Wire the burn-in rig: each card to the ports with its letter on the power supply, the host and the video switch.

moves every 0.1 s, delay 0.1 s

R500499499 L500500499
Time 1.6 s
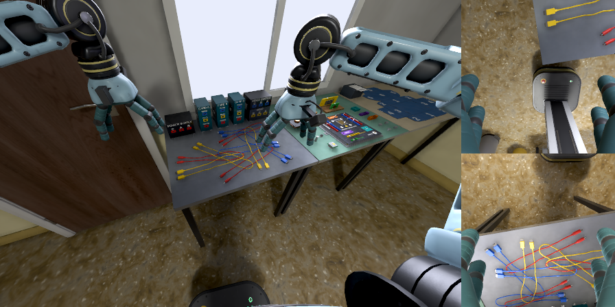C545 R534568330500600500402500481111t519434631i519566631m481566631r481434631e598527290 L434561333500600500598500518112t519566631i519434631m481434631r481566631e398520266

L501500499500500499500
L506503500501501497500
L514507501501502492500
L525511502502504485500
L537514503503505478500e492514502
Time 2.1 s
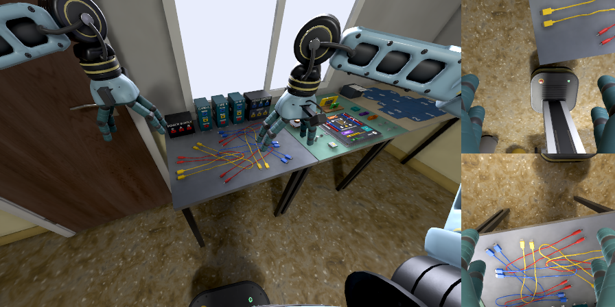C545 R534568330500600500402500481111t519434631i519566631m481566631r481434631e598527290 L438563334507600501598493516112t519566631i519434631m481434631r481566631e398521267

L549514503504505470500e489518502
L559511503505503463500e486523501
L567504502506501456500e483528500
L569494503506497450500e481532498
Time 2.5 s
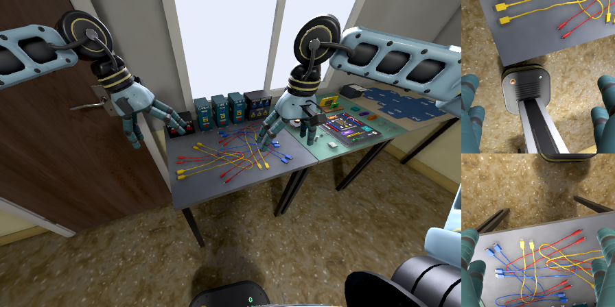C545 R534568330500600500402500481111t519434631i519566631m481566631r481434631e598527290 L454567335537593503592463511112t519566631i519434631m481434631r481566631e394528267

L566480504505491445500e480536497
L557467509503484441500e478538492
L541456515500477439500e478542490
L519452524497469439500e478543486
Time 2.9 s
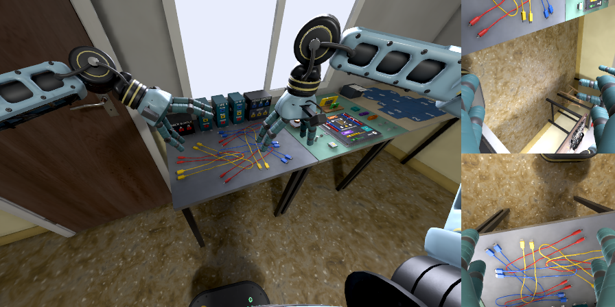C545 R534568330500600500402500481111t519434631i519566631m481566631r481434631e598527290 L477560337582555514553417516112t519566631i519434631m481434631r481566631e387539266

L496454532491462441500e479543483
L473465538484455444500e481543481
L457484540474452448500e485543480
L448509537464451453500e488541482
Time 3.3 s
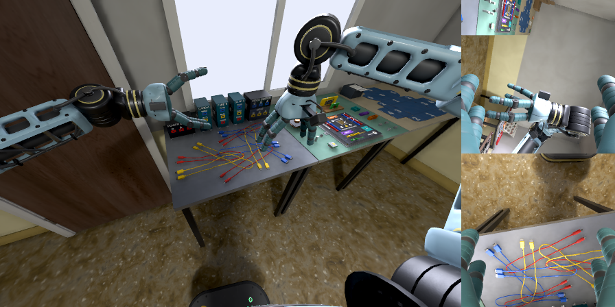C545 R534568330500600500402500481111t519434631i519566631m481566631r481434631e598527290 L477544348587501549482407533112t519566631i519434631m481434631r481566631e381552260

L449536528452453458500e493540486
L456562512441458464500e497534490
L463580493433463470500e499532491
L465586472430468476500e499526490
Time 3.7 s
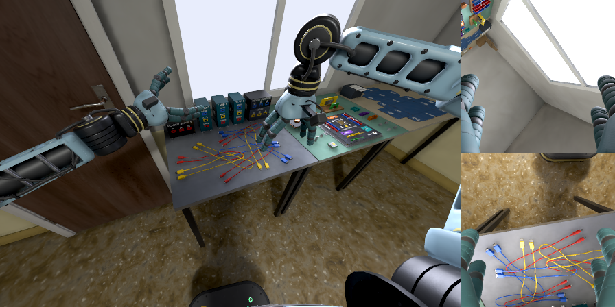C545 R534568330500600500402500481111t519434631i519566631m481566631r481434631e598527290 L458559358547511587421461548112t519566631i519434631m481434631r481566631e379563256

L461581454431470482500e497518488
L455570439435471487500e494514483
L451556429440472492500e493507482
L449542422445473496500e493504481
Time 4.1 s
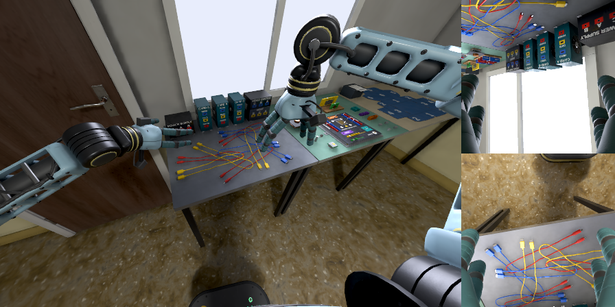C545 R534568330500600500402500481111t519434631i519566631m481566631r481434631e598527290 L446582345529560575406505532112t519566631i519434631m481434631r481566631e377568250

L450529419450476500500e493503480
L454518420455479503500e495501484
L459509423460482506500e496499487
L464503430465486507500e496498488
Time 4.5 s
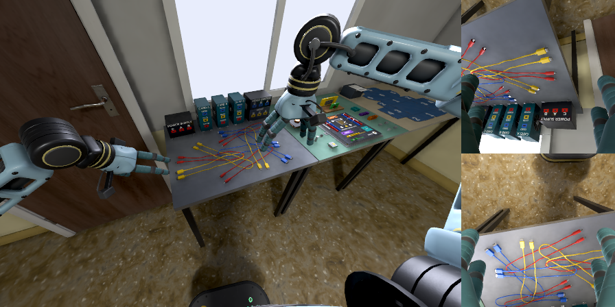C545 R534568330500600500402500481111t519434631i519566631m481566631r481434631e598527290 L430592319514591539401515500112t519566631i519434631m481434631r481566631e374569243

L469498438470489507500e497498490
L475495448475491507500e497499492
L480494459481494506500e500499497
L487495472487496505500
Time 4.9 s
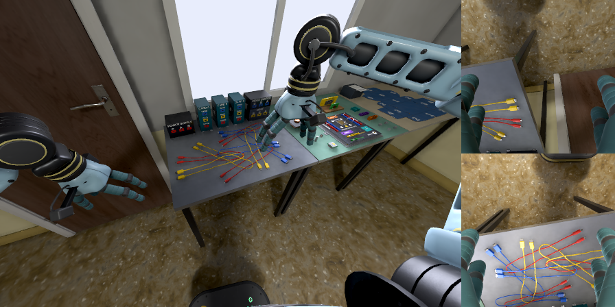C545 R534568330500600500402500481111t519434631i519566631m481566631r481434631e598527290 L419592299504599509401505484112t519566631i519434631m481434631r481566631e373568239

L492497483492498503500
hold
hold
hold
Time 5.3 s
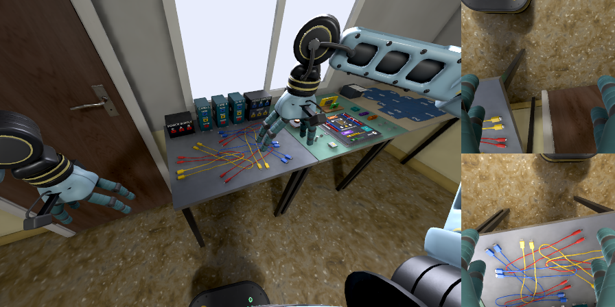C545 R534568330500600500402500481111t519434631i519566631m481566631r481434631e598527290 L417591293500600501402500482112t519566631i519434631m481434631r481566631e373567238

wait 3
L501499499
L501499498
hold
hold
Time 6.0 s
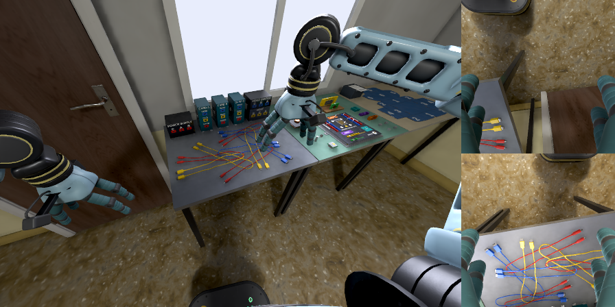C545 R534568330500600500402500481111t519434631i519566631m481566631r481434631e598527290 L417591293500600500402500482112t519566631i519434631m481434631r481566631e373567238

L500499499
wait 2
R500499499 L500498499
R500494499e499494501 L500494499e501495502
R500487499e500488501 L501487499e501489502
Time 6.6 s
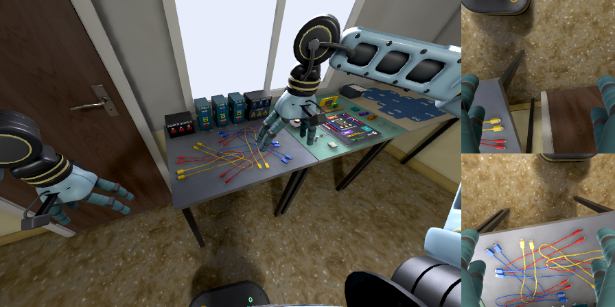C545 R534568330500600500402500481111t519434631i519566631m481566631r481434631e598527290 L417591293500600500402500482112t519566631i519434631m481434631r481566631e373567238

R501480499e500480500 L501480499e501480501
R501473498e499475500 L501473499e501475502
R501468498e499472500 L500468499e501473503
R500467499e498471501 L500467499e501473503
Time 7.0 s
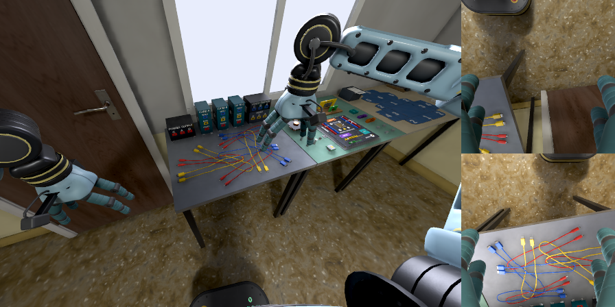C545 R534567330500600500402500481111t519434631i519566631m481566631r481434631e598528290 L417590293500600500402500482112t519566631i519434631m481434631r481566631e373568239

R500469499e499471501 L500469499e501473502
R500470499e499471501 L501470499e501472502
R500471499e499471500 L501471499e500471501
R501472499e499473500 L501472499e500473501
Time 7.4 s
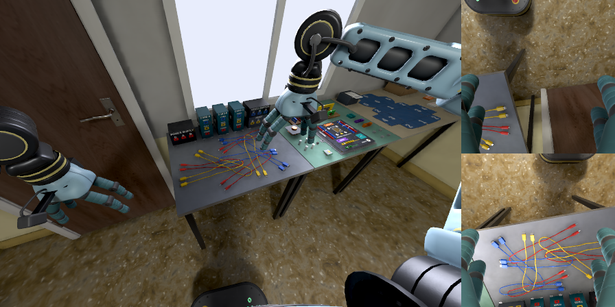C545 R534567330500600500402500481111t519434631i519566631m481566631r481434631e598526290 L417589293500600500402500482112t519566631i519434631m481434631r481566631e373567239

R501474499e499474500 L500474498e500475501
R501476499e500476501 L500476499e500476501
R500475499e500475501 L500475499e500476501
R500475499e500474501 L500475499e501475501
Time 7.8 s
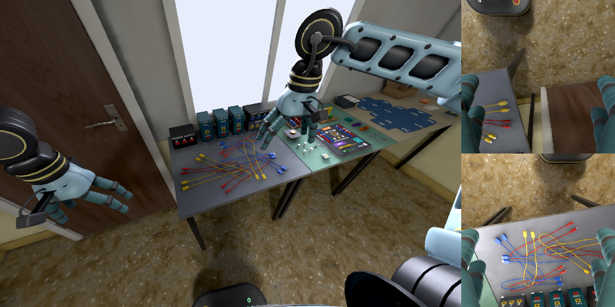C545 R534566330500600500402500481111t519434631i519566631m481566631r481434631e598526290 L417589293500600500402500482112t519566631i519434631m481434631r481566631e373567239

R500472499e499472501 L501472499e501473501
R501471498e499472501 L501471498e500472501
R501472498e499473501 L501472499e500472501
R501473498e500473501 L500473499e500473501
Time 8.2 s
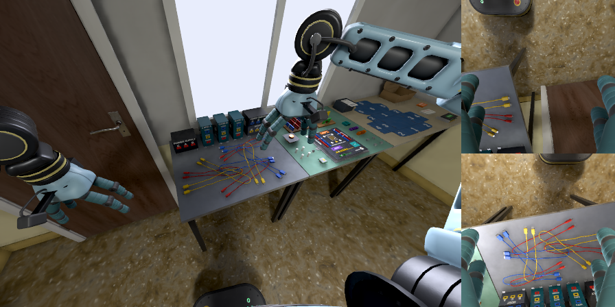C545 R534566330500600500402500481111t519434631i519566631m481566631r481434631e598526290 L417589293500600500402500482112t519566631i519434631m481434631r481566631e373567239

R500477499e500474501 L500477499e500473499
R500483499e500478501 L500483499e500478498
R500490499 Le500487498
hold
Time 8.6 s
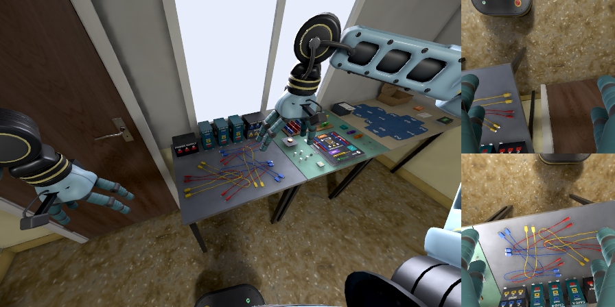C545 R534568330500600500402500481111t519434631i519566631m481566631r481434631e598527290 L417591293500600500402500482112t519566631i519434631m481434631r481566631e373568238

hold
L501498499
hold
hold
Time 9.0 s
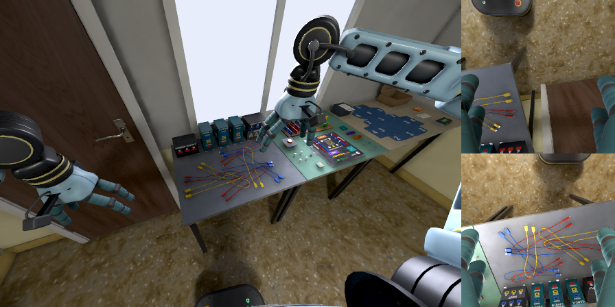C545 R534568330500600500402500481111t519434631i519566631m481566631r481434631e598527290 L417591293500600500402500482112t519566631i519434631m481434631r481566631e373568238

hold
L500499498 B502499502
B508494508
B516488516
B525482524
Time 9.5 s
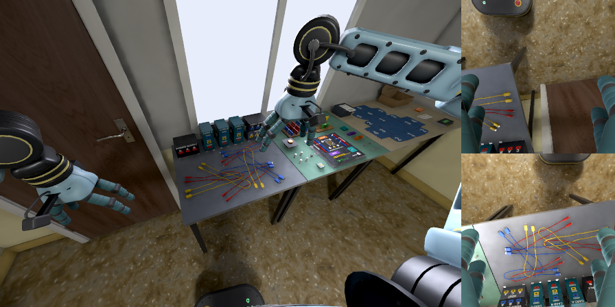C545 R534568330500600500402500481111t519434631i519566631m481566631r481434631e599527294 L417591293500600501402500482112t519566631i519434631m481434631r481566631e374568240

B533476531
B541471538
B547468544
B551465548
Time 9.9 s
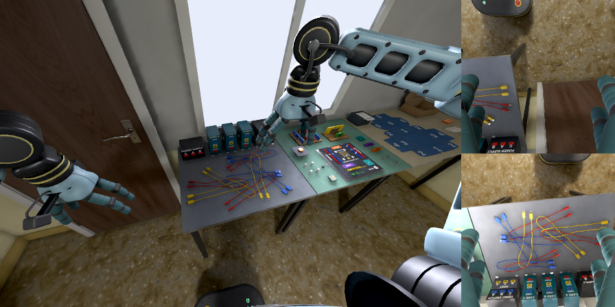C545 R534568330500600500402500481111t519434631i519566631m481566631r481434631e598527295 L417591293500600500402500482112t519566631i519434631m481434631r481566631e374568240

B554463551
B555462553
B556463553
B554463552
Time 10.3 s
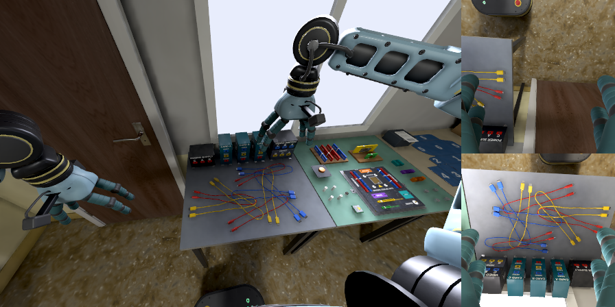C545 R534568330500600500402500481111t519434631i519566631m481566631r481434631e598527295 L417591293500600500402500482112t519566631i519434631m481434631r481566631e374568239

B552465549
B547467545
B541471539
B534476533
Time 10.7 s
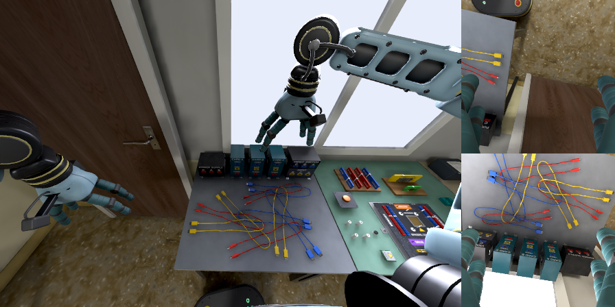C545 R534569329500600500402500481111t519434631i519566631m481566631r481434631e598527292 L417591292500600500402500482112t519566631i519434631m481434631r481566631e373568237

B527481526
B519486518
B510493510
hold
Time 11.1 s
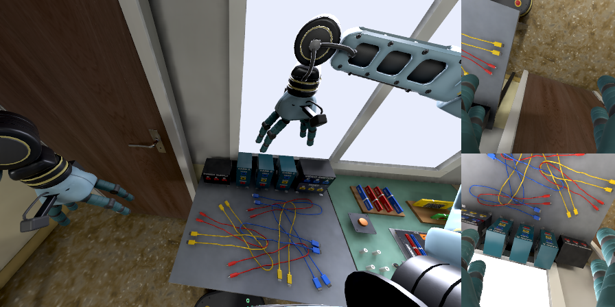C545 R534568329500600500402500481111t519434631i519566631m481566631r481434631e598527288 L417591292500600500402500482112t519566631i519434631m481434631r481566631e372567236

hold
hold
hold
hold
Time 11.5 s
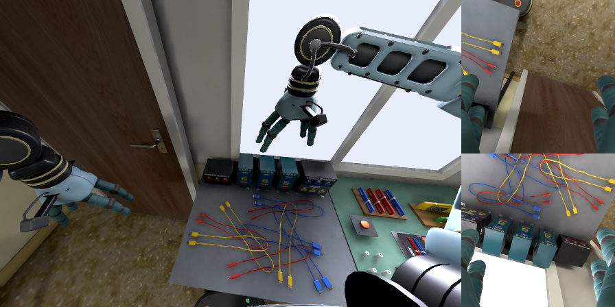C545 R534568330500600500402500481111t519434631i519566631m481566631r481434631e599527291 L417591293500600500402500482112t519566631i519434631m481434631r481566631e373568239

hold
hold
hold
hold
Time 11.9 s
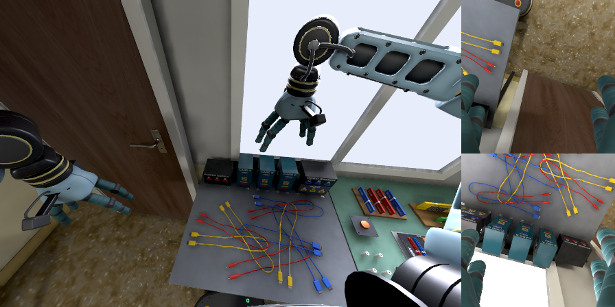C545 R534568330500600500402500481111t519434631i519566631m481566631r481434631e598527290 L417591293500600500402500482112t519566631i519434631m481434631r481566631e373568238

hold
hold
hold
hold
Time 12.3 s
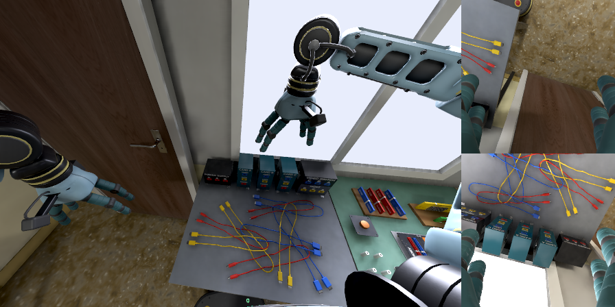C545 R534568330500600500402500481111t519434631i519566631m481566631r481434631e598527290 L417591293500600500402500482112t519566631i519434631m481434631r481566631e373568238

hold
hold
hold
hold
hold
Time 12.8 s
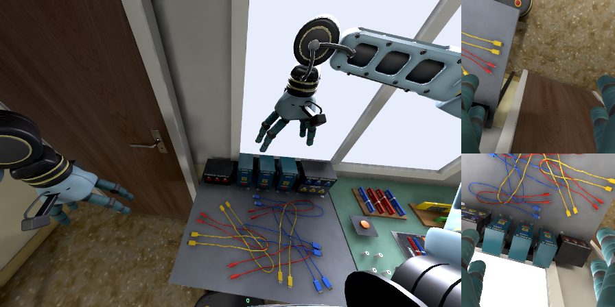C545 R534568330500600500402500481111t519434631i519566631m481566631r481434631e598527290 L417591293500600500402500482112t519566631i519434631m481434631r481566631e373568238

R500500499
R498502498499498501500
R494505497498494504500
R489509495497489507500
R483513493495485511500
R477517491494480514500
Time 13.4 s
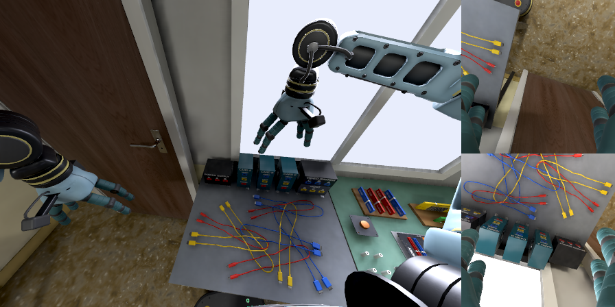C545 R532570329496600497404495474111t519434631i519566631m481566631r481434631e598529291 L417591293500600500402500482112t519566631i519434631m481434631r481566631e373568238

R471519489494476518500
R466521486494472523500e501515506
R462521483495470528500
R458519482497468533500
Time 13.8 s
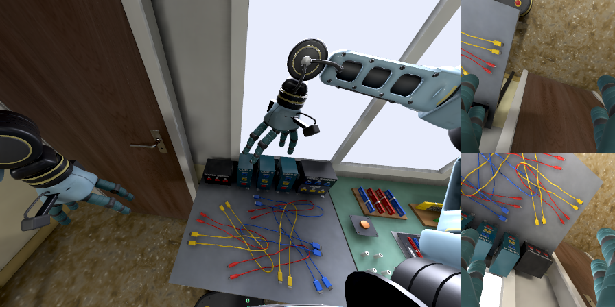C545 R521577325478596486418474450111t519434631i519566631m481566631r481434631e599534293 L417591293500600500402500482112t519566631i519434631m481434631r481566631e373568238

R455517481499468537500
R453514482502470541500e504528505
R453510484506473545500e505529503
R454507489511478548500e506531501
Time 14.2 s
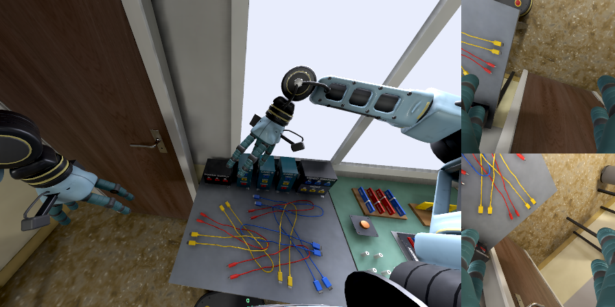C545 R506582319448581472457447427111t519434631i519566631m481566631r481434631e600542295 L417591293500600500402500482112t519566631i519434631m481434631r481566631e373568238

R457504495516484550500e507534499
R462503503520492549500e509536496
R469505512524501546500e508534494
R477509521528509540500e509534491
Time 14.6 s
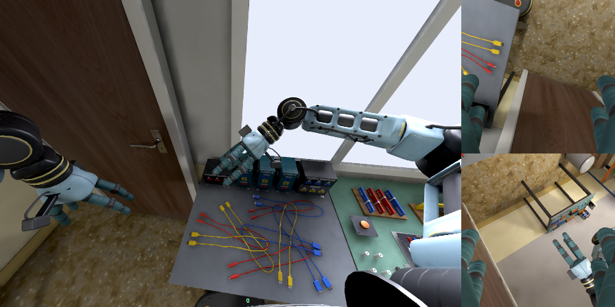C545 R491583318418549470502450414111t519434631i519566631m481566631r481434631e602553294 L417591293500600500402500482112t519566631i519434631m481434631r481566631e373568238

R486517529532517533500e510534488
R496526537534524524500e511535485
R500531543537532513500e507535486
R501527548538538503500
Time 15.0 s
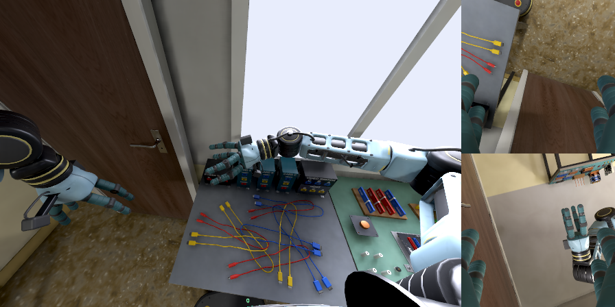C545 R485589330402519504493489401111t519434631i519566631m481566631r481434631e605564290 L417591293500600500402500482112t519566631i519434631m481434631r481566631e373568238

R502519548537542494500e496534494
R509514545533544487500e493535495
R521516540527544480500e492535494
R535520532520543473500e491535492
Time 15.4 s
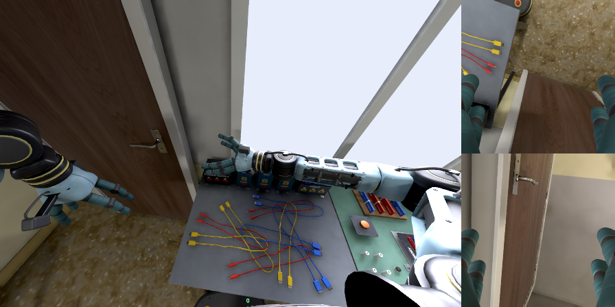C545 R486594345414516549455524414111t519434631i519566631m481566631r481434631e603575288 L417591293500600500402500482112t519566631i519434631m481434631r481566631e373568238

R548525522514541467500e491534490
R559531511507539461500e492534487
R570540500500535454500e493532485
R576551490490528447500e493531483
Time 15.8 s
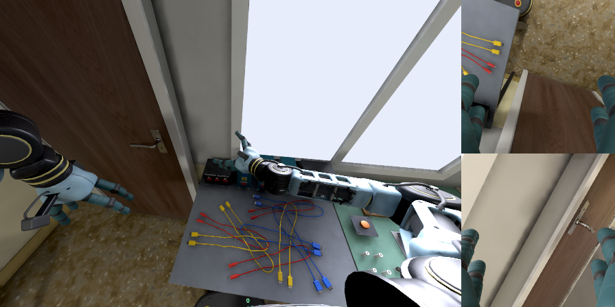C545 R502603354453530583439556445111t519434631i519566631m481566631r481434631e601585284 L417591293500600500402500482112t519566631i519434631m481434631r481566631e373568238

R561560484479518454500e486539480
R531562483471511475500e474550476
R505562484469509498500e463558469
R495562484469511512500e458558462
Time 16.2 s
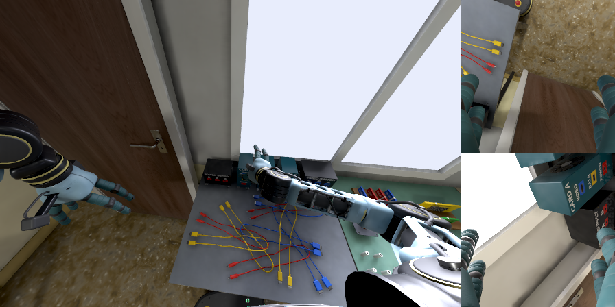C545 R520625349489564576454564439111t519434631i519566631m481566631r481434631e595599277 L417591293500600500402500482112t519566631i519434631m481434631r481566631e373568238

R496563482470513517500e459551456
R502563478471514517500e462542453
R507561475473514516500e465533452
R511557472476514514500e469526454
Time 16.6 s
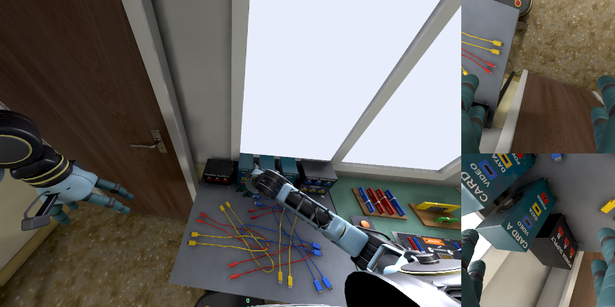C545 R519643344485582555437535431111t519434631i519566631m481566631r481434631e583614262 L417591293500600500402500482112t519566631i519434631m481434631r481566631e373568238

R512552471479513512500e474519458
R512545471482512510500e478514464
R511537474485510508500e482509471
R509528479488507506500e486506478
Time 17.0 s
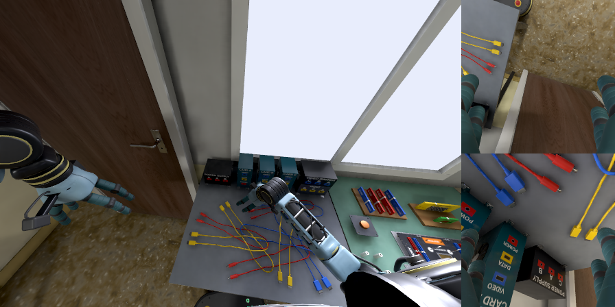C545 R522660334479591537424509435111t519434631i519566631m481566631r481434631e575620250 L417591293500600500402500482112t519566631i519434631m481434631r481566631e373568238

R506518485492505504500
R504510491
hold
hold
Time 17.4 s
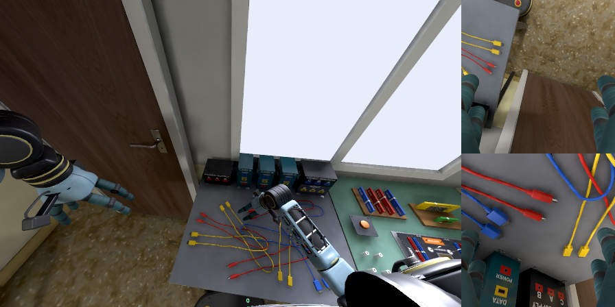C545 R524667330477593530421500439111t519434631i519566631m481566631r481434631e573620246 L417591293500600500402500482112t519566631i519434631m481434631r481566631e373568239

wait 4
R501499499
hold
R501499499
hold
hold
R502501499497491498500t500509500i500491500m500491500r500509500
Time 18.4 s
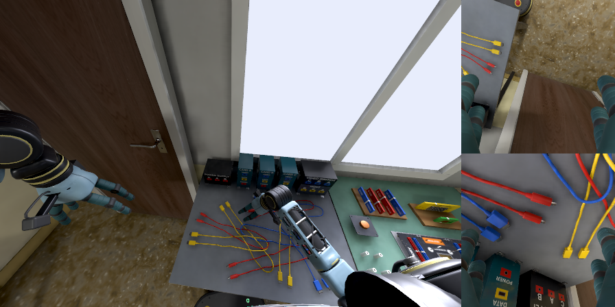C545 R524667329477593530421500439111t519434631i519566631m481566631r481434631e573620246 L417591293500600500402500482112t519566631i519434631m481434631r481566631e373568238

R503504499495481495500t500512500i500488500m500488500r500512500
R504508498492471492500t500511500i500489500m500489500r500511500
R506512497491464489500t500511499i500489499m500489499r500511499e509493534
R507515496492460487500t500511500i500489500m500489500r500511500
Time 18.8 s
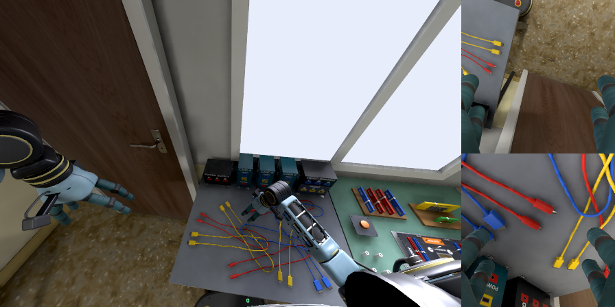C545 R525669329478596517440500420090t519447631i519553631m481553631r481447631e576619254 L417591293500600500402500482112t519566631i519434631m481434631r481566631e373568238

R507516495493459486500t500511495i500489497m500489497r500511497
R507516495494459486500t500513487i500488489m500488489r500512489
R507515495496459485500t500516482i500486485m500486485r500514485
R506512496497464487500t500514485i500485484m500485484r500515484
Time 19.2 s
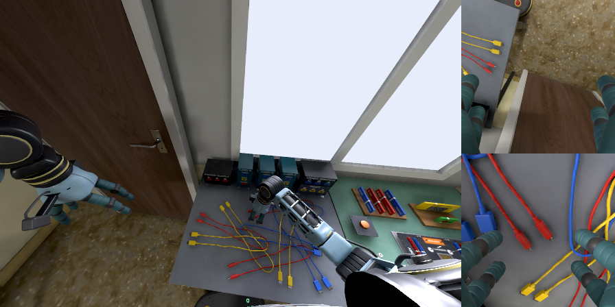C545 R527675327490599502482500402058t519465620i519539624m481539624r481461624e578616264 L417591293500600500402500482112t519566631i519434631m481434631r481566631e373568238

R504508497499470489500t500510489i500488487m500488487r500512487
R503504498500481493500t500504496i500491491m500491491r500509491
R502502498500490496500t500502498i500497496m500497496r500503496
R501500499i500498497m500498497r500502497
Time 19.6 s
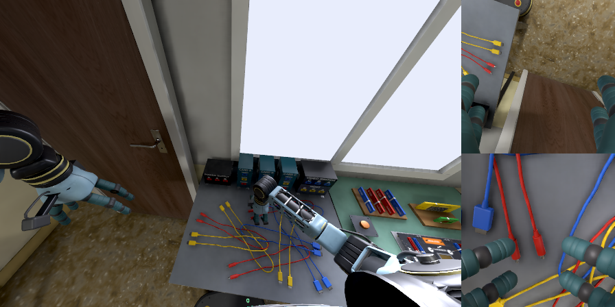C545 R529677326500600500509500400036t519474610i519526611m481526611r481474611e578614268 L417591293500600500402500482112t519566631i519434631m481434631r481566631e373568238

Rt500504498i500496499m500496499r500504499
Rt500501500i500499500m500499500r500501500
Ri500500499m500500499r500500499
R503506499t500505500i500495499m500495499r500505499
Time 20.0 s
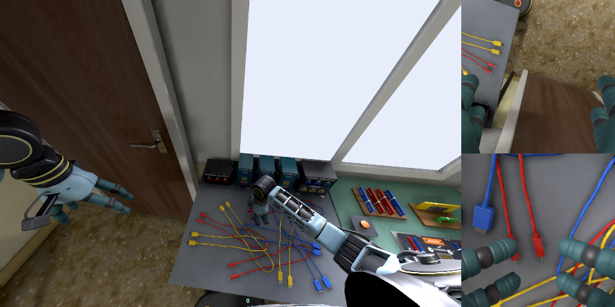C545 R528677326500600500510500401032t519476610i519525610m481525610r481475610e578614269 L417591293500600500402500482112t519566631i519434631m481434631r481566631e373568238

R507517500500501501500t500502498i500499499m500499499r500501499e498503495
R509527500t500506497i500494497m500494497r500506497
R508533500t500502499i500498499m500498499r500502499
R505531500t500504499i500494497m500494497r500506497
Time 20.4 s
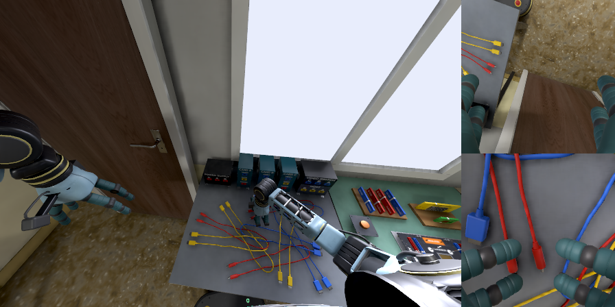C545 R530684326500600499510499400023t519481608i519520608m481520608r481480608e577615267 L417591293500600500402500482112t519566631i519434631m481434631r481566631e373568238

R503526499501500500500t500500501i500499500m500499500r500501500
R501518499t500502499i500495498m500495498r500505498
Rt500504501i500497502m500497502r500503502
Rt500504501m500497502r500503502
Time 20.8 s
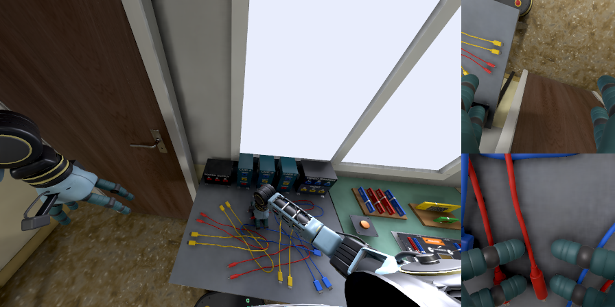C545 R531691327500600500510500400017t519483607i519517607m481517607r481484606e576616267 L417591293500600500402500482112t519566631i519434631m481434631r481566631e373568238

Rt500503502i500497502m500497502r500502503
Rt500504501i500496501m500496501r500503502
Rt500504501i500496501m500496501r500504501
Rt500504501i500496501m500496501r500504501
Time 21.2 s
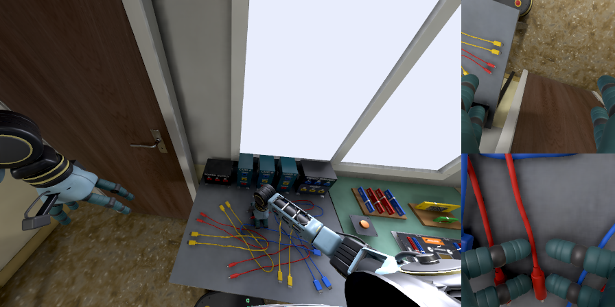C545 R531691327500600501510501400008t519488608i519512608m481513608r481488608e576616268 L417591293500600500402500482112t519566631i519434631m481434631r481566631e373568239

Rt500504501i500496501m500501501r500499501
Rt500504501i500496501
Rt500505500i500495500
Rt500505500i500495500
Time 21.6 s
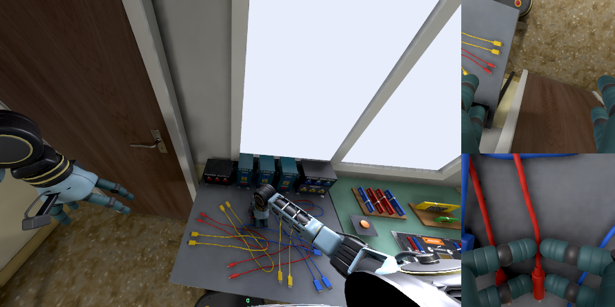C545 R531691327500600501510501400000t519493609i519508609m481513609r481487608e576616268 L417591293500600500402500482112t519566631i519434631m481434631r481566631e373568239

Rt500503500
Rt500501499i500497499m500497499r500502500
Rt500504496i500493495m500492495r500507496
Rt500507495i500490492m500489493r500511494
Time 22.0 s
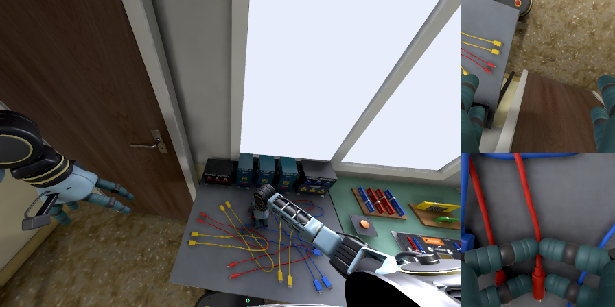C545 R531691327500600500510500400000t519494609i519508609m481512608r481488608e576616268 L417591293500600500402500482112t519566631i519434631m481434631r481566631e373568239

Rt500507495i500489492r500510494
Ri500490493
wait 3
R501499499
R501493499
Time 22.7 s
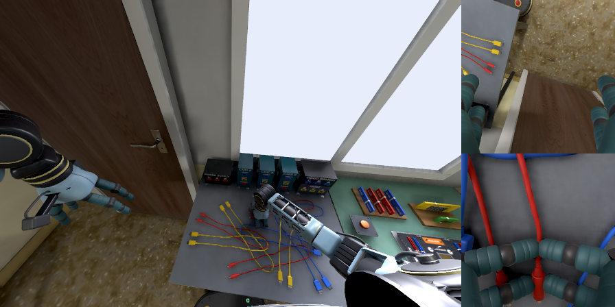C545 R531691327500600500510500400000t519494608i519507608m481511608r481490607e576616268 L417591293500600500402500482112t519566631i519434631m481434631r481566631e373568239

R503483500500503500500
R506470501500508500500
R512465501500517500500
R519466503500528500500m500490493
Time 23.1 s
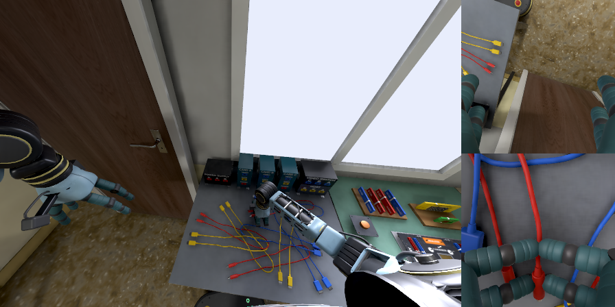C545 R533682327500600500498500400000t519494608i519507608m481511608r481490607e579615267 L417591293500600500402500482112t519566631i519434631m481434631r481566631e373568238

R525472505500537500500e506501491
R528479507499542500500e502502490
R530486508499544500500e499503490
R532492509499544500500
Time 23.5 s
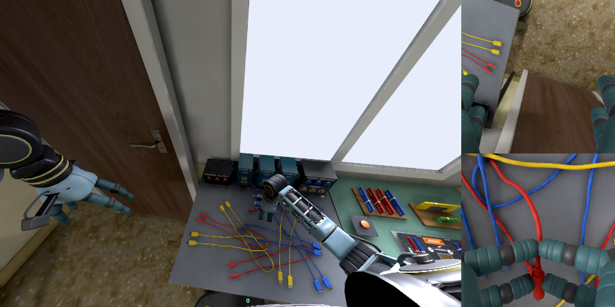C545 R541676329499600500459500409000t519494608i519507608m481511608r481490608e580615263 L417591293500600500402500482112t519566631i519434631m481434631r481566631e373568238

R532496510500544500500
R532500511500544500500
R532503512500544499500
R532506513500544499500
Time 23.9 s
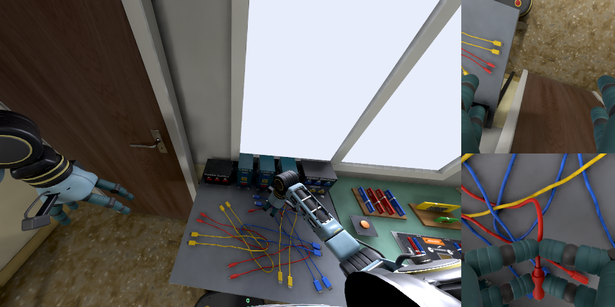C545 R551675333499600500420499440000t519494608i519507608m481511608r481489608e579616262 L417591293500600500402500482112t519566631i519434631m481434631r481566631e373568238

R532509515500544499500
R531511517500544500500e486503507
R529513519500542500500
R526515520500538500500
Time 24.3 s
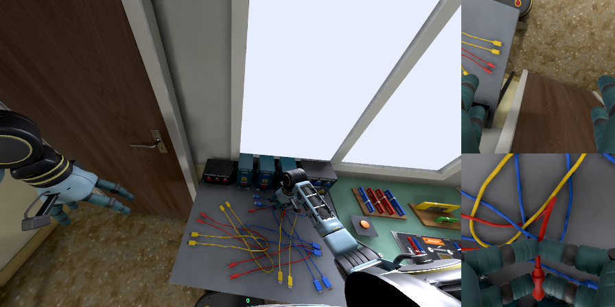C545 R561679338499600500401499486000t519494608i519507608m481511608r481489608e576617264 L417591293500600500402500482112t519566631i519434631m481434631r481566631e373568238

R520514521500529499500
R515513519501518499500
R509510515501509499500
hold
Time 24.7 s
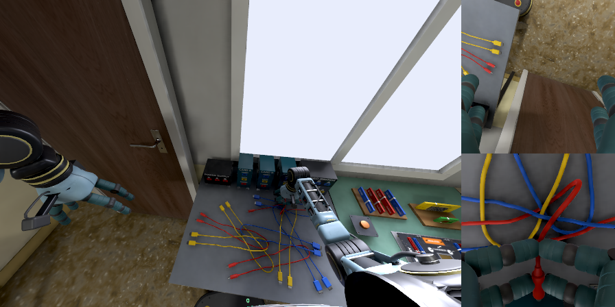C545 R567683345499600500401500512000t519494608i519507608m481511608r481489608e573616269 L417591293500600500402500482112t519566631i519434631m481434631r481566631e373568238

R502502503
hold
hold
hold
R501499506503501500500t500507494i500488491m500489492r500511492
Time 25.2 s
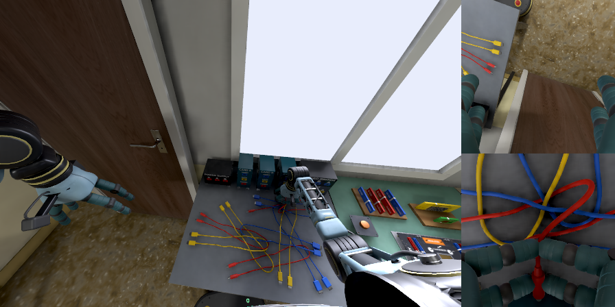C545 R567684346500600500401500513000t519494608i519507608m481511608r481489608e572615271 L417591293500600500402500482112t519566631i519434631m481434631r481566631e373568238

R501499511506501500500t500509493i500487489m500487490r500513490
R501499513i500486489
R501499511
R501499509m500487490
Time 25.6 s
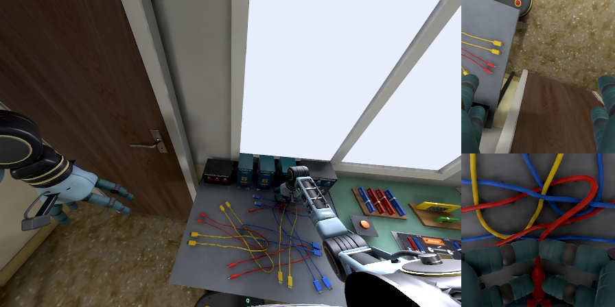C545 R568684350500600505401499514000t519495608i519507608m481510608r481490608e572615272 L417591293500600500402500482112t519566631i519434631m481434631r481566631e373568238

R502499508
R502499508
R502499508
R502498510
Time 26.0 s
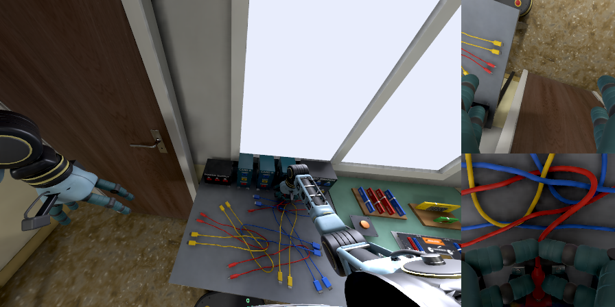C545 R568684352500600505401499514000t519495608i519506608m481510608r481490608e571614275 L417591293500600500402500482112t519566631i519434631m481434631r481566631e373568238

R502499511
hold
R501499506
R501499502
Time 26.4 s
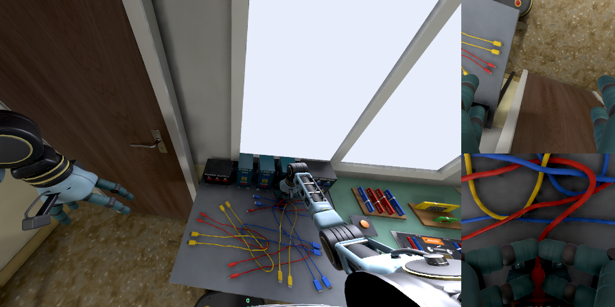C545 R568684354500600505401499514000t519495608i519506608m481510608r481490608e571613277 L417591293500600500402500482112t519566631i519434631m481434631r481566631e373568239

R500499498
R500499497500501500500
hold
hold
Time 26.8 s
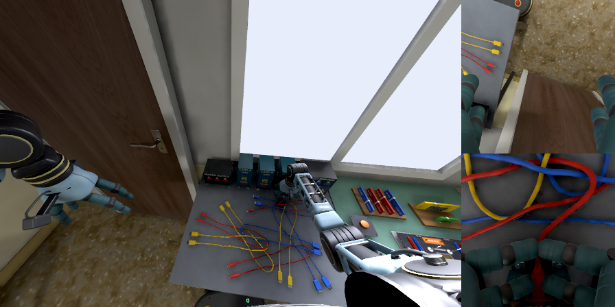C545 R568684353500600506401499514000t519495608i519506608m481510608r481490608e571614275 L417591293500600500402500482112t519566631i519434631m481434631r481566631e373568238

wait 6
R500499498
hold
hold
hold
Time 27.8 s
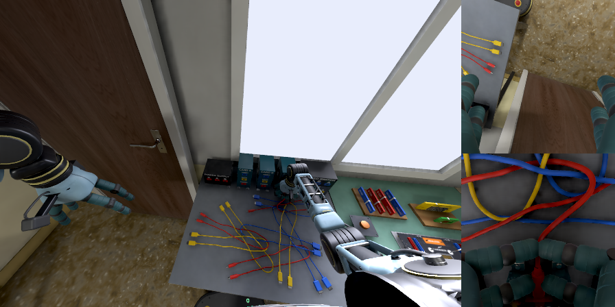C545 R568684353500600505401499515000t519495608i519506608m481510608r481490608e571613275 L417591293500600500402500482112t519566631i519434631m481434631r481566631e373568238

Rt500504496i500492493m500491494r500509494
Rt500495499i500502498m500500498r500500498
Rt500489501i500510501m500506501r500494501
Rt500488501i500512501m500507501r500493501
Rt500490502i500512502m500507502r500493502
Rt500496501i500506501m500504501r500496501
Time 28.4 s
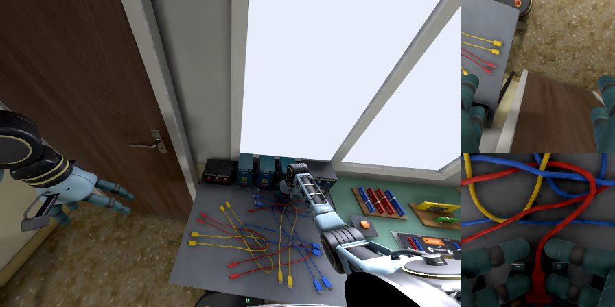C545 R568684353500600505401499515017t519483609i519517609m481516609r481484609e571614275 L417591293500600500402500482112t519566631i519434631m481434631r481566631e373568238

Ri500501500m500501500r500499500
Rt500501500i500499500
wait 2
R499491493
R499481486
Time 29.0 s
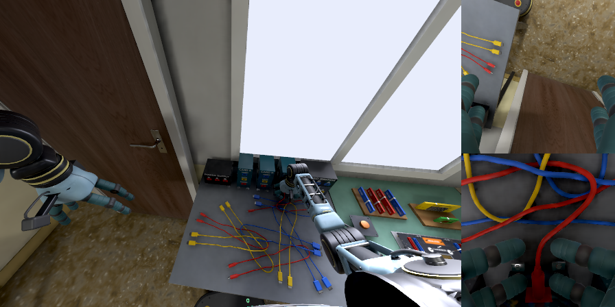C545 R568683353500600505401499515019t519482609i519518609m481518609r481482609e571614274 L417591293500600500402500482112t519566631i519434631m481434631r481566631e373568238

R497471475
R496467465t500494500i500506500m500506500r500494500
R495473462t500492501i500508501m500508501r500492501
R495483464
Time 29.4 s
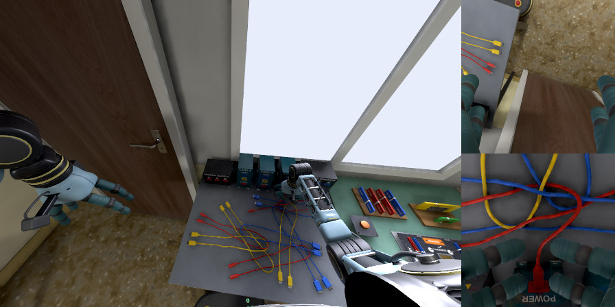C545 R567675345500600506401500515024t519480609i519520609m481520609r481480609e575617264 L417591293500600500402500482112t519566631i519434631m481434631r481566631e373568238

R497493476t500497500
R498498487
hold
hold
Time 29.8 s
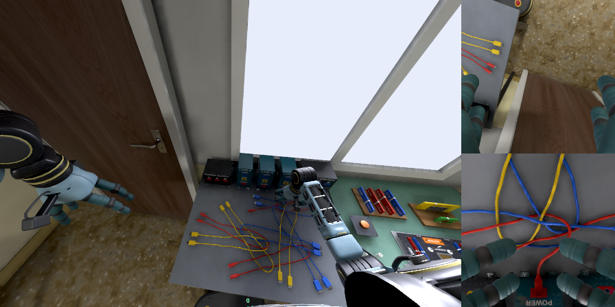C545 R566672338500600506401500515034t519475610i519525610m481525610r481475610e577618259 L417591293500600500402500482112t519566631i519434631m481434631r481566631e373568239

hold
hold
Re506498502
Re522490505
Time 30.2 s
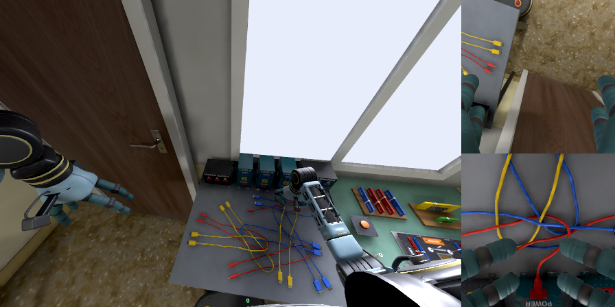C545 R566672338500600505401499515034t519475610i519525610m481525610r481475610e577618259 L417591293500600500402500482112t519566631i519434631m481434631r481566631e373568238

Re537481509
Re545473514
R501500499500500500500e546468517
Re543465520
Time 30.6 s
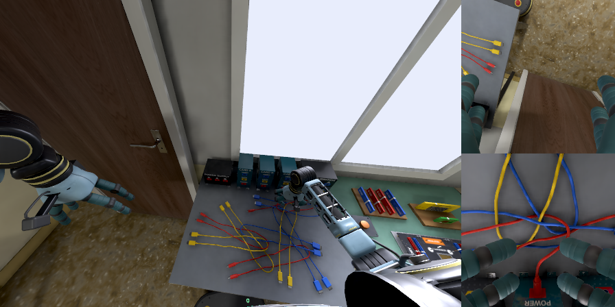C545 R565672338501600506401500514034t519475610i519525610m481525610r481475610e589611262 L417591293500600500402500482112t519566631i519434631m481434631r481566631e373568238

Re538462521
Re532461522
R502499497e523469517
Re513481510
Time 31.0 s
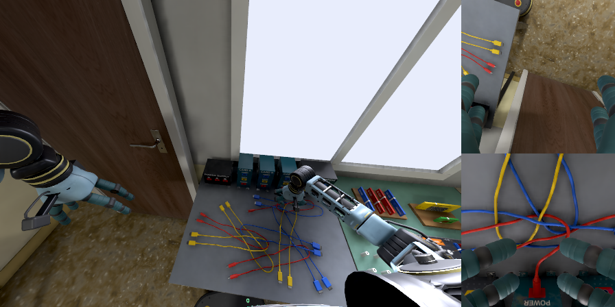C545 R565672338501600506401501515034t519475610i519526610m481525610r481475610e600599269 L417591293500600500402500482112t519566631i519434631m481434631r481566631e373568238

hold
hold
hold
R500500499500501500500t500499501
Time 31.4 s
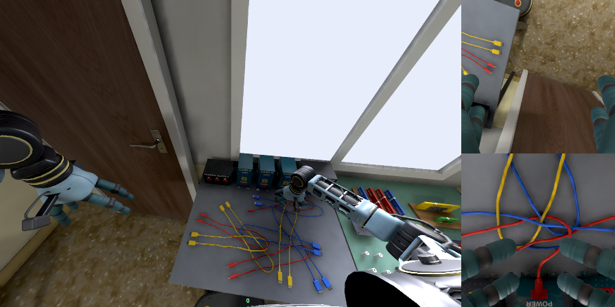C545 R566672337501600505401500515034t519475610i519526610m481525610r481475610e602597270 L417591293500600500402500482112t519566631i519434631m481434631r481566631e373568238

R500500497500510500500i500501501m500501501r500499501
R498500494500520500500
R496500488500531501500
R494501481499539501500
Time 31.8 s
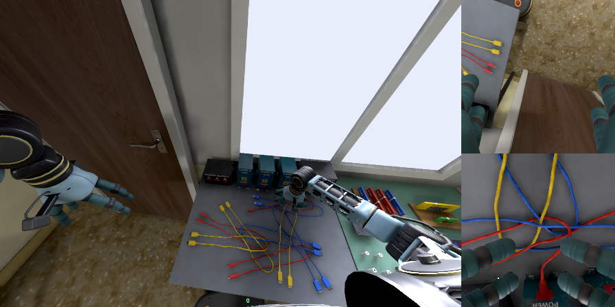C545 R565672336501600505405500532036t519474610i519526611m481526611r481474611e602598269 L417591293500600500402500482112t519566631i519434631m481434631r481566631e373568238

R493502475499543500500
R491502470499545500500
R490502466500545500500
R489502464500545501500
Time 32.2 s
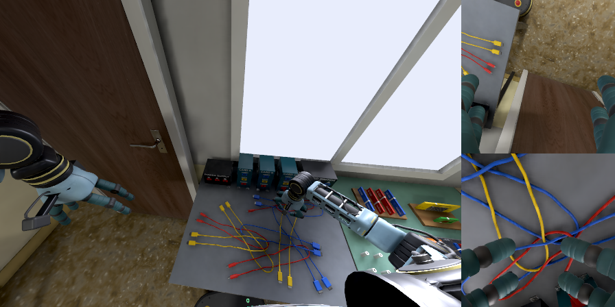C545 R562673327503600503432500573036t519474611i519526611m481526611r481474611e602600263 L417591293500600500402500482112t519566631i519434631m481434631r481566631e373568238

R489503463500546501500
R489503462500546501500
R489503461499546501500
R488503460499546501500
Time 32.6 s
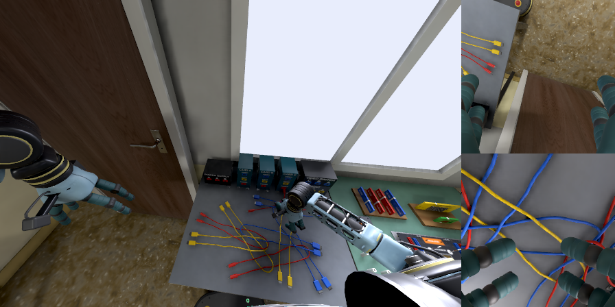C545 R559674315503600501477499597036t519474611i519526611m481526611r481474611e602603254 L417591293500600500402500482112t519566631i519434631m481434631r481566631e373568238

R488503460500546501500
R488503459500545500500
R488503459500545500500
R488503459500545501500
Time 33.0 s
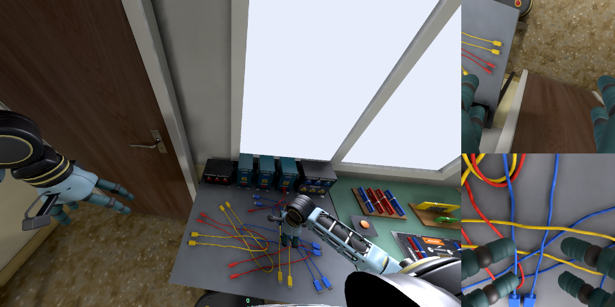C545 R554675302503600500529499596036t519474611i519526611m481526611r481474611e599607242 L417591293500600500402500482112t519566631i519434631m481434631r481566631e373568238

R488503460500546501500
R489503461500546501500
R489503462501546500500
R489503462501545500500
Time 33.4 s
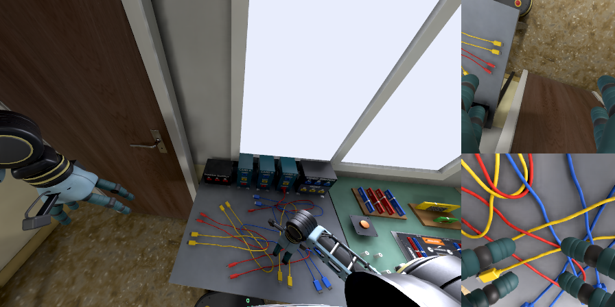C545 R551676289501600499573500569036t519474611i519526611m481526611r481474611e593609228 L417591293500600500402500482112t519566631i519434631m481434631r481566631e373568239

R490503464501545500500
R491502466500545500500
R492502469500546500500
R492502473501545500500
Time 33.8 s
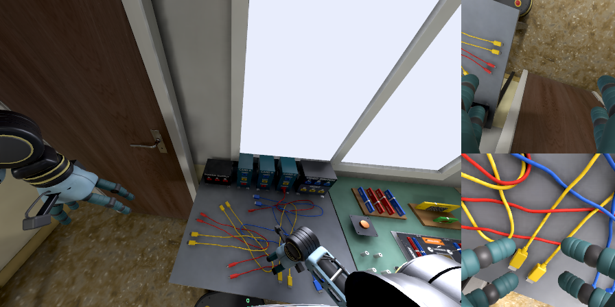C545 R547677278500600499597500524036t519474611i519526611m481526611r481474611e583608213 L417592293500600500402500482112t519566631i519434631m481434631r481566631e373568239

R495502480501540500500e469494469
R497501487501532500500
R499500493500521500500
hold
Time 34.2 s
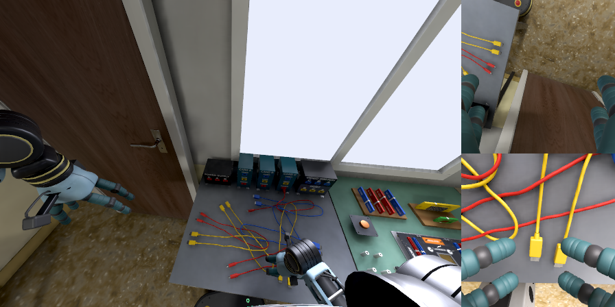C545 R546677273500600500599500484036t519474611i519526611m481526611r481474611e574606204 L417591293500600500402500482112t519566631i519434631m481434631r481566631e373568239

hold
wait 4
R501501500
hold
hold
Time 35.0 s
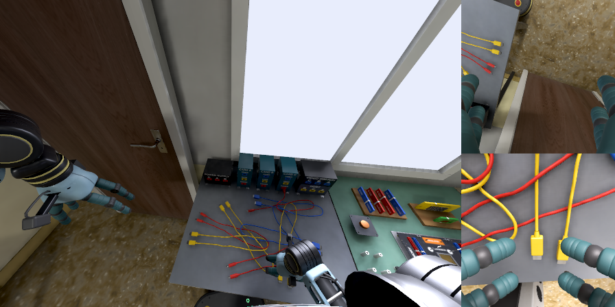C545 R546677273500600500598500481036t519474611i519526611m481526611r481474611e573606204 L417591293500600500402500482112t519566631i519434631m481434631r481566631e373568239

hold
R500510505t500503498i500497498m500497498r500503498
R500519509501500500500
R500526510t500503499m500497499r500504499
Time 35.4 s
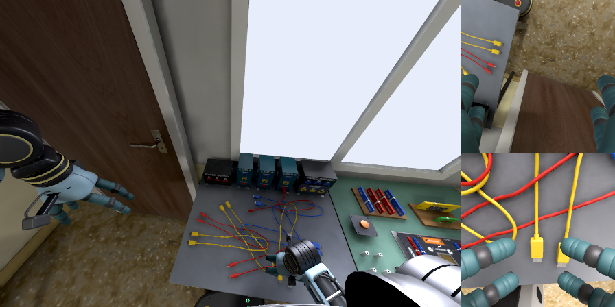C545 R546680275500600500598500481032t519476609i519525610m481525610r481475610e572608205 L417591293500600500402500482112t519566631i519434631m481434631r481566631e373568239

R500528507t500505500i500496500m500496500r500504500
R500525504t500505500i500495500m500495500r500505500
R500520501t500501500i500499500m500499500r500501500
R500513500t500502499i500496498m500496498r500504498
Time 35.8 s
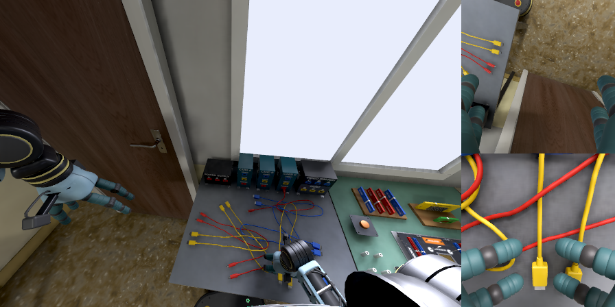C545 R545688276500600500598500481024t519481609i519521609m481521609r481480609e571610208 L417591293500600500402500482112t519566631i519434631m481434631r481566631e373568239

R499508499t500501500i500499500m500499500r500501500
R499505499t500503499i500495498m500495498r500505498
R499505499t500504501i500496501m500496501r500504501
Rt500504500m500496500r500504500
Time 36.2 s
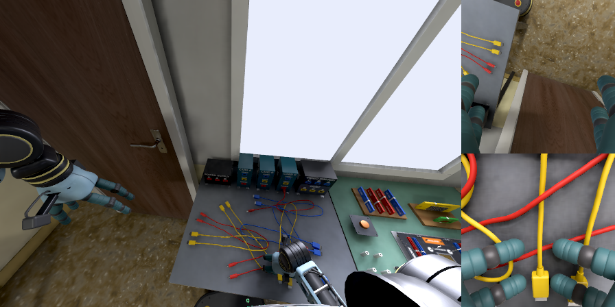C545 R545690277500600501598500481018t519483608i519518607m481517608r481483608e570610209 L417591293500600500402500482112t519566631i519434631m481434631r481566631e373568239

Rt500504501i500502502m500496501r500504501
Rt500505500m500496500r500505500
Rt500505500m500500501r500500501
Rt500505500m500501500r500499500
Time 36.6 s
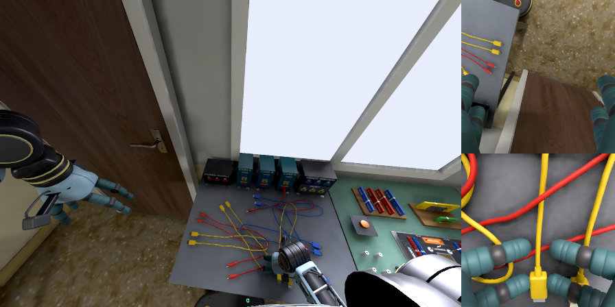C545 R545690277500600501598500481012t519489609i519517607m481515609r481486609e570611209 L417591293500600500402500482112t519566631i519434631m481434631r481566631e373568239

Rt500505500
Rt500505500
Rt500505500
Rt500505500
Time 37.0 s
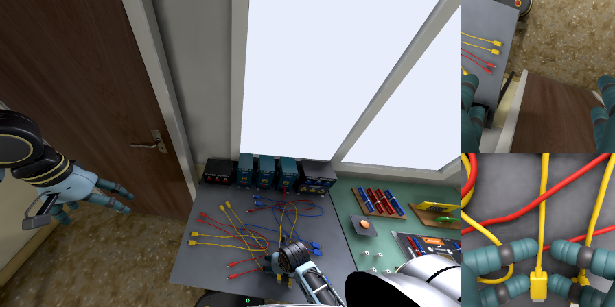C545 R545691277500600501598500481007t519494609i519517606m481515608r481485608e570611209 L417591293500600500402500482112t519566631i519434631m481434631r481566631e373568239

Rt500505500
Rt500501499i500500502m500498500r500502500
Rt500502497i500496500m500493497r500506497
Rt500504495i500491497m500489494r500510494
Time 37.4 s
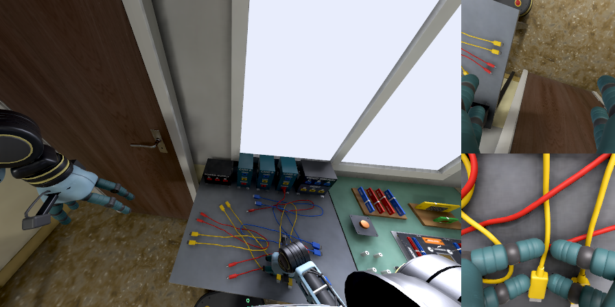C545 R545691277500600501598500481003t519497608i519517606m481515608r481486608e570611209 L417591293500600500402500482112t519566631i519434631m481434631r481566631e373568239

Rt500505495i500491496m500489493r500511493
R500503500t500504497i500493497m500490494r500510494
hold
Rt500504498i500495498
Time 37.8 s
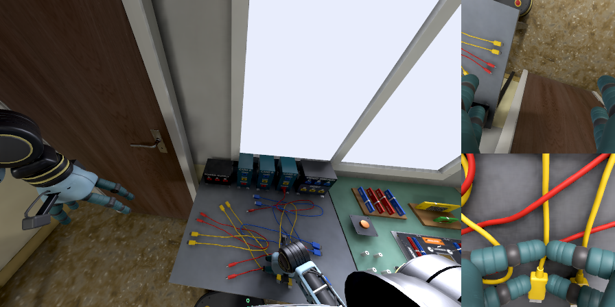C545 R545691277500600500598500481000t519499606i519513605m481513608r481487608e570611209 L417591293500600500402500482112t519566631i519434631m481434631r481566631e373568239

R500501500
R500496499e504498500
R500488498r500510494
R500477495i500494497m500490494
R499468491t500504497m500489494r500511494
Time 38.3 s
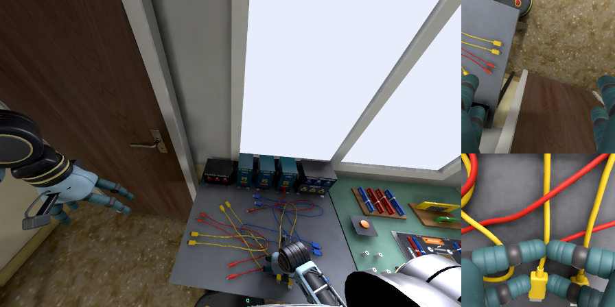C545 R545689276500600501598500481000t519499607i519513606m481514608r481487608e571610208 L417591293500600500402500482112t519566631i519434631m481434631r481566631e373568239

R499465489
R499466490i500494497
R500476493m500489493
R500487496
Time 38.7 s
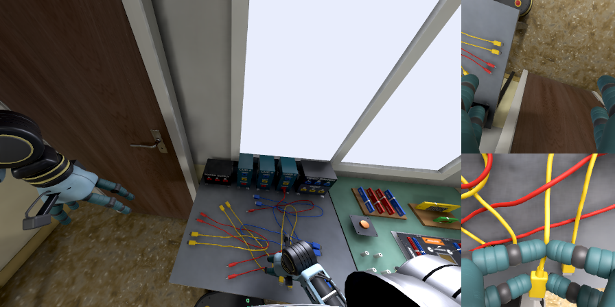C545 R544678273500600501598500481000t519500607i519513606m481514609r481487609e572606203 L417591293500600500402500482112t519566631i519434631m481434631r481566631e373568239

hold
hold
hold
R501498500500499500500
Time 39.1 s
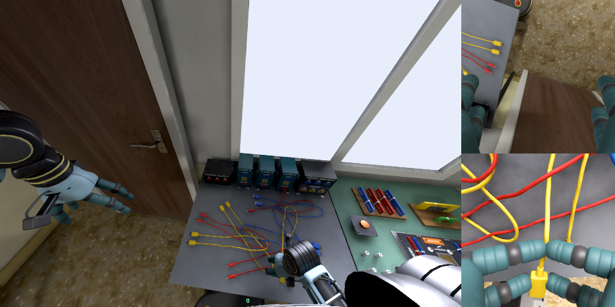C545 R544676273500600500598500481000t519499607i519513606m481514609r481487609e572606203 L417591293500600500402500482112t519566631i519434631m481434631r481566631e373568239

R505493503500495500500
R509488508500489500500
R516487514500478500500e528503518
R521488520500467500500e539502527
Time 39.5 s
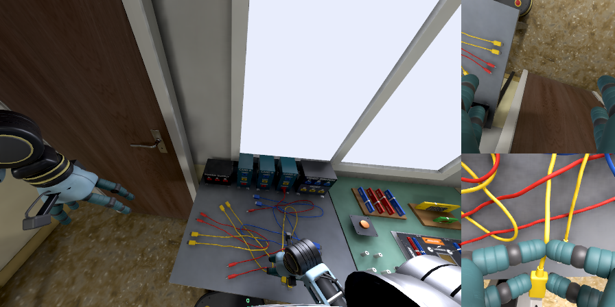C545 R546674274500600500599500488000t519499607i519513606m481514609r481487609e576606205 L417591293500600500402500482112t519566631i519434631m481434631r481566631e373568239

R525491524500459500500e546500534
R527494527500455500500
R529497528500453500500
R529498529500453500500
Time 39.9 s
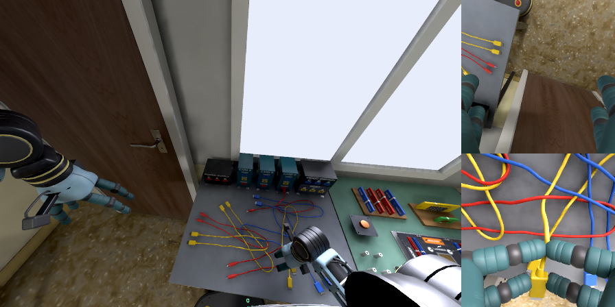C545 R553671282500600500594500533000t519500607i519513606m481514609r481487609e590606216 L417591293500600500402500482112t519566631i519434631m481434631r481566631e373568239

R530499530500453500500
R530500531500454500500
R531501532500454500500
R532502532500453500500
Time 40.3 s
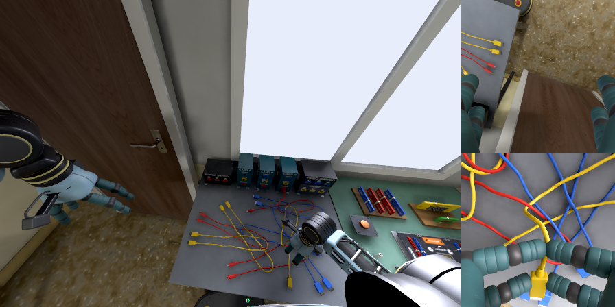C545 R564671293500600500559500581000t519499607i519513606m481514609r481487609e602601229 L417591293500600500402500482112t519566631i519434631m481434631r481566631e373568239

R532503532500453500500
R532503532500453500500
R532504533500454500500
R532504534500453500500
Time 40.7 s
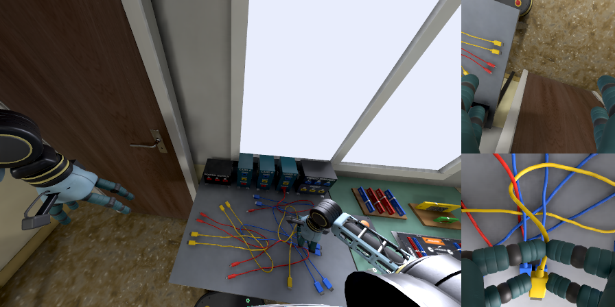C545 R574672304500600499510500600000t519499607i519513606m481514609r481487609e610594241 L417591293500600500402500482112t519566631i519434631m481434631r481566631e373568239

R532505534500453500500
R532505534501453500500
R531506534501453500500
R531507535500453500500t500505497
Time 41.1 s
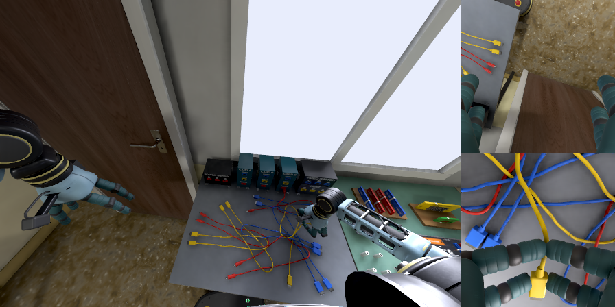C545 R583674314500600499464501593000t519499607i519513606m481514609r481487609e613590251 L417591293500600500402500482112t519566631i519434631m481434631r481566631e373568239

R530508535500453500500
R530508536500453500500
R529509536501453500500i500493496
R528510536501454500500
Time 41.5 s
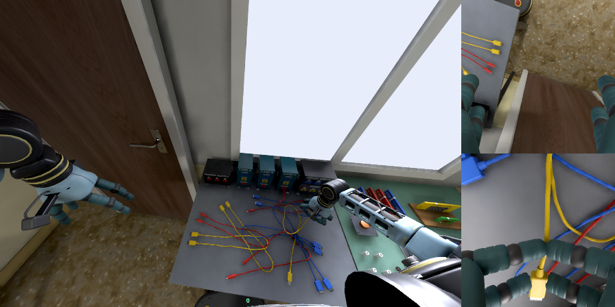C545 R593677326500600499422501562000t519500608i519513607m481514609r481487609e610591259 L417591293500600500402500482112t519566631i519434631m481434631r481566631e373568238

R525510534501457500500m500488493r500511493
R521510531501463500500
R515510527501475499500
R510509522r500512492
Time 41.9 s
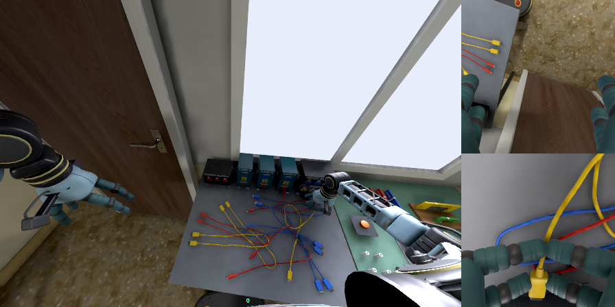C545 R602681337499600499402499520000t519500608i519513607m481513609r481487609e605594268 L417591293500600500402500482112t519566631i519434631m481434631r481566631e373568238

R506506515m500488492
Rt500505496
R501501502500499500500
hold
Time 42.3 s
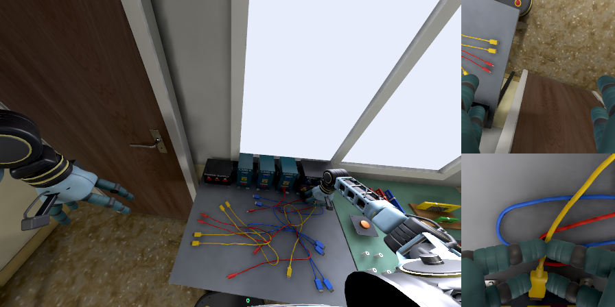C545 R604683342500600500401500513000t519500608i519513607m481513609r481487609e601596272 L417591293500600500402500482112t519566631i519434631m481434631r481566631e373568238

hold
hold
hold
R501499503506495499500t500506495i500490494m500486490r500514490
R502499507511490499500t500507494i500490493m500485489r500515489
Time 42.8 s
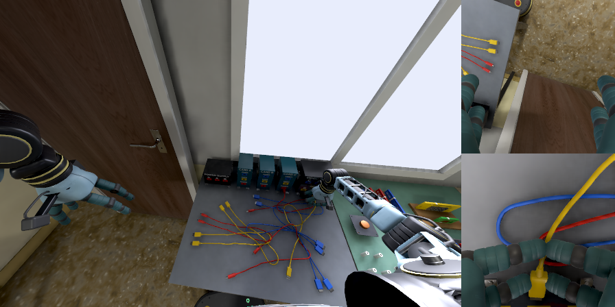C545 R604683342500600500401500512000t519500608i519513607m481513609r481487609e601596272 L417591293500600500402500482112t519566631i519434631m481434631r481566631e373568238

R502498509511490499500
R501499508i500490493
R501499507
R501499506
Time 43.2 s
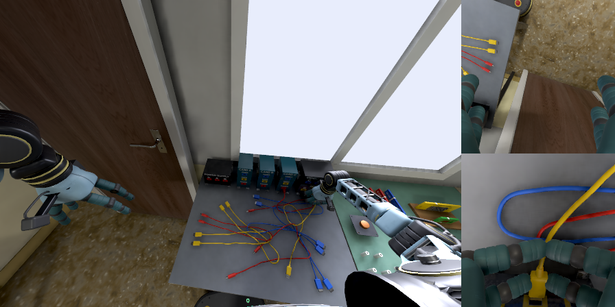C545 R604683345500600510400500503000t519500608i519513606m481513609r481487609e603596271 L417591293500600500402500482112t519566631i519434631m481434631r481566631e373568239

R500499506
R500499505500501500500
R500498506
R501498508
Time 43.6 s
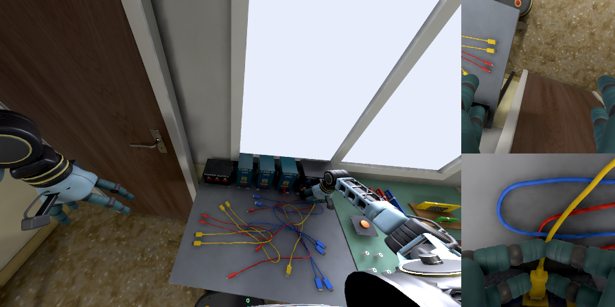C545 R605683347501599510400500503000t519500608i519513606m481513609r481487609e601596272 L417591293500600500402500482112t519566631i519434631m481434631r481566631e373568239

R501498510
R501499511
R501499510
Rr500515489
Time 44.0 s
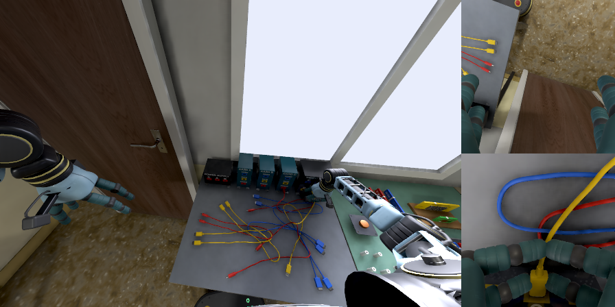C545 R605683350501599510400500503000t519500608i519513606m481513609r481487609e600597275 L417591294500600500402500482112t519566631i519434631m481434631r481566631e373568240

R500500503
R500500498
R499499497
hold
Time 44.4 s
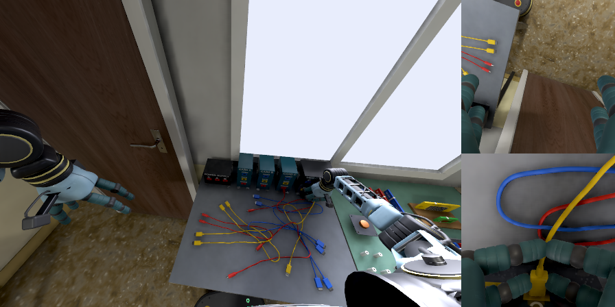C545 R605683349501599511400500504000t519500608i519513606m481513609r481487609e601596274 L417591293500600500402500482112t519566631i519434631m481434631r481566631e373568239

hold
R499499499
hold
hold
Rt500504495i500491494m500486490r500513490
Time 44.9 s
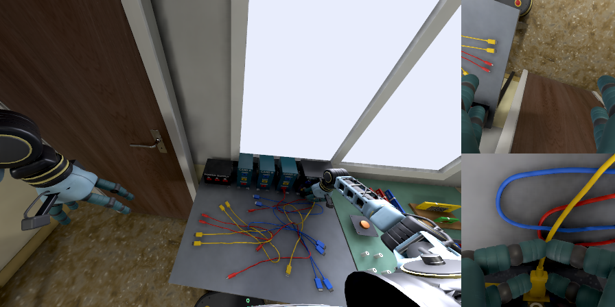C545 R605683348501599510400500504000t519500608i519513606m481513609r481487609e601596273 L417591293500600500402500482112t519566631i519434631m481434631r481566631e373568238

Rt500495499i500497498m500494495r500506495
Rt500484501i500504502m500503499r500497499
Rt500482502i500508503m500506500r500494500
Rt500483502i500509503m500507500r500493500
Rt500492501i500508503r500494500
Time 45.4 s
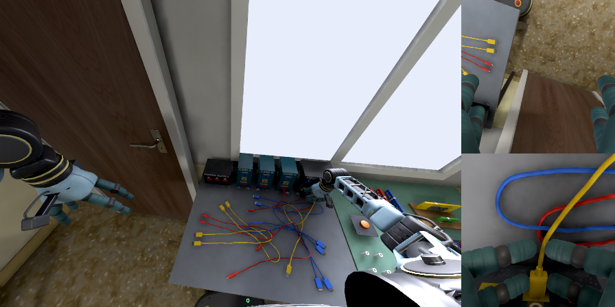C545 R605683348501599510400500504015t519485609i519516608m481517609r481483609e601596273 L417591293500600500402500482112t519566631i519434631m481434631r481566631e373568238

Ri500503501m500502500r500498500
Ri500500501
Rt500501500i500499500
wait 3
R498495495500502500500
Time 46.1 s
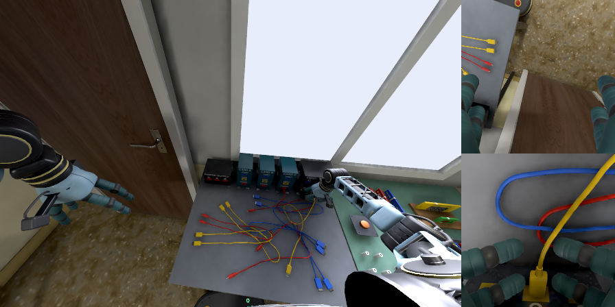C545 R605683348501599510400500504023t519481609i519520610m481520609r481480609e601596273 L417591293500600500402500482112t519566631i519434631m481434631r481566631e373568238

R495487488500505500500
R491479479500513500500
R486475472500525500500
R481474467499536501500t500493502i500506501m500506502r500493502
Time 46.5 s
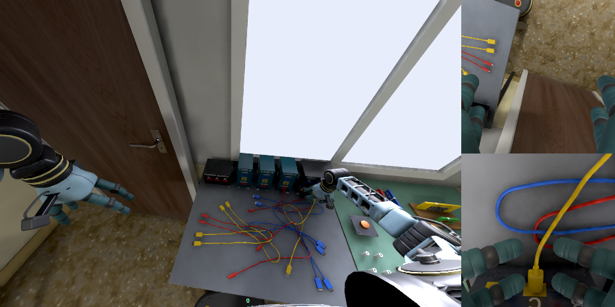C545 R601677342503599510402501521023t519481609i519520610m481520609r481480609e606593267 L417591293500600500402500482112t519566631i519434631m481434631r481566631e373568238

R478475465499543501500
R476477464499546501500t500494501m500506501
R475478464499546501500
R475480463498546502500r500499500
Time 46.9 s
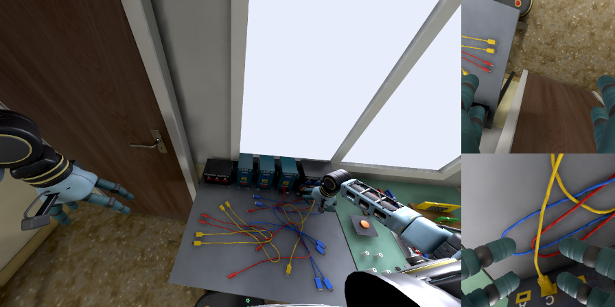C545 R595670332506600508421500561035t519474611i519526611m481526611r481474611e612588259 L417591293500600500402500482112t519566631i519434631m481434631r481566631e373568238

R475481463499547502500
R475483463499547502500
R475484464499547502500e502501480
R475485464499547502500
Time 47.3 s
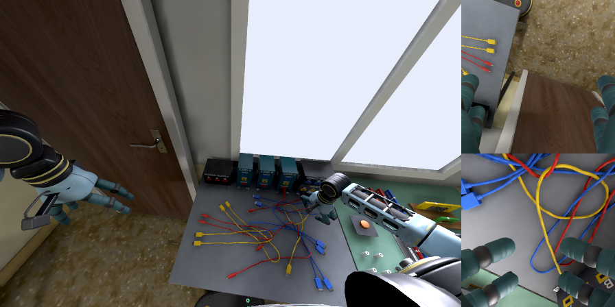C545 R587664320507600504462499593036t519474611i519526611m481526611r481474611e615585253 L417591293500600500402500482112t519566631i519434631m481434631r481566631e373568239

R475487464499547502500
R475488464500547502500
R476490464500546501500
R476491465500546501500
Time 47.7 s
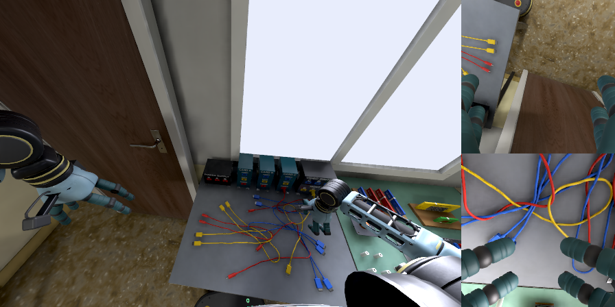C545 R578660309505600500514499599036t519474611i519526611m481526611r481474611e614589245 L417591293500600500402500482112t519566631i519434631m481434631r481566631e373568238

R476493466500546501500
R476495467500547502500
R477498467501547502500
R478500468501547501500
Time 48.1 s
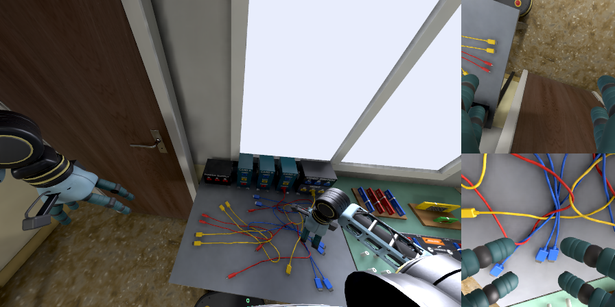C545 R570659298503600498562499578036t519474611i519526611m481526611r481474611e608595234 L417591293500600500402500482112t519566631i519434631m481434631r481566631e373568239

R478502468501546501500
R478505470501546501500
R479508471501546501500
R480512472501546500500
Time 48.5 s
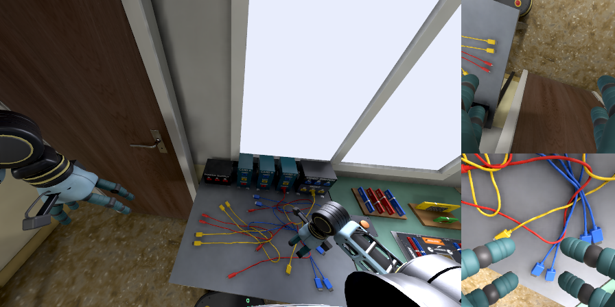C545 R562660287501600499595500530036t519474611i519526611m481526611r481474611e599602222 L417591293500600500402500482112t519566631i519434631m481434631r481566631e373568239

R481516474501546500500e463511465
R483523476501546500500e461509466
R486530479501546500500e459507469
R489534483501542500500e459507474
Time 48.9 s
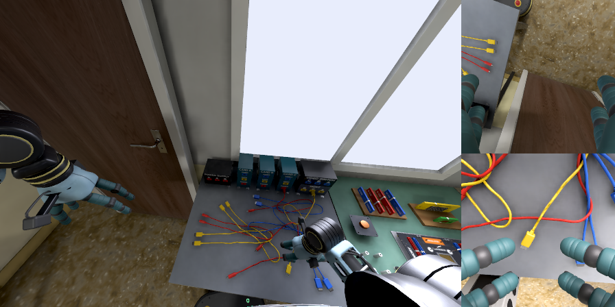C545 R557667281500600499599500485036t519474611i519526611m481526611r481474611e586605211 L417591293500600500402500482112t519566631i519434631m481434631r481566631e373568239

R492536489501536500500e463507481
R495530493501525500500
R498519496501514500500
R500508498501506500500
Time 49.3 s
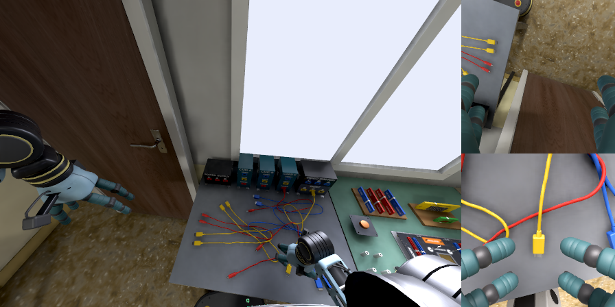C545 R555677278500600500588500453036t519474611i519526611m481526611r481474611e576607206 L417591293500600500402500482112t519566631i519434631m481434631r481566631e373568239

hold
hold
hold
R500510497500499500500t500503498i500497498m500496498r500503498
R499521495500498500500
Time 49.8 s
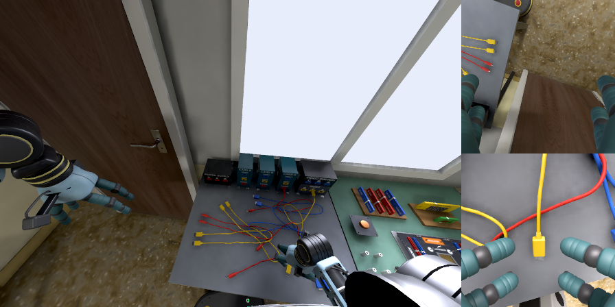C545 R555678278500600500587500451036t519474611i519526611m481526611r481474611e576607206 L417591293500600500402500482112t519566631i519434631m481434631r481566631e373568239

R499528495t500504499i500497499m500496499r500504499
R500529496500498500500t500504500i500496500m500496500r500504500
R500525498t500501499i500498499m500497499r500502499
R501520499t500504498i500494497m500494497r500506497
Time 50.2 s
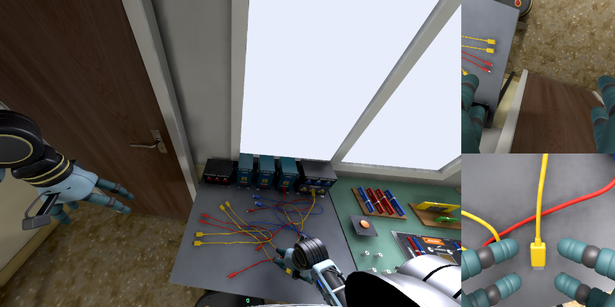C545 R555686277500600500588500453027t519478609i519522609m481522609r481478609e574608207 L417591293500600500402500482112t519566631i519434631m481434631r481566631e373568239

R503512504t500502499i500497499m500498499r500503499e502504507
R505506509t500504498i500494497m500495497r500506497e504505509
R507502513t500500501i500501501m500502501r500499501e505506511
R508501513i500502502m500502502
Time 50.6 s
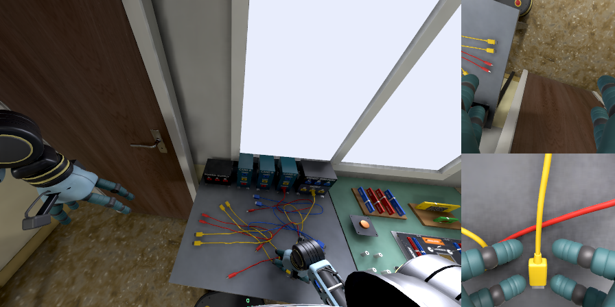C545 R556690278500600500589500454020t519481607i519518607m481517607r481482607e575610210 L417591293500600500402500482112t519566631i519434631m481434631r481566631e373568239

R505502507
R502503502t500504501i500496501m500496501r500504501
Rr500504501
R500503498t500504501r500504501
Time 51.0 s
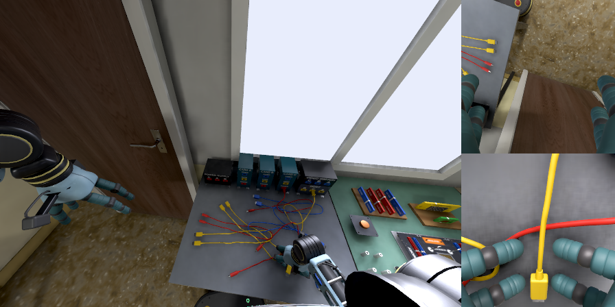C545 R557690281500600500589500454019t519482608i519518609m481518609r481482609e576610211 L417591293500600500402500482112t519566631i519434631m481434631r481566631e373568239

Rt500504501i500495501m500496501r500505501
Rt500504501i500495501m500496501
Rt500504501i500495500m500501500r500499500
Rt500504501i500495500m500501500
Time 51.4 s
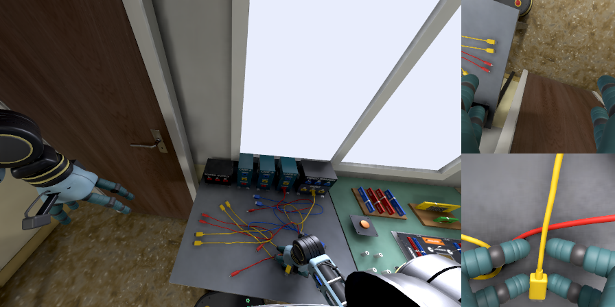C545 R557690281500600501589500454008t519487609i519512609m481514609r481486609e576610211 L417591293500600500402500482112t519566631i519434631m481434631r481566631e373568239

R502503498t500505501i500495500
Rt500504501i500495500
Rt500499501i500495500
Rt500501499i500497498m500498499r500502499
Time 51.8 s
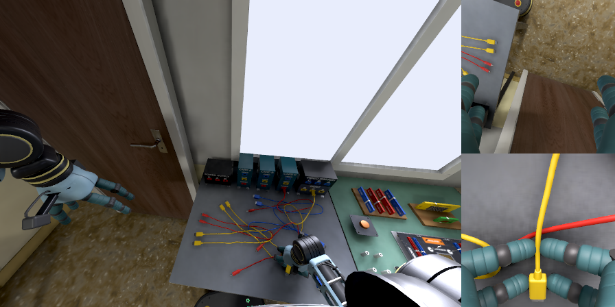C545 R557690281500600501589500454001t519491609i519509610m481515609r481484609e576610211 L417591293500600500402500482112t519566631i519434631m481434631r481566631e373568239

Rt500504497i500494495m500493496r500507496
Rt500507496i500491493m500490494r500510494
Rt500507496i500490492m500490494r500510494
hold
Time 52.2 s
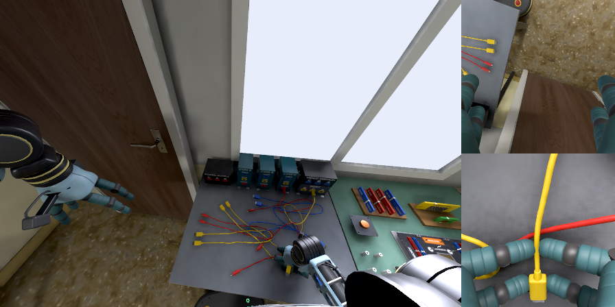C545 R557691281500600501589500454001t519491608i519508609m481513608r481486608e576610211 L417591293500600500402500482112t519566631i519434631m481434631r481566631e373568239

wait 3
R501501498
R502495499
R502487500499499500500
R502476505499492500500
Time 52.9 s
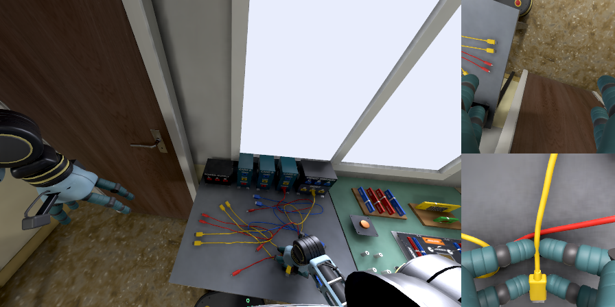C545 R557689281500600500589500454000t519491608i519508609m481513608r481486608e576610210 L417591293500600500402500482112t519566631i519434631m481434631r481566631e373568239

R502469510500483500500
R503469516500470500500e530496518
R503473520500461500500e537496527
R504479523499455500500
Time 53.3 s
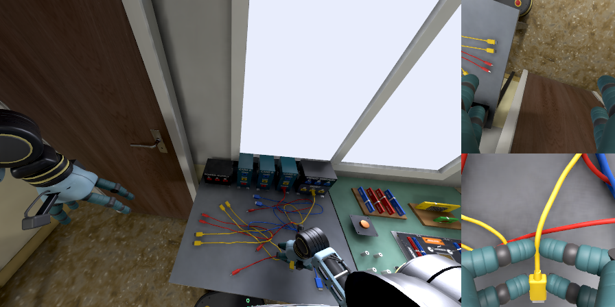C545 R558680285501600500598499480000t519491608i519508609m481513608r481486608e584609215 L417591293500600500402500482112t519566631i519434631m481434631r481566631e373568239

R505484525499452500500
R505487526499451500500
R505489527500451501500
R505490527500452501500
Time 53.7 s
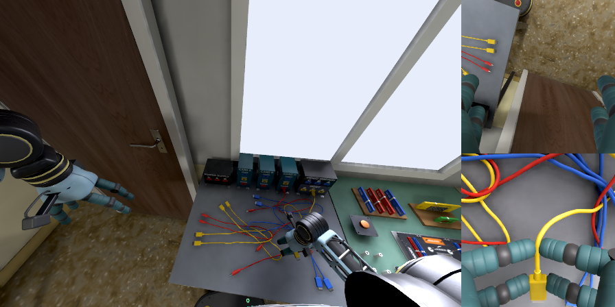C545 R559675294501600500594499534000t519491608i519508609m481513608r481486608e594608227 L417591293500600500402500482112t519566631i519434631m481434631r481566631e373568239

R505492528500452501500
R506493529500451500500
R506495529500451500500
R506496530500451500500
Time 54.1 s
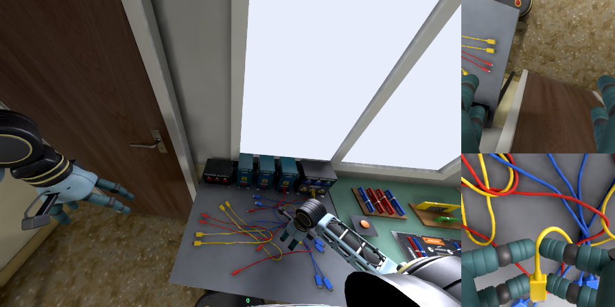C545 R561673303501600500562500578000t519491608i519508609m481513608r481486608e601604240 L417591293500600500402500482112t519566631i519434631m481434631r481566631e373568239

R505496530500451500500
R505497530500451500500
R505497530500452501500
R506498531500452501500
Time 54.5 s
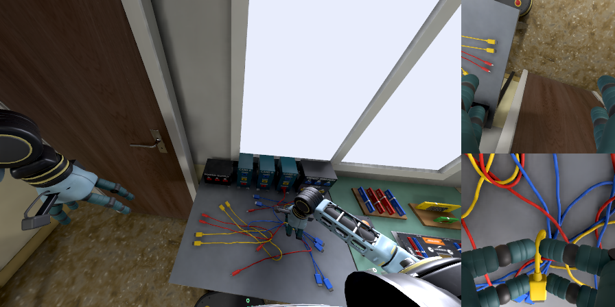C545 R562672313501600500511500599000t519491608i519508609m481513608r481486608e604601252 L417591293500600500402500482112t519566631i519434631m481434631r481566631e373568239

R506499531500451500500
R505499532500451500500
R505500532500451500500
R505500532500451500500
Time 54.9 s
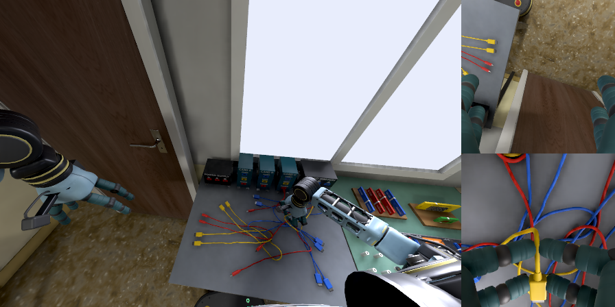C545 R564672324500600500457501590000t519491608i519508609m481513608r481486608e604599261 L417591293500600500402500482112t519566631i519434631m481434631r481566631e373568238

R505500532500451500500
R505500532500451500500
R505501532500451500500
R505501531501453500500
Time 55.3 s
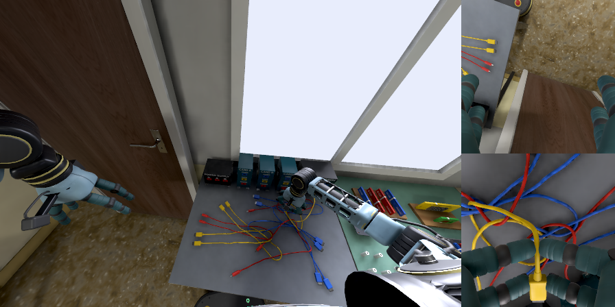C545 R566672335501600499416501554000t519491608i519508609m481513608r481486608e601598270 L417591293500600500402500482112t519566631i519434631m481434631r481566631e373568238

R505501530501456501500
R504501528501467500500
R504500524500479500500
R502500516
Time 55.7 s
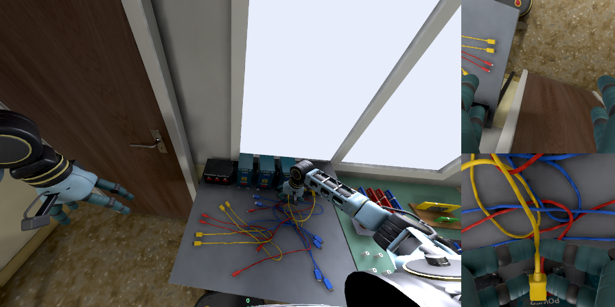C545 R567673344500600500401500516000t519491608i519508609m481513608r481486608e597597277 L417591293500600500402500482112t519566631i519434631m481434631r481566631e373568238

hold
hold
R500499500501500500500
hold
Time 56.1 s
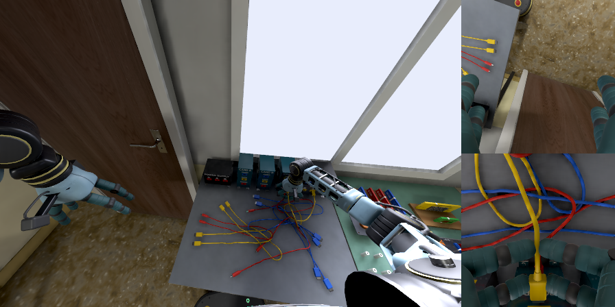C545 R567673346500600500401500513000t519491608i519508609m481513608r481486608e596598278 L417591293500600500402500482112t519566631i519434631m481434631r481566631e373568238

hold
R500501503506501499500t500508495i500489491m500490493r500510493
R500502506511502499500t500509494i500487489m500488491r500512491
R500502507510501499500
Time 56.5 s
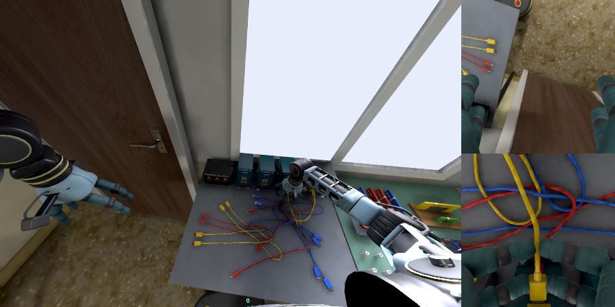C545 R567673348501600505401500514000t519491608i519508609m481513608r481486608e596598277 L417591293500600500402500482112t519566631i519434631m481434631r481566631e373568238

R501500507
R501499507503500500500
R501499506
R501499506
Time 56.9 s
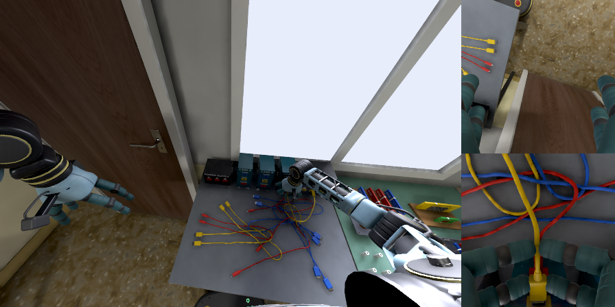C545 R568674350501599510401500514000t519491608i519508609m481513608r481487607e596598277 L417591293500600500402500482112t519566631i519434631m481434631r481566631e373568238

R501499505
R501499506
R501498508
R501499510
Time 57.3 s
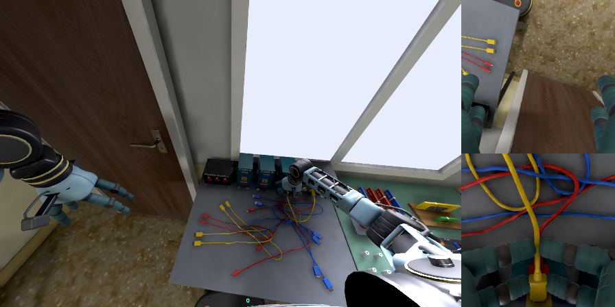C545 R568673352501599510401500514000t519491608i519508609m481513608r481487607e596598279 L417591293500600500402500482112t519566631i519434631m481434631r481566631e373568239

R502499511
hold
hold
R501500504r500512492
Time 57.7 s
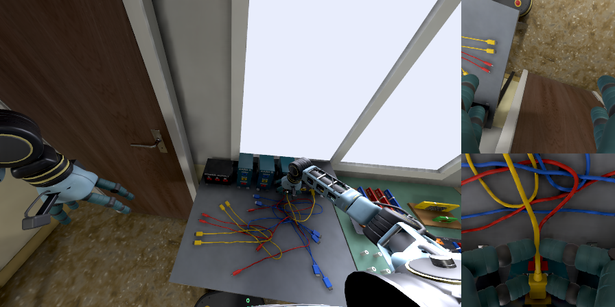C545 R568673354501599511401500514000t519491608i519508609m481513608r481487607e595598280 L417591294500600500402500482112t519566631i519434631m481434631r481566631e373568240

R501501499
R500500497
hold
hold
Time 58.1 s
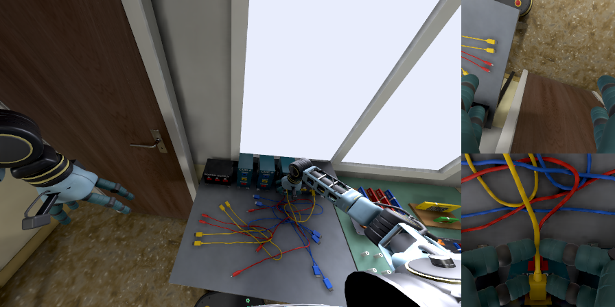C545 R568674353501599511401500514000t519491608i519508609m481513608r481487607e595598278 L417591293500600500402500482112t519566631i519434631m481434631r481566631e373568238

hold
hold
hold
R500499498
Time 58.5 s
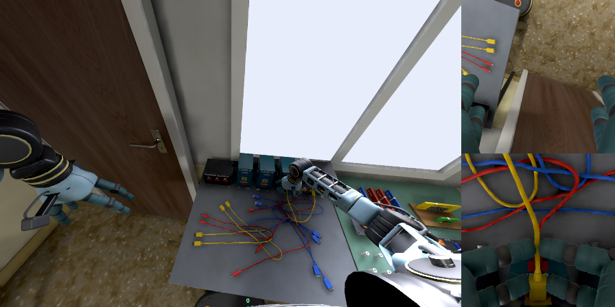C545 R568674352501599510401500514000t519491608i519508609m481513608r481487607e595598278 L417591293500600500402500482112t519566631i519434631m481434631r481566631e373568238

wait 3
Rt500504496i500492492m500492494r500508494
Rt500496500i500503498m500500499r500500499
Rt500490501i500511500m500506501r500495501
Rt500489502i500512501m500507502r500494502
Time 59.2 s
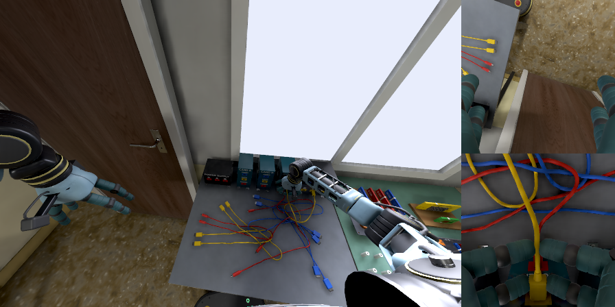C545 R568674352501599510401500514006t519488608i519510608m481515608r481485608e595598278 L417591293500600500402500482112t519566631i519434631m481434631r481566631e373568238

R500499498i500511501m500507501r500494501
Ri500505501m500503501r500497501
Rt500499500m500501500
hold
hold
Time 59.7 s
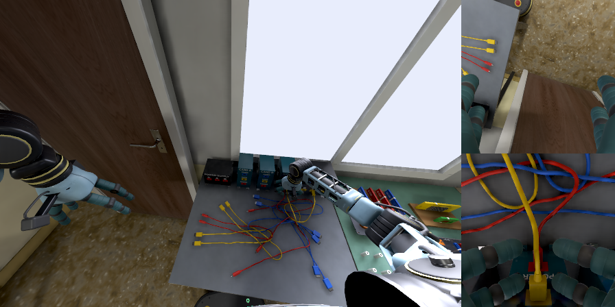C545 R568673352501599510401500514023t519480609i519520609m481520609r481480609e595598278 L417591293500600500402500482112t519566631i519434631m481434631r481566631e373568238

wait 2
R500497498
R497488493
R491477485
R478469474
R465466466t500495500i500505500m500505500r500495500
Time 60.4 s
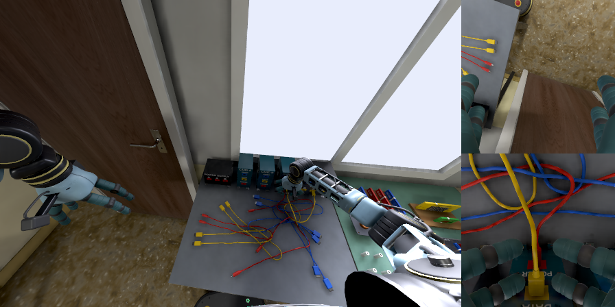C545 R566669349501599511401500514023t519480609i519520609m481520609r481480609e599596276 L417591293500600500402500482112t519566631i519434631m481434631r481566631e373568238

R452471460499497500500t500494502i500506502m500506502r500494502
R442479459499492500500i500506501
R436488459498481500500t500497501
R433494461498471500500m500502500
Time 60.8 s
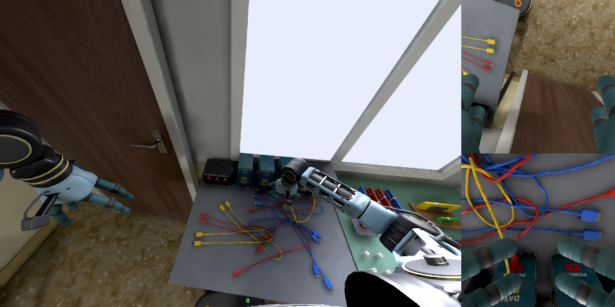C545 R551661338501599510400500509034t519475611i519525610m481525611r481475611e599597274 L417591293500600500402500482112t519566631i519434631m481434631r481566631e373568239

R431499463497462500500m500501500r500499500
R431503464497457500500
R432506465497455500500
R433508467497454499500
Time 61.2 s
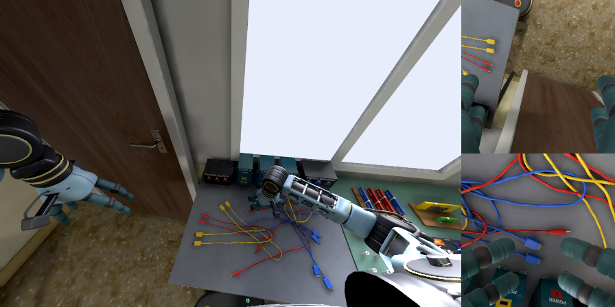C545 R528661326498600507405501468036t519474611i519526610m481526611r481474611e590602278 L417591293500600500402500482112t519566631i519434631m481434631r481566631e373568238

R435510468497454499500
R435512469498453499500
R436513470498453498500
R436514470499454498500
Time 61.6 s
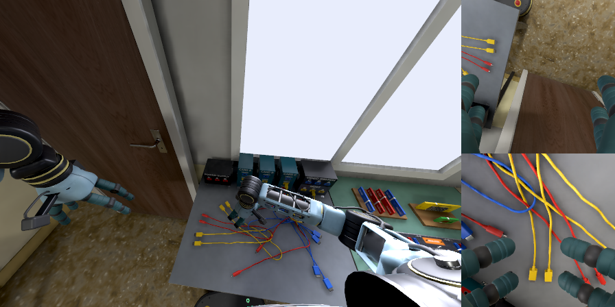C545 R506664315497600503434501425036t519474611i519526610m481526611r481474611e576606284 L417591293500600500402500482112t519566631i519434631m481434631r481566631e373568238

R435516471499454498500
R434517471499455498500
R434519471499461499500
R436519472500469499500
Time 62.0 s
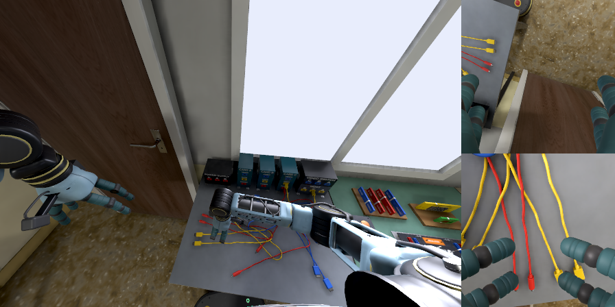C545 R485670306500600500481500402036t519474611i519526610m481526611r481474611e556608288 L417591293500600500402500482112t519566631i519434631m481434631r481566631e373568238

R444519476500481500500
R455516481
R473511487
R487506493
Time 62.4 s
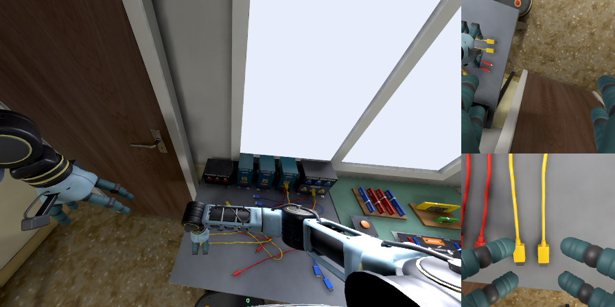C545 R467676299501600500503500400036t519474611i519526610m481526611r481474611e540607286 L417591293500600500402500482112t519566631i519434631m481434631r481566631e374568239

R497502497
hold
hold
hold
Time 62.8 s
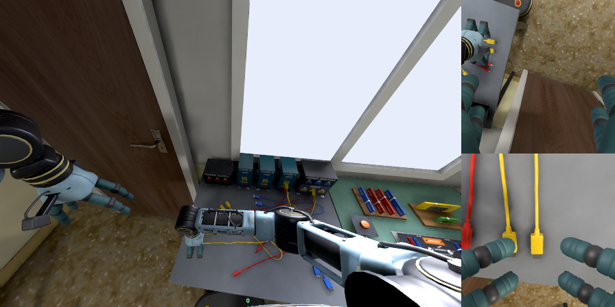C545 R465677298500600500503500400036t519474611i519526610m481526611r481474611e539607285 L417591293500600500402500482112t519566631i519434631m481434631r481566631e373568239

hold
hold
R502500501
hold
hold
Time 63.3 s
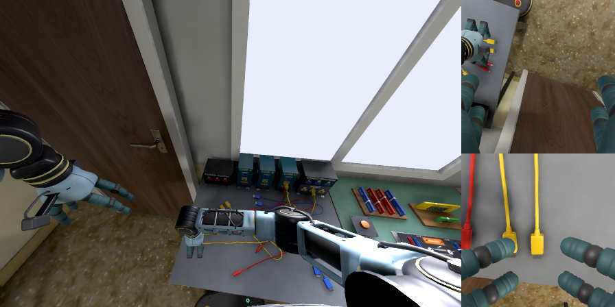C545 R465677298500600500503500400036t519474611i519526610m481526611r481474611e539607285 L417591293500600500402500482112t519566631i519434631m481434631r481566631e374568239

hold
R501499499
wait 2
Re499504493
Re498511483
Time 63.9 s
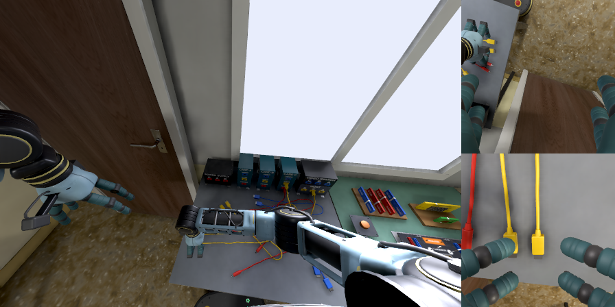C545 R465677298500600500503500400036t519474611i519526610m481526611r481474611e539608285 L417591293500600500402500482112t519566631i519434631m481434631r481566631e374568238

Re496516473
R501500499e493518466
R501500499501500500500e491517463
Re491513469
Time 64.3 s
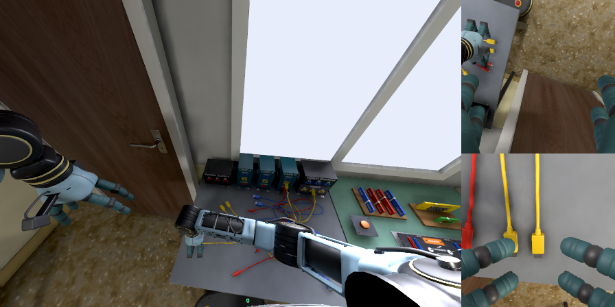C545 R465677298500600500503500400036t519474611i519526610m481526611r481474611e538613275 L417591293500600500402500482112t519566631i519434631m481434631r481566631e374568238

hold
hold
hold
hold
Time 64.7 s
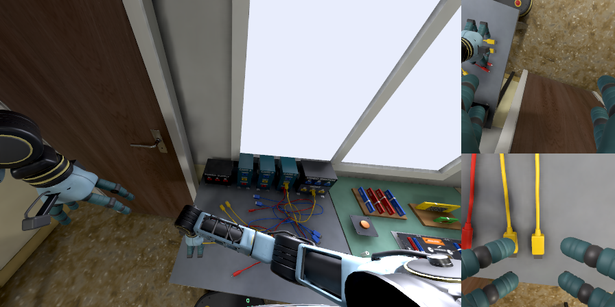C545 R465677298500600500503500400036t519474611i519526610m481526611r481474611e536615270 L417591293500600500402500482112t519566631i519434631m481434631r481566631e374568239

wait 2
R507509499t500503498i500496498m500497498r500503498
R512518499
R514525499t500504499i500496499
R510527499t500505500i500495500m500496500r500504500
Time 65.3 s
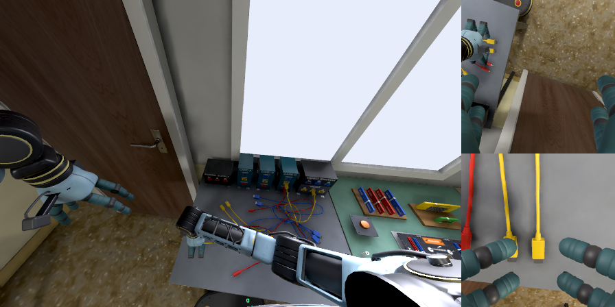C545 R467681298500600501503501400031t519476609i519523609m481524609r481476609e538616270 L417591293500600500402500482112t519566631i519434631m481434631r481566631e374568239

R506524499t500505500m500495500r500505500
R503520499t500501500i500499500m500499500r500501500
R502513498t500503498i500495497m500495497r500505497
R501508497t500502500i500497499m500497499r500503499
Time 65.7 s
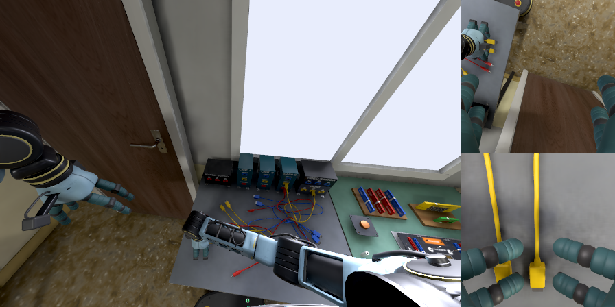C545 R469689298500600500503500400023t519480609i519520609m481521609r481479609e538616269 L417591293500600500402500482112t519566631i519434631m481434631r481566631e373568239

R501505497t500504498i500494497m500493497r500507497
R501504497t500503501i500497501m500497501r500503501
R501503498t500504501i500496502m500496502r500504502
Rt500504501i500497502m500497502r500503502
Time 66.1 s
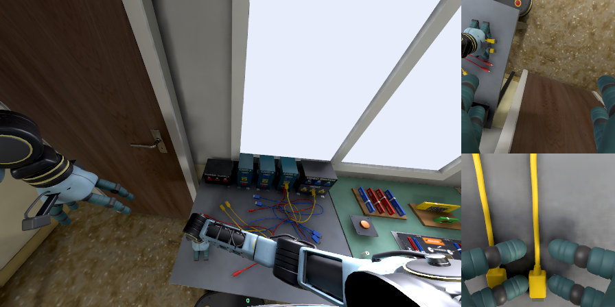C545 R469691297500600501503501400014t519484608i519515608m481516608r481484608e537616269 L417591293500600500402500482112t519566631i519434631m481434631r481566631e373568239

Rt500504501i500496501m500496501r500499501
Rt500505500i500495500m500501500
Rt500505500i500495500
Rt500505500i500495500
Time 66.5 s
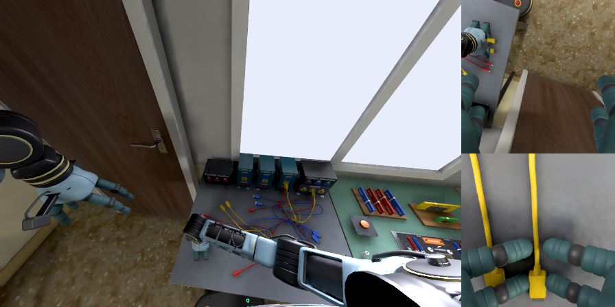C545 R468691297500600501503501400004t519490609i519510609m481514608r481484609e537616269 L417591293500600500402500482112t519566631i519434631m481434631r481566631e373568239

Rt500504501i500496501
Rt500504501i500496501
Rt500505501i500495501m500501501
Rt500501500i500499500
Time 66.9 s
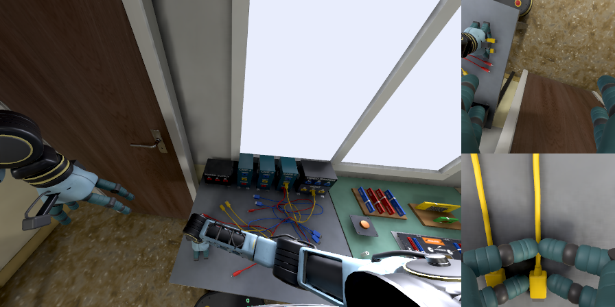C545 R468690297500600501503501400000t518493609i519507609m481515608r481484609e537616269 L417591293500600500402500482112t519566631i519434631m481434631r481566631e373568239

Rt500503498i500495497m500495498r500505498
Rt500505495i500491493m500491495r500510495
Rt500507494i500489491m500489493r500512493
Ri500489492
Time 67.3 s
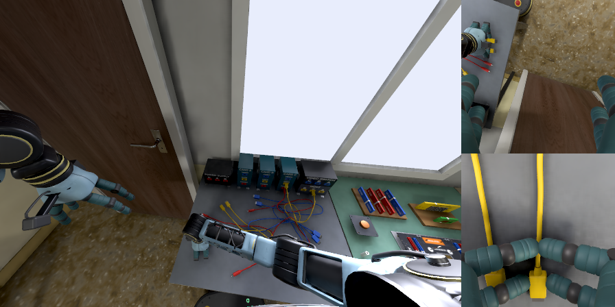C545 R469691297500600501503501400000t519494609i519507609m481514608r481486608e537616269 L417591293500600500402500482112t519566631i519434631m481434631r481566631e374568239

Rr500509494
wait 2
R502500500
R503494500
R505486500
R515474502500505500500
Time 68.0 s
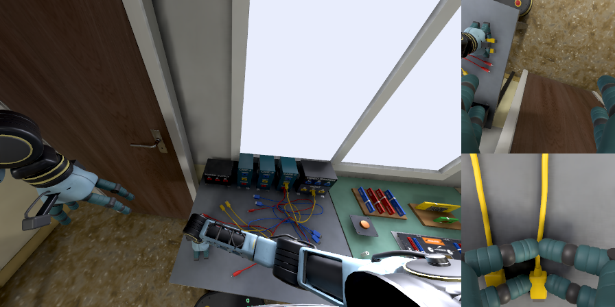C545 R469689297500600501503501400000t519494608i519507609m481513608r481487608e538616269 L417591293500600500402500482112t519566631i519434631m481434631r481566631e374568239

R528466504500511500500
R546463507500521500500
R560464509500529500500e550509486
R571469512499534500500e554508482
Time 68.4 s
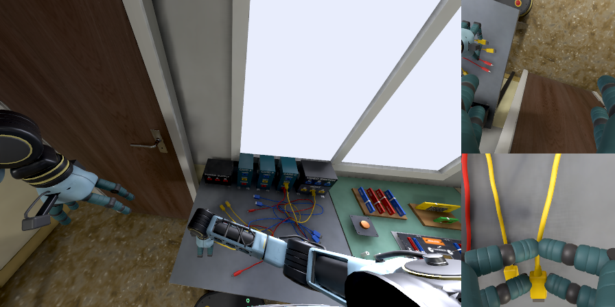C545 R478680299500600501488501401000t519494608i519507609m481513608r481487608e551619267 L417591293500600500402500482112t519566631i519434631m481434631r481566631e374568239

R577473513499536500500e554504479
R579478515500537499500e553500479
R580481515500537499500e550497478
R581485515500536499500e547494477
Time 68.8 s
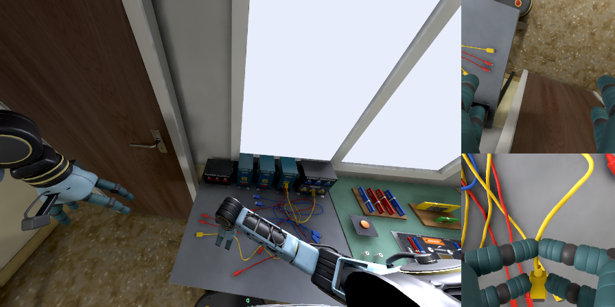C545 R502671303499600500450500413000t519494608i519507609m481513608r481487608e568620260 L417591293500600500402500482112t519566631i519434631m481434631r481566631e373568238

R582487516500535499500e545491477
R582489516500534499500e541489478
R582491517500533499500e537487479
R582493517500532499500e533487481
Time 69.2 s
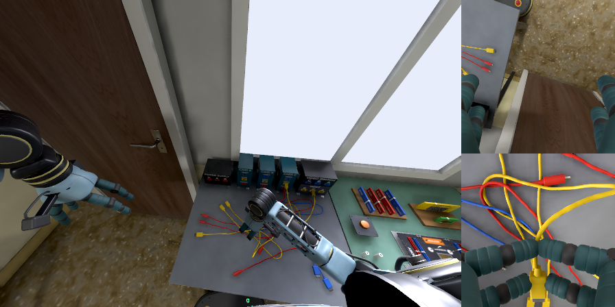C545 R531666309499600500418499443000t519494608i519507609m481513608r481487608e582617252 L417591293500600500402500482112t519566631i519434631m481434631r481566631e373568238

R581495518500532499500e528487483
R581497519500531499500e524488486
R581498520500530499500e519489489
R581500520500529499500
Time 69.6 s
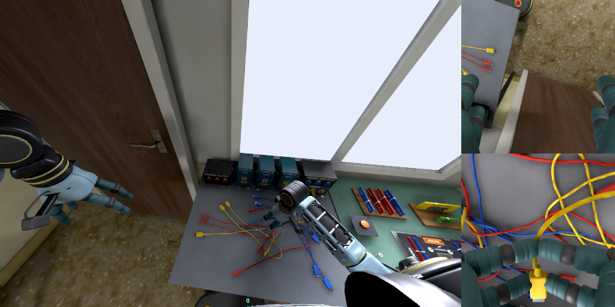C545 R557665316499600500403499474000t519494608i519507609m481513608r481487608e591613247 L417591293500600500402500482112t519566631i519434631m481434631r481566631e373568238

R581502521500528499500
R580506522500526499500
R579508524500524499500
R577512526501517499500
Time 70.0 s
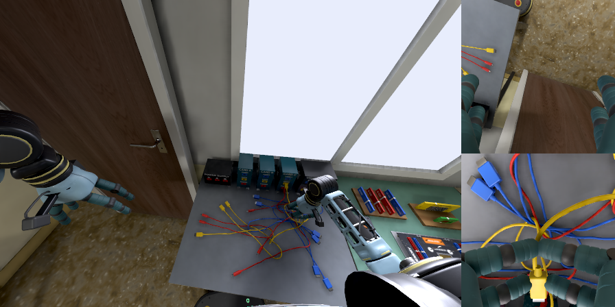C545 R580667322499600500400499501000t519494608i519507609m481513608r481487608e595610248 L417591293500600500402500482112t519566631i519434631m481434631r481566631e373568239

R575516528501510499500e507492526
R569521529e504492533
R561525530
R547527527
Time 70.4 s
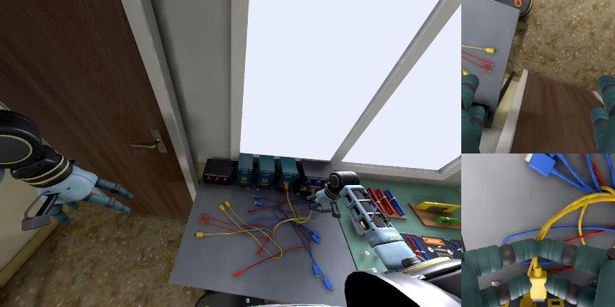C545 R603672331499600500401499512000t519494608i519507609m481513608r481487608e597607257 L417591293500600500402500482112t519566631i519434631m481434631r481566631e373568238

R533525523
R520522518
R511518513
R505512508
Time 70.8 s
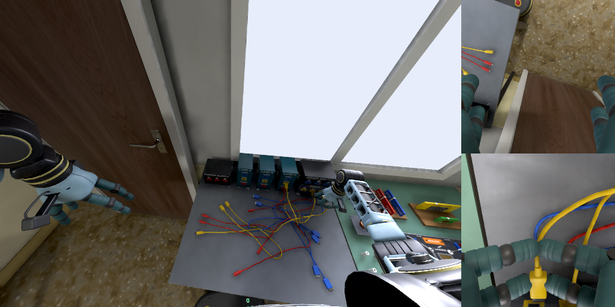C545 R614681339499600500401499513000t519494608i519507609m481513608r481487608e594605268 L417591293500600500402500482112t519566631i519434631m481434631r481566631e373568238

hold
hold
hold
hold
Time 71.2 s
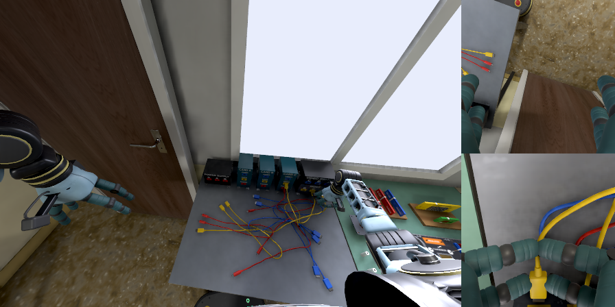C545 R615683340500600500401500513000t519494608i519507609m481513608r481487608e593605270 L417591293500600500402500482112t519566631i519434631m481434631r481566631e373568238

hold
hold
hold
R499499499
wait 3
R500499504501501500500t500508494i500487490m500488492r500512492
R501499508503501500500t500509493i500487489m500488491r500512491
R501499510
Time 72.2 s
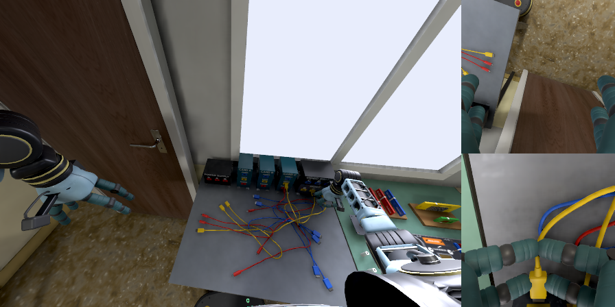C545 R615683342500600501401500513000t519494608i519506608m481513608r481487608e593604271 L417591293500600500402500482112t519566631i519434631m481434631r481566631e373568238

R501499510m500488491
R501499509
R501499508
R501499508
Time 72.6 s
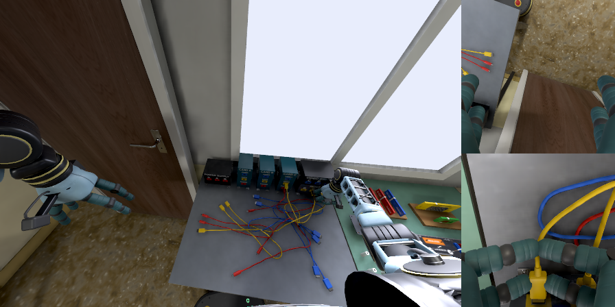C545 R615683345500600503401499513000t519494608i519506608m481513608r481487608e592603275 L417591293500600500402500482112t519566631i519434631m481434631r481566631e373568238

R501498508
R501498510
R501499511
hold
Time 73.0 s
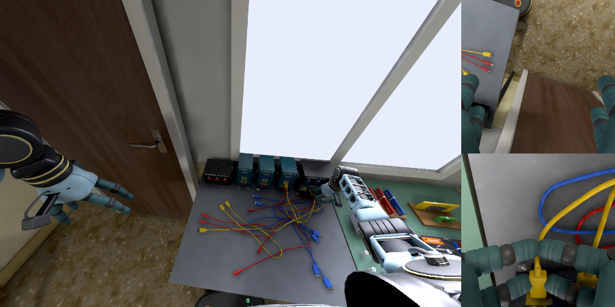C545 R616683348500600503401500513000t519494608i519506608m481513608r481487608e591602279 L417591293500600500402500482112t519566631i519434631m481434631r481566631e373568240

hold
R500500502r500512491
R500499498
R500500497500500500500
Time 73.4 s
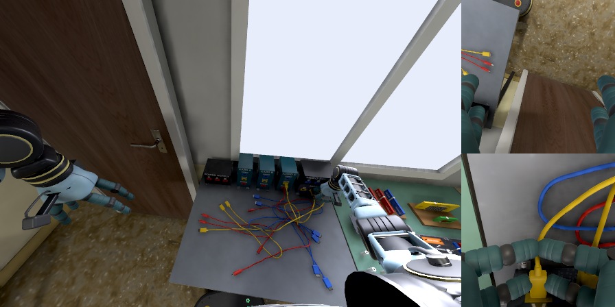C545 R616683348500600503401500513000t519494608i519506608m481513608r481487608e591602279 L417591293500600500402500482112t519566631i519434631m481434631r481566631e373568239

hold
hold
hold
hold
hold
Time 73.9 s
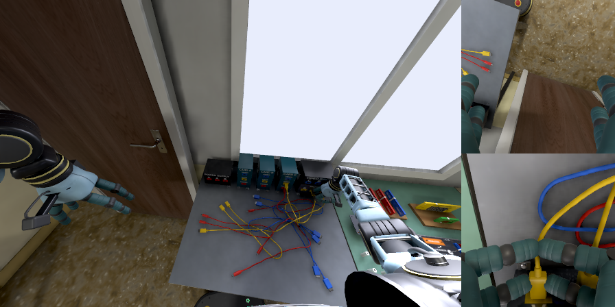C545 R616683347500600503401500513000t519494608i519506608m481513608r481487608e591603276 L417591293500600500402500482112t519566631i519434631m481434631r481566631e373568238

Rt500507495i500489491m500489493r500511493
Rt500499498i500498496m500496497r500504497
Rt500489500i500509500m500504500r500497500
Rt500486501i500513501m500507501r500494501
Rt500486501i500514501m500507501r500494501
Rt500494501i500509501r500495501
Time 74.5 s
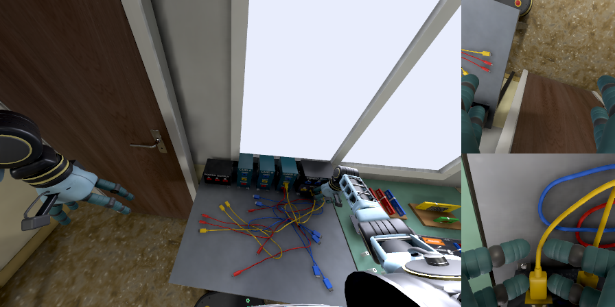C545 R615683346500600503401500513018t519482609i519517609m481518608r481482608e591603276 L417591293500600500402500482112t519566631i519434631m481434631r481566631e373568238

Ri500503500m500502501r500498501
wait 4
Rm500499500
R497493497
R493481491
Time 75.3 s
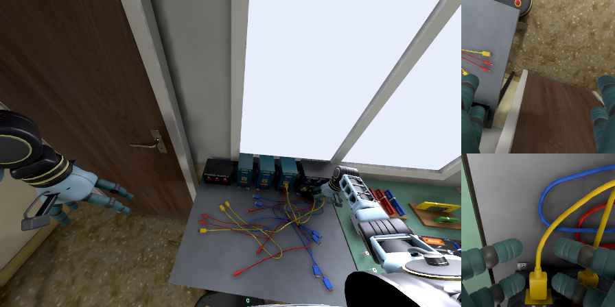C545 R615683346500600503401500513023t519480609i519520609m481520609r481480609e591603276 L417591293500600500402500482112t519566631i519434631m481434631r481566631e373568238

R482470486
R466463481
R449464481500499500500t500494502i500507502m500507502r500493502
R435470483499497500500
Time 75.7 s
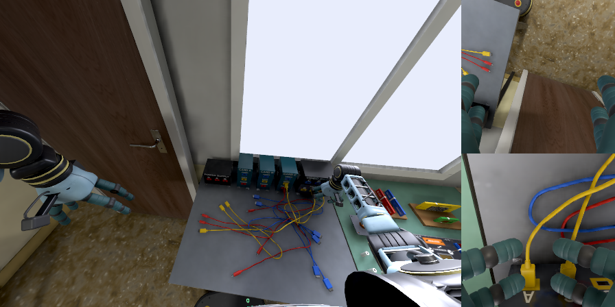C545 R609674343501600504401500513023t519480609i519520609m481519609r481480609e595606265 L417591293500600500402500482112t519566631i519434631m481434631r481566631e373568238

R427478487499494501500r500494501e488514485
R423485491499490501500
R421492494499486501500t500499500i500501500
R421496496499484501500
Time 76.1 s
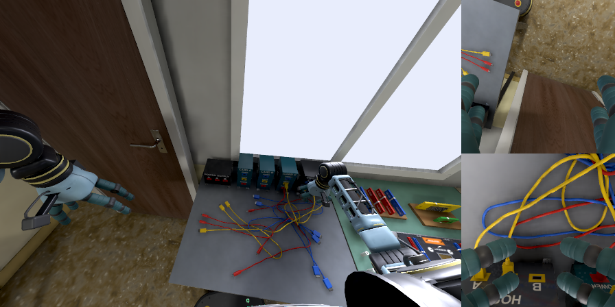C545 R586667339501600503400501506036t519474611i519526611m481526611r481474611e591610261 L417591293500600500402500482112t519566631i519434631m481434631r481566631e373568239

R420499497499482501500
R420501498499481501500
R420503499499480501500
R421505500499480501500e463508520
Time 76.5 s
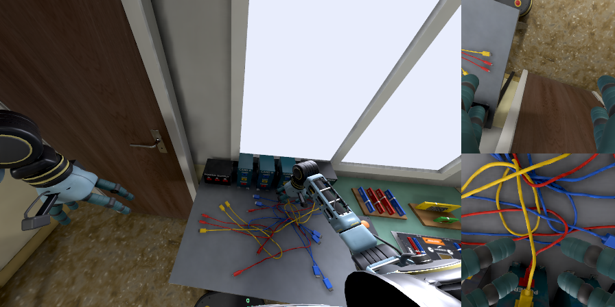C545 R560667338500600502401501486036t519474611i519526611m481526611r481474611e583613266 L417591293500600500402500482112t519566631i519434631m481434631r481566631e373568238

R422507501499480500500
R422508501499480500500
R422509502499481501500
R422510502500481501500
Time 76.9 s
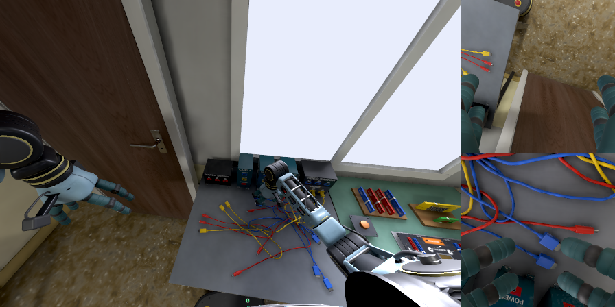C545 R531670339500600500408500461036t519474611i519526611m481526611r481474611e570615273 L417592293500600500402500482112t519566631i519434631m481434631r481566631e373568238

R423512503500483501500
R424513503500486500500
R431513503500490500500
R442513502
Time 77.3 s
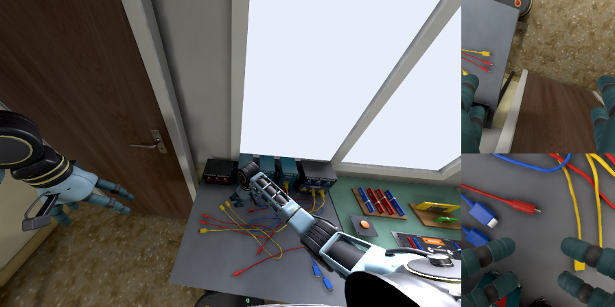C545 R509674340501600499415500447036t519474611i519526611m481526611r481474611e553613281 L417592293500600500402500482112t519566631i519434631m481434631r481566631e373568238

R459510502
R477506500
hold
hold
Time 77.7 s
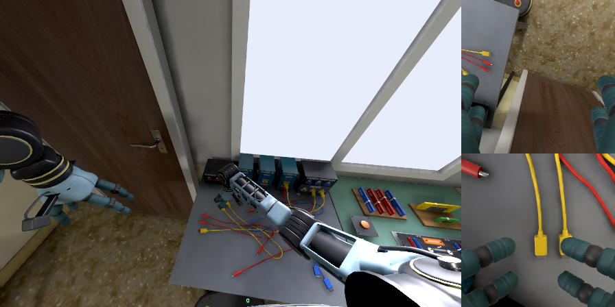C545 R496677341501600499417500444036t519474611i519526611m481526611r481474611e544610283 L417592293500600500402500482112t519566631i519434631m481434631r481566631e374568238

hold
hold
hold
hold
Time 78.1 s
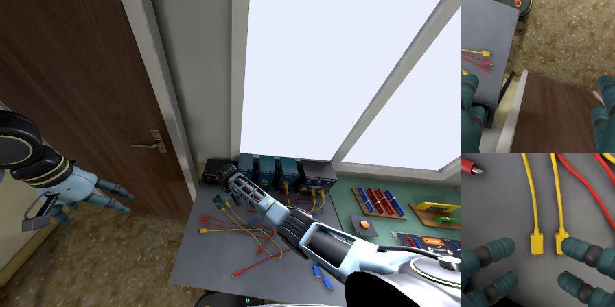C545 R495677341500600500417500445036t519474611i519526611m481526611r481474611e544610283 L417592293500600500402500482112t519566631i519434631m481434631r481566631e373568238

R502500500
R503500500
hold
hold
hold
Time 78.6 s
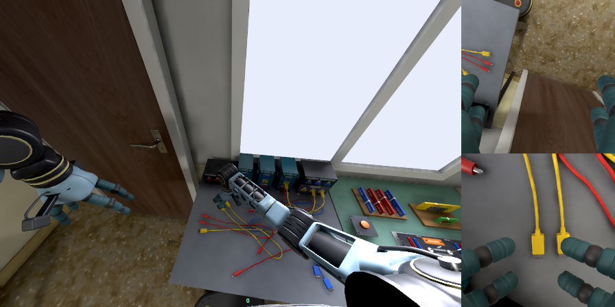C545 R495677341500600500417500445036t519474611i519526611m481526611r481474611e544610283 L417592293500600500402500482112t519566631i519434631m481434631r481566631e373568238

R505509494501499501500t500503498i500497498m500497498r500503498
R508518490t500508498
R509525489501498500500t500503498i500496498r500504498
R506526492t500505499i500495499m500496499r500504499
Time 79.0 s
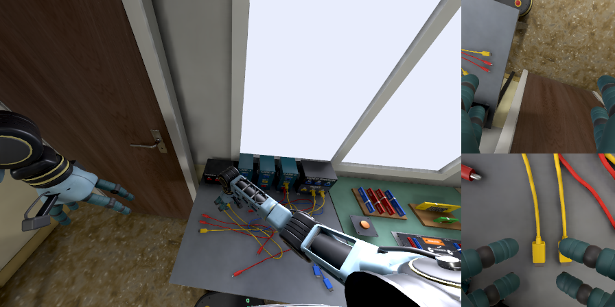C545 R497683339500600500417500444028t519479609i519523609m481523609r481477609e546611281 L417591293500600500402500482112t519566631i519434631m481434631r481566631e373568238

R504524495500499500500i500495500m500495500r500505500
R502519497t500501499i500499499m500498499r500501499
R503513500t500504499i500496498m500495498r500505498
R505508502t500501499i500498499m500498499r500502499
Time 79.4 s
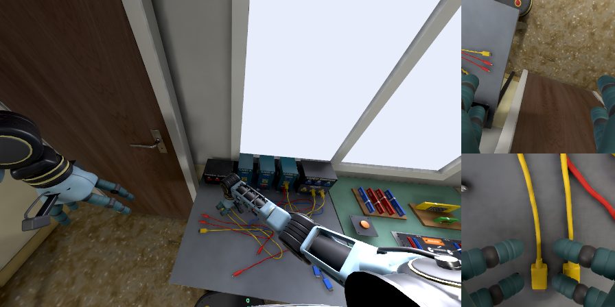C545 R498689338500600500418500443023t519481608i519520608m481520608r481480608e545611281 L417592293500600500402500482112t519566631i519434631m481434631r481566631e373568238

R505506502t500504499i500494498m500494498r500506498
R504506501t500504501i500497501m500497501r500503501
Ri500497501m500496501r500503501
Rt500504501i500497502m500497502r500503502
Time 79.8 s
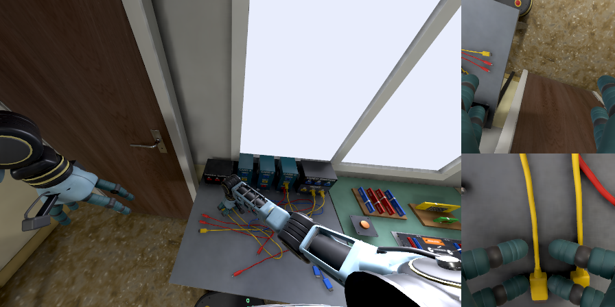C545 R499691339500600500418500443013t519486608i519516608m481515608r481484608e544611282 L417592293500600500402500482112t519566631i519434631m481434631r481566631e373568238

Rt500504501i500496501m500496501r500504501
R501502499t500504501i500496501m500501501r500499501
Rt500505500i500496500
Rt500505500i500495500
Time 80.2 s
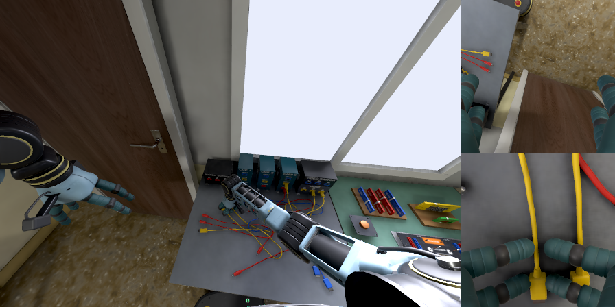C545 R499691339500600500418500443004t519491609i519511608m481514609r481485609e544611282 L417592293500600500402500482112t519566631i519434631m481434631r481566631e373568239

R501502499t500505501
Rt500504501i500496501
Rt500504501i500496501
Rt500505500i500495500
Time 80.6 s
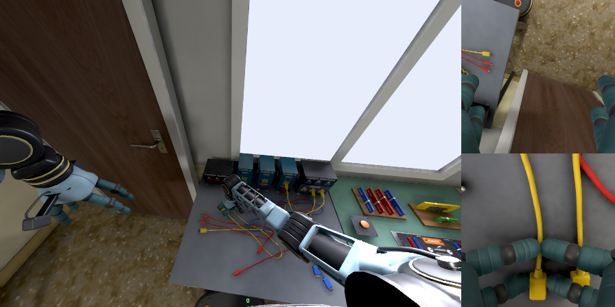C545 R499691339500600500418500443000t519495609i519509609m481515609r481484609e544611282 L417592293500600500402500482112t519566631i519434631m481434631r481566631e373568239

Rt500502499i500498499m500497499r500503499
Rt500504496i500493495m500493496r500507496
Rt500506494i500489492m500489493r500511493
Rt500507494i500489492m500490493r500511493
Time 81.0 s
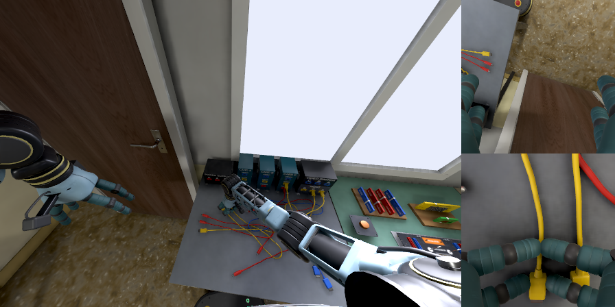C545 R499691339500600500418500443000t519496609i519509608m481513608r481486608e544611282 L417592293500600500402500482112t519566631i519434631m481434631r481566631e373568238

Rt500507495r500510494
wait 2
R501500499
R502494499
R504485499
R512472498
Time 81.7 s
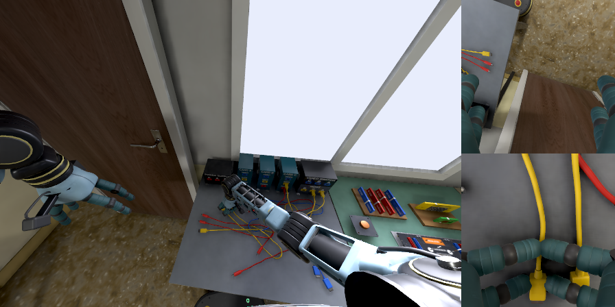C545 R499690339500600500418500443000t519496609i519508608m481513608r481486608e545611281 L417592293500600500402500482112t519566631i519434631m481434631r481566631e373568238

R523462495
R540458493500504500500e540512485
R555458491500508500500e547511481
R567463490499515500500e550509477
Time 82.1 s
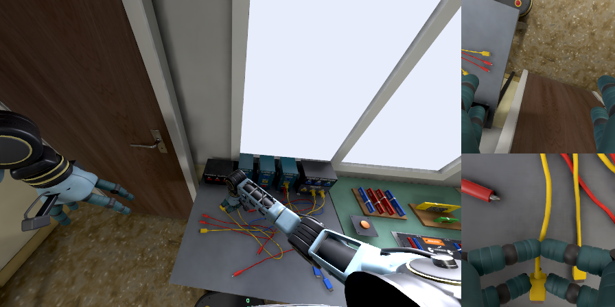C545 R507678338500600501417500445000t519496609i519508608m481513608r481486608e557615277 L417591293500600500402500482112t519566631i519434631m481434631r481566631e373568238

R574468490499520500500e550505476
R578475491499524500500e547501475
R581480491499525500500e544498474
R582486493499526499500
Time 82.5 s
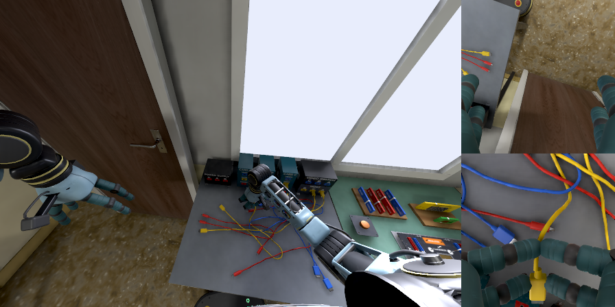C545 R530668335499600501407499464000t519496609i519508608m481513608r481486608e573616268 L417591293500600500402500482112t519566631i519434631m481434631r481566631e373568238

R583490494499527499500
R582496496500526499500
R582501498500525499500
R581507502500522499500
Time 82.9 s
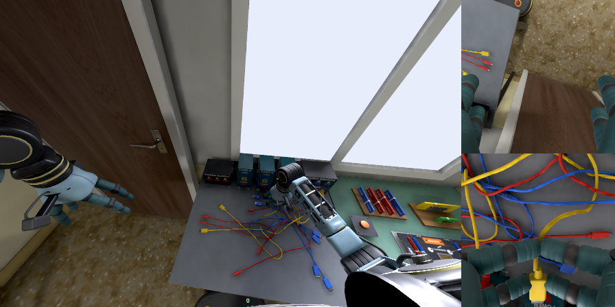C545 R556666333499600500400499493000t519496609i519508608m481513608r481486608e585614260 L417591293500600500402500482112t519566631i519434631m481434631r481566631e373568238

R579513506500518499500e519492494
R572522511500511499500e512493504
R563530516500506499500
R547532518
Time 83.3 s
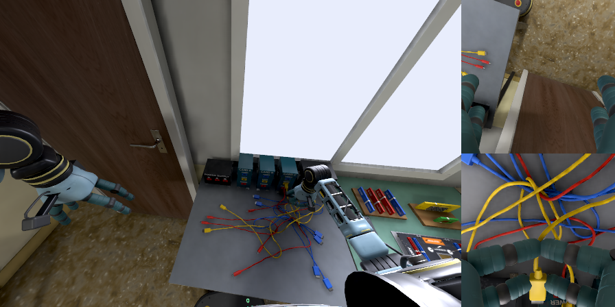C545 R581671336499600500401499512000t519496609i519508608m481513608r481486608e590611260 L417591293500600500402500482112t519566631i519434631m481434631r481566631e373568238

R532531518
R518526516
R509520513
R504512508
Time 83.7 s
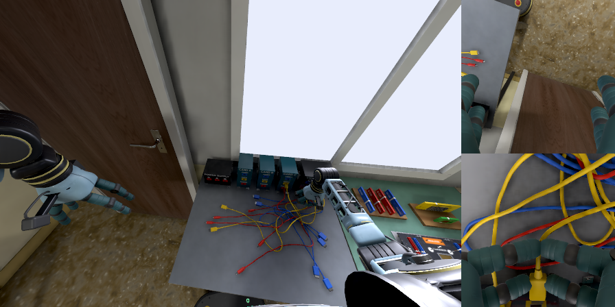C545 R592681341499600499401499514000t519496609i519508608m481513608r481486608e588610267 L417591293500600500402500482112t519566631i519434631m481434631r481566631e373568238

hold
hold
hold
R500500499
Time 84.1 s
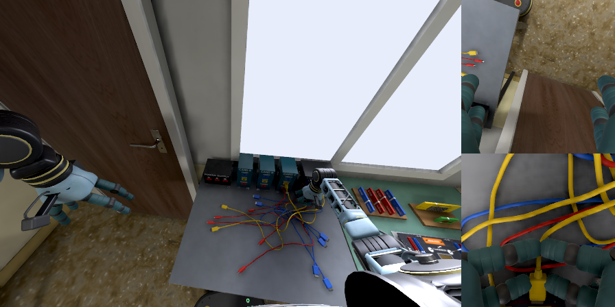C545 R593683343500600500401500513000t519496609i519508608m481513608r481486608e587609269 L417591293500600500402500482112t519566631i519434631m481434631r481566631e373568238

hold
R500500500501499500500t500507494i500488491m500489492r500511492
R500500504503497500500t500508493i500487490m500488491r500512491
R500499508504496500500i500486490m500487491r500513491
R501499510504496500500
R501499510
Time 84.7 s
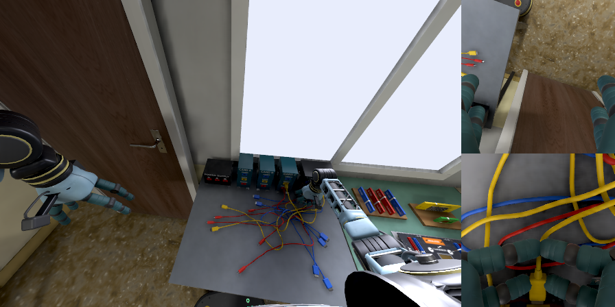C545 R593683345500600503401500510000t519496609i519508608m481513608r481487608e587609269 L417591293500600500402500482112t519566631i519434631m481434631r481566631e373568238

R502499508t500509493
R501499508
R501499508
R501499509
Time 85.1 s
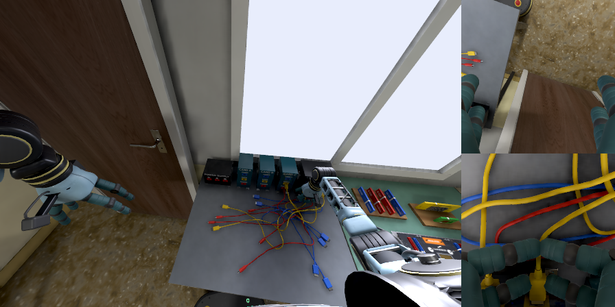C545 R593683348500600504400500509000t519496609i519508609m481513608r481487608e587609272 L417591293500600500402500482112t519566631i519434631m481434631r481566631e373568239

R501498511
R502499512
hold
R501500507
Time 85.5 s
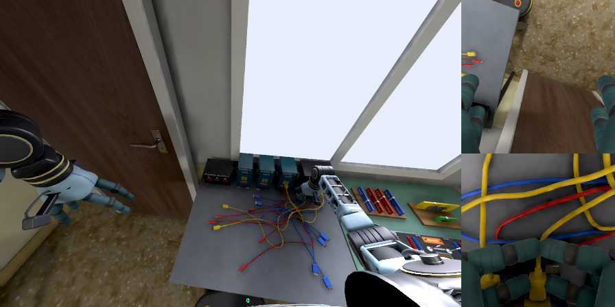C545 R593683351500600505400500509000t519496609i519508609m481513608r481487608e586608275 L417591293500600500402500482112t519566631i519434631m481434631r481566631e373568240

R500500502
R500500498
R500500498
hold
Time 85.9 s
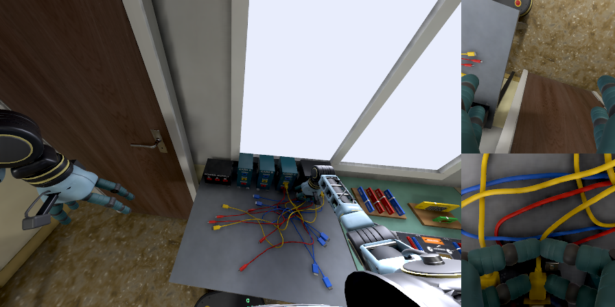C545 R593683350500600505400500509000t519496609i519508609m481513608r481487608e586608274 L417591293500600500402500482112t519566631i519434631m481434631r481566631e373568239

hold
hold
Rt500508493m500488491r500512491
Rt500502496i500493494m500493495r500508495
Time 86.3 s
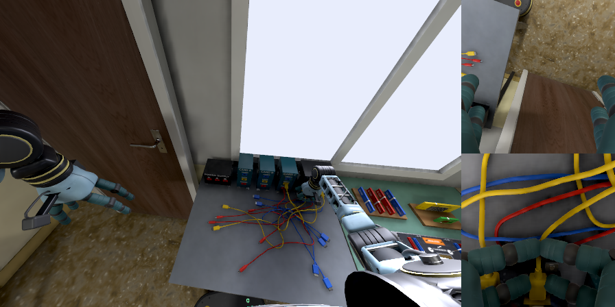C545 R593683349500600505400500509000t519496609i519508609m481513608r481487608e586608273 L417591293500600500402500482112t519566631i519434631m481434631r481566631e373568239

Rt500492499i500504498m500501499r500500499
Rt500485500i500511500m500506501r500494501
Rt500485501i500513501m500507501r500494501
Ri500512502m500507501r500494501
Rt500497501i500506501m500503501r500497501
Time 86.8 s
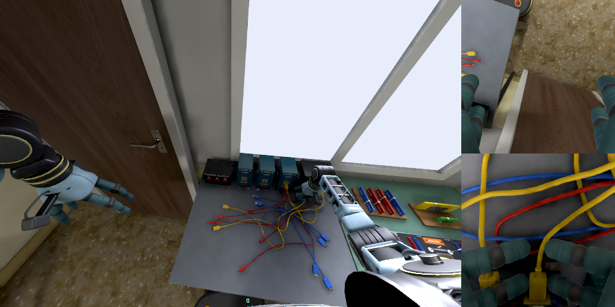C545 R593683349500600505400500509019t519482609i519517608m481518608r481482609e586608273 L417591293500600500402500482112t519566631i519434631m481434631r481566631e373568238

Ri500501500
Ri500499500
hold
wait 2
R500497498
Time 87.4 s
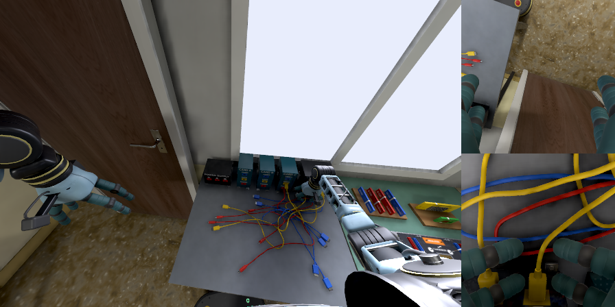C545 R593683349500600504400500509023t519480610i519520609m481520609r481480609e586608273 L417591293500600500402500482112t519566631i519434631m481434631r481566631e373568238

R498488493
R494476486500498500500
R484464476499491500500r500501500
R473459469499481500500t500494501i500506502m500506501r500494501
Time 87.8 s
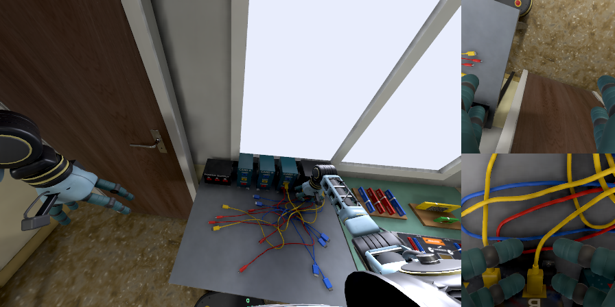C545 R590675344500600504400500504023t519480610i519520609m481520609r481480609e589609267 L417591293500600500402500482112t519566631i519434631m481434631r481566631e373568238

R458462465499471500500t500492502i500508503m500507502r500493502
R447471465499463500500
R439483468498458500500m500504502r500496502e504501485
R436493473498456500500
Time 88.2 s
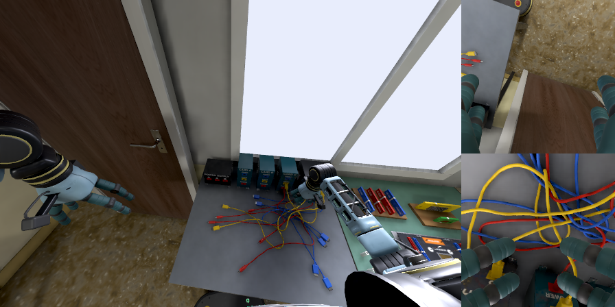C545 R576667335500600504405501470038t519473611i519527612m481526611r481474611e594609259 L417591293500600500402500482112t519566631i519434631m481434631r481566631e373568239

R435502479498455500500
R436508485498455500500
R438513493498454500500
R441517501499454500500
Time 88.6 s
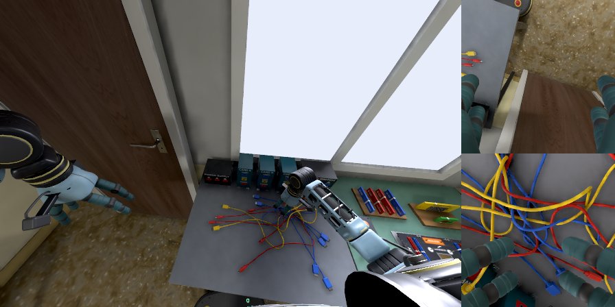C545 R555668330499600501431501427038t519473611i519527612m481527612r481473612e591610261 L417591293500600500402500482112t519566631i519434631m481434631r481566631e373568238

R448520512499455500500
R456520522500457500500
R470518530500463500500
R483513532501472500500
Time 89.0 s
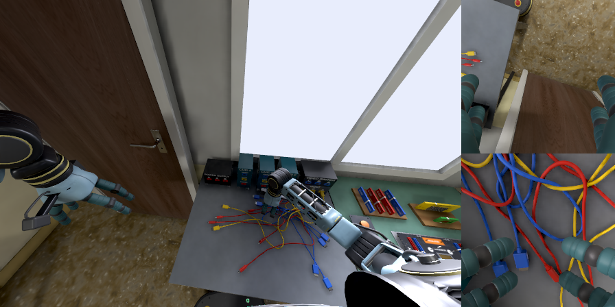C545 R539676337500600500478499403038t519473611i519527612m481527612r481473612e583610272 L417591293500600500402500482112t519566631i519434631m481434631r481566631e373568238

R493508523501483500500
R498503513
hold
hold
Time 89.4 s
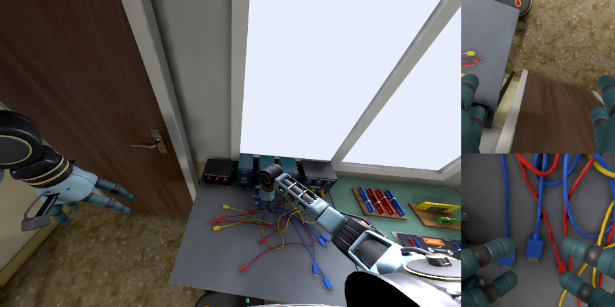C545 R538677342500600500488500401038t519473611i519527612m481527612r481473612e579609278 L417591293500600500402500482112t519566631i519434631m481434631r481566631e373568238

hold
R502501499500501500500t500501499i500499499m500500499r500500499
R506510498500506500500t500503498i500497498m500498498r500502498e496504496
R511519498500512500500
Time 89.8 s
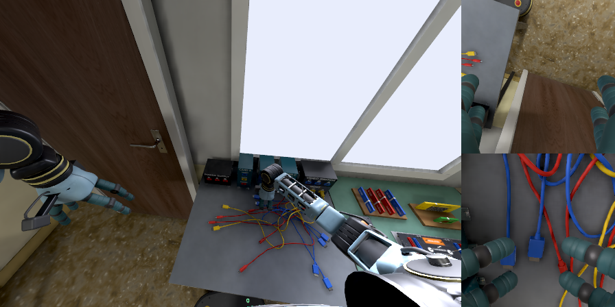C545 R539678342500600500487500401036t519474611i519527611m481527611r481473611e579610277 L417591293500600500402500482112t519566631i519434631m481434631r481566631e373568238

R512526498500513500500t500503499i500497498m500497498r500503498
R509528498500510500500t500504500i500497499m500496499r500503499
R505525498t500504499i500497499m500496499r500504499
R502520499t500501499i500499499m500498499r500502499
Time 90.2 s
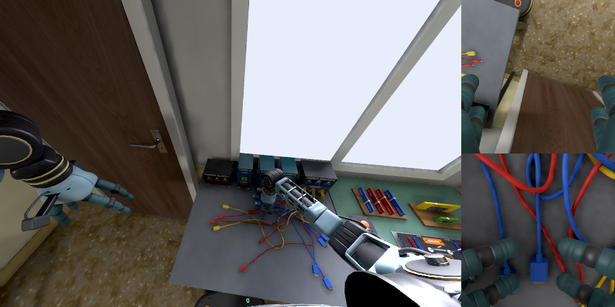C545 R542687341500600500475500403029t519478610i519523609m481523610r481476610e576611276 L417591293500600500402500482112t519566631i519434631m481434631r481566631e373568238

R501513501t500503498i500496498m500496498r500504498
R502508502t500501500i500499500m500499500r500501500
R501505502t500503499i500496498m500496498r500504498
R501504500t500504501i500496501m500496501r500504501
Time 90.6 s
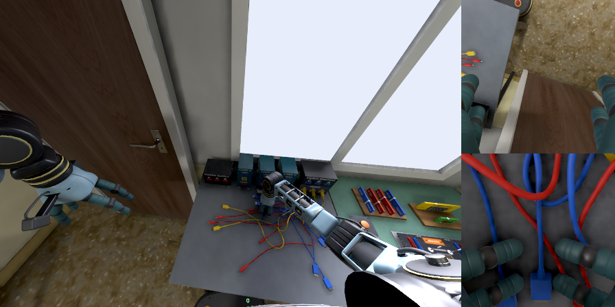C545 R542691342500600500474500403024t519480608i519521608m481521608r481479609e575612277 L417591293500600500402500482112t519566631i519434631m481434631r481566631e373568238

R501503500t500504501i500496501m500496501r500504501
Rt500504501i500496501m500497502r500504501
R501503500t500505500i500496500m500496501r500505500
Rt500505500i500495500m500498501r500505500
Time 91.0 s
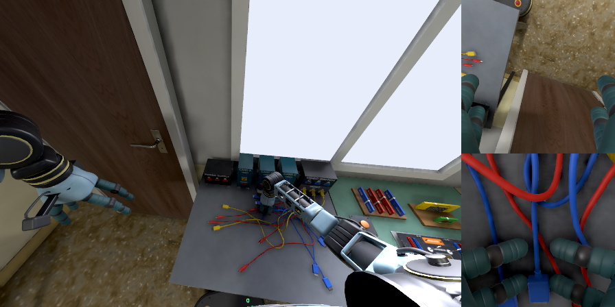C545 R542691343500600500474500403014t519486609i519516609m481517608r481483609e574612278 L417592293500600500402500482112t519566631i519434631m481434631r481566631e373568239

Rt500505500i500495500m500501501r500499500
Rt500505500i500495500
Rt500505500i500495500
Rt500505500i500496500
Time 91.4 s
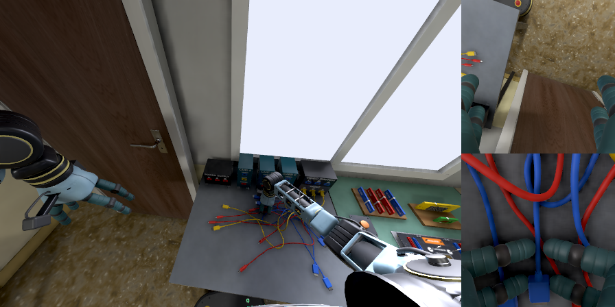C545 R542691343499600500474500403002t519492609i519511608m481517607r481483608e574612277 L417592293500600500402500482112t519566631i519434631m481434631r481566631e373568239

Rt500504501i500496501
Rt500505501i500495501
Rt500502499i500497498m500498500r500503499
Rt500505496i500492495m500492497r500509496
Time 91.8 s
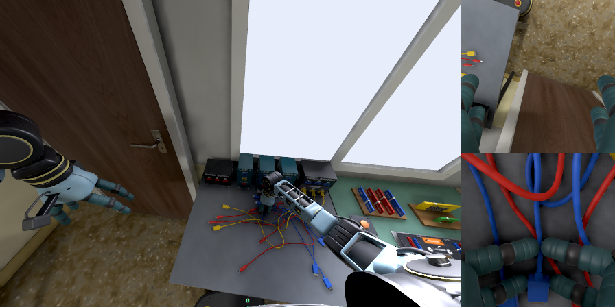C545 R542691343500600500474500403000t519494610i519510610m481518608r481483609e574611278 L417592293500600500402500482112t519566631i519434631m481434631r481566631e373568239

R501504499500501500500t500507493i500487490m500488493r500513492
R501503499t500508493m500488493r500512492
hold
hold
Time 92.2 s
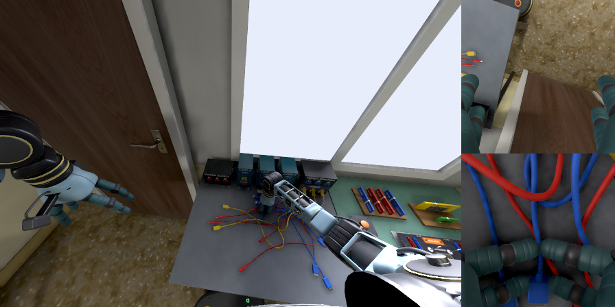C545 R542691343500600500474500404000t519494608i519509608m481516607r481486608e574612277 L417591293500600500402500482112t519566631i519434631m481434631r481566631e373568239

Rt500507495
R501501499
R500496499
R499488500
R496477501
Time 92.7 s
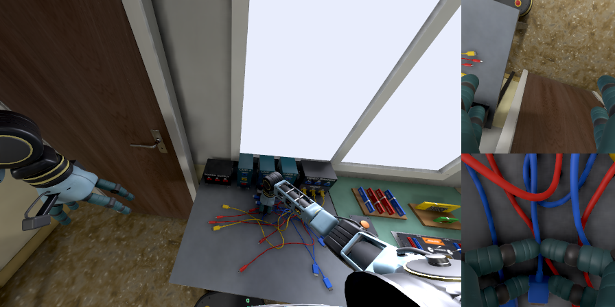C545 R542690342500600500473500404000t519494608i519509608m481516607r481485608e575611277 L417591293500600500402500482112t519566631i519434631m481434631r481566631e373568238

R493467501
R491464501
R492465501
R494476501
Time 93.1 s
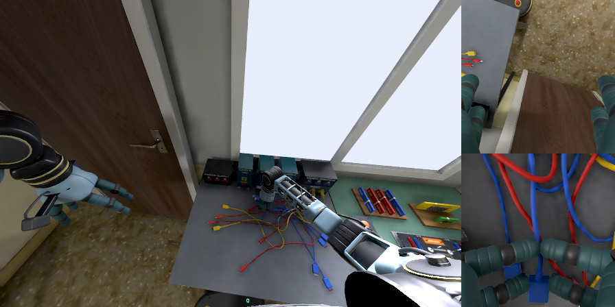C545 R539679343500600500473500404000t519494608i519509608m481516607r481485608e577610277 L417591293500600500402500482112t519566631i519434631m481434631r481566631e373568238

R497486500
hold
hold
hold
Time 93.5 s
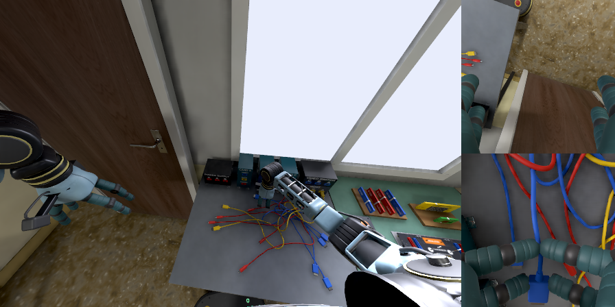C545 R538676343500600500473500404000t519494608i519509608m481516607r481485608e577610278 L417591293500600500402500482112t519566631i519434631m481434631r481566631e373568238

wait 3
R500500500
hold
R499500499
hold
R500500499
hold
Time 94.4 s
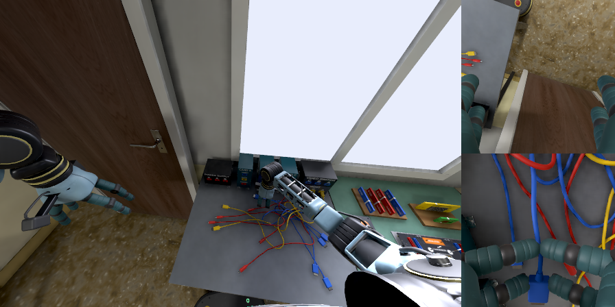C545 R538676343500600500473500404000t519494608i519509609m481516607r481485608e577610278 L417591293500600500402500482112t519566631i519434631m481434631r481566631e373568238

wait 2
R507490498500504500500
R515482496500510500500
R530477494500523500500
R543478493500534500500e521500482
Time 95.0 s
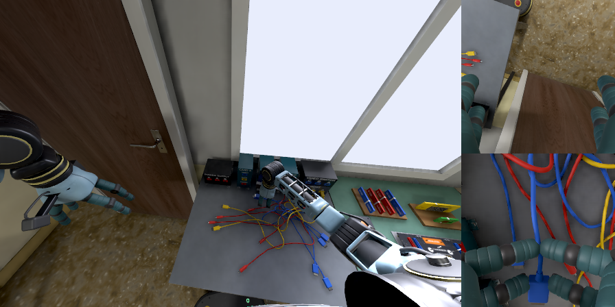C545 R541673342500600500467500406000t519494608i519509609m481516607r481485608e581609276 L417591293500600500402500482112t519566631i519434631m481434631r481566631e373568238

R554482492500542500500
R560487492500545500500
R563491492500547500500
R565493494500547500500
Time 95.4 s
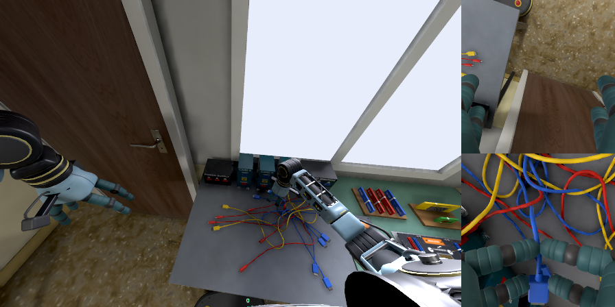C545 R558667340500600500428500430000t519494608i519509609m481516607r481485608e588609268 L417591293500600500402500482112t519566631i519434631m481434631r481566631e373568238

R565496496500547499500
R564497498499547499500
R559499501499545499500e504499494
R552499504500541500500
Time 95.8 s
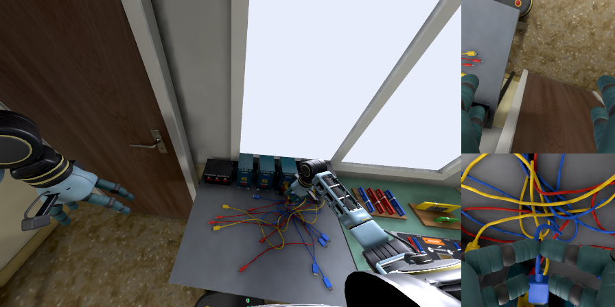C545 R579666339500600500403500477000t519495608i519509609m481516607r481485608e593608264 L417591293500600500402500482112t519566631i519434631m481434631r481566631e373568238

R540500509500530499500
R528500512500520499500r500511493
R516499510500510499500
hold
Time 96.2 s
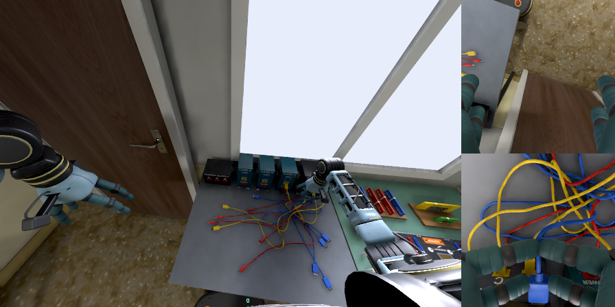C545 R591666342499600500401500510000t519495608i519508608m481516607r481485608e592607266 L417591293500600500402500482112t519566631i519434631m481434631r481566631e373568238

hold
hold
hold
hold
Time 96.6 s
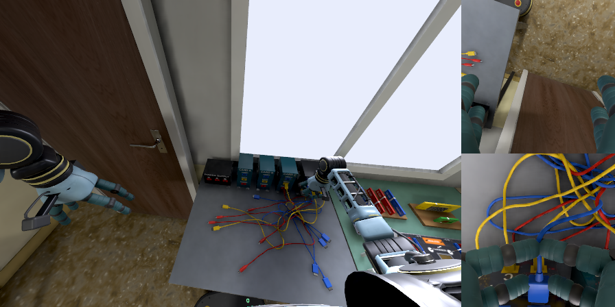C545 R593666343500600500401500513000t519495608i519508608m481516607r481485608e592607267 L417591293500600500402500482112t519566631i519434631m481434631r481566631e373568238

R500500502504498499500t500508494i500488491m500488493r500513491
R501500504506496499500i500488490m500487492
R501500506506496499500
R502500507
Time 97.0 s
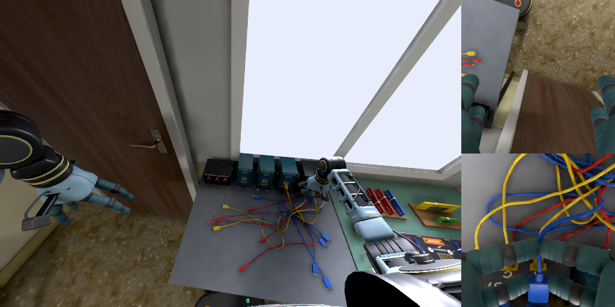C545 R593666344501600504401500510000t519495608i519508608m481516607r481485608e593607266 L417591293500600500402500482112t519566631i519434631m481434631r481566631e373568238

R501500508502499500500
R501499509
R501499508
R502498509
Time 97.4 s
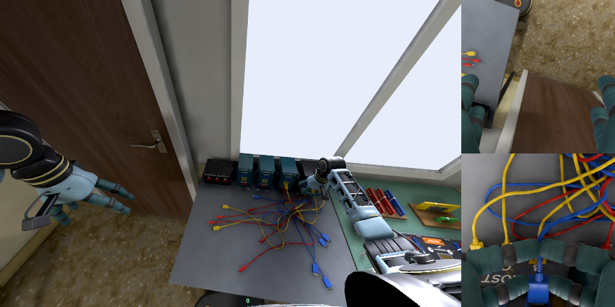C545 R593666347501600506400500509000t519495608i519508608m481515607r481485608e592607268 L417591293500600500402500482112t519566631i519434631m481434631r481566631e373568238

R502499510
R502499511
hold
Ri500488491
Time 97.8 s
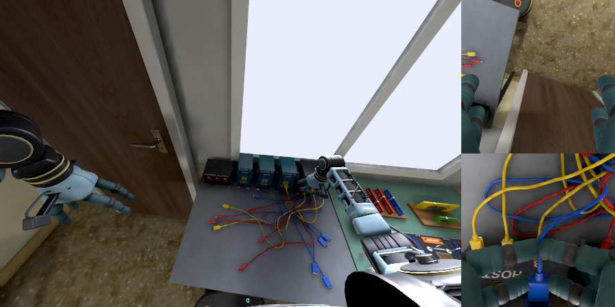C545 R594666350501600506400500509000t519496608i519507608m481516608r481485608e591607271 L417591293500600500402500482112t519566631i519434631m481434631r481566631e373568240

R500500502
R500500498
R500500498
hold
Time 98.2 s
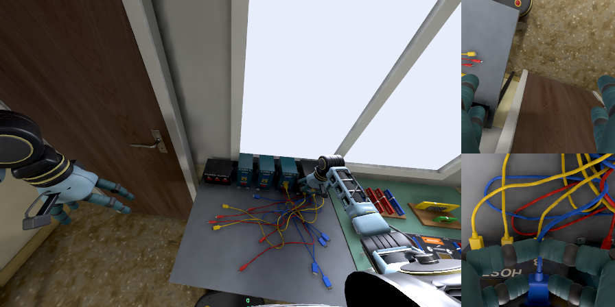C545 R593666349501600507400500509000t519495608i519507608m481515608r481485608e592607269 L417591293500600500402500482112t519566631i519434631m481434631r481566631e373568239

hold
hold
hold
Rt500502497i500494495m500491495r500509494
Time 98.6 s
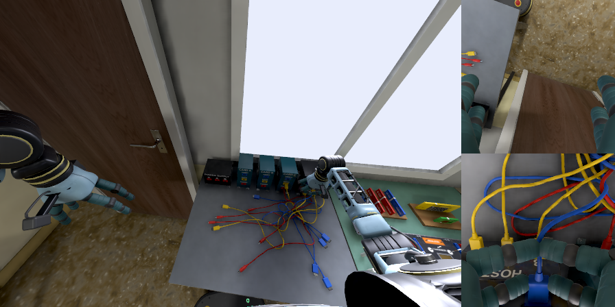C545 R593666349501600506400500509000t519495608i519507608m481515608r481485608e592607269 L417591293500600500402500482112t519566631i519434631m481434631r481566631e373568239

Rt500491500i500505499m500499499r500500498
Rt500484501i500513501m500505501r500494500
Rt500484501i500515501m500506501r500493500
Rt500489501i500512502m500507502r500494501
Rt500496500i500506501m500504501
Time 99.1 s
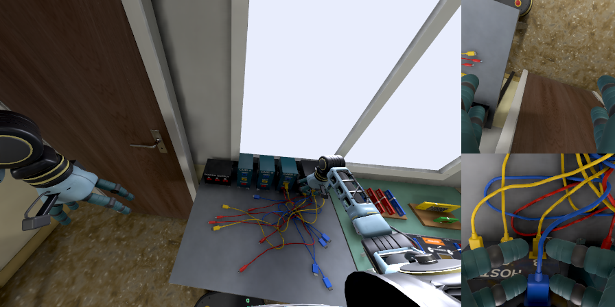C545 R593666349501600506400500509022t519480609i519519609m481520608r481480608e592607269 L417591293500600500402500482112t519566631i519434631m481434631r481566631e373568238

Ri500501500m500501500r500499500
hold
Rr500501500
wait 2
R500498498
R497488493
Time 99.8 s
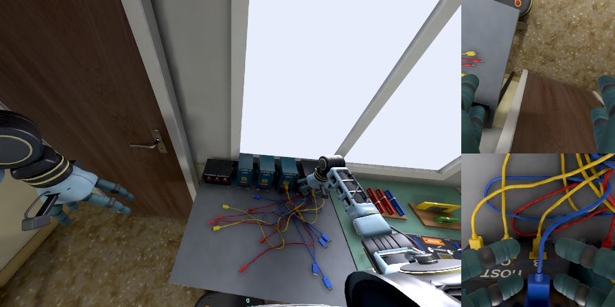C545 R593666348501600506400500509027t519478609i519522609m481522609r481479609e592607268 L417591293500600500402500482112t519566631i519434631m481434631r481566631e373568238

R492476487
R478467480
R462466476499501500500t500505500i500495500m500495500r500505500
R444478477498501501500e488512491
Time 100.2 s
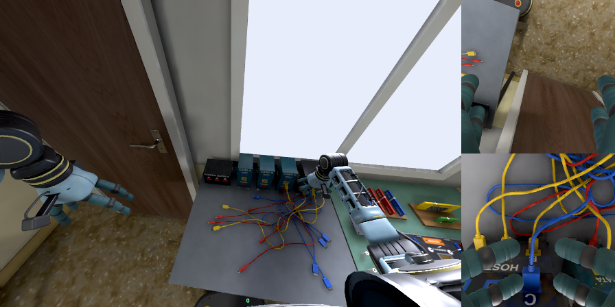C545 R588657344501600507400501509026t519479609i519521609m481521609r481479609e594607264 L417591293500600500402500482112t519566631i519434631m481434631r481566631e373568238

R433493482497501501500t500505500i500495500e478516499
R427509488t500505500i500495500m500495500r500505500e470517505
R426520494t500505500i500495500m500495500r500505500e465516509
R427528497498501501500t500505500i500495500r500505500
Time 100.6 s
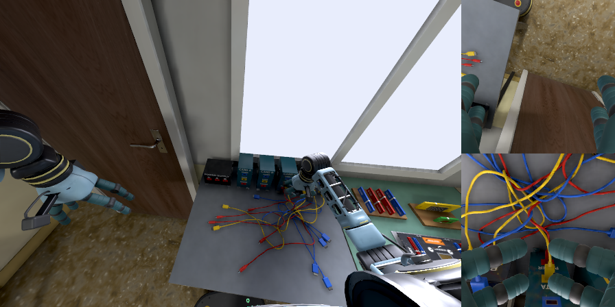C545 R565658339501600504401501510013t519486609i519515609m481515609r481485609e586612264 L417591293500600500402500482112t519566631i519434631m481434631r481566631e373568238

R430533499498501501500t500504500i500495500m500495500r500505500
R432536501498501501500t500501499i500498499m500498499r500502499
R436537502t500504497i500494496m500494496r500506496
R446535502499500501500t500501499i500498499m500498499r500502499
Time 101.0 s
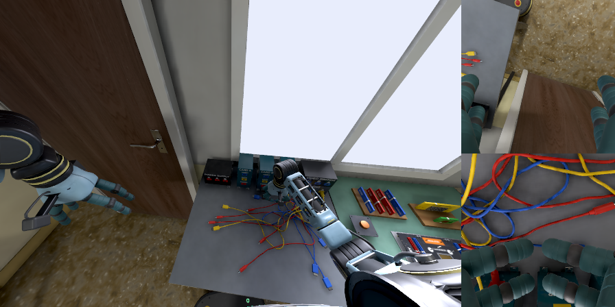C545 R543670340501600501401501511005t519489608i519510608m481511608r481490608e573616268 L417591293500600500402500482112t519566631i519434631m481434631r481566631e373568238

R459529502499500501500t500504498i500494497m500495497r500506497
R476519501t500498502i500502502m500502502r500498502
R488510500t500501500i500498500m500498500r500502500
Rt500499502i500503503m500502503r500497503
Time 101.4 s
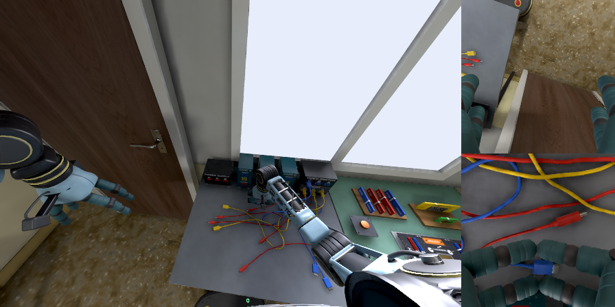C545 R532677340500600500401500511001t519491608i519508607m481509607r481492607e565617271 L417591293500600500402500482112t519566631i519434631m481434631r481566631e373568238

Ri500502502r500498502
hold
hold
R502503510500503500500
R503506521500505500500
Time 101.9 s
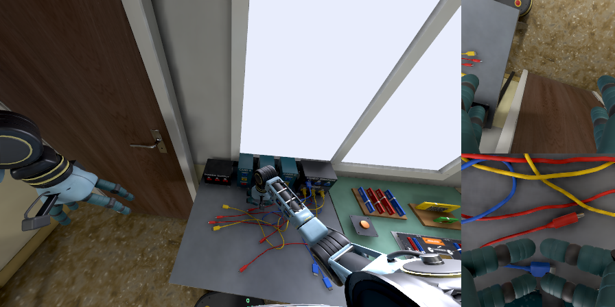C545 R532678340500600500401500511003t519490609i519510609m481510609r481490609e565616272 L417591293500600500402500482112t519566631i519434631m481434631r481566631e373568238

R504510530500508500500
R504513532500508500500
R504516525
R503518516501504500500
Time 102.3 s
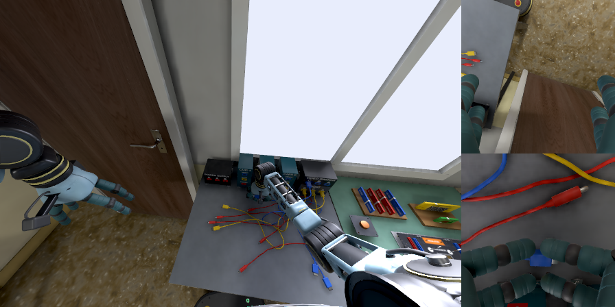C545 R533681350500600499402500519003t519490609i519510609m481510609r481490609e560613280 L417591293500600500402500482112t519566631i519434631m481434631r481566631e373568238

R502518508
R501518502
R501514500
R501511499
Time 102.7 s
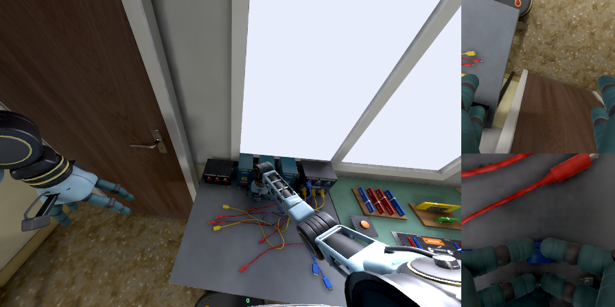C545 R533688353500600500402500522003t519490609i519510609m481510609r481490609e557611283 L417591293500600500402500482112t519566631i519434631m481434631r481566631e373568238

R501507500
R500505498
R499503491
R497501482
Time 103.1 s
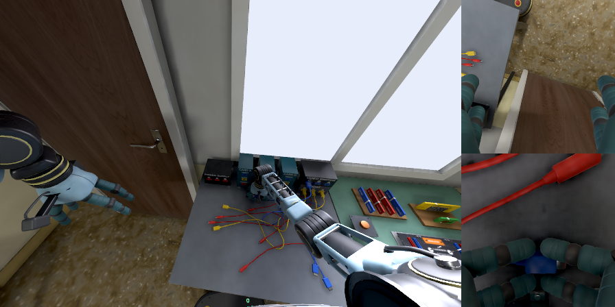C545 R533690353500600500402500522003t519490609i519510609m481510609r481490609e557611283 L417591293500600500402500482112t519566631i519434631m481434631r481566631e373568238

R496500476
R496498475
R497488481
R498476488500499500500t500494500i500506500m500506500r500494500
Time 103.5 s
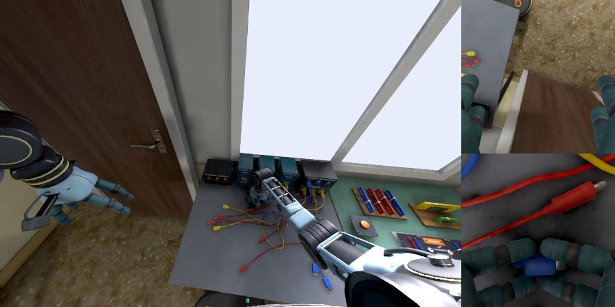C545 R532690346500600500402500522003t519490609i519510609m481510609r481490609e560615276 L417591293500600500402500482112t519566631i519434631m481434631r481566631e373568238

R498468483499493500500t500483501i500517501m500516501r500483501
R498466474499485500500t500483503i500517503m500517503r500483503
R498472468499474500500
R499480469499464500500
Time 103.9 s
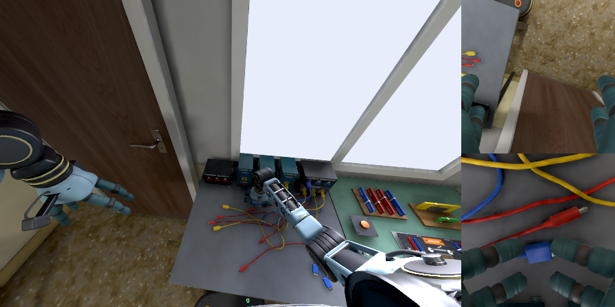C545 R531680340500600501401500512032t519475611i519523611m481523611r481477611e566617270 L417592293500600500402500482112t519566631i519434631m481434631r481566631e373568238

R501488479499458500500e520499493
R502493489499455500500i500501500m500501500r500499500
R504496500499455500500
R505498508499455500500
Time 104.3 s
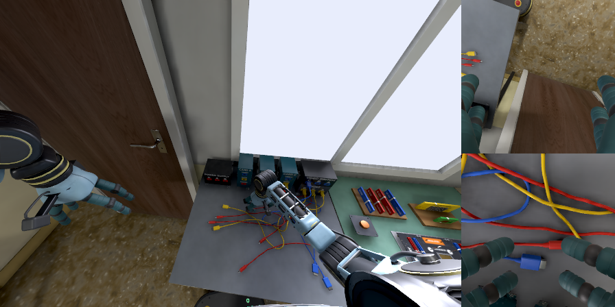C545 R531676334501600500406501467038t519473612i519527612m481527612r481473612e572616269 L417591293500600500402500482112t519566631i519434631m481434631r481566631e373568239

R506499513499455500500
R506500516500455501500
R506501517500455501500
R507501517500456500500
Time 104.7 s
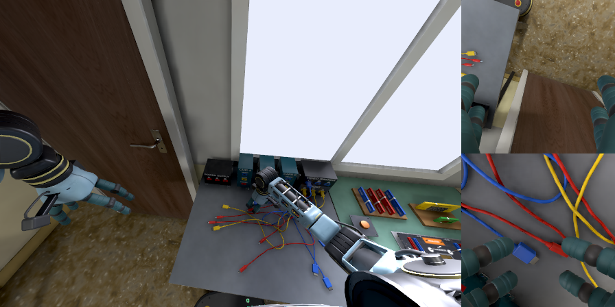C545 R532676338500600500434500425038t519473612i519527612m481527612r481473612e575612275 L417591293500600500402500482112t519566631i519434631m481434631r481566631e373568238

R505501515500460500500
R504501511500467500500
R502500506500479500500
hold
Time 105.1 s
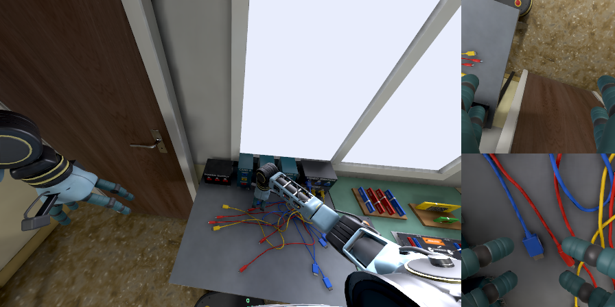C545 R534677343500600500472500404038t519473612i519527612m481527612r481473612e576609280 L417591293500600500402500482112t519566631i519434631m481434631r481566631e373568238

R501499500501496500500
hold
hold
hold
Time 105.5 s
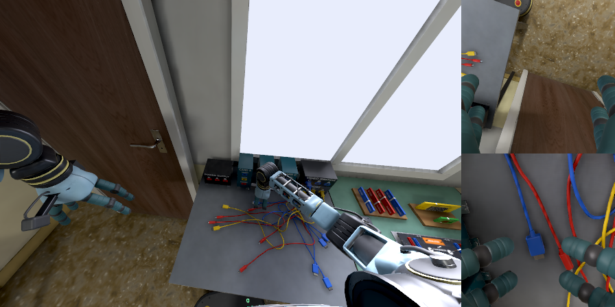C545 R534677343501600500478500402038t519473612i519527612m481527612r481473612e576609280 L417591293500600500402500482112t519566631i519434631m481434631r481566631e373568238

R505510502500491501500t500503498i500498498m500498498r500502498
R509521504500483501500
R510530505500481501500t500503498i500498498m500497498r500502498
R508533503500485501500t500503498i500497498m500497498r500503498
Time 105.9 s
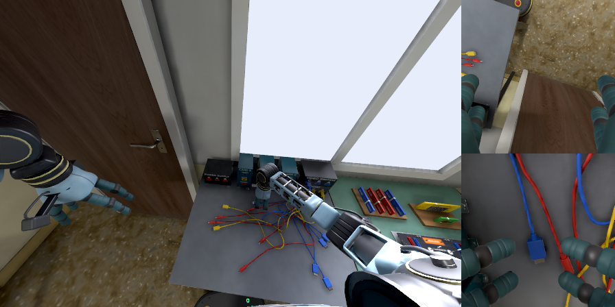C545 R536681344500600500489500401034t519475610i519526610m481526611r481474610e576608281 L417591293500600500402500482112t519566631i519434631m481434631r481566631e373568238

R505530501t500503499i500497499m500497499r500504499
R502524500t500505499i500496499m500497499
R501515500t500505500i500495500m500495500r500505500
Rt500505500i500495500m500495500r500505500
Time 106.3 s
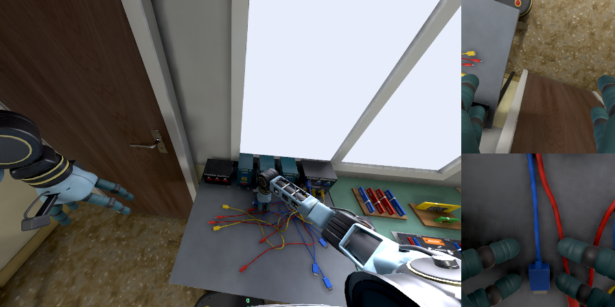C545 R537690345499600499499499400027t519479609i519522608m481523609r481478609e573609282 L417591293500600500402500482112t519566631i519434631m481434631r481566631e373568238

Rt500505500i500501501m500495500r500505500
R501504500t500505500m500495500r500505500
Rt500505500m500495500r500505500
Rt500505500m500495500r500505500
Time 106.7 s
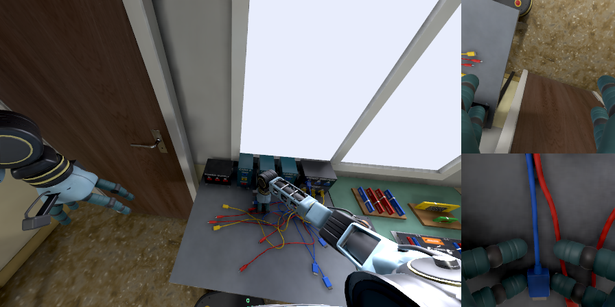C545 R537691345500600500499500400019t519486609i519521606m481517609r481483609e572609283 L417591293500600500402500482112t519566631i519434631m481434631r481566631e373568239

Rt500505500i500502503m500501500r500499500
Rt500505500i500502503m500501500r500499500
Rt500505500
Rt500505500
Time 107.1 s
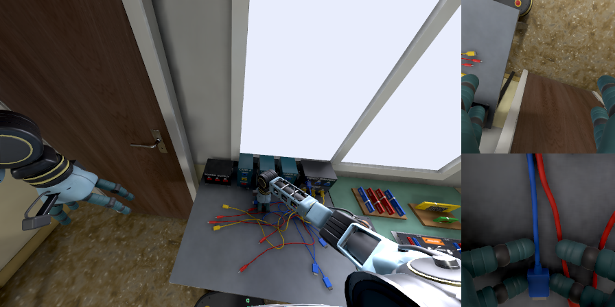C545 R537691345499600500499500400014t519491609i519521606m481517609r481483609e572609283 L417591293500600500402500482112t519566631i519434631m481434631r481566631e373568239

Rt500505500
Rt500505500
Rt500505500
Rt500502498i500498501m500495498r500505498
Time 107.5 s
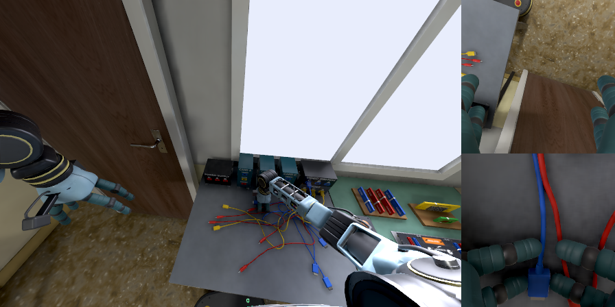C545 R537691345500600500499500400008t519497609i519521606m481517609r481483609e572609283 L417591293500600500402500482112t519566631i519434631m481434631r481566631e373568239

Rt500504495i500492498m500490494r500510494
Rt500506493i500488495m500486491r500514491
Rt500505495i500490496m500487492r500513492
R501502499t500504498i500494498
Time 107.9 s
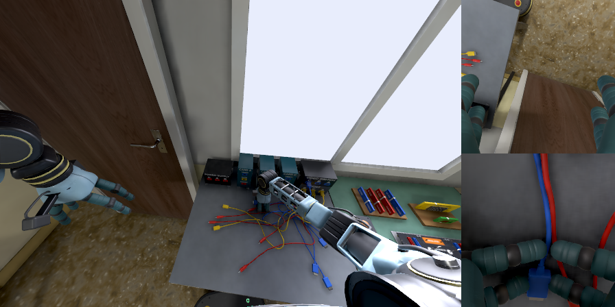C545 R537691345499600500499500400000t519501605i519515604m481516608r481485608e572609283 L417591293500600500402500482112t519566631i519434631m481434631r481566631e373568239

Rm500487493
R501501498
R501495497i500495498
R501488495
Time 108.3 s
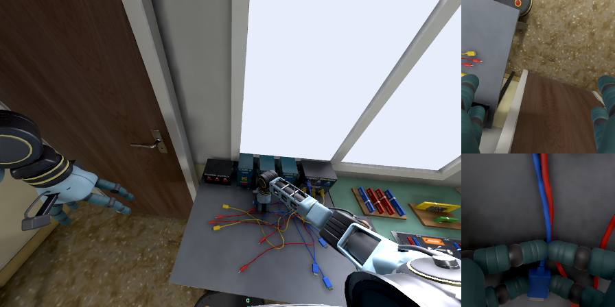C545 R537691345499600500499500400000t519501606i519515605m481516608r481485608e573609282 L417591293500600500402500482112t519566631i519434631m481434631r481566631e373568239

R503475489500505500500t500504497i500494497m500486492r500513492
R506463484500511500500e523500485
R512457481500523500500
R518457483500534500500
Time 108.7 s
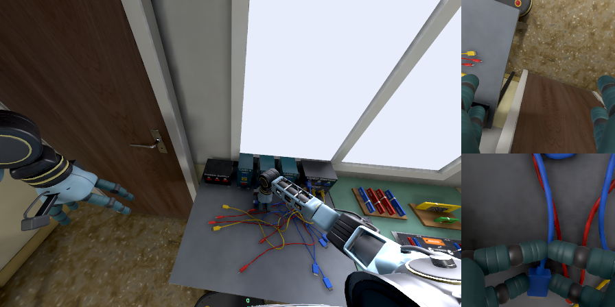C545 R538683341499600500492500400000t519501606i519514605m481516609r481485609e580609277 L417591293500600500402500482112t519566631i519434631m481434631r481566631e373568238

R524462487499542500500
R528469491499545500500
R530475495499546500500
R530479497499547500500
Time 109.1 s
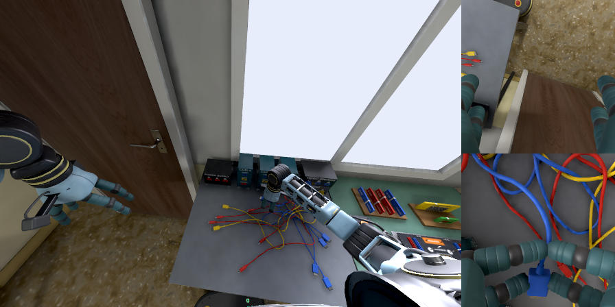C545 R545671338499600501449500414000t519501606i519514606m481516609r481485609e587609272 L417591293500600500402500482112t519566631i519434631m481434631r481566631e373568238

R531483500499547500500e505503489
R531486503499546500500
R530489506499546500500
R530491509499546499500
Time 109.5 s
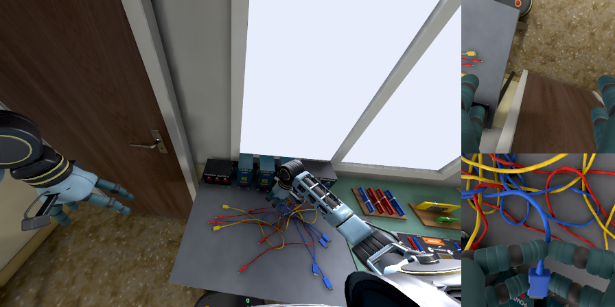C545 R555665338499600500413499451000t519501606i519514606m481515609r481485609e588609268 L417591293500600500402500482112t519566631i519434631m481434631r481566631e373568238

R529493512499545499500
R527495515500542499500r500514491
R521497516500532500500
R515498517500521500500
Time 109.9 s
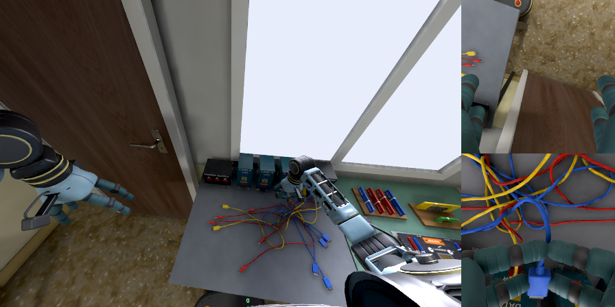C545 R564663342499600500400499499000t519501606i519514606m481516609r481485609e587610269 L417591293500600500402500482112t519566631i519434631m481434631r481566631e373568238

R509498512500511499500
hold
hold
R501499500501500500500t500504497
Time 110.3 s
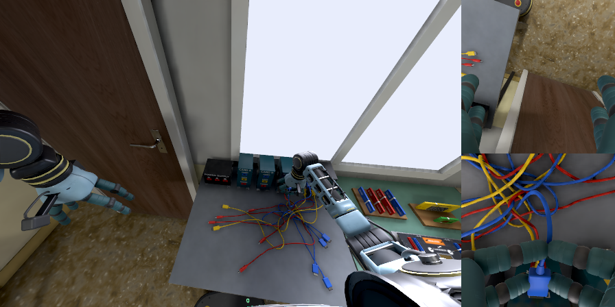C545 R567663346500600499401500513000t519501606i519514606m481516609r481486609e585609272 L417591293500600500402500482112t519566631i519434631m481434631r481566631e373568238

hold
R500500499
R500500499
R501500502503497500500t500505496i500492495m500484489r500515489
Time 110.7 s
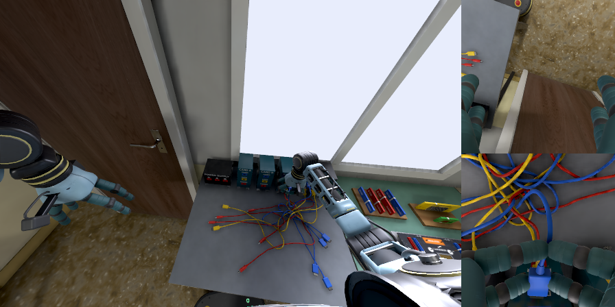C545 R567663346499600500401499513000t519501606i519514606m481516609r481486609e585609272 L417591293500600500402500482112t519566631i519434631m481434631r481566631e373568238

R502499509507492499500
R503498512508490499500r500516489
R503498511507492499500i500491495
R502499508i500491494
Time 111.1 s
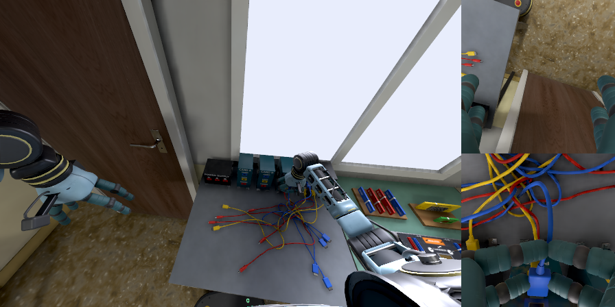C545 R568663350500600507400500504000t519501606i519514606m481516609r481486609e587609271 L417591293500600500402500482112t519566631i519434631m481434631r481566631e373568238

R502499506t500506496
R501499506m500483489
R501499505
R501499505t500506495m500483488
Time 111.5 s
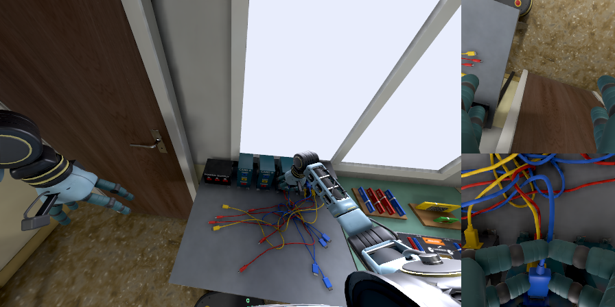C545 R568663352500600509400500503000t519502607i519515607m481516610r481486609e586608273 L417591293500600500402500482112t519566631i519434631m481434631r481566631e373568238

R501499507
R502499509
R502499510
R502499510
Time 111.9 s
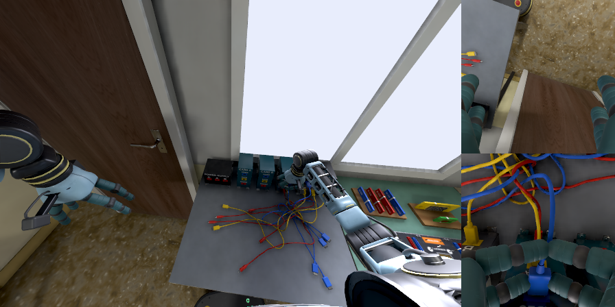C545 R569662354500600509400500503000t519502607i519515607m481516610r481486609e586608275 L417591293500600500402500482112t519566631i519434631m481434631r481566631e373568239

R501500507
R501500504
R500500500
R500500498
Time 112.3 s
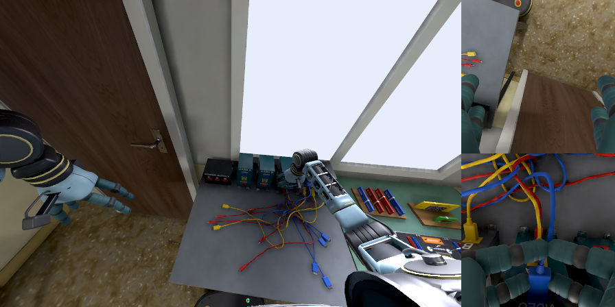C545 R569663355500600509400500503000t519502607i519515607m481515610r481486609e585608276 L417591293500600500402500482112t519566631i519434631m481434631r481566631e373568239

R500500498
R500500498
hold
hold
hold
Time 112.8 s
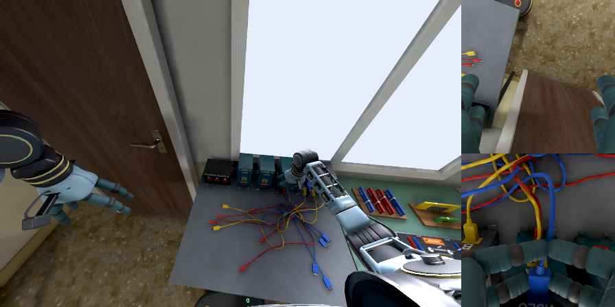C545 R569663354500600509400500503000t519502607i519515607m481515610r481486609e586608274 L417591293500600500402500482112t519566631i519434631m481434631r481566631e373568238

Rt500503497i500492495m500485490r500514490
Rt500493500i500497498m500493495r500506495
Rt500484502i500504502m500502499r500497499
Rt500481502i500508503m500506500r500493500
Rt500482502m500506500r500493500
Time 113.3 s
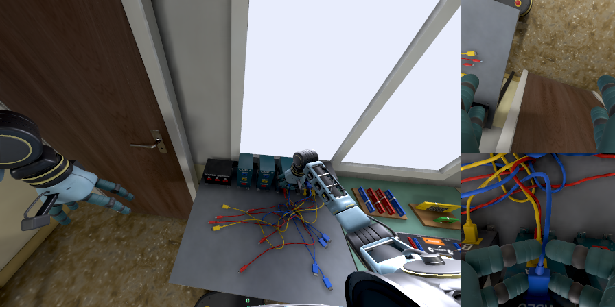C545 R569663354500600509400500503016t519486609i519518608m481519609r481481609e586608274 L417591293500600500402500482112t519566631i519434631m481434631r481566631e373568238

Rt500490501m500506500r500494500
Rm500502500r500498500
Rt500499500
hold
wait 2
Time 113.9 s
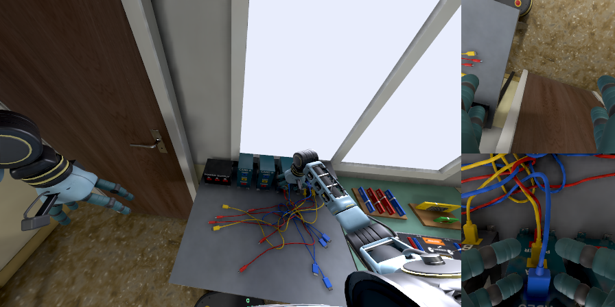C545 R569663353500600509400500503027t519479609i519522609m481522609r481478609e586608274 L417591293500600500402500482112t519566631i519434631m481434631r481566631e373568238

hold
R500496495
R499488489
R497483476499500500500e507503485
R495480462497500500500e511505475
R494487448496500500500t500496500i500504500m500504500r500497500
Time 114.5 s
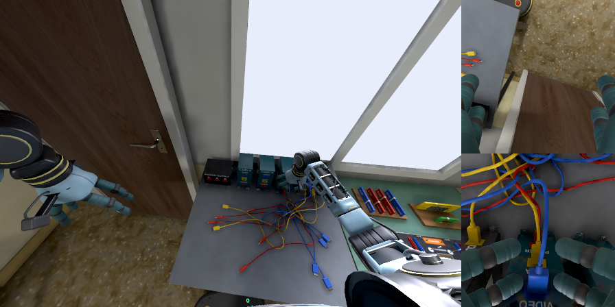C545 R568659349500600508400500503027t519479609i519522609m481522609r481478609e588609269 L417591293500600500402500482112t519566631i519434631m481434631r481566631e373568238

R493496440495500500500
R493506442494500500500m500503500
R494513451494500500500
R496513466495500501500
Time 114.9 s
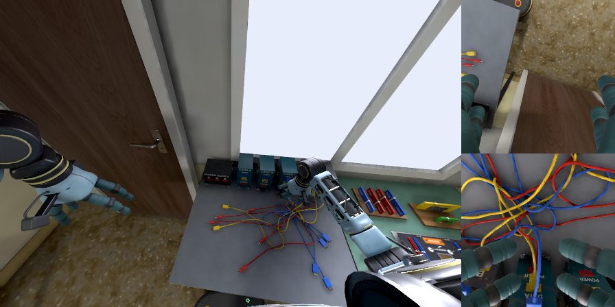C545 R566658331501600504400500503034t519475609i519525609m481525610r481475609e593610257 L417591293500600500402500482112t519566631i519434631m481434631r481566631e373568239

R498509481
hold
hold
hold
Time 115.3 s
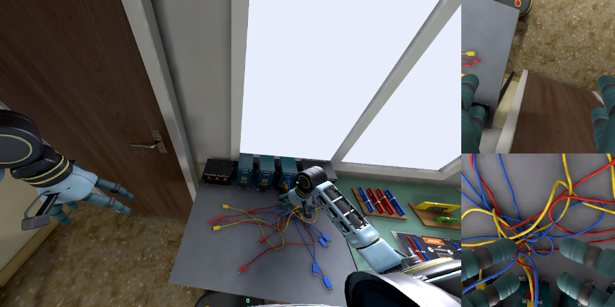C545 R565661325500600500400500503034t519475609i519525609m481525610r481475609e593610254 L417591293500600500402500482112t519566631i519434631m481434631r481566631e373568238

R500500498
B500500501
R500500499 B501502509
B503505525
B505509543
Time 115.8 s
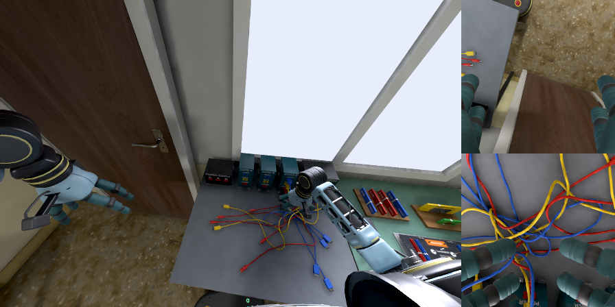C545 R564661325499600500400499503034t519475609i519525609m481525610r481475609e592610254 L416591293500600500402500482112t519566631i519434631m481434631r481566631e372568239

B506512556
B507514564
B507514566
B506513563
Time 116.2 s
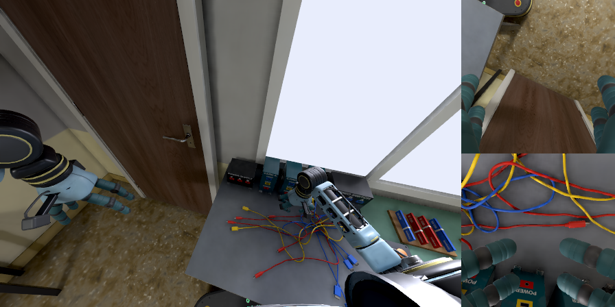C545 R565661325500600500400500503034t519475609i519525609m481525610r481475609e594610253 L417591293500600500402500482112t519566631i519434631m481434631r481566631e373568238

B505511554
B504509540
B503505523
hold
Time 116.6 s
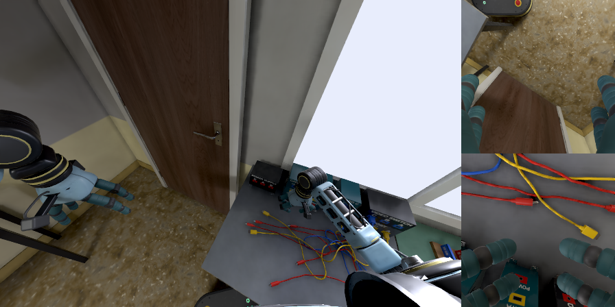C545 R565661325500600500400500503034t519475609i519525609m481525610r481475609e594610253 L417591293501600500402501482112t519566631i519434631m481434631r481566631e374568239

hold
hold
hold
hold
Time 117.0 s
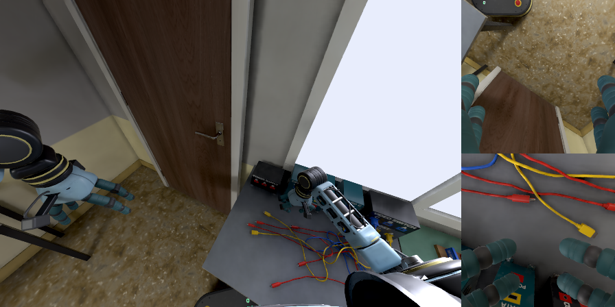C545 R565661325500600500400500503034t519475609i519525609m481525610r481475609e593610254 L417591293500600500402500482112t519566631i519434631m481434631r481566631e373568238

hold
hold
hold
hold
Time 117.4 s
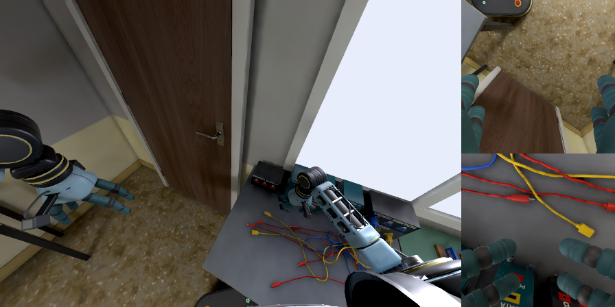C545 R565661325500600500400500503034t519475609i519525609m481525610r481475609e593610254 L417591293500600500402500482112t519566631i519434631m481434631r481566631e373568238

R502502497500489500500
R503505495500478500500
R507510492500466500500
R510515489500458500500
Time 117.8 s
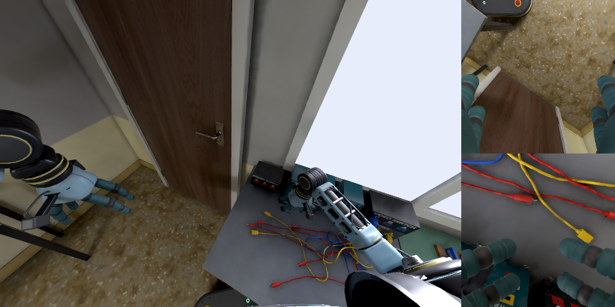C545 R566663324500600500401500484034t519475609i519525609m481525610r481475609e596608253 L417591293500600500402500482112t519566631i519434631m481434631r481566631e373568238

R513518486500454500500
R514521485500452500500
R514521484500452500500e519483494
R514521484500452500500e517483495
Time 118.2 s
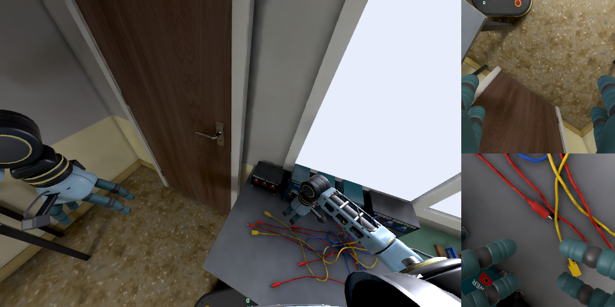C545 R570669320500600500423500436034t519475609i519525609m481525610r481475609e603602252 L417591293500600500402500482112t519566631i519434631m481434631r481566631e373568238

R513521484500452500500e516483496
R512519486501453500500e515483499
R510515489500458500500e512485501
R507510492500465500500e509488502
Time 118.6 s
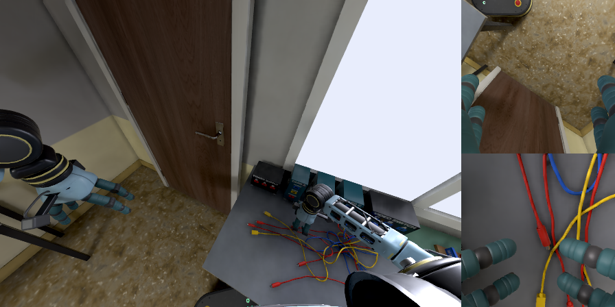C545 R574676315500600500466500406034t519475609i519525609m481525610r481475609e608597251 L417591293500600500402500482112t519566631i519434631m481434631r481566631e373568239

R504505495500477500500
hold
hold
hold
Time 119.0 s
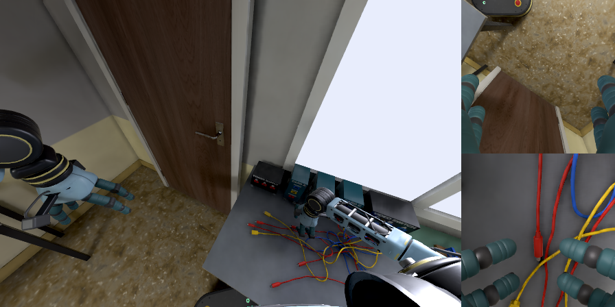C545 R575677314500600500486500401034t519475609i519525609m481525610r481475609e610595252 L417591293500600500402500482112t519566631i519434631m481434631r481566631e373568239

hold
R505510499500499500500t500505500i500495500m500495500r500505500
R509520499
R509527499t500505500
R507528499t500505500i500495500m500495500r500505500
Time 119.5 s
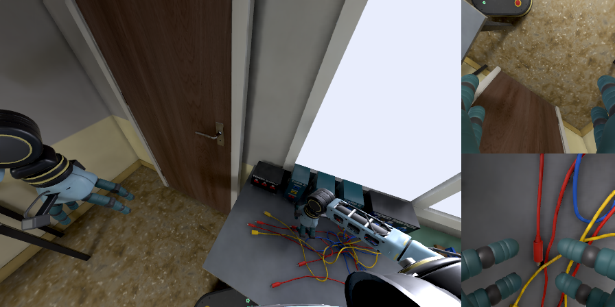C545 R576681314500600500487500401026t519479609i519522609m481522609r481479609e608596252 L417591293500600500402500482112t519566631i519434631m481434631r481566631e373568239

R504524500501500500500t500501499i500498499m500498499r500502499
R501519500t500504498i500494497m500494497r500506497
R501512502t500502499i500498499m500497499r500502499
R500506504t500504498i500494497m500494497r500506497
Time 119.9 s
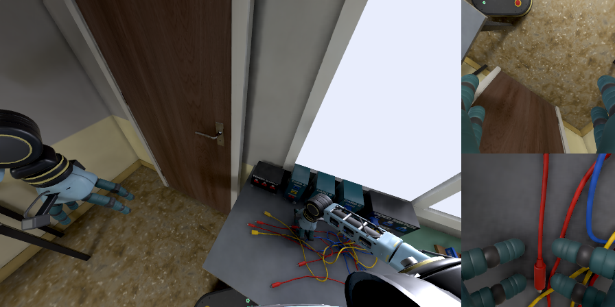C545 R578689314500600500487500401018t519483608i519517608m481517608r481483608e606599252 L417591293500600500402500482112t519566631i519434631m481434631r481566631e373568238

R501503506t500501500i500499500m500499500r500501500
R501502505t500499501i500501501m500501501r500499501
R500503503i500502502m500502502r500498502
R500505501m500502502r500498502
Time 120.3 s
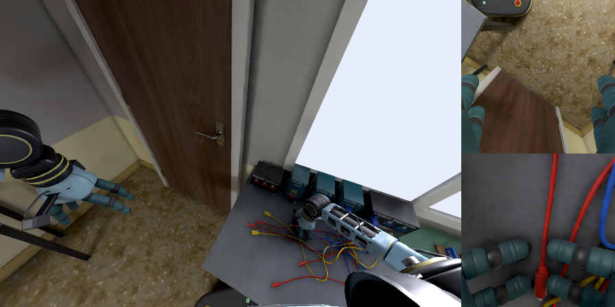C545 R578690316500600500487500401015t519484608i519516608m481515608r481485608e605600253 L417591293500600500402500482112t519566631i519434631m481434631r481566631e373568239

hold
Rt500504501i500496501m500496501r500504501
hold
Rt500504501i500496501m500496501r500504501
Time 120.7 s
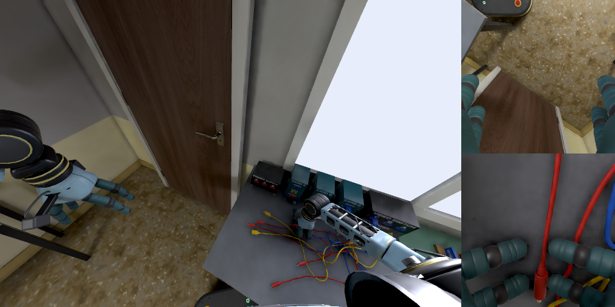C545 R578691317500600501487501401013t519485608i519515608m481515608r481485608e604601254 L417591293500600500402500482112t519566631i519434631m481434631r481566631e373568239

Rt500504501i500496501m500496501r500504501
Rt500504501i500496501m500501501r500499501
Rt500505500i500496500
Rt500505500i500495500
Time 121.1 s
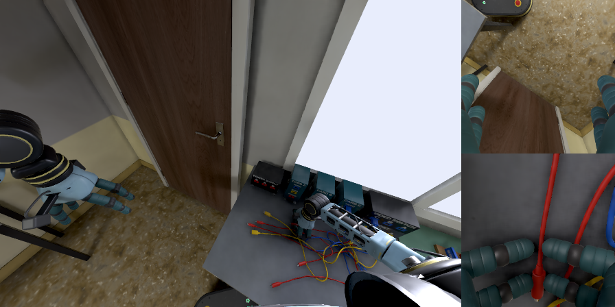C545 R578691317500600501487501401003t519491609i519510609m481512609r481488609e604601254 L417591293500600500402500482112t519566631i519434631m481434631r481566631e373568239

Rt500505500i500496500
Rt500504501i500496501
Rt500501500i500500501
Rt500502498i500495497m500495498r500505498
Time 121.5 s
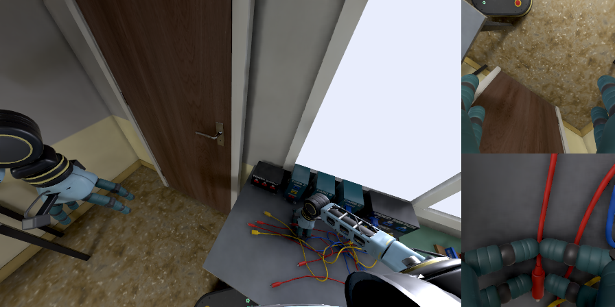C545 R578690317500600501487501401000t519494609i519508609m481513609r481487609e605601254 L417591293500600500402500482112t519566631i519434631m481434631r481566631e373568239

Rt500505496i500491494m500491495r500509495
Rt500507494i500489491m500488492r500512492
Ri500489492m500490493
R501503498r500510493
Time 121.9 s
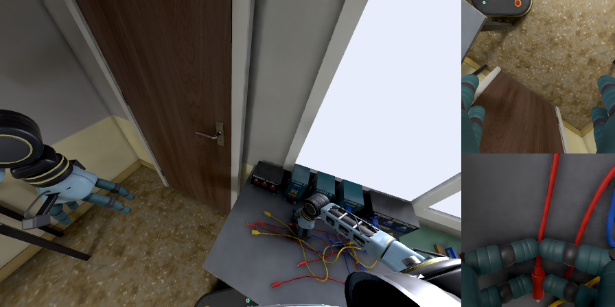C545 R578691317500600501487501401000t519495608i519507608m481511608r481489608e604601254 L417591293500600500402500482112t519566631i519434631m481434631r481566631e373568239

hold
R501502498
R500496498
R499488499
R494475502500506500500
R486465507500513501500e502497500
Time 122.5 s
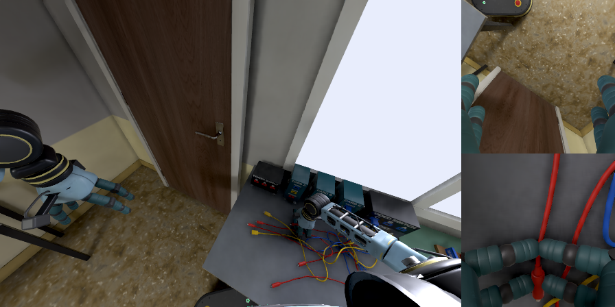C545 R577688316500600500486500401000t519495608i519507608m481511608r481489608e605599253 L417591293500600500402500482112t519566631i519434631m481434631r481566631e373568238

R475463512500525500500
R465467518500535500500
R458474523500542500500
R455480526500545500500
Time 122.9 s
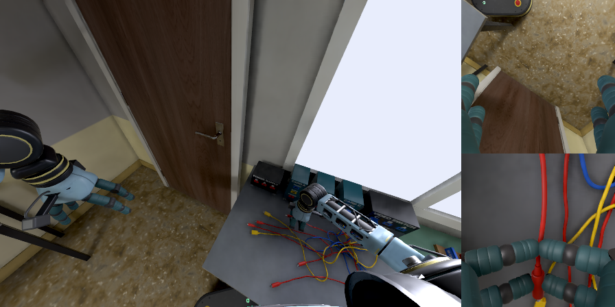C545 R567677322500600500453500412000t519495608i519507608m481511608r481489608e601603256 L417591293500600500402500482112t519566631i519434631m481434631r481566631e373568239

R452487527500546501500
R452491528500547501500
R451495529500547501500e446525525
R451498529500547500500
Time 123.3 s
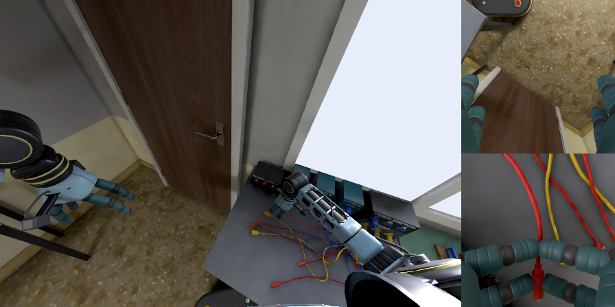C545 R552674331499600500415500447000t519495608i519507608m481511608r481489608e587612263 L417591293500600500402500482112t519566631i519434631m481434631r481566631e373568238

R452501531500546500500
R453504532500546500500
R455507533501546500500
R458509534501546500500
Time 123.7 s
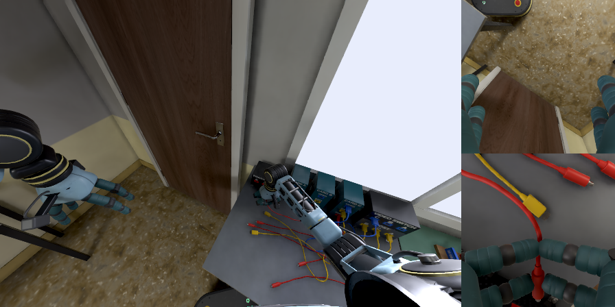C545 R537675342500600499400500497000t519495608i519507608m481511608r481489608e568616272 L417591293500600500402500482112t519566631i519434631m481434631r481566631e373568238

R465511534501543500500
R473512532501537500500
R483512528501526500500
R493512523501515500500
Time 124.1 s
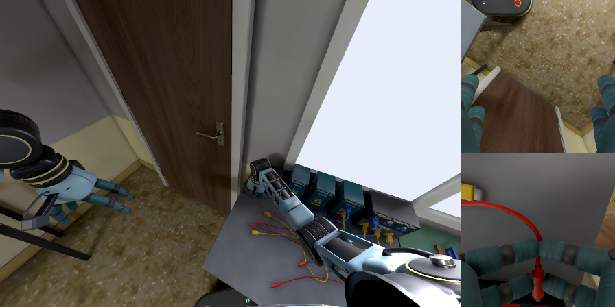C545 R527679353500600499408500540000t519495608i519507608m481511608r481489608e554612282 L417591293500600500402500482112t519566631i519434631m481434631r481566631e373568238

R499508515
hold
hold
hold
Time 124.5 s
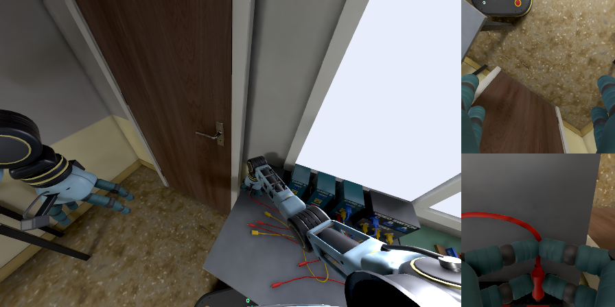C545 R526681357500600500411500545000t519494608i519507608m481511608r481489608e551609286 L417591293500600500402500482112t519566631i519434631m481434631r481566631e373568238

hold
hold
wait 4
R504499504t500508494i500487490m500488491r500513491
R506499508t500509493i500486489m500487490r500513490
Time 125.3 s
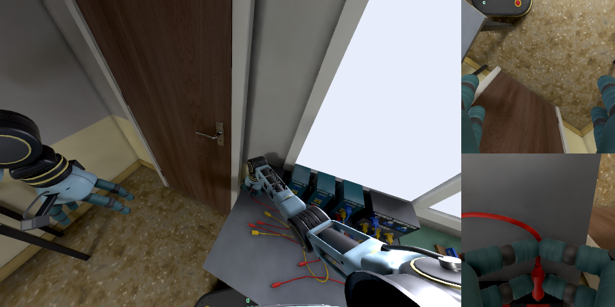C545 R526681357500600500411500545000t519495608i519507608m481510608r481489608e551609286 L417591293500600500402500482112t519566631i519434631m481434631r481566631e373568238

R506499510
R506500508r500513490
R505499508
R505499507
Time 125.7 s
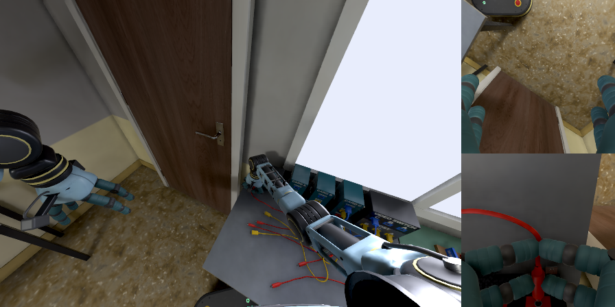C545 R528681361500600500411500545000t519495608i519507608m481510608r481490608e551606289 L417591293500600500402500482112t519566631i519434631m481434631r481566631e373568238

R505498507
R505499507
R506499509
R506499510
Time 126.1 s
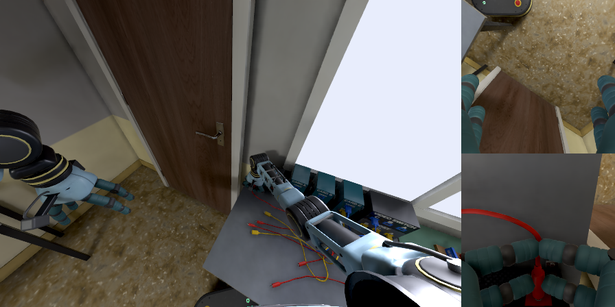C545 R529681363500600500411500545000t519495608i519507608m481510608r481489608e550604293 L417591293500600500402500482112t519566631i519434631m481434631r481566631e374568239

R506499509
R505499507
R502500501
R500499497
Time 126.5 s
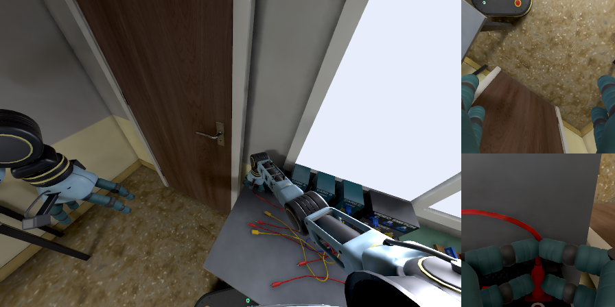C545 R530681364500600500411500545000t519495608i519507608m481510607r481489608e550602294 L417591293500600500402500482112t519566631i519434631m481434631r481566631e374568239

hold
hold
hold
R501499498
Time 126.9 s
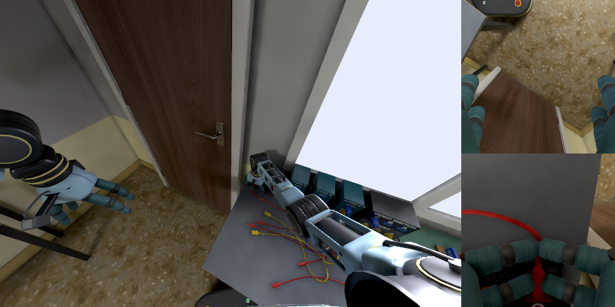C545 R529681363500600501411500545000t519495608i519507608m481510607r481489608e550604292 L417591293500600500402500482112t519566631i519434631m481434631r481566631e373568238

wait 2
Rt500507494i500488490m500489491r500512491
Rt500500498i500497496m500496496r500505496
Rt500491500i500507500m500504500r500496500
Rt500488501i500511501m500507501r500493501
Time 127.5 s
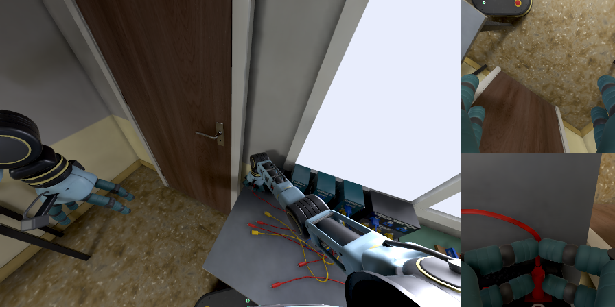C545 R529681363500600500411500545000t519492608i519508608m481512608r481489608e550604292 L417591293500600500402500482112t519566631i519434631m481434631r481566631e373568238

Rt500488502i500512502m500507502r500493502
Rt500494501i500507501
Rr500498501
Rt500501500m500501500
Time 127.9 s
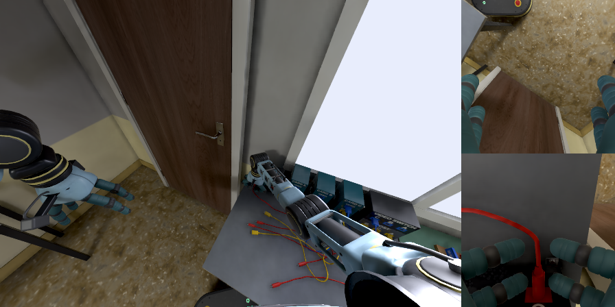C545 R529681363500600500411500545019t519482609i519518609m481518609r481482609e550604292 L417591293500600500402500482112t519566631i519434631m481434631r481566631e373568238

hold
hold
Ri500499500
hold
R501499498
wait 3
R499488492
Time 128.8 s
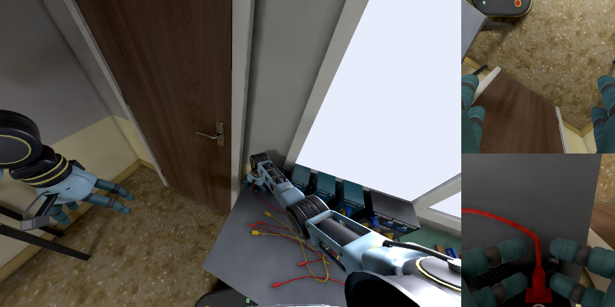C545 R529681363500600500411500545018t519483609i519517609m481518609r481482609e550604292 L417591293500600500402500482112t519566631i519434631m481434631r481566631e373568238

R499477484500498500500
R502466470500490500500
R509462456500481500500t500494500i500506500m500505500r500494499
R517466444499471500500t500492501i500508501m500507501r500492500
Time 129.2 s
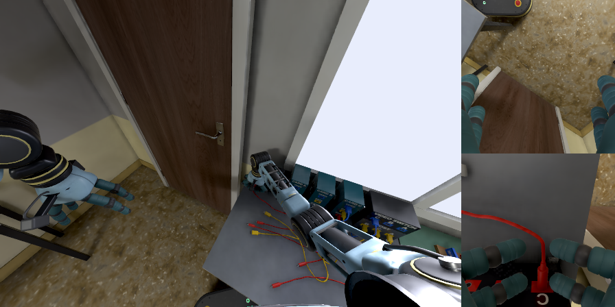C545 R530672355500600501407500537020t519482609i519518609m481519609r481481609e557611283 L417591293500600500402500482112t519566631i519434631m481434631r481566631e373568238

R524474436499464500500
R529484432499460500500
R533491431499459500500m500502500
R535497431499458500500e556497448
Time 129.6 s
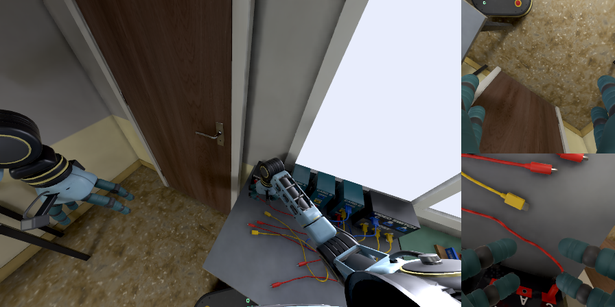C545 R538665335500600502400500497033t519475610i519525610m481525610r481475609e574617266 L417591293500600500402500482112t519566631i519434631m481434631r481566631e373568238

R537502432499457499500e557488448
R538506433499457499500e558479450
R539509434498456499500e559469452
R539511435498456500500e557460456
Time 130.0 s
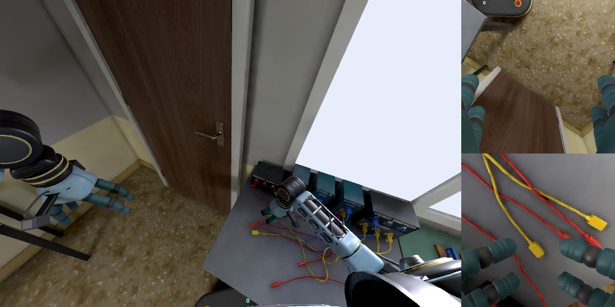C545 R551667311500600501416501446034t519475610i519525610m481525610r481475609e593611249 L417591293500600500402500482112t519566631i519434631m481434631r481566631e373568238

R539513436499455500500e555451460
R538515439499455500500e551445467
R537516442499455500500e544442477
R534517448499455500500e537443488
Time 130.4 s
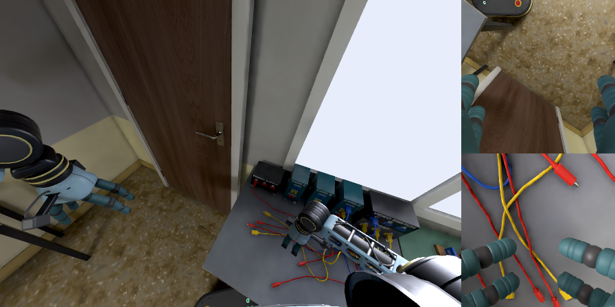C545 R562672293500600501448500415034t519475610i519525610m481525610r481475609e610594237 L417591293500600500402500482112t519566631i519434631m481434631r481566631e373568239

R530516454499456500500e529448497
R522513465500461500500
R515510476500468500500
R508506487500479500500
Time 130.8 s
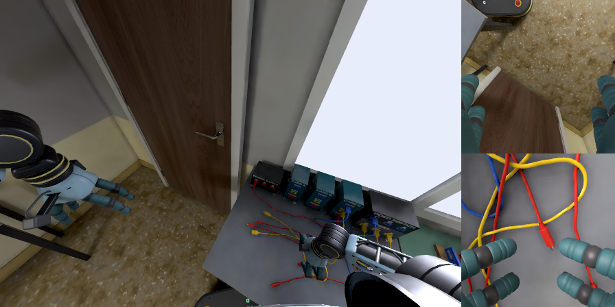C545 R570677281499600500491500400034t519475610i519525610m481525610r481475609e618580237 L417591293500600500402500482112t519566631i519434631m481434631r481566631e373568239

hold
hold
hold
hold
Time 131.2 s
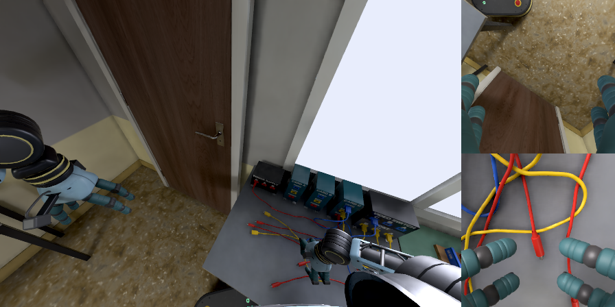C545 R571677279499600500500500400034t519475610i519525610m481525610r481475609e618578238 L417591293500600500402500482112t519566631i519434631m481434631r481566631e373568239

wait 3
R500500500
hold
hold
R500500499
hold
hold
R504511500500498499500t500503499i500496499m500496499r500505500
R508522500500497499500
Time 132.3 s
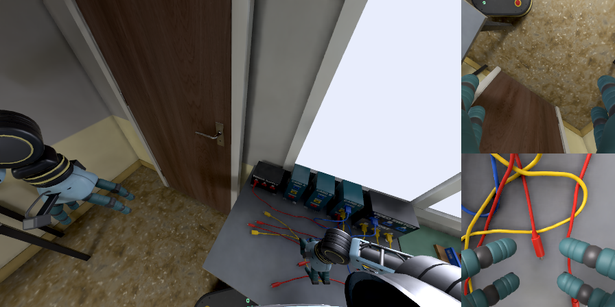C545 R572678280500600500501500400033t519475610i519525610m481525610r481475609e618579238 L417591293500600500402500482112t519566631i519434631m481434631r481566631e373568239

R509531500t500503499i500496499m500496499
R507532500i500498499m500498499r500501499
R504528500t500504498i500495497m500495497r500505497
R501522499t500501499i500499499m500499499r500502499
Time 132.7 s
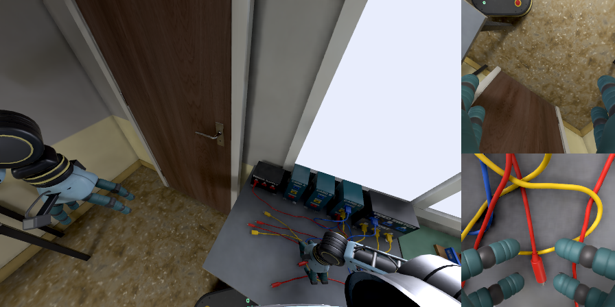C545 R574688280500600500503500400025t519479609i519520608m481521608r481480609e615585237 L417591293500600500402500482112t519566631i519434631m481434631r481566631e373568239

R500514499t500503498i500495498m500495498r500505497
Rt500504501i500497502m500497502r500504501
Rt500503502r500503502
Rt500503502i500497502m500497502r500503502
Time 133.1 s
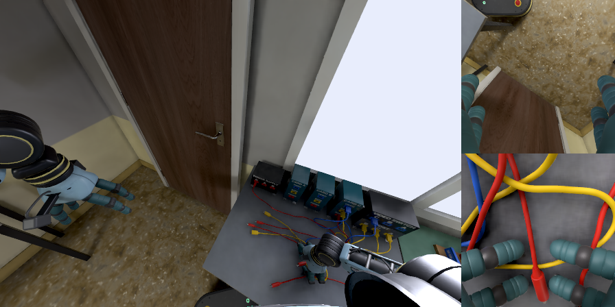C545 R574691280500600500503500400017t519483608i519516608m481516607r481485607e614588237 L417592293500600500402500482112t519566631i519434631m481434631r481566631e373568239

Rt500504502i500497502m500497502r500503502
Rt500504501i500496501m500496501r500504501
Rt500504501i500496501m500496501r500504501
Rt500504501i500496501m500501501r500499501
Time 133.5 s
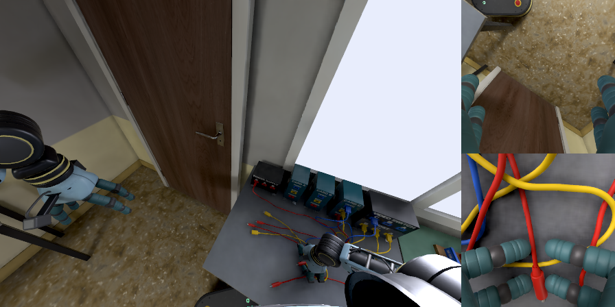C545 R574691280500600500503500400008t519488608i519512608m481513608r481488608e614587237 L417592293500600500402500482112t519566631i519434631m481434631r481566631e373568239

Rt500504501i500496501
Rt500504501i500496501
Rt500504501i500496501
Rt500504501i500496501
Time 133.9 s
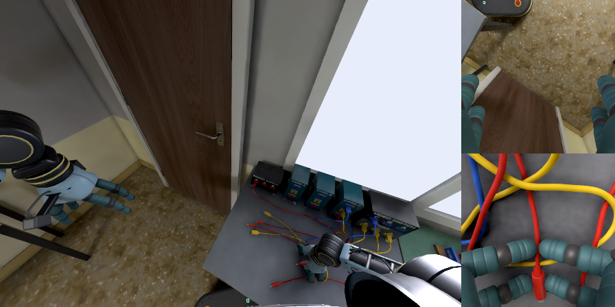C545 R574691280500600500503500400000t519492608i519508608m481514608r481488608e614587237 L417592293500600500402500482112t519566631i519434631m481434631r481566631e373568239

Rt500502501i500496501
Rt500501499i500497498m500497499r500503499
Rt500504497i500493495m500493496r500507496
Rt500507495i500490492m500489493r500511493
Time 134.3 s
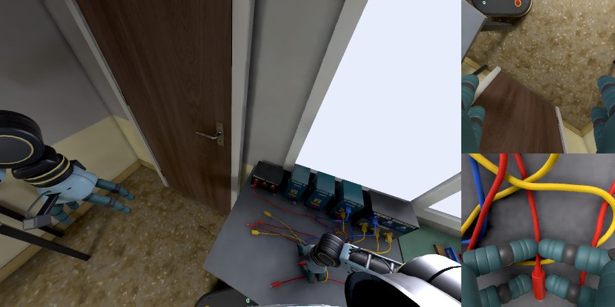C545 R574691280501600500503500400000t519493608i519507608m481513607r481489608e614588237 L417592293500600500402500482112t519566631i519434631m481434631r481566631e373568239

hold
Rt500506496
Rm500491495
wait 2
R501501499
R501495499e501498498
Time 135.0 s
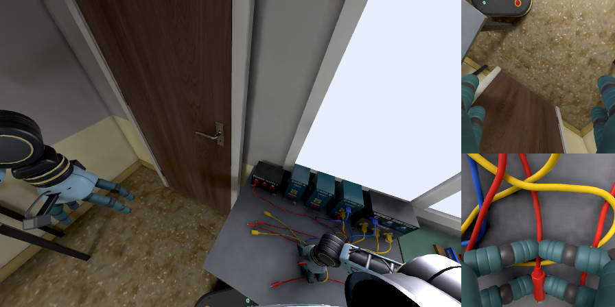C545 R574691280500600500503500400000t519494607i519507607m481511607r481490607e614588237 L417592293500600500402500482112t519566631i519434631m481434631r481566631e373568239

R501487499e505491499
R500476499e510482502
R500470499e512476506
R500476499
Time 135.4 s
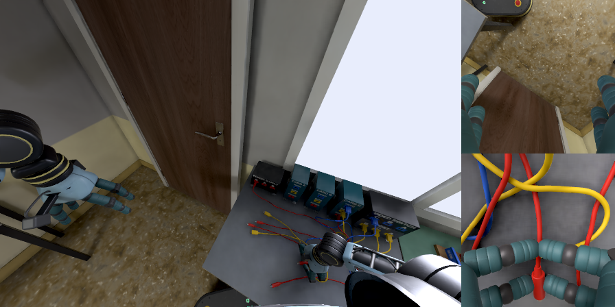C545 R574685280500600500503500400000t519494607i519507607m481511607r481489607e616583237 L417591293500600500402500482112t519566631i519434631m481434631r481566631e373568239

R500486499
hold
hold
hold
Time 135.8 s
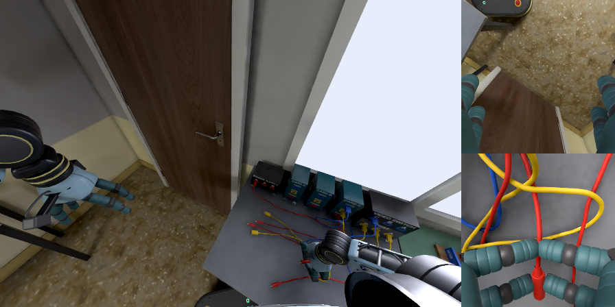C545 R574682280500600500503500400000t519494607i519507608m481511607r481489607e618580238 L417591293500600500402500482112t519566631i519434631m481434631r481566631e373568239

R501492502500504500500
R502485505500510500500
R505482511500522500500
R506484516500532500500e497505490
R509488521500540500500
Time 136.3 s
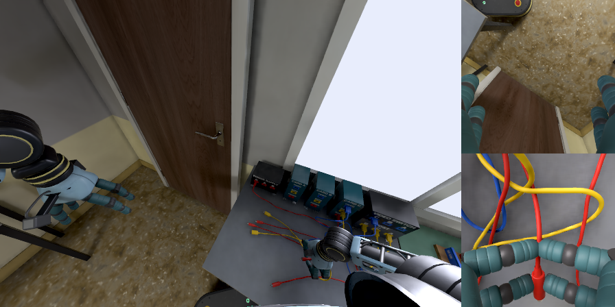C545 R575677283500600500483500401000t519494607i519507608m481511607r481489607e618578238 L417591293500600500402500482112t519566631i519434631m481434631r481566631e373568239

R510492523500544500500
R511495525501545500500
R511498527501545499500
R511500528500545499500e484529496
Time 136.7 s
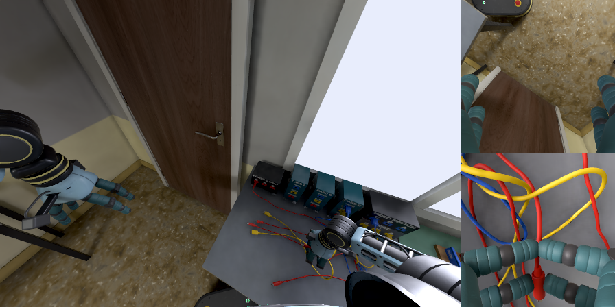C545 R578675290500600500443500418000t519494607i519507608m481511607r481489607e615585234 L417591293500600500402500482112t519566631i519434631m481434631r481566631e373568239

R511501528500545500500e482530499
R512503529500545500500e481530502
R512504529501545500500e481529506
R513506530501545500500e480529510
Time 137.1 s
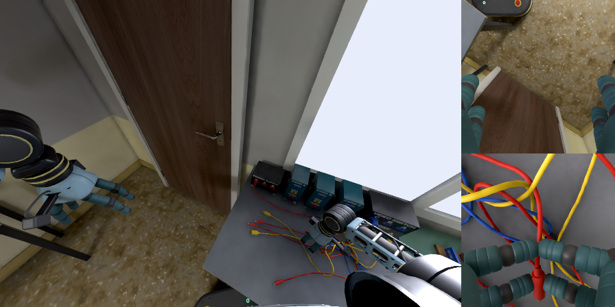C545 R582676300500600500410500457000t519494607i519507608m481511607r481489607e609595234 L417591293500600500402500482112t519566631i519434631m481434631r481566631e373568239

R513507532501545500500e479528514
R514509533500544500500e478527518
R514510534500544499500
R514511533501540499500
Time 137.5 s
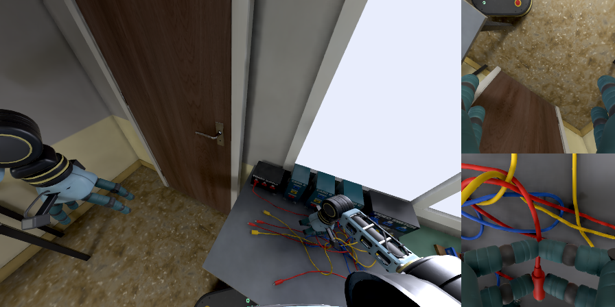C545 R588679312500600499401500513000t519494607i519507608m481511607r481489607e602603240 L417591293500600500402500482112t519566631i519434631m481434631r481566631e373568239

R513511531501535499500
R512511526501524499500
R510510521
R507507513501505500500
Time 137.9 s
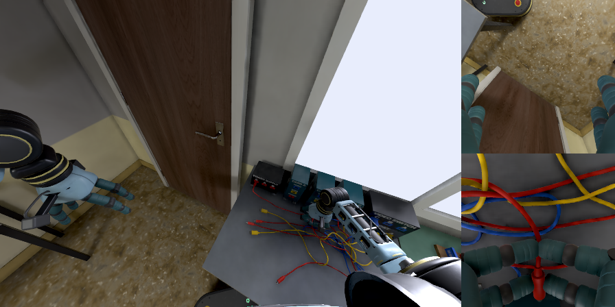C545 R591682320500600500410500543000t519494607i519507608m481511607r481489607e597608247 L417591293500600500402500482112t519566631i519434631m481434631r481566631e373568239

hold
hold
hold
hold
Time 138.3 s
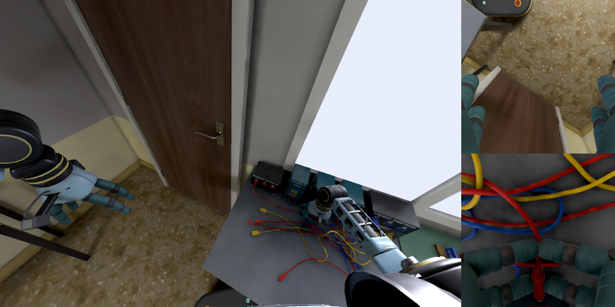C545 R592683323500600500411500545000t519494607i519507608m481511607r481489607e596609249 L417591293500600500402500482112t519566631i519434631m481434631r481566631e373568239

hold
R502499504501503499500t500508494i500487490m500488491r500512491
R505499508502505498500r500513491
R506499510502505498500i500487489m500487490r500513490
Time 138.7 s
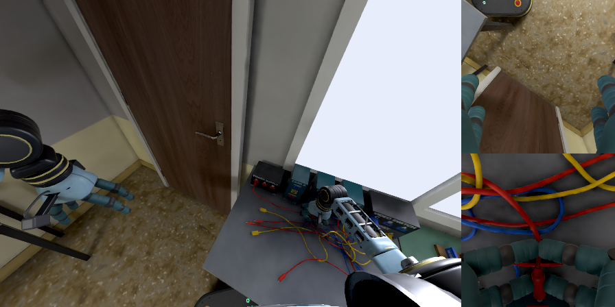C545 R593683324501600501411500546000t519495607i519506608m481511607r481490607e596609250 L417591293500600500402500482112t519566631i519434631m481434631r481566631e373568239

R505500509502503499500i500487489
R504499509
R504499508
R505499508
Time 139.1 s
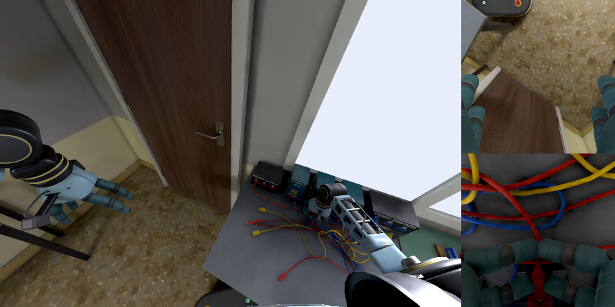C545 R595683327502600503413500549000t519495607i519506608m481511607r481490607e595609252 L417591293500600500402500482112t519566631i519434631m481434631r481566631e373568239

R505499508r500513490
R505499509
R505499510
R505499509
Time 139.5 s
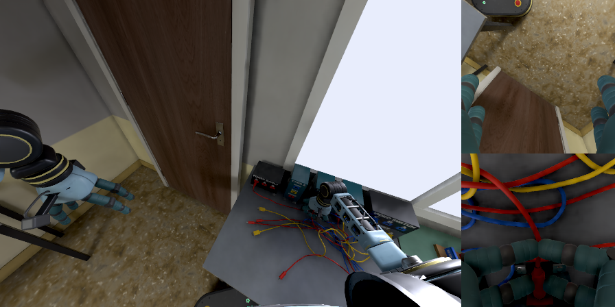C545 R596683330502600502413500549000t519495607i519506608m481511607r481490607e596609255 L417591293500600500402500482112t519566631i519434631m481434631r481566631e373568240

Rt500508494
R503500504
R501500500
hold
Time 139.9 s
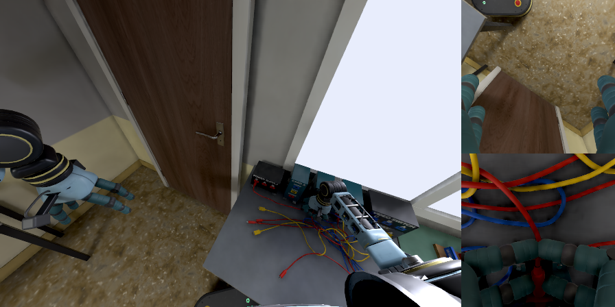C545 R596683330502600503413500549000t519495607i519506608m481511607r481490607e596609255 L417591293500600500402500482112t519566631i519434631m481434631r481566631e374568240

R501500500
hold
hold
hold
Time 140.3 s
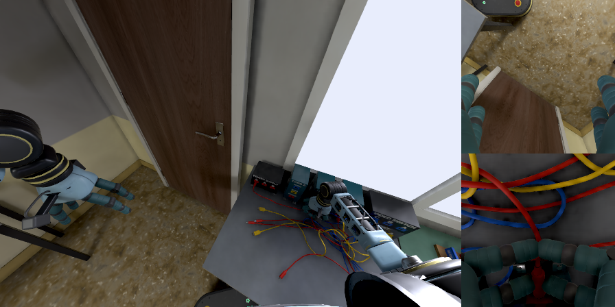C545 R596683329502600503413500549000t519495607i519506608m481511607r481490607e595609254 L417591293500600500402500482112t519566631i519434631m481434631r481566631e373568239

R501500500t500507495i500489491m500489492r500512492
R500500500t500500498i500497496m500495496r500505496
Rt500492501i500506500m500502500r500497500
Rt500490502i500510502m500505502r500494502
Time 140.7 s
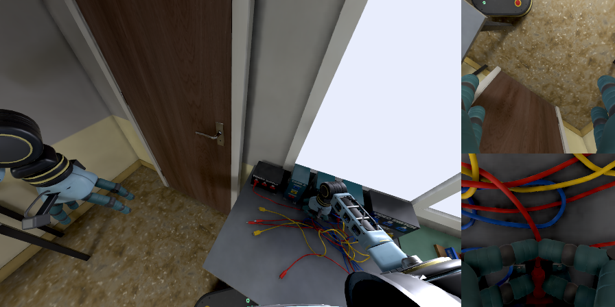C545 R595683329502600503413500549000t519494607i519506607m481511607r481489608e595609253 L417591293500600500402500482112t519566631i519434631m481434631r481566631e373568239

R500500499499499500500t500490502i500511502m500505502r500494502
R500500497498498501500i500507502m500505502
R499500496498497501500t500498500i500503500m500502500
R499500496498496501500r500499500
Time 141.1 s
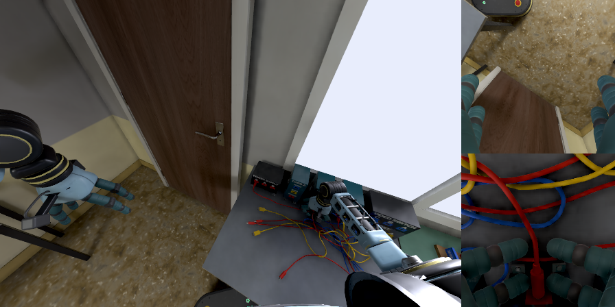C545 R595684328502600502412501548017t519483609i519516609m481516609r481484609e595609253 L417591293500600500402500482112t519566631i519434631m481434631r481566631e373568238

R499501497498497501500t500501500r500501500
hold
R500500499
hold
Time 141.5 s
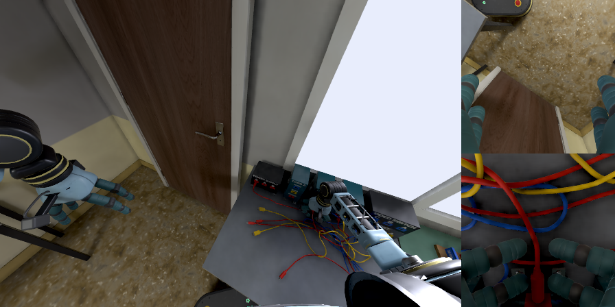C545 R595684328501600500411501545016t519484609i519516609m481516609r481484609e596608254 L417591293500600500402500482112t519566631i519434631m481434631r481566631e373568239

hold
hold
Rt500505500i500495501m500495501r500505500
hold
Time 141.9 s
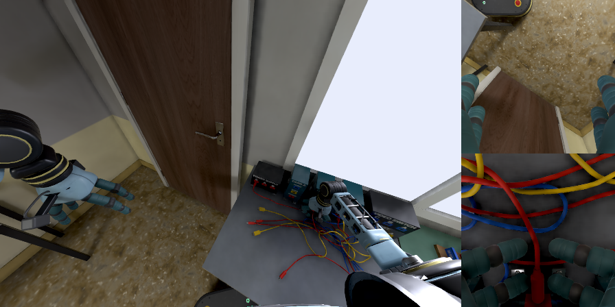C545 R595684328500600500411501545015t519485609i519516609m481516609r481485609e596608254 L417591293500600500402500482112t519566631i519434631m481434631r481566631e373568239

Rt500505500i500495500m500495500r500505500
Rt500505500i500495500m500495500r500500499
Rt500505500i500495500m500500499r500499499
Rt500505500i500495500
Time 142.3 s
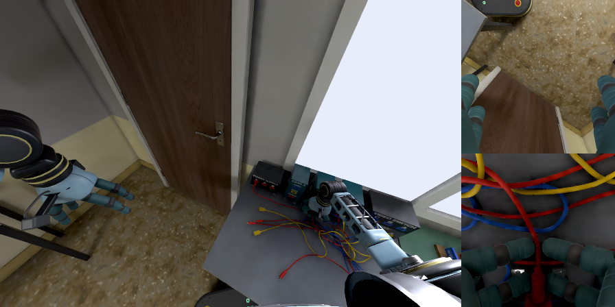C545 R595684328500600500411501545002t519491609i519510609m481512610r481486610e596608254 L417591293500600500402500482112t519566631i519434631m481434631r481566631e373568239

Rt500505500i500495500m500501499
Rt500506499i500494499
Rt500503497i500496497m500496498r500504498
Rt500507494i500489492m500490494r500510494
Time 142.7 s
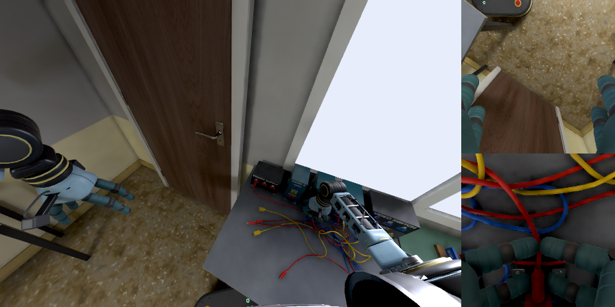C545 R595684328500600500411501545000t519493611i519509611m481512609r481487609e596608254 L417591293500600500402500482112t519566631i519434631m481434631r481566631e373568239

Rt500510490i500484486m500484489r500515489
Rt500512490i500483485m500484488r500515488
Rt500511490
Rt500510492i500486487
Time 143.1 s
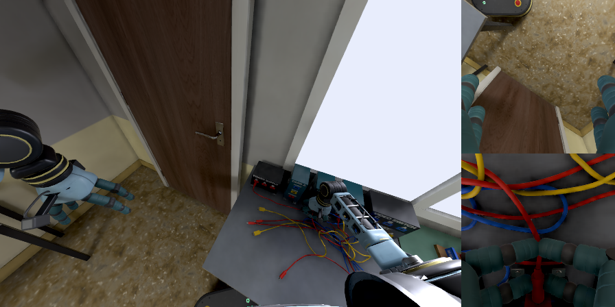C545 R595684328501600500411501545000t519495608i519506609m481510609r481489608e596608254 L417591293500600500402500482112t519566631i519434631m481434631r481566631e373568239

hold
Rt500509493
hold
R501499500
R501498501
R502498502
R503498504
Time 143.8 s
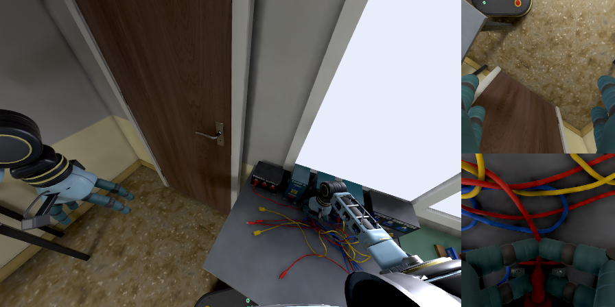C545 R595684328500600499411501545000t519495608i519506609m481510609r481489608e596608255 L417591293500600500402500482112t519566631i519434631m481434631r481566631e373568239

R504498506
R505498508
R506498510
R506499511
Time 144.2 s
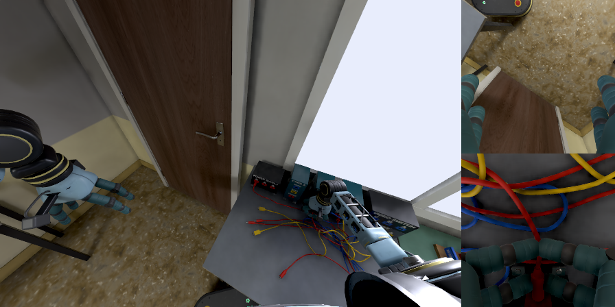C545 R596683329501600499411501545000t519495608i519506609m481510609r481489608e596608257 L417591293500600500402500482112t519566631i519434631m481434631r481566631e374568240

R506499511
hold
hold
hold
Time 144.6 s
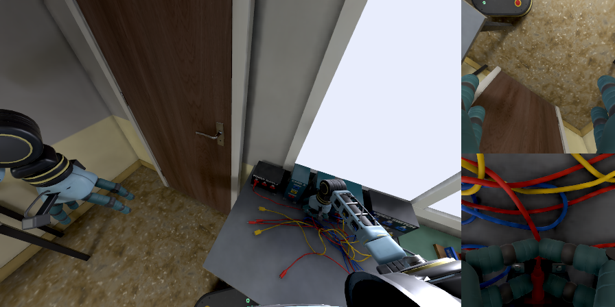C545 R596684330501600500411501545000t519495608i519506609m481510609r481489608e596608257 L417591293500600500402500482112t519566631i519434631m481434631r481566631e373568240

R502499502
R500499498
R500499497
hold
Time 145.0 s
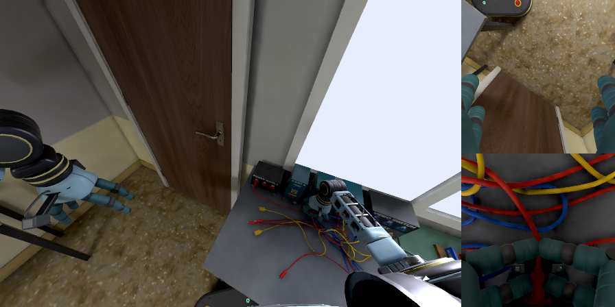C545 R596684329501600500411501545000t519495608i519506609m481510609r481489608e596608255 L417591293500600500402500482112t519566631i519434631m481434631r481566631e373568239

hold
hold
hold
Ri500486488m500486488r500514489
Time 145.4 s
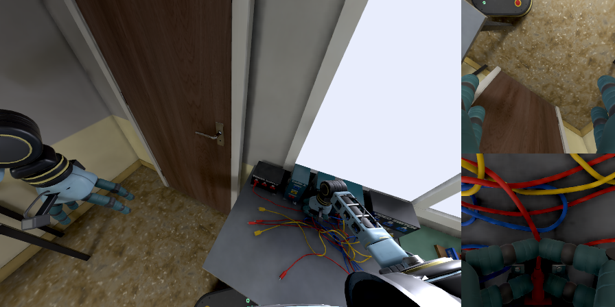C545 R596684329500600500411501545000t519495608i519506609m481510609r481489608e596608255 L417591293500600500402500482112t519566631i519434631m481434631r481566631e373568238

R500499499t500503496i500492493m500491493r500509493
Rt500494499i500504498m500500498r500500498
Rt500488500i500511500m500507500r500494500
Rt500488501i500512501m500507500r500494501
Rt500491501i500511501m500507500r500494501
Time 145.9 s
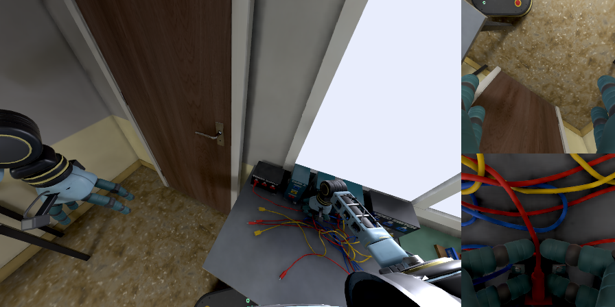C545 R596683329500600500411501545012t519485608i519514608m481515609r481485608e596608255 L417591293500600500402500482112t519566631i519434631m481434631r481566631e373568238

Rt500497501i500505501m500503501r500497501
Ri500501500m500501500r500499500
hold
Ri500499500m500499500
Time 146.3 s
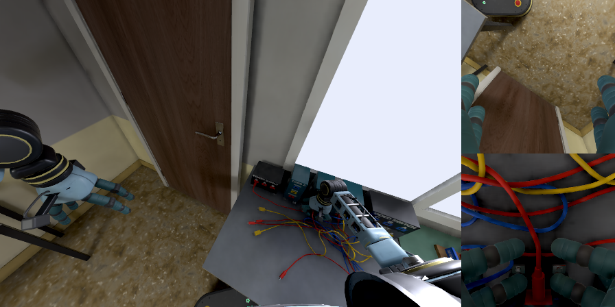C545 R596683329500600500411501545020t519482609i519518609m481518609r481482609e596608255 L417591293500600500402500482112t519566631i519434631m481434631r481566631e373568238

hold
hold
R495487494
R489474489500497500500
R476461486500486500500
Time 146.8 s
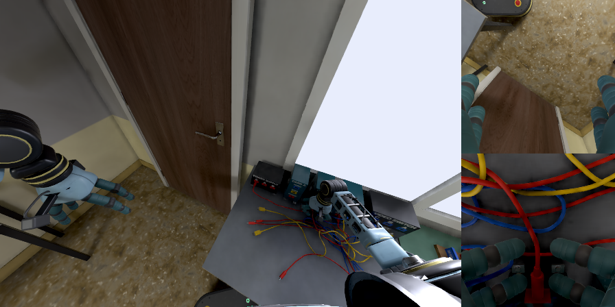C545 R594680327501600500411501545019t519482609i519518609m481517609r481482609e597608253 L417591293500600500402500482112t519566631i519434631m481434631r481566631e373568238

R463456487500474500500t500494500i500506500m500506500r500494500
R450463492500462501500t500492502i500509502m500509502r500491502e508493500
R444474498499456501500r500492502e502497511
R441487505499453501500t500496501e495501522
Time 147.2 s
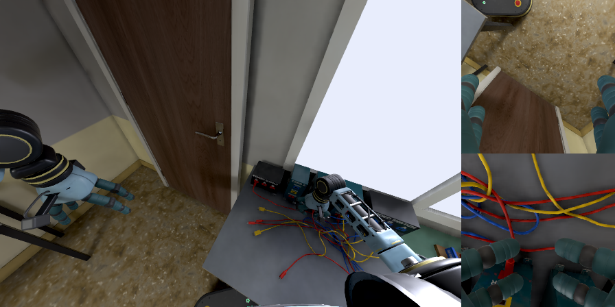C545 R580668325501600500401501511033t519475611i519524610m481524610r481476610e600605251 L417591293500600500402500482112t519566631i519434631m481434631r481566631e373568239

R441496509499451500500e490503528
R442503512499451500500m500501500e485505531
R444508513500451501500e480506532
R446512514500451501500
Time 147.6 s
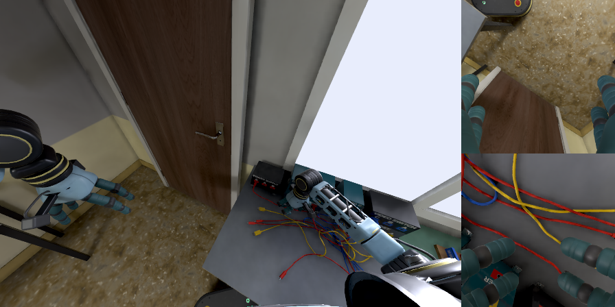C545 R559669329501600500413501451036t519474611i519526611m481526611r481474611e596607261 L417591293500600500402500482112t519566631i519434631m481434631r481566631e373568238

R449515515500451501500
R453517515500452501500
R458518515500453501500
R468515512500458501500
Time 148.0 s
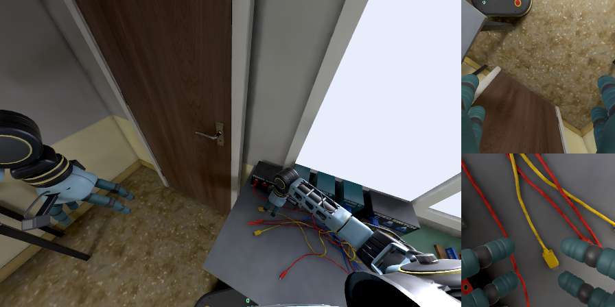C545 R546674334501600499445500416036t519474611i519526611m481526611r481474611e588608271 L417591293500600500402500482112t519566631i519434631m481434631r481566631e373568238

R479512508501465501500
R489507503501477500500
R495503501501488500500
hold
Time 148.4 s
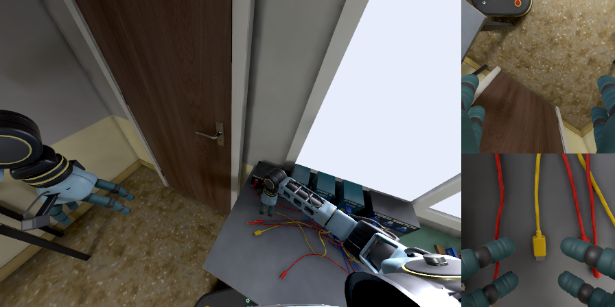C545 R540677336501600500474500403036t519474611i519526611m481526611r481474611e584608275 L417591293500600500402500482112t519566631i519434631m481434631r481566631e373568238

hold
hold
R506510497500499501500t500503498i500497498m500497498r500503498
R511521495500498501500
R512530495t500504499
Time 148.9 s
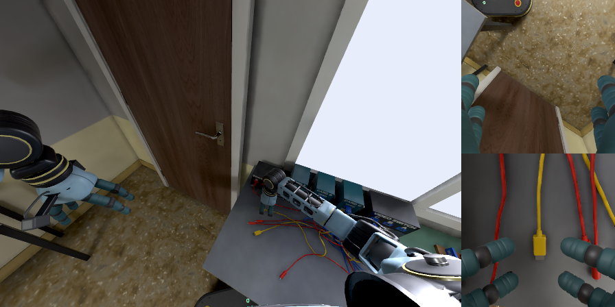C545 R541680335500600500476500403033t519476609i519525610m481525610r481475610e585608275 L417591293500600500402500482112t519566631i519434631m481434631r481566631e373568238

R509531496t500504500i500496500m500496500r500504500
R505528498t500502499i500498499m500498499r500502499
R502522499t500503498i500494497m500494497r500506497
R501514499t500505500i500495500m500495500r500505500
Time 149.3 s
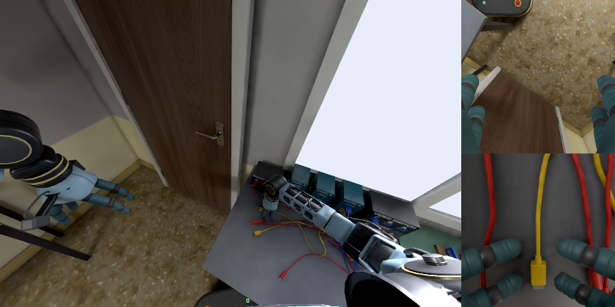C545 R543689335500600499477499403027t519479609i519522609m481522609r481478609e583609274 L417591293500600500402500482112t519566631i519434631m481434631r481566631e373568238

R500506499t500504501
Rt500504501i500496501m500496501r500504501
Rt500504501i500496501m500496501r500504501
Rt500504501i500496501m500496501r500504501
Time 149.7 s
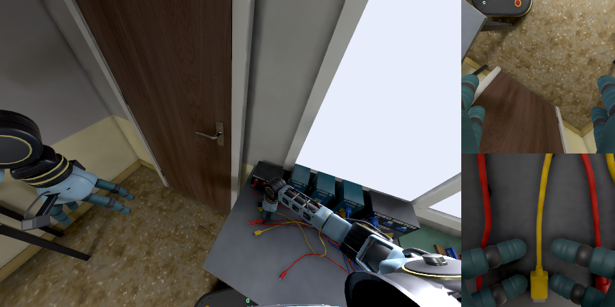C545 R543691335500600500477500403016t519484608i519517608m481516608r481483608e582610275 L417591293500600500402500482112t519566631i519434631m481434631r481566631e373568239

Rt500504501i500496501m500496501r500504501
Rt500504501i500496501m500501501r500499501
Rt500505500i500495500
Rt500505500i500495500
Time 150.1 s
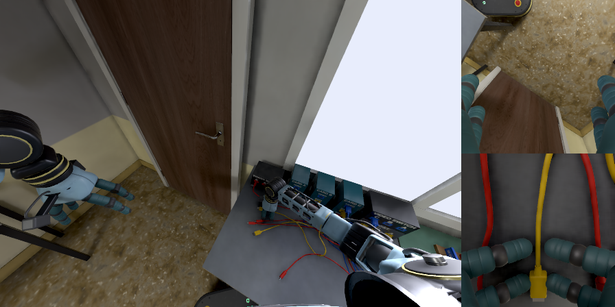C545 R543691335500600500477500403006t519489609i519512609m481515609r481485609e582610275 L417591293500600500402500482112t519566631i519434631m481434631r481566631e373568239

Rt500505500i500495500
Rt500505501i500496501
Ri500495501
Rt500503500i500497500
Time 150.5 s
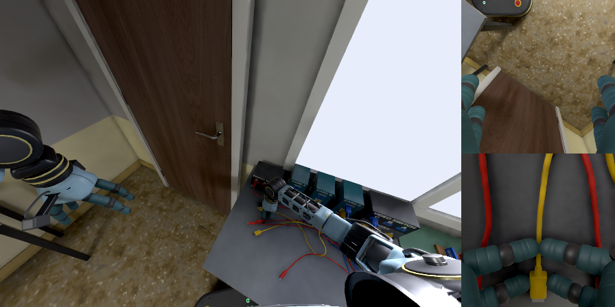C545 R543690335500600500477500403000t519494610i519508610m481516609r481484609e582610275 L417591293500600500402500482112t519566631i519434631m481434631r481566631e373568239

Rt500503498i500496497m500495498r500505498
R501503498500500501500t500505496i500492494m500491495r500509495
Rt500507494i500489491m500488492r500512492
Ri500489492m500490493r500510493
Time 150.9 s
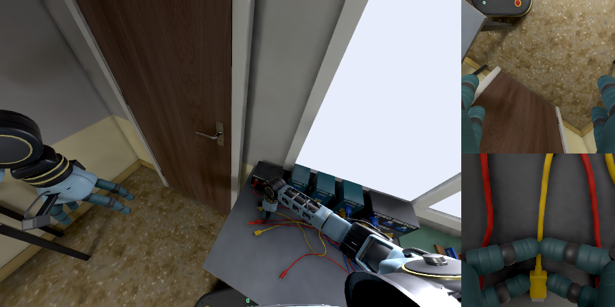C545 R543691335500600500477500403000t519495609i519508609m481514609r481486609e582610274 L417591293500600500402500482112t519566631i519434631m481434631r481566631e373568239

hold
R501502499
R501501499
R501495499
R503488498500501500500
R510478495500510500500
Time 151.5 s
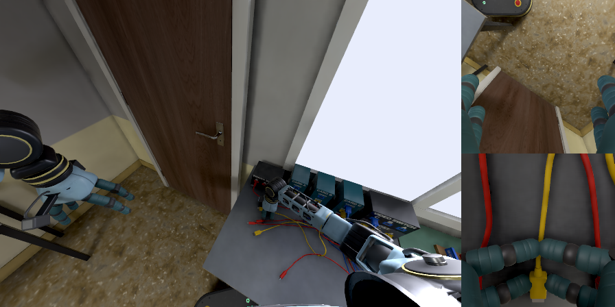C545 R543690335500600500477500403000t519495609i519508608m481513608r481487608e583609274 L417591293500600500402500482112t519566631i519434631m481434631r481566631e373568238

R518472490500521500500e520496485
R527471486500533500500e524496479
R535473483500541500500e526495474
R540476482500546500500
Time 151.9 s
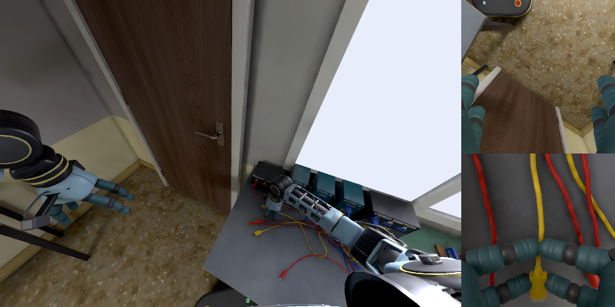C545 R549682332500600500454500411000t519495609i519508609m481513608r481487608e591608268 L417591293500600500402500482112t519566631i519434631m481434631r481566631e373568238

R543479482499547500500
R544482482499548500500
R545484482499548500500
R546487483500548500500
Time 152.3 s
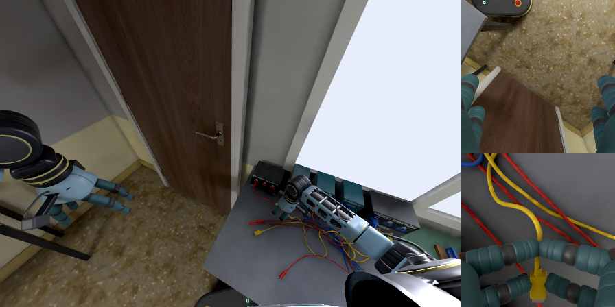C545 R563675326499600500415500447000t519495609i519508608m481513608r481487608e599605258 L417591293500600500402500482112t519566631i519434631m481434631r481566631e373568238

R546489484500548500500e513494471
R546492487500548500500
R546494489499547500500
R544498494499545500500
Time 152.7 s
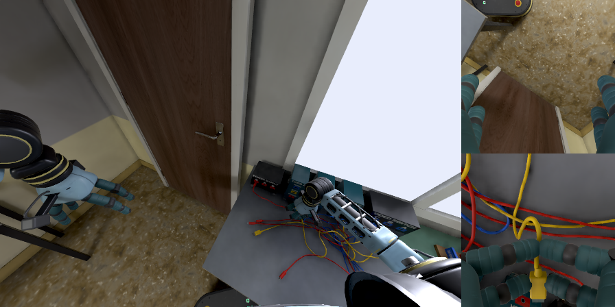C545 R577672322499600501400499499000t519495609i519508608m481513608r481487608e603603249 L417591293500600500402500482112t519566631i519434631m481434631r481566631e373568239

R541501499499541499500
R533505505500530499500
R525507508500518499500
R515506507500509499500
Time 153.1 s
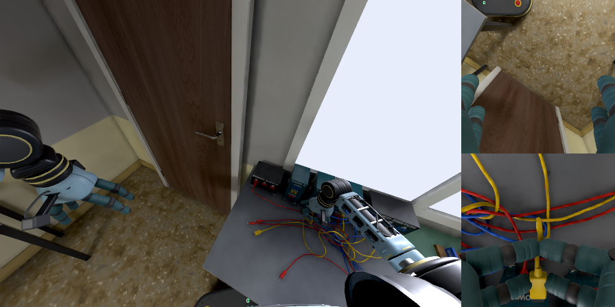C545 R590672322499600500409499541000t519495609i519507608m481513608r481487608e602604247 L417591293500600500402500482112t519566631i519434631m481434631r481566631e373568239

R507503504
hold
hold
hold
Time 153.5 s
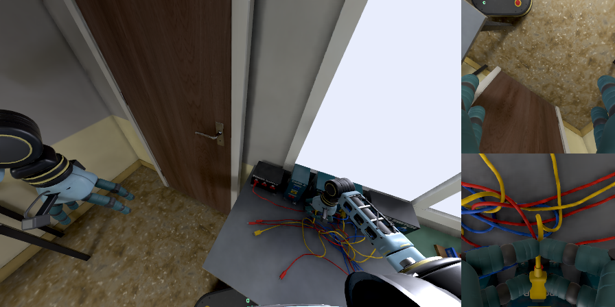C545 R593673323500600500411500545000t519495609i519507608m481513608r481487608e602604248 L417591293500600500402500482112t519566631i519434631m481434631r481566631e373568239

R501498504501499500500t500508493i500487490m500488491r500512491
R503498508502499499500r500513491
R504498510m500487491
R504498509
R504498508
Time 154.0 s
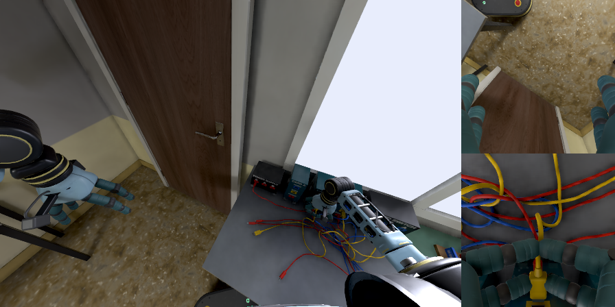C545 R594673326500600501411500545000t519495608i519507608m481513608r481487608e601604250 L417591293500600500402500482112t519566631i519434631m481434631r481566631e373568239

R504498507
R504499507
R505499508
R505499509
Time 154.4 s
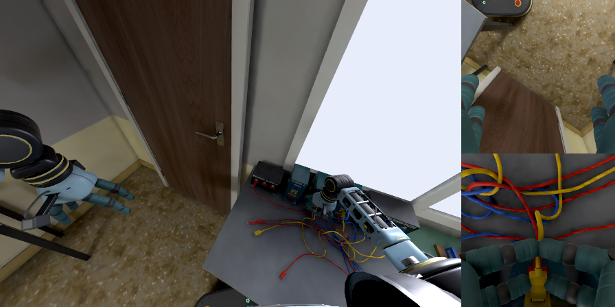C545 R595673328500600501411500545000t519495608i519507608m481513608r481487608e601604253 L417591293500600500402500482112t519566631i519434631m481434631r481566631e373568239

R505499510
R504500508
R503499506
R501500502
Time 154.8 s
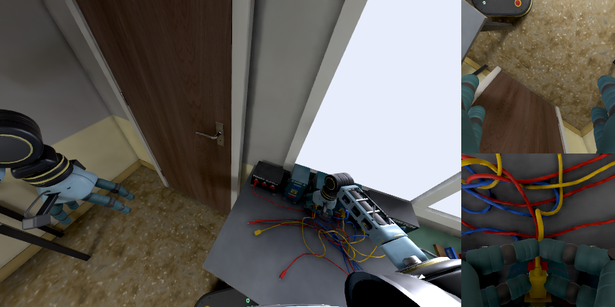C545 R596673330501600501411500545000t519495608i519507608m481513608r481487608e601604255 L417591293500600500402500482112t519566631i519434631m481434631r481566631e373568240

R500500499
R499500498
hold
hold
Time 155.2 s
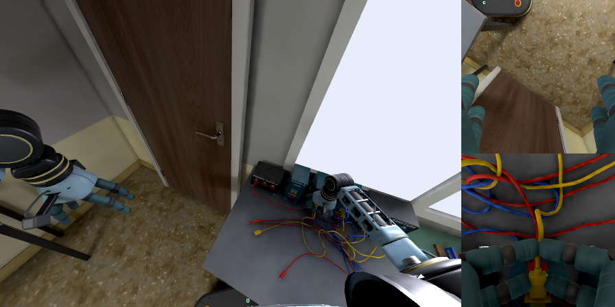C545 R595673329501600502411500545000t519495608i519507608m481513608r481487608e601604253 L417591293500600500402500482112t519566631i519434631m481434631r481566631e373568239

hold
Rm500488491
Rt500503496i500492493m500492494r500509493
Rt500493499i500503498m500500498r500501498
Rt500486501i500511501m500506501r500495501
Rt500486501i500514501m500507501r500494501
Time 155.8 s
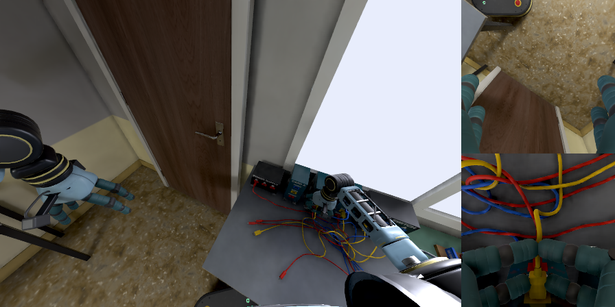C545 R595673329501600502411500545009t519486608i519512608m481516608r481484608e601604253 L417591293500600500402500482112t519566631i519434631m481434631r481566631e373568239

Rm500507501r500494501
Ri500505501m500503501
Rt500499500r500499500
Rt500501500
hold
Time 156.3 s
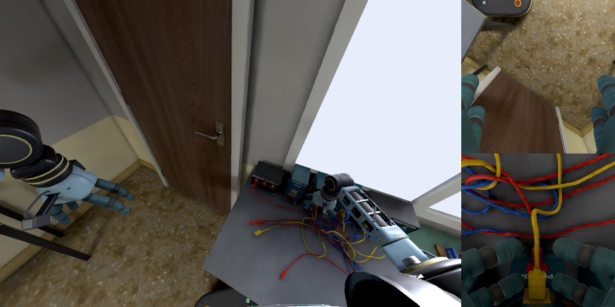C545 R595673329501600502411500545022t519481609i519520609m481520609r481480609e601604253 L417591293500600500402500482112t519566631i519434631m481434631r481566631e373568238

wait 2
R500497498
R496487494
R489476488500498500500
R474466482500487500500
R460464478500473500500t500494501i500506500m500505500r500495500e510491488
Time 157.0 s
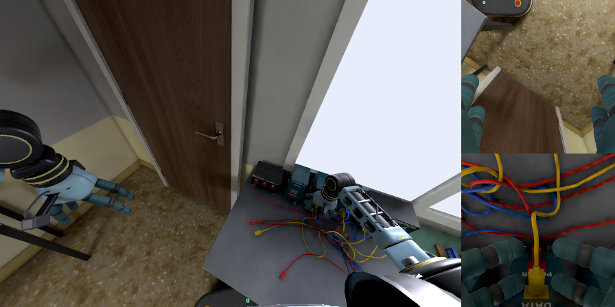C545 R593668327501600502410500543022t519481609i519520609m481520609r481480609e603602250 L417591293500600500402500482112t519566631i519434631m481434631r481566631e373568238

R447471479499462500500
R440482483499456500500r500495501
R437494487499453500500m500503500
R436503490499452501500
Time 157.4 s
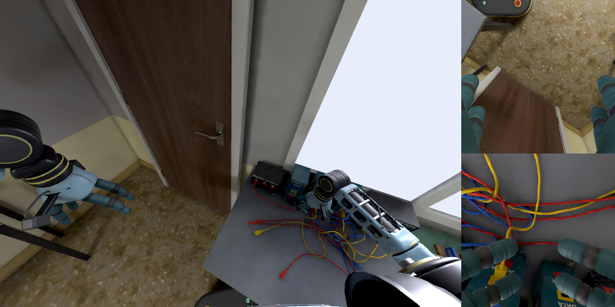C545 R577660321501600502400501504033t519475610i519525609m481524609r481476609e605600250 L417591293500600500402500482112t519566631i519434631m481434631r481566631e373568239

R436510492499452501500
R436514494499451501500
R437518496499451501500e475517526
R439520497500451501500e471518525
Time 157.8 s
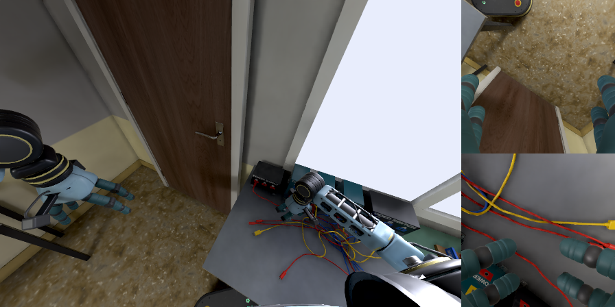C545 R554664319500600501416501446034t519475610i519525609m481525609r481475610e601603258 L417591293500600500402500482112t519566631i519434631m481434631r481566631e373568239

R441522498500452501500
R445523499500452500500
R450524500500452500500
R456523500500453500500
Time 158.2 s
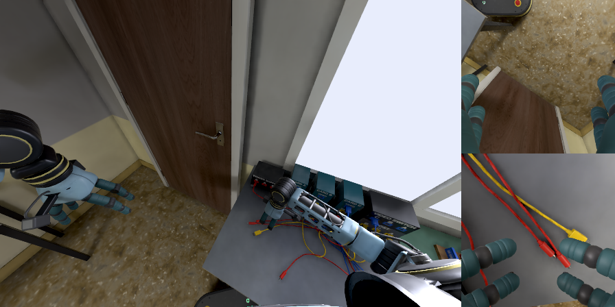C545 R537670318500600500450500413034t519475610i519525609m481525609r481475610e591609266 L417591293500600500402500482112t519566631i519434631m481434631r481566631e373568238

R466519500500458500500
R477513500501465501500
R488508500501477501500
hold
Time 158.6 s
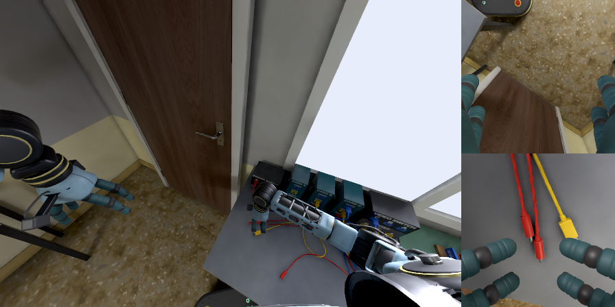C545 R526677319500600500494500400034t519475610i519525609m481525609r481475610e585609272 L417591293500600500402500482112t519566631i519434631m481434631r481566631e373568238

hold
hold
R501499499500500500500
hold
hold
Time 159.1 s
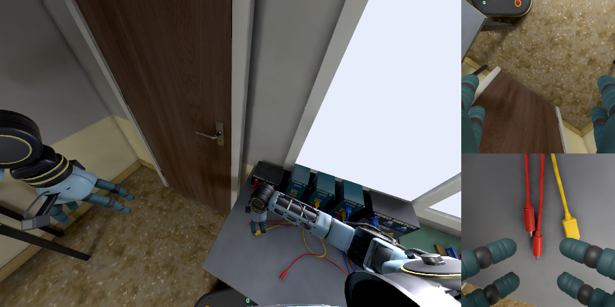C545 R526677319500600500501500400034t519475610i519525609m481525609r481475610e585609272 L417591293500600500402500482112t519566631i519434631m481434631r481566631e373568238

R510500502500499500500
R519500505500497500500
R526500507500496500500
R527499507500496500500
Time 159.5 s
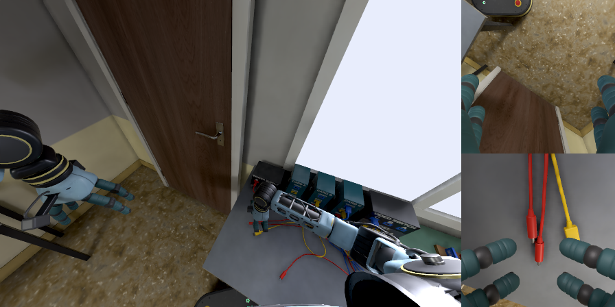C545 R531677321500600500504500400034t519475610i519525609m481525609r481475610e588608272 L417591293500600500402500482112t519566631i519434631m481434631r481566631e373568238

R519499505
hold
hold
hold
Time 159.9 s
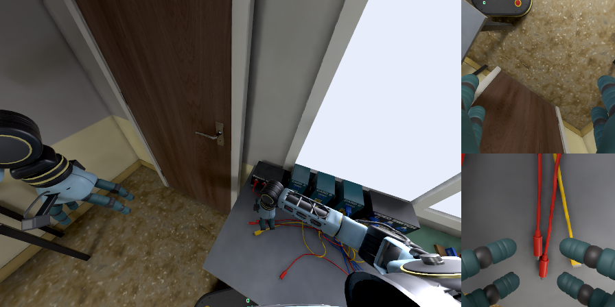C545 R535677322500600500505500400034t519475610i519525609m481525609r481475610e591606272 L417591293500600500402500482112t519566631i519434631m481434631r481566631e373568238

hold
hold
R506510500t500504500i500495500m500495500r500509499
R510520501
R511527501t500504499r500506499
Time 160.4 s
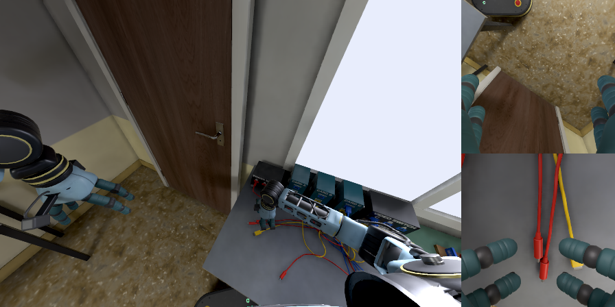C545 R536681322500600500505500400027t519478610i519522609m481522609r481481609e591606271 L417591293500600500402500482112t519566631i519434631m481434631r481566631e373568238

R508528500t500506500i500495500m500495500r500503500
R505525499t500502499i500498499m500498499r500502499
R502520500500500500500t500504498i500494497m500494497r500506497
R500512503t500502499i500497499m500497499r500503499
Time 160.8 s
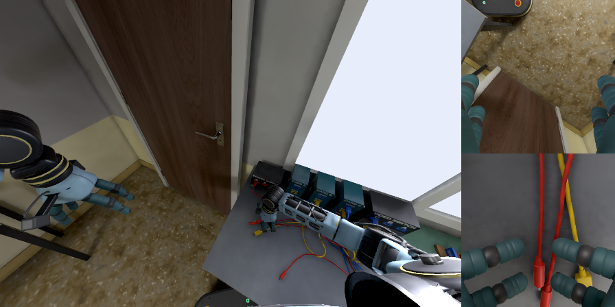C545 R538689322500600500505499400018t519482608i519517608m481517608r481485608e589608271 L417591293500600500402500482112t519566631i519434631m481434631r481566631e373568238

R500506506t500504498i500494497m500494497r500506497
R500502507t500501500i500499500m500499500r500501500
R500502506t500500502i500501502m500501502r500497502
R500504504i500502502r500496502
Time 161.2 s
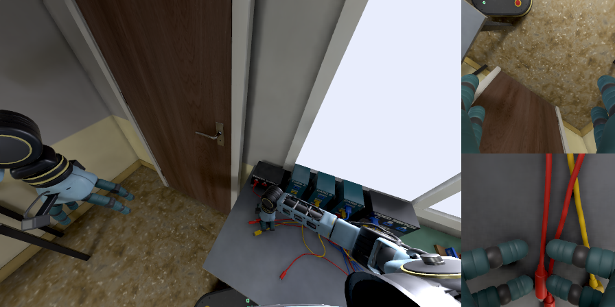C545 R538690324500600499505499400014t519484608i519515607m481515607r481487607e587608272 L417591293500600500402500482112t519566631i519434631m481434631r481566631e373568238

R500505502t500499501m500502502
R500505501i500501501m500502503
Rt500505500i500496501m500502503r500505501
Rt500505500m500502502r500505500
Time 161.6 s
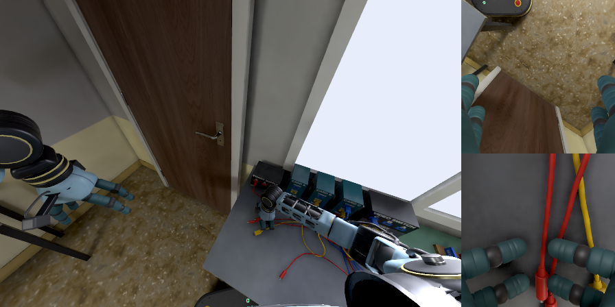C545 R538690325500600499506499400015t519484609i519515608m481516607r481485609e586608273 L417591293500600500402500482112t519566631i519434631m481434631r481566631e373568239

Rt500505500i500496501r500505500
R501505500t500505500i500496501r500505500
Rt500505500i500496501r500505500
Rt500505500i500502501r500505500
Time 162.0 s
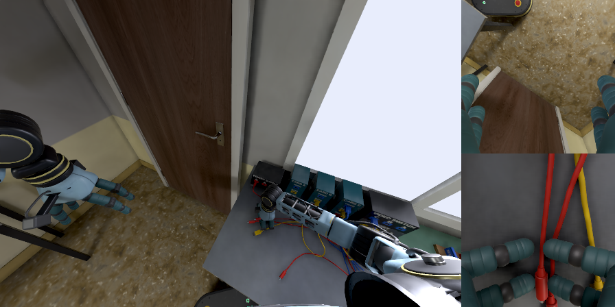C545 R538691325500600499506499400003t519491609i519511608m481516606r481491609e586608273 L417591293500600500402500482112t519566631i519434631m481434631r481566631e373568239

Rt500505500m500502503r500500501
Rt500505500r500499500
Rt500505500m500502503
Rt500500499i500501502r500501500
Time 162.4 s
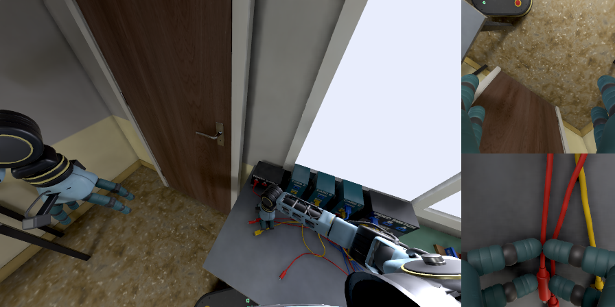C545 R538691325500600499506499400000t519497609i519512607m481517606r481492609e586608273 L417591293500600500402500482112t519566631i519434631m481434631r481566631e373568239

Rt500502498i500496499m500497500r500506497
Rt500504496i500492497m500492498r500510494
Rt500506495i500490494m500490496r500511492
Rt500505496i500492496m500493498r500509494
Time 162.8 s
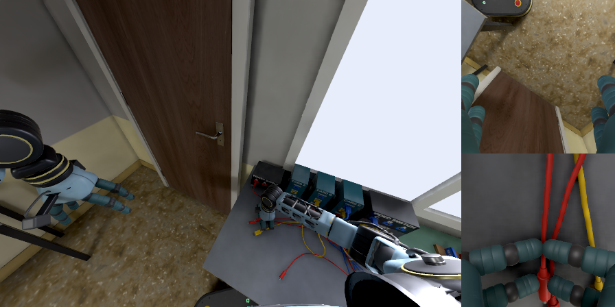C545 R538691325500600499506499400000t519497608i519511607m481515605r481494608e586609273 L417591293500600500402500482112t519566631i519434631m481434631r481566631e373568239

Rt500503498i500495499m500496500r500506497
Rt500501499i500498500m500499501r500503498
R501502500
R501497500e499502498
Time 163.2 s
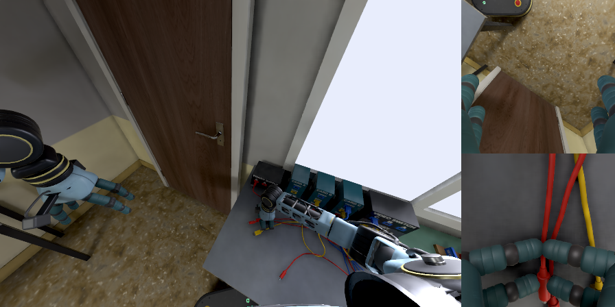C545 R538691325500600499506499400000t519497608i519511607m481515606r481494609e586608273 L417591293500600500402500482112t519566631i519434631m481434631r481566631e373568239

R500490501500501500500
R499482503500510500500m500498501
R498477504500522500500
R497477507500534499500i500497499
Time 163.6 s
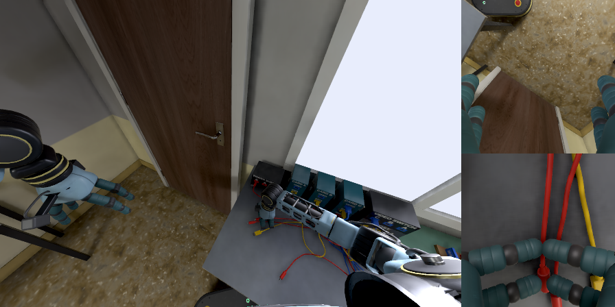C545 R537686326500600499496499400000t519497609i519511607m481514607r481496607e587608272 L417591293500600500402500482112t519566631i519434631m481434631r481566631e373568238

R497480510500541499500t500503498m500498499r500502499
R496483513500546500500i500496498m500498499r500502499
R496487514500547500500t500504498i500495498m500497499r500503499
R496489515501548500500t500504497i500494497m500497499r500503499
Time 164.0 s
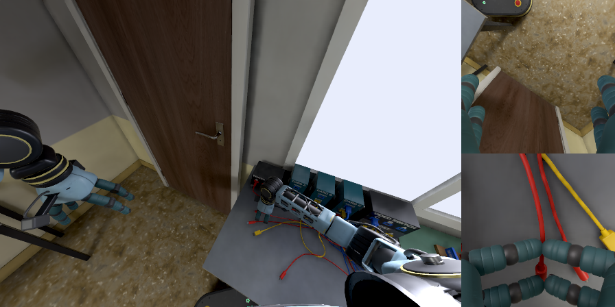C545 R536680330500600499450499414000t519497609i519510607m481513606r481498606e584610272 L417591293500600500402500482112t519566631i519434631m481434631r481566631e373568238

R496491515501548500500t500505497i500493497
R496493516500548499500t500506496i500493496m500496498r500503498
R496495517500548500500i500492495r500504497e476508503
R497496518500548499500t500507495i500491495m500495497r500505497
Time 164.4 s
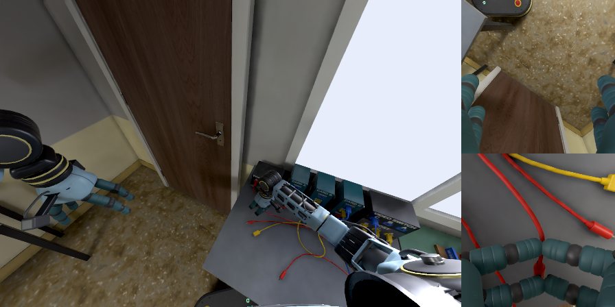C545 R535678335500600499412500452000t519497609i519510608m481511606r481499606e578612273 L417591293500600500402500482112t519566631i519434631m481434631r481566631e373568238

R498498519500548500500i500490494m500495497
R499499520500548500500t500508494i500490493m500494496r500505496
R500501521501547500500i500489493m500493496r500506496
R502504523501546499500
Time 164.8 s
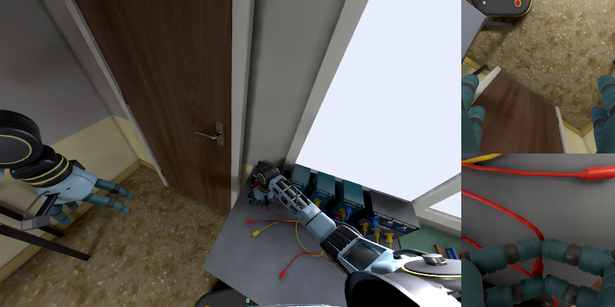C545 R534678342500600499400500505000t519497609i519510608m481511606r481500606e570614275 L417591293500600500402500482112t519566631i519434631m481434631r481566631e373568238

R503506524501542499500
R505508524501531499500
R506509521501519500500i500489492r500506495
R505507514
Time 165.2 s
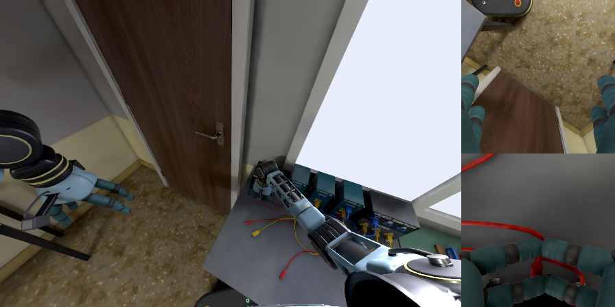C545 R536680350500600499410500543000t519497610i519509609m481511607r481500606e563612280 L417591293500600500402500482112t519566631i519434631m481434631r481566631e373568238

hold
hold
R500499499500500500500
hold
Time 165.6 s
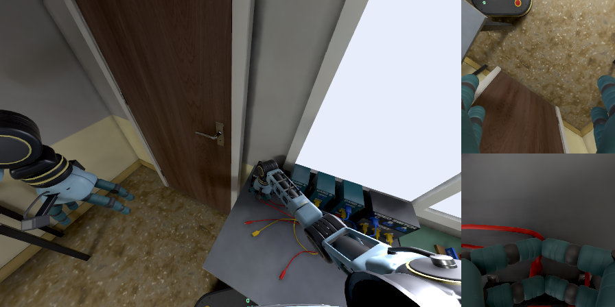C545 R536681352500600500411500545000t519497610i519509609m481511607r481500606e563612281 L417591293500600500402500482112t519566631i519434631m481434631r481566631e373568238

hold
hold
R501488496500490500500t500507494i500490493m500494496r500505496
R501477493500479500500t500497499i500499498m500501500r500495501
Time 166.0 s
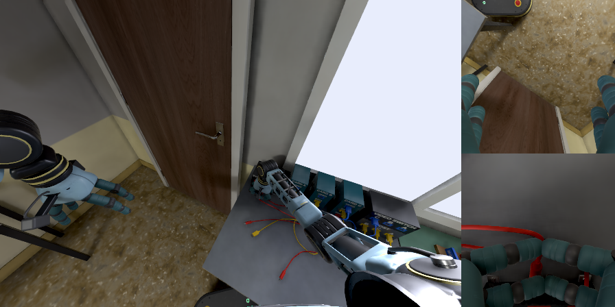C545 R536681351500600500410500543000t519497610i519509609m481511607r481500606e563612281 L417591293500600500402500482112t519566631i519434631m481434631r481566631e373568238

R503470486500467500500t500483502i500511502m500511504r500480505
R504470481500459500500t500478502i500518503m500516505r500474505
R505474476500454500500t500479502i500518504
R507478475499452500500i500511502
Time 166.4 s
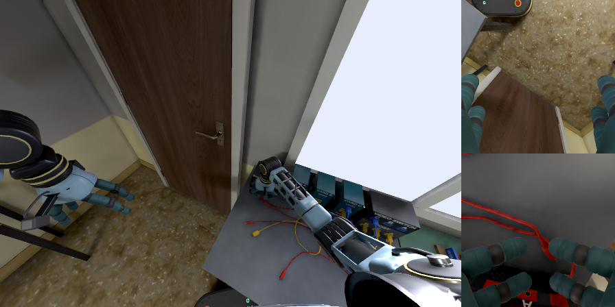C545 R537671347500600501400500503029t519477612i519523611m481523611r481479611e571612278 L417591293500600500402500482112t519566631i519434631m481434631r481566631e373568238

R508483476499452500500t500495500r500494501
R510487478499452500500
R512492482499452500500
R515496488499452500500r500499500
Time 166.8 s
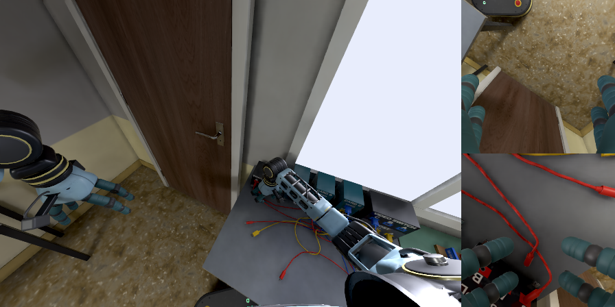C545 R540666340500600500413500451038t519472612i519527612m481527612r481473612e581610275 L417591293500600500402500482112t519566631i519434631m481434631r481566631e373568238

R518500498499452500500e519489503
R521504508499454500500e513488507
R522508519500460500500
R522509525500469500500
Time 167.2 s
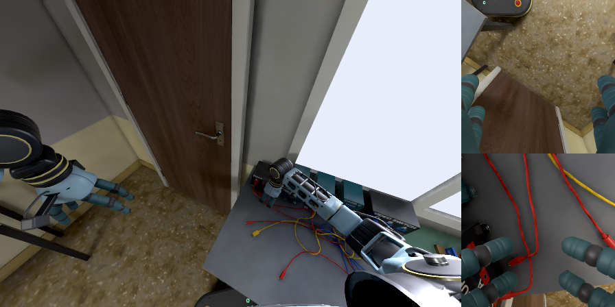C545 R546667341500600500449500414038t519472612i519527612m481527612r481473612e586606277 L417591293500600500402500482112t519566631i519434631m481434631r481566631e373568238

R516507520500480500500
hold
hold
R501500500
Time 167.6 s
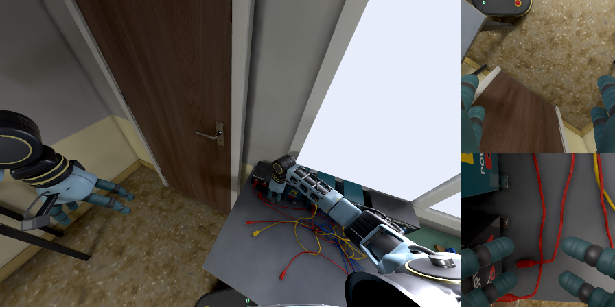C545 R550669346500600499465499407038t519472612i519527612m481527612r481473612e586604280 L417591293500600500402500482112t519566631i519434631m481434631r481566631e373568238

hold
hold
R497491498501509500500t500501499i500498499m500499499r500502499
R494482496501518500500t500504499i500494498m500494498r500506498
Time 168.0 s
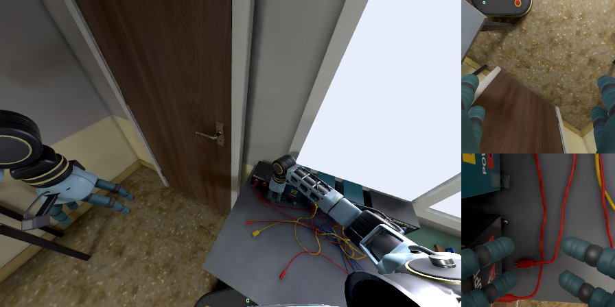C545 R550669346500600500463500407038t519473612i519527612m481527611r481473612e586604280 L417591293500600500402500482112t519566631i519434631m481434631r481566631e373568238

R488480493500529500500t500501499i500498499m500498499r500502499
R483484490500536500500t500504498i500494497m500493497r500506497
R477493489500540501500t500501499i500499499m500499499r500501499
R475500490500542501500t500500499i500502499m500502499r500498499
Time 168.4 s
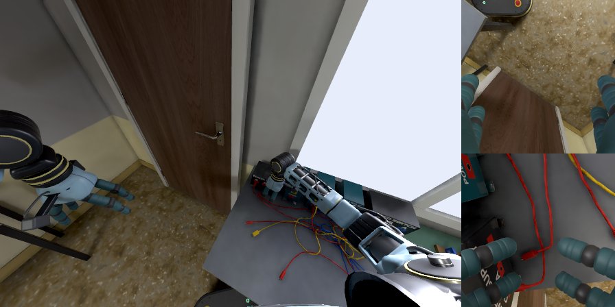C545 R545664344500600500432500427030t519476610i519522609m481522609r481478610e584606278 L417591293500600500402500482112t519566631i519434631m481434631r481566631e373568238

R475507492500542501500r500497500
R476512495500543500500
R478516500500542500500
R482519505500542500500
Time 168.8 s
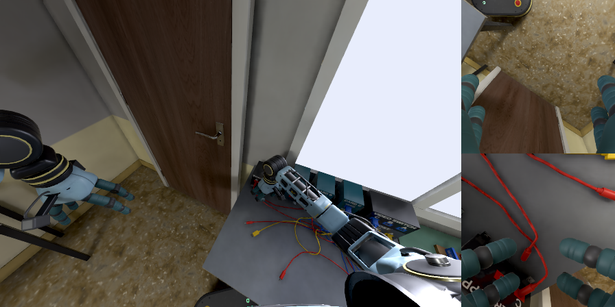C545 R537667343500600500406500467034t519475610i519525609m481525609r481475610e577611277 L417591293500600500402500482112t519566631i519434631m481434631r481566631e373568238

R489522515500542500500
R495524524501541500500
R503522529501534500500
R508517529501525500500
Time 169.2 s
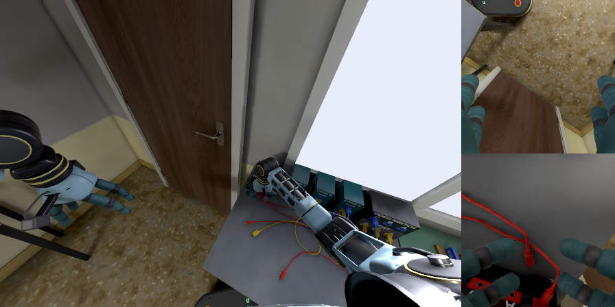C545 R534675349500600500401500512034t519475610i519525609m481525609r481475610e567611280 L417591293500600500402500482112t519566631i519434631m481434631r481566631e373568238

R508510521501514500500
hold
hold
R502500500
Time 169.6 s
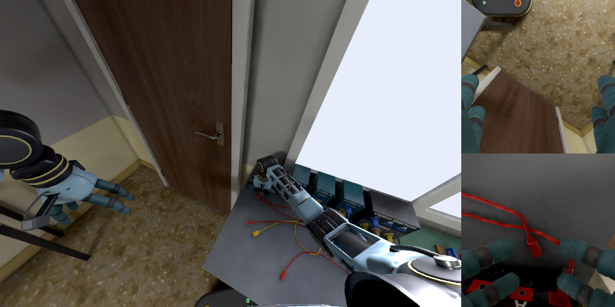C545 R536677354500600500403500524034t519475610i519525609m481525609r481475610e564610284 L417591293500600500402500482112t519566631i519434631m481434631r481566631e373568238

hold
R501500499500500500500
hold
R501501499496498501500t500504500i500495500m500495500r500504500
R503504498489495502500
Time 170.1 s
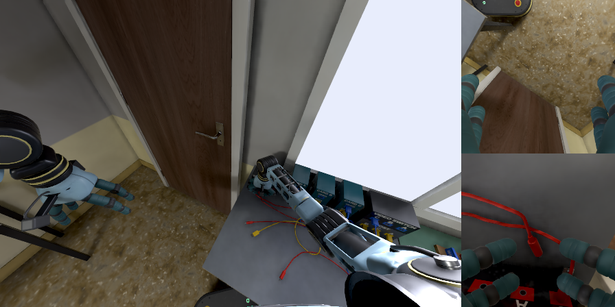C545 R536677354500600500403500524034t519475610i519525609m481525609r481475610e564609284 L417591293500600500402500482112t519566631i519434631m481434631r481566631e373568238

R503509496483492503500t500504500m500495500r500504500
R504514495480491504500t500502499i500498499m500499499r500502499
R503516494484492503500t500504498i500495497m500495497r500506497
R501516493490495502500t500502499i500498499m500498499r500503499
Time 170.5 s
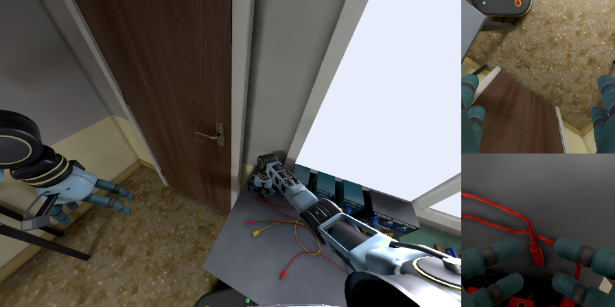C545 R537681353497598482401500516024t519479609i519520609m481520609r481479609e556601294 L417591293500600500402500482112t519566631i519434631m481434631r481566631e373568238

R501516492t500504498i500494497m500494497r500506497
R501517492t500499501i500501501m500501502r500499501
R501515493t500501500i500498500m500499502r500502500
R501511494t500503501i500497502m500499504r500503502
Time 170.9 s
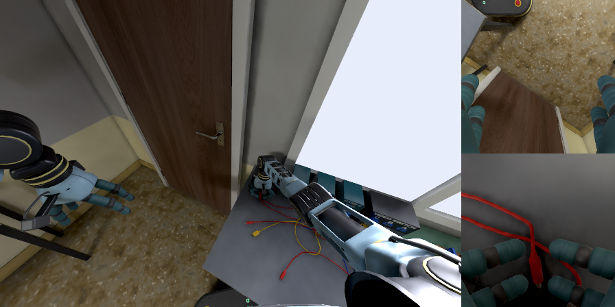C545 R537686352496597476401499513018t519482608i519517607m481516605r481483608e551596299 L417591293500600500402500482112t519566631i519434631m481434631r481566631e373568238

Rm500498503
Rt500504501i500496501m500497502r500504501
Rt500504501i500496501m500496502r500505501
Rt500505500i500495500m500496501r500499500
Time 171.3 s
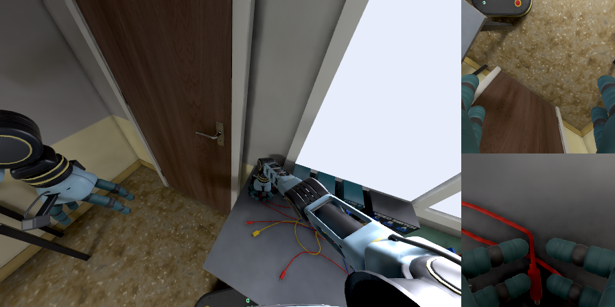C545 R537688351496597476401499512011t519486609i519513609m481514608r481486609e549595300 L417591293500600500402500482112t519566631i519434631m481434631r481566631e373568238

Rt500505500i500495500m500496501r500498500
Rt500505500i500495500m500495500
Rt500505500i500495500m500495500r500499500
Rt500505500i500495500
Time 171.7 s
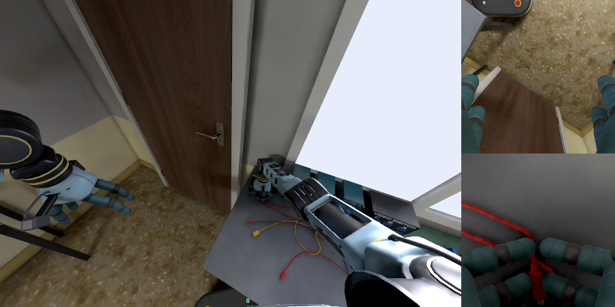C545 R536688351497597476401500512000t519492609i519508609m481510609r481485609e549595300 L417591293500600500402500482112t519566631i519434631m481434631r481566631e373568238

Rt500505500i500495500m500496501
Rt500505500i500495500m500496501
Rt500506499i500494499m500500501
Rt500504497i500495496m500497498r500504498
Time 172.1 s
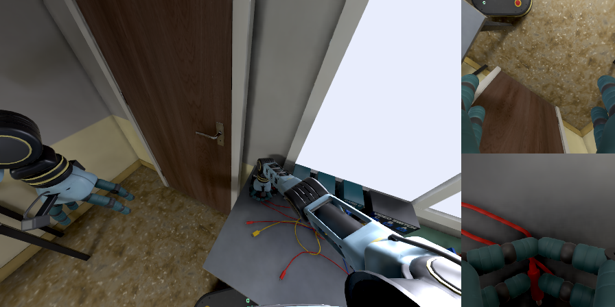C545 R536688351497597476401500512000t519495611i519506611m481507609r481485609e549595300 L417591293500600500402500482112t519566631i519434631m481434631r481566631e373568238

Rt500505495i500493494m500495497r500506497
Rr500506497
Rr500505498
Ri500493495
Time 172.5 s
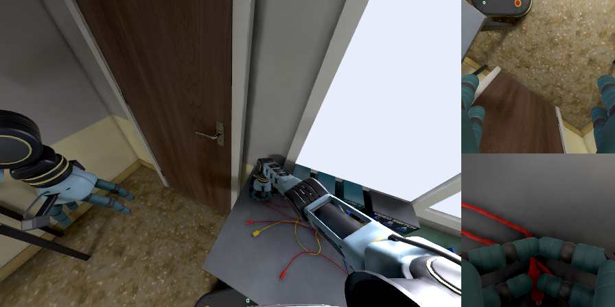C545 R536688351497597476401500512000t519495610i519506611m481506609r481487608e549595300 L417591293500600500402500482112t519566631i519434631m481434631r481566631e373568238

R502497499t500505496i500492494m500495497r500505497
R502492498501501500500i500491494m500494496r500506497
R502486497505501499500t500506496
R501481494512500499500i500491493m500494495r500506496
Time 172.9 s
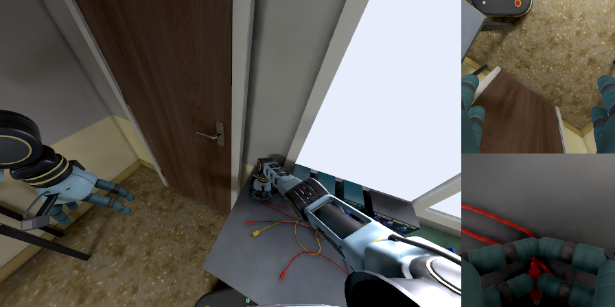C545 R537687351497597477401500513000t519495610i519506611m481506609r481488608e553600296 L417591293500600500402500482112t519566631i519434631m481434631r481566631e373568238

R501477491517500498500m500495496r500504497
R500477489519500498500t500506495i500490493m500496497r500503498
R499481490515500499500t500507495i500490492m500496497r500504498
Ri500489492m500495497
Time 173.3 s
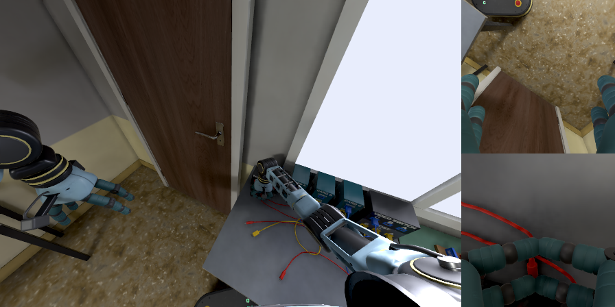C545 R537681350500600494401501513000t519495610i519506610m481503607r481491607e566611282 L417591293500600500402500482112t519566631i519434631m481434631r481566631e373568238

R500495497504500500500t500507494i500488491m500495496r500505497
R500498499t500505495i500491493m500496497r500503498
Rt500501498i500497497m500501501r500498501
Rt500500498m500502501
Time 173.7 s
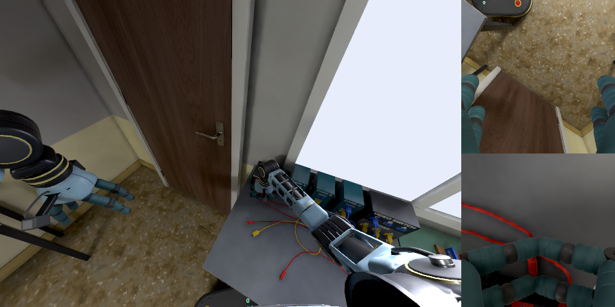C545 R536679349500600500401500513000t519495610i519506610m481503607r481491607e567612280 L417591293500600500402500482112t519566631i519434631m481434631r481566631e373568238

R501501497500501500500i500498497r500498501
R502507490500506500500t500498499i500501498m500503501r500498501
R503515484500512500500t500494499i500506499m500506501r500498501
R503520484501512500500t500491500i500509500m500509501r500497501
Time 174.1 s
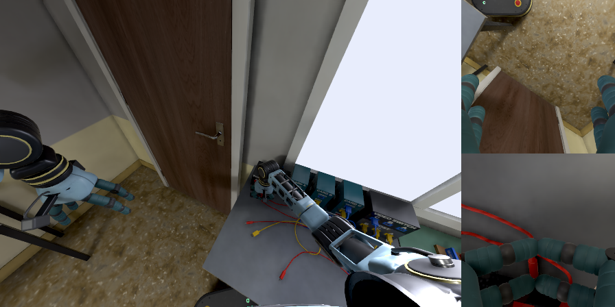C545 R537680347500600500401500516000t519493609i519507609m481506608r481489608e568613278 L417591293500600500402500482112t519566631i519434631m481434631r481566631e373568238

R502523488501509501500
R501522493
R500520496t500504500i500496500m500495500r500504501
R500513498500500500500t500504500i500496500m500495500
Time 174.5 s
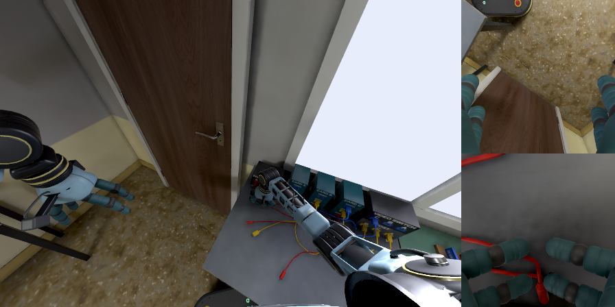C545 R537687344500600500403500526013t519485609i519515609m481513609r481486609e567614275 L417591293500600500402500482112t519566631i519434631m481434631r481566631e373568238

R500507500t500504500i500496500
Rt500504500i500495500m500495500r500505500
Rt500505500i500495500m500495500r500505500
Rt500505500i500495500m500495500r500506500
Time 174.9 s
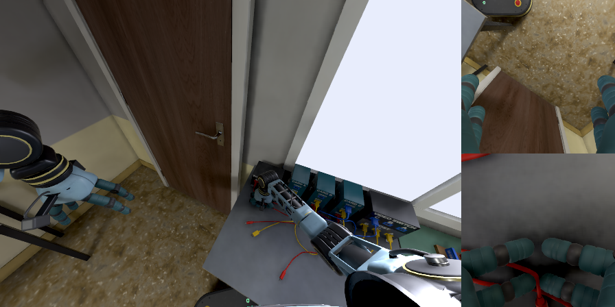C545 R537690344500600500403500526002t519491609i519509609m481508610r481491610e566614276 L417591293500600500402500482112t519566631i519434631m481434631r481566631e373568238

Rt500505500i500495500m500499499r500501499
Rt500505500i500495500
Rt500506499i500494499
Rt500502499i500497498m500498498r500503498
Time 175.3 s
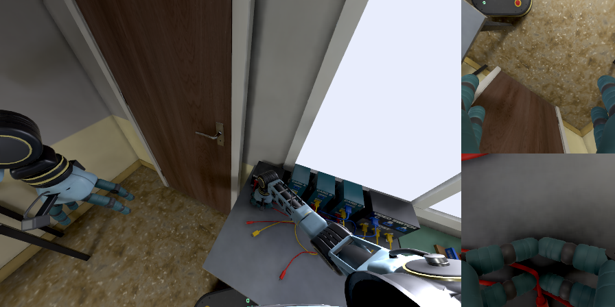C545 R537690344500600500403500526000t519495611i519507611m481508610r481491611e566614276 L417591293500600500402500482112t519566631i519434631m481434631r481566631e373568238

Rt500503497i500495496m500495497r500506497
Rt500505495i500492493m500492495r500509495
R501498497500499500500r500509494
R501493488500491500500m500492495
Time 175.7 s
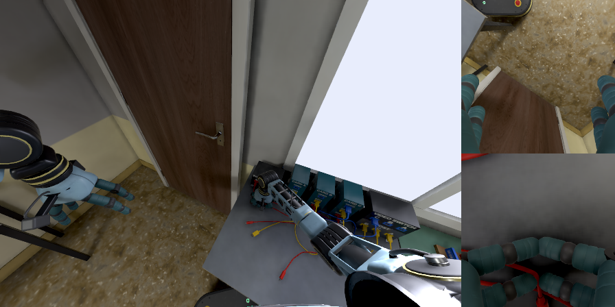C545 R537690344500600500403500526000t519495610i519506611m481508610r481492610e566614276 L417591293500600500402500482112t519566631i519434631m481434631r481566631e373568238

R501488478500481500500
R501488468500472500500
R502493463500467500500e525504476
R501502464499468500500
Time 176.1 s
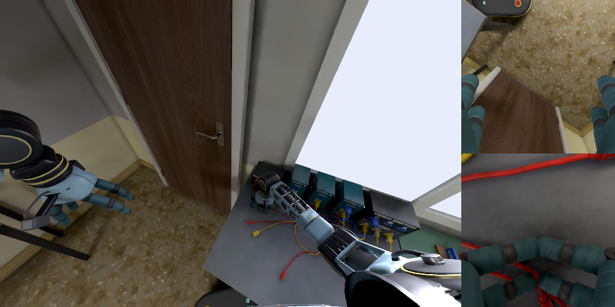C545 R537687337500600501400500505000t519495610i519506610m481508610r481492610e573615269 L417591293500600500402500482112t519566631i519434631m481434631r481566631e373568238

R501508469499472500500
R501508480499481500500t500501497i500496496m500496496r500504496
R501505489t500495499i500503498m500502498r500498498
Rt500490500i500508499m500507499r500494499
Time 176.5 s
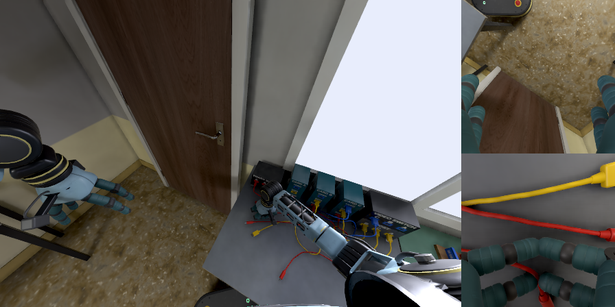C545 R537689328500600500403500475000t519494609i519507610m481508610r481491610e578616265 L417591293500600500402500482112t519566631i519434631m481434631r481566631e373568238

Rt500491500i500509499m500507499r500493499
Ri500507500m500506500r500494500
Rm500503500r500497500
hold
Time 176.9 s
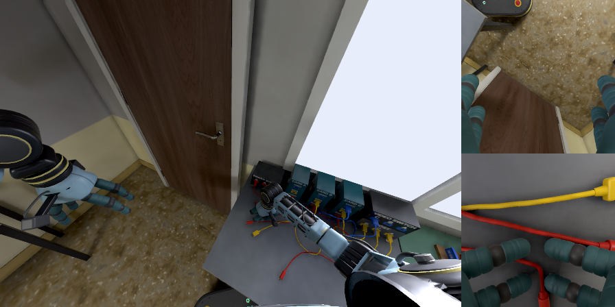C545 R537689328500600500403500474013t519485609i519515609m481515609r481485609e578616265 L417591293500600500402500482112t519566631i519434631m481434631r481566631e373568238

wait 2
R501498499
R501490500
R500481502t500494500i500506500m500506500r500494500
R497475511501497500500t500490501i500510501m500510501r500490501
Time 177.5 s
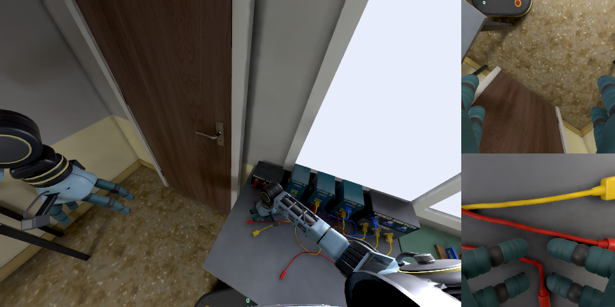C545 R537686328500600500403500474016t519484609i519516609m481516609r481484609e578615265 L417591293500600500402500482112t519566631i519434631m481434631r481566631e373568238

R494473521501494500500
R493476528500492500500r500494500
R492481529500492500500t500498500i500503500
R495488520500494500500
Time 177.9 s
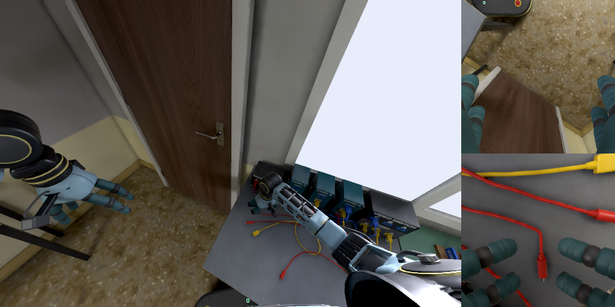C545 R535678337500600500406500466034t519475610i519525610m481525610r481475610e577613272 L417591293500600500402500482112t519566631i519434631m481434631r481566631e373568238

hold
hold
R500498500
hold
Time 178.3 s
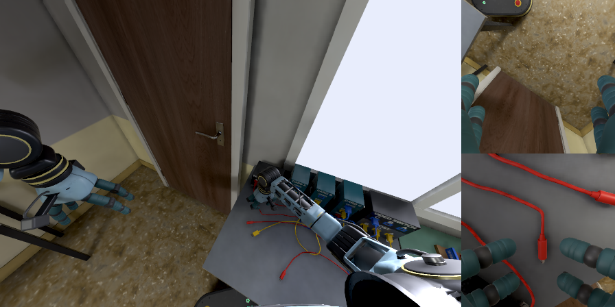C545 R534677338500600500407500464034t519475610i519526610m481525610r481475610e575613274 L417591293500600500402500482112t519566631i519434631m481434631r481566631e373568238

hold
R500512496500499500500t500504499i500496499m500496499r500505499
R499523492
R499532491499499500500t500504499i500496499m500496499
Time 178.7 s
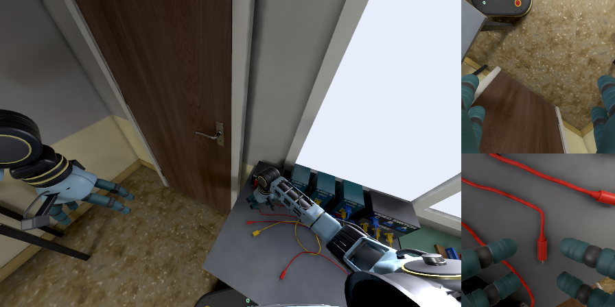C545 R534680338500600500407500464030t519477609i519523609m481523609r481477609e575613273 L417591293500600500402500482112t519566631i519434631m481434631r481566631e373568238

R499532494500499500500t500505500i500495500m500495500r500504500
R500528497t500502499i500497499m500497499r500503499
R500522498t500504500i500496500m500496500r500504500
R500514499t500505500i500495500m500495500r500505500
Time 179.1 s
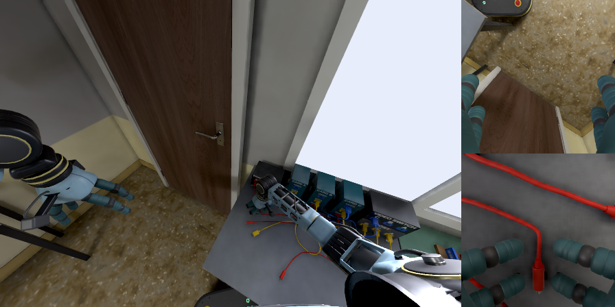C545 R534690336500600500407500463020t519482609i519519609m481518609r481482608e572614273 L417591293500600500402500482112t519566631i519434631m481434631r481566631e373568238

hold
Rt500504501i500496501m500496501r500504501
Rt500504501i500496501m500496501r500504501
Rt500504501i500496501m500496501r500504501
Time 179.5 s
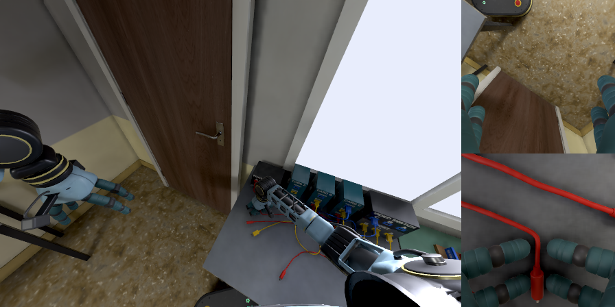C545 R534691337500600500407500463010t519487608i519514608m481513608r481487608e572614274 L417591293500600500402500482112t519566631i519434631m481434631r481566631e373568239

Rt500504501i500496501m500496501r500504501
Rt500504501i500496501m500501501r500499501
Rt500504501i500496501
Rt500504501i500496501
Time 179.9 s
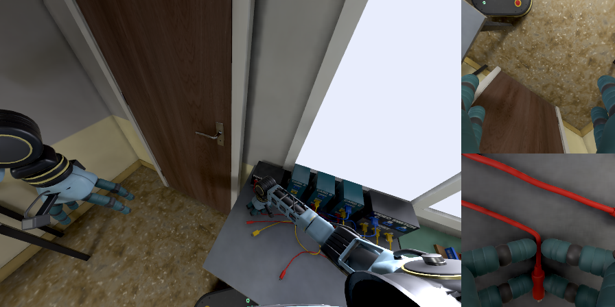C545 R534691337500600500407500463000t519493608i519509608m481512608r481488608e572614274 L417591293500600500402500482112t519566631i519434631m481434631r481566631e373568239

Rt500504501i500496501
Rt500504501i500496501
Rt500501499i500499499m500499499r500501499
Rt500503497i500494496m500494496r500507496
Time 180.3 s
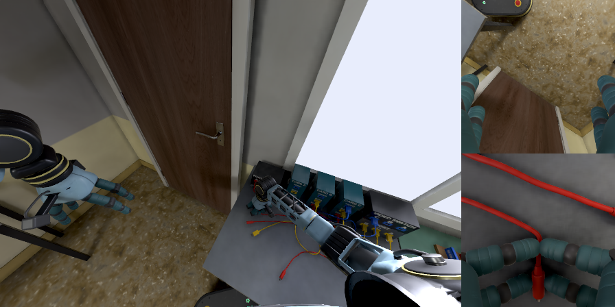C545 R534690337500600500407500463000t519495609i519508609m481513609r481487609e572614274 L417591293500600500402500482112t519566631i519434631m481434631r481566631e373568239

Rt500506495i500490493m500489494r500511494
Rt500507495i500489492m500489493r500511493
Ri500489493
hold
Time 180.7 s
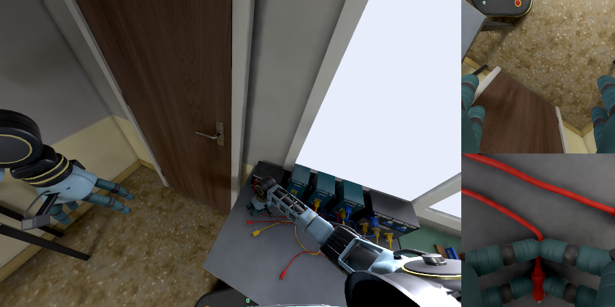C545 R534691337500600500407500463000t519495608i519508608m481511607r481489607e572614274 L417591293500600500402500482112t519566631i519434631m481434631r481566631e373568239

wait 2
R502502499
R502496499
R502487498
R501476499
R501469499
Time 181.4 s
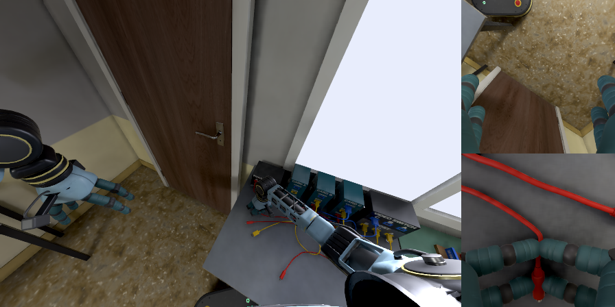C545 R534689336500600500407500463000t519495608i519507608m481511607r481489608e573614273 L417591293500600500402500482112t519566631i519434631m481434631r481566631e373568238

R500476499
R501486498
hold
hold
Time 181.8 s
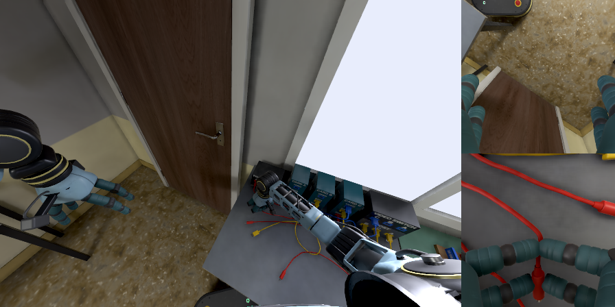C545 R534682336500600500407500463000t519495608i519507608m481511607r481489608e575613273 L417591293500600500402500482112t519566631i519434631m481434631r481566631e373568238

hold
hold
R500489501500505500500
R499480502500511500500
R498476506500523500500
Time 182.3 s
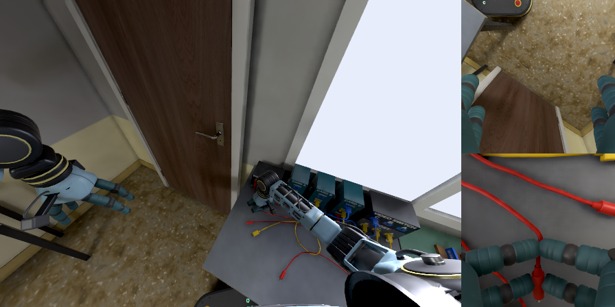C545 R534680336500600500406500465000t519495608i519507608m481511607r481489608e575613273 L417591293500600500402500482112t519566631i519434631m481434631r481566631e373568238

R497481510500534500500
R498490515500543500500
R500500520500546500500
R503509525500544500500
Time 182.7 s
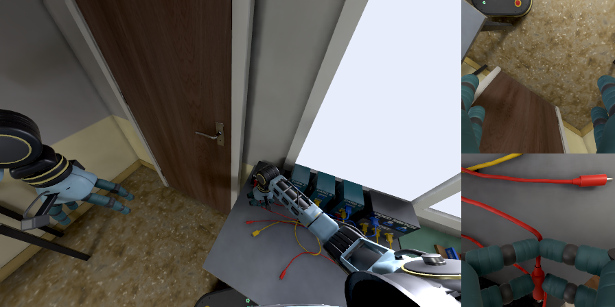C545 R533674340500600500400500502000t519495608i519507609m481511607r481489608e570614275 L417591293500600500402500482112t519566631i519434631m481434631r481566631e373568238

R506516528500539500500
R508517527500527500500
R508515523500516500500
R506509515501507500500
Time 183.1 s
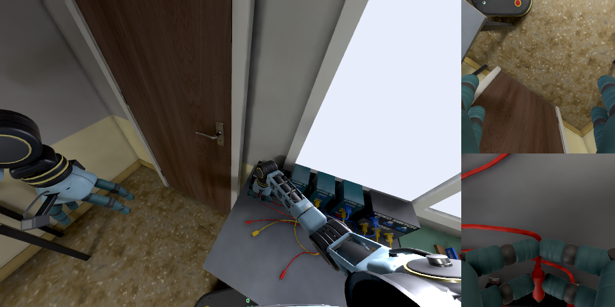C545 R535679349500600499409500542000t519495608i519507609m481511607r481489608e564612280 L417591293500600500402500482112t519566631i519434631m481434631r481566631e373568238

R504504507
hold
hold
hold
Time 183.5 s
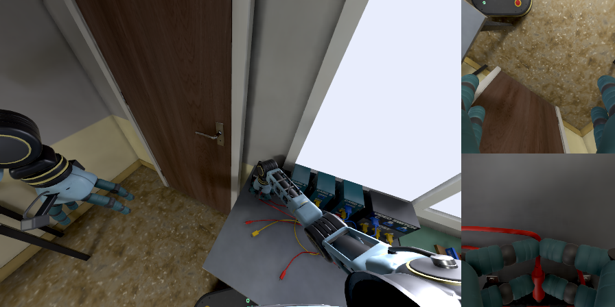C545 R536681352500600500411500545000t519495608i519507609m481511607r481489608e563611282 L417591293500600500402500482112t519566631i519434631m481434631r481566631e373568238

hold
R502500503500501500500t500509492i500485487m500486489r500514489
R504499507t500511491i500483485m500484487r500516487
R505499509
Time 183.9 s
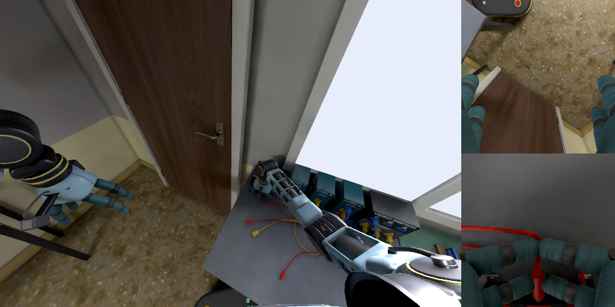C545 R537681353500600500411500546000t519495608i519507608m481510607r481490607e563611282 L417591293500600500402500482112t519566631i519434631m481434631r481566631e373568238

R505499509501501500500
R505499508
R504498508i500483484
R504498507
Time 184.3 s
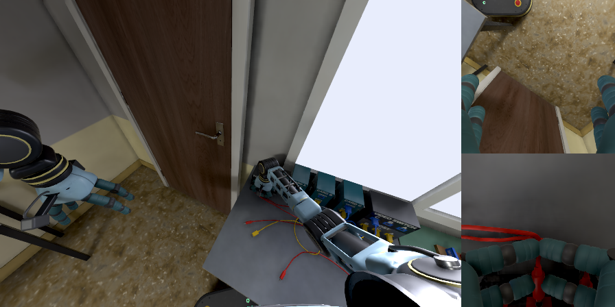C545 R538681356500600500411500547000t519495608i519507609m481510607r481490607e562609285 L417591293500600500402500482112t519566631i519434631m481434631r481566631e373568238

R504499506m500484487
R504499507
R504499507
R505499508
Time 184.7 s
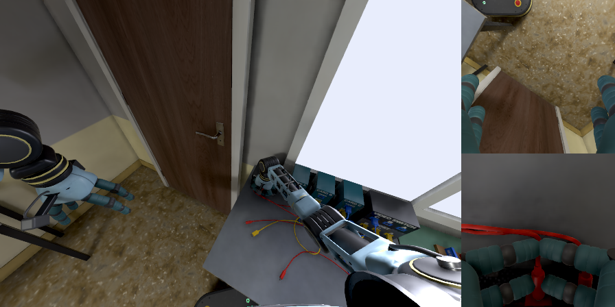C545 R539681358500600501412500547000t519495608i519507609m481510607r481490607e562608287 L417591293500600500402500482112t519566631i519434631m481434631r481566631e373568239

R505500508
hold
hold
R501500501
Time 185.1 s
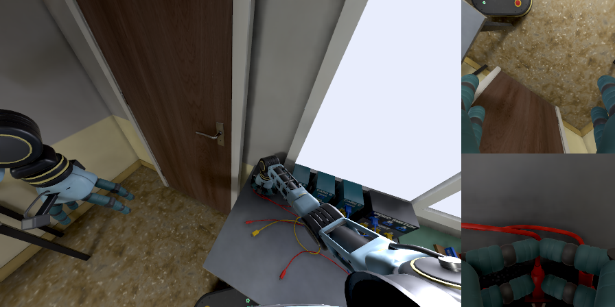C545 R540681359500600501412500547000t519495608i519507609m481510607r481490607e561608288 L417591293500600500402500482112t519566631i519434631m481434631r481566631e374568240

R500500498
R499500497
hold
hold
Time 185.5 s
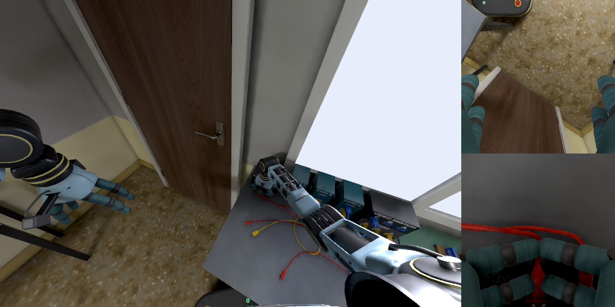C545 R539681358500600501412500547000t519495608i519507609m481510607r481490607e561608286 L417591293500600500402500482112t519566631i519434631m481434631r481566631e373568238

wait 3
Rt500509492i500485486m500486488r500514488
Rt500501497i500494493m500494495r500507495
R500500499t500491500i500506499m500504500r500497500
Rt500487501i500511500m500507501r500493501
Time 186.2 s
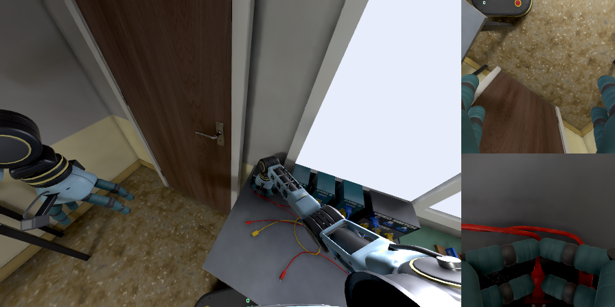C545 R539681358500600501412500547000t519494607i519507608m481511608r481489608e561608286 L417591293500600500402500482112t519566631i519434631m481434631r481566631e373568238

Rt500487502i500512501m500508502r500492502
Rt500493501i500508501r500493502
Rt500498501i500503501m500503501r500497501
Rt500501500
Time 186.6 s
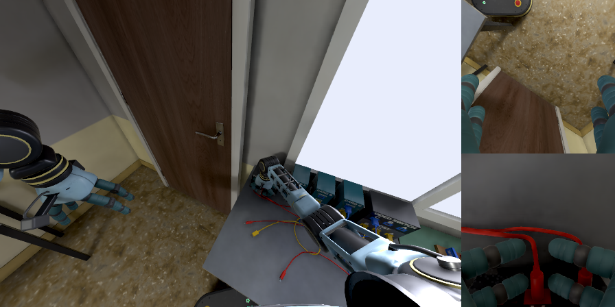C545 R539681358500600500412500547020t519481609i519518609m481518609r481482609e561608286 L417591293500600500402500482112t519566631i519434631m481434631r481566631e373568238

Rm500499500r500501500
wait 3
R498488493
R495476486500498500500
R490464476500488500500
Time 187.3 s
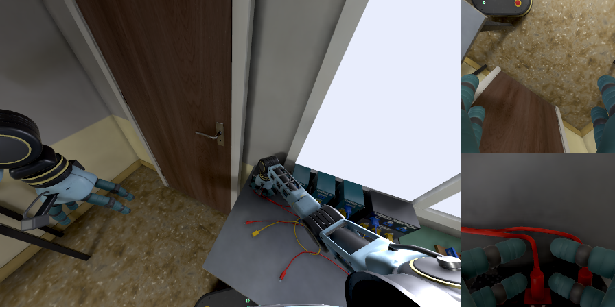C545 R538679357500600500411500547019t519482609i519518609m481517609r481482609e563610284 L417591293500600500402500482112t519566631i519434631m481434631r481566631e373568238

R487461468500475500500t500494500i500506500m500506500r500494500
R485466464499464500500t500492501i500508501m500508501r500492501e517508481
R485475463499458500500i500507500
R486485465499455500500r500496500
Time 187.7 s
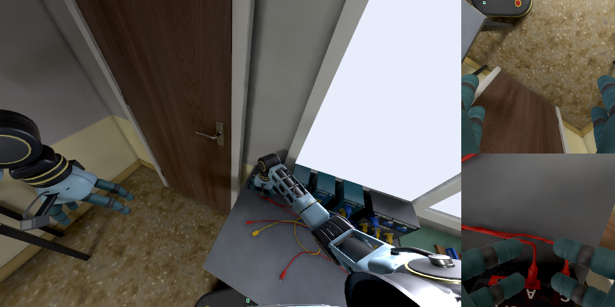C545 R533667346500600501401500515032t519476610i519524610m481523610r481476610e569613278 L417591293500600500402500482112t519566631i519434631m481434631r481566631e373568238

R486493467499454500500t500499500m500502500
R488499470499454500500
R488503471499454500500
R489507472499454500500
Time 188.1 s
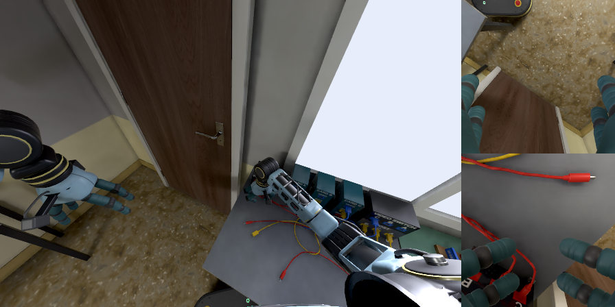C545 R529665337500600501405500470034t519475610i519525609m481525610r481475610e575613274 L417591293500600500402500482112t519566631i519434631m481434631r481566631e373568238

R490510474499454500500
R491512475499455500500
R491513477500455500500
R492515478500455500500
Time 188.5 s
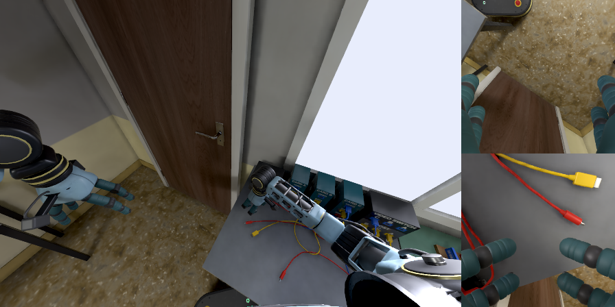C545 R526669329500600500432500426034t519475610i519525609m481525610r481475610e579611274 L417591293500600500402500482112t519566631i519434631m481434631r481566631e373568238

R492516480500455500500
R493516482500455500500
R494515484500456500500
R496513488500460500500
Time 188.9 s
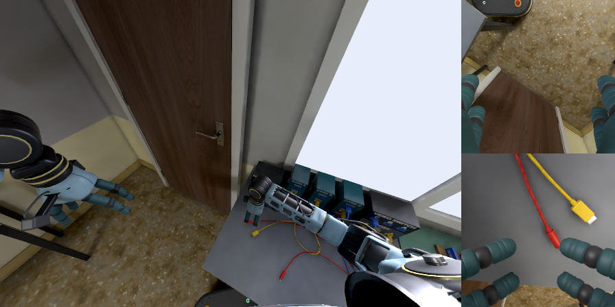C545 R523675322500600501483501401034t519475610i519525609m481525610r481475610e582610274 L417591293500600500402500482112t519566631i519434631m481434631r481566631e373568238

R498510492499467500500
R500506495499479500500
hold
R501500499500496501500
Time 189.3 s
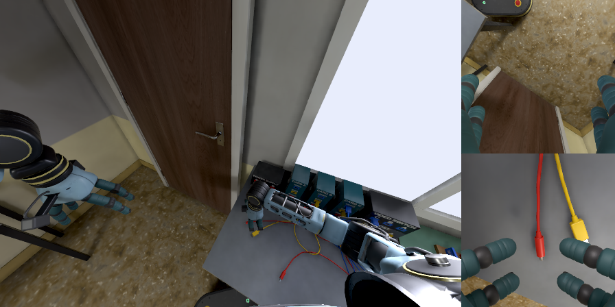C545 R522677320500600500512500401034t519475610i519525609m481525610r481475610e583609276 L417591293500600500402500482112t519566631i519434631m481434631r481566631e373568238

hold
hold
R500500499
R502506499t500504499i500495499m500496499r500504499e497503496
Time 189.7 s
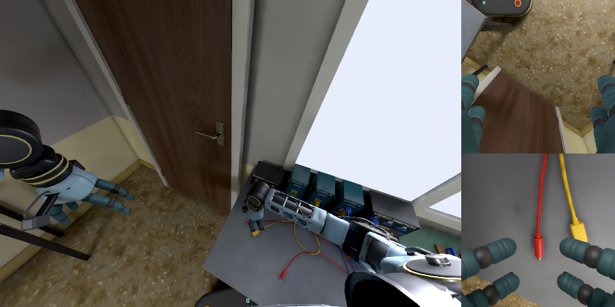C545 R522677320500600500514500401034t519475610i519525609m481525610r481475610e583608276 L417591293500600500402500482112t519566631i519434631m481434631r481566631e373568238

R507517500500501500500
R509526500500502500500t500504500i500495500r500505500
R508531500t500503500i500498500m500497500r500503500
R505530499t500502499i500497499m500496499r500503499
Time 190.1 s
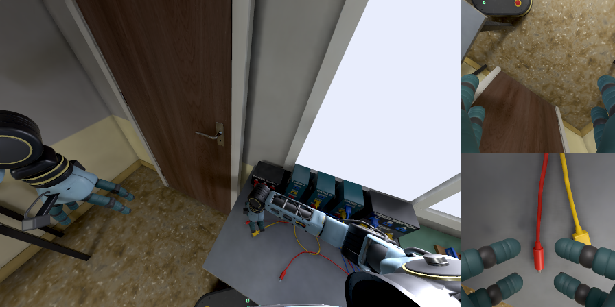C545 R524686321500600499512500401024t519480609i519520609m481521609r481479609e582610274 L417591293500600500402500482112t519566631i519434631m481434631r481566631e373568238

R503525499t500503500i500498500m500497500r500503500
R501518499t500502499i500496499m500497499r500503499
R501510499t500504500i500496500m500496500r500504500
Rt500505500i500496500m500495500r500504500
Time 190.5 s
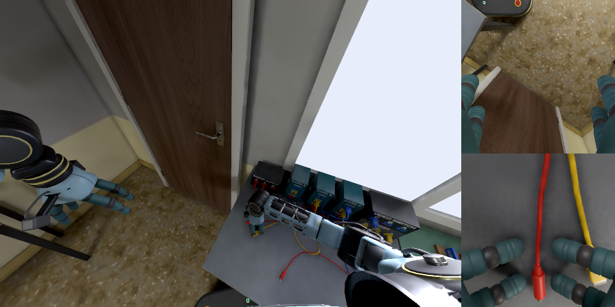C545 R525691321500600500512500401018t519482608i519517608m481518608r481482608e580611274 L417591293500600500402500482112t519566631i519434631m481434631r481566631e373568238

Rt500504501i500496501m500496501r500504501
Rt500504501i500496501m500496501r500504501
Rt500504501i500496501m500496501r500504501
Rt500504501i500496501m500496501r500504501
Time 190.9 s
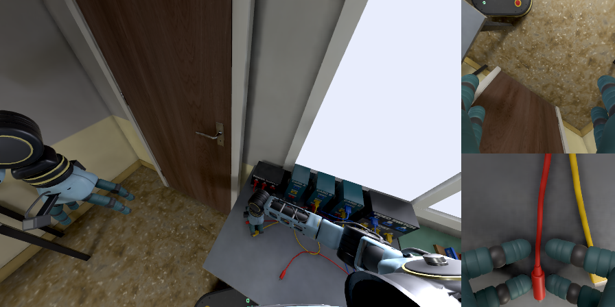C545 R525691321500600500512500401008t519488608i519512608m481513608r481487608e580611274 L417592293500600500402500482112t519566631i519434631m481434631r481566631e373568239

Rt500504501i500496501m500501501r500499501
Rt500504501i500496501
R501503499500500499500t500504501i500496501
Rt500504501i500496501
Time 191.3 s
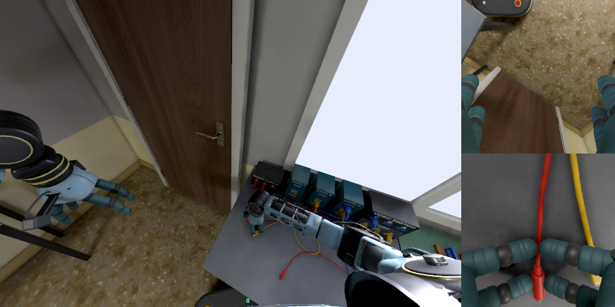C545 R525691321500600500512500401000t519493608i519508608m481513608r481487608e580611274 L417592293500600500402500482112t519566631i519434631m481434631r481566631e373568239

Rt500504501i500496501
R501504498t500501500i500498500m500498500r500502500
Rt500503497i500494496m500494497r500506497
Rt500506495i500490493m500489494r500511494
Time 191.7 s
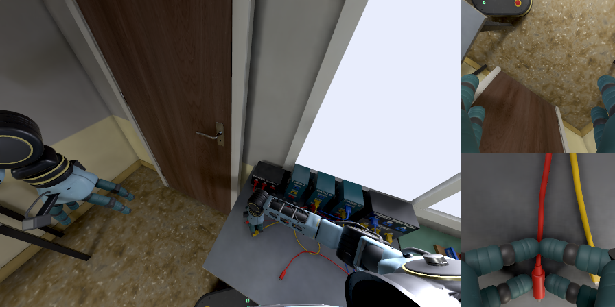C545 R525691321501600500512500401000t519494608i519507608m481512608r481488608e580611274 L417592293500600500402500482112t519566631i519434631m481434631r481566631e373568239

Rt500507495i500489492m500489493r500511493
Rr500510494
Rm500491494
Rr500509494
hold
R502499499
R502493499
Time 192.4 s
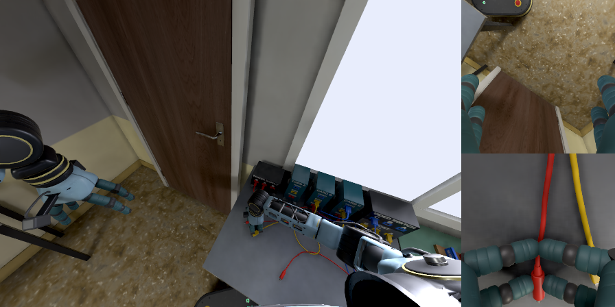C545 R525691321500600500512500401000t519494608i519507608m481511607r481489607e580611274 L417591293500600500402500482112t519566631i519434631m481434631r481566631e373568239

R504482499500504500500
R507470500500510501500
R513465500500520500500
R519467501500531500500
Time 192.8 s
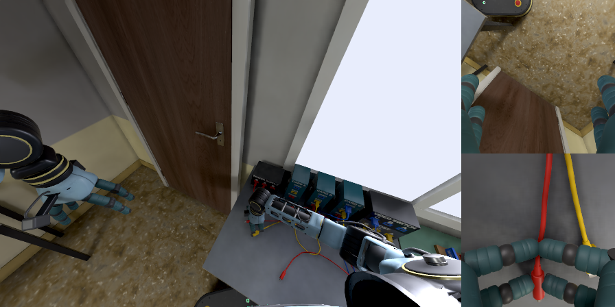C545 R526685321500600500506500400000t519494608i519507608m481511607r481489608e584610273 L417591293500600500402500482112t519566631i519434631m481434631r481566631e373568238

R524473502500539500500
R528480503500544500500
R529486503500546500500e512501485
R531491504500546500500e510502484
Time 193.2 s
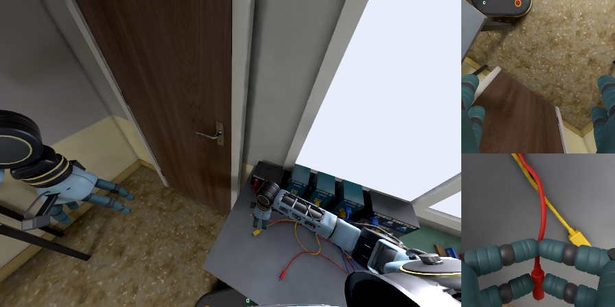C545 R533676322500600501464500407000t519494608i519507608m481511607r481489608e589608269 L417591293500600500402500482112t519566631i519434631m481434631r481566631e373568238

R531495505500546500500
R532498505500546500500
R532501506500546500500
R533502507500546500500
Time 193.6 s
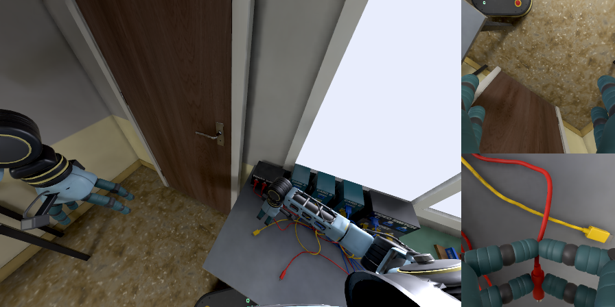C545 R543675324500600500422500438000t519494608i519507608m481511607r481489608e592609264 L417591293500600500402500482112t519566631i519434631m481434631r481566631e373568238

R533504508500545500500
R533506508500545500500
R533509510500546500500
R533510511500546499500
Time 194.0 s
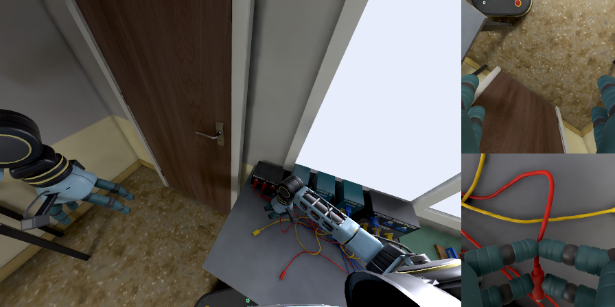C545 R554676326499600500401499485000t519494608i519507608m481511607r481489608e592609260 L417591293500600500402500482112t519566631i519434631m481434631r481566631e373568238

R532512513500544499500e489508496
R530514515500540499500
R526514516501532500500
R520513516501520500500
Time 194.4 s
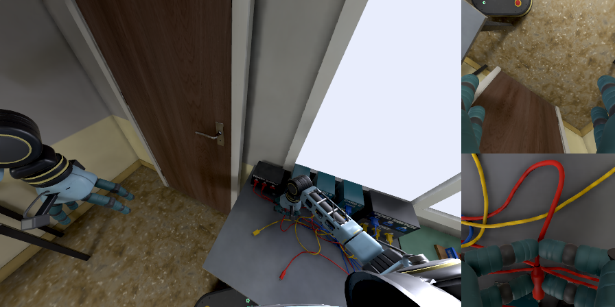C545 R564680331500600500406500533000t519494608i519507608m481511607r481489608e589612260 L417591293500600500402500482112t519566631i519434631m481434631r481566631e373568238

R514510512501510500500
R508505508
hold
hold
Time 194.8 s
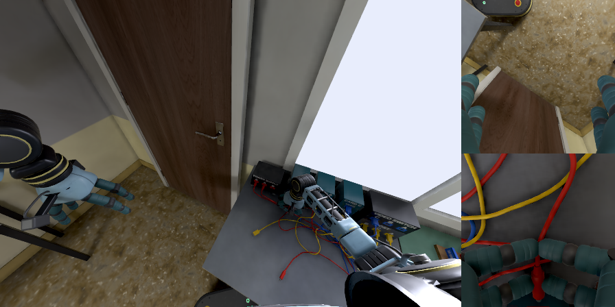C545 R569684335500600500411500545000t519494608i519507608m481511607r481489608e587612262 L417591293500600500402500482112t519566631i519434631m481434631r481566631e373568238

hold
R502499504500502499500t500508494i500488491m500489492r500511492
R503499508500503499500t500509493i500487489m500488491r500513490
R504499510i500486489
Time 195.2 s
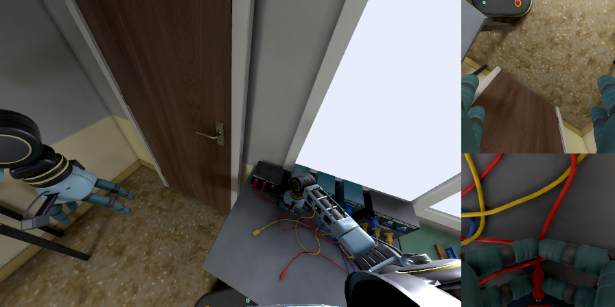C545 R569683337500600500412500547000t519494608i519507608m481510607r481489608e587612264 L417591293500600500402500482112t519566631i519434631m481434631r481566631e373568239

R504499509500502500500m500487491
R504498508500501500500m500487490r500513490
R505498507
R504499506
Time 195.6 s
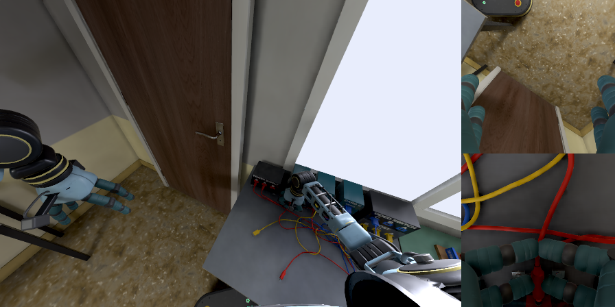C545 R571683339500600500412500548000t519494608i519507608m481510607r481489608e586611266 L417591293500600500402500482112t519566631i519434631m481434631r481566631e373568238

R504499506
R504499506
R505499507
R505499508
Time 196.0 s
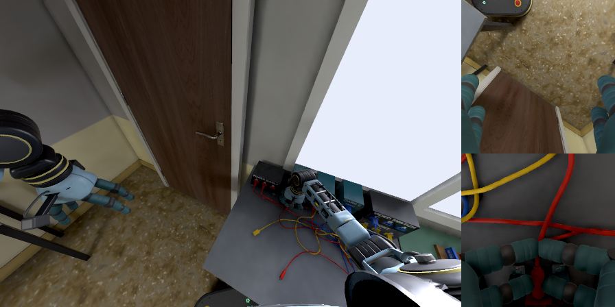C545 R572683341500600500412500548000t519494608i519507608m481510607r481489608e586611268 L417591293500600500402500482112t519566631i519434631m481434631r481566631e373568239

R505499509
hold
hold
R502499500
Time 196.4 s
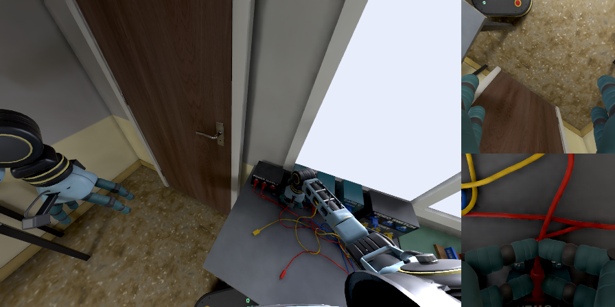C545 R572683343501600500412501548000t519494608i519507608m481510607r481489608e585611270 L417591293500600500402500482112t519566631i519434631m481434631r481566631e373568239

R500500497
R499500496
hold
hold
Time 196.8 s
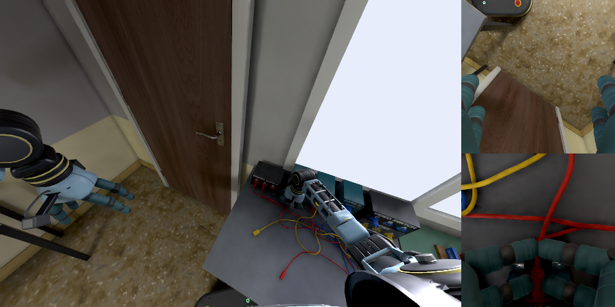C545 R571683341501600500412500548000t519494608i519507608m481510607r481489608e585611267 L417591293500600500402500482112t519566631i519434631m481434631r481566631e373568238

hold
R500499498
hold
Rt500507494i500488490m500489492r500512491
Rt500500497i500497495m500496496r500505496
Rt500491500i500507500m500504500r500497500
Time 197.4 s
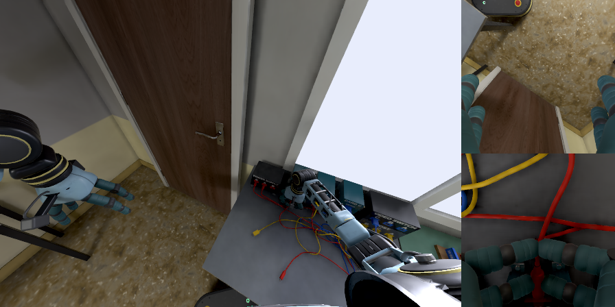C545 R572683341500600500412500548000t519494608i519507608m481510608r481489608e585611267 L417591293500600500402500482112t519566631i519434631m481434631r481566631e373568238

Rt500488501i500511501m500507501r500493501
Rt500488502i500512502m500508502r500493501
Rt500494501i500508501
Ri500503501m500503501r500498501
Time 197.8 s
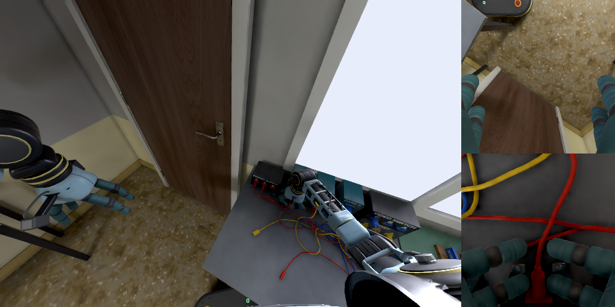C545 R571683341500600500412500548020t519482609i519518609m481517609r481483609e585611268 L417591293500600500402500482112t519566631i519434631m481434631r481566631e373568238

Rt500501500
Ri500499500m500499500
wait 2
R495491493500496500500
R489483487500491500500
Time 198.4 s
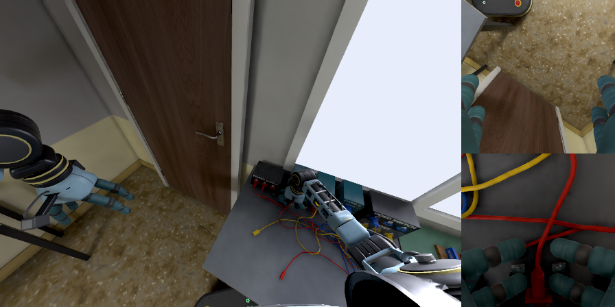C545 R571682340501600500411500546019t519483609i519518609m481517609r481482609e586611267 L417591293500600500402500482112t519566631i519434631m481434631r481566631e373568238

R482477480500480500500
R475476476500469500500t500494500i500506500m500506500r500494500
R471478474499460500500t500491502i500509502m500509502r500492502
R468480473499456500500r500492501
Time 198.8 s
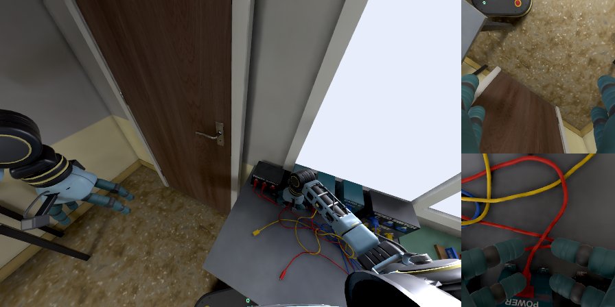C545 R564675334501600501402501520027t519478610i519521609m481521610r481478610e590610263 L417591293500600500402500482112t519566631i519434631m481434631r481566631e373568238

R467483474499454500500i500505501m500505501
R467486474499454501500
R467489475499454501500
R467491475499454501500
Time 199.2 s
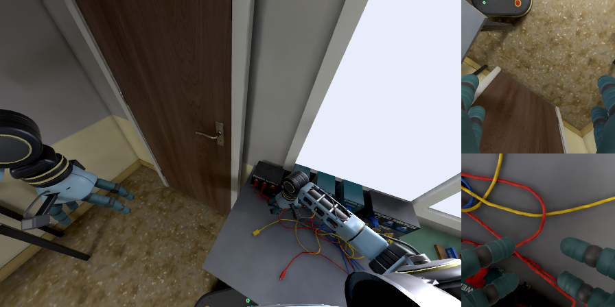C545 R553670326501600501405501469036t519474611i519526611m481526611r481474611e595607262 L417591293500600500402500482112t519566631i519434631m481434631r481566631e373568238

R468493476499454500500
R468495477499454500500e499498506
R470497478499454500500e497499507
R470500479499455501500
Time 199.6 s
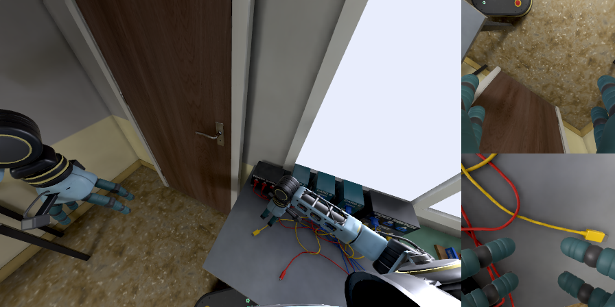C545 R543668319501600500433501425036t519474611i519526611m481526611r481474611e595606264 L417591293500600500402500482112t519566631i519434631m481434631r481566631e373568238

R472503480499455500500
R473506481499455501500
R476511483499454500500
R479516485500455501500
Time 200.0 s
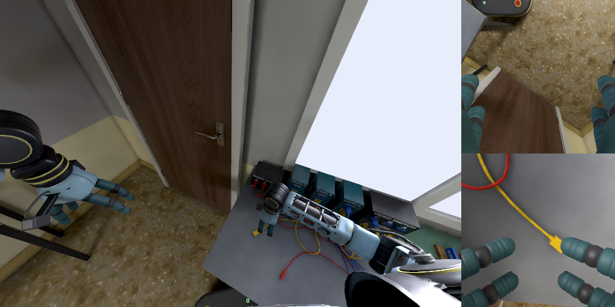C545 R533670313501600500479500402036t519474611i519526611m481526611r481474611e594606267 L417591293500600500402500482112t519566631i519434631m481434631r481566631e373568238

R485520489500460501500
R490520492500467501500
R495515495500479500500
hold
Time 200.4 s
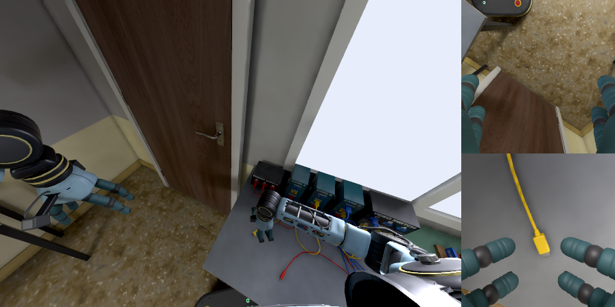C545 R529677310501600500519500402036t519474611i519526611m481526611r481474611e592606269 L417591293500600500402500482112t519566631i519434631m481434631r481566631e373568238

hold
hold
hold
R506510501500498501500t500503498i500497498m500497498r500504498
R511521502500496501500
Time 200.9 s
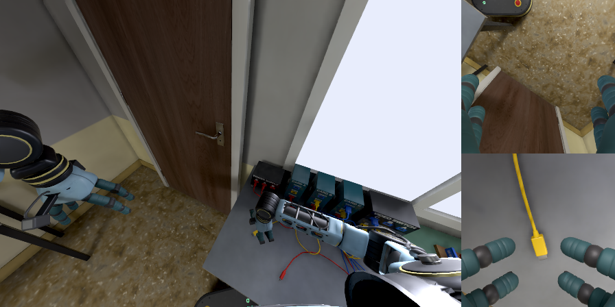C545 R529678310501600500522500402036t519474611i519526611m481526611r481474611e592606269 L417591293500600500402500482112t519566631i519434631m481434631r481566631e373568238

R512529502500496501500i500496499m500497499r500504499
R509531501500497501500t500502500i500498500r500501500
R504528500t500502499i500496499m500496499r500503499
R502522500t500505500i500495500m500495500r500505500
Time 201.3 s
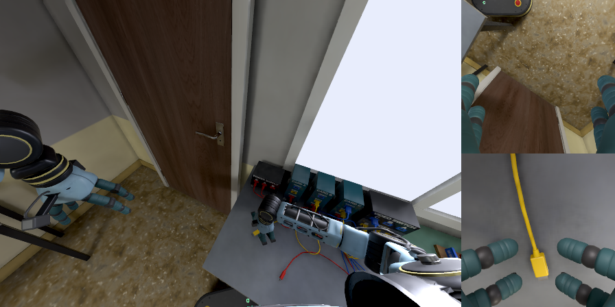C545 R532687311500600500526500403029t519477609i519523609m481523609r481477609e591607268 L417591293500600500402500482112t519566631i519434631m481434631r481566631e373568238

R501513499t500505500i500495500m500495500
Rt500505500i500495500m500495500r500505500
Rt500505500i500495500m500495500r500505500
R501503499t500504500m500495500r500505500
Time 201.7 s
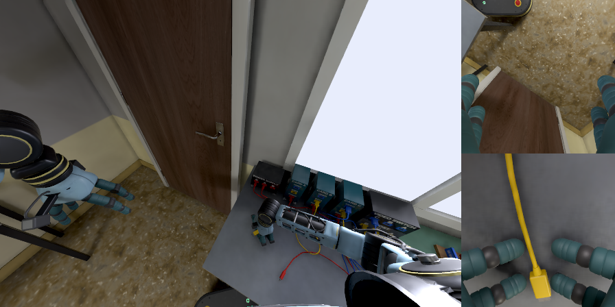C545 R532691311499600500526500404018t519483608i519517608m481517609r481483609e590608269 L417591293500600500402500482112t519566631i519434631m481434631r481566631e373568239

Rt500504501i500496501m500496501r500504501
Rt500504501i500496501m500501501r500499501
Rt500504501i500496501
Rt500504500i500496500
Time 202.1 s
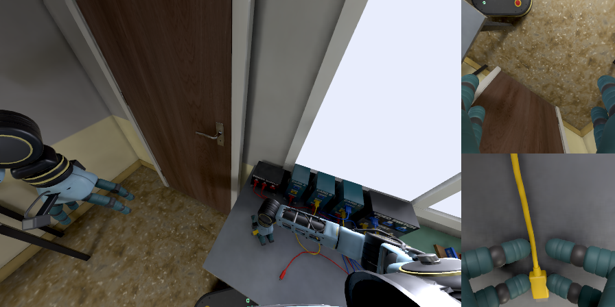C545 R532691311499600500526500404008t519488609i519512608m481515609r481485609e590608269 L417591293500600500402500482112t519566631i519434631m481434631r481566631e373568239

Rt500504501i500496501
Rt500504501i500496501
Rt500504501i500496501
Ri500496501
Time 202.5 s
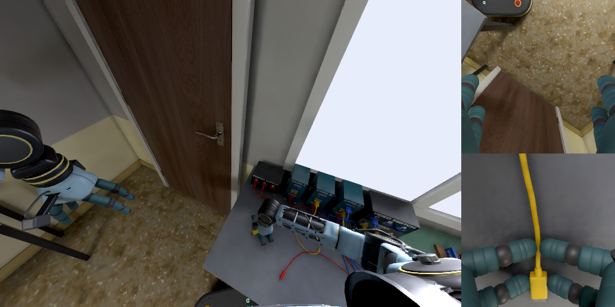C545 R532691311499600500526500404000t519492609i519509609m481516609r481485609e590608269 L417591293500600500402500482112t519566631i519434631m481434631r481566631e373568239

Rt500501499i500498499m500497499r500503499
Rt500504497i500493495m500493496r500507496
Rt500506495i500490492m500489493r500511493
Rt500507495
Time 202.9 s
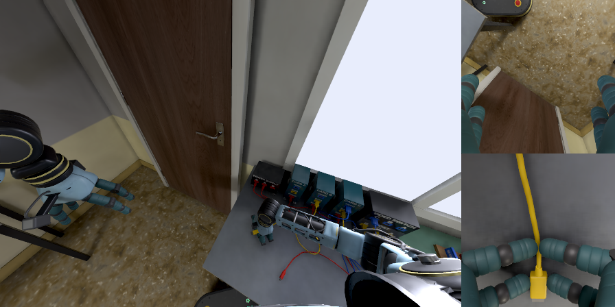C545 R532691311500600500526500404000t519493608i519508608m481514608r481486608e590608269 L417591293500600500402500482112t519566631i519434631m481434631r481566631e373568239

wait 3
R501500499
R501495499
R502488500500502500500e504499497
R506481502500510500500
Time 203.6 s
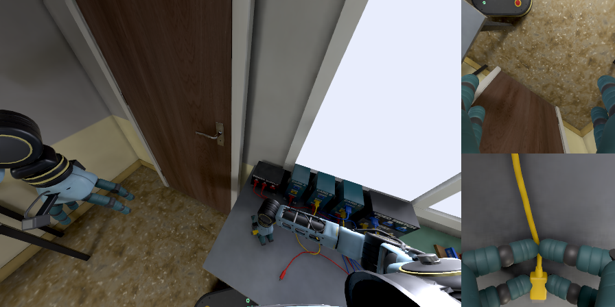C545 R532690311500600500526500404000t519493608i519508608m481514608r481487608e590608268 L417591293500600500402500482112t519566631i519434631m481434631r481566631e373568238

R510478504500520500500
R515478506500531500500
R519481509500539500500
R522484510500544500500
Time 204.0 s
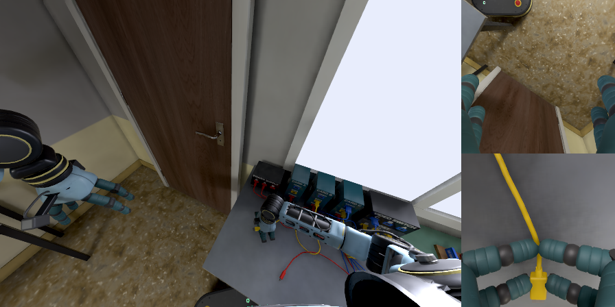C545 R535683312499600500503500400000t519493608i519508608m481514608r481487608e594606266 L417591293500600500402500482112t519566631i519434631m481434631r481566631e373568239

R523486512500546500500
R524488512500546500500
R524489513500546500500
R525490513500546500500e501502491
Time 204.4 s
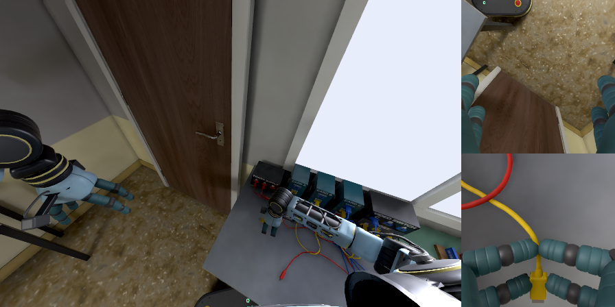C545 R544678317499600500447500415000t519493608i519508608m481514608r481487608e596606263 L417591293500600500402500482112t519566631i519434631m481434631r481566631e373568238

R525492513499546500500
R526493514500546500500
R526493514500546499500
R526493515500546499500
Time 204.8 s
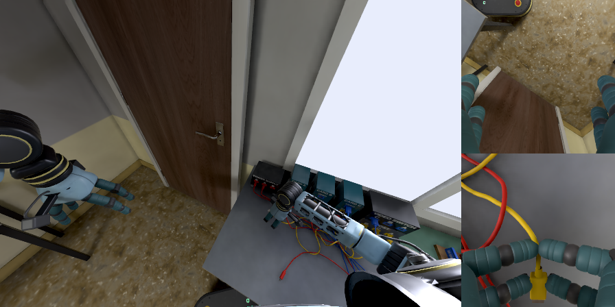C545 R551676321499600500415499447000t519493608i519508608m481514608r481487608e596606260 L417591293500600500402500482112t519566631i519434631m481434631r481566631e373568238

R526494516500546499500
R526495517500547500500
R526495518500546500500
R525496519500545500500e489508502
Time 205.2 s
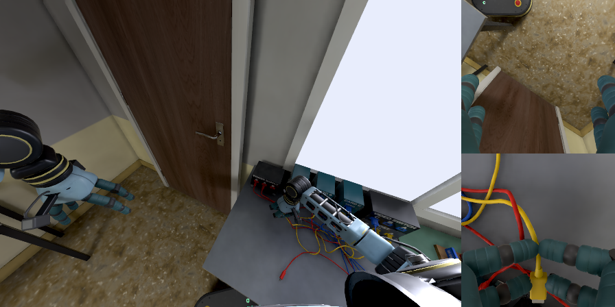C545 R561674327499600500400499504000t519493608i519508608m481514608r481487608e595608260 L417591293500600500402500482112t519566631i519434631m481434631r481566631e373568238

R524497519500541500500
R520498519500531500500
R517498517500520499500
R511499512500510499500
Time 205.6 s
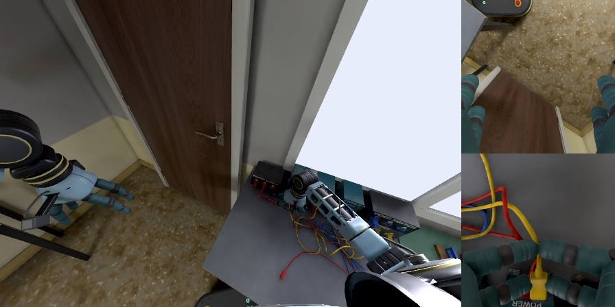C545 R567673333499600500408499540000t519493608i519508608m481514608r481487608e592609262 L417591293500600500402500482112t519566631i519434631m481434631r481566631e373568238

hold
hold
hold
hold
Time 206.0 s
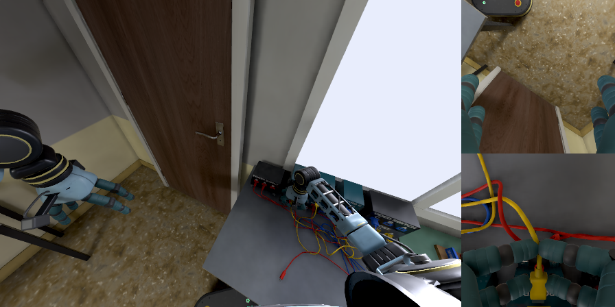C545 R569673336500600500411500545000t519493608i519508608m481514608r481487608e591609263 L417591293500600500402500482112t519566631i519434631m481434631r481566631e373568238

R502498503501499500500t500507494i500488491m500488492r500512492
R504497506501498500500t500508494
R505497508r500512491
R505498508501499500500i500488491m500488491
R504499507
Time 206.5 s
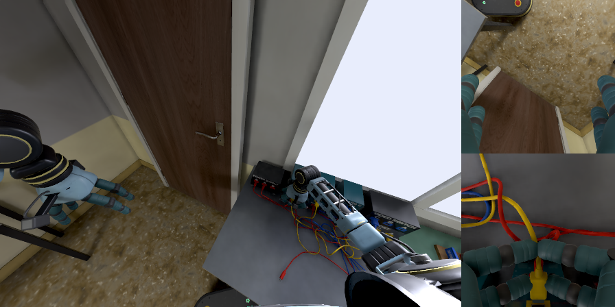C545 R570673338500600500410500544000t519494608i519506607m481513608r481487608e591609264 L417591293500600500402500482112t519566631i519434631m481434631r481566631e373568238

R504499507
R504499507
R505499508
R505499509
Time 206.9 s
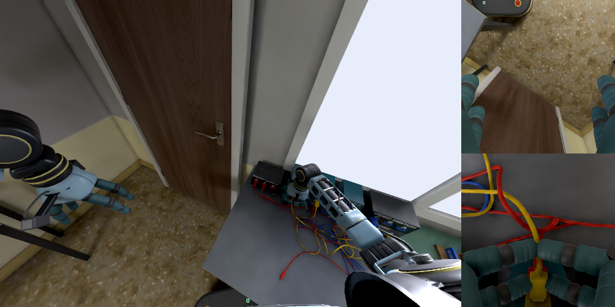C545 R571672340500600501410499544000t519494607i519506607m481513608r481487608e591609267 L417591293500600500402500482112t519566631i519434631m481434631r481566631e373568239

R506499510
R506500510
R504500507
R502500502
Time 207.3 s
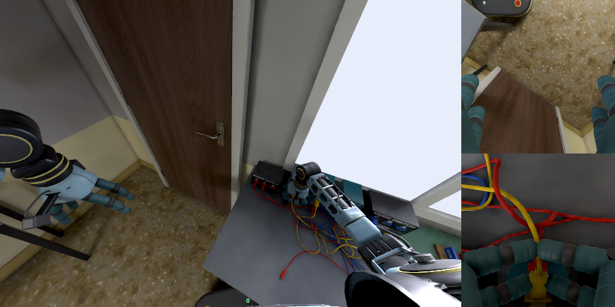C545 R572673342500600501410500543000t519494607i519506607m481513608r481487608e591608268 L417591293500600500402500482112t519566631i519434631m481434631r481566631e374568240

R500500498
R500500498m500487491
hold
R500499499500500500500
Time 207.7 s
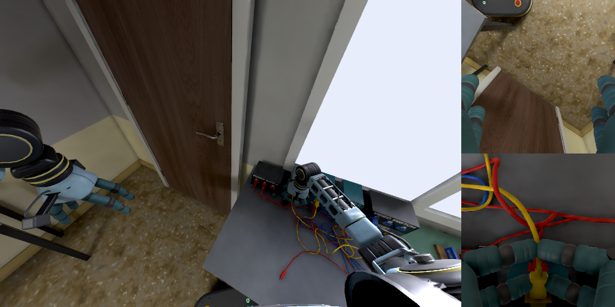C545 R572673341500600501410500544000t519494607i519506607m481513608r481487608e591608267 L417591293500600500402500482112t519566631i519434631m481434631r481566631e373568239

hold
R500499499
hold
Rt500506496i500491493m500489493r500511493
Rt500498499i500500498m500496497r500504497
Rt500489501i500510501m500503500r500496500
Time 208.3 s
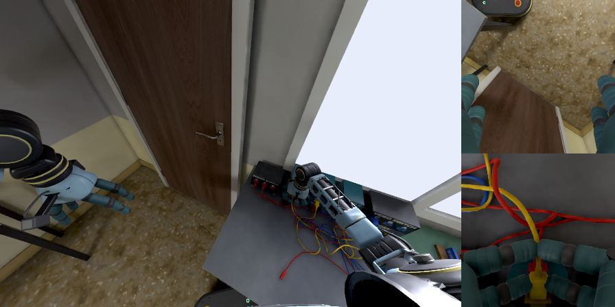C545 R571673341500600501410500544000t519494607i519506607m481513608r481487608e591608266 L417591293500600500402500482112t519566631i519434631m481434631r481566631e373568238

Rt500487502i500514502m500506501r500494501
Rt500487502i500515502m500506501r500494501
Rt500494501i500508501m500505501r500495501
Rt500498500m500502501r500498501
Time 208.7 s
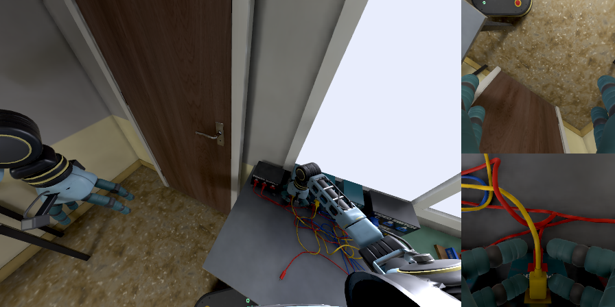C545 R572673341500600501410500544022t519481609i519519609m481518609r481482609e591608266 L417591293500600500402500482112t519566631i519434631m481434631r481566631e373568238

hold
Ri500499500
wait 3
R500494496
R499483489
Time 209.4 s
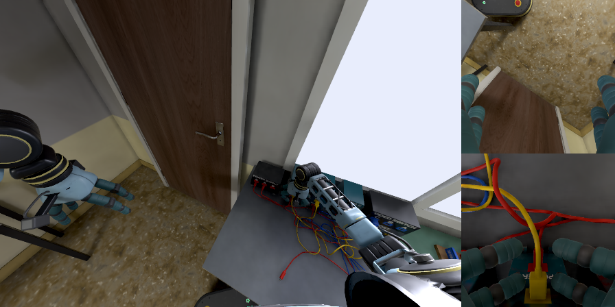C545 R571672340500600501410500544023t519480609i519519609m481520609r481480609e591608266 L417591293500600500402500482112t519566631i519434631m481434631r481566631e373568238

R503471478500506500500
R510462465500516500500
R520462453500526500500t500493503i500508503m500508503r500492503e521495457
R530467445499535500500e518496446
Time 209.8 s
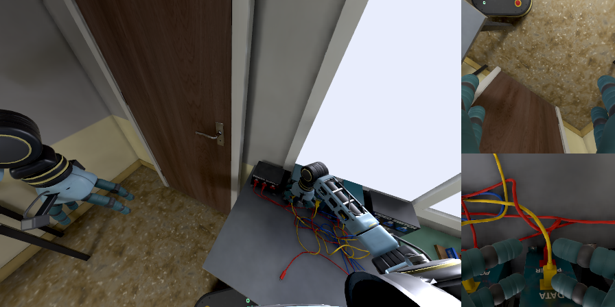C545 R574662331500600502417499556025t519479610i519520609m481521610r481479610e597607257 L417591293500600500402500482112t519566631i519434631m481434631r481566631e373568238

R539476441499540501500m500507502r500493502e511496439
R545485440499543501500e504497436
R549493441499544500500t500499500e495497436
R552499442498544500500e488498439
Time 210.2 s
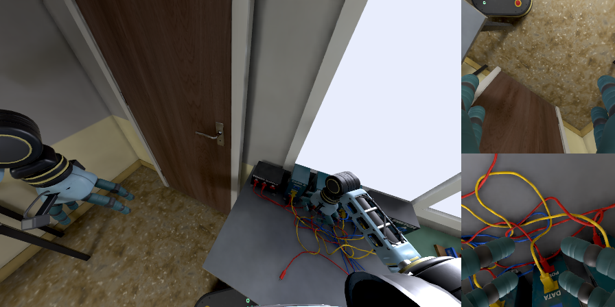C545 R587656313499600502450498587037t519473612i519527612m481527612r481473612e599606236 L417591293500600500402500482112t519566631i519434631m481434631r481566631e373568239

R553504442498545499500
R554509443499545499500
R555513444499545499500
R555517445499546499500
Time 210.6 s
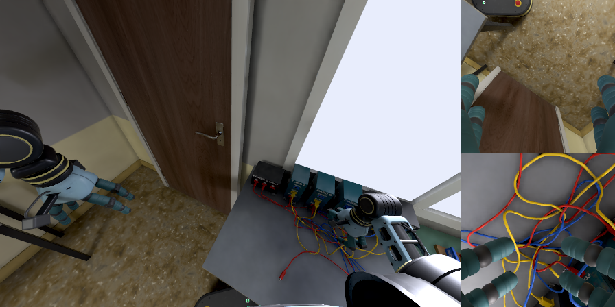C545 R604658295499600502498498600038t519473612i519527612m481528612r481472612e592606219 L417591293500600500402500482112t519566631i519434631m481434631r481566631e373568239

R554521447499546500500
R552524449499546500500
R548528453499546500500
R544532457499547499500
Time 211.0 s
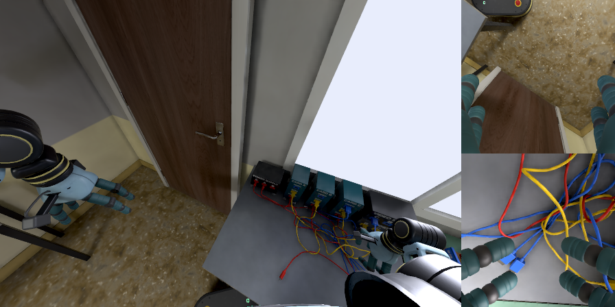C545 R623666278499600501553500585038t519473612i519527612m481528612r481472612e584607212 L417591293500600500402500482112t519566631i519434631m481434631r481566631e373568239

R536535465499543499500
R525535474499538499500
R515528484500528500500
hold
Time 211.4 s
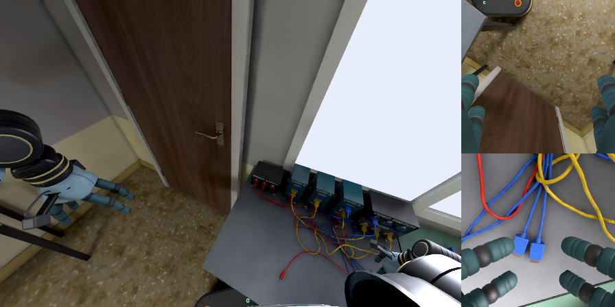C545 R631676270499600501580500560038t519473612i519527612m481528612r481472612e580610214 L417591293500600500402500482112t519566631i519434631m481434631r481566631e373568239

R502508496500508499500
hold
R500501499
R500500500500500500500
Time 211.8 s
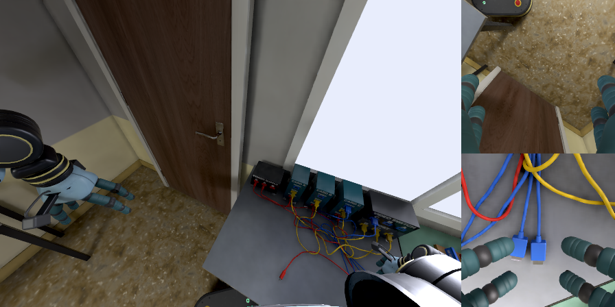C545 R631677269500600501584500554038t519473612i519527612m481528612r481472612e579611214 L417591293500600500402500482112t519566631i519434631m481434631r481566631e373568239

R500502500t500502498i500498498m500497498r500503498
R502509504500501500500
R504517507499502500500t500502498i500498498m500497498r500503498
R504522508499503500500t500503498i500497498m500497498r500503498
R503524506t500504499i500496499m500497499r500503499
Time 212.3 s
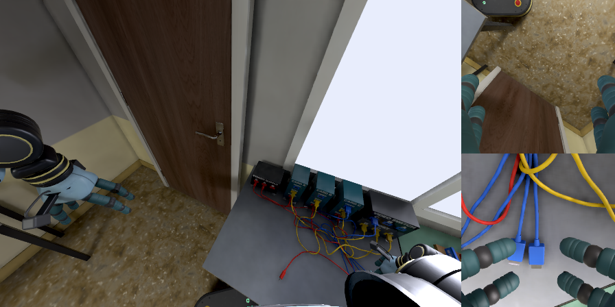C545 R632682271500600500585500553033t519475610i519525610m481525610r481475610e580612218 L417591293500600500402500482112t519566631i519434631m481434631r481566631e373568239

R502521503t500504499i500496499m500496499r500504499
R500517501t500502499i500497498m500497498r500504498
R500511499t500501500i500499500m500499500r500501500
Rt500503499i500495498m500495498r500505498
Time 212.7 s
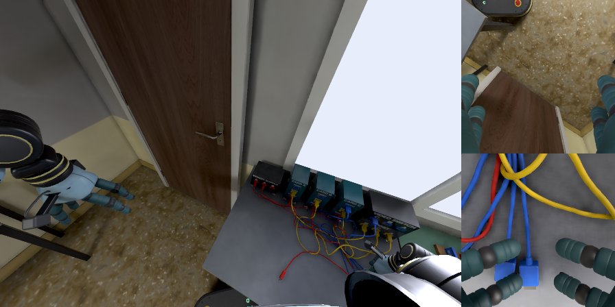C545 R633688272500600500586501552026t519479608i519521608m481521608r481479608e580613220 L417591293500600500402500482112t519566631i519434631m481434631r481566631e373568239

R502503500t500506497i500491496m500491496r500508496
R504503502t500507497i500490495m500490495r500509496
R506502503t500498502i500503502m500502502r500497503
R507502503t500496502
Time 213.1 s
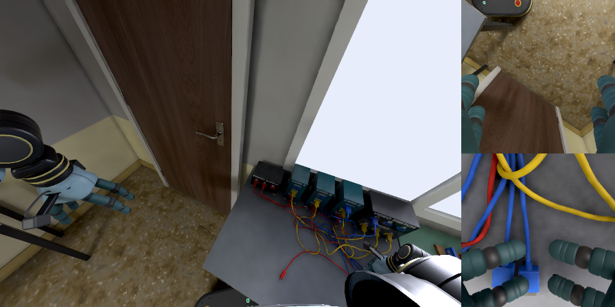C545 R633689272500600500586500552013t519484607i519513605m481514605r481486605e581613222 L417591293500600500402500482112t519566631i519434631m481434631r481566631e373568239

R506503503i500507504m500507504r500492505
R506505503r500492506
R505508502
R505510502t500505500i500495500m500495500r500500505
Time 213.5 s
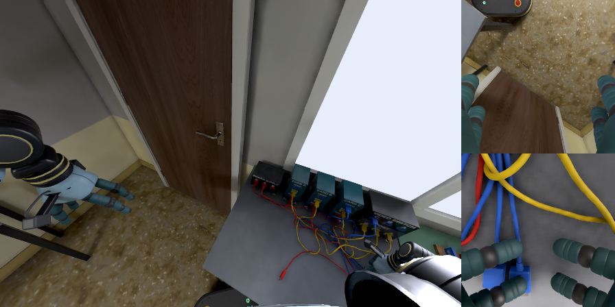C545 R636689274500600499586500552024t519480609i519520609m481520609r481481606e583613224 L417591293500600500402500482112t519566631i519434631m481434631r481566631e374568239

Ri500495500m500495500r500501504
R503510501i500495500m500495500r500501504
Rt500505500i500495500m500495500r500500505
Rt500505500i500495500m500495500r500500506
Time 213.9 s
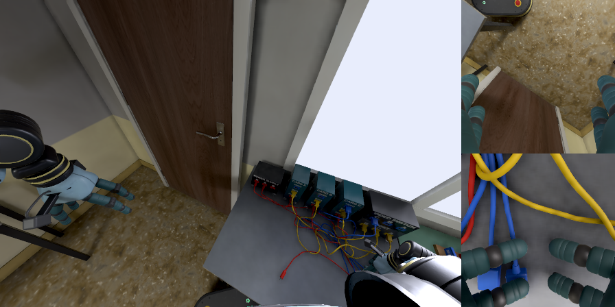C545 R637690274500600499586500552013t519485609i519515609m481515609r481487603e584613225 L417591293500600500402500482112t519566631i519434631m481434631r481566631e374568239

Rt500505500i500495500m500495500r500499506
Rt500505500i500495500m500495500r500499507
Rt500505500i500495500m500495500r500499507
Rt500505500i500495500m500495500r500499507
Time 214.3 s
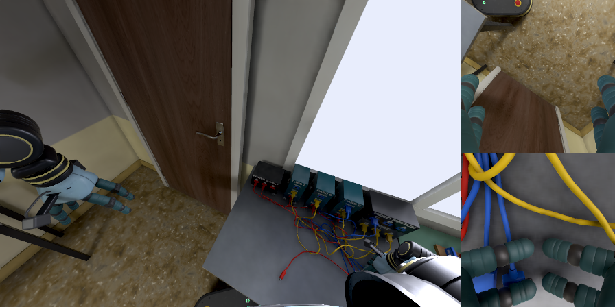C545 R636690274500600499586500552003t519491609i519510609m481510609r481492602e584613225 L417591293500600500402500482112t519566631i519434631m481434631r481566631e373568239

Rt500505500i500495500m500495500r500499507
Rt500505500i500495500m500495500r500499507
Rt500505500i500495500m500495500r500499507
Rt500501499i500497499m500498499r500500506
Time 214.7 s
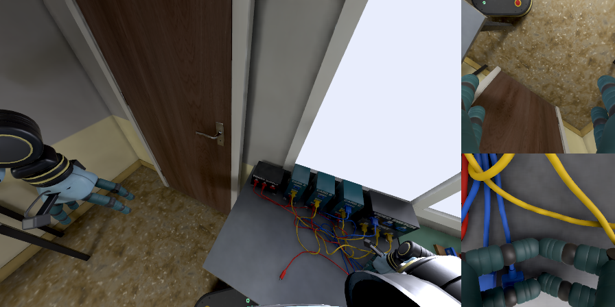C545 R636690274500600499586500552000t519495610i519507610m481506610r481495603e584613224 L417591293500600500402500482112t519566631i519434631m481434631r481566631e373568239

hold
R500504498r500501505
R500498499t500503498i500496497m500495497r500498504
R500490499t500506495i500492493m500490492r500501501
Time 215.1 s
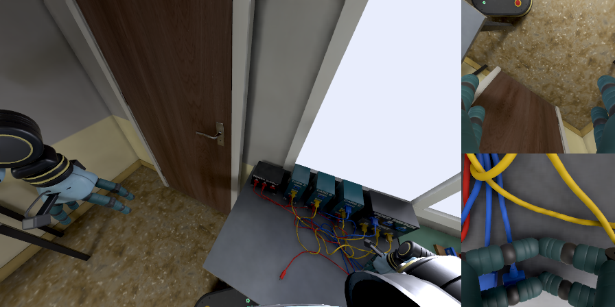C545 R636690274500600499586500552000t519494610i519507610m481507611r481496605e584613224 L417591293500600500402500482112t519566631i519434631m481434631r481566631e373568239

R500479499t500509493i500488489m500486488r500505497
R500471499i500487489m500486488r500507495
R499476498
R499486499t500506495i500490492m500490491r500505497
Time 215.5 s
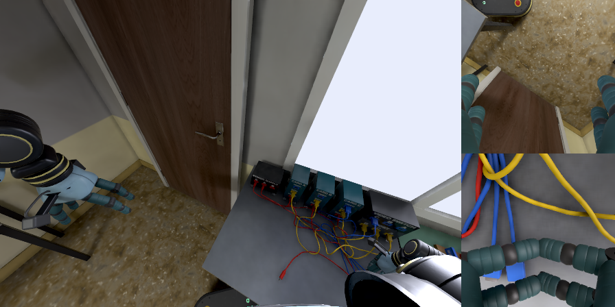C545 R636683274500600500586500552000t519496609i519506609m481504610r481495606e583612221 L417591293500600500402500482112t519566631i519434631m481434631r481566631e373568239

Rt500502498i500495496m500495495r500500501
Rt500500499i500499498m500498497r500497502
Rt500500499m500499497r500497502
Rt500500499i500499498r500497501
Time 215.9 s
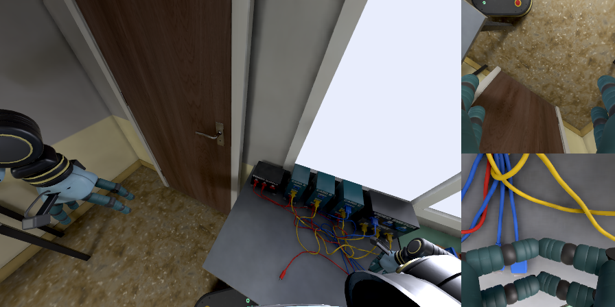C545 R636681274500600500586500552000t519494609i519507609m481505610r481492607e583612221 L417591293500600500402500482112t519566631i519434631m481434631r481566631e373568239

R501495497t500498500i500501499m500501499r500497501
R502487495t500489502i500510502m500510502r500490503
R503484494t500480503i500519503m500520503r500483504
Rt500479503i500521503m500522503r500482504
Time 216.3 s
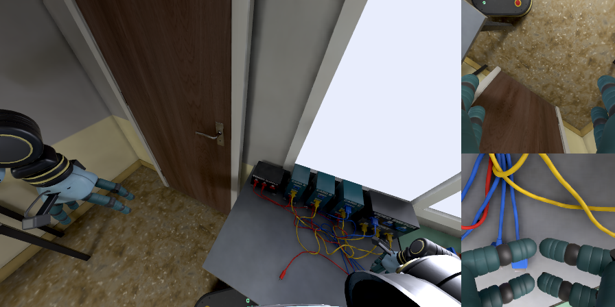C545 R636679273500600500586500552013t519485611i519514610m481512611r481484610e583611220 L417591293500600500402500482112t519566631i519434631m481434631r481566631e373568239

R501494497t500486501r500487502
Rt500494500i500508500
Rt500499500i500502500m500503500r500498500
hold
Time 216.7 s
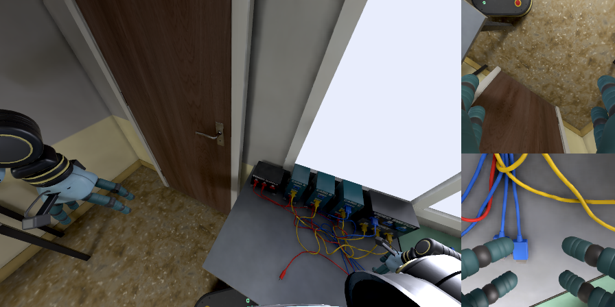C545 R637677272500600500586500552039t519472612i519528612m481528612r481473612e583611219 L417591293500600500402500482112t519566631i519434631m481434631r481566631e373568239

R500501500501500500500t500503497i500497497m500497497r500503497
R497502501503500501500t500509497i500491497m500491497r500509497
R493504503505501502500t500510498i500490498m500491497r500510498
R490505504506501503500t500511499i500490499m500490498r500510499
R489506504506500504500t500505500i500495500m500494500r500505500
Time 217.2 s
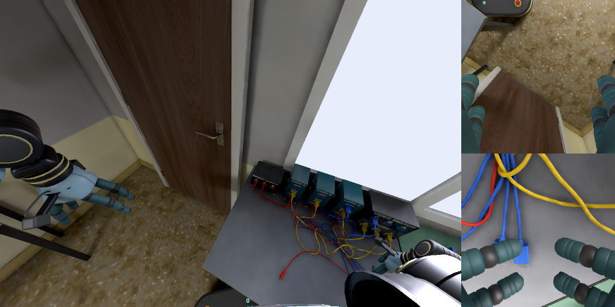C545 R635678273498600504586500551020t519482609i519519609m481519609r481482609e582612219 L417591293500600500402500482112t519566631i519434631m481434631r481566631e373568239

R489506504506500504500t500505500i500495500m500495500r500505500
R489506504507500504500t500503500i500495500m500495500r500505500
R489506504507500504500t500502499i500498499m500498499r500502499
R488506505507500504500t500503498i500495497m500495497r500505497
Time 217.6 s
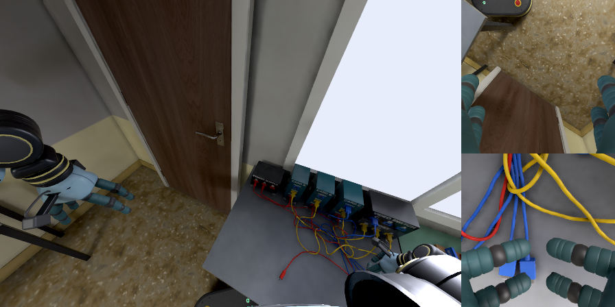C545 R631680275494599511586500551010t519487609i519513609m481514609r481487609e579613218 L417591293500600500402500482112t519566631i519434631m481434631r481566631e373568239

R489507505507500504500t500501499i500498499m500499499r500501499
R489510504506500504500t500502499i500496498m500497498r500503498
R492513503505500503500t500499501i500501501m500501501r500499501
R494517502504500502500m500500502r500499502
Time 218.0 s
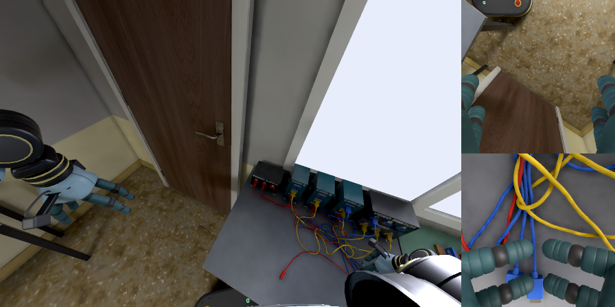C545 R628683277490598518586500551005t519489608i519511607m481512607r481489607e577614219 L417591293500600500402500482112t519566631i519434631m481434631r481566631e373568239

R496520501r500499502
R498520500t500504501i500496501m500496501r500504501
R499515500m500495500
R500508499t500505500m500495500r500505500
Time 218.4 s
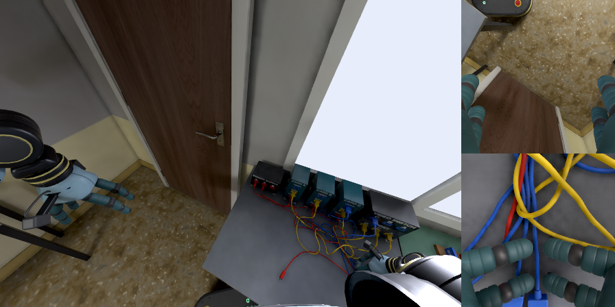C545 R627689278489597520586500551002t519491609i519510609m481509609r481491609e576615220 L417591293500600500402500482112t519566631i519434631m481434631r481566631e373568239

Rt500505500i500495500m500495500r500505500
Rt500505500i500495500m500496501r500504501
Rt500505500i500495500m500496501r500504501
Rt500506499i500495499m500501500r500499500
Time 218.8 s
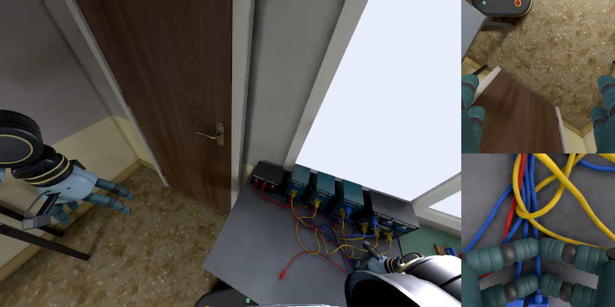C545 R627689278489597520586499551000t519495610i519507610m481507609r481493609e577615221 L417591293500600500402500482112t519566631i519434631m481434631r481566631e373568239

Ri500494499m500501500
Rt500503498i500496497m500498499r500502499
Rt500504496i500493494m500495498r500505498
R501502499500499501500t500505494i500491492m500493497r500507497
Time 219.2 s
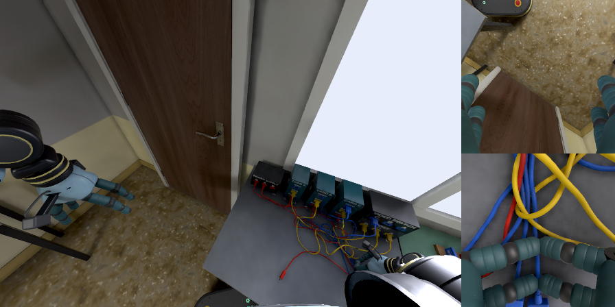C545 R627690278489597520586499551000t519496611i519507611m481507608r481493608e577615221 L417591293500600500402500482112t519566631i519434631m481434631r481566631e373568239

R504499499500493501500t500505495i500492493
R508496498500486501500i500492494m500494497
R513495497500477500500
R515496497501473500500
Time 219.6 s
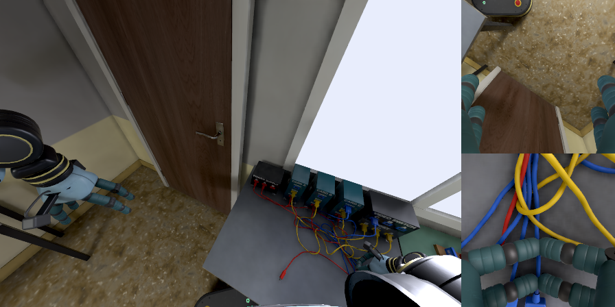C545 R629689277486597518579500562000t519496610i519506610m481506609r481493609e580613221 L417591293500600500402500482112t519566631i519434631m481434631r481566631e373568239

R515499497501473500500
R512502498500478500500
R507502498500486500500t500501497i500496496m500497497r500503497
R504501499500493500500t500494499i500503498m500504499r500497499
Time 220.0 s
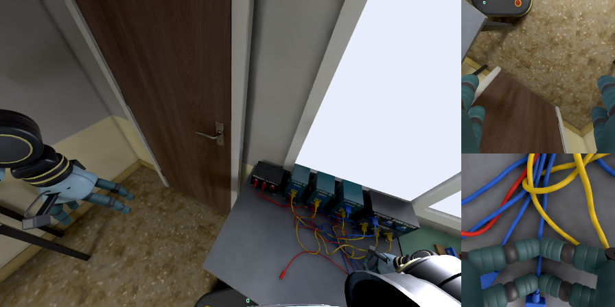C545 R632689276482597514560500580000t519495610i519506610m481507609r481493609e587611223 L417591293500600500402500482112t519566631i519434631m481434631r481566631e373568239

Rt500490499i500508499m500508500r500492500
Ri500508500m500509500r500492500
hold
Rm500503500
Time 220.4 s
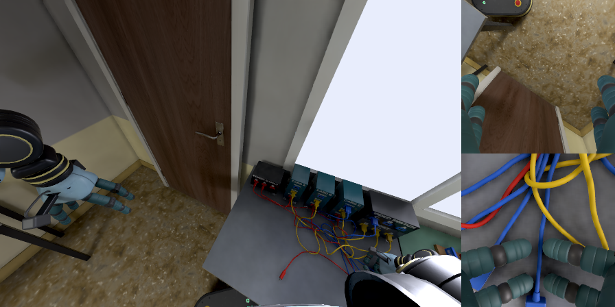C545 R633689276482597513558500582011t519486609i519513609m481515609r481486609e587611223 L417591293500600500402500482112t519566631i519434631m481434631r481566631e373568239

Ri500502500
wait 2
R499498499
R499491499
R501482498499500499500t500494500i500506499m500506500r500494500
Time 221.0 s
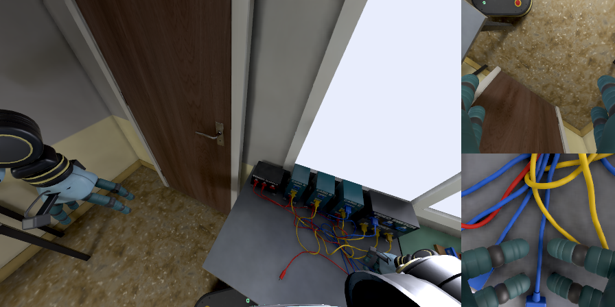C545 R633688276482597513558500581014t519485609i519515609m481515609r481485609e587611223 L417591293500600500402500482112t519566631i519434631m481434631r481566631e373568239

R507475492496503494500t500487503i500512502m500512503r500488503
R514473485492506489500
R518476481490508487500
R519480481489508487500
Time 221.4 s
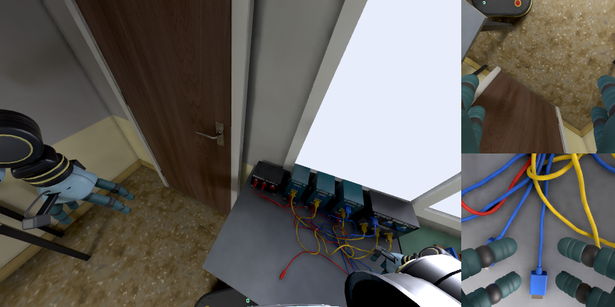C545 R636680273491599507562500578036t519473612i519526611m481526611r481474611e587609218 L417591293500600500402500482112t519566631i519434631m481434631r481566631e373568239

R514487486492506490500
hold
hold
hold
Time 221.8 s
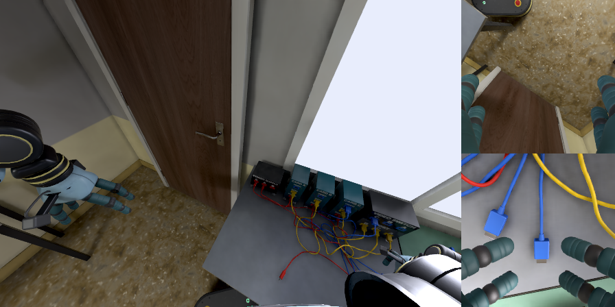C545 R640677269500600500566500575038t519472612i519527611m481527612r481473612e587607216 L417591293500600500402500482112t519566631i519434631m481434631r481566631e373568239

hold
R498511503500499500500t500503498i500497498m500498498r500502498
R496522507
R496531507t500503498m500497498r500502498
R497532505t500503499i500497499m500497499r500503499
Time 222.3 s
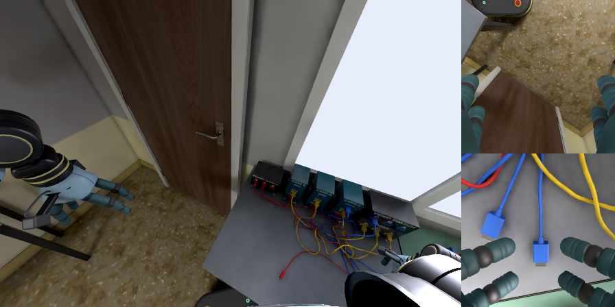C545 R640681271500600500566500576034t519475610i519525610m481526610r481474610e587609219 L417591293500600500402500482112t519566631i519434631m481434631r481566631e373568239

R498528503t500500499i500499499m500499499r500501499
R499522501500499500500t500503498i500495497m500495497r500505497
Rt500505500i500495500m500494500r500506500
R500506499500500500500t500505500m500495500r500505500
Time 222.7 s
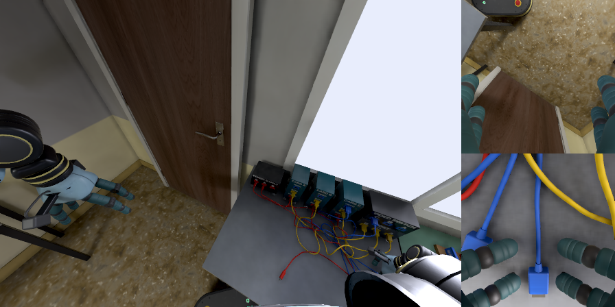C545 R639691272500600500565500576028t519477608i519522608m481522608r481477608e587610222 L417591293500600500402500482112t519566631i519434631m481434631r481566631e373568239

Rt500504501i500496501m500496501r500504501
Rt500504501i500496501m500496501r500504501
Rt500504501i500496501m500496501r500504501
Rt500504501i500496501m500496501r500504501
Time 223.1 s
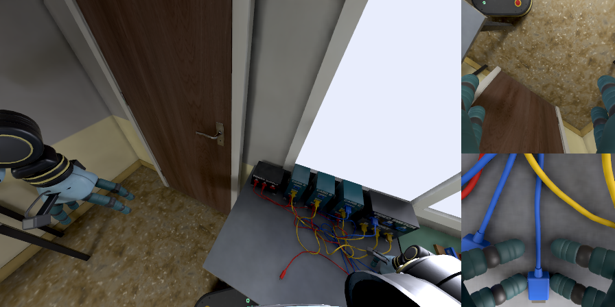C545 R639691272500600500565500576017t519483609i519517609m481517609r481483609e587610222 L417591293500600500402500482112t519566631i519434631m481434631r481566631e373568239

Rt500505500i500495500m500501500r500499500
Rt500505500i500495500
Rt500505500i500495500
Rt500504501i500495501
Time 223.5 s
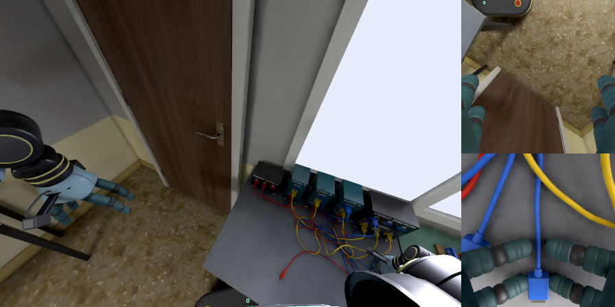C545 R639691272500600500565500576006t519489608i519511608m481517608r481483608e587610222 L417591293500600500402500482112t519566631i519434631m481434631r481566631e373568239

Rt500504501i500496501
Rt500504501i500496501
Rt500504501i500496501
Rt500505500i500495500
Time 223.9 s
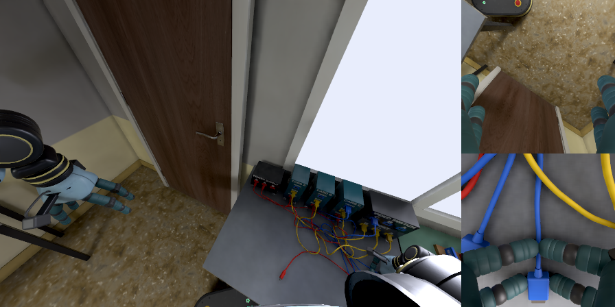C545 R639691272500600500565500576000t519494610i519508609m481518609r481482609e587610222 L417591293500600500402500482112t519566631i519434631m481434631r481566631e373568239

Rt500501498i500498498m500498499r500502499
Rt500504496i500493494m500493496r500507496
Rt500507494i500489491m500488493r500512493
Rt500508494i500488491m500488493r500512493
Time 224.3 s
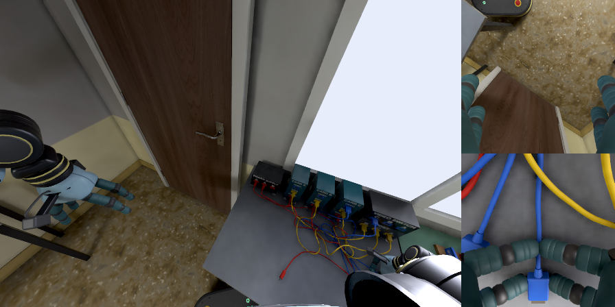C545 R639691272500600500565500576000t519494608i519507608m481515608r481485607e587610222 L417591293500600500402500482112t519566631i519434631m481434631r481566631e373568239

hold
Rt500507495
hold
R500501499
R500496499
R500488499500499500500
R501475500500495500500
R501464502500490500500
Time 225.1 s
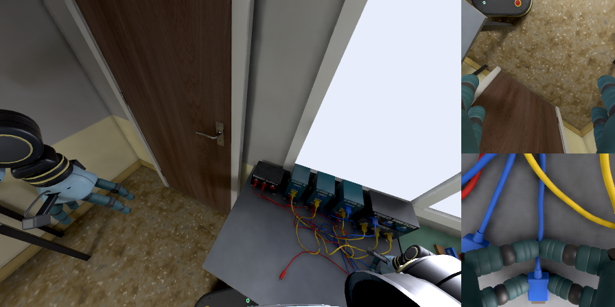C545 R639689272500600500565500576000t519494608i519507608m481515608r481485608e587610221 L416591293500600500402500482112t519566631i519434631m481434631r481566631e373568239

R502458504500478500500
R503457507500468500500
R504462509500460500500
R505467511500457501500
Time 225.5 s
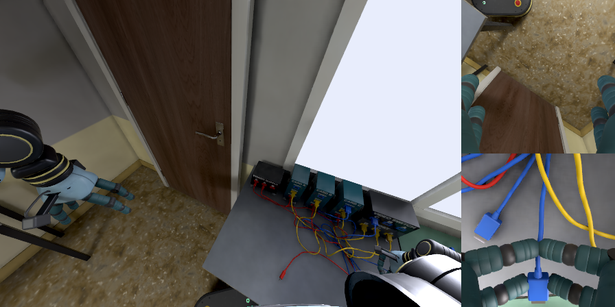C545 R640676274501600500543500590000t519494608i519507608m481515608r481485608e592604216 L417591293500600500402500482112t519566631i519434631m481434631r481566631e373568239

R505474512500456501500
R505478513500456501500
R506483514500456500500
R506485515500456500500
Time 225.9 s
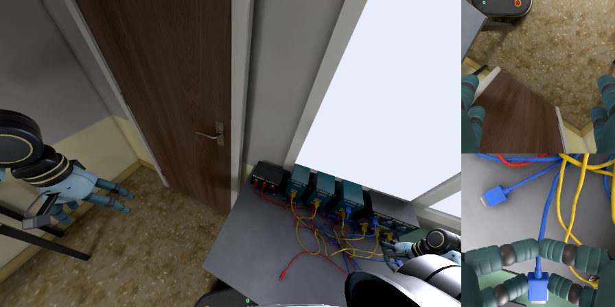C545 R641667278500600500495500600000t519494608i519507608m481515608r481485608e599598216 L417591293500600500402500482112t519566631i519434631m481434631r481566631e373568239

R507488516500456500500
R508491517500456500500
R509494518500456500500
R509497520500456500500
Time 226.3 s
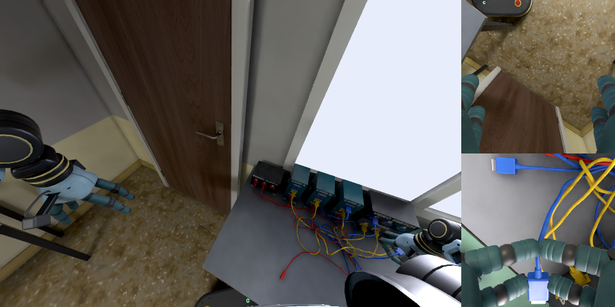C545 R644663284500600500442500582000t519494608i519507608m481515608r481485608e605593220 L417591293500600500402500482112t519566631i519434631m481434631r481566631e373568239

R510500522500458500500
R511503523500463500500
R510506522501474500500
R509507518501485500500
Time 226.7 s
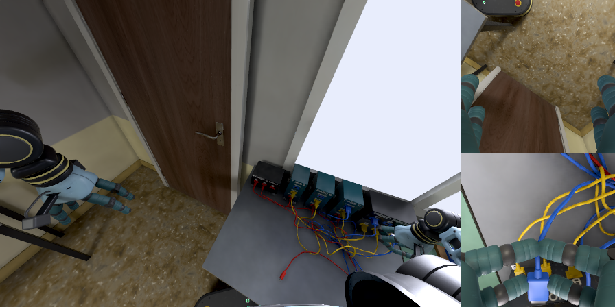C545 R647664291500600499415500553000t519494608i519507608m481515608r481485608e610590228 L417591293500600500402500482112t519566631i519434631m481434631r481566631e373568239

R506505512
hold
R501500501500499500500
hold
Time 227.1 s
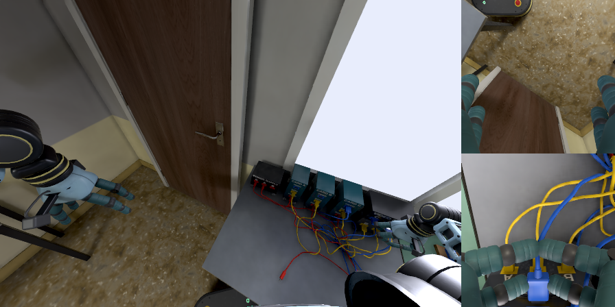C545 R649666295500600500411500545000t519494608i519507608m481515608r481485608e611590231 L417591293500600500402500482112t519566631i519434631m481434631r481566631e373568239

hold
hold
R501499503502500499500t500508494i500487490m500488492r500512492
R503499507503501498500
R504499509503501498500
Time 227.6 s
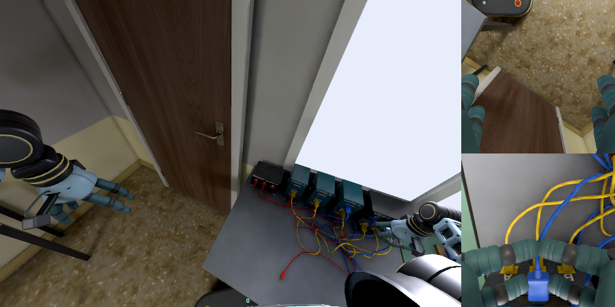C545 R650666295500600501411500545000t519494608i519507608m481515608r481485608e611590232 L416591293500600500402500482112t519566631i519434631m481434631r481566631e373568239

R505499508
R505498507501500499500
R504498507
R504499508
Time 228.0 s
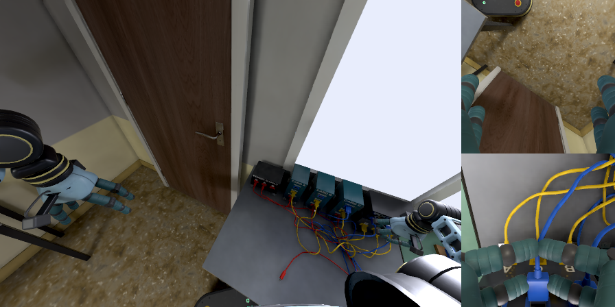C545 R651666298502600503411500545000t519494608i519507608m481515608r481485608e612590234 L417591293500600500402500482112t519566631i519434631m481434631r481566631e373568239

R504499509
R505499510
R505499511
R505499510
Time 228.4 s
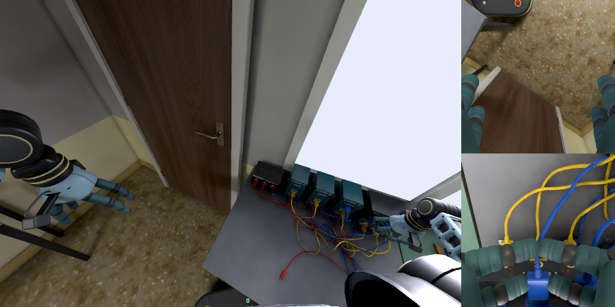C545 R652666301502600503411500545000t519494608i519506608m481515608r481485608e613590238 L417591293500600500402500482112t519566631i519434631m481434631r481566631e373568240

hold
R501500502
R499500499
R499500498
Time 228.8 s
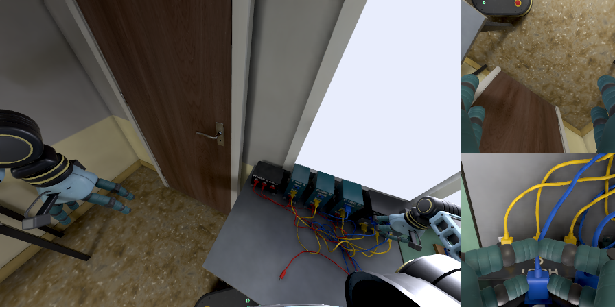C545 R653666301502600503411500545000t519494608i519506608m481515608r481485608e613590237 L417591293500600500402500482112t519566631i519434631m481434631r481566631e373568240

hold
hold
hold
hold
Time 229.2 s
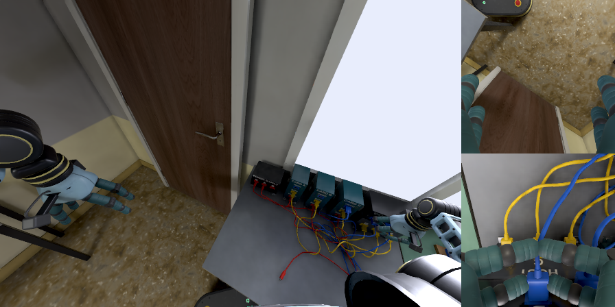C545 R652666300502600503411500545000t519494608i519506608m481515608r481485608e612590236 L417591293500600500402500482112t519566631i519434631m481434631r481566631e373568239

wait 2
Rt500503496i500493494m500492495r500508495
Rt500492500i500505499m500500499r500500499
Rt500485501i500514501m500506501r500495501
Rt500484501i500516501m500507501r500494501
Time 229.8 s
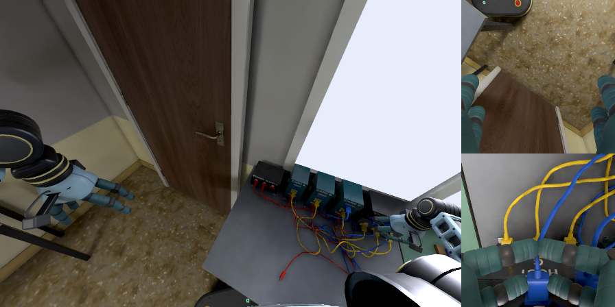C545 R652666300502600503411500545001t519491608i519508608m481516608r481483608e612590236 L417591293500600500402500482112t519566631i519434631m481434631r481566631e373568239

Rt500490501m500507502r500494502
Ri500506500m500506501r500497501
Rm500506502
hold
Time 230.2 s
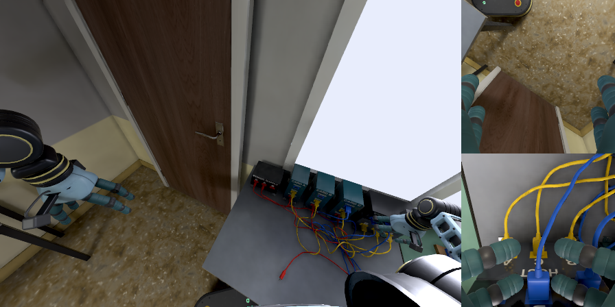C545 R652666300502600503411500545027t519478609i519522609m481520608r481478609e612590236 L416591293500600500402500482112t519566631i519434631m481434631r481566631e373568239

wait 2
Rm500504503
R498499499
R495489494
R491479488500502500500m500504503
R486470479500512500500
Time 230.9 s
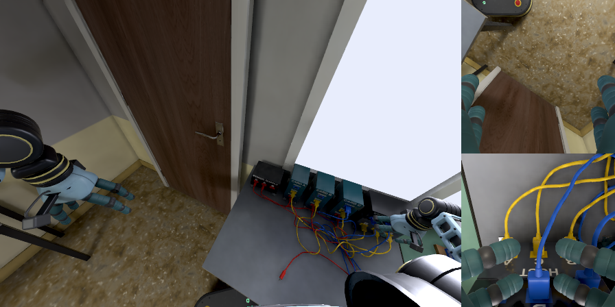C545 R651664299501600503411500546027t519478609i519522609m481524610r481478609e612590233 L416591293500600500402500482112t519566631i519434631m481434631r481566631e372568239

R483467471499525500500t500496502i500504502m500503501r500496502
R481474468499536500500t500494503i500505503m500503501r500494503
R480483468499542501500t500495502i500505503r500495502
R481494471500544501500
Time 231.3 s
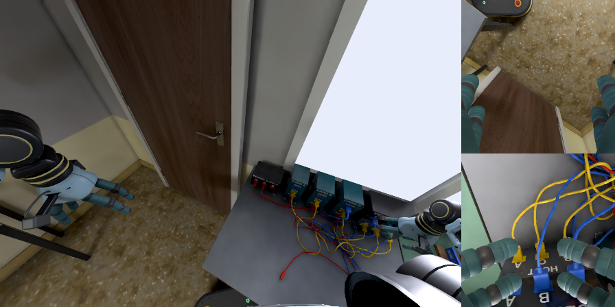C545 R646655291503600502427500568035t519474611i519525611m481527611r481475611e608591222 L417591293500600500402500482112t519566631i519434631m481434631r481566631e373568239

R481502473500545501500
R482508475500545501500
R482512477499545501500
R483516478499545501500
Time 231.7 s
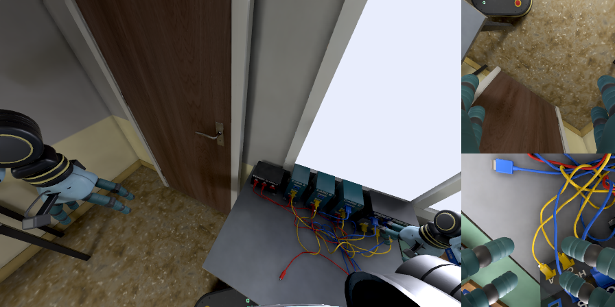C545 R640655283503600501469500595038t519473612i519527612m481527612r481473612e600596215 L417591293500600500402500482112t519566631i519434631m481434631r481566631e373568239

R483518479500545501500
R484521480500545501500
R484522481500545501500
R485523482500545501500
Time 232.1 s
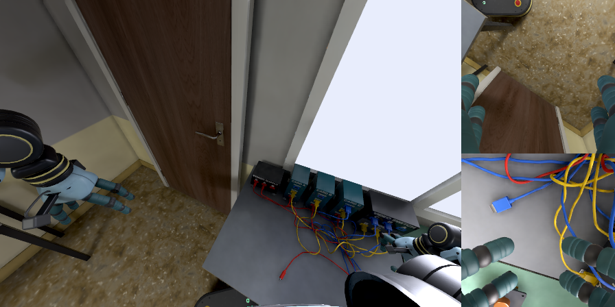C545 R634662275502600500526500597038t519473612i519527612m481528612r481473612e591602212 L417591293500600500402500482112t519566631i519434631m481434631r481566631e373568239

R486523483500545501500
R487524484501544500500
R487524485501544500500
R488523487501544500500
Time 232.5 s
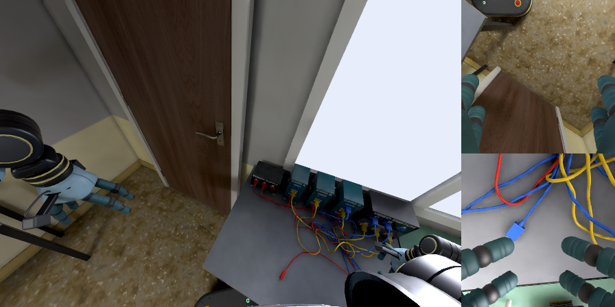C545 R630670270501600500570500572038t519473612i519527612m481528612r481473612e581608212 L417591293500600500402500482112t519566631i519434631m481434631r481566631e373568239

R490521489500544501500
R493517491500539500500
R496513494500532500500
R498508497500521500500
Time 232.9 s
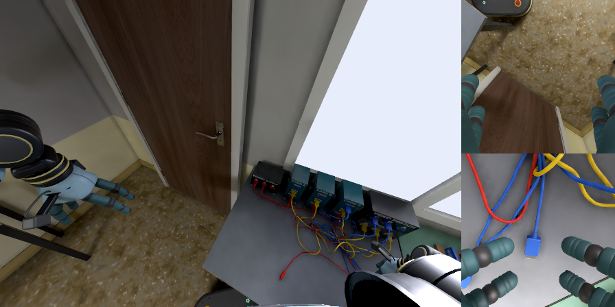C545 R627676267500600500593500537038t519473612i519527612m481528612r481473612e573613214 L417591293500600500402500482112t519566631i519434631m481434631r481566631e373568239

hold
hold
R500500499
hold
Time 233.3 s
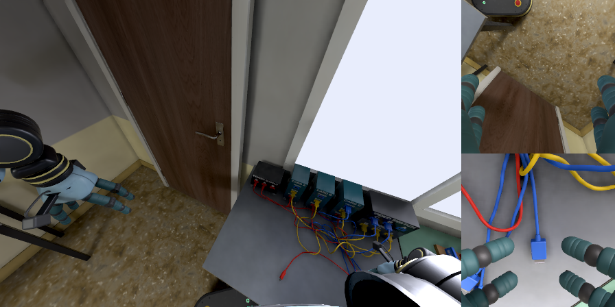C545 R627677267500600500597500524038t519473612i519527612m481528612r481473612e571614215 L417591293500600500402500482112t519566631i519434631m481434631r481566631e373568239

hold
R500511503500497500500t500503498i500498498m500497498r500503498
R499522505500495500500
R499530506t500503498i500498498m500497498r500503498
R500531504501497500500t500503499i500497498m500497498r500503499
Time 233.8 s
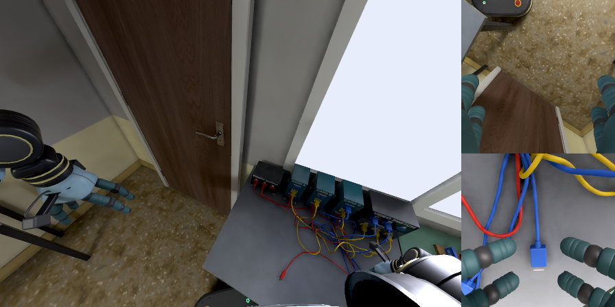C545 R627684268500600500596500528033t519476610i519525610m481525610r481475610e572615217 L417591293500600500402500482112t519566631i519434631m481434631r481566631e373568239

R500528501t500504499i500497499m500497499r500503499
R500522500t500505499i500496499m500496499r500504499
R500513499t500505500i500495500m500495500r500505500
R500506499t500505500i500495500m500495500r500505500
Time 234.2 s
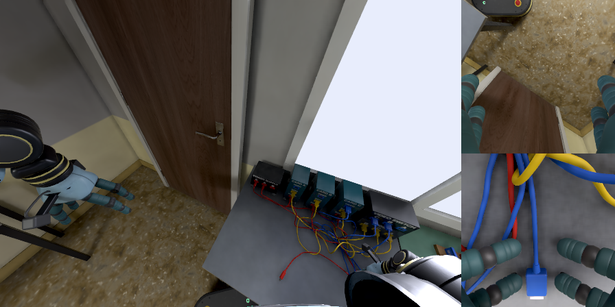C545 R627690269500600501596500529023t519481608i519521609m481521609r481480609e573615219 L417591293500600500402500482112t519566631i519434631m481434631r481566631e373568239

Rt500499501i500495500m500495500r500505500
Ri500495500m500495500r500505500
Ri500495500m500495500r500505500
Ri500495500m500500501r500499500
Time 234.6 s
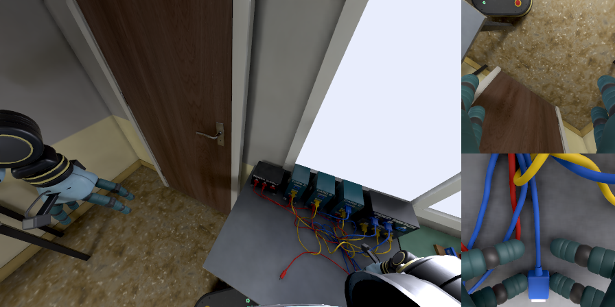C545 R627690269500600501596500529018t519481607i519515609m481516609r481484609e573616219 L417591293500600500402500482112t519566631i519434631m481434631r481566631e373568239

Ri500495500m500501500r500499500
Ri500495500
Ri500495500
Ri500495500
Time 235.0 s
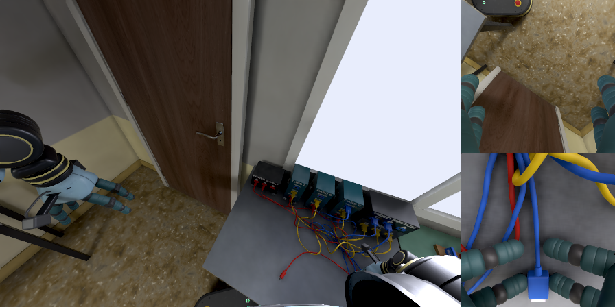C545 R627690269500600501596500529013t519481607i519511609m481517609r481483609e573616219 L417591293500600500402500482112t519566631i519434631m481434631r481566631e373568239

Ri500495500
Ri500495500
Ri500495500
Ri500495500
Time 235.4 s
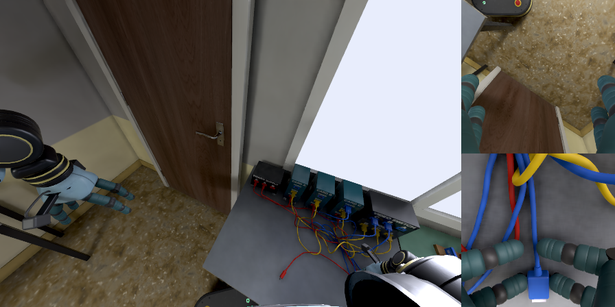C545 R627690269500600501596500529007t519481607i519505609m481517609r481483609e573616219 L417591293500600500402500482112t519566631i519434631m481434631r481566631e373568239

hold
Rt500501500i500498497m500496498r500504498
Rt500504499i500495494m500492496r500508496
Rt500507497i500491491m500488492r500512492
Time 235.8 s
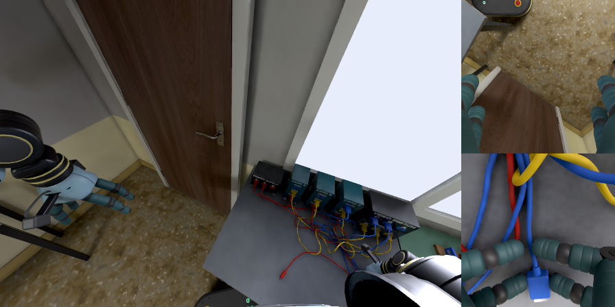C545 R627691269500600501596500529004t519482607i519502608m481516608r481484608e573616219 L417591293500600500402500482112t519566631i519434631m481434631r481566631e373568239

Rm500488492r500512492
Rt500506497r500512492
Ri500493495m500488493
hold
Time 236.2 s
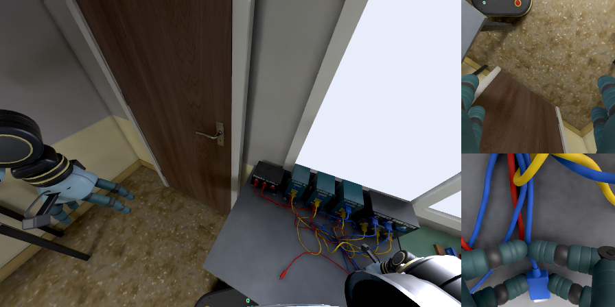C545 R627691269500600501596500529000t519485606i519500606m481515608r481484608e573616219 L417591293500600500402500482112t519566631i519434631m481434631r481566631e373568239

Rr500513493
hold
Ri500493495
R501501499r500513492
R500495498
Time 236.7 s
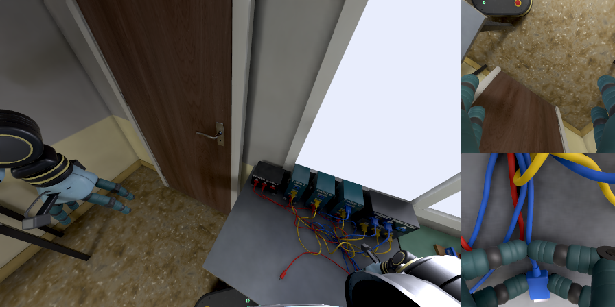C545 R627691269500600501596500529000t519485607i519499606m481515608r481485608e573616219 L417591293500600500402500482112t519566631i519434631m481434631r481566631e373568239

R498487497499499500500
R492474497499492500500
R485464498500484500500
R478460505500472500500
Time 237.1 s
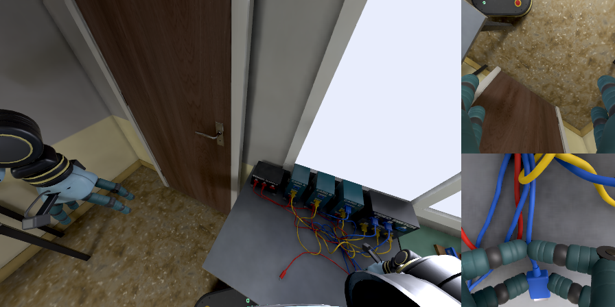C545 R624684268500600500593500536000t519485607i519499606m481515608r481485608e571614215 L416591293500600500402500482112t519566631i519434631m481434631r481566631e373568239

R474462514500462500500
R472468522500454500500
R472474528500451500500
R472479532500450501500t500505497
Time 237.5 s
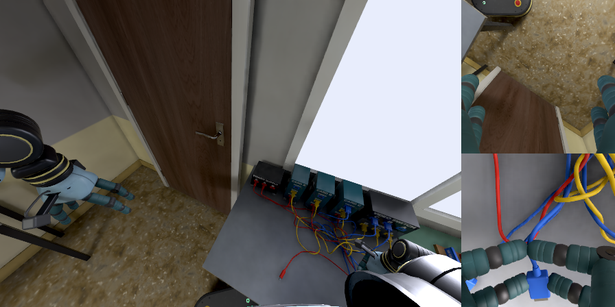C545 R616673274501600500567499574000t519485607i519499606m481515608r481485608e575610210 L417591293500600500402500482112t519566631i519434631m481434631r481566631e373568239

R473482535500451501500
R473484538500451501500
R473486539500451501500i500493495m500487492
R474488541500451501500
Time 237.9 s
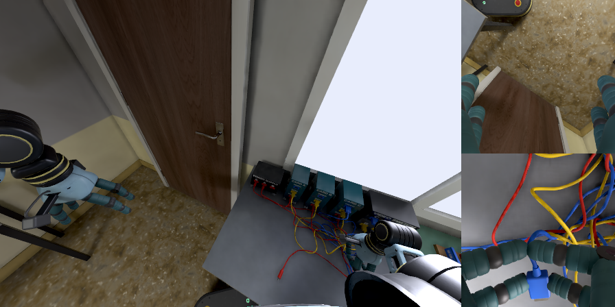C545 R607667287501600500518500598000t519485607i519499606m481515608r481485608e584608214 L417591293500600500402500482112t519566631i519434631m481434631r481566631e373568239

R475490541500451501500t500505497i500493495
R476491543500451500500
R477492543500451500500
R478493544500451500500r500514492
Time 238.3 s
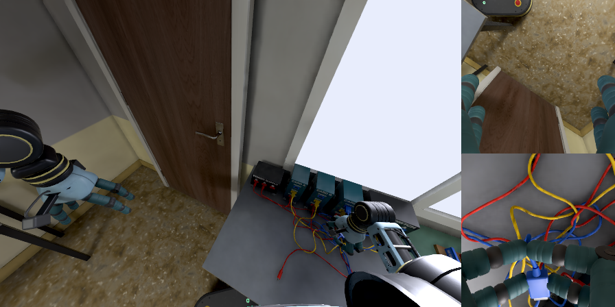C545 R599665301501600500462501593000t519485607i519498606m481515609r481484609e595606225 L417591293500600500402500482112t519566631i519434631m481434631r481566631e373568239

R480494544500452501500
R483495543500454501500
R487495541501457501500r500514491
R492496536501468501500t500506497
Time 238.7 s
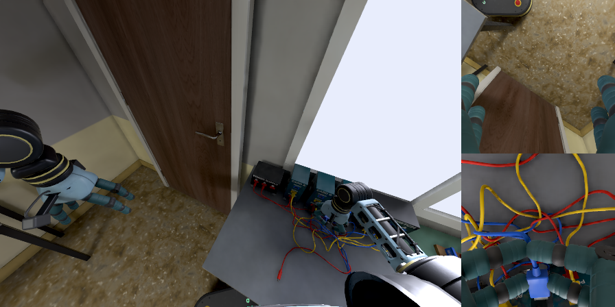C545 R593663317500600500417501556000t519485607i519498606m481515609r481485609e603603240 L417591293500600500402500482112t519566631i519434631m481434631r481566631e373568239

R497497530501479500500
R499498519i500493494
hold
Ri500492494
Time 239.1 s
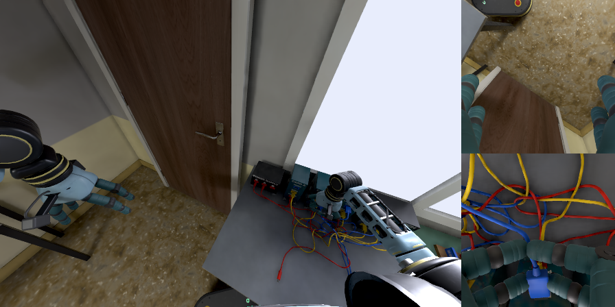C545 R592663323501600500411501545000t519485608i519498606m481515609r481485609e604601247 L417591293500600500402500482112t519566631i519434631m481434631r481566631e373568238

hold
hold
Rm500486491
R501499502502504500500t500507495i500491492m500485489r500516489
R503499508505510498500
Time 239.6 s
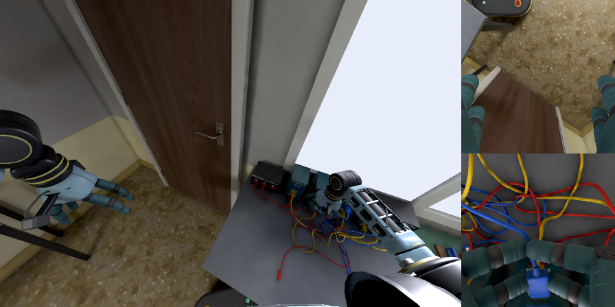C545 R592663323501600500411500545000t519485608i519498607m481515609r481485609e604602248 L417591293500600500402500482112t519566631i519434631m481434631r481566631e373568239

R504499511506512497500t500508495m500484489
R503499510505509498500
R503500507e495505503
R503500506
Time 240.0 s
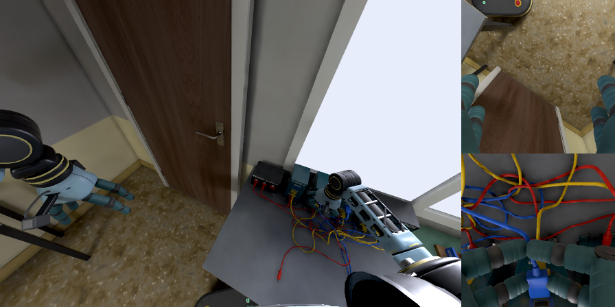C545 R594663327503600506416499555000t519486608i519498606m481514609r481485609e603603248 L417591293500600500402500482112t519566631i519434631m481434631r481566631e373568239

R503499505
R503499504500499500500
R504499505
R504499507
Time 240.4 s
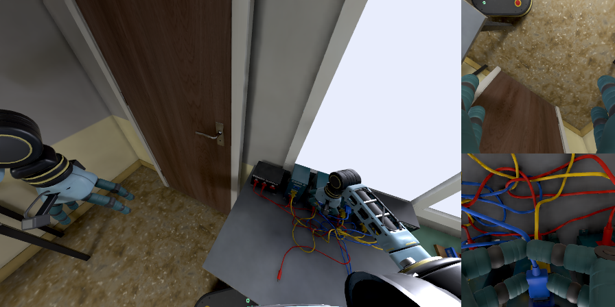C545 R595663328503600506416499555000t519486608i519498606m481514609r481485609e602603249 L417591293500600500402500482112t519566631i519434631m481434631r481566631e373568239

R505499509500499500500
R506499511
R507500511
Ri500491492
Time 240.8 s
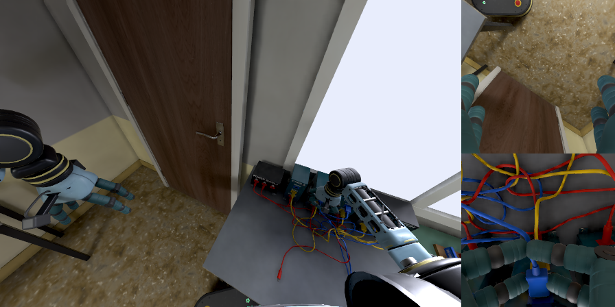C545 R596662330503600506416499554000t519486608i519498606m481514609r481485609e603603252 L417591294500600500402500482112t519566631i519434631m481434631r481566631e374568240

R504501505
R501500499
R499500497
R500500497i500491492
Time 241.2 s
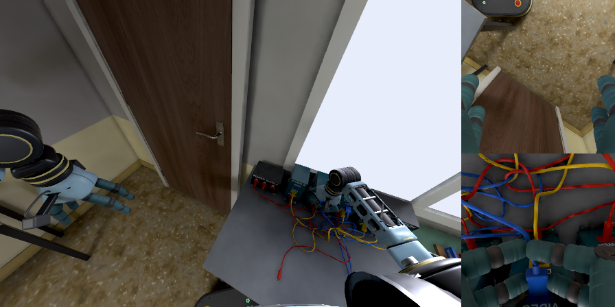C545 R596662330503600507415499553000t519486608i519498606m481514609r481485609e603603251 L417591293500600500402500482112t519566631i519434631m481434631r481566631e373568239

hold
hold
hold
hold
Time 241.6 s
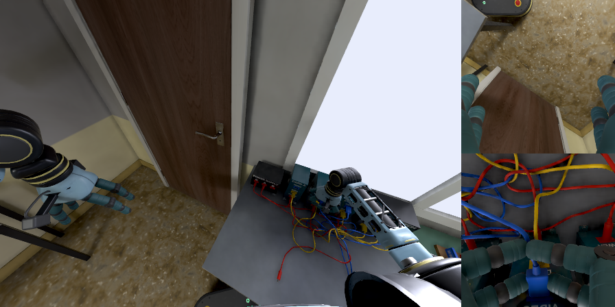C545 R596662329503600506415499553000t519485608i519498606m481515609r481485609e602603250 L417591293500600500402500482112t519566631i519434631m481434631r481566631e373568238

Rm500485489
Rt500504497i500500497m500490493r500511493
Rt500498500i500514502m500500498r500501498
Rt500493501i500523503m500506500r500494500
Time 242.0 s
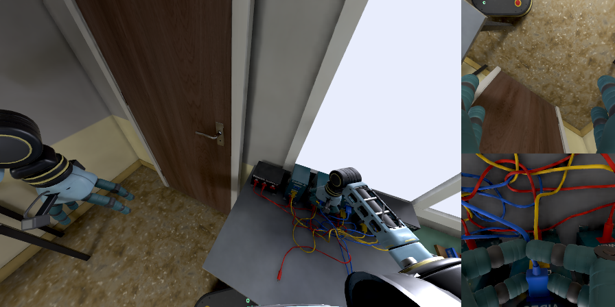C545 R596662329503600506415499553000t519485608i519499606m481515609r481485609e602603250 L417591293500600500402500482112t519566631i519434631m481434631r481566631e373568238

Rt500492502i500523503m500507500r500493500
Ri500515502m500506500r500493500
Rt500498500i500506500r500497500
Rm500501500
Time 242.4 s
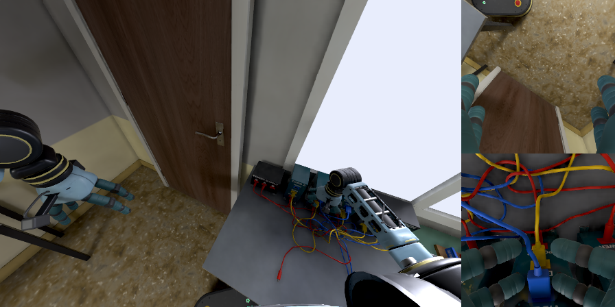C545 R596663329503600506416499554026t519478609i519521609m481522609r481478609e602603250 L417591293500600500402500482112t519566631i519434631m481434631r481566631e373568239

Rm500499500
hold
Rr500501500
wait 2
R498492494
R497484487
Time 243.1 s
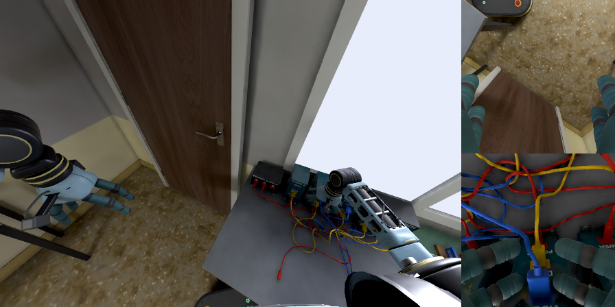C545 R595662329503600506416499554027t519478609i519521609m481521609r481479609e603603250 L417591293500600500402500482112t519566631i519434631m481434631r481566631e373568238

R497475476499500500500
R498470465498500501500t500496501i500504501m500504501r500496501
R501471454497500502500
R505476449496500502500m500504500r500496500
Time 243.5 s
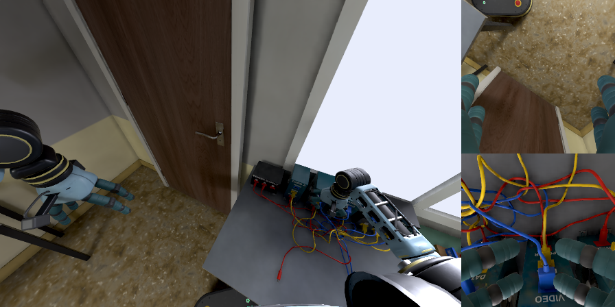C545 R595653319502600505416499554031t519476610i519523610m481524610r481476610e605600241 L417591293500600500402500482112t519566631i519434631m481434631r481566631e373568238

R507486452496500502500i500502500m500502500r500498500
R508494461496500502500
R506499475496500502500
hold
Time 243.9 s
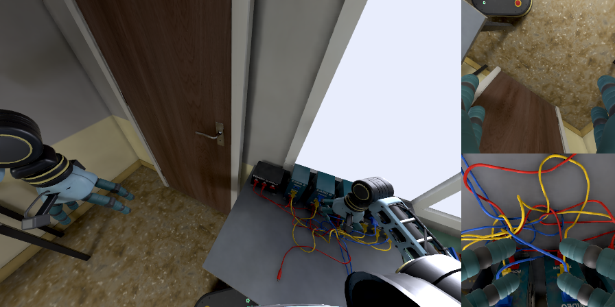C545 R597650307500600501416499554034t519475610i519525610m481525610r481475610e605598230 L417591293500600500402500482112t519566631i519434631m481434631r481566631e373568239

hold
hold
hold
hold
B500501496
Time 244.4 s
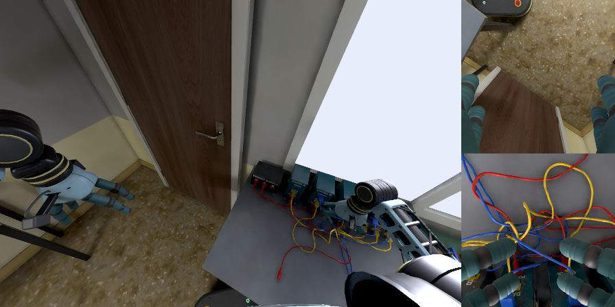C545 R597650305499600500416500554034t519475610i519525610m481525610r481475610e605598229 L417591293500600500402500482112t519566631i519434631m481434631r481566631e373568239

B499504483
B498508465
B497511450
R499499498 B497513440
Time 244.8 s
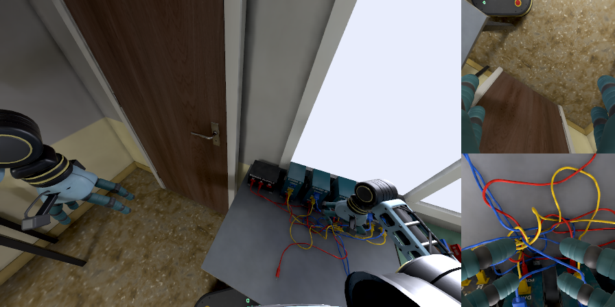C545 R597650305499600499416500554034t519475610i519525610m481525610r481475610e604598226 L416591293500600500402500482112t519566631i519434631m481434631r481566631e372568241

B497514435
B497514436
B497513443
B498510456
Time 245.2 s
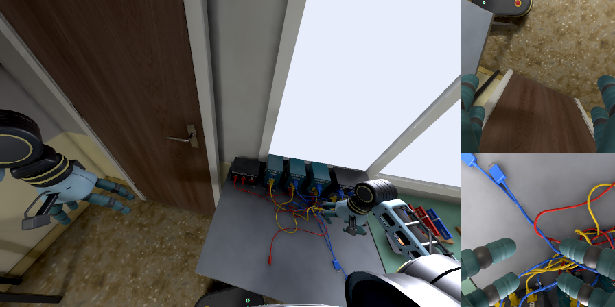C545 R597650305499600500416500554034t519475610i519525610m481525610r481475610e605598227 L417591293500600500402500482112t519566631i519434631m481434631r481566631e373568241

B499506473
hold
hold
R501500499
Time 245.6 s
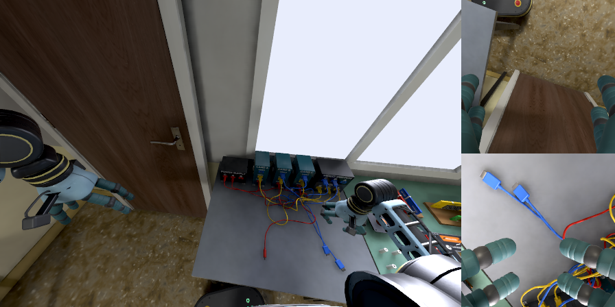C545 R597650305499600500416500554034t519475610i519525610m481525610r481475610e605598230 L417591293500600500402500482112t519566631i519434631m481434631r481566631e373568239

hold
hold
hold
hold
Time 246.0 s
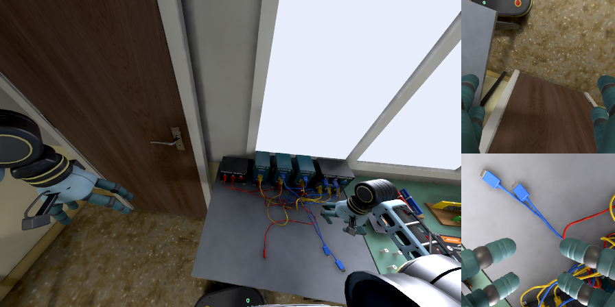C545 R597650305499600500416500554034t519475610i519525610m481525610r481475610e605598229 L417591293500600500402500482112t519566631i519434631m481434631r481566631e373568239

hold
hold
R500503499e500503500 L500503499e500503500
R500510499e500510500 L500510499e500510500
R500519499e500519500 L500519499e500519500
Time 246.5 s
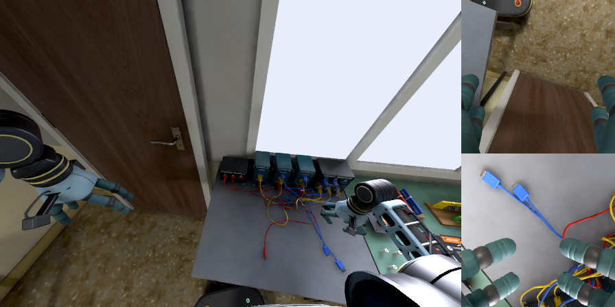C545 R597651305499600500416500554034t519475610i519525610m481525610r481475610e605598229 L417591293500600500402500482112t519566631i519434631m481434631r481566631e373568239

R500528499e500525500 L500528499e500525499
R500531499e499528500 L500532499e500528498
R500530499e499528500 L500531499e500528498
R500527499e500527500 L500527498e500527499
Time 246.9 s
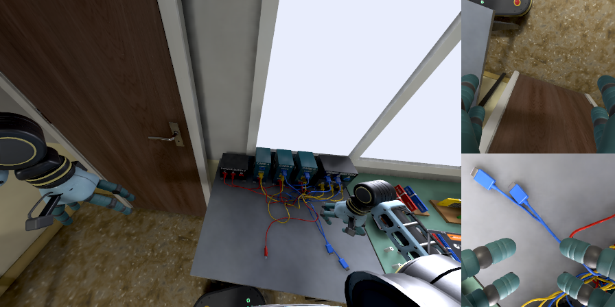C545 R597652305499600500416500554034t519475610i519525610m481525610r481475610e605598229 L417593293500600500402500482112t519566631i519434631m481434631r481566631e373568238

R500523499e501526500 L500522498e500526502
R500515499e501521500 L500514499e500521503
L500507499e500513502
R500502499
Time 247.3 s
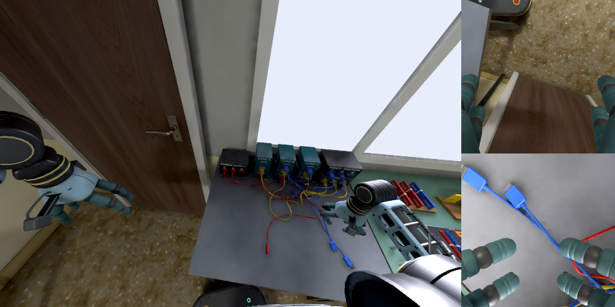C545 R597650305499600500416500554034t519475610i519525610m481525610r481475610e605598229 L417591293500600500402500482112t519566631i519434631m481434631r481566631e373568239

hold
hold
R500501498500510500500t500498502i500502502m500502502r500498502
R500501498500521500500
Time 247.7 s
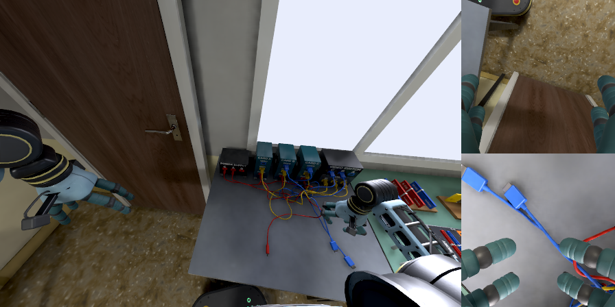C545 R597650305499600500417500555035t519474610i519526610m481526610r481474610e605598229 L417591293500600500402500482112t519566631i519434631m481434631r481566631e373568239

R500502497500533500500
R500504495500540500500
R500505494500544500500
R500506493500545500500
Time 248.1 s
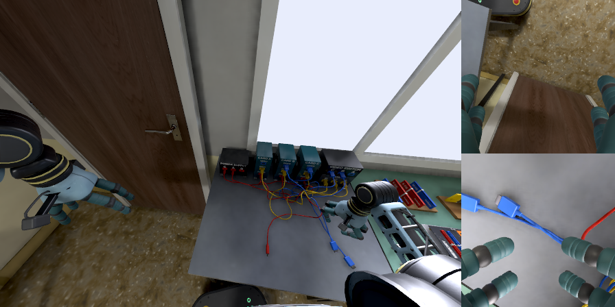C545 R597651304499600500446500584038t519473612i519527612m481527612r481473612e600603228 L417591293500600500402500482112t519566631i519434631m481434631r481566631e373568239

R500506492500546500500
R500506492500546499500
R501507491500546499500
R501507491500546499500
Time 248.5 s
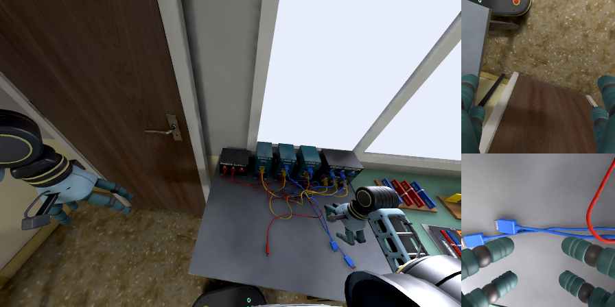C545 R598653302499600500495500600038t519473612i519527612m481527612r481473612e592609226 L417591293500600500402500482112t519566631i519434631m481434631r481566631e373568239

R501507491500546500500
R500507491500546500500
R500507492500546500500
R500507491500546500500
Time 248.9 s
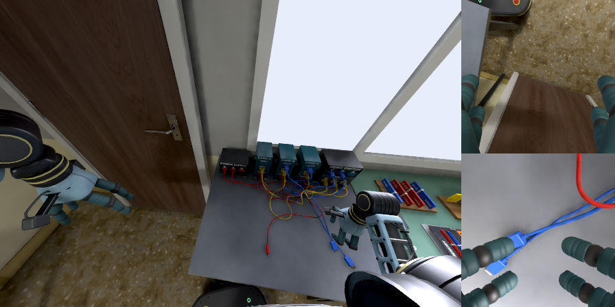C545 R598656299500600500546500589038t519473612i519527612m481527612r481473612e583614225 L417591293500600500402500482112t519566631i519434631m481434631r481566631e373568239

R501507491500546500500
R501507491500546500500
R501507492499546500500
R501507492499547500500
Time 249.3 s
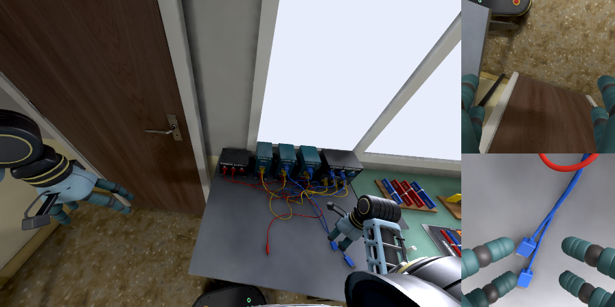C545 R598658297499600501585500553038t519473612i519527612m481527612r481473612e573618226 L417591293500600500402500482112t519566631i519434631m481434631r481566631e373568239

R500506493499546499500
R500505494500545499500
R500503495500540499500
R500502496500533500500
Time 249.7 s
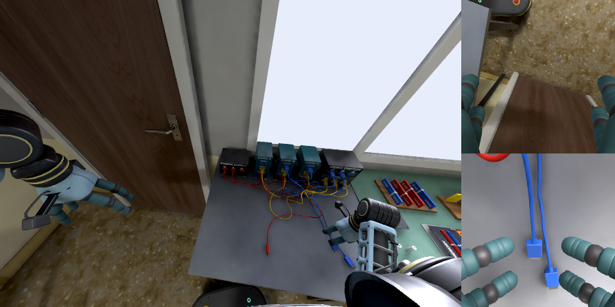C545 R598660295500600500600500500038t519473612i519527612m481527612r481473612e563621229 L417591293500600500402500482112t519566631i519434631m481434631r481566631e373568239

R501501497500522500500
hold
hold
R500500500
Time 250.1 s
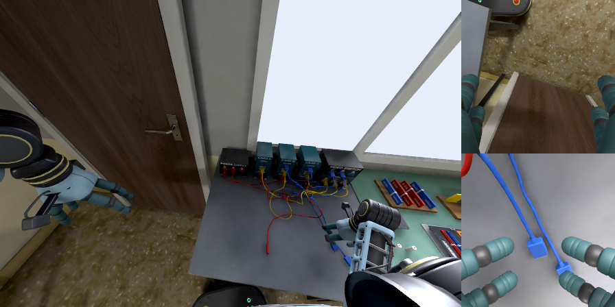C545 R598660294500600500599500486038t519473612i519527612m481527612r481473612e559621230 L417591293500600500402500482112t519566631i519434631m481434631r481566631e373568239

hold
hold
hold
hold
R501500499e518496490
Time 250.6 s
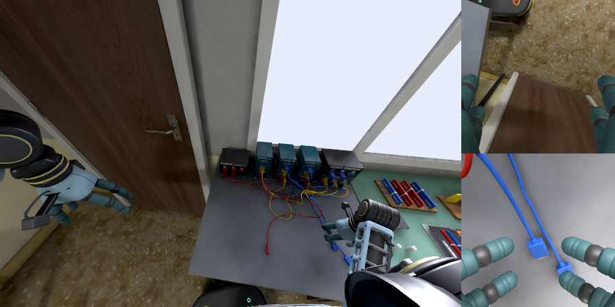C545 R598660294500600500599500486038t519473612i519527612m481527612r481473612e559621231 L417591293500600500402500482112t519566631i519434631m481434631r481566631e373568239

Re535490480
R501500499e549484474
Re554478475
Re556474478
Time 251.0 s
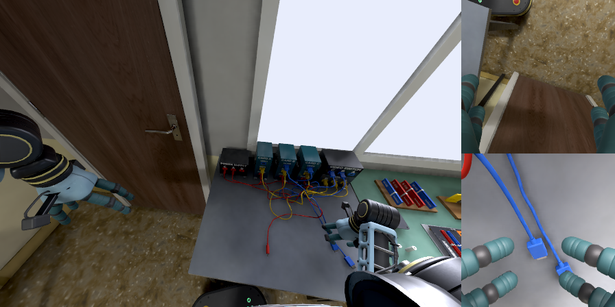C545 R598660294501600500599499486038t519473612i519527612m481527612r481473612e572617224 L417591293500600500402500482112t519566631i519434631m481434631r481566631e373568239

Re544477484
hold
hold
hold
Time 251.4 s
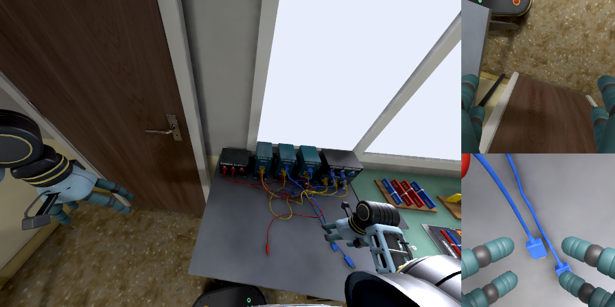C545 R598660294500600500599500486038t519473612i519527612m481527612r481473612e583612220 L417591293500600500402500482112t519566631i519434631m481434631r481566631e373568239

hold
hold
R499501499506495500500t500503498i500497498m500497498r500503498
R498502499512489500500
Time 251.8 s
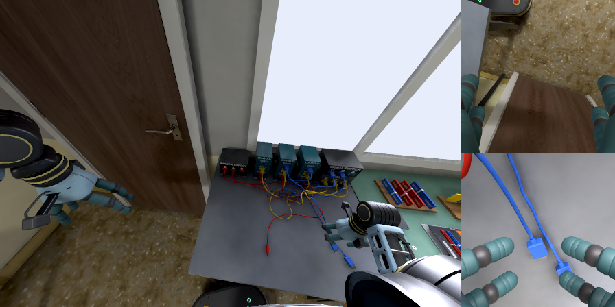C545 R598660294500600502599500487037t519473611i519527611m481527611r481473612e583611219 L417591293500600500402500482112t519566631i519434631m481434631r481566631e373568239

R498504499519482500500t500503498i500497498
R498505500524478500500t500503499i500497499m500497499r500503499
R498509501523479501500t500503499i500497499m500497499r500503499
R498512503519483502500t500501499i500498499m500499499r500501499
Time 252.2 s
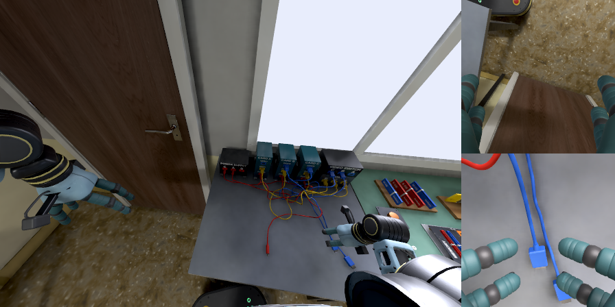C545 R597663296496596526599501512029t519477609i519523609m481523610r481477610e579607209 L417591293500600500402500482112t519566631i519434631m481434631r481566631e373568239

R499514504512490501500t500505498i500493497m500494497r500506497
R499516505506495501500t500501500i500499500m500499500r500501500
R499516505
R499515505t500504501i500496501m500496501r500504501
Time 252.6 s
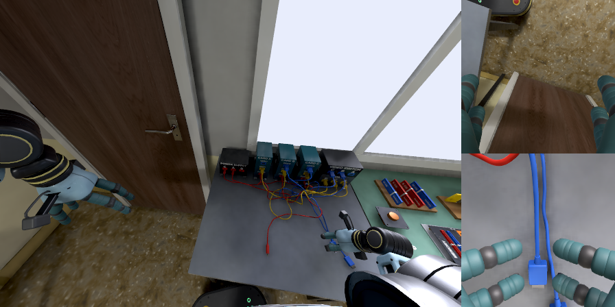C545 R597667297493594533598501518025t519479609i519520608m481521609r481479609e577607207 L417591293500600500402500482112t519566631i519434631m481434631r481566631e373568239

R499511503
Rt500505500m500495500r500505500
Rt500505500i500495500m500495500r500505500
Rt500505500i500495500m500499500r500503500
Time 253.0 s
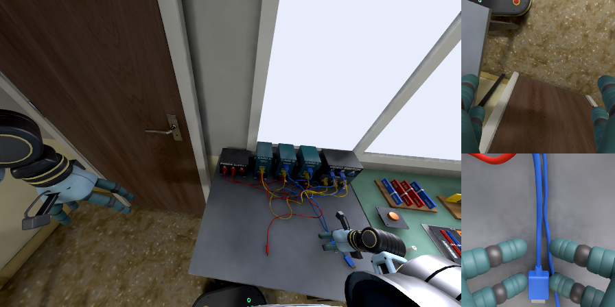C545 R596670298493594533598501518013t519486609i519515609m481517610r481483610e577608208 L417591293500600500402500482112t519566631i519434631m481434631r481566631e373568239

Rt500505500i500495500r500500499
Rt500505500i500495500m500500499r500499499
Rt500505500i500495500m500500499
Rt500505500i500495500
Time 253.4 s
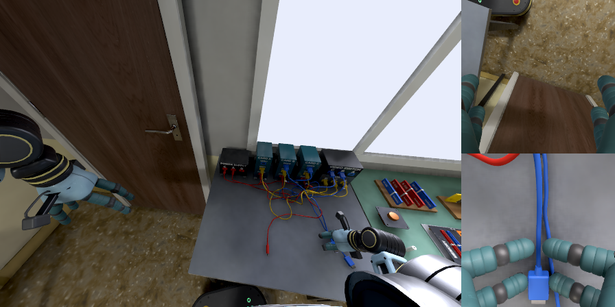C545 R596670298493594533598501518003t519491609i519510609m481517609r481482609e577608208 L417591293500600500402500482112t519566631i519434631m481434631r481566631e373568239

Rt500505500i500495500
Rt500501500i500499500m500499500
Rt500501498i500498498m500496498r500504498
Rt500502497i500496496m500494497r500506497
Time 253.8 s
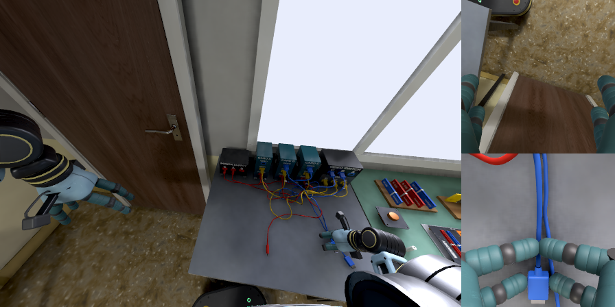C545 R596670298493594533598501518000t519494609i519507609m481517609r481483609e577608208 L417591293500600500402500482112t519566631i519434631m481434631r481566631e373568239

Rt500505496i500492494m500490495r500510495
Rt500507495i500489492m500487492r500513492
hold
hold
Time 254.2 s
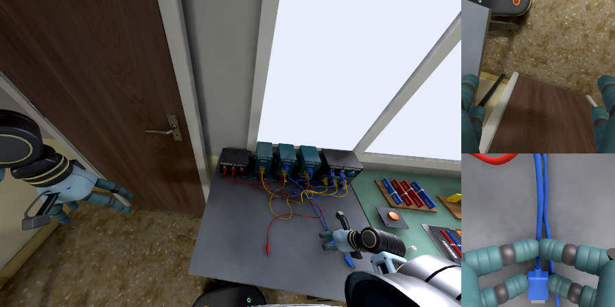C545 R596670298493594533598501518000t519494608i519506608m481515608r481485608e577608208 L417591293500600500402500482112t519566631i519434631m481434631r481566631e373568239

hold
R500499499
R501493497498500499500
R501487494496500499500
R503483488491500498500
R504481482486500497500
R505480478483500496500
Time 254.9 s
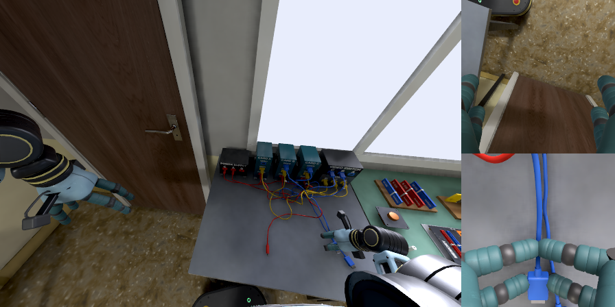C545 R597666296494596527598501518000t519494608i519506608m481515608r481485608e579607208 L417591293500600500402500482112t519566631i519434631m481434631r481566631e373568239

R505480476482500496500
R505481476482500496500
R504482478483500497500
R503487484488500498500
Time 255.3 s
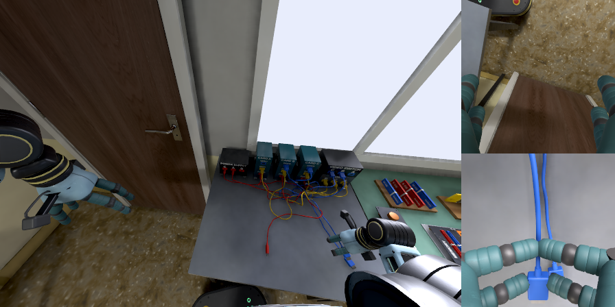C545 R598660288499600508598500518000t519494608i519506608m481515608r481485608e584605209 L417591293500600500402500482112t519566631i519434631m481434631r481566631e373568239

R502493491493500499500
hold
hold
hold
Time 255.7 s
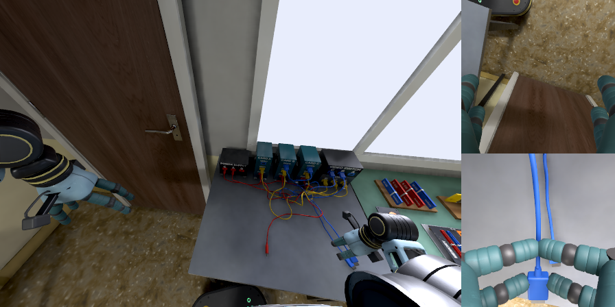C545 R599658285500600500598500518000t519494608i519506608m481515608r481485608e586604210 L417591293500600500402500482112t519566631i519434631m481434631r481566631e373568239

R495492504500495500500e508497504
R489485510500489500500
R480481518500476500500
R474482525500465500500
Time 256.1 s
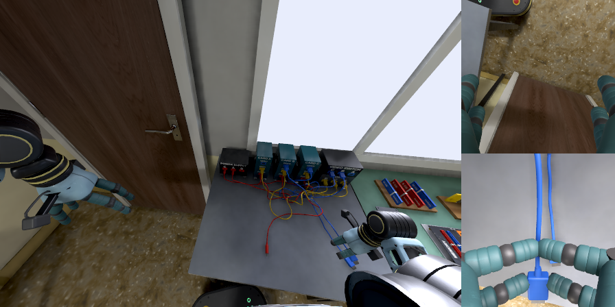C545 R597655287500600500597500525000t519494608i519506608m481515608r481485608e589603212 L417591293500600500402500482112t519566631i519434631m481434631r481566631e373568239

R468485531500457500500
R465488534500453500500
R463490536500452501500
R462492537500451501500
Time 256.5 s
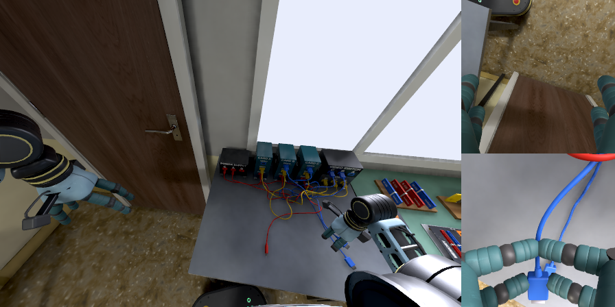C545 R586650297501600500575499567000t519494608i519506608m481515608r481485608e599602224 L417591293500600500402500482112t519566631i519434631m481434631r481566631e373568239

R461493539500451501500
R460494540500451501500
R461494540500452501500
R461495540500452501500
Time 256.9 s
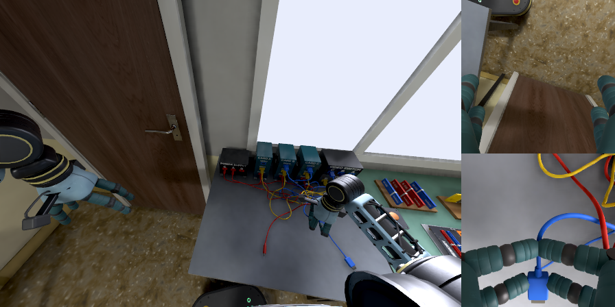C545 R573648310501600499528500596000t519494608i519506608m481515608r481485608e605600244 L417591293500600500402500482112t519566631i519434631m481434631r481566631e373568239

R461495541500452501500
R460496542500451501500
R460496543501451501500
R460496544501451502500
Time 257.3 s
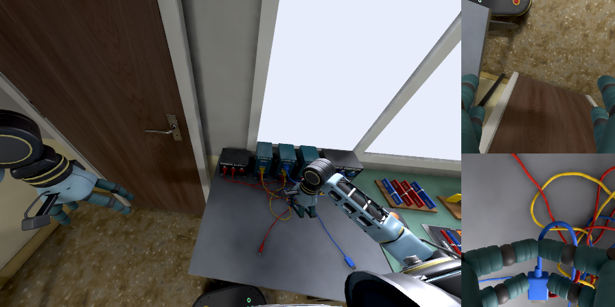C545 R561647323501600499474502597000t519494608i519506608m481515608r481485608e602600263 L417591293500600500402500482112t519566631i519434631m481434631r481566631e373568239

R460497544501451502500
R460497544501451502500
R461498544501451501500
R463498544501452501500
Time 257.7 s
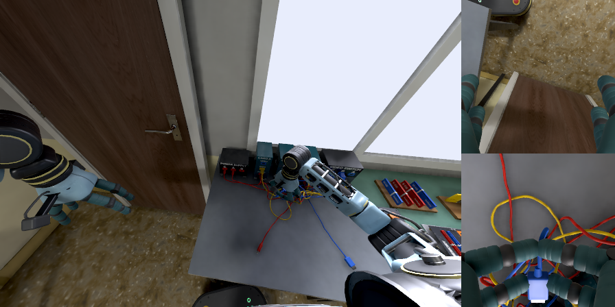C545 R548646338500600499427501569000t519494608i519506608m481515608r481485608e592600279 L417591293500600500402500482112t519566631i519434631m481434631r481566631e373568238

R466498542501454501500
R471498538501459501500
R478498533501470501500
R485498527501481500500
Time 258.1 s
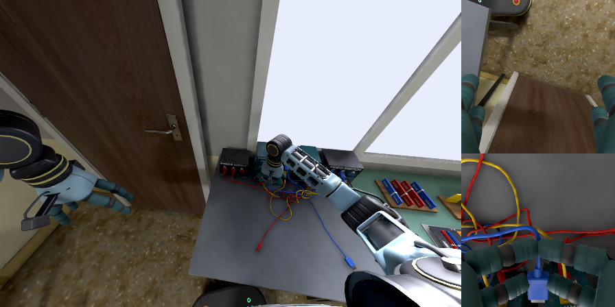C545 R538646351500600499403501525000t519494608i519506608m481515608r481485608e582597291 L417591293500600500402500482112t519566631i519434631m481434631r481566631e373568238

R492498518
hold
hold
hold
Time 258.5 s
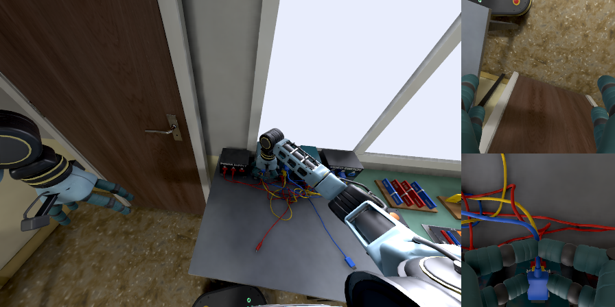C545 R535646357501600499401501514000t519494608i519506608m481515608r481485608e578596294 L417591293500600500402500482112t519566631i519434631m481434631r481566631e373568238

hold
R501499503502500501500t500507494i500489491m500487491r500513491
R502498507503500501500t500508494i500488490r500514490
R503498509503500501500m500486490
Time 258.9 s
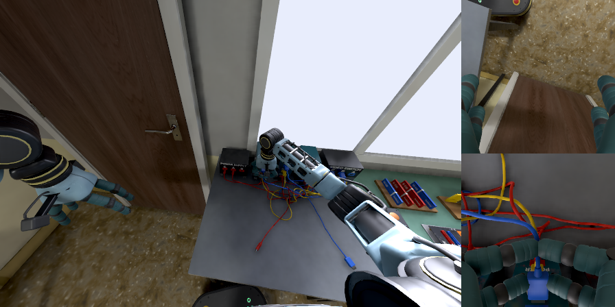C545 R535646358500600501401500514000t519494608i519506608m481515608r481485608e578595294 L417591293500600500402500482112t519566631i519434631m481434631r481566631e373568238

R503498509
R502499509
R502499508
R502499508
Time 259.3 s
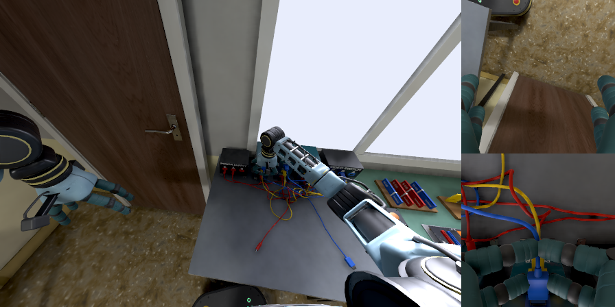C545 R536645361500600502401499514000t519494608i519506608m481515608r481485608e577595295 L417591293500600500402500482112t519566631i519434631m481434631r481566631e373568238

R502499509
R502499511
R502499512
R502500511
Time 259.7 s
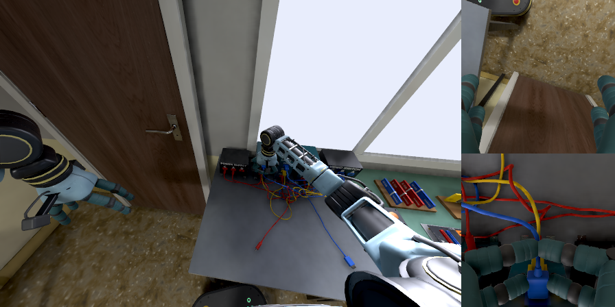C545 R536645365500600503401499514000t519494608i519506608m481515608r481485608e576594298 L417591293500600500402500482112t519566631i519434631m481434631r481566631e373568240

hold
R501500502
R501500498
R500500498
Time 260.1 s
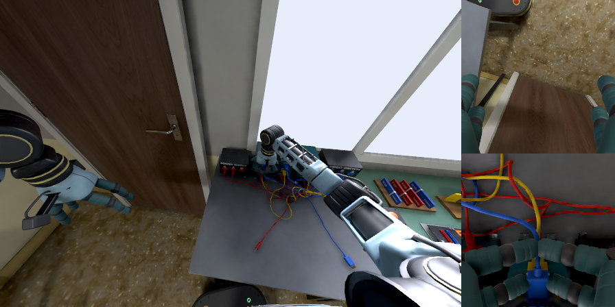C545 R536645364500600503401499514000t519494608i519506608m481515608r481485608e576594297 L417591293500600500402500482112t519566631i519434631m481434631r481566631e373568240

R500500498
hold
hold
hold
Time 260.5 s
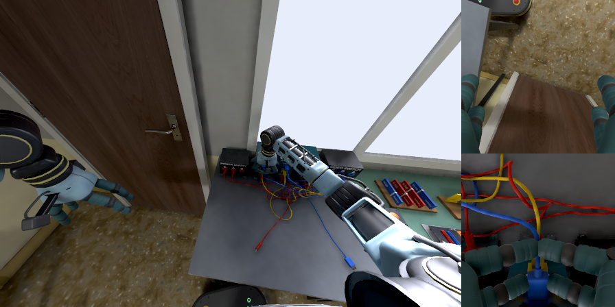C545 R536645363500600503401499514000t519494608i519506608m481515608r481485608e576594296 L417591293500600500402500482112t519566631i519434631m481434631r481566631e373568238

hold
Rt500506495i500490492m500488492r500512492
R500500500t500497498i500500497m500495496r500505496
Rt500488501i500511501m500504500r500497500
Rt500485501i500516501m500507500r500494500
Rt500487502m500507501r500494501
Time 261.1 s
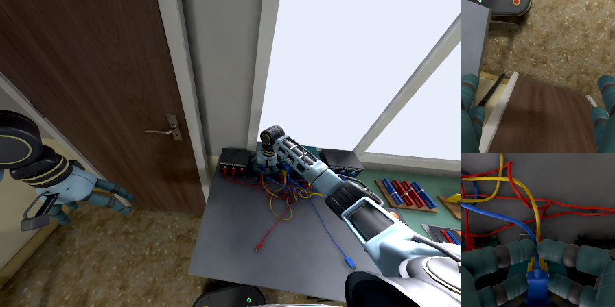C545 R536645363500600503401499514011t519485608i519513608m481518608r481482608e576594296 L417591293500600500402500482112t519566631i519434631m481434631r481566631e373568238

Rr500495501
Rm500502500r500498500
hold
hold
hold
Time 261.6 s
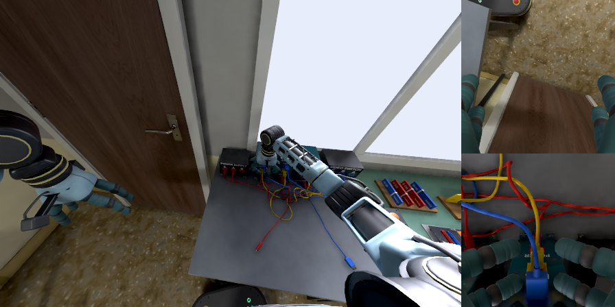C545 R536646363500600503401499514027t519478609i519522609m481522609r481478609e576594296 L417591293500600500402500482112t519566631i519434631m481434631r481566631e373568238

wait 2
R501494495
R503483488
R508474476500506500500
R517469463500518500500
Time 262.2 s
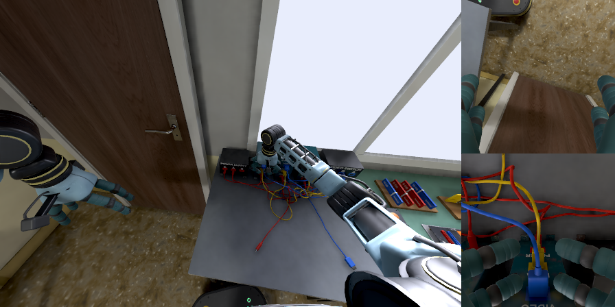C545 R537641360500600503401499515027t519478609i519522609m481522609r481478609e579594294 L417591293500600500402500482112t519566631i519434631m481434631r481566631e373568238

R526473452499530500500t500494503i500506503m500506503r500494503
R535481445499539500500e547500466
R541491443498543500500r500495503e550496460
R544499443498545500500m500502501
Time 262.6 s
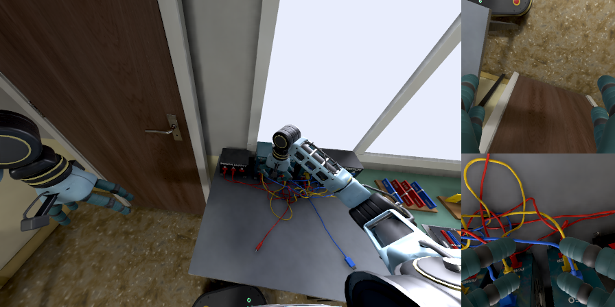C545 R546634344500600503414499551037t519473612i519527611m481527611r481473611e594595284 L417591293500600500402500482112t519566631i519434631m481434631r481566631e373568238

R545505444498546501500
R547510445498546501500
R547513445498546501500
R548516446498545500500e539469442
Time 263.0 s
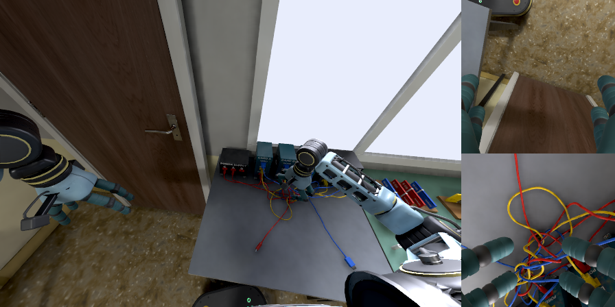C545 R561637327500600502450498587039t519472612i519528612m481527612r481473612e609590266 L417591293500600500402500482112t519566631i519434631m481434631r481566631e373568238

R546518448498545500500e529474439
R546520449499545500500e514490433
R546521451499545500500e500507426
R548522451499546499500e486518422
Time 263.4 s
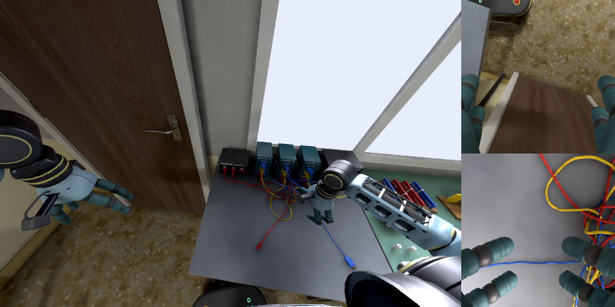C545 R575644310499600501498499600039t519472612i519528612m481527612r481473612e616586244 L417591293500600500402500482112t519566631i519434631m481434631r481566631e373568238

R548523452499546499500
R547524453499547499500
R545525455499546499500
R543525458499546499500e465513448
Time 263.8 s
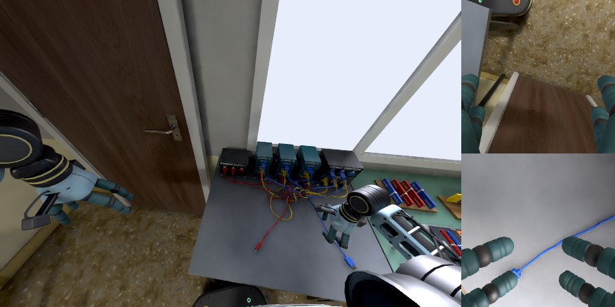C545 R592652294498600501554500584039t519472612i519528612m481527612r481473612e607591221 L417591293500600500402500482112t519566631i519434631m481434631r481566631e373568239

R539524461499546499500e464514457
R534523465499546499500
R527520471499543499500
R519516479499537499500
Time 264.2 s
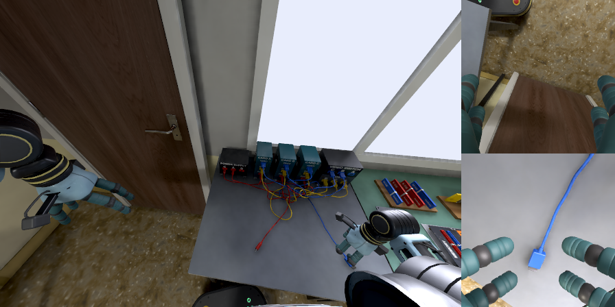C545 R602658285499600501585500553039t519472612i519528612m481527612r481473612e596595209 L417591293500600500402500482112t519566631i519434631m481434631r481566631e373568239

R511511488500527500500
R505506494500516500500
hold
hold
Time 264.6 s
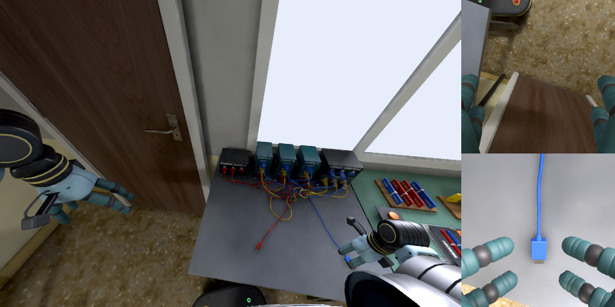C545 R605661282499600501595501531039t519472612i519528612m481527612r481473612e592597207 L417591293500600500402500482112t519566631i519434631m481434631r481566631e373568239

hold
hold
R499510504500499499500t500503498i500497498m500497498r500503498
R497520507499499499500
R497528508t500503498i500497498m500497498
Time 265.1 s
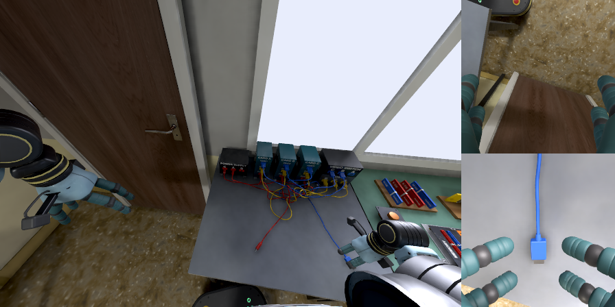C545 R605663283500600500595500531037t519474611i519527611m481526611r481474611e592599208 L417591293500600500402500482112t519566631i519434631m481434631r481566631e373568239

R498530505t500503498i500497498m500497498r500503498
R499526502t500503499i500497499m500497499r500503499
R500521500t500501499i500497499m500497499r500503499
R500513499t500505500i500495500m500496500r500505500
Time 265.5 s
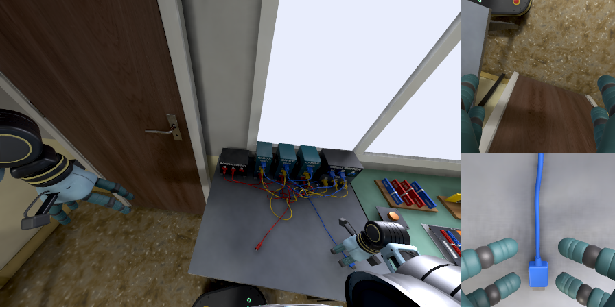C545 R604673284500600499595500531029t519477609i519523609m481523609r481477609e591601211 L417591293500600500402500482112t519566631i519434631m481434631r481566631e373568239

Rt500505500i500495500m500495500r500505500
Ri500495500m500495500r500505500
Rt500505500i500495500m500495500r500505500
Rt500504501i500496501m500496501r500504501
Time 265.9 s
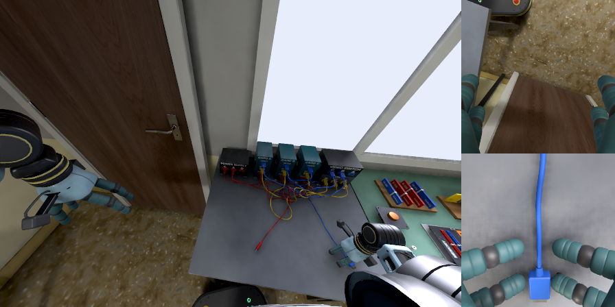C545 R604674284500600500595500531018t519483608i519517608m481517608r481483608e592602211 L417591293500600500402500482112t519566631i519434631m481434631r481566631e373568239

Rt500504501i500496501m500500501r500500501
Rt500504501i500496501
Rt500505500i500495500
Rt500505500i500495500
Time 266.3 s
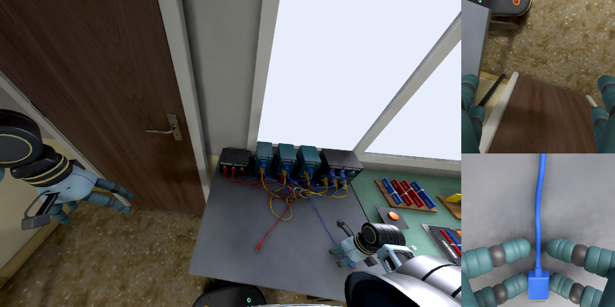C545 R604673284500600500595500531009t519488609i519513609m481517609r481483609e591602211 L417591293500600500402500482112t519566631i519434631m481434631r481566631e373568239

Rt500505500i500495500
Rt500504501i500496501
Rt500504501i500496501
Rt500504501i500496501
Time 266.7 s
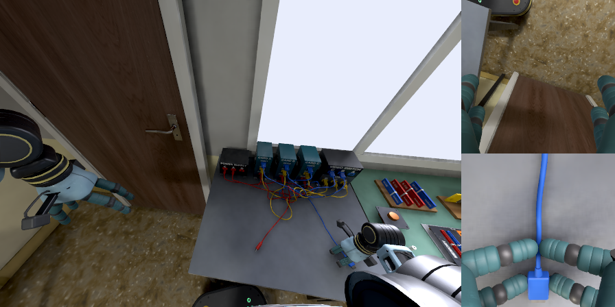C545 R604674284500600500595500531000t519493609i519508609m481517609r481483608e591602211 L417591293500600500402500482112t519566631i519434631m481434631r481566631e373568239

Rt500505500i500495500
Rt500502499i500497498m500497499r500502499
Rt500504496i500492495m500492496r500508496
Rt500507494i500488491m500488492r500512492
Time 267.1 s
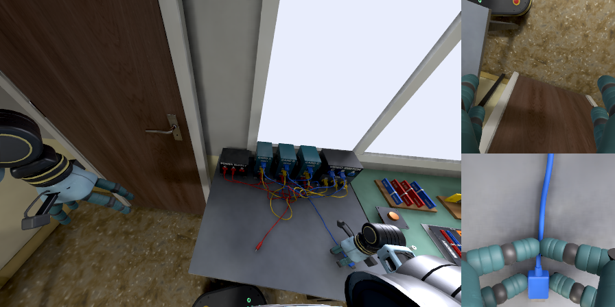C545 R604673285500600500595500531000t519494609i519508609m481516609r481484609e591602211 L417591293500600500402500482112t519566631i519434631m481434631r481566631e373568239

Rt500508494i500487491m500488492r500513492
Ri500488491
hold
Rr500511493
R501501499
R501495499
R502488501500498500500
R505479505500490500500
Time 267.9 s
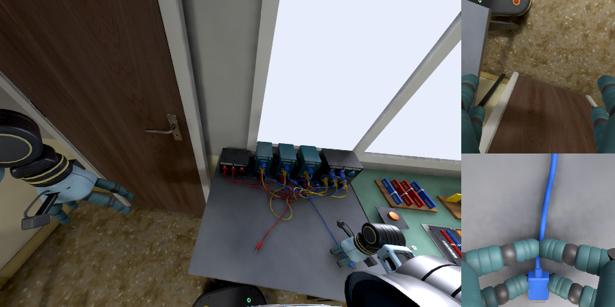C545 R604673284500600500595500531000t519495609i519507609m481515608r481485608e591601211 L417591293500600500402500482112t519566631i519434631m481434631r481566631e373568239

R508473509500479500500
R511471513500468500500
R514472517500460500500
R515474521500455500500e534476520
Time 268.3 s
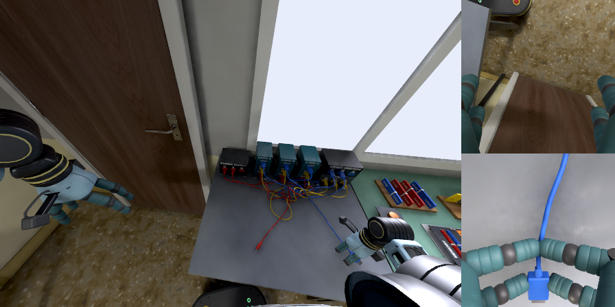C545 R608664288501600500581500559000t519495609i519507609m481515608r481485608e598597213 L417591293500600500402500482112t519566631i519434631m481434631r481566631e373568239

R517475523500453500500
R518477524500453500500
R518478525500453500500
R518479526500453500500e517490526
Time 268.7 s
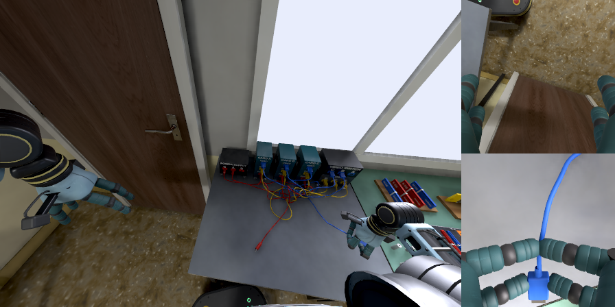C545 R612657295500600500546500589000t519495609i519507609m481515608r481485608e608589221 L417591293500600500402500482112t519566631i519434631m481434631r481566631e373568239

R519480527500453500500e515491528
R519482528500453500500e515489529
R519483529500452500500
R519484530500452500500
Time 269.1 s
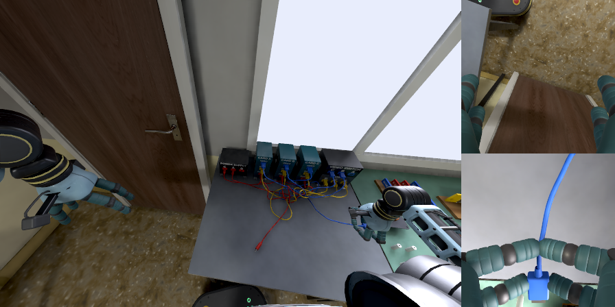C545 R619651304500600500494500600000t519495609i519507609m481515608r481485608e614585230 L417591293500600500402500482112t519566631i519434631m481434631r481566631e373568239

R520485532500452500500
R520487533500453500500
R520489535501453500500
R519491537501453500500
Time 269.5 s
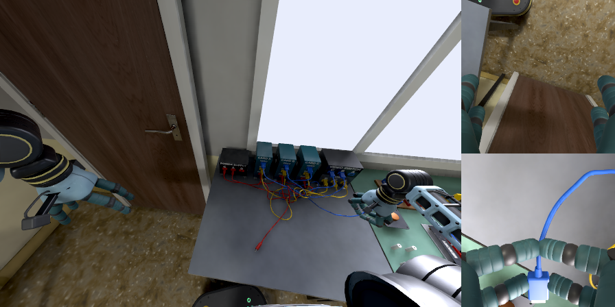C545 R625647315500600499443500582000t519495609i519507609m481515608r481485608e618579241 L417591293500600500402500482112t519566631i519434631m481434631r481566631e373568239

R518493538501453500500
R516496535501459499500
R513498531501466499500
R513499526501472499500
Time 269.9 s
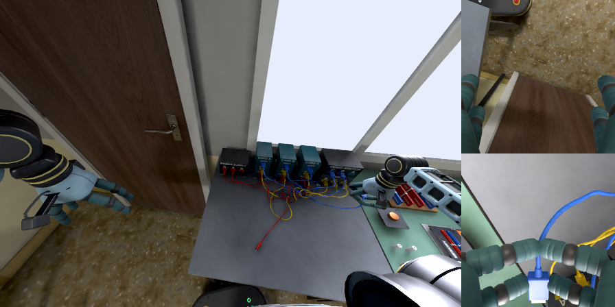C545 R631645327499600499411500545000t519495609i519507609m481515608r481485608e620570255 L417591293500600500402500482112t519566631i519434631m481434631r481566631e373568238

R514500525501477499500e493502530
R514504528501481499500e485527529
R510508530500485499500e479538532
R504510529
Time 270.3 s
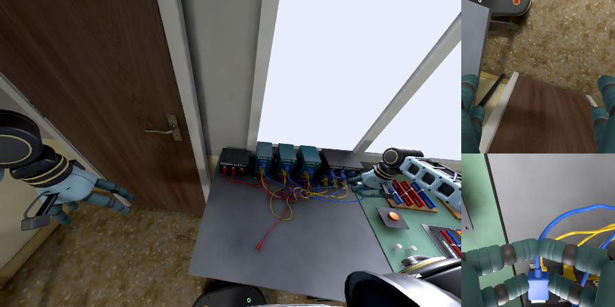C545 R636646337500600500402500519000t519495609i519507609m481515608r481485608e617574265 L417591293500600500402500482112t519566631i519434631m481434631r481566631e373568239

R500509523500495499500
hold
hold
hold
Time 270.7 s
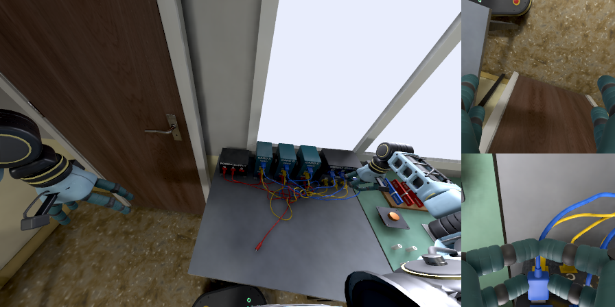C545 R637649343500600499401500514000t519495609i519507609m481515608r481485608e612579271 L417591293500600500402500482112t519566631i519434631m481434631r481566631e373568238

R499500500
R499500500
hold
hold
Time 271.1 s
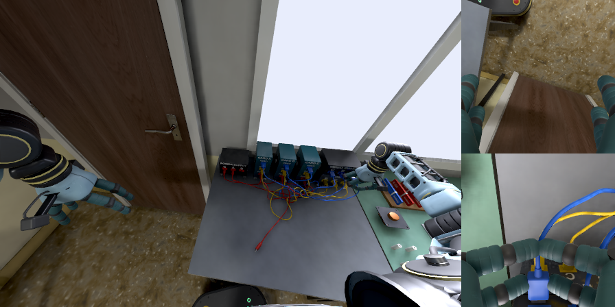C545 R636649343501600500401501514000t519495609i519507609m481515608r481485608e612579272 L417591293500600500402500482112t519566631i519434631m481434631r481566631e373568239

R499499502502500500500
R500499506503500500500t500508493i500487489m500487491r500513491
R500499508503500500500i500486489
R500499509
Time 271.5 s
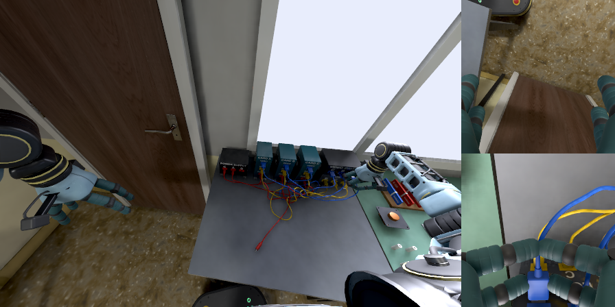C545 R637649345501600502401500514000t519495609i519507609m481515608r481485608e611580273 L417591293500600500402500482112t519566631i519434631m481434631r481566631e373568239

R500498509
R500498508m500487491
R500499508
R501499509
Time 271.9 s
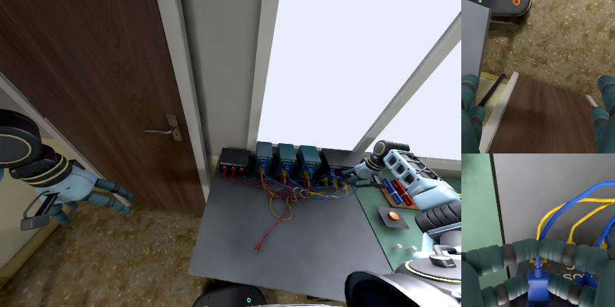C545 R637649348500600503401500514000t519495609i519507609m481515608r481485608e609581276 L417591293500600500402500482112t519566631i519434631m481434631r481566631e373568239

R501499510
R501499511
hold
hold
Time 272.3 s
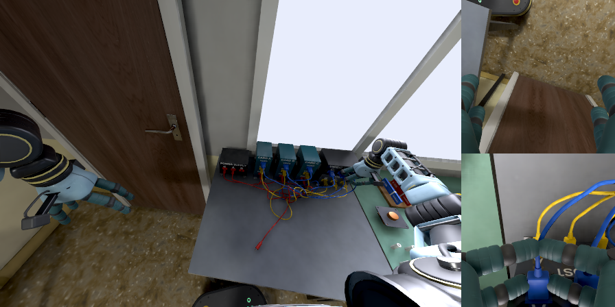C545 R637648351501600503401500514000t519495609i519507609m481515608r481485608e608581280 L417591293500600500402500482112t519566631i519434631m481434631r481566631e373568240

R500500502
R499500498
R499500497
R499500498
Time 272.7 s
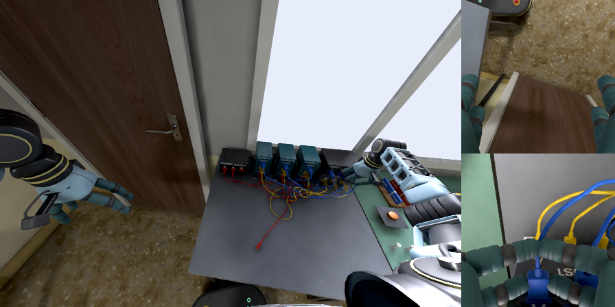C545 R637649350501600503401500514000t519495609i519507609m481515608r481485608e608581278 L417591293500600500402500482112t519566631i519434631m481434631r481566631e373568239

hold
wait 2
Rt500506494i500489491m500489492r500512492
Rt500497498i500499496m500495496r500505496
Rt500487500i500510500m500504500r500497500
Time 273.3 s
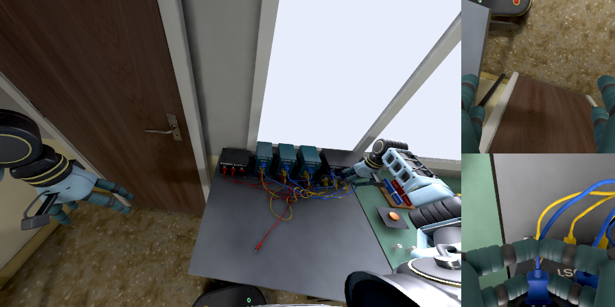C545 R637648349501600503401500514000t519495608i519507609m481515608r481485608e609581277 L417591293500600500402500482112t519566631i519434631m481434631r481566631e373568239

Rt500484501i500515501m500506501r500494501
Rt500486501i500515501m500507501r500494501
Rt500493501i500509501m500506502r500494501
Rm500506502r500498501
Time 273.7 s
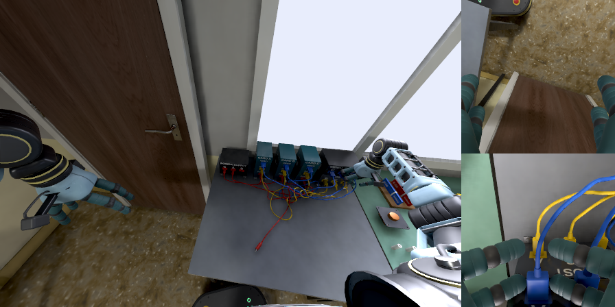C545 R637649349500600503401500514025t519479609i519520609m481519608r481479609e608581277 L417591293500600500402500482112t519566631i519434631m481434631r481566631e373568238

Ri500501500m500506502
R498500499500499500500t500501500
Rm500505502
R498500499m500505503
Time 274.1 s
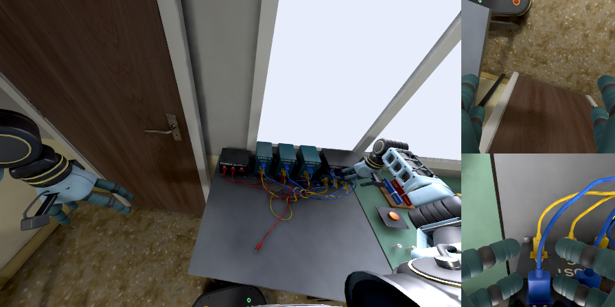C545 R637649349500600503401500514027t519478609i519522609m481521608r481478609e608581277 L417591293500600500402500482112t519566631i519434631m481434631r481566631e373568239

hold
R497494495
R493483489m500505503
R484473480500494499500
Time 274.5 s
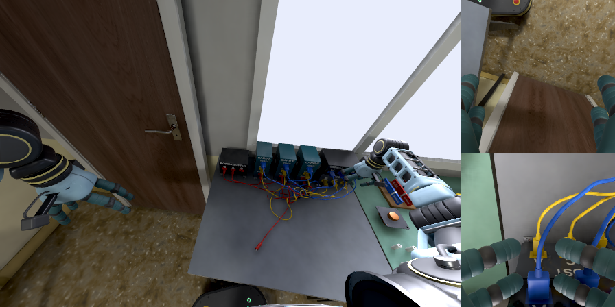C545 R636647348500600503401499514027t519479609i519522609m481524610r481478609e610580275 L417591293500600500402500482112t519566631i519434631m481434631r481566631e373568238

R472466469500484499500m500501501
R457468464500472500500t500496501i500503501m500501500r500496501e532416467
R442477462499465501500m500500499r500496500e518390486 Le500501500
R436489458497463502500i500503501
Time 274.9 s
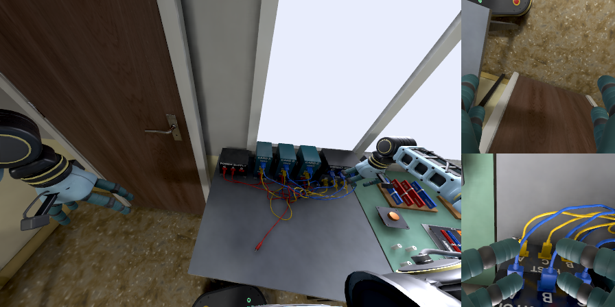C545 R626637340502600505401502489031t519476610i519524609m481525611r481476610e620558264 L417591293500600500402500482112t519566631i519434631m481434631r481566631e372568239

R431498457497462502500
R429502459497461502500
R430505459498461502500
R431508461498460502500e496486502
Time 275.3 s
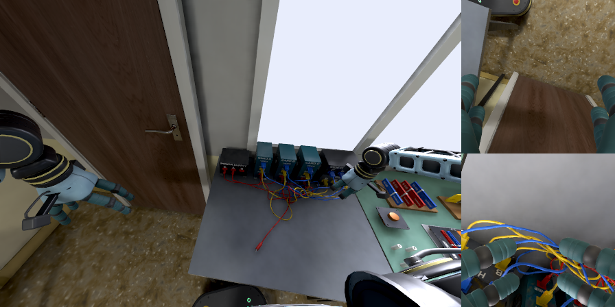C545 R603637326500600502414501448034t519475610i519525610m481525610r481475610e618538264 L417591293500600500402500482112t519566631i519434631m481434631r481566631e373568238

R430511463499460501500
R429513465499459501500
R428515467499459501500
R429517468499459501500
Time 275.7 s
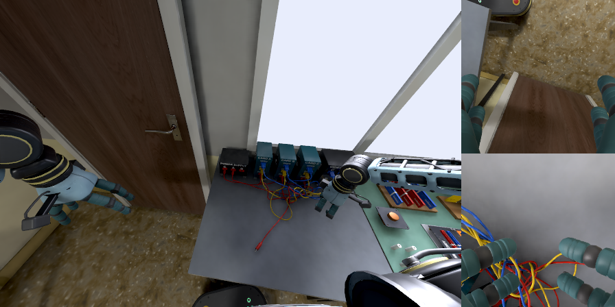C545 R580642315499600500446500416034t519475610i519525610m481525610r481475610e618541266 L417591293500600500402500482112t519566631i519434631m481434631r481566631e373568239

R435517470500462501500e507604478
R440517473501464501500
R439517474502462500500
R433519473501459500500
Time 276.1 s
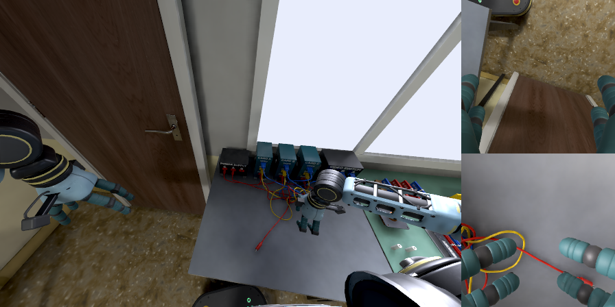C545 R560648306499600499487499401034t519475610i519525610m481525610r481475610e618574260 L417591293500600500402500482112t519566631i519434631m481434631r481566631e373568239

R429521473501456500500
R431522474501455500500
R437521475501454500500
R445520478500455500500
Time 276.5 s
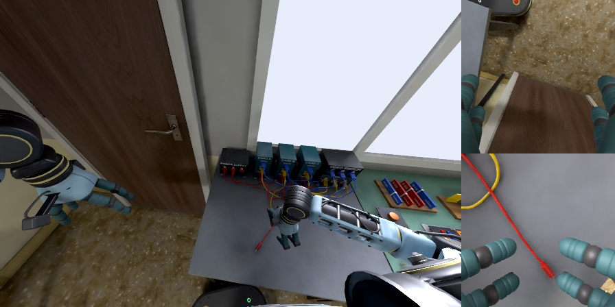C545 R536656297500600500543500410034t519475610i519525610m481525610r481475610e606596263 L417591293500600500402500482112t519566631i519434631m481434631r481566631e373568239

R460516483500459500500
R473512488500466501500
R486507493500478501500
hold
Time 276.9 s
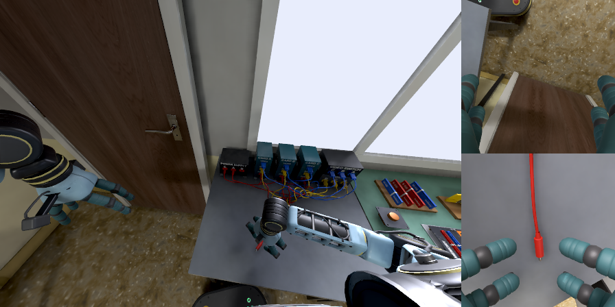C545 R527660293500600500571500429034t519475610i519525610m481525610r481475610e598602267 L417591293500600500402500482112t519566631i519434631m481434631r481566631e373568239

hold
hold
hold
R506511503501501500500t500503499i500496499m500496499r500504499
R510522506501502500500
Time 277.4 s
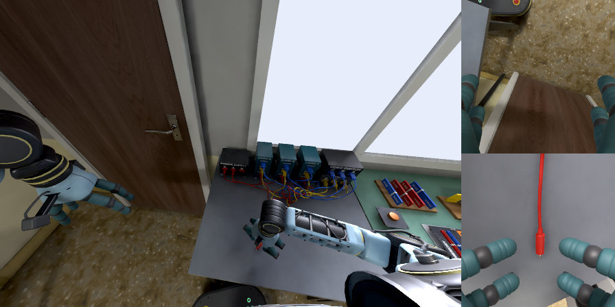C545 R527661293500600500573500432033t519475610i519525610m481525610r481475609e598602267 L417591293500600500402500482112t519566631i519434631m481434631r481566631e373568239

R510531506t500503499i500496499r500505499
R508533504t500505500i500495500m500495500r500505500
R504530502t500502499i500497499m500497499r500503499
R502524500t500504500i500496500m500496500r500504500
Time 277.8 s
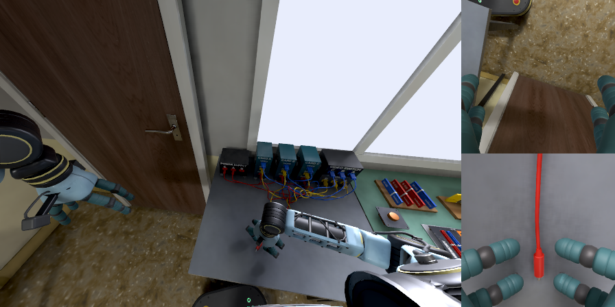C545 R529671295500600500572500431023t519480609i519519609m481520609r481481609e598603265 L417591293500600500402500482112t519566631i519434631m481434631r481566631e373568239

R501514499t500505500i500495500m500495500r500505500
R501507499
Rt500504501i500496501m500496501r500504501
Rt500504501i500496501m500496501r500504501
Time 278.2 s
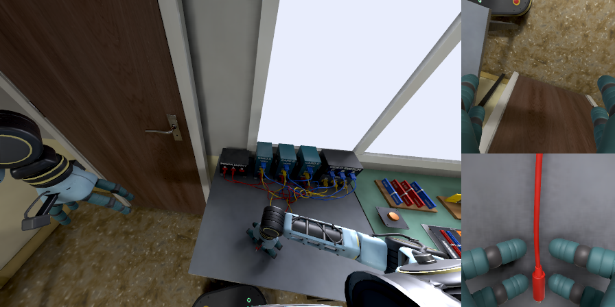C545 R529674296500600500572501431014t519485608i519515608m481515608r481485608e598603265 L417591293500600500402500482112t519566631i519434631m481434631r481566631e373568239

Rt500504501i500496501m500496501r500504501
Rt500504501i500496501m500496501r500504501
Rt500504501i500496501m500501501r500499501
Rt500504501i500496501
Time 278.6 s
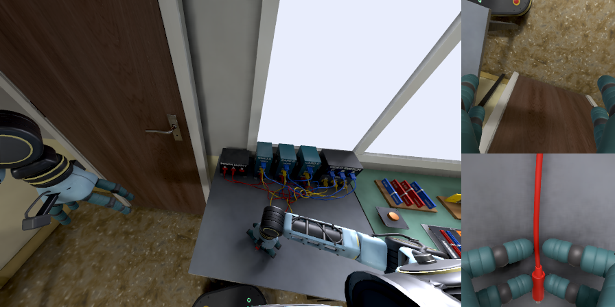C545 R529674296500600501572501431003t519490609i519510608m481512608r481488608e598603265 L417591293500600500402500482112t519566631i519434631m481434631r481566631e373568239

Rt500504501i500496501
Rt500504501i500496501
Rt500500501i500499500m500500501r500500501
Rt500503498i500495497m500495498r500505498
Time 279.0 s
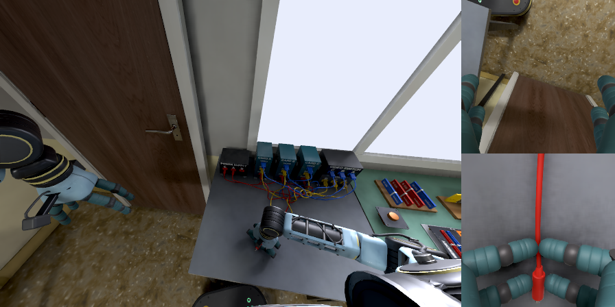C545 R529674296500600501572501431000t519493609i519508609m481513609r481487609e598604265 L417591293500600500402500482112t519566631i519434631m481434631r481566631e373568239

Rt500505495i500491493m500491494r500509494
Rt500507495i500489492m500489493r500511493
hold
hold
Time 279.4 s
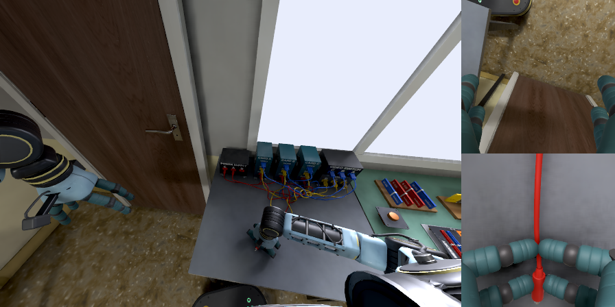C545 R529674296500600501572501431000t519494607i519507607m481511607r481489607e598604265 L417591293500600500402500482112t519566631i519434631m481434631r481566631e373568239

hold
R501501498
R500496498
R498489498500501500500
R492480498500503500500
R485473499500506500500
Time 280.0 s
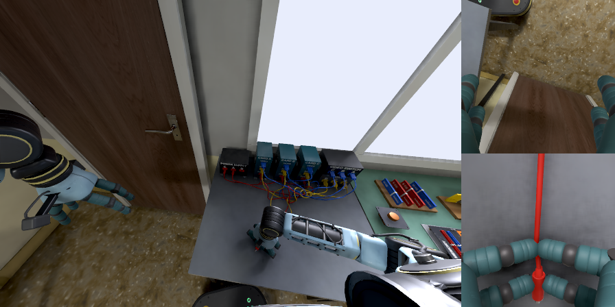C545 R529672295500600500572501430000t519494608i519507608m481511608r481489608e598603265 L417591293500600500402500482112t519566631i519434631m481434631r481566631e373568239

R472469503500512500500
R461469510500519500500
R455472520500528500500e451526514
R455476531500535500500e444524515
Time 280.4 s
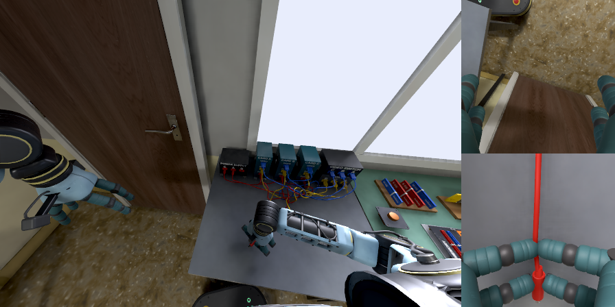C545 R519663297500600500560501420000t519494608i519507608m481511608r481489608e588609269 L417591293500600500402500482112t519566631i519434631m481434631r481566631e373568239

R462480538500541500500
R472483541500544500500
R481486541500545500500
R489488540501545500500
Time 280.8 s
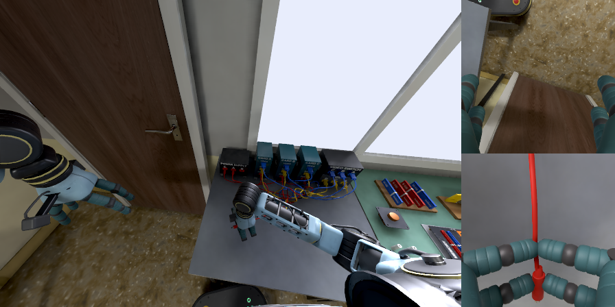C545 R508656309500600500519500402000t519494608i519507608m481511608r481489608e573614274 L417591293500600500402500482112t519566631i519434631m481434631r481566631e373568239

R494491538501545500500
R497492536501546500500
R500494535501546501500e474502505
R502495534501546501500
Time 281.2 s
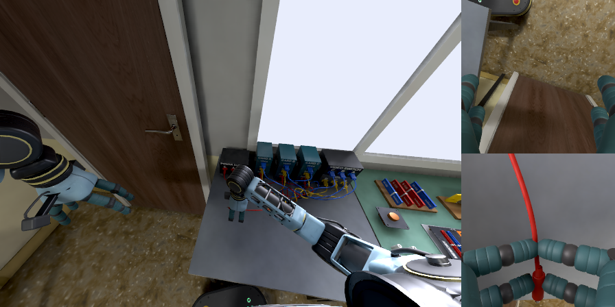C545 R505653322500600500467500405000t519494608i519507608m481511608r481489608e563614277 L417591293500600500402500482112t519566631i519434631m481434631r481566631e373568238

R504497533501546500500
R505497533501546500500
R507498533501546500500
R508500533501545500500
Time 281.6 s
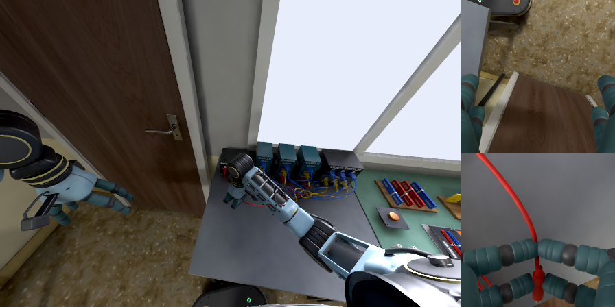C545 R506652333500600500424500435000t519494608i519506608m481511608r481489608e556614279 L417591293500600500402500482112t519566631i519434631m481434631r481566631e373568238

R508502534501545500500
R508505537501545500500
R508510541501543500500
R508516543501538500500
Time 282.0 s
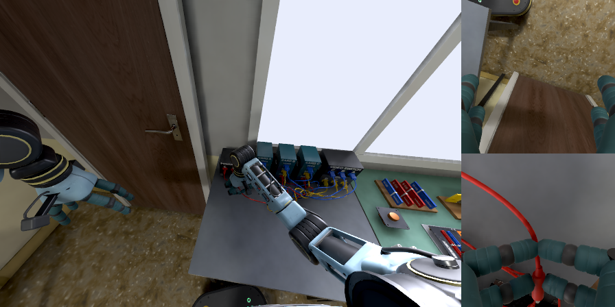C545 R508653345500600500402500480000t519494608i519506608m481511608r481489608e550611283 L417591293500600500402500482112t519566631i519434631m481434631r481566631e373568238

R507520538501529500500
R506522532501519500500
R505521523
R504518517502504500500
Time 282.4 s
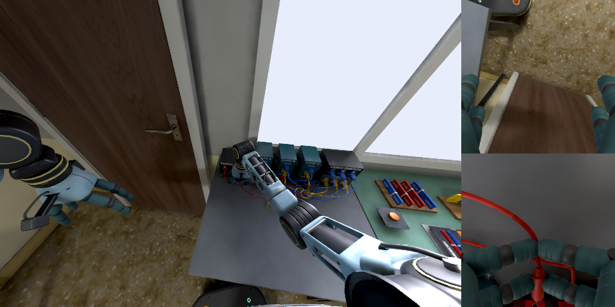C545 R510660357500600499401500512000t519494608i519506608m481511608r481489608e545605290 L417591293500600500402500482112t519566631i519434631m481434631r481566631e373568238

R503512510
hold
hold
hold
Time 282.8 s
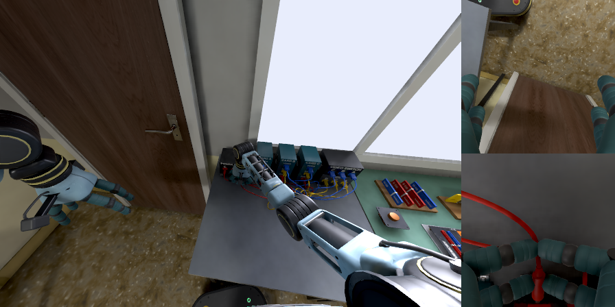C545 R511664361500600500401500515000t519494608i519506608m481511608r481489608e544603291 L417591293500600500402500482112t519566631i519434631m481434631r481566631e373568238

hold
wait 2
R502499503500498500500t500509493i500487489m500486489r500514489
R503499507500496500500t500510491i500484486m500484486r500516486
R503499509t500511491
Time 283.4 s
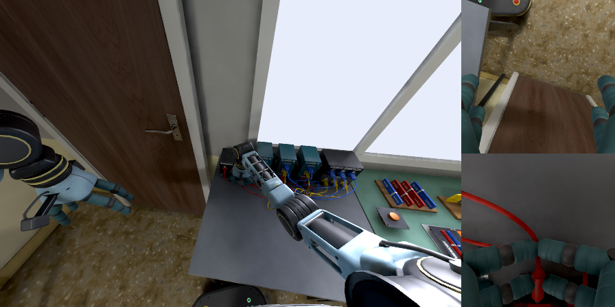C545 R511664362500600500401500513000t519494608i519506607m481511607r481490608e543602292 L417591293500600500402500482112t519566631i519434631m481434631r481566631e373568238

R502500509m500484486r500516486
R502499508500499500500
R502499508
R502498507
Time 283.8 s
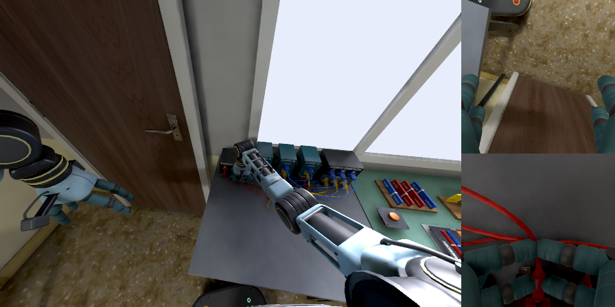C545 R511664365500600500401500511000t519494608i519505607m481510607r481490608e542599295 L417591293500600500402500482112t519566631i519434631m481434631r481566631e373568238

R502498507
R503499507
R503499508
R503499509
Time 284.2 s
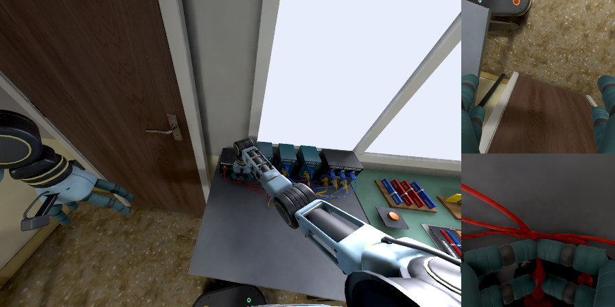C545 R512664367500600500401500510000t519494608i519505607m481510607r481490608e541596298 L417591293500600500402500482112t519566631i519434631m481434631r481566631e373568239

R503499509
R503499507
R502499506
R502499502
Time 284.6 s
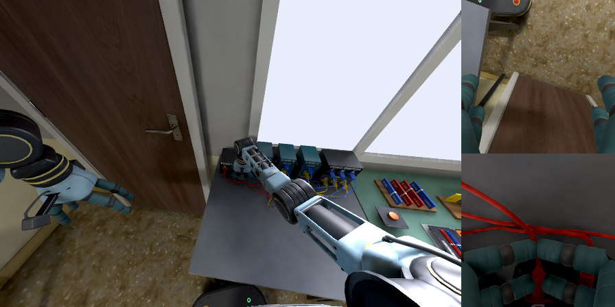C545 R512664369500600500401500510000t519494608i519505607m481510607r481490608e540594300 L417591293500600500402500482112t519566631i519434631m481434631r481566631e374568240

R501499498
R501499497
hold
hold
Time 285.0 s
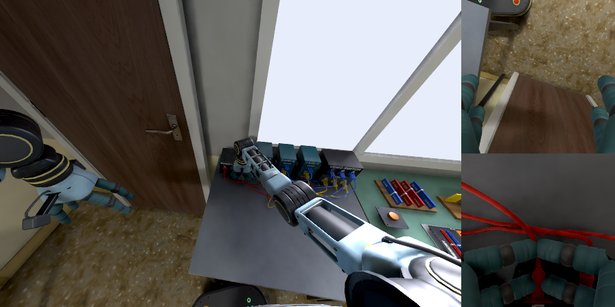C545 R512664367500600501401500510000t519494608i519505607m481510607r481490608e541596297 L417591293500600500402500482112t519566631i519434631m481434631r481566631e373568239

hold
hold
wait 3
R502499498
hold
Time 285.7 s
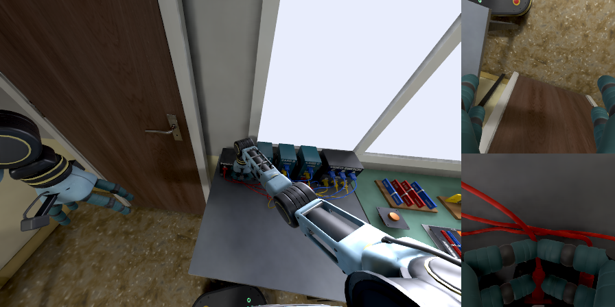C545 R512664367500600500401500510000t519494608i519505607m481510607r481490608e542596297 L417591293500600500402500482112t519566631i519434631m481434631r481566631e373568238

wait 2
Rm500484487r500516487
Rt500505494i500491491m500489491r500511491
Rt500496499i500502498m500499498r500501498
Rt500489501i500511501m500506501r500493501
Rt500488502i500513502m500507501r500492501
Rt500490503i500512503m500507502r500492502
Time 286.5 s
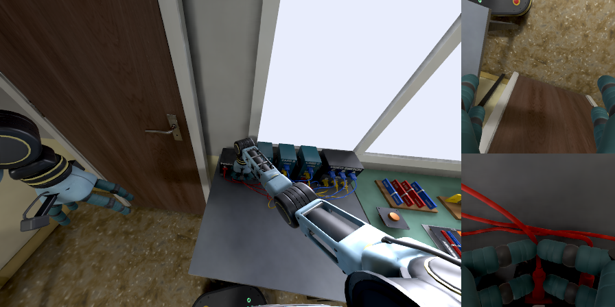C545 R512664367500600500401500510006t519488608i519510607m481513608r481487608e542597297 L417591292500600500402500482112t519566631i519434631m481434631r481566631e373568238

Rt500496501i500506501r500496501
Ri500502501m500501501
Rt500501500
Ri500499500r500501500
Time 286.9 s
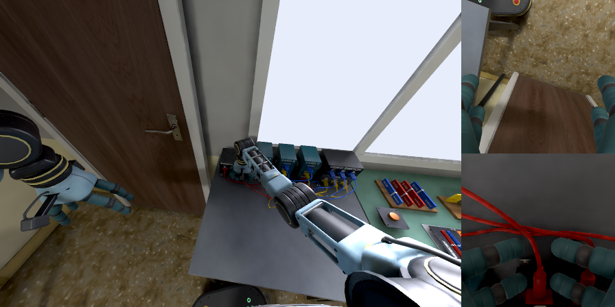C545 R512664367500600500401500511019t519482609i519518609m481518609r481482609e542597297 L417591293500600500402500482112t519566631i519434631m481434631r481566631e373568238

Rt500501500
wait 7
Re503496504
hold
hold
hold
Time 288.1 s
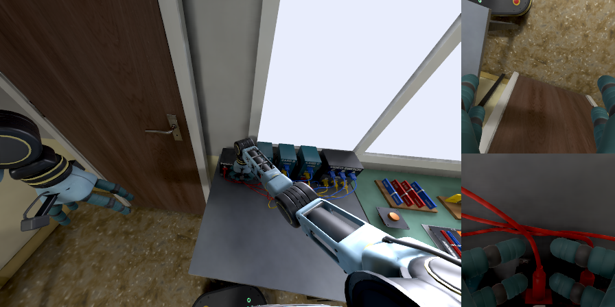C545 R512664367500600500401500510019t519482609i519518609m481518609r481483609e543596297 L417591293500600500402500482112t519566631i519434631m481434631r481566631e373568238

hold
hold
R501487492
R502473484e518517490
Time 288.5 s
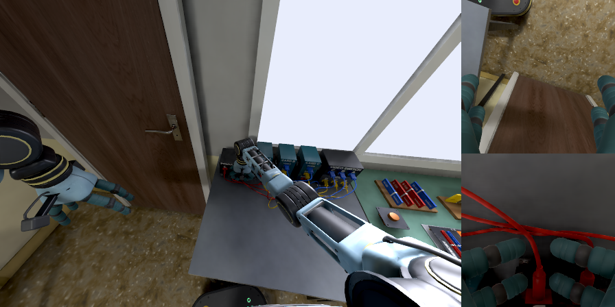C545 R512663366500600500401500511019t519482609i519518609m481518609r481483609e543597297 L417591293500600500402500482112t519566631i519434631m481434631r481566631e373568238

R507458471502500500500e529527480
R513450458503500500500t500494500i500506500m500506500r500494500e534531473
R522450447505500500500t500484507i500516508m500516508r500483508
R530455440506501499500t500477518i500524520m500524520r500476520
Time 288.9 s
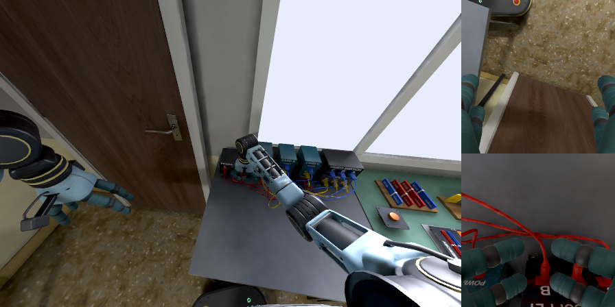C545 R515649355500600504401499511029t519477611i519522611m481522611r481478610e554607288 L417591293500600500402500482112t519566631i519434631m481434631r481566631e373568238

R538464436507501499500t500481518i500519518m500519518
R544473435508502498500i500513512m500513512r500487512
R548483434508502498500t500496504
R550491436509502498500
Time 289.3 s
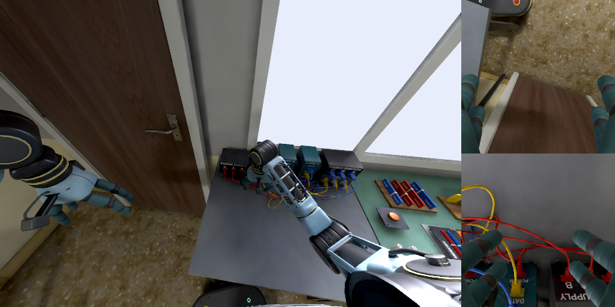C545 R528639336501599515401499513068t519458629i519542628m481542629r481458628e570615272 L417591293500600500402500482112t519566631i519434631m481434631r481566631e373568238

R545499444509501498500i500501501r500499501e548504437
R537504456509501498500e540499442
R524505472
R512503486503501499500
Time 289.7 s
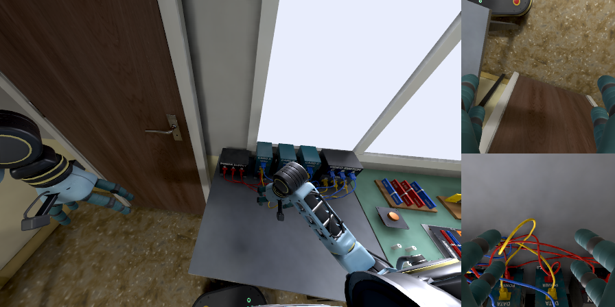C545 R540639321503597525401499514070t519457629i519543629m481543629r481457629e583616253 L417591293500600500402500482112t519566631i519434631m481434631r481566631e373568239

hold
L500500500
R501500499
hold
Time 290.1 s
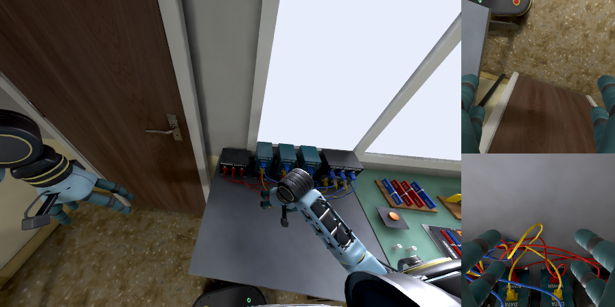C545 R541639319503597525401500514070t519457629i519543629m481543629r481457629e585616251 L417591293500600500402500482112t519566631i519434631m481434631r481566631e373568239

hold
R501500499
hold
hold
hold
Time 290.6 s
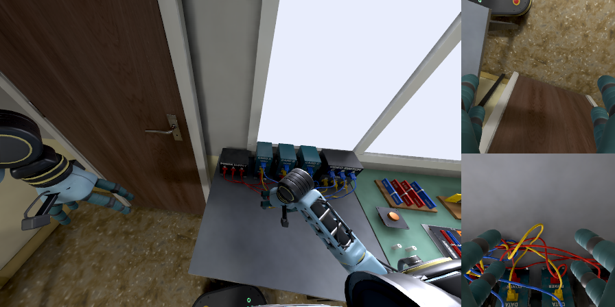C545 R541639319503597525401500514070t519457629i519543629m481543629r481457629e585616251 L417591293500600500402500482112t519566631i519434631m481434631r481566631e373568239

hold
hold
hold
hold
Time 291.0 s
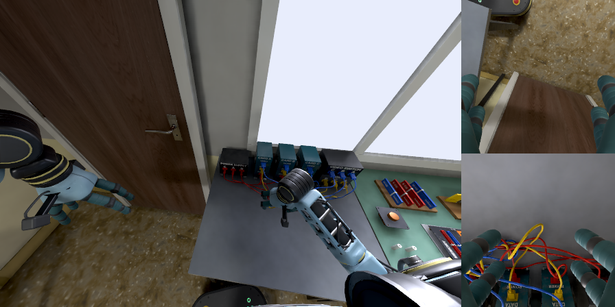C545 R541639319504597525401500514070t519457629i519543629m481543629r481457629e585616251 L417591293500600500402500482112t519566631i519434631m481434631r481566631e373568239

done
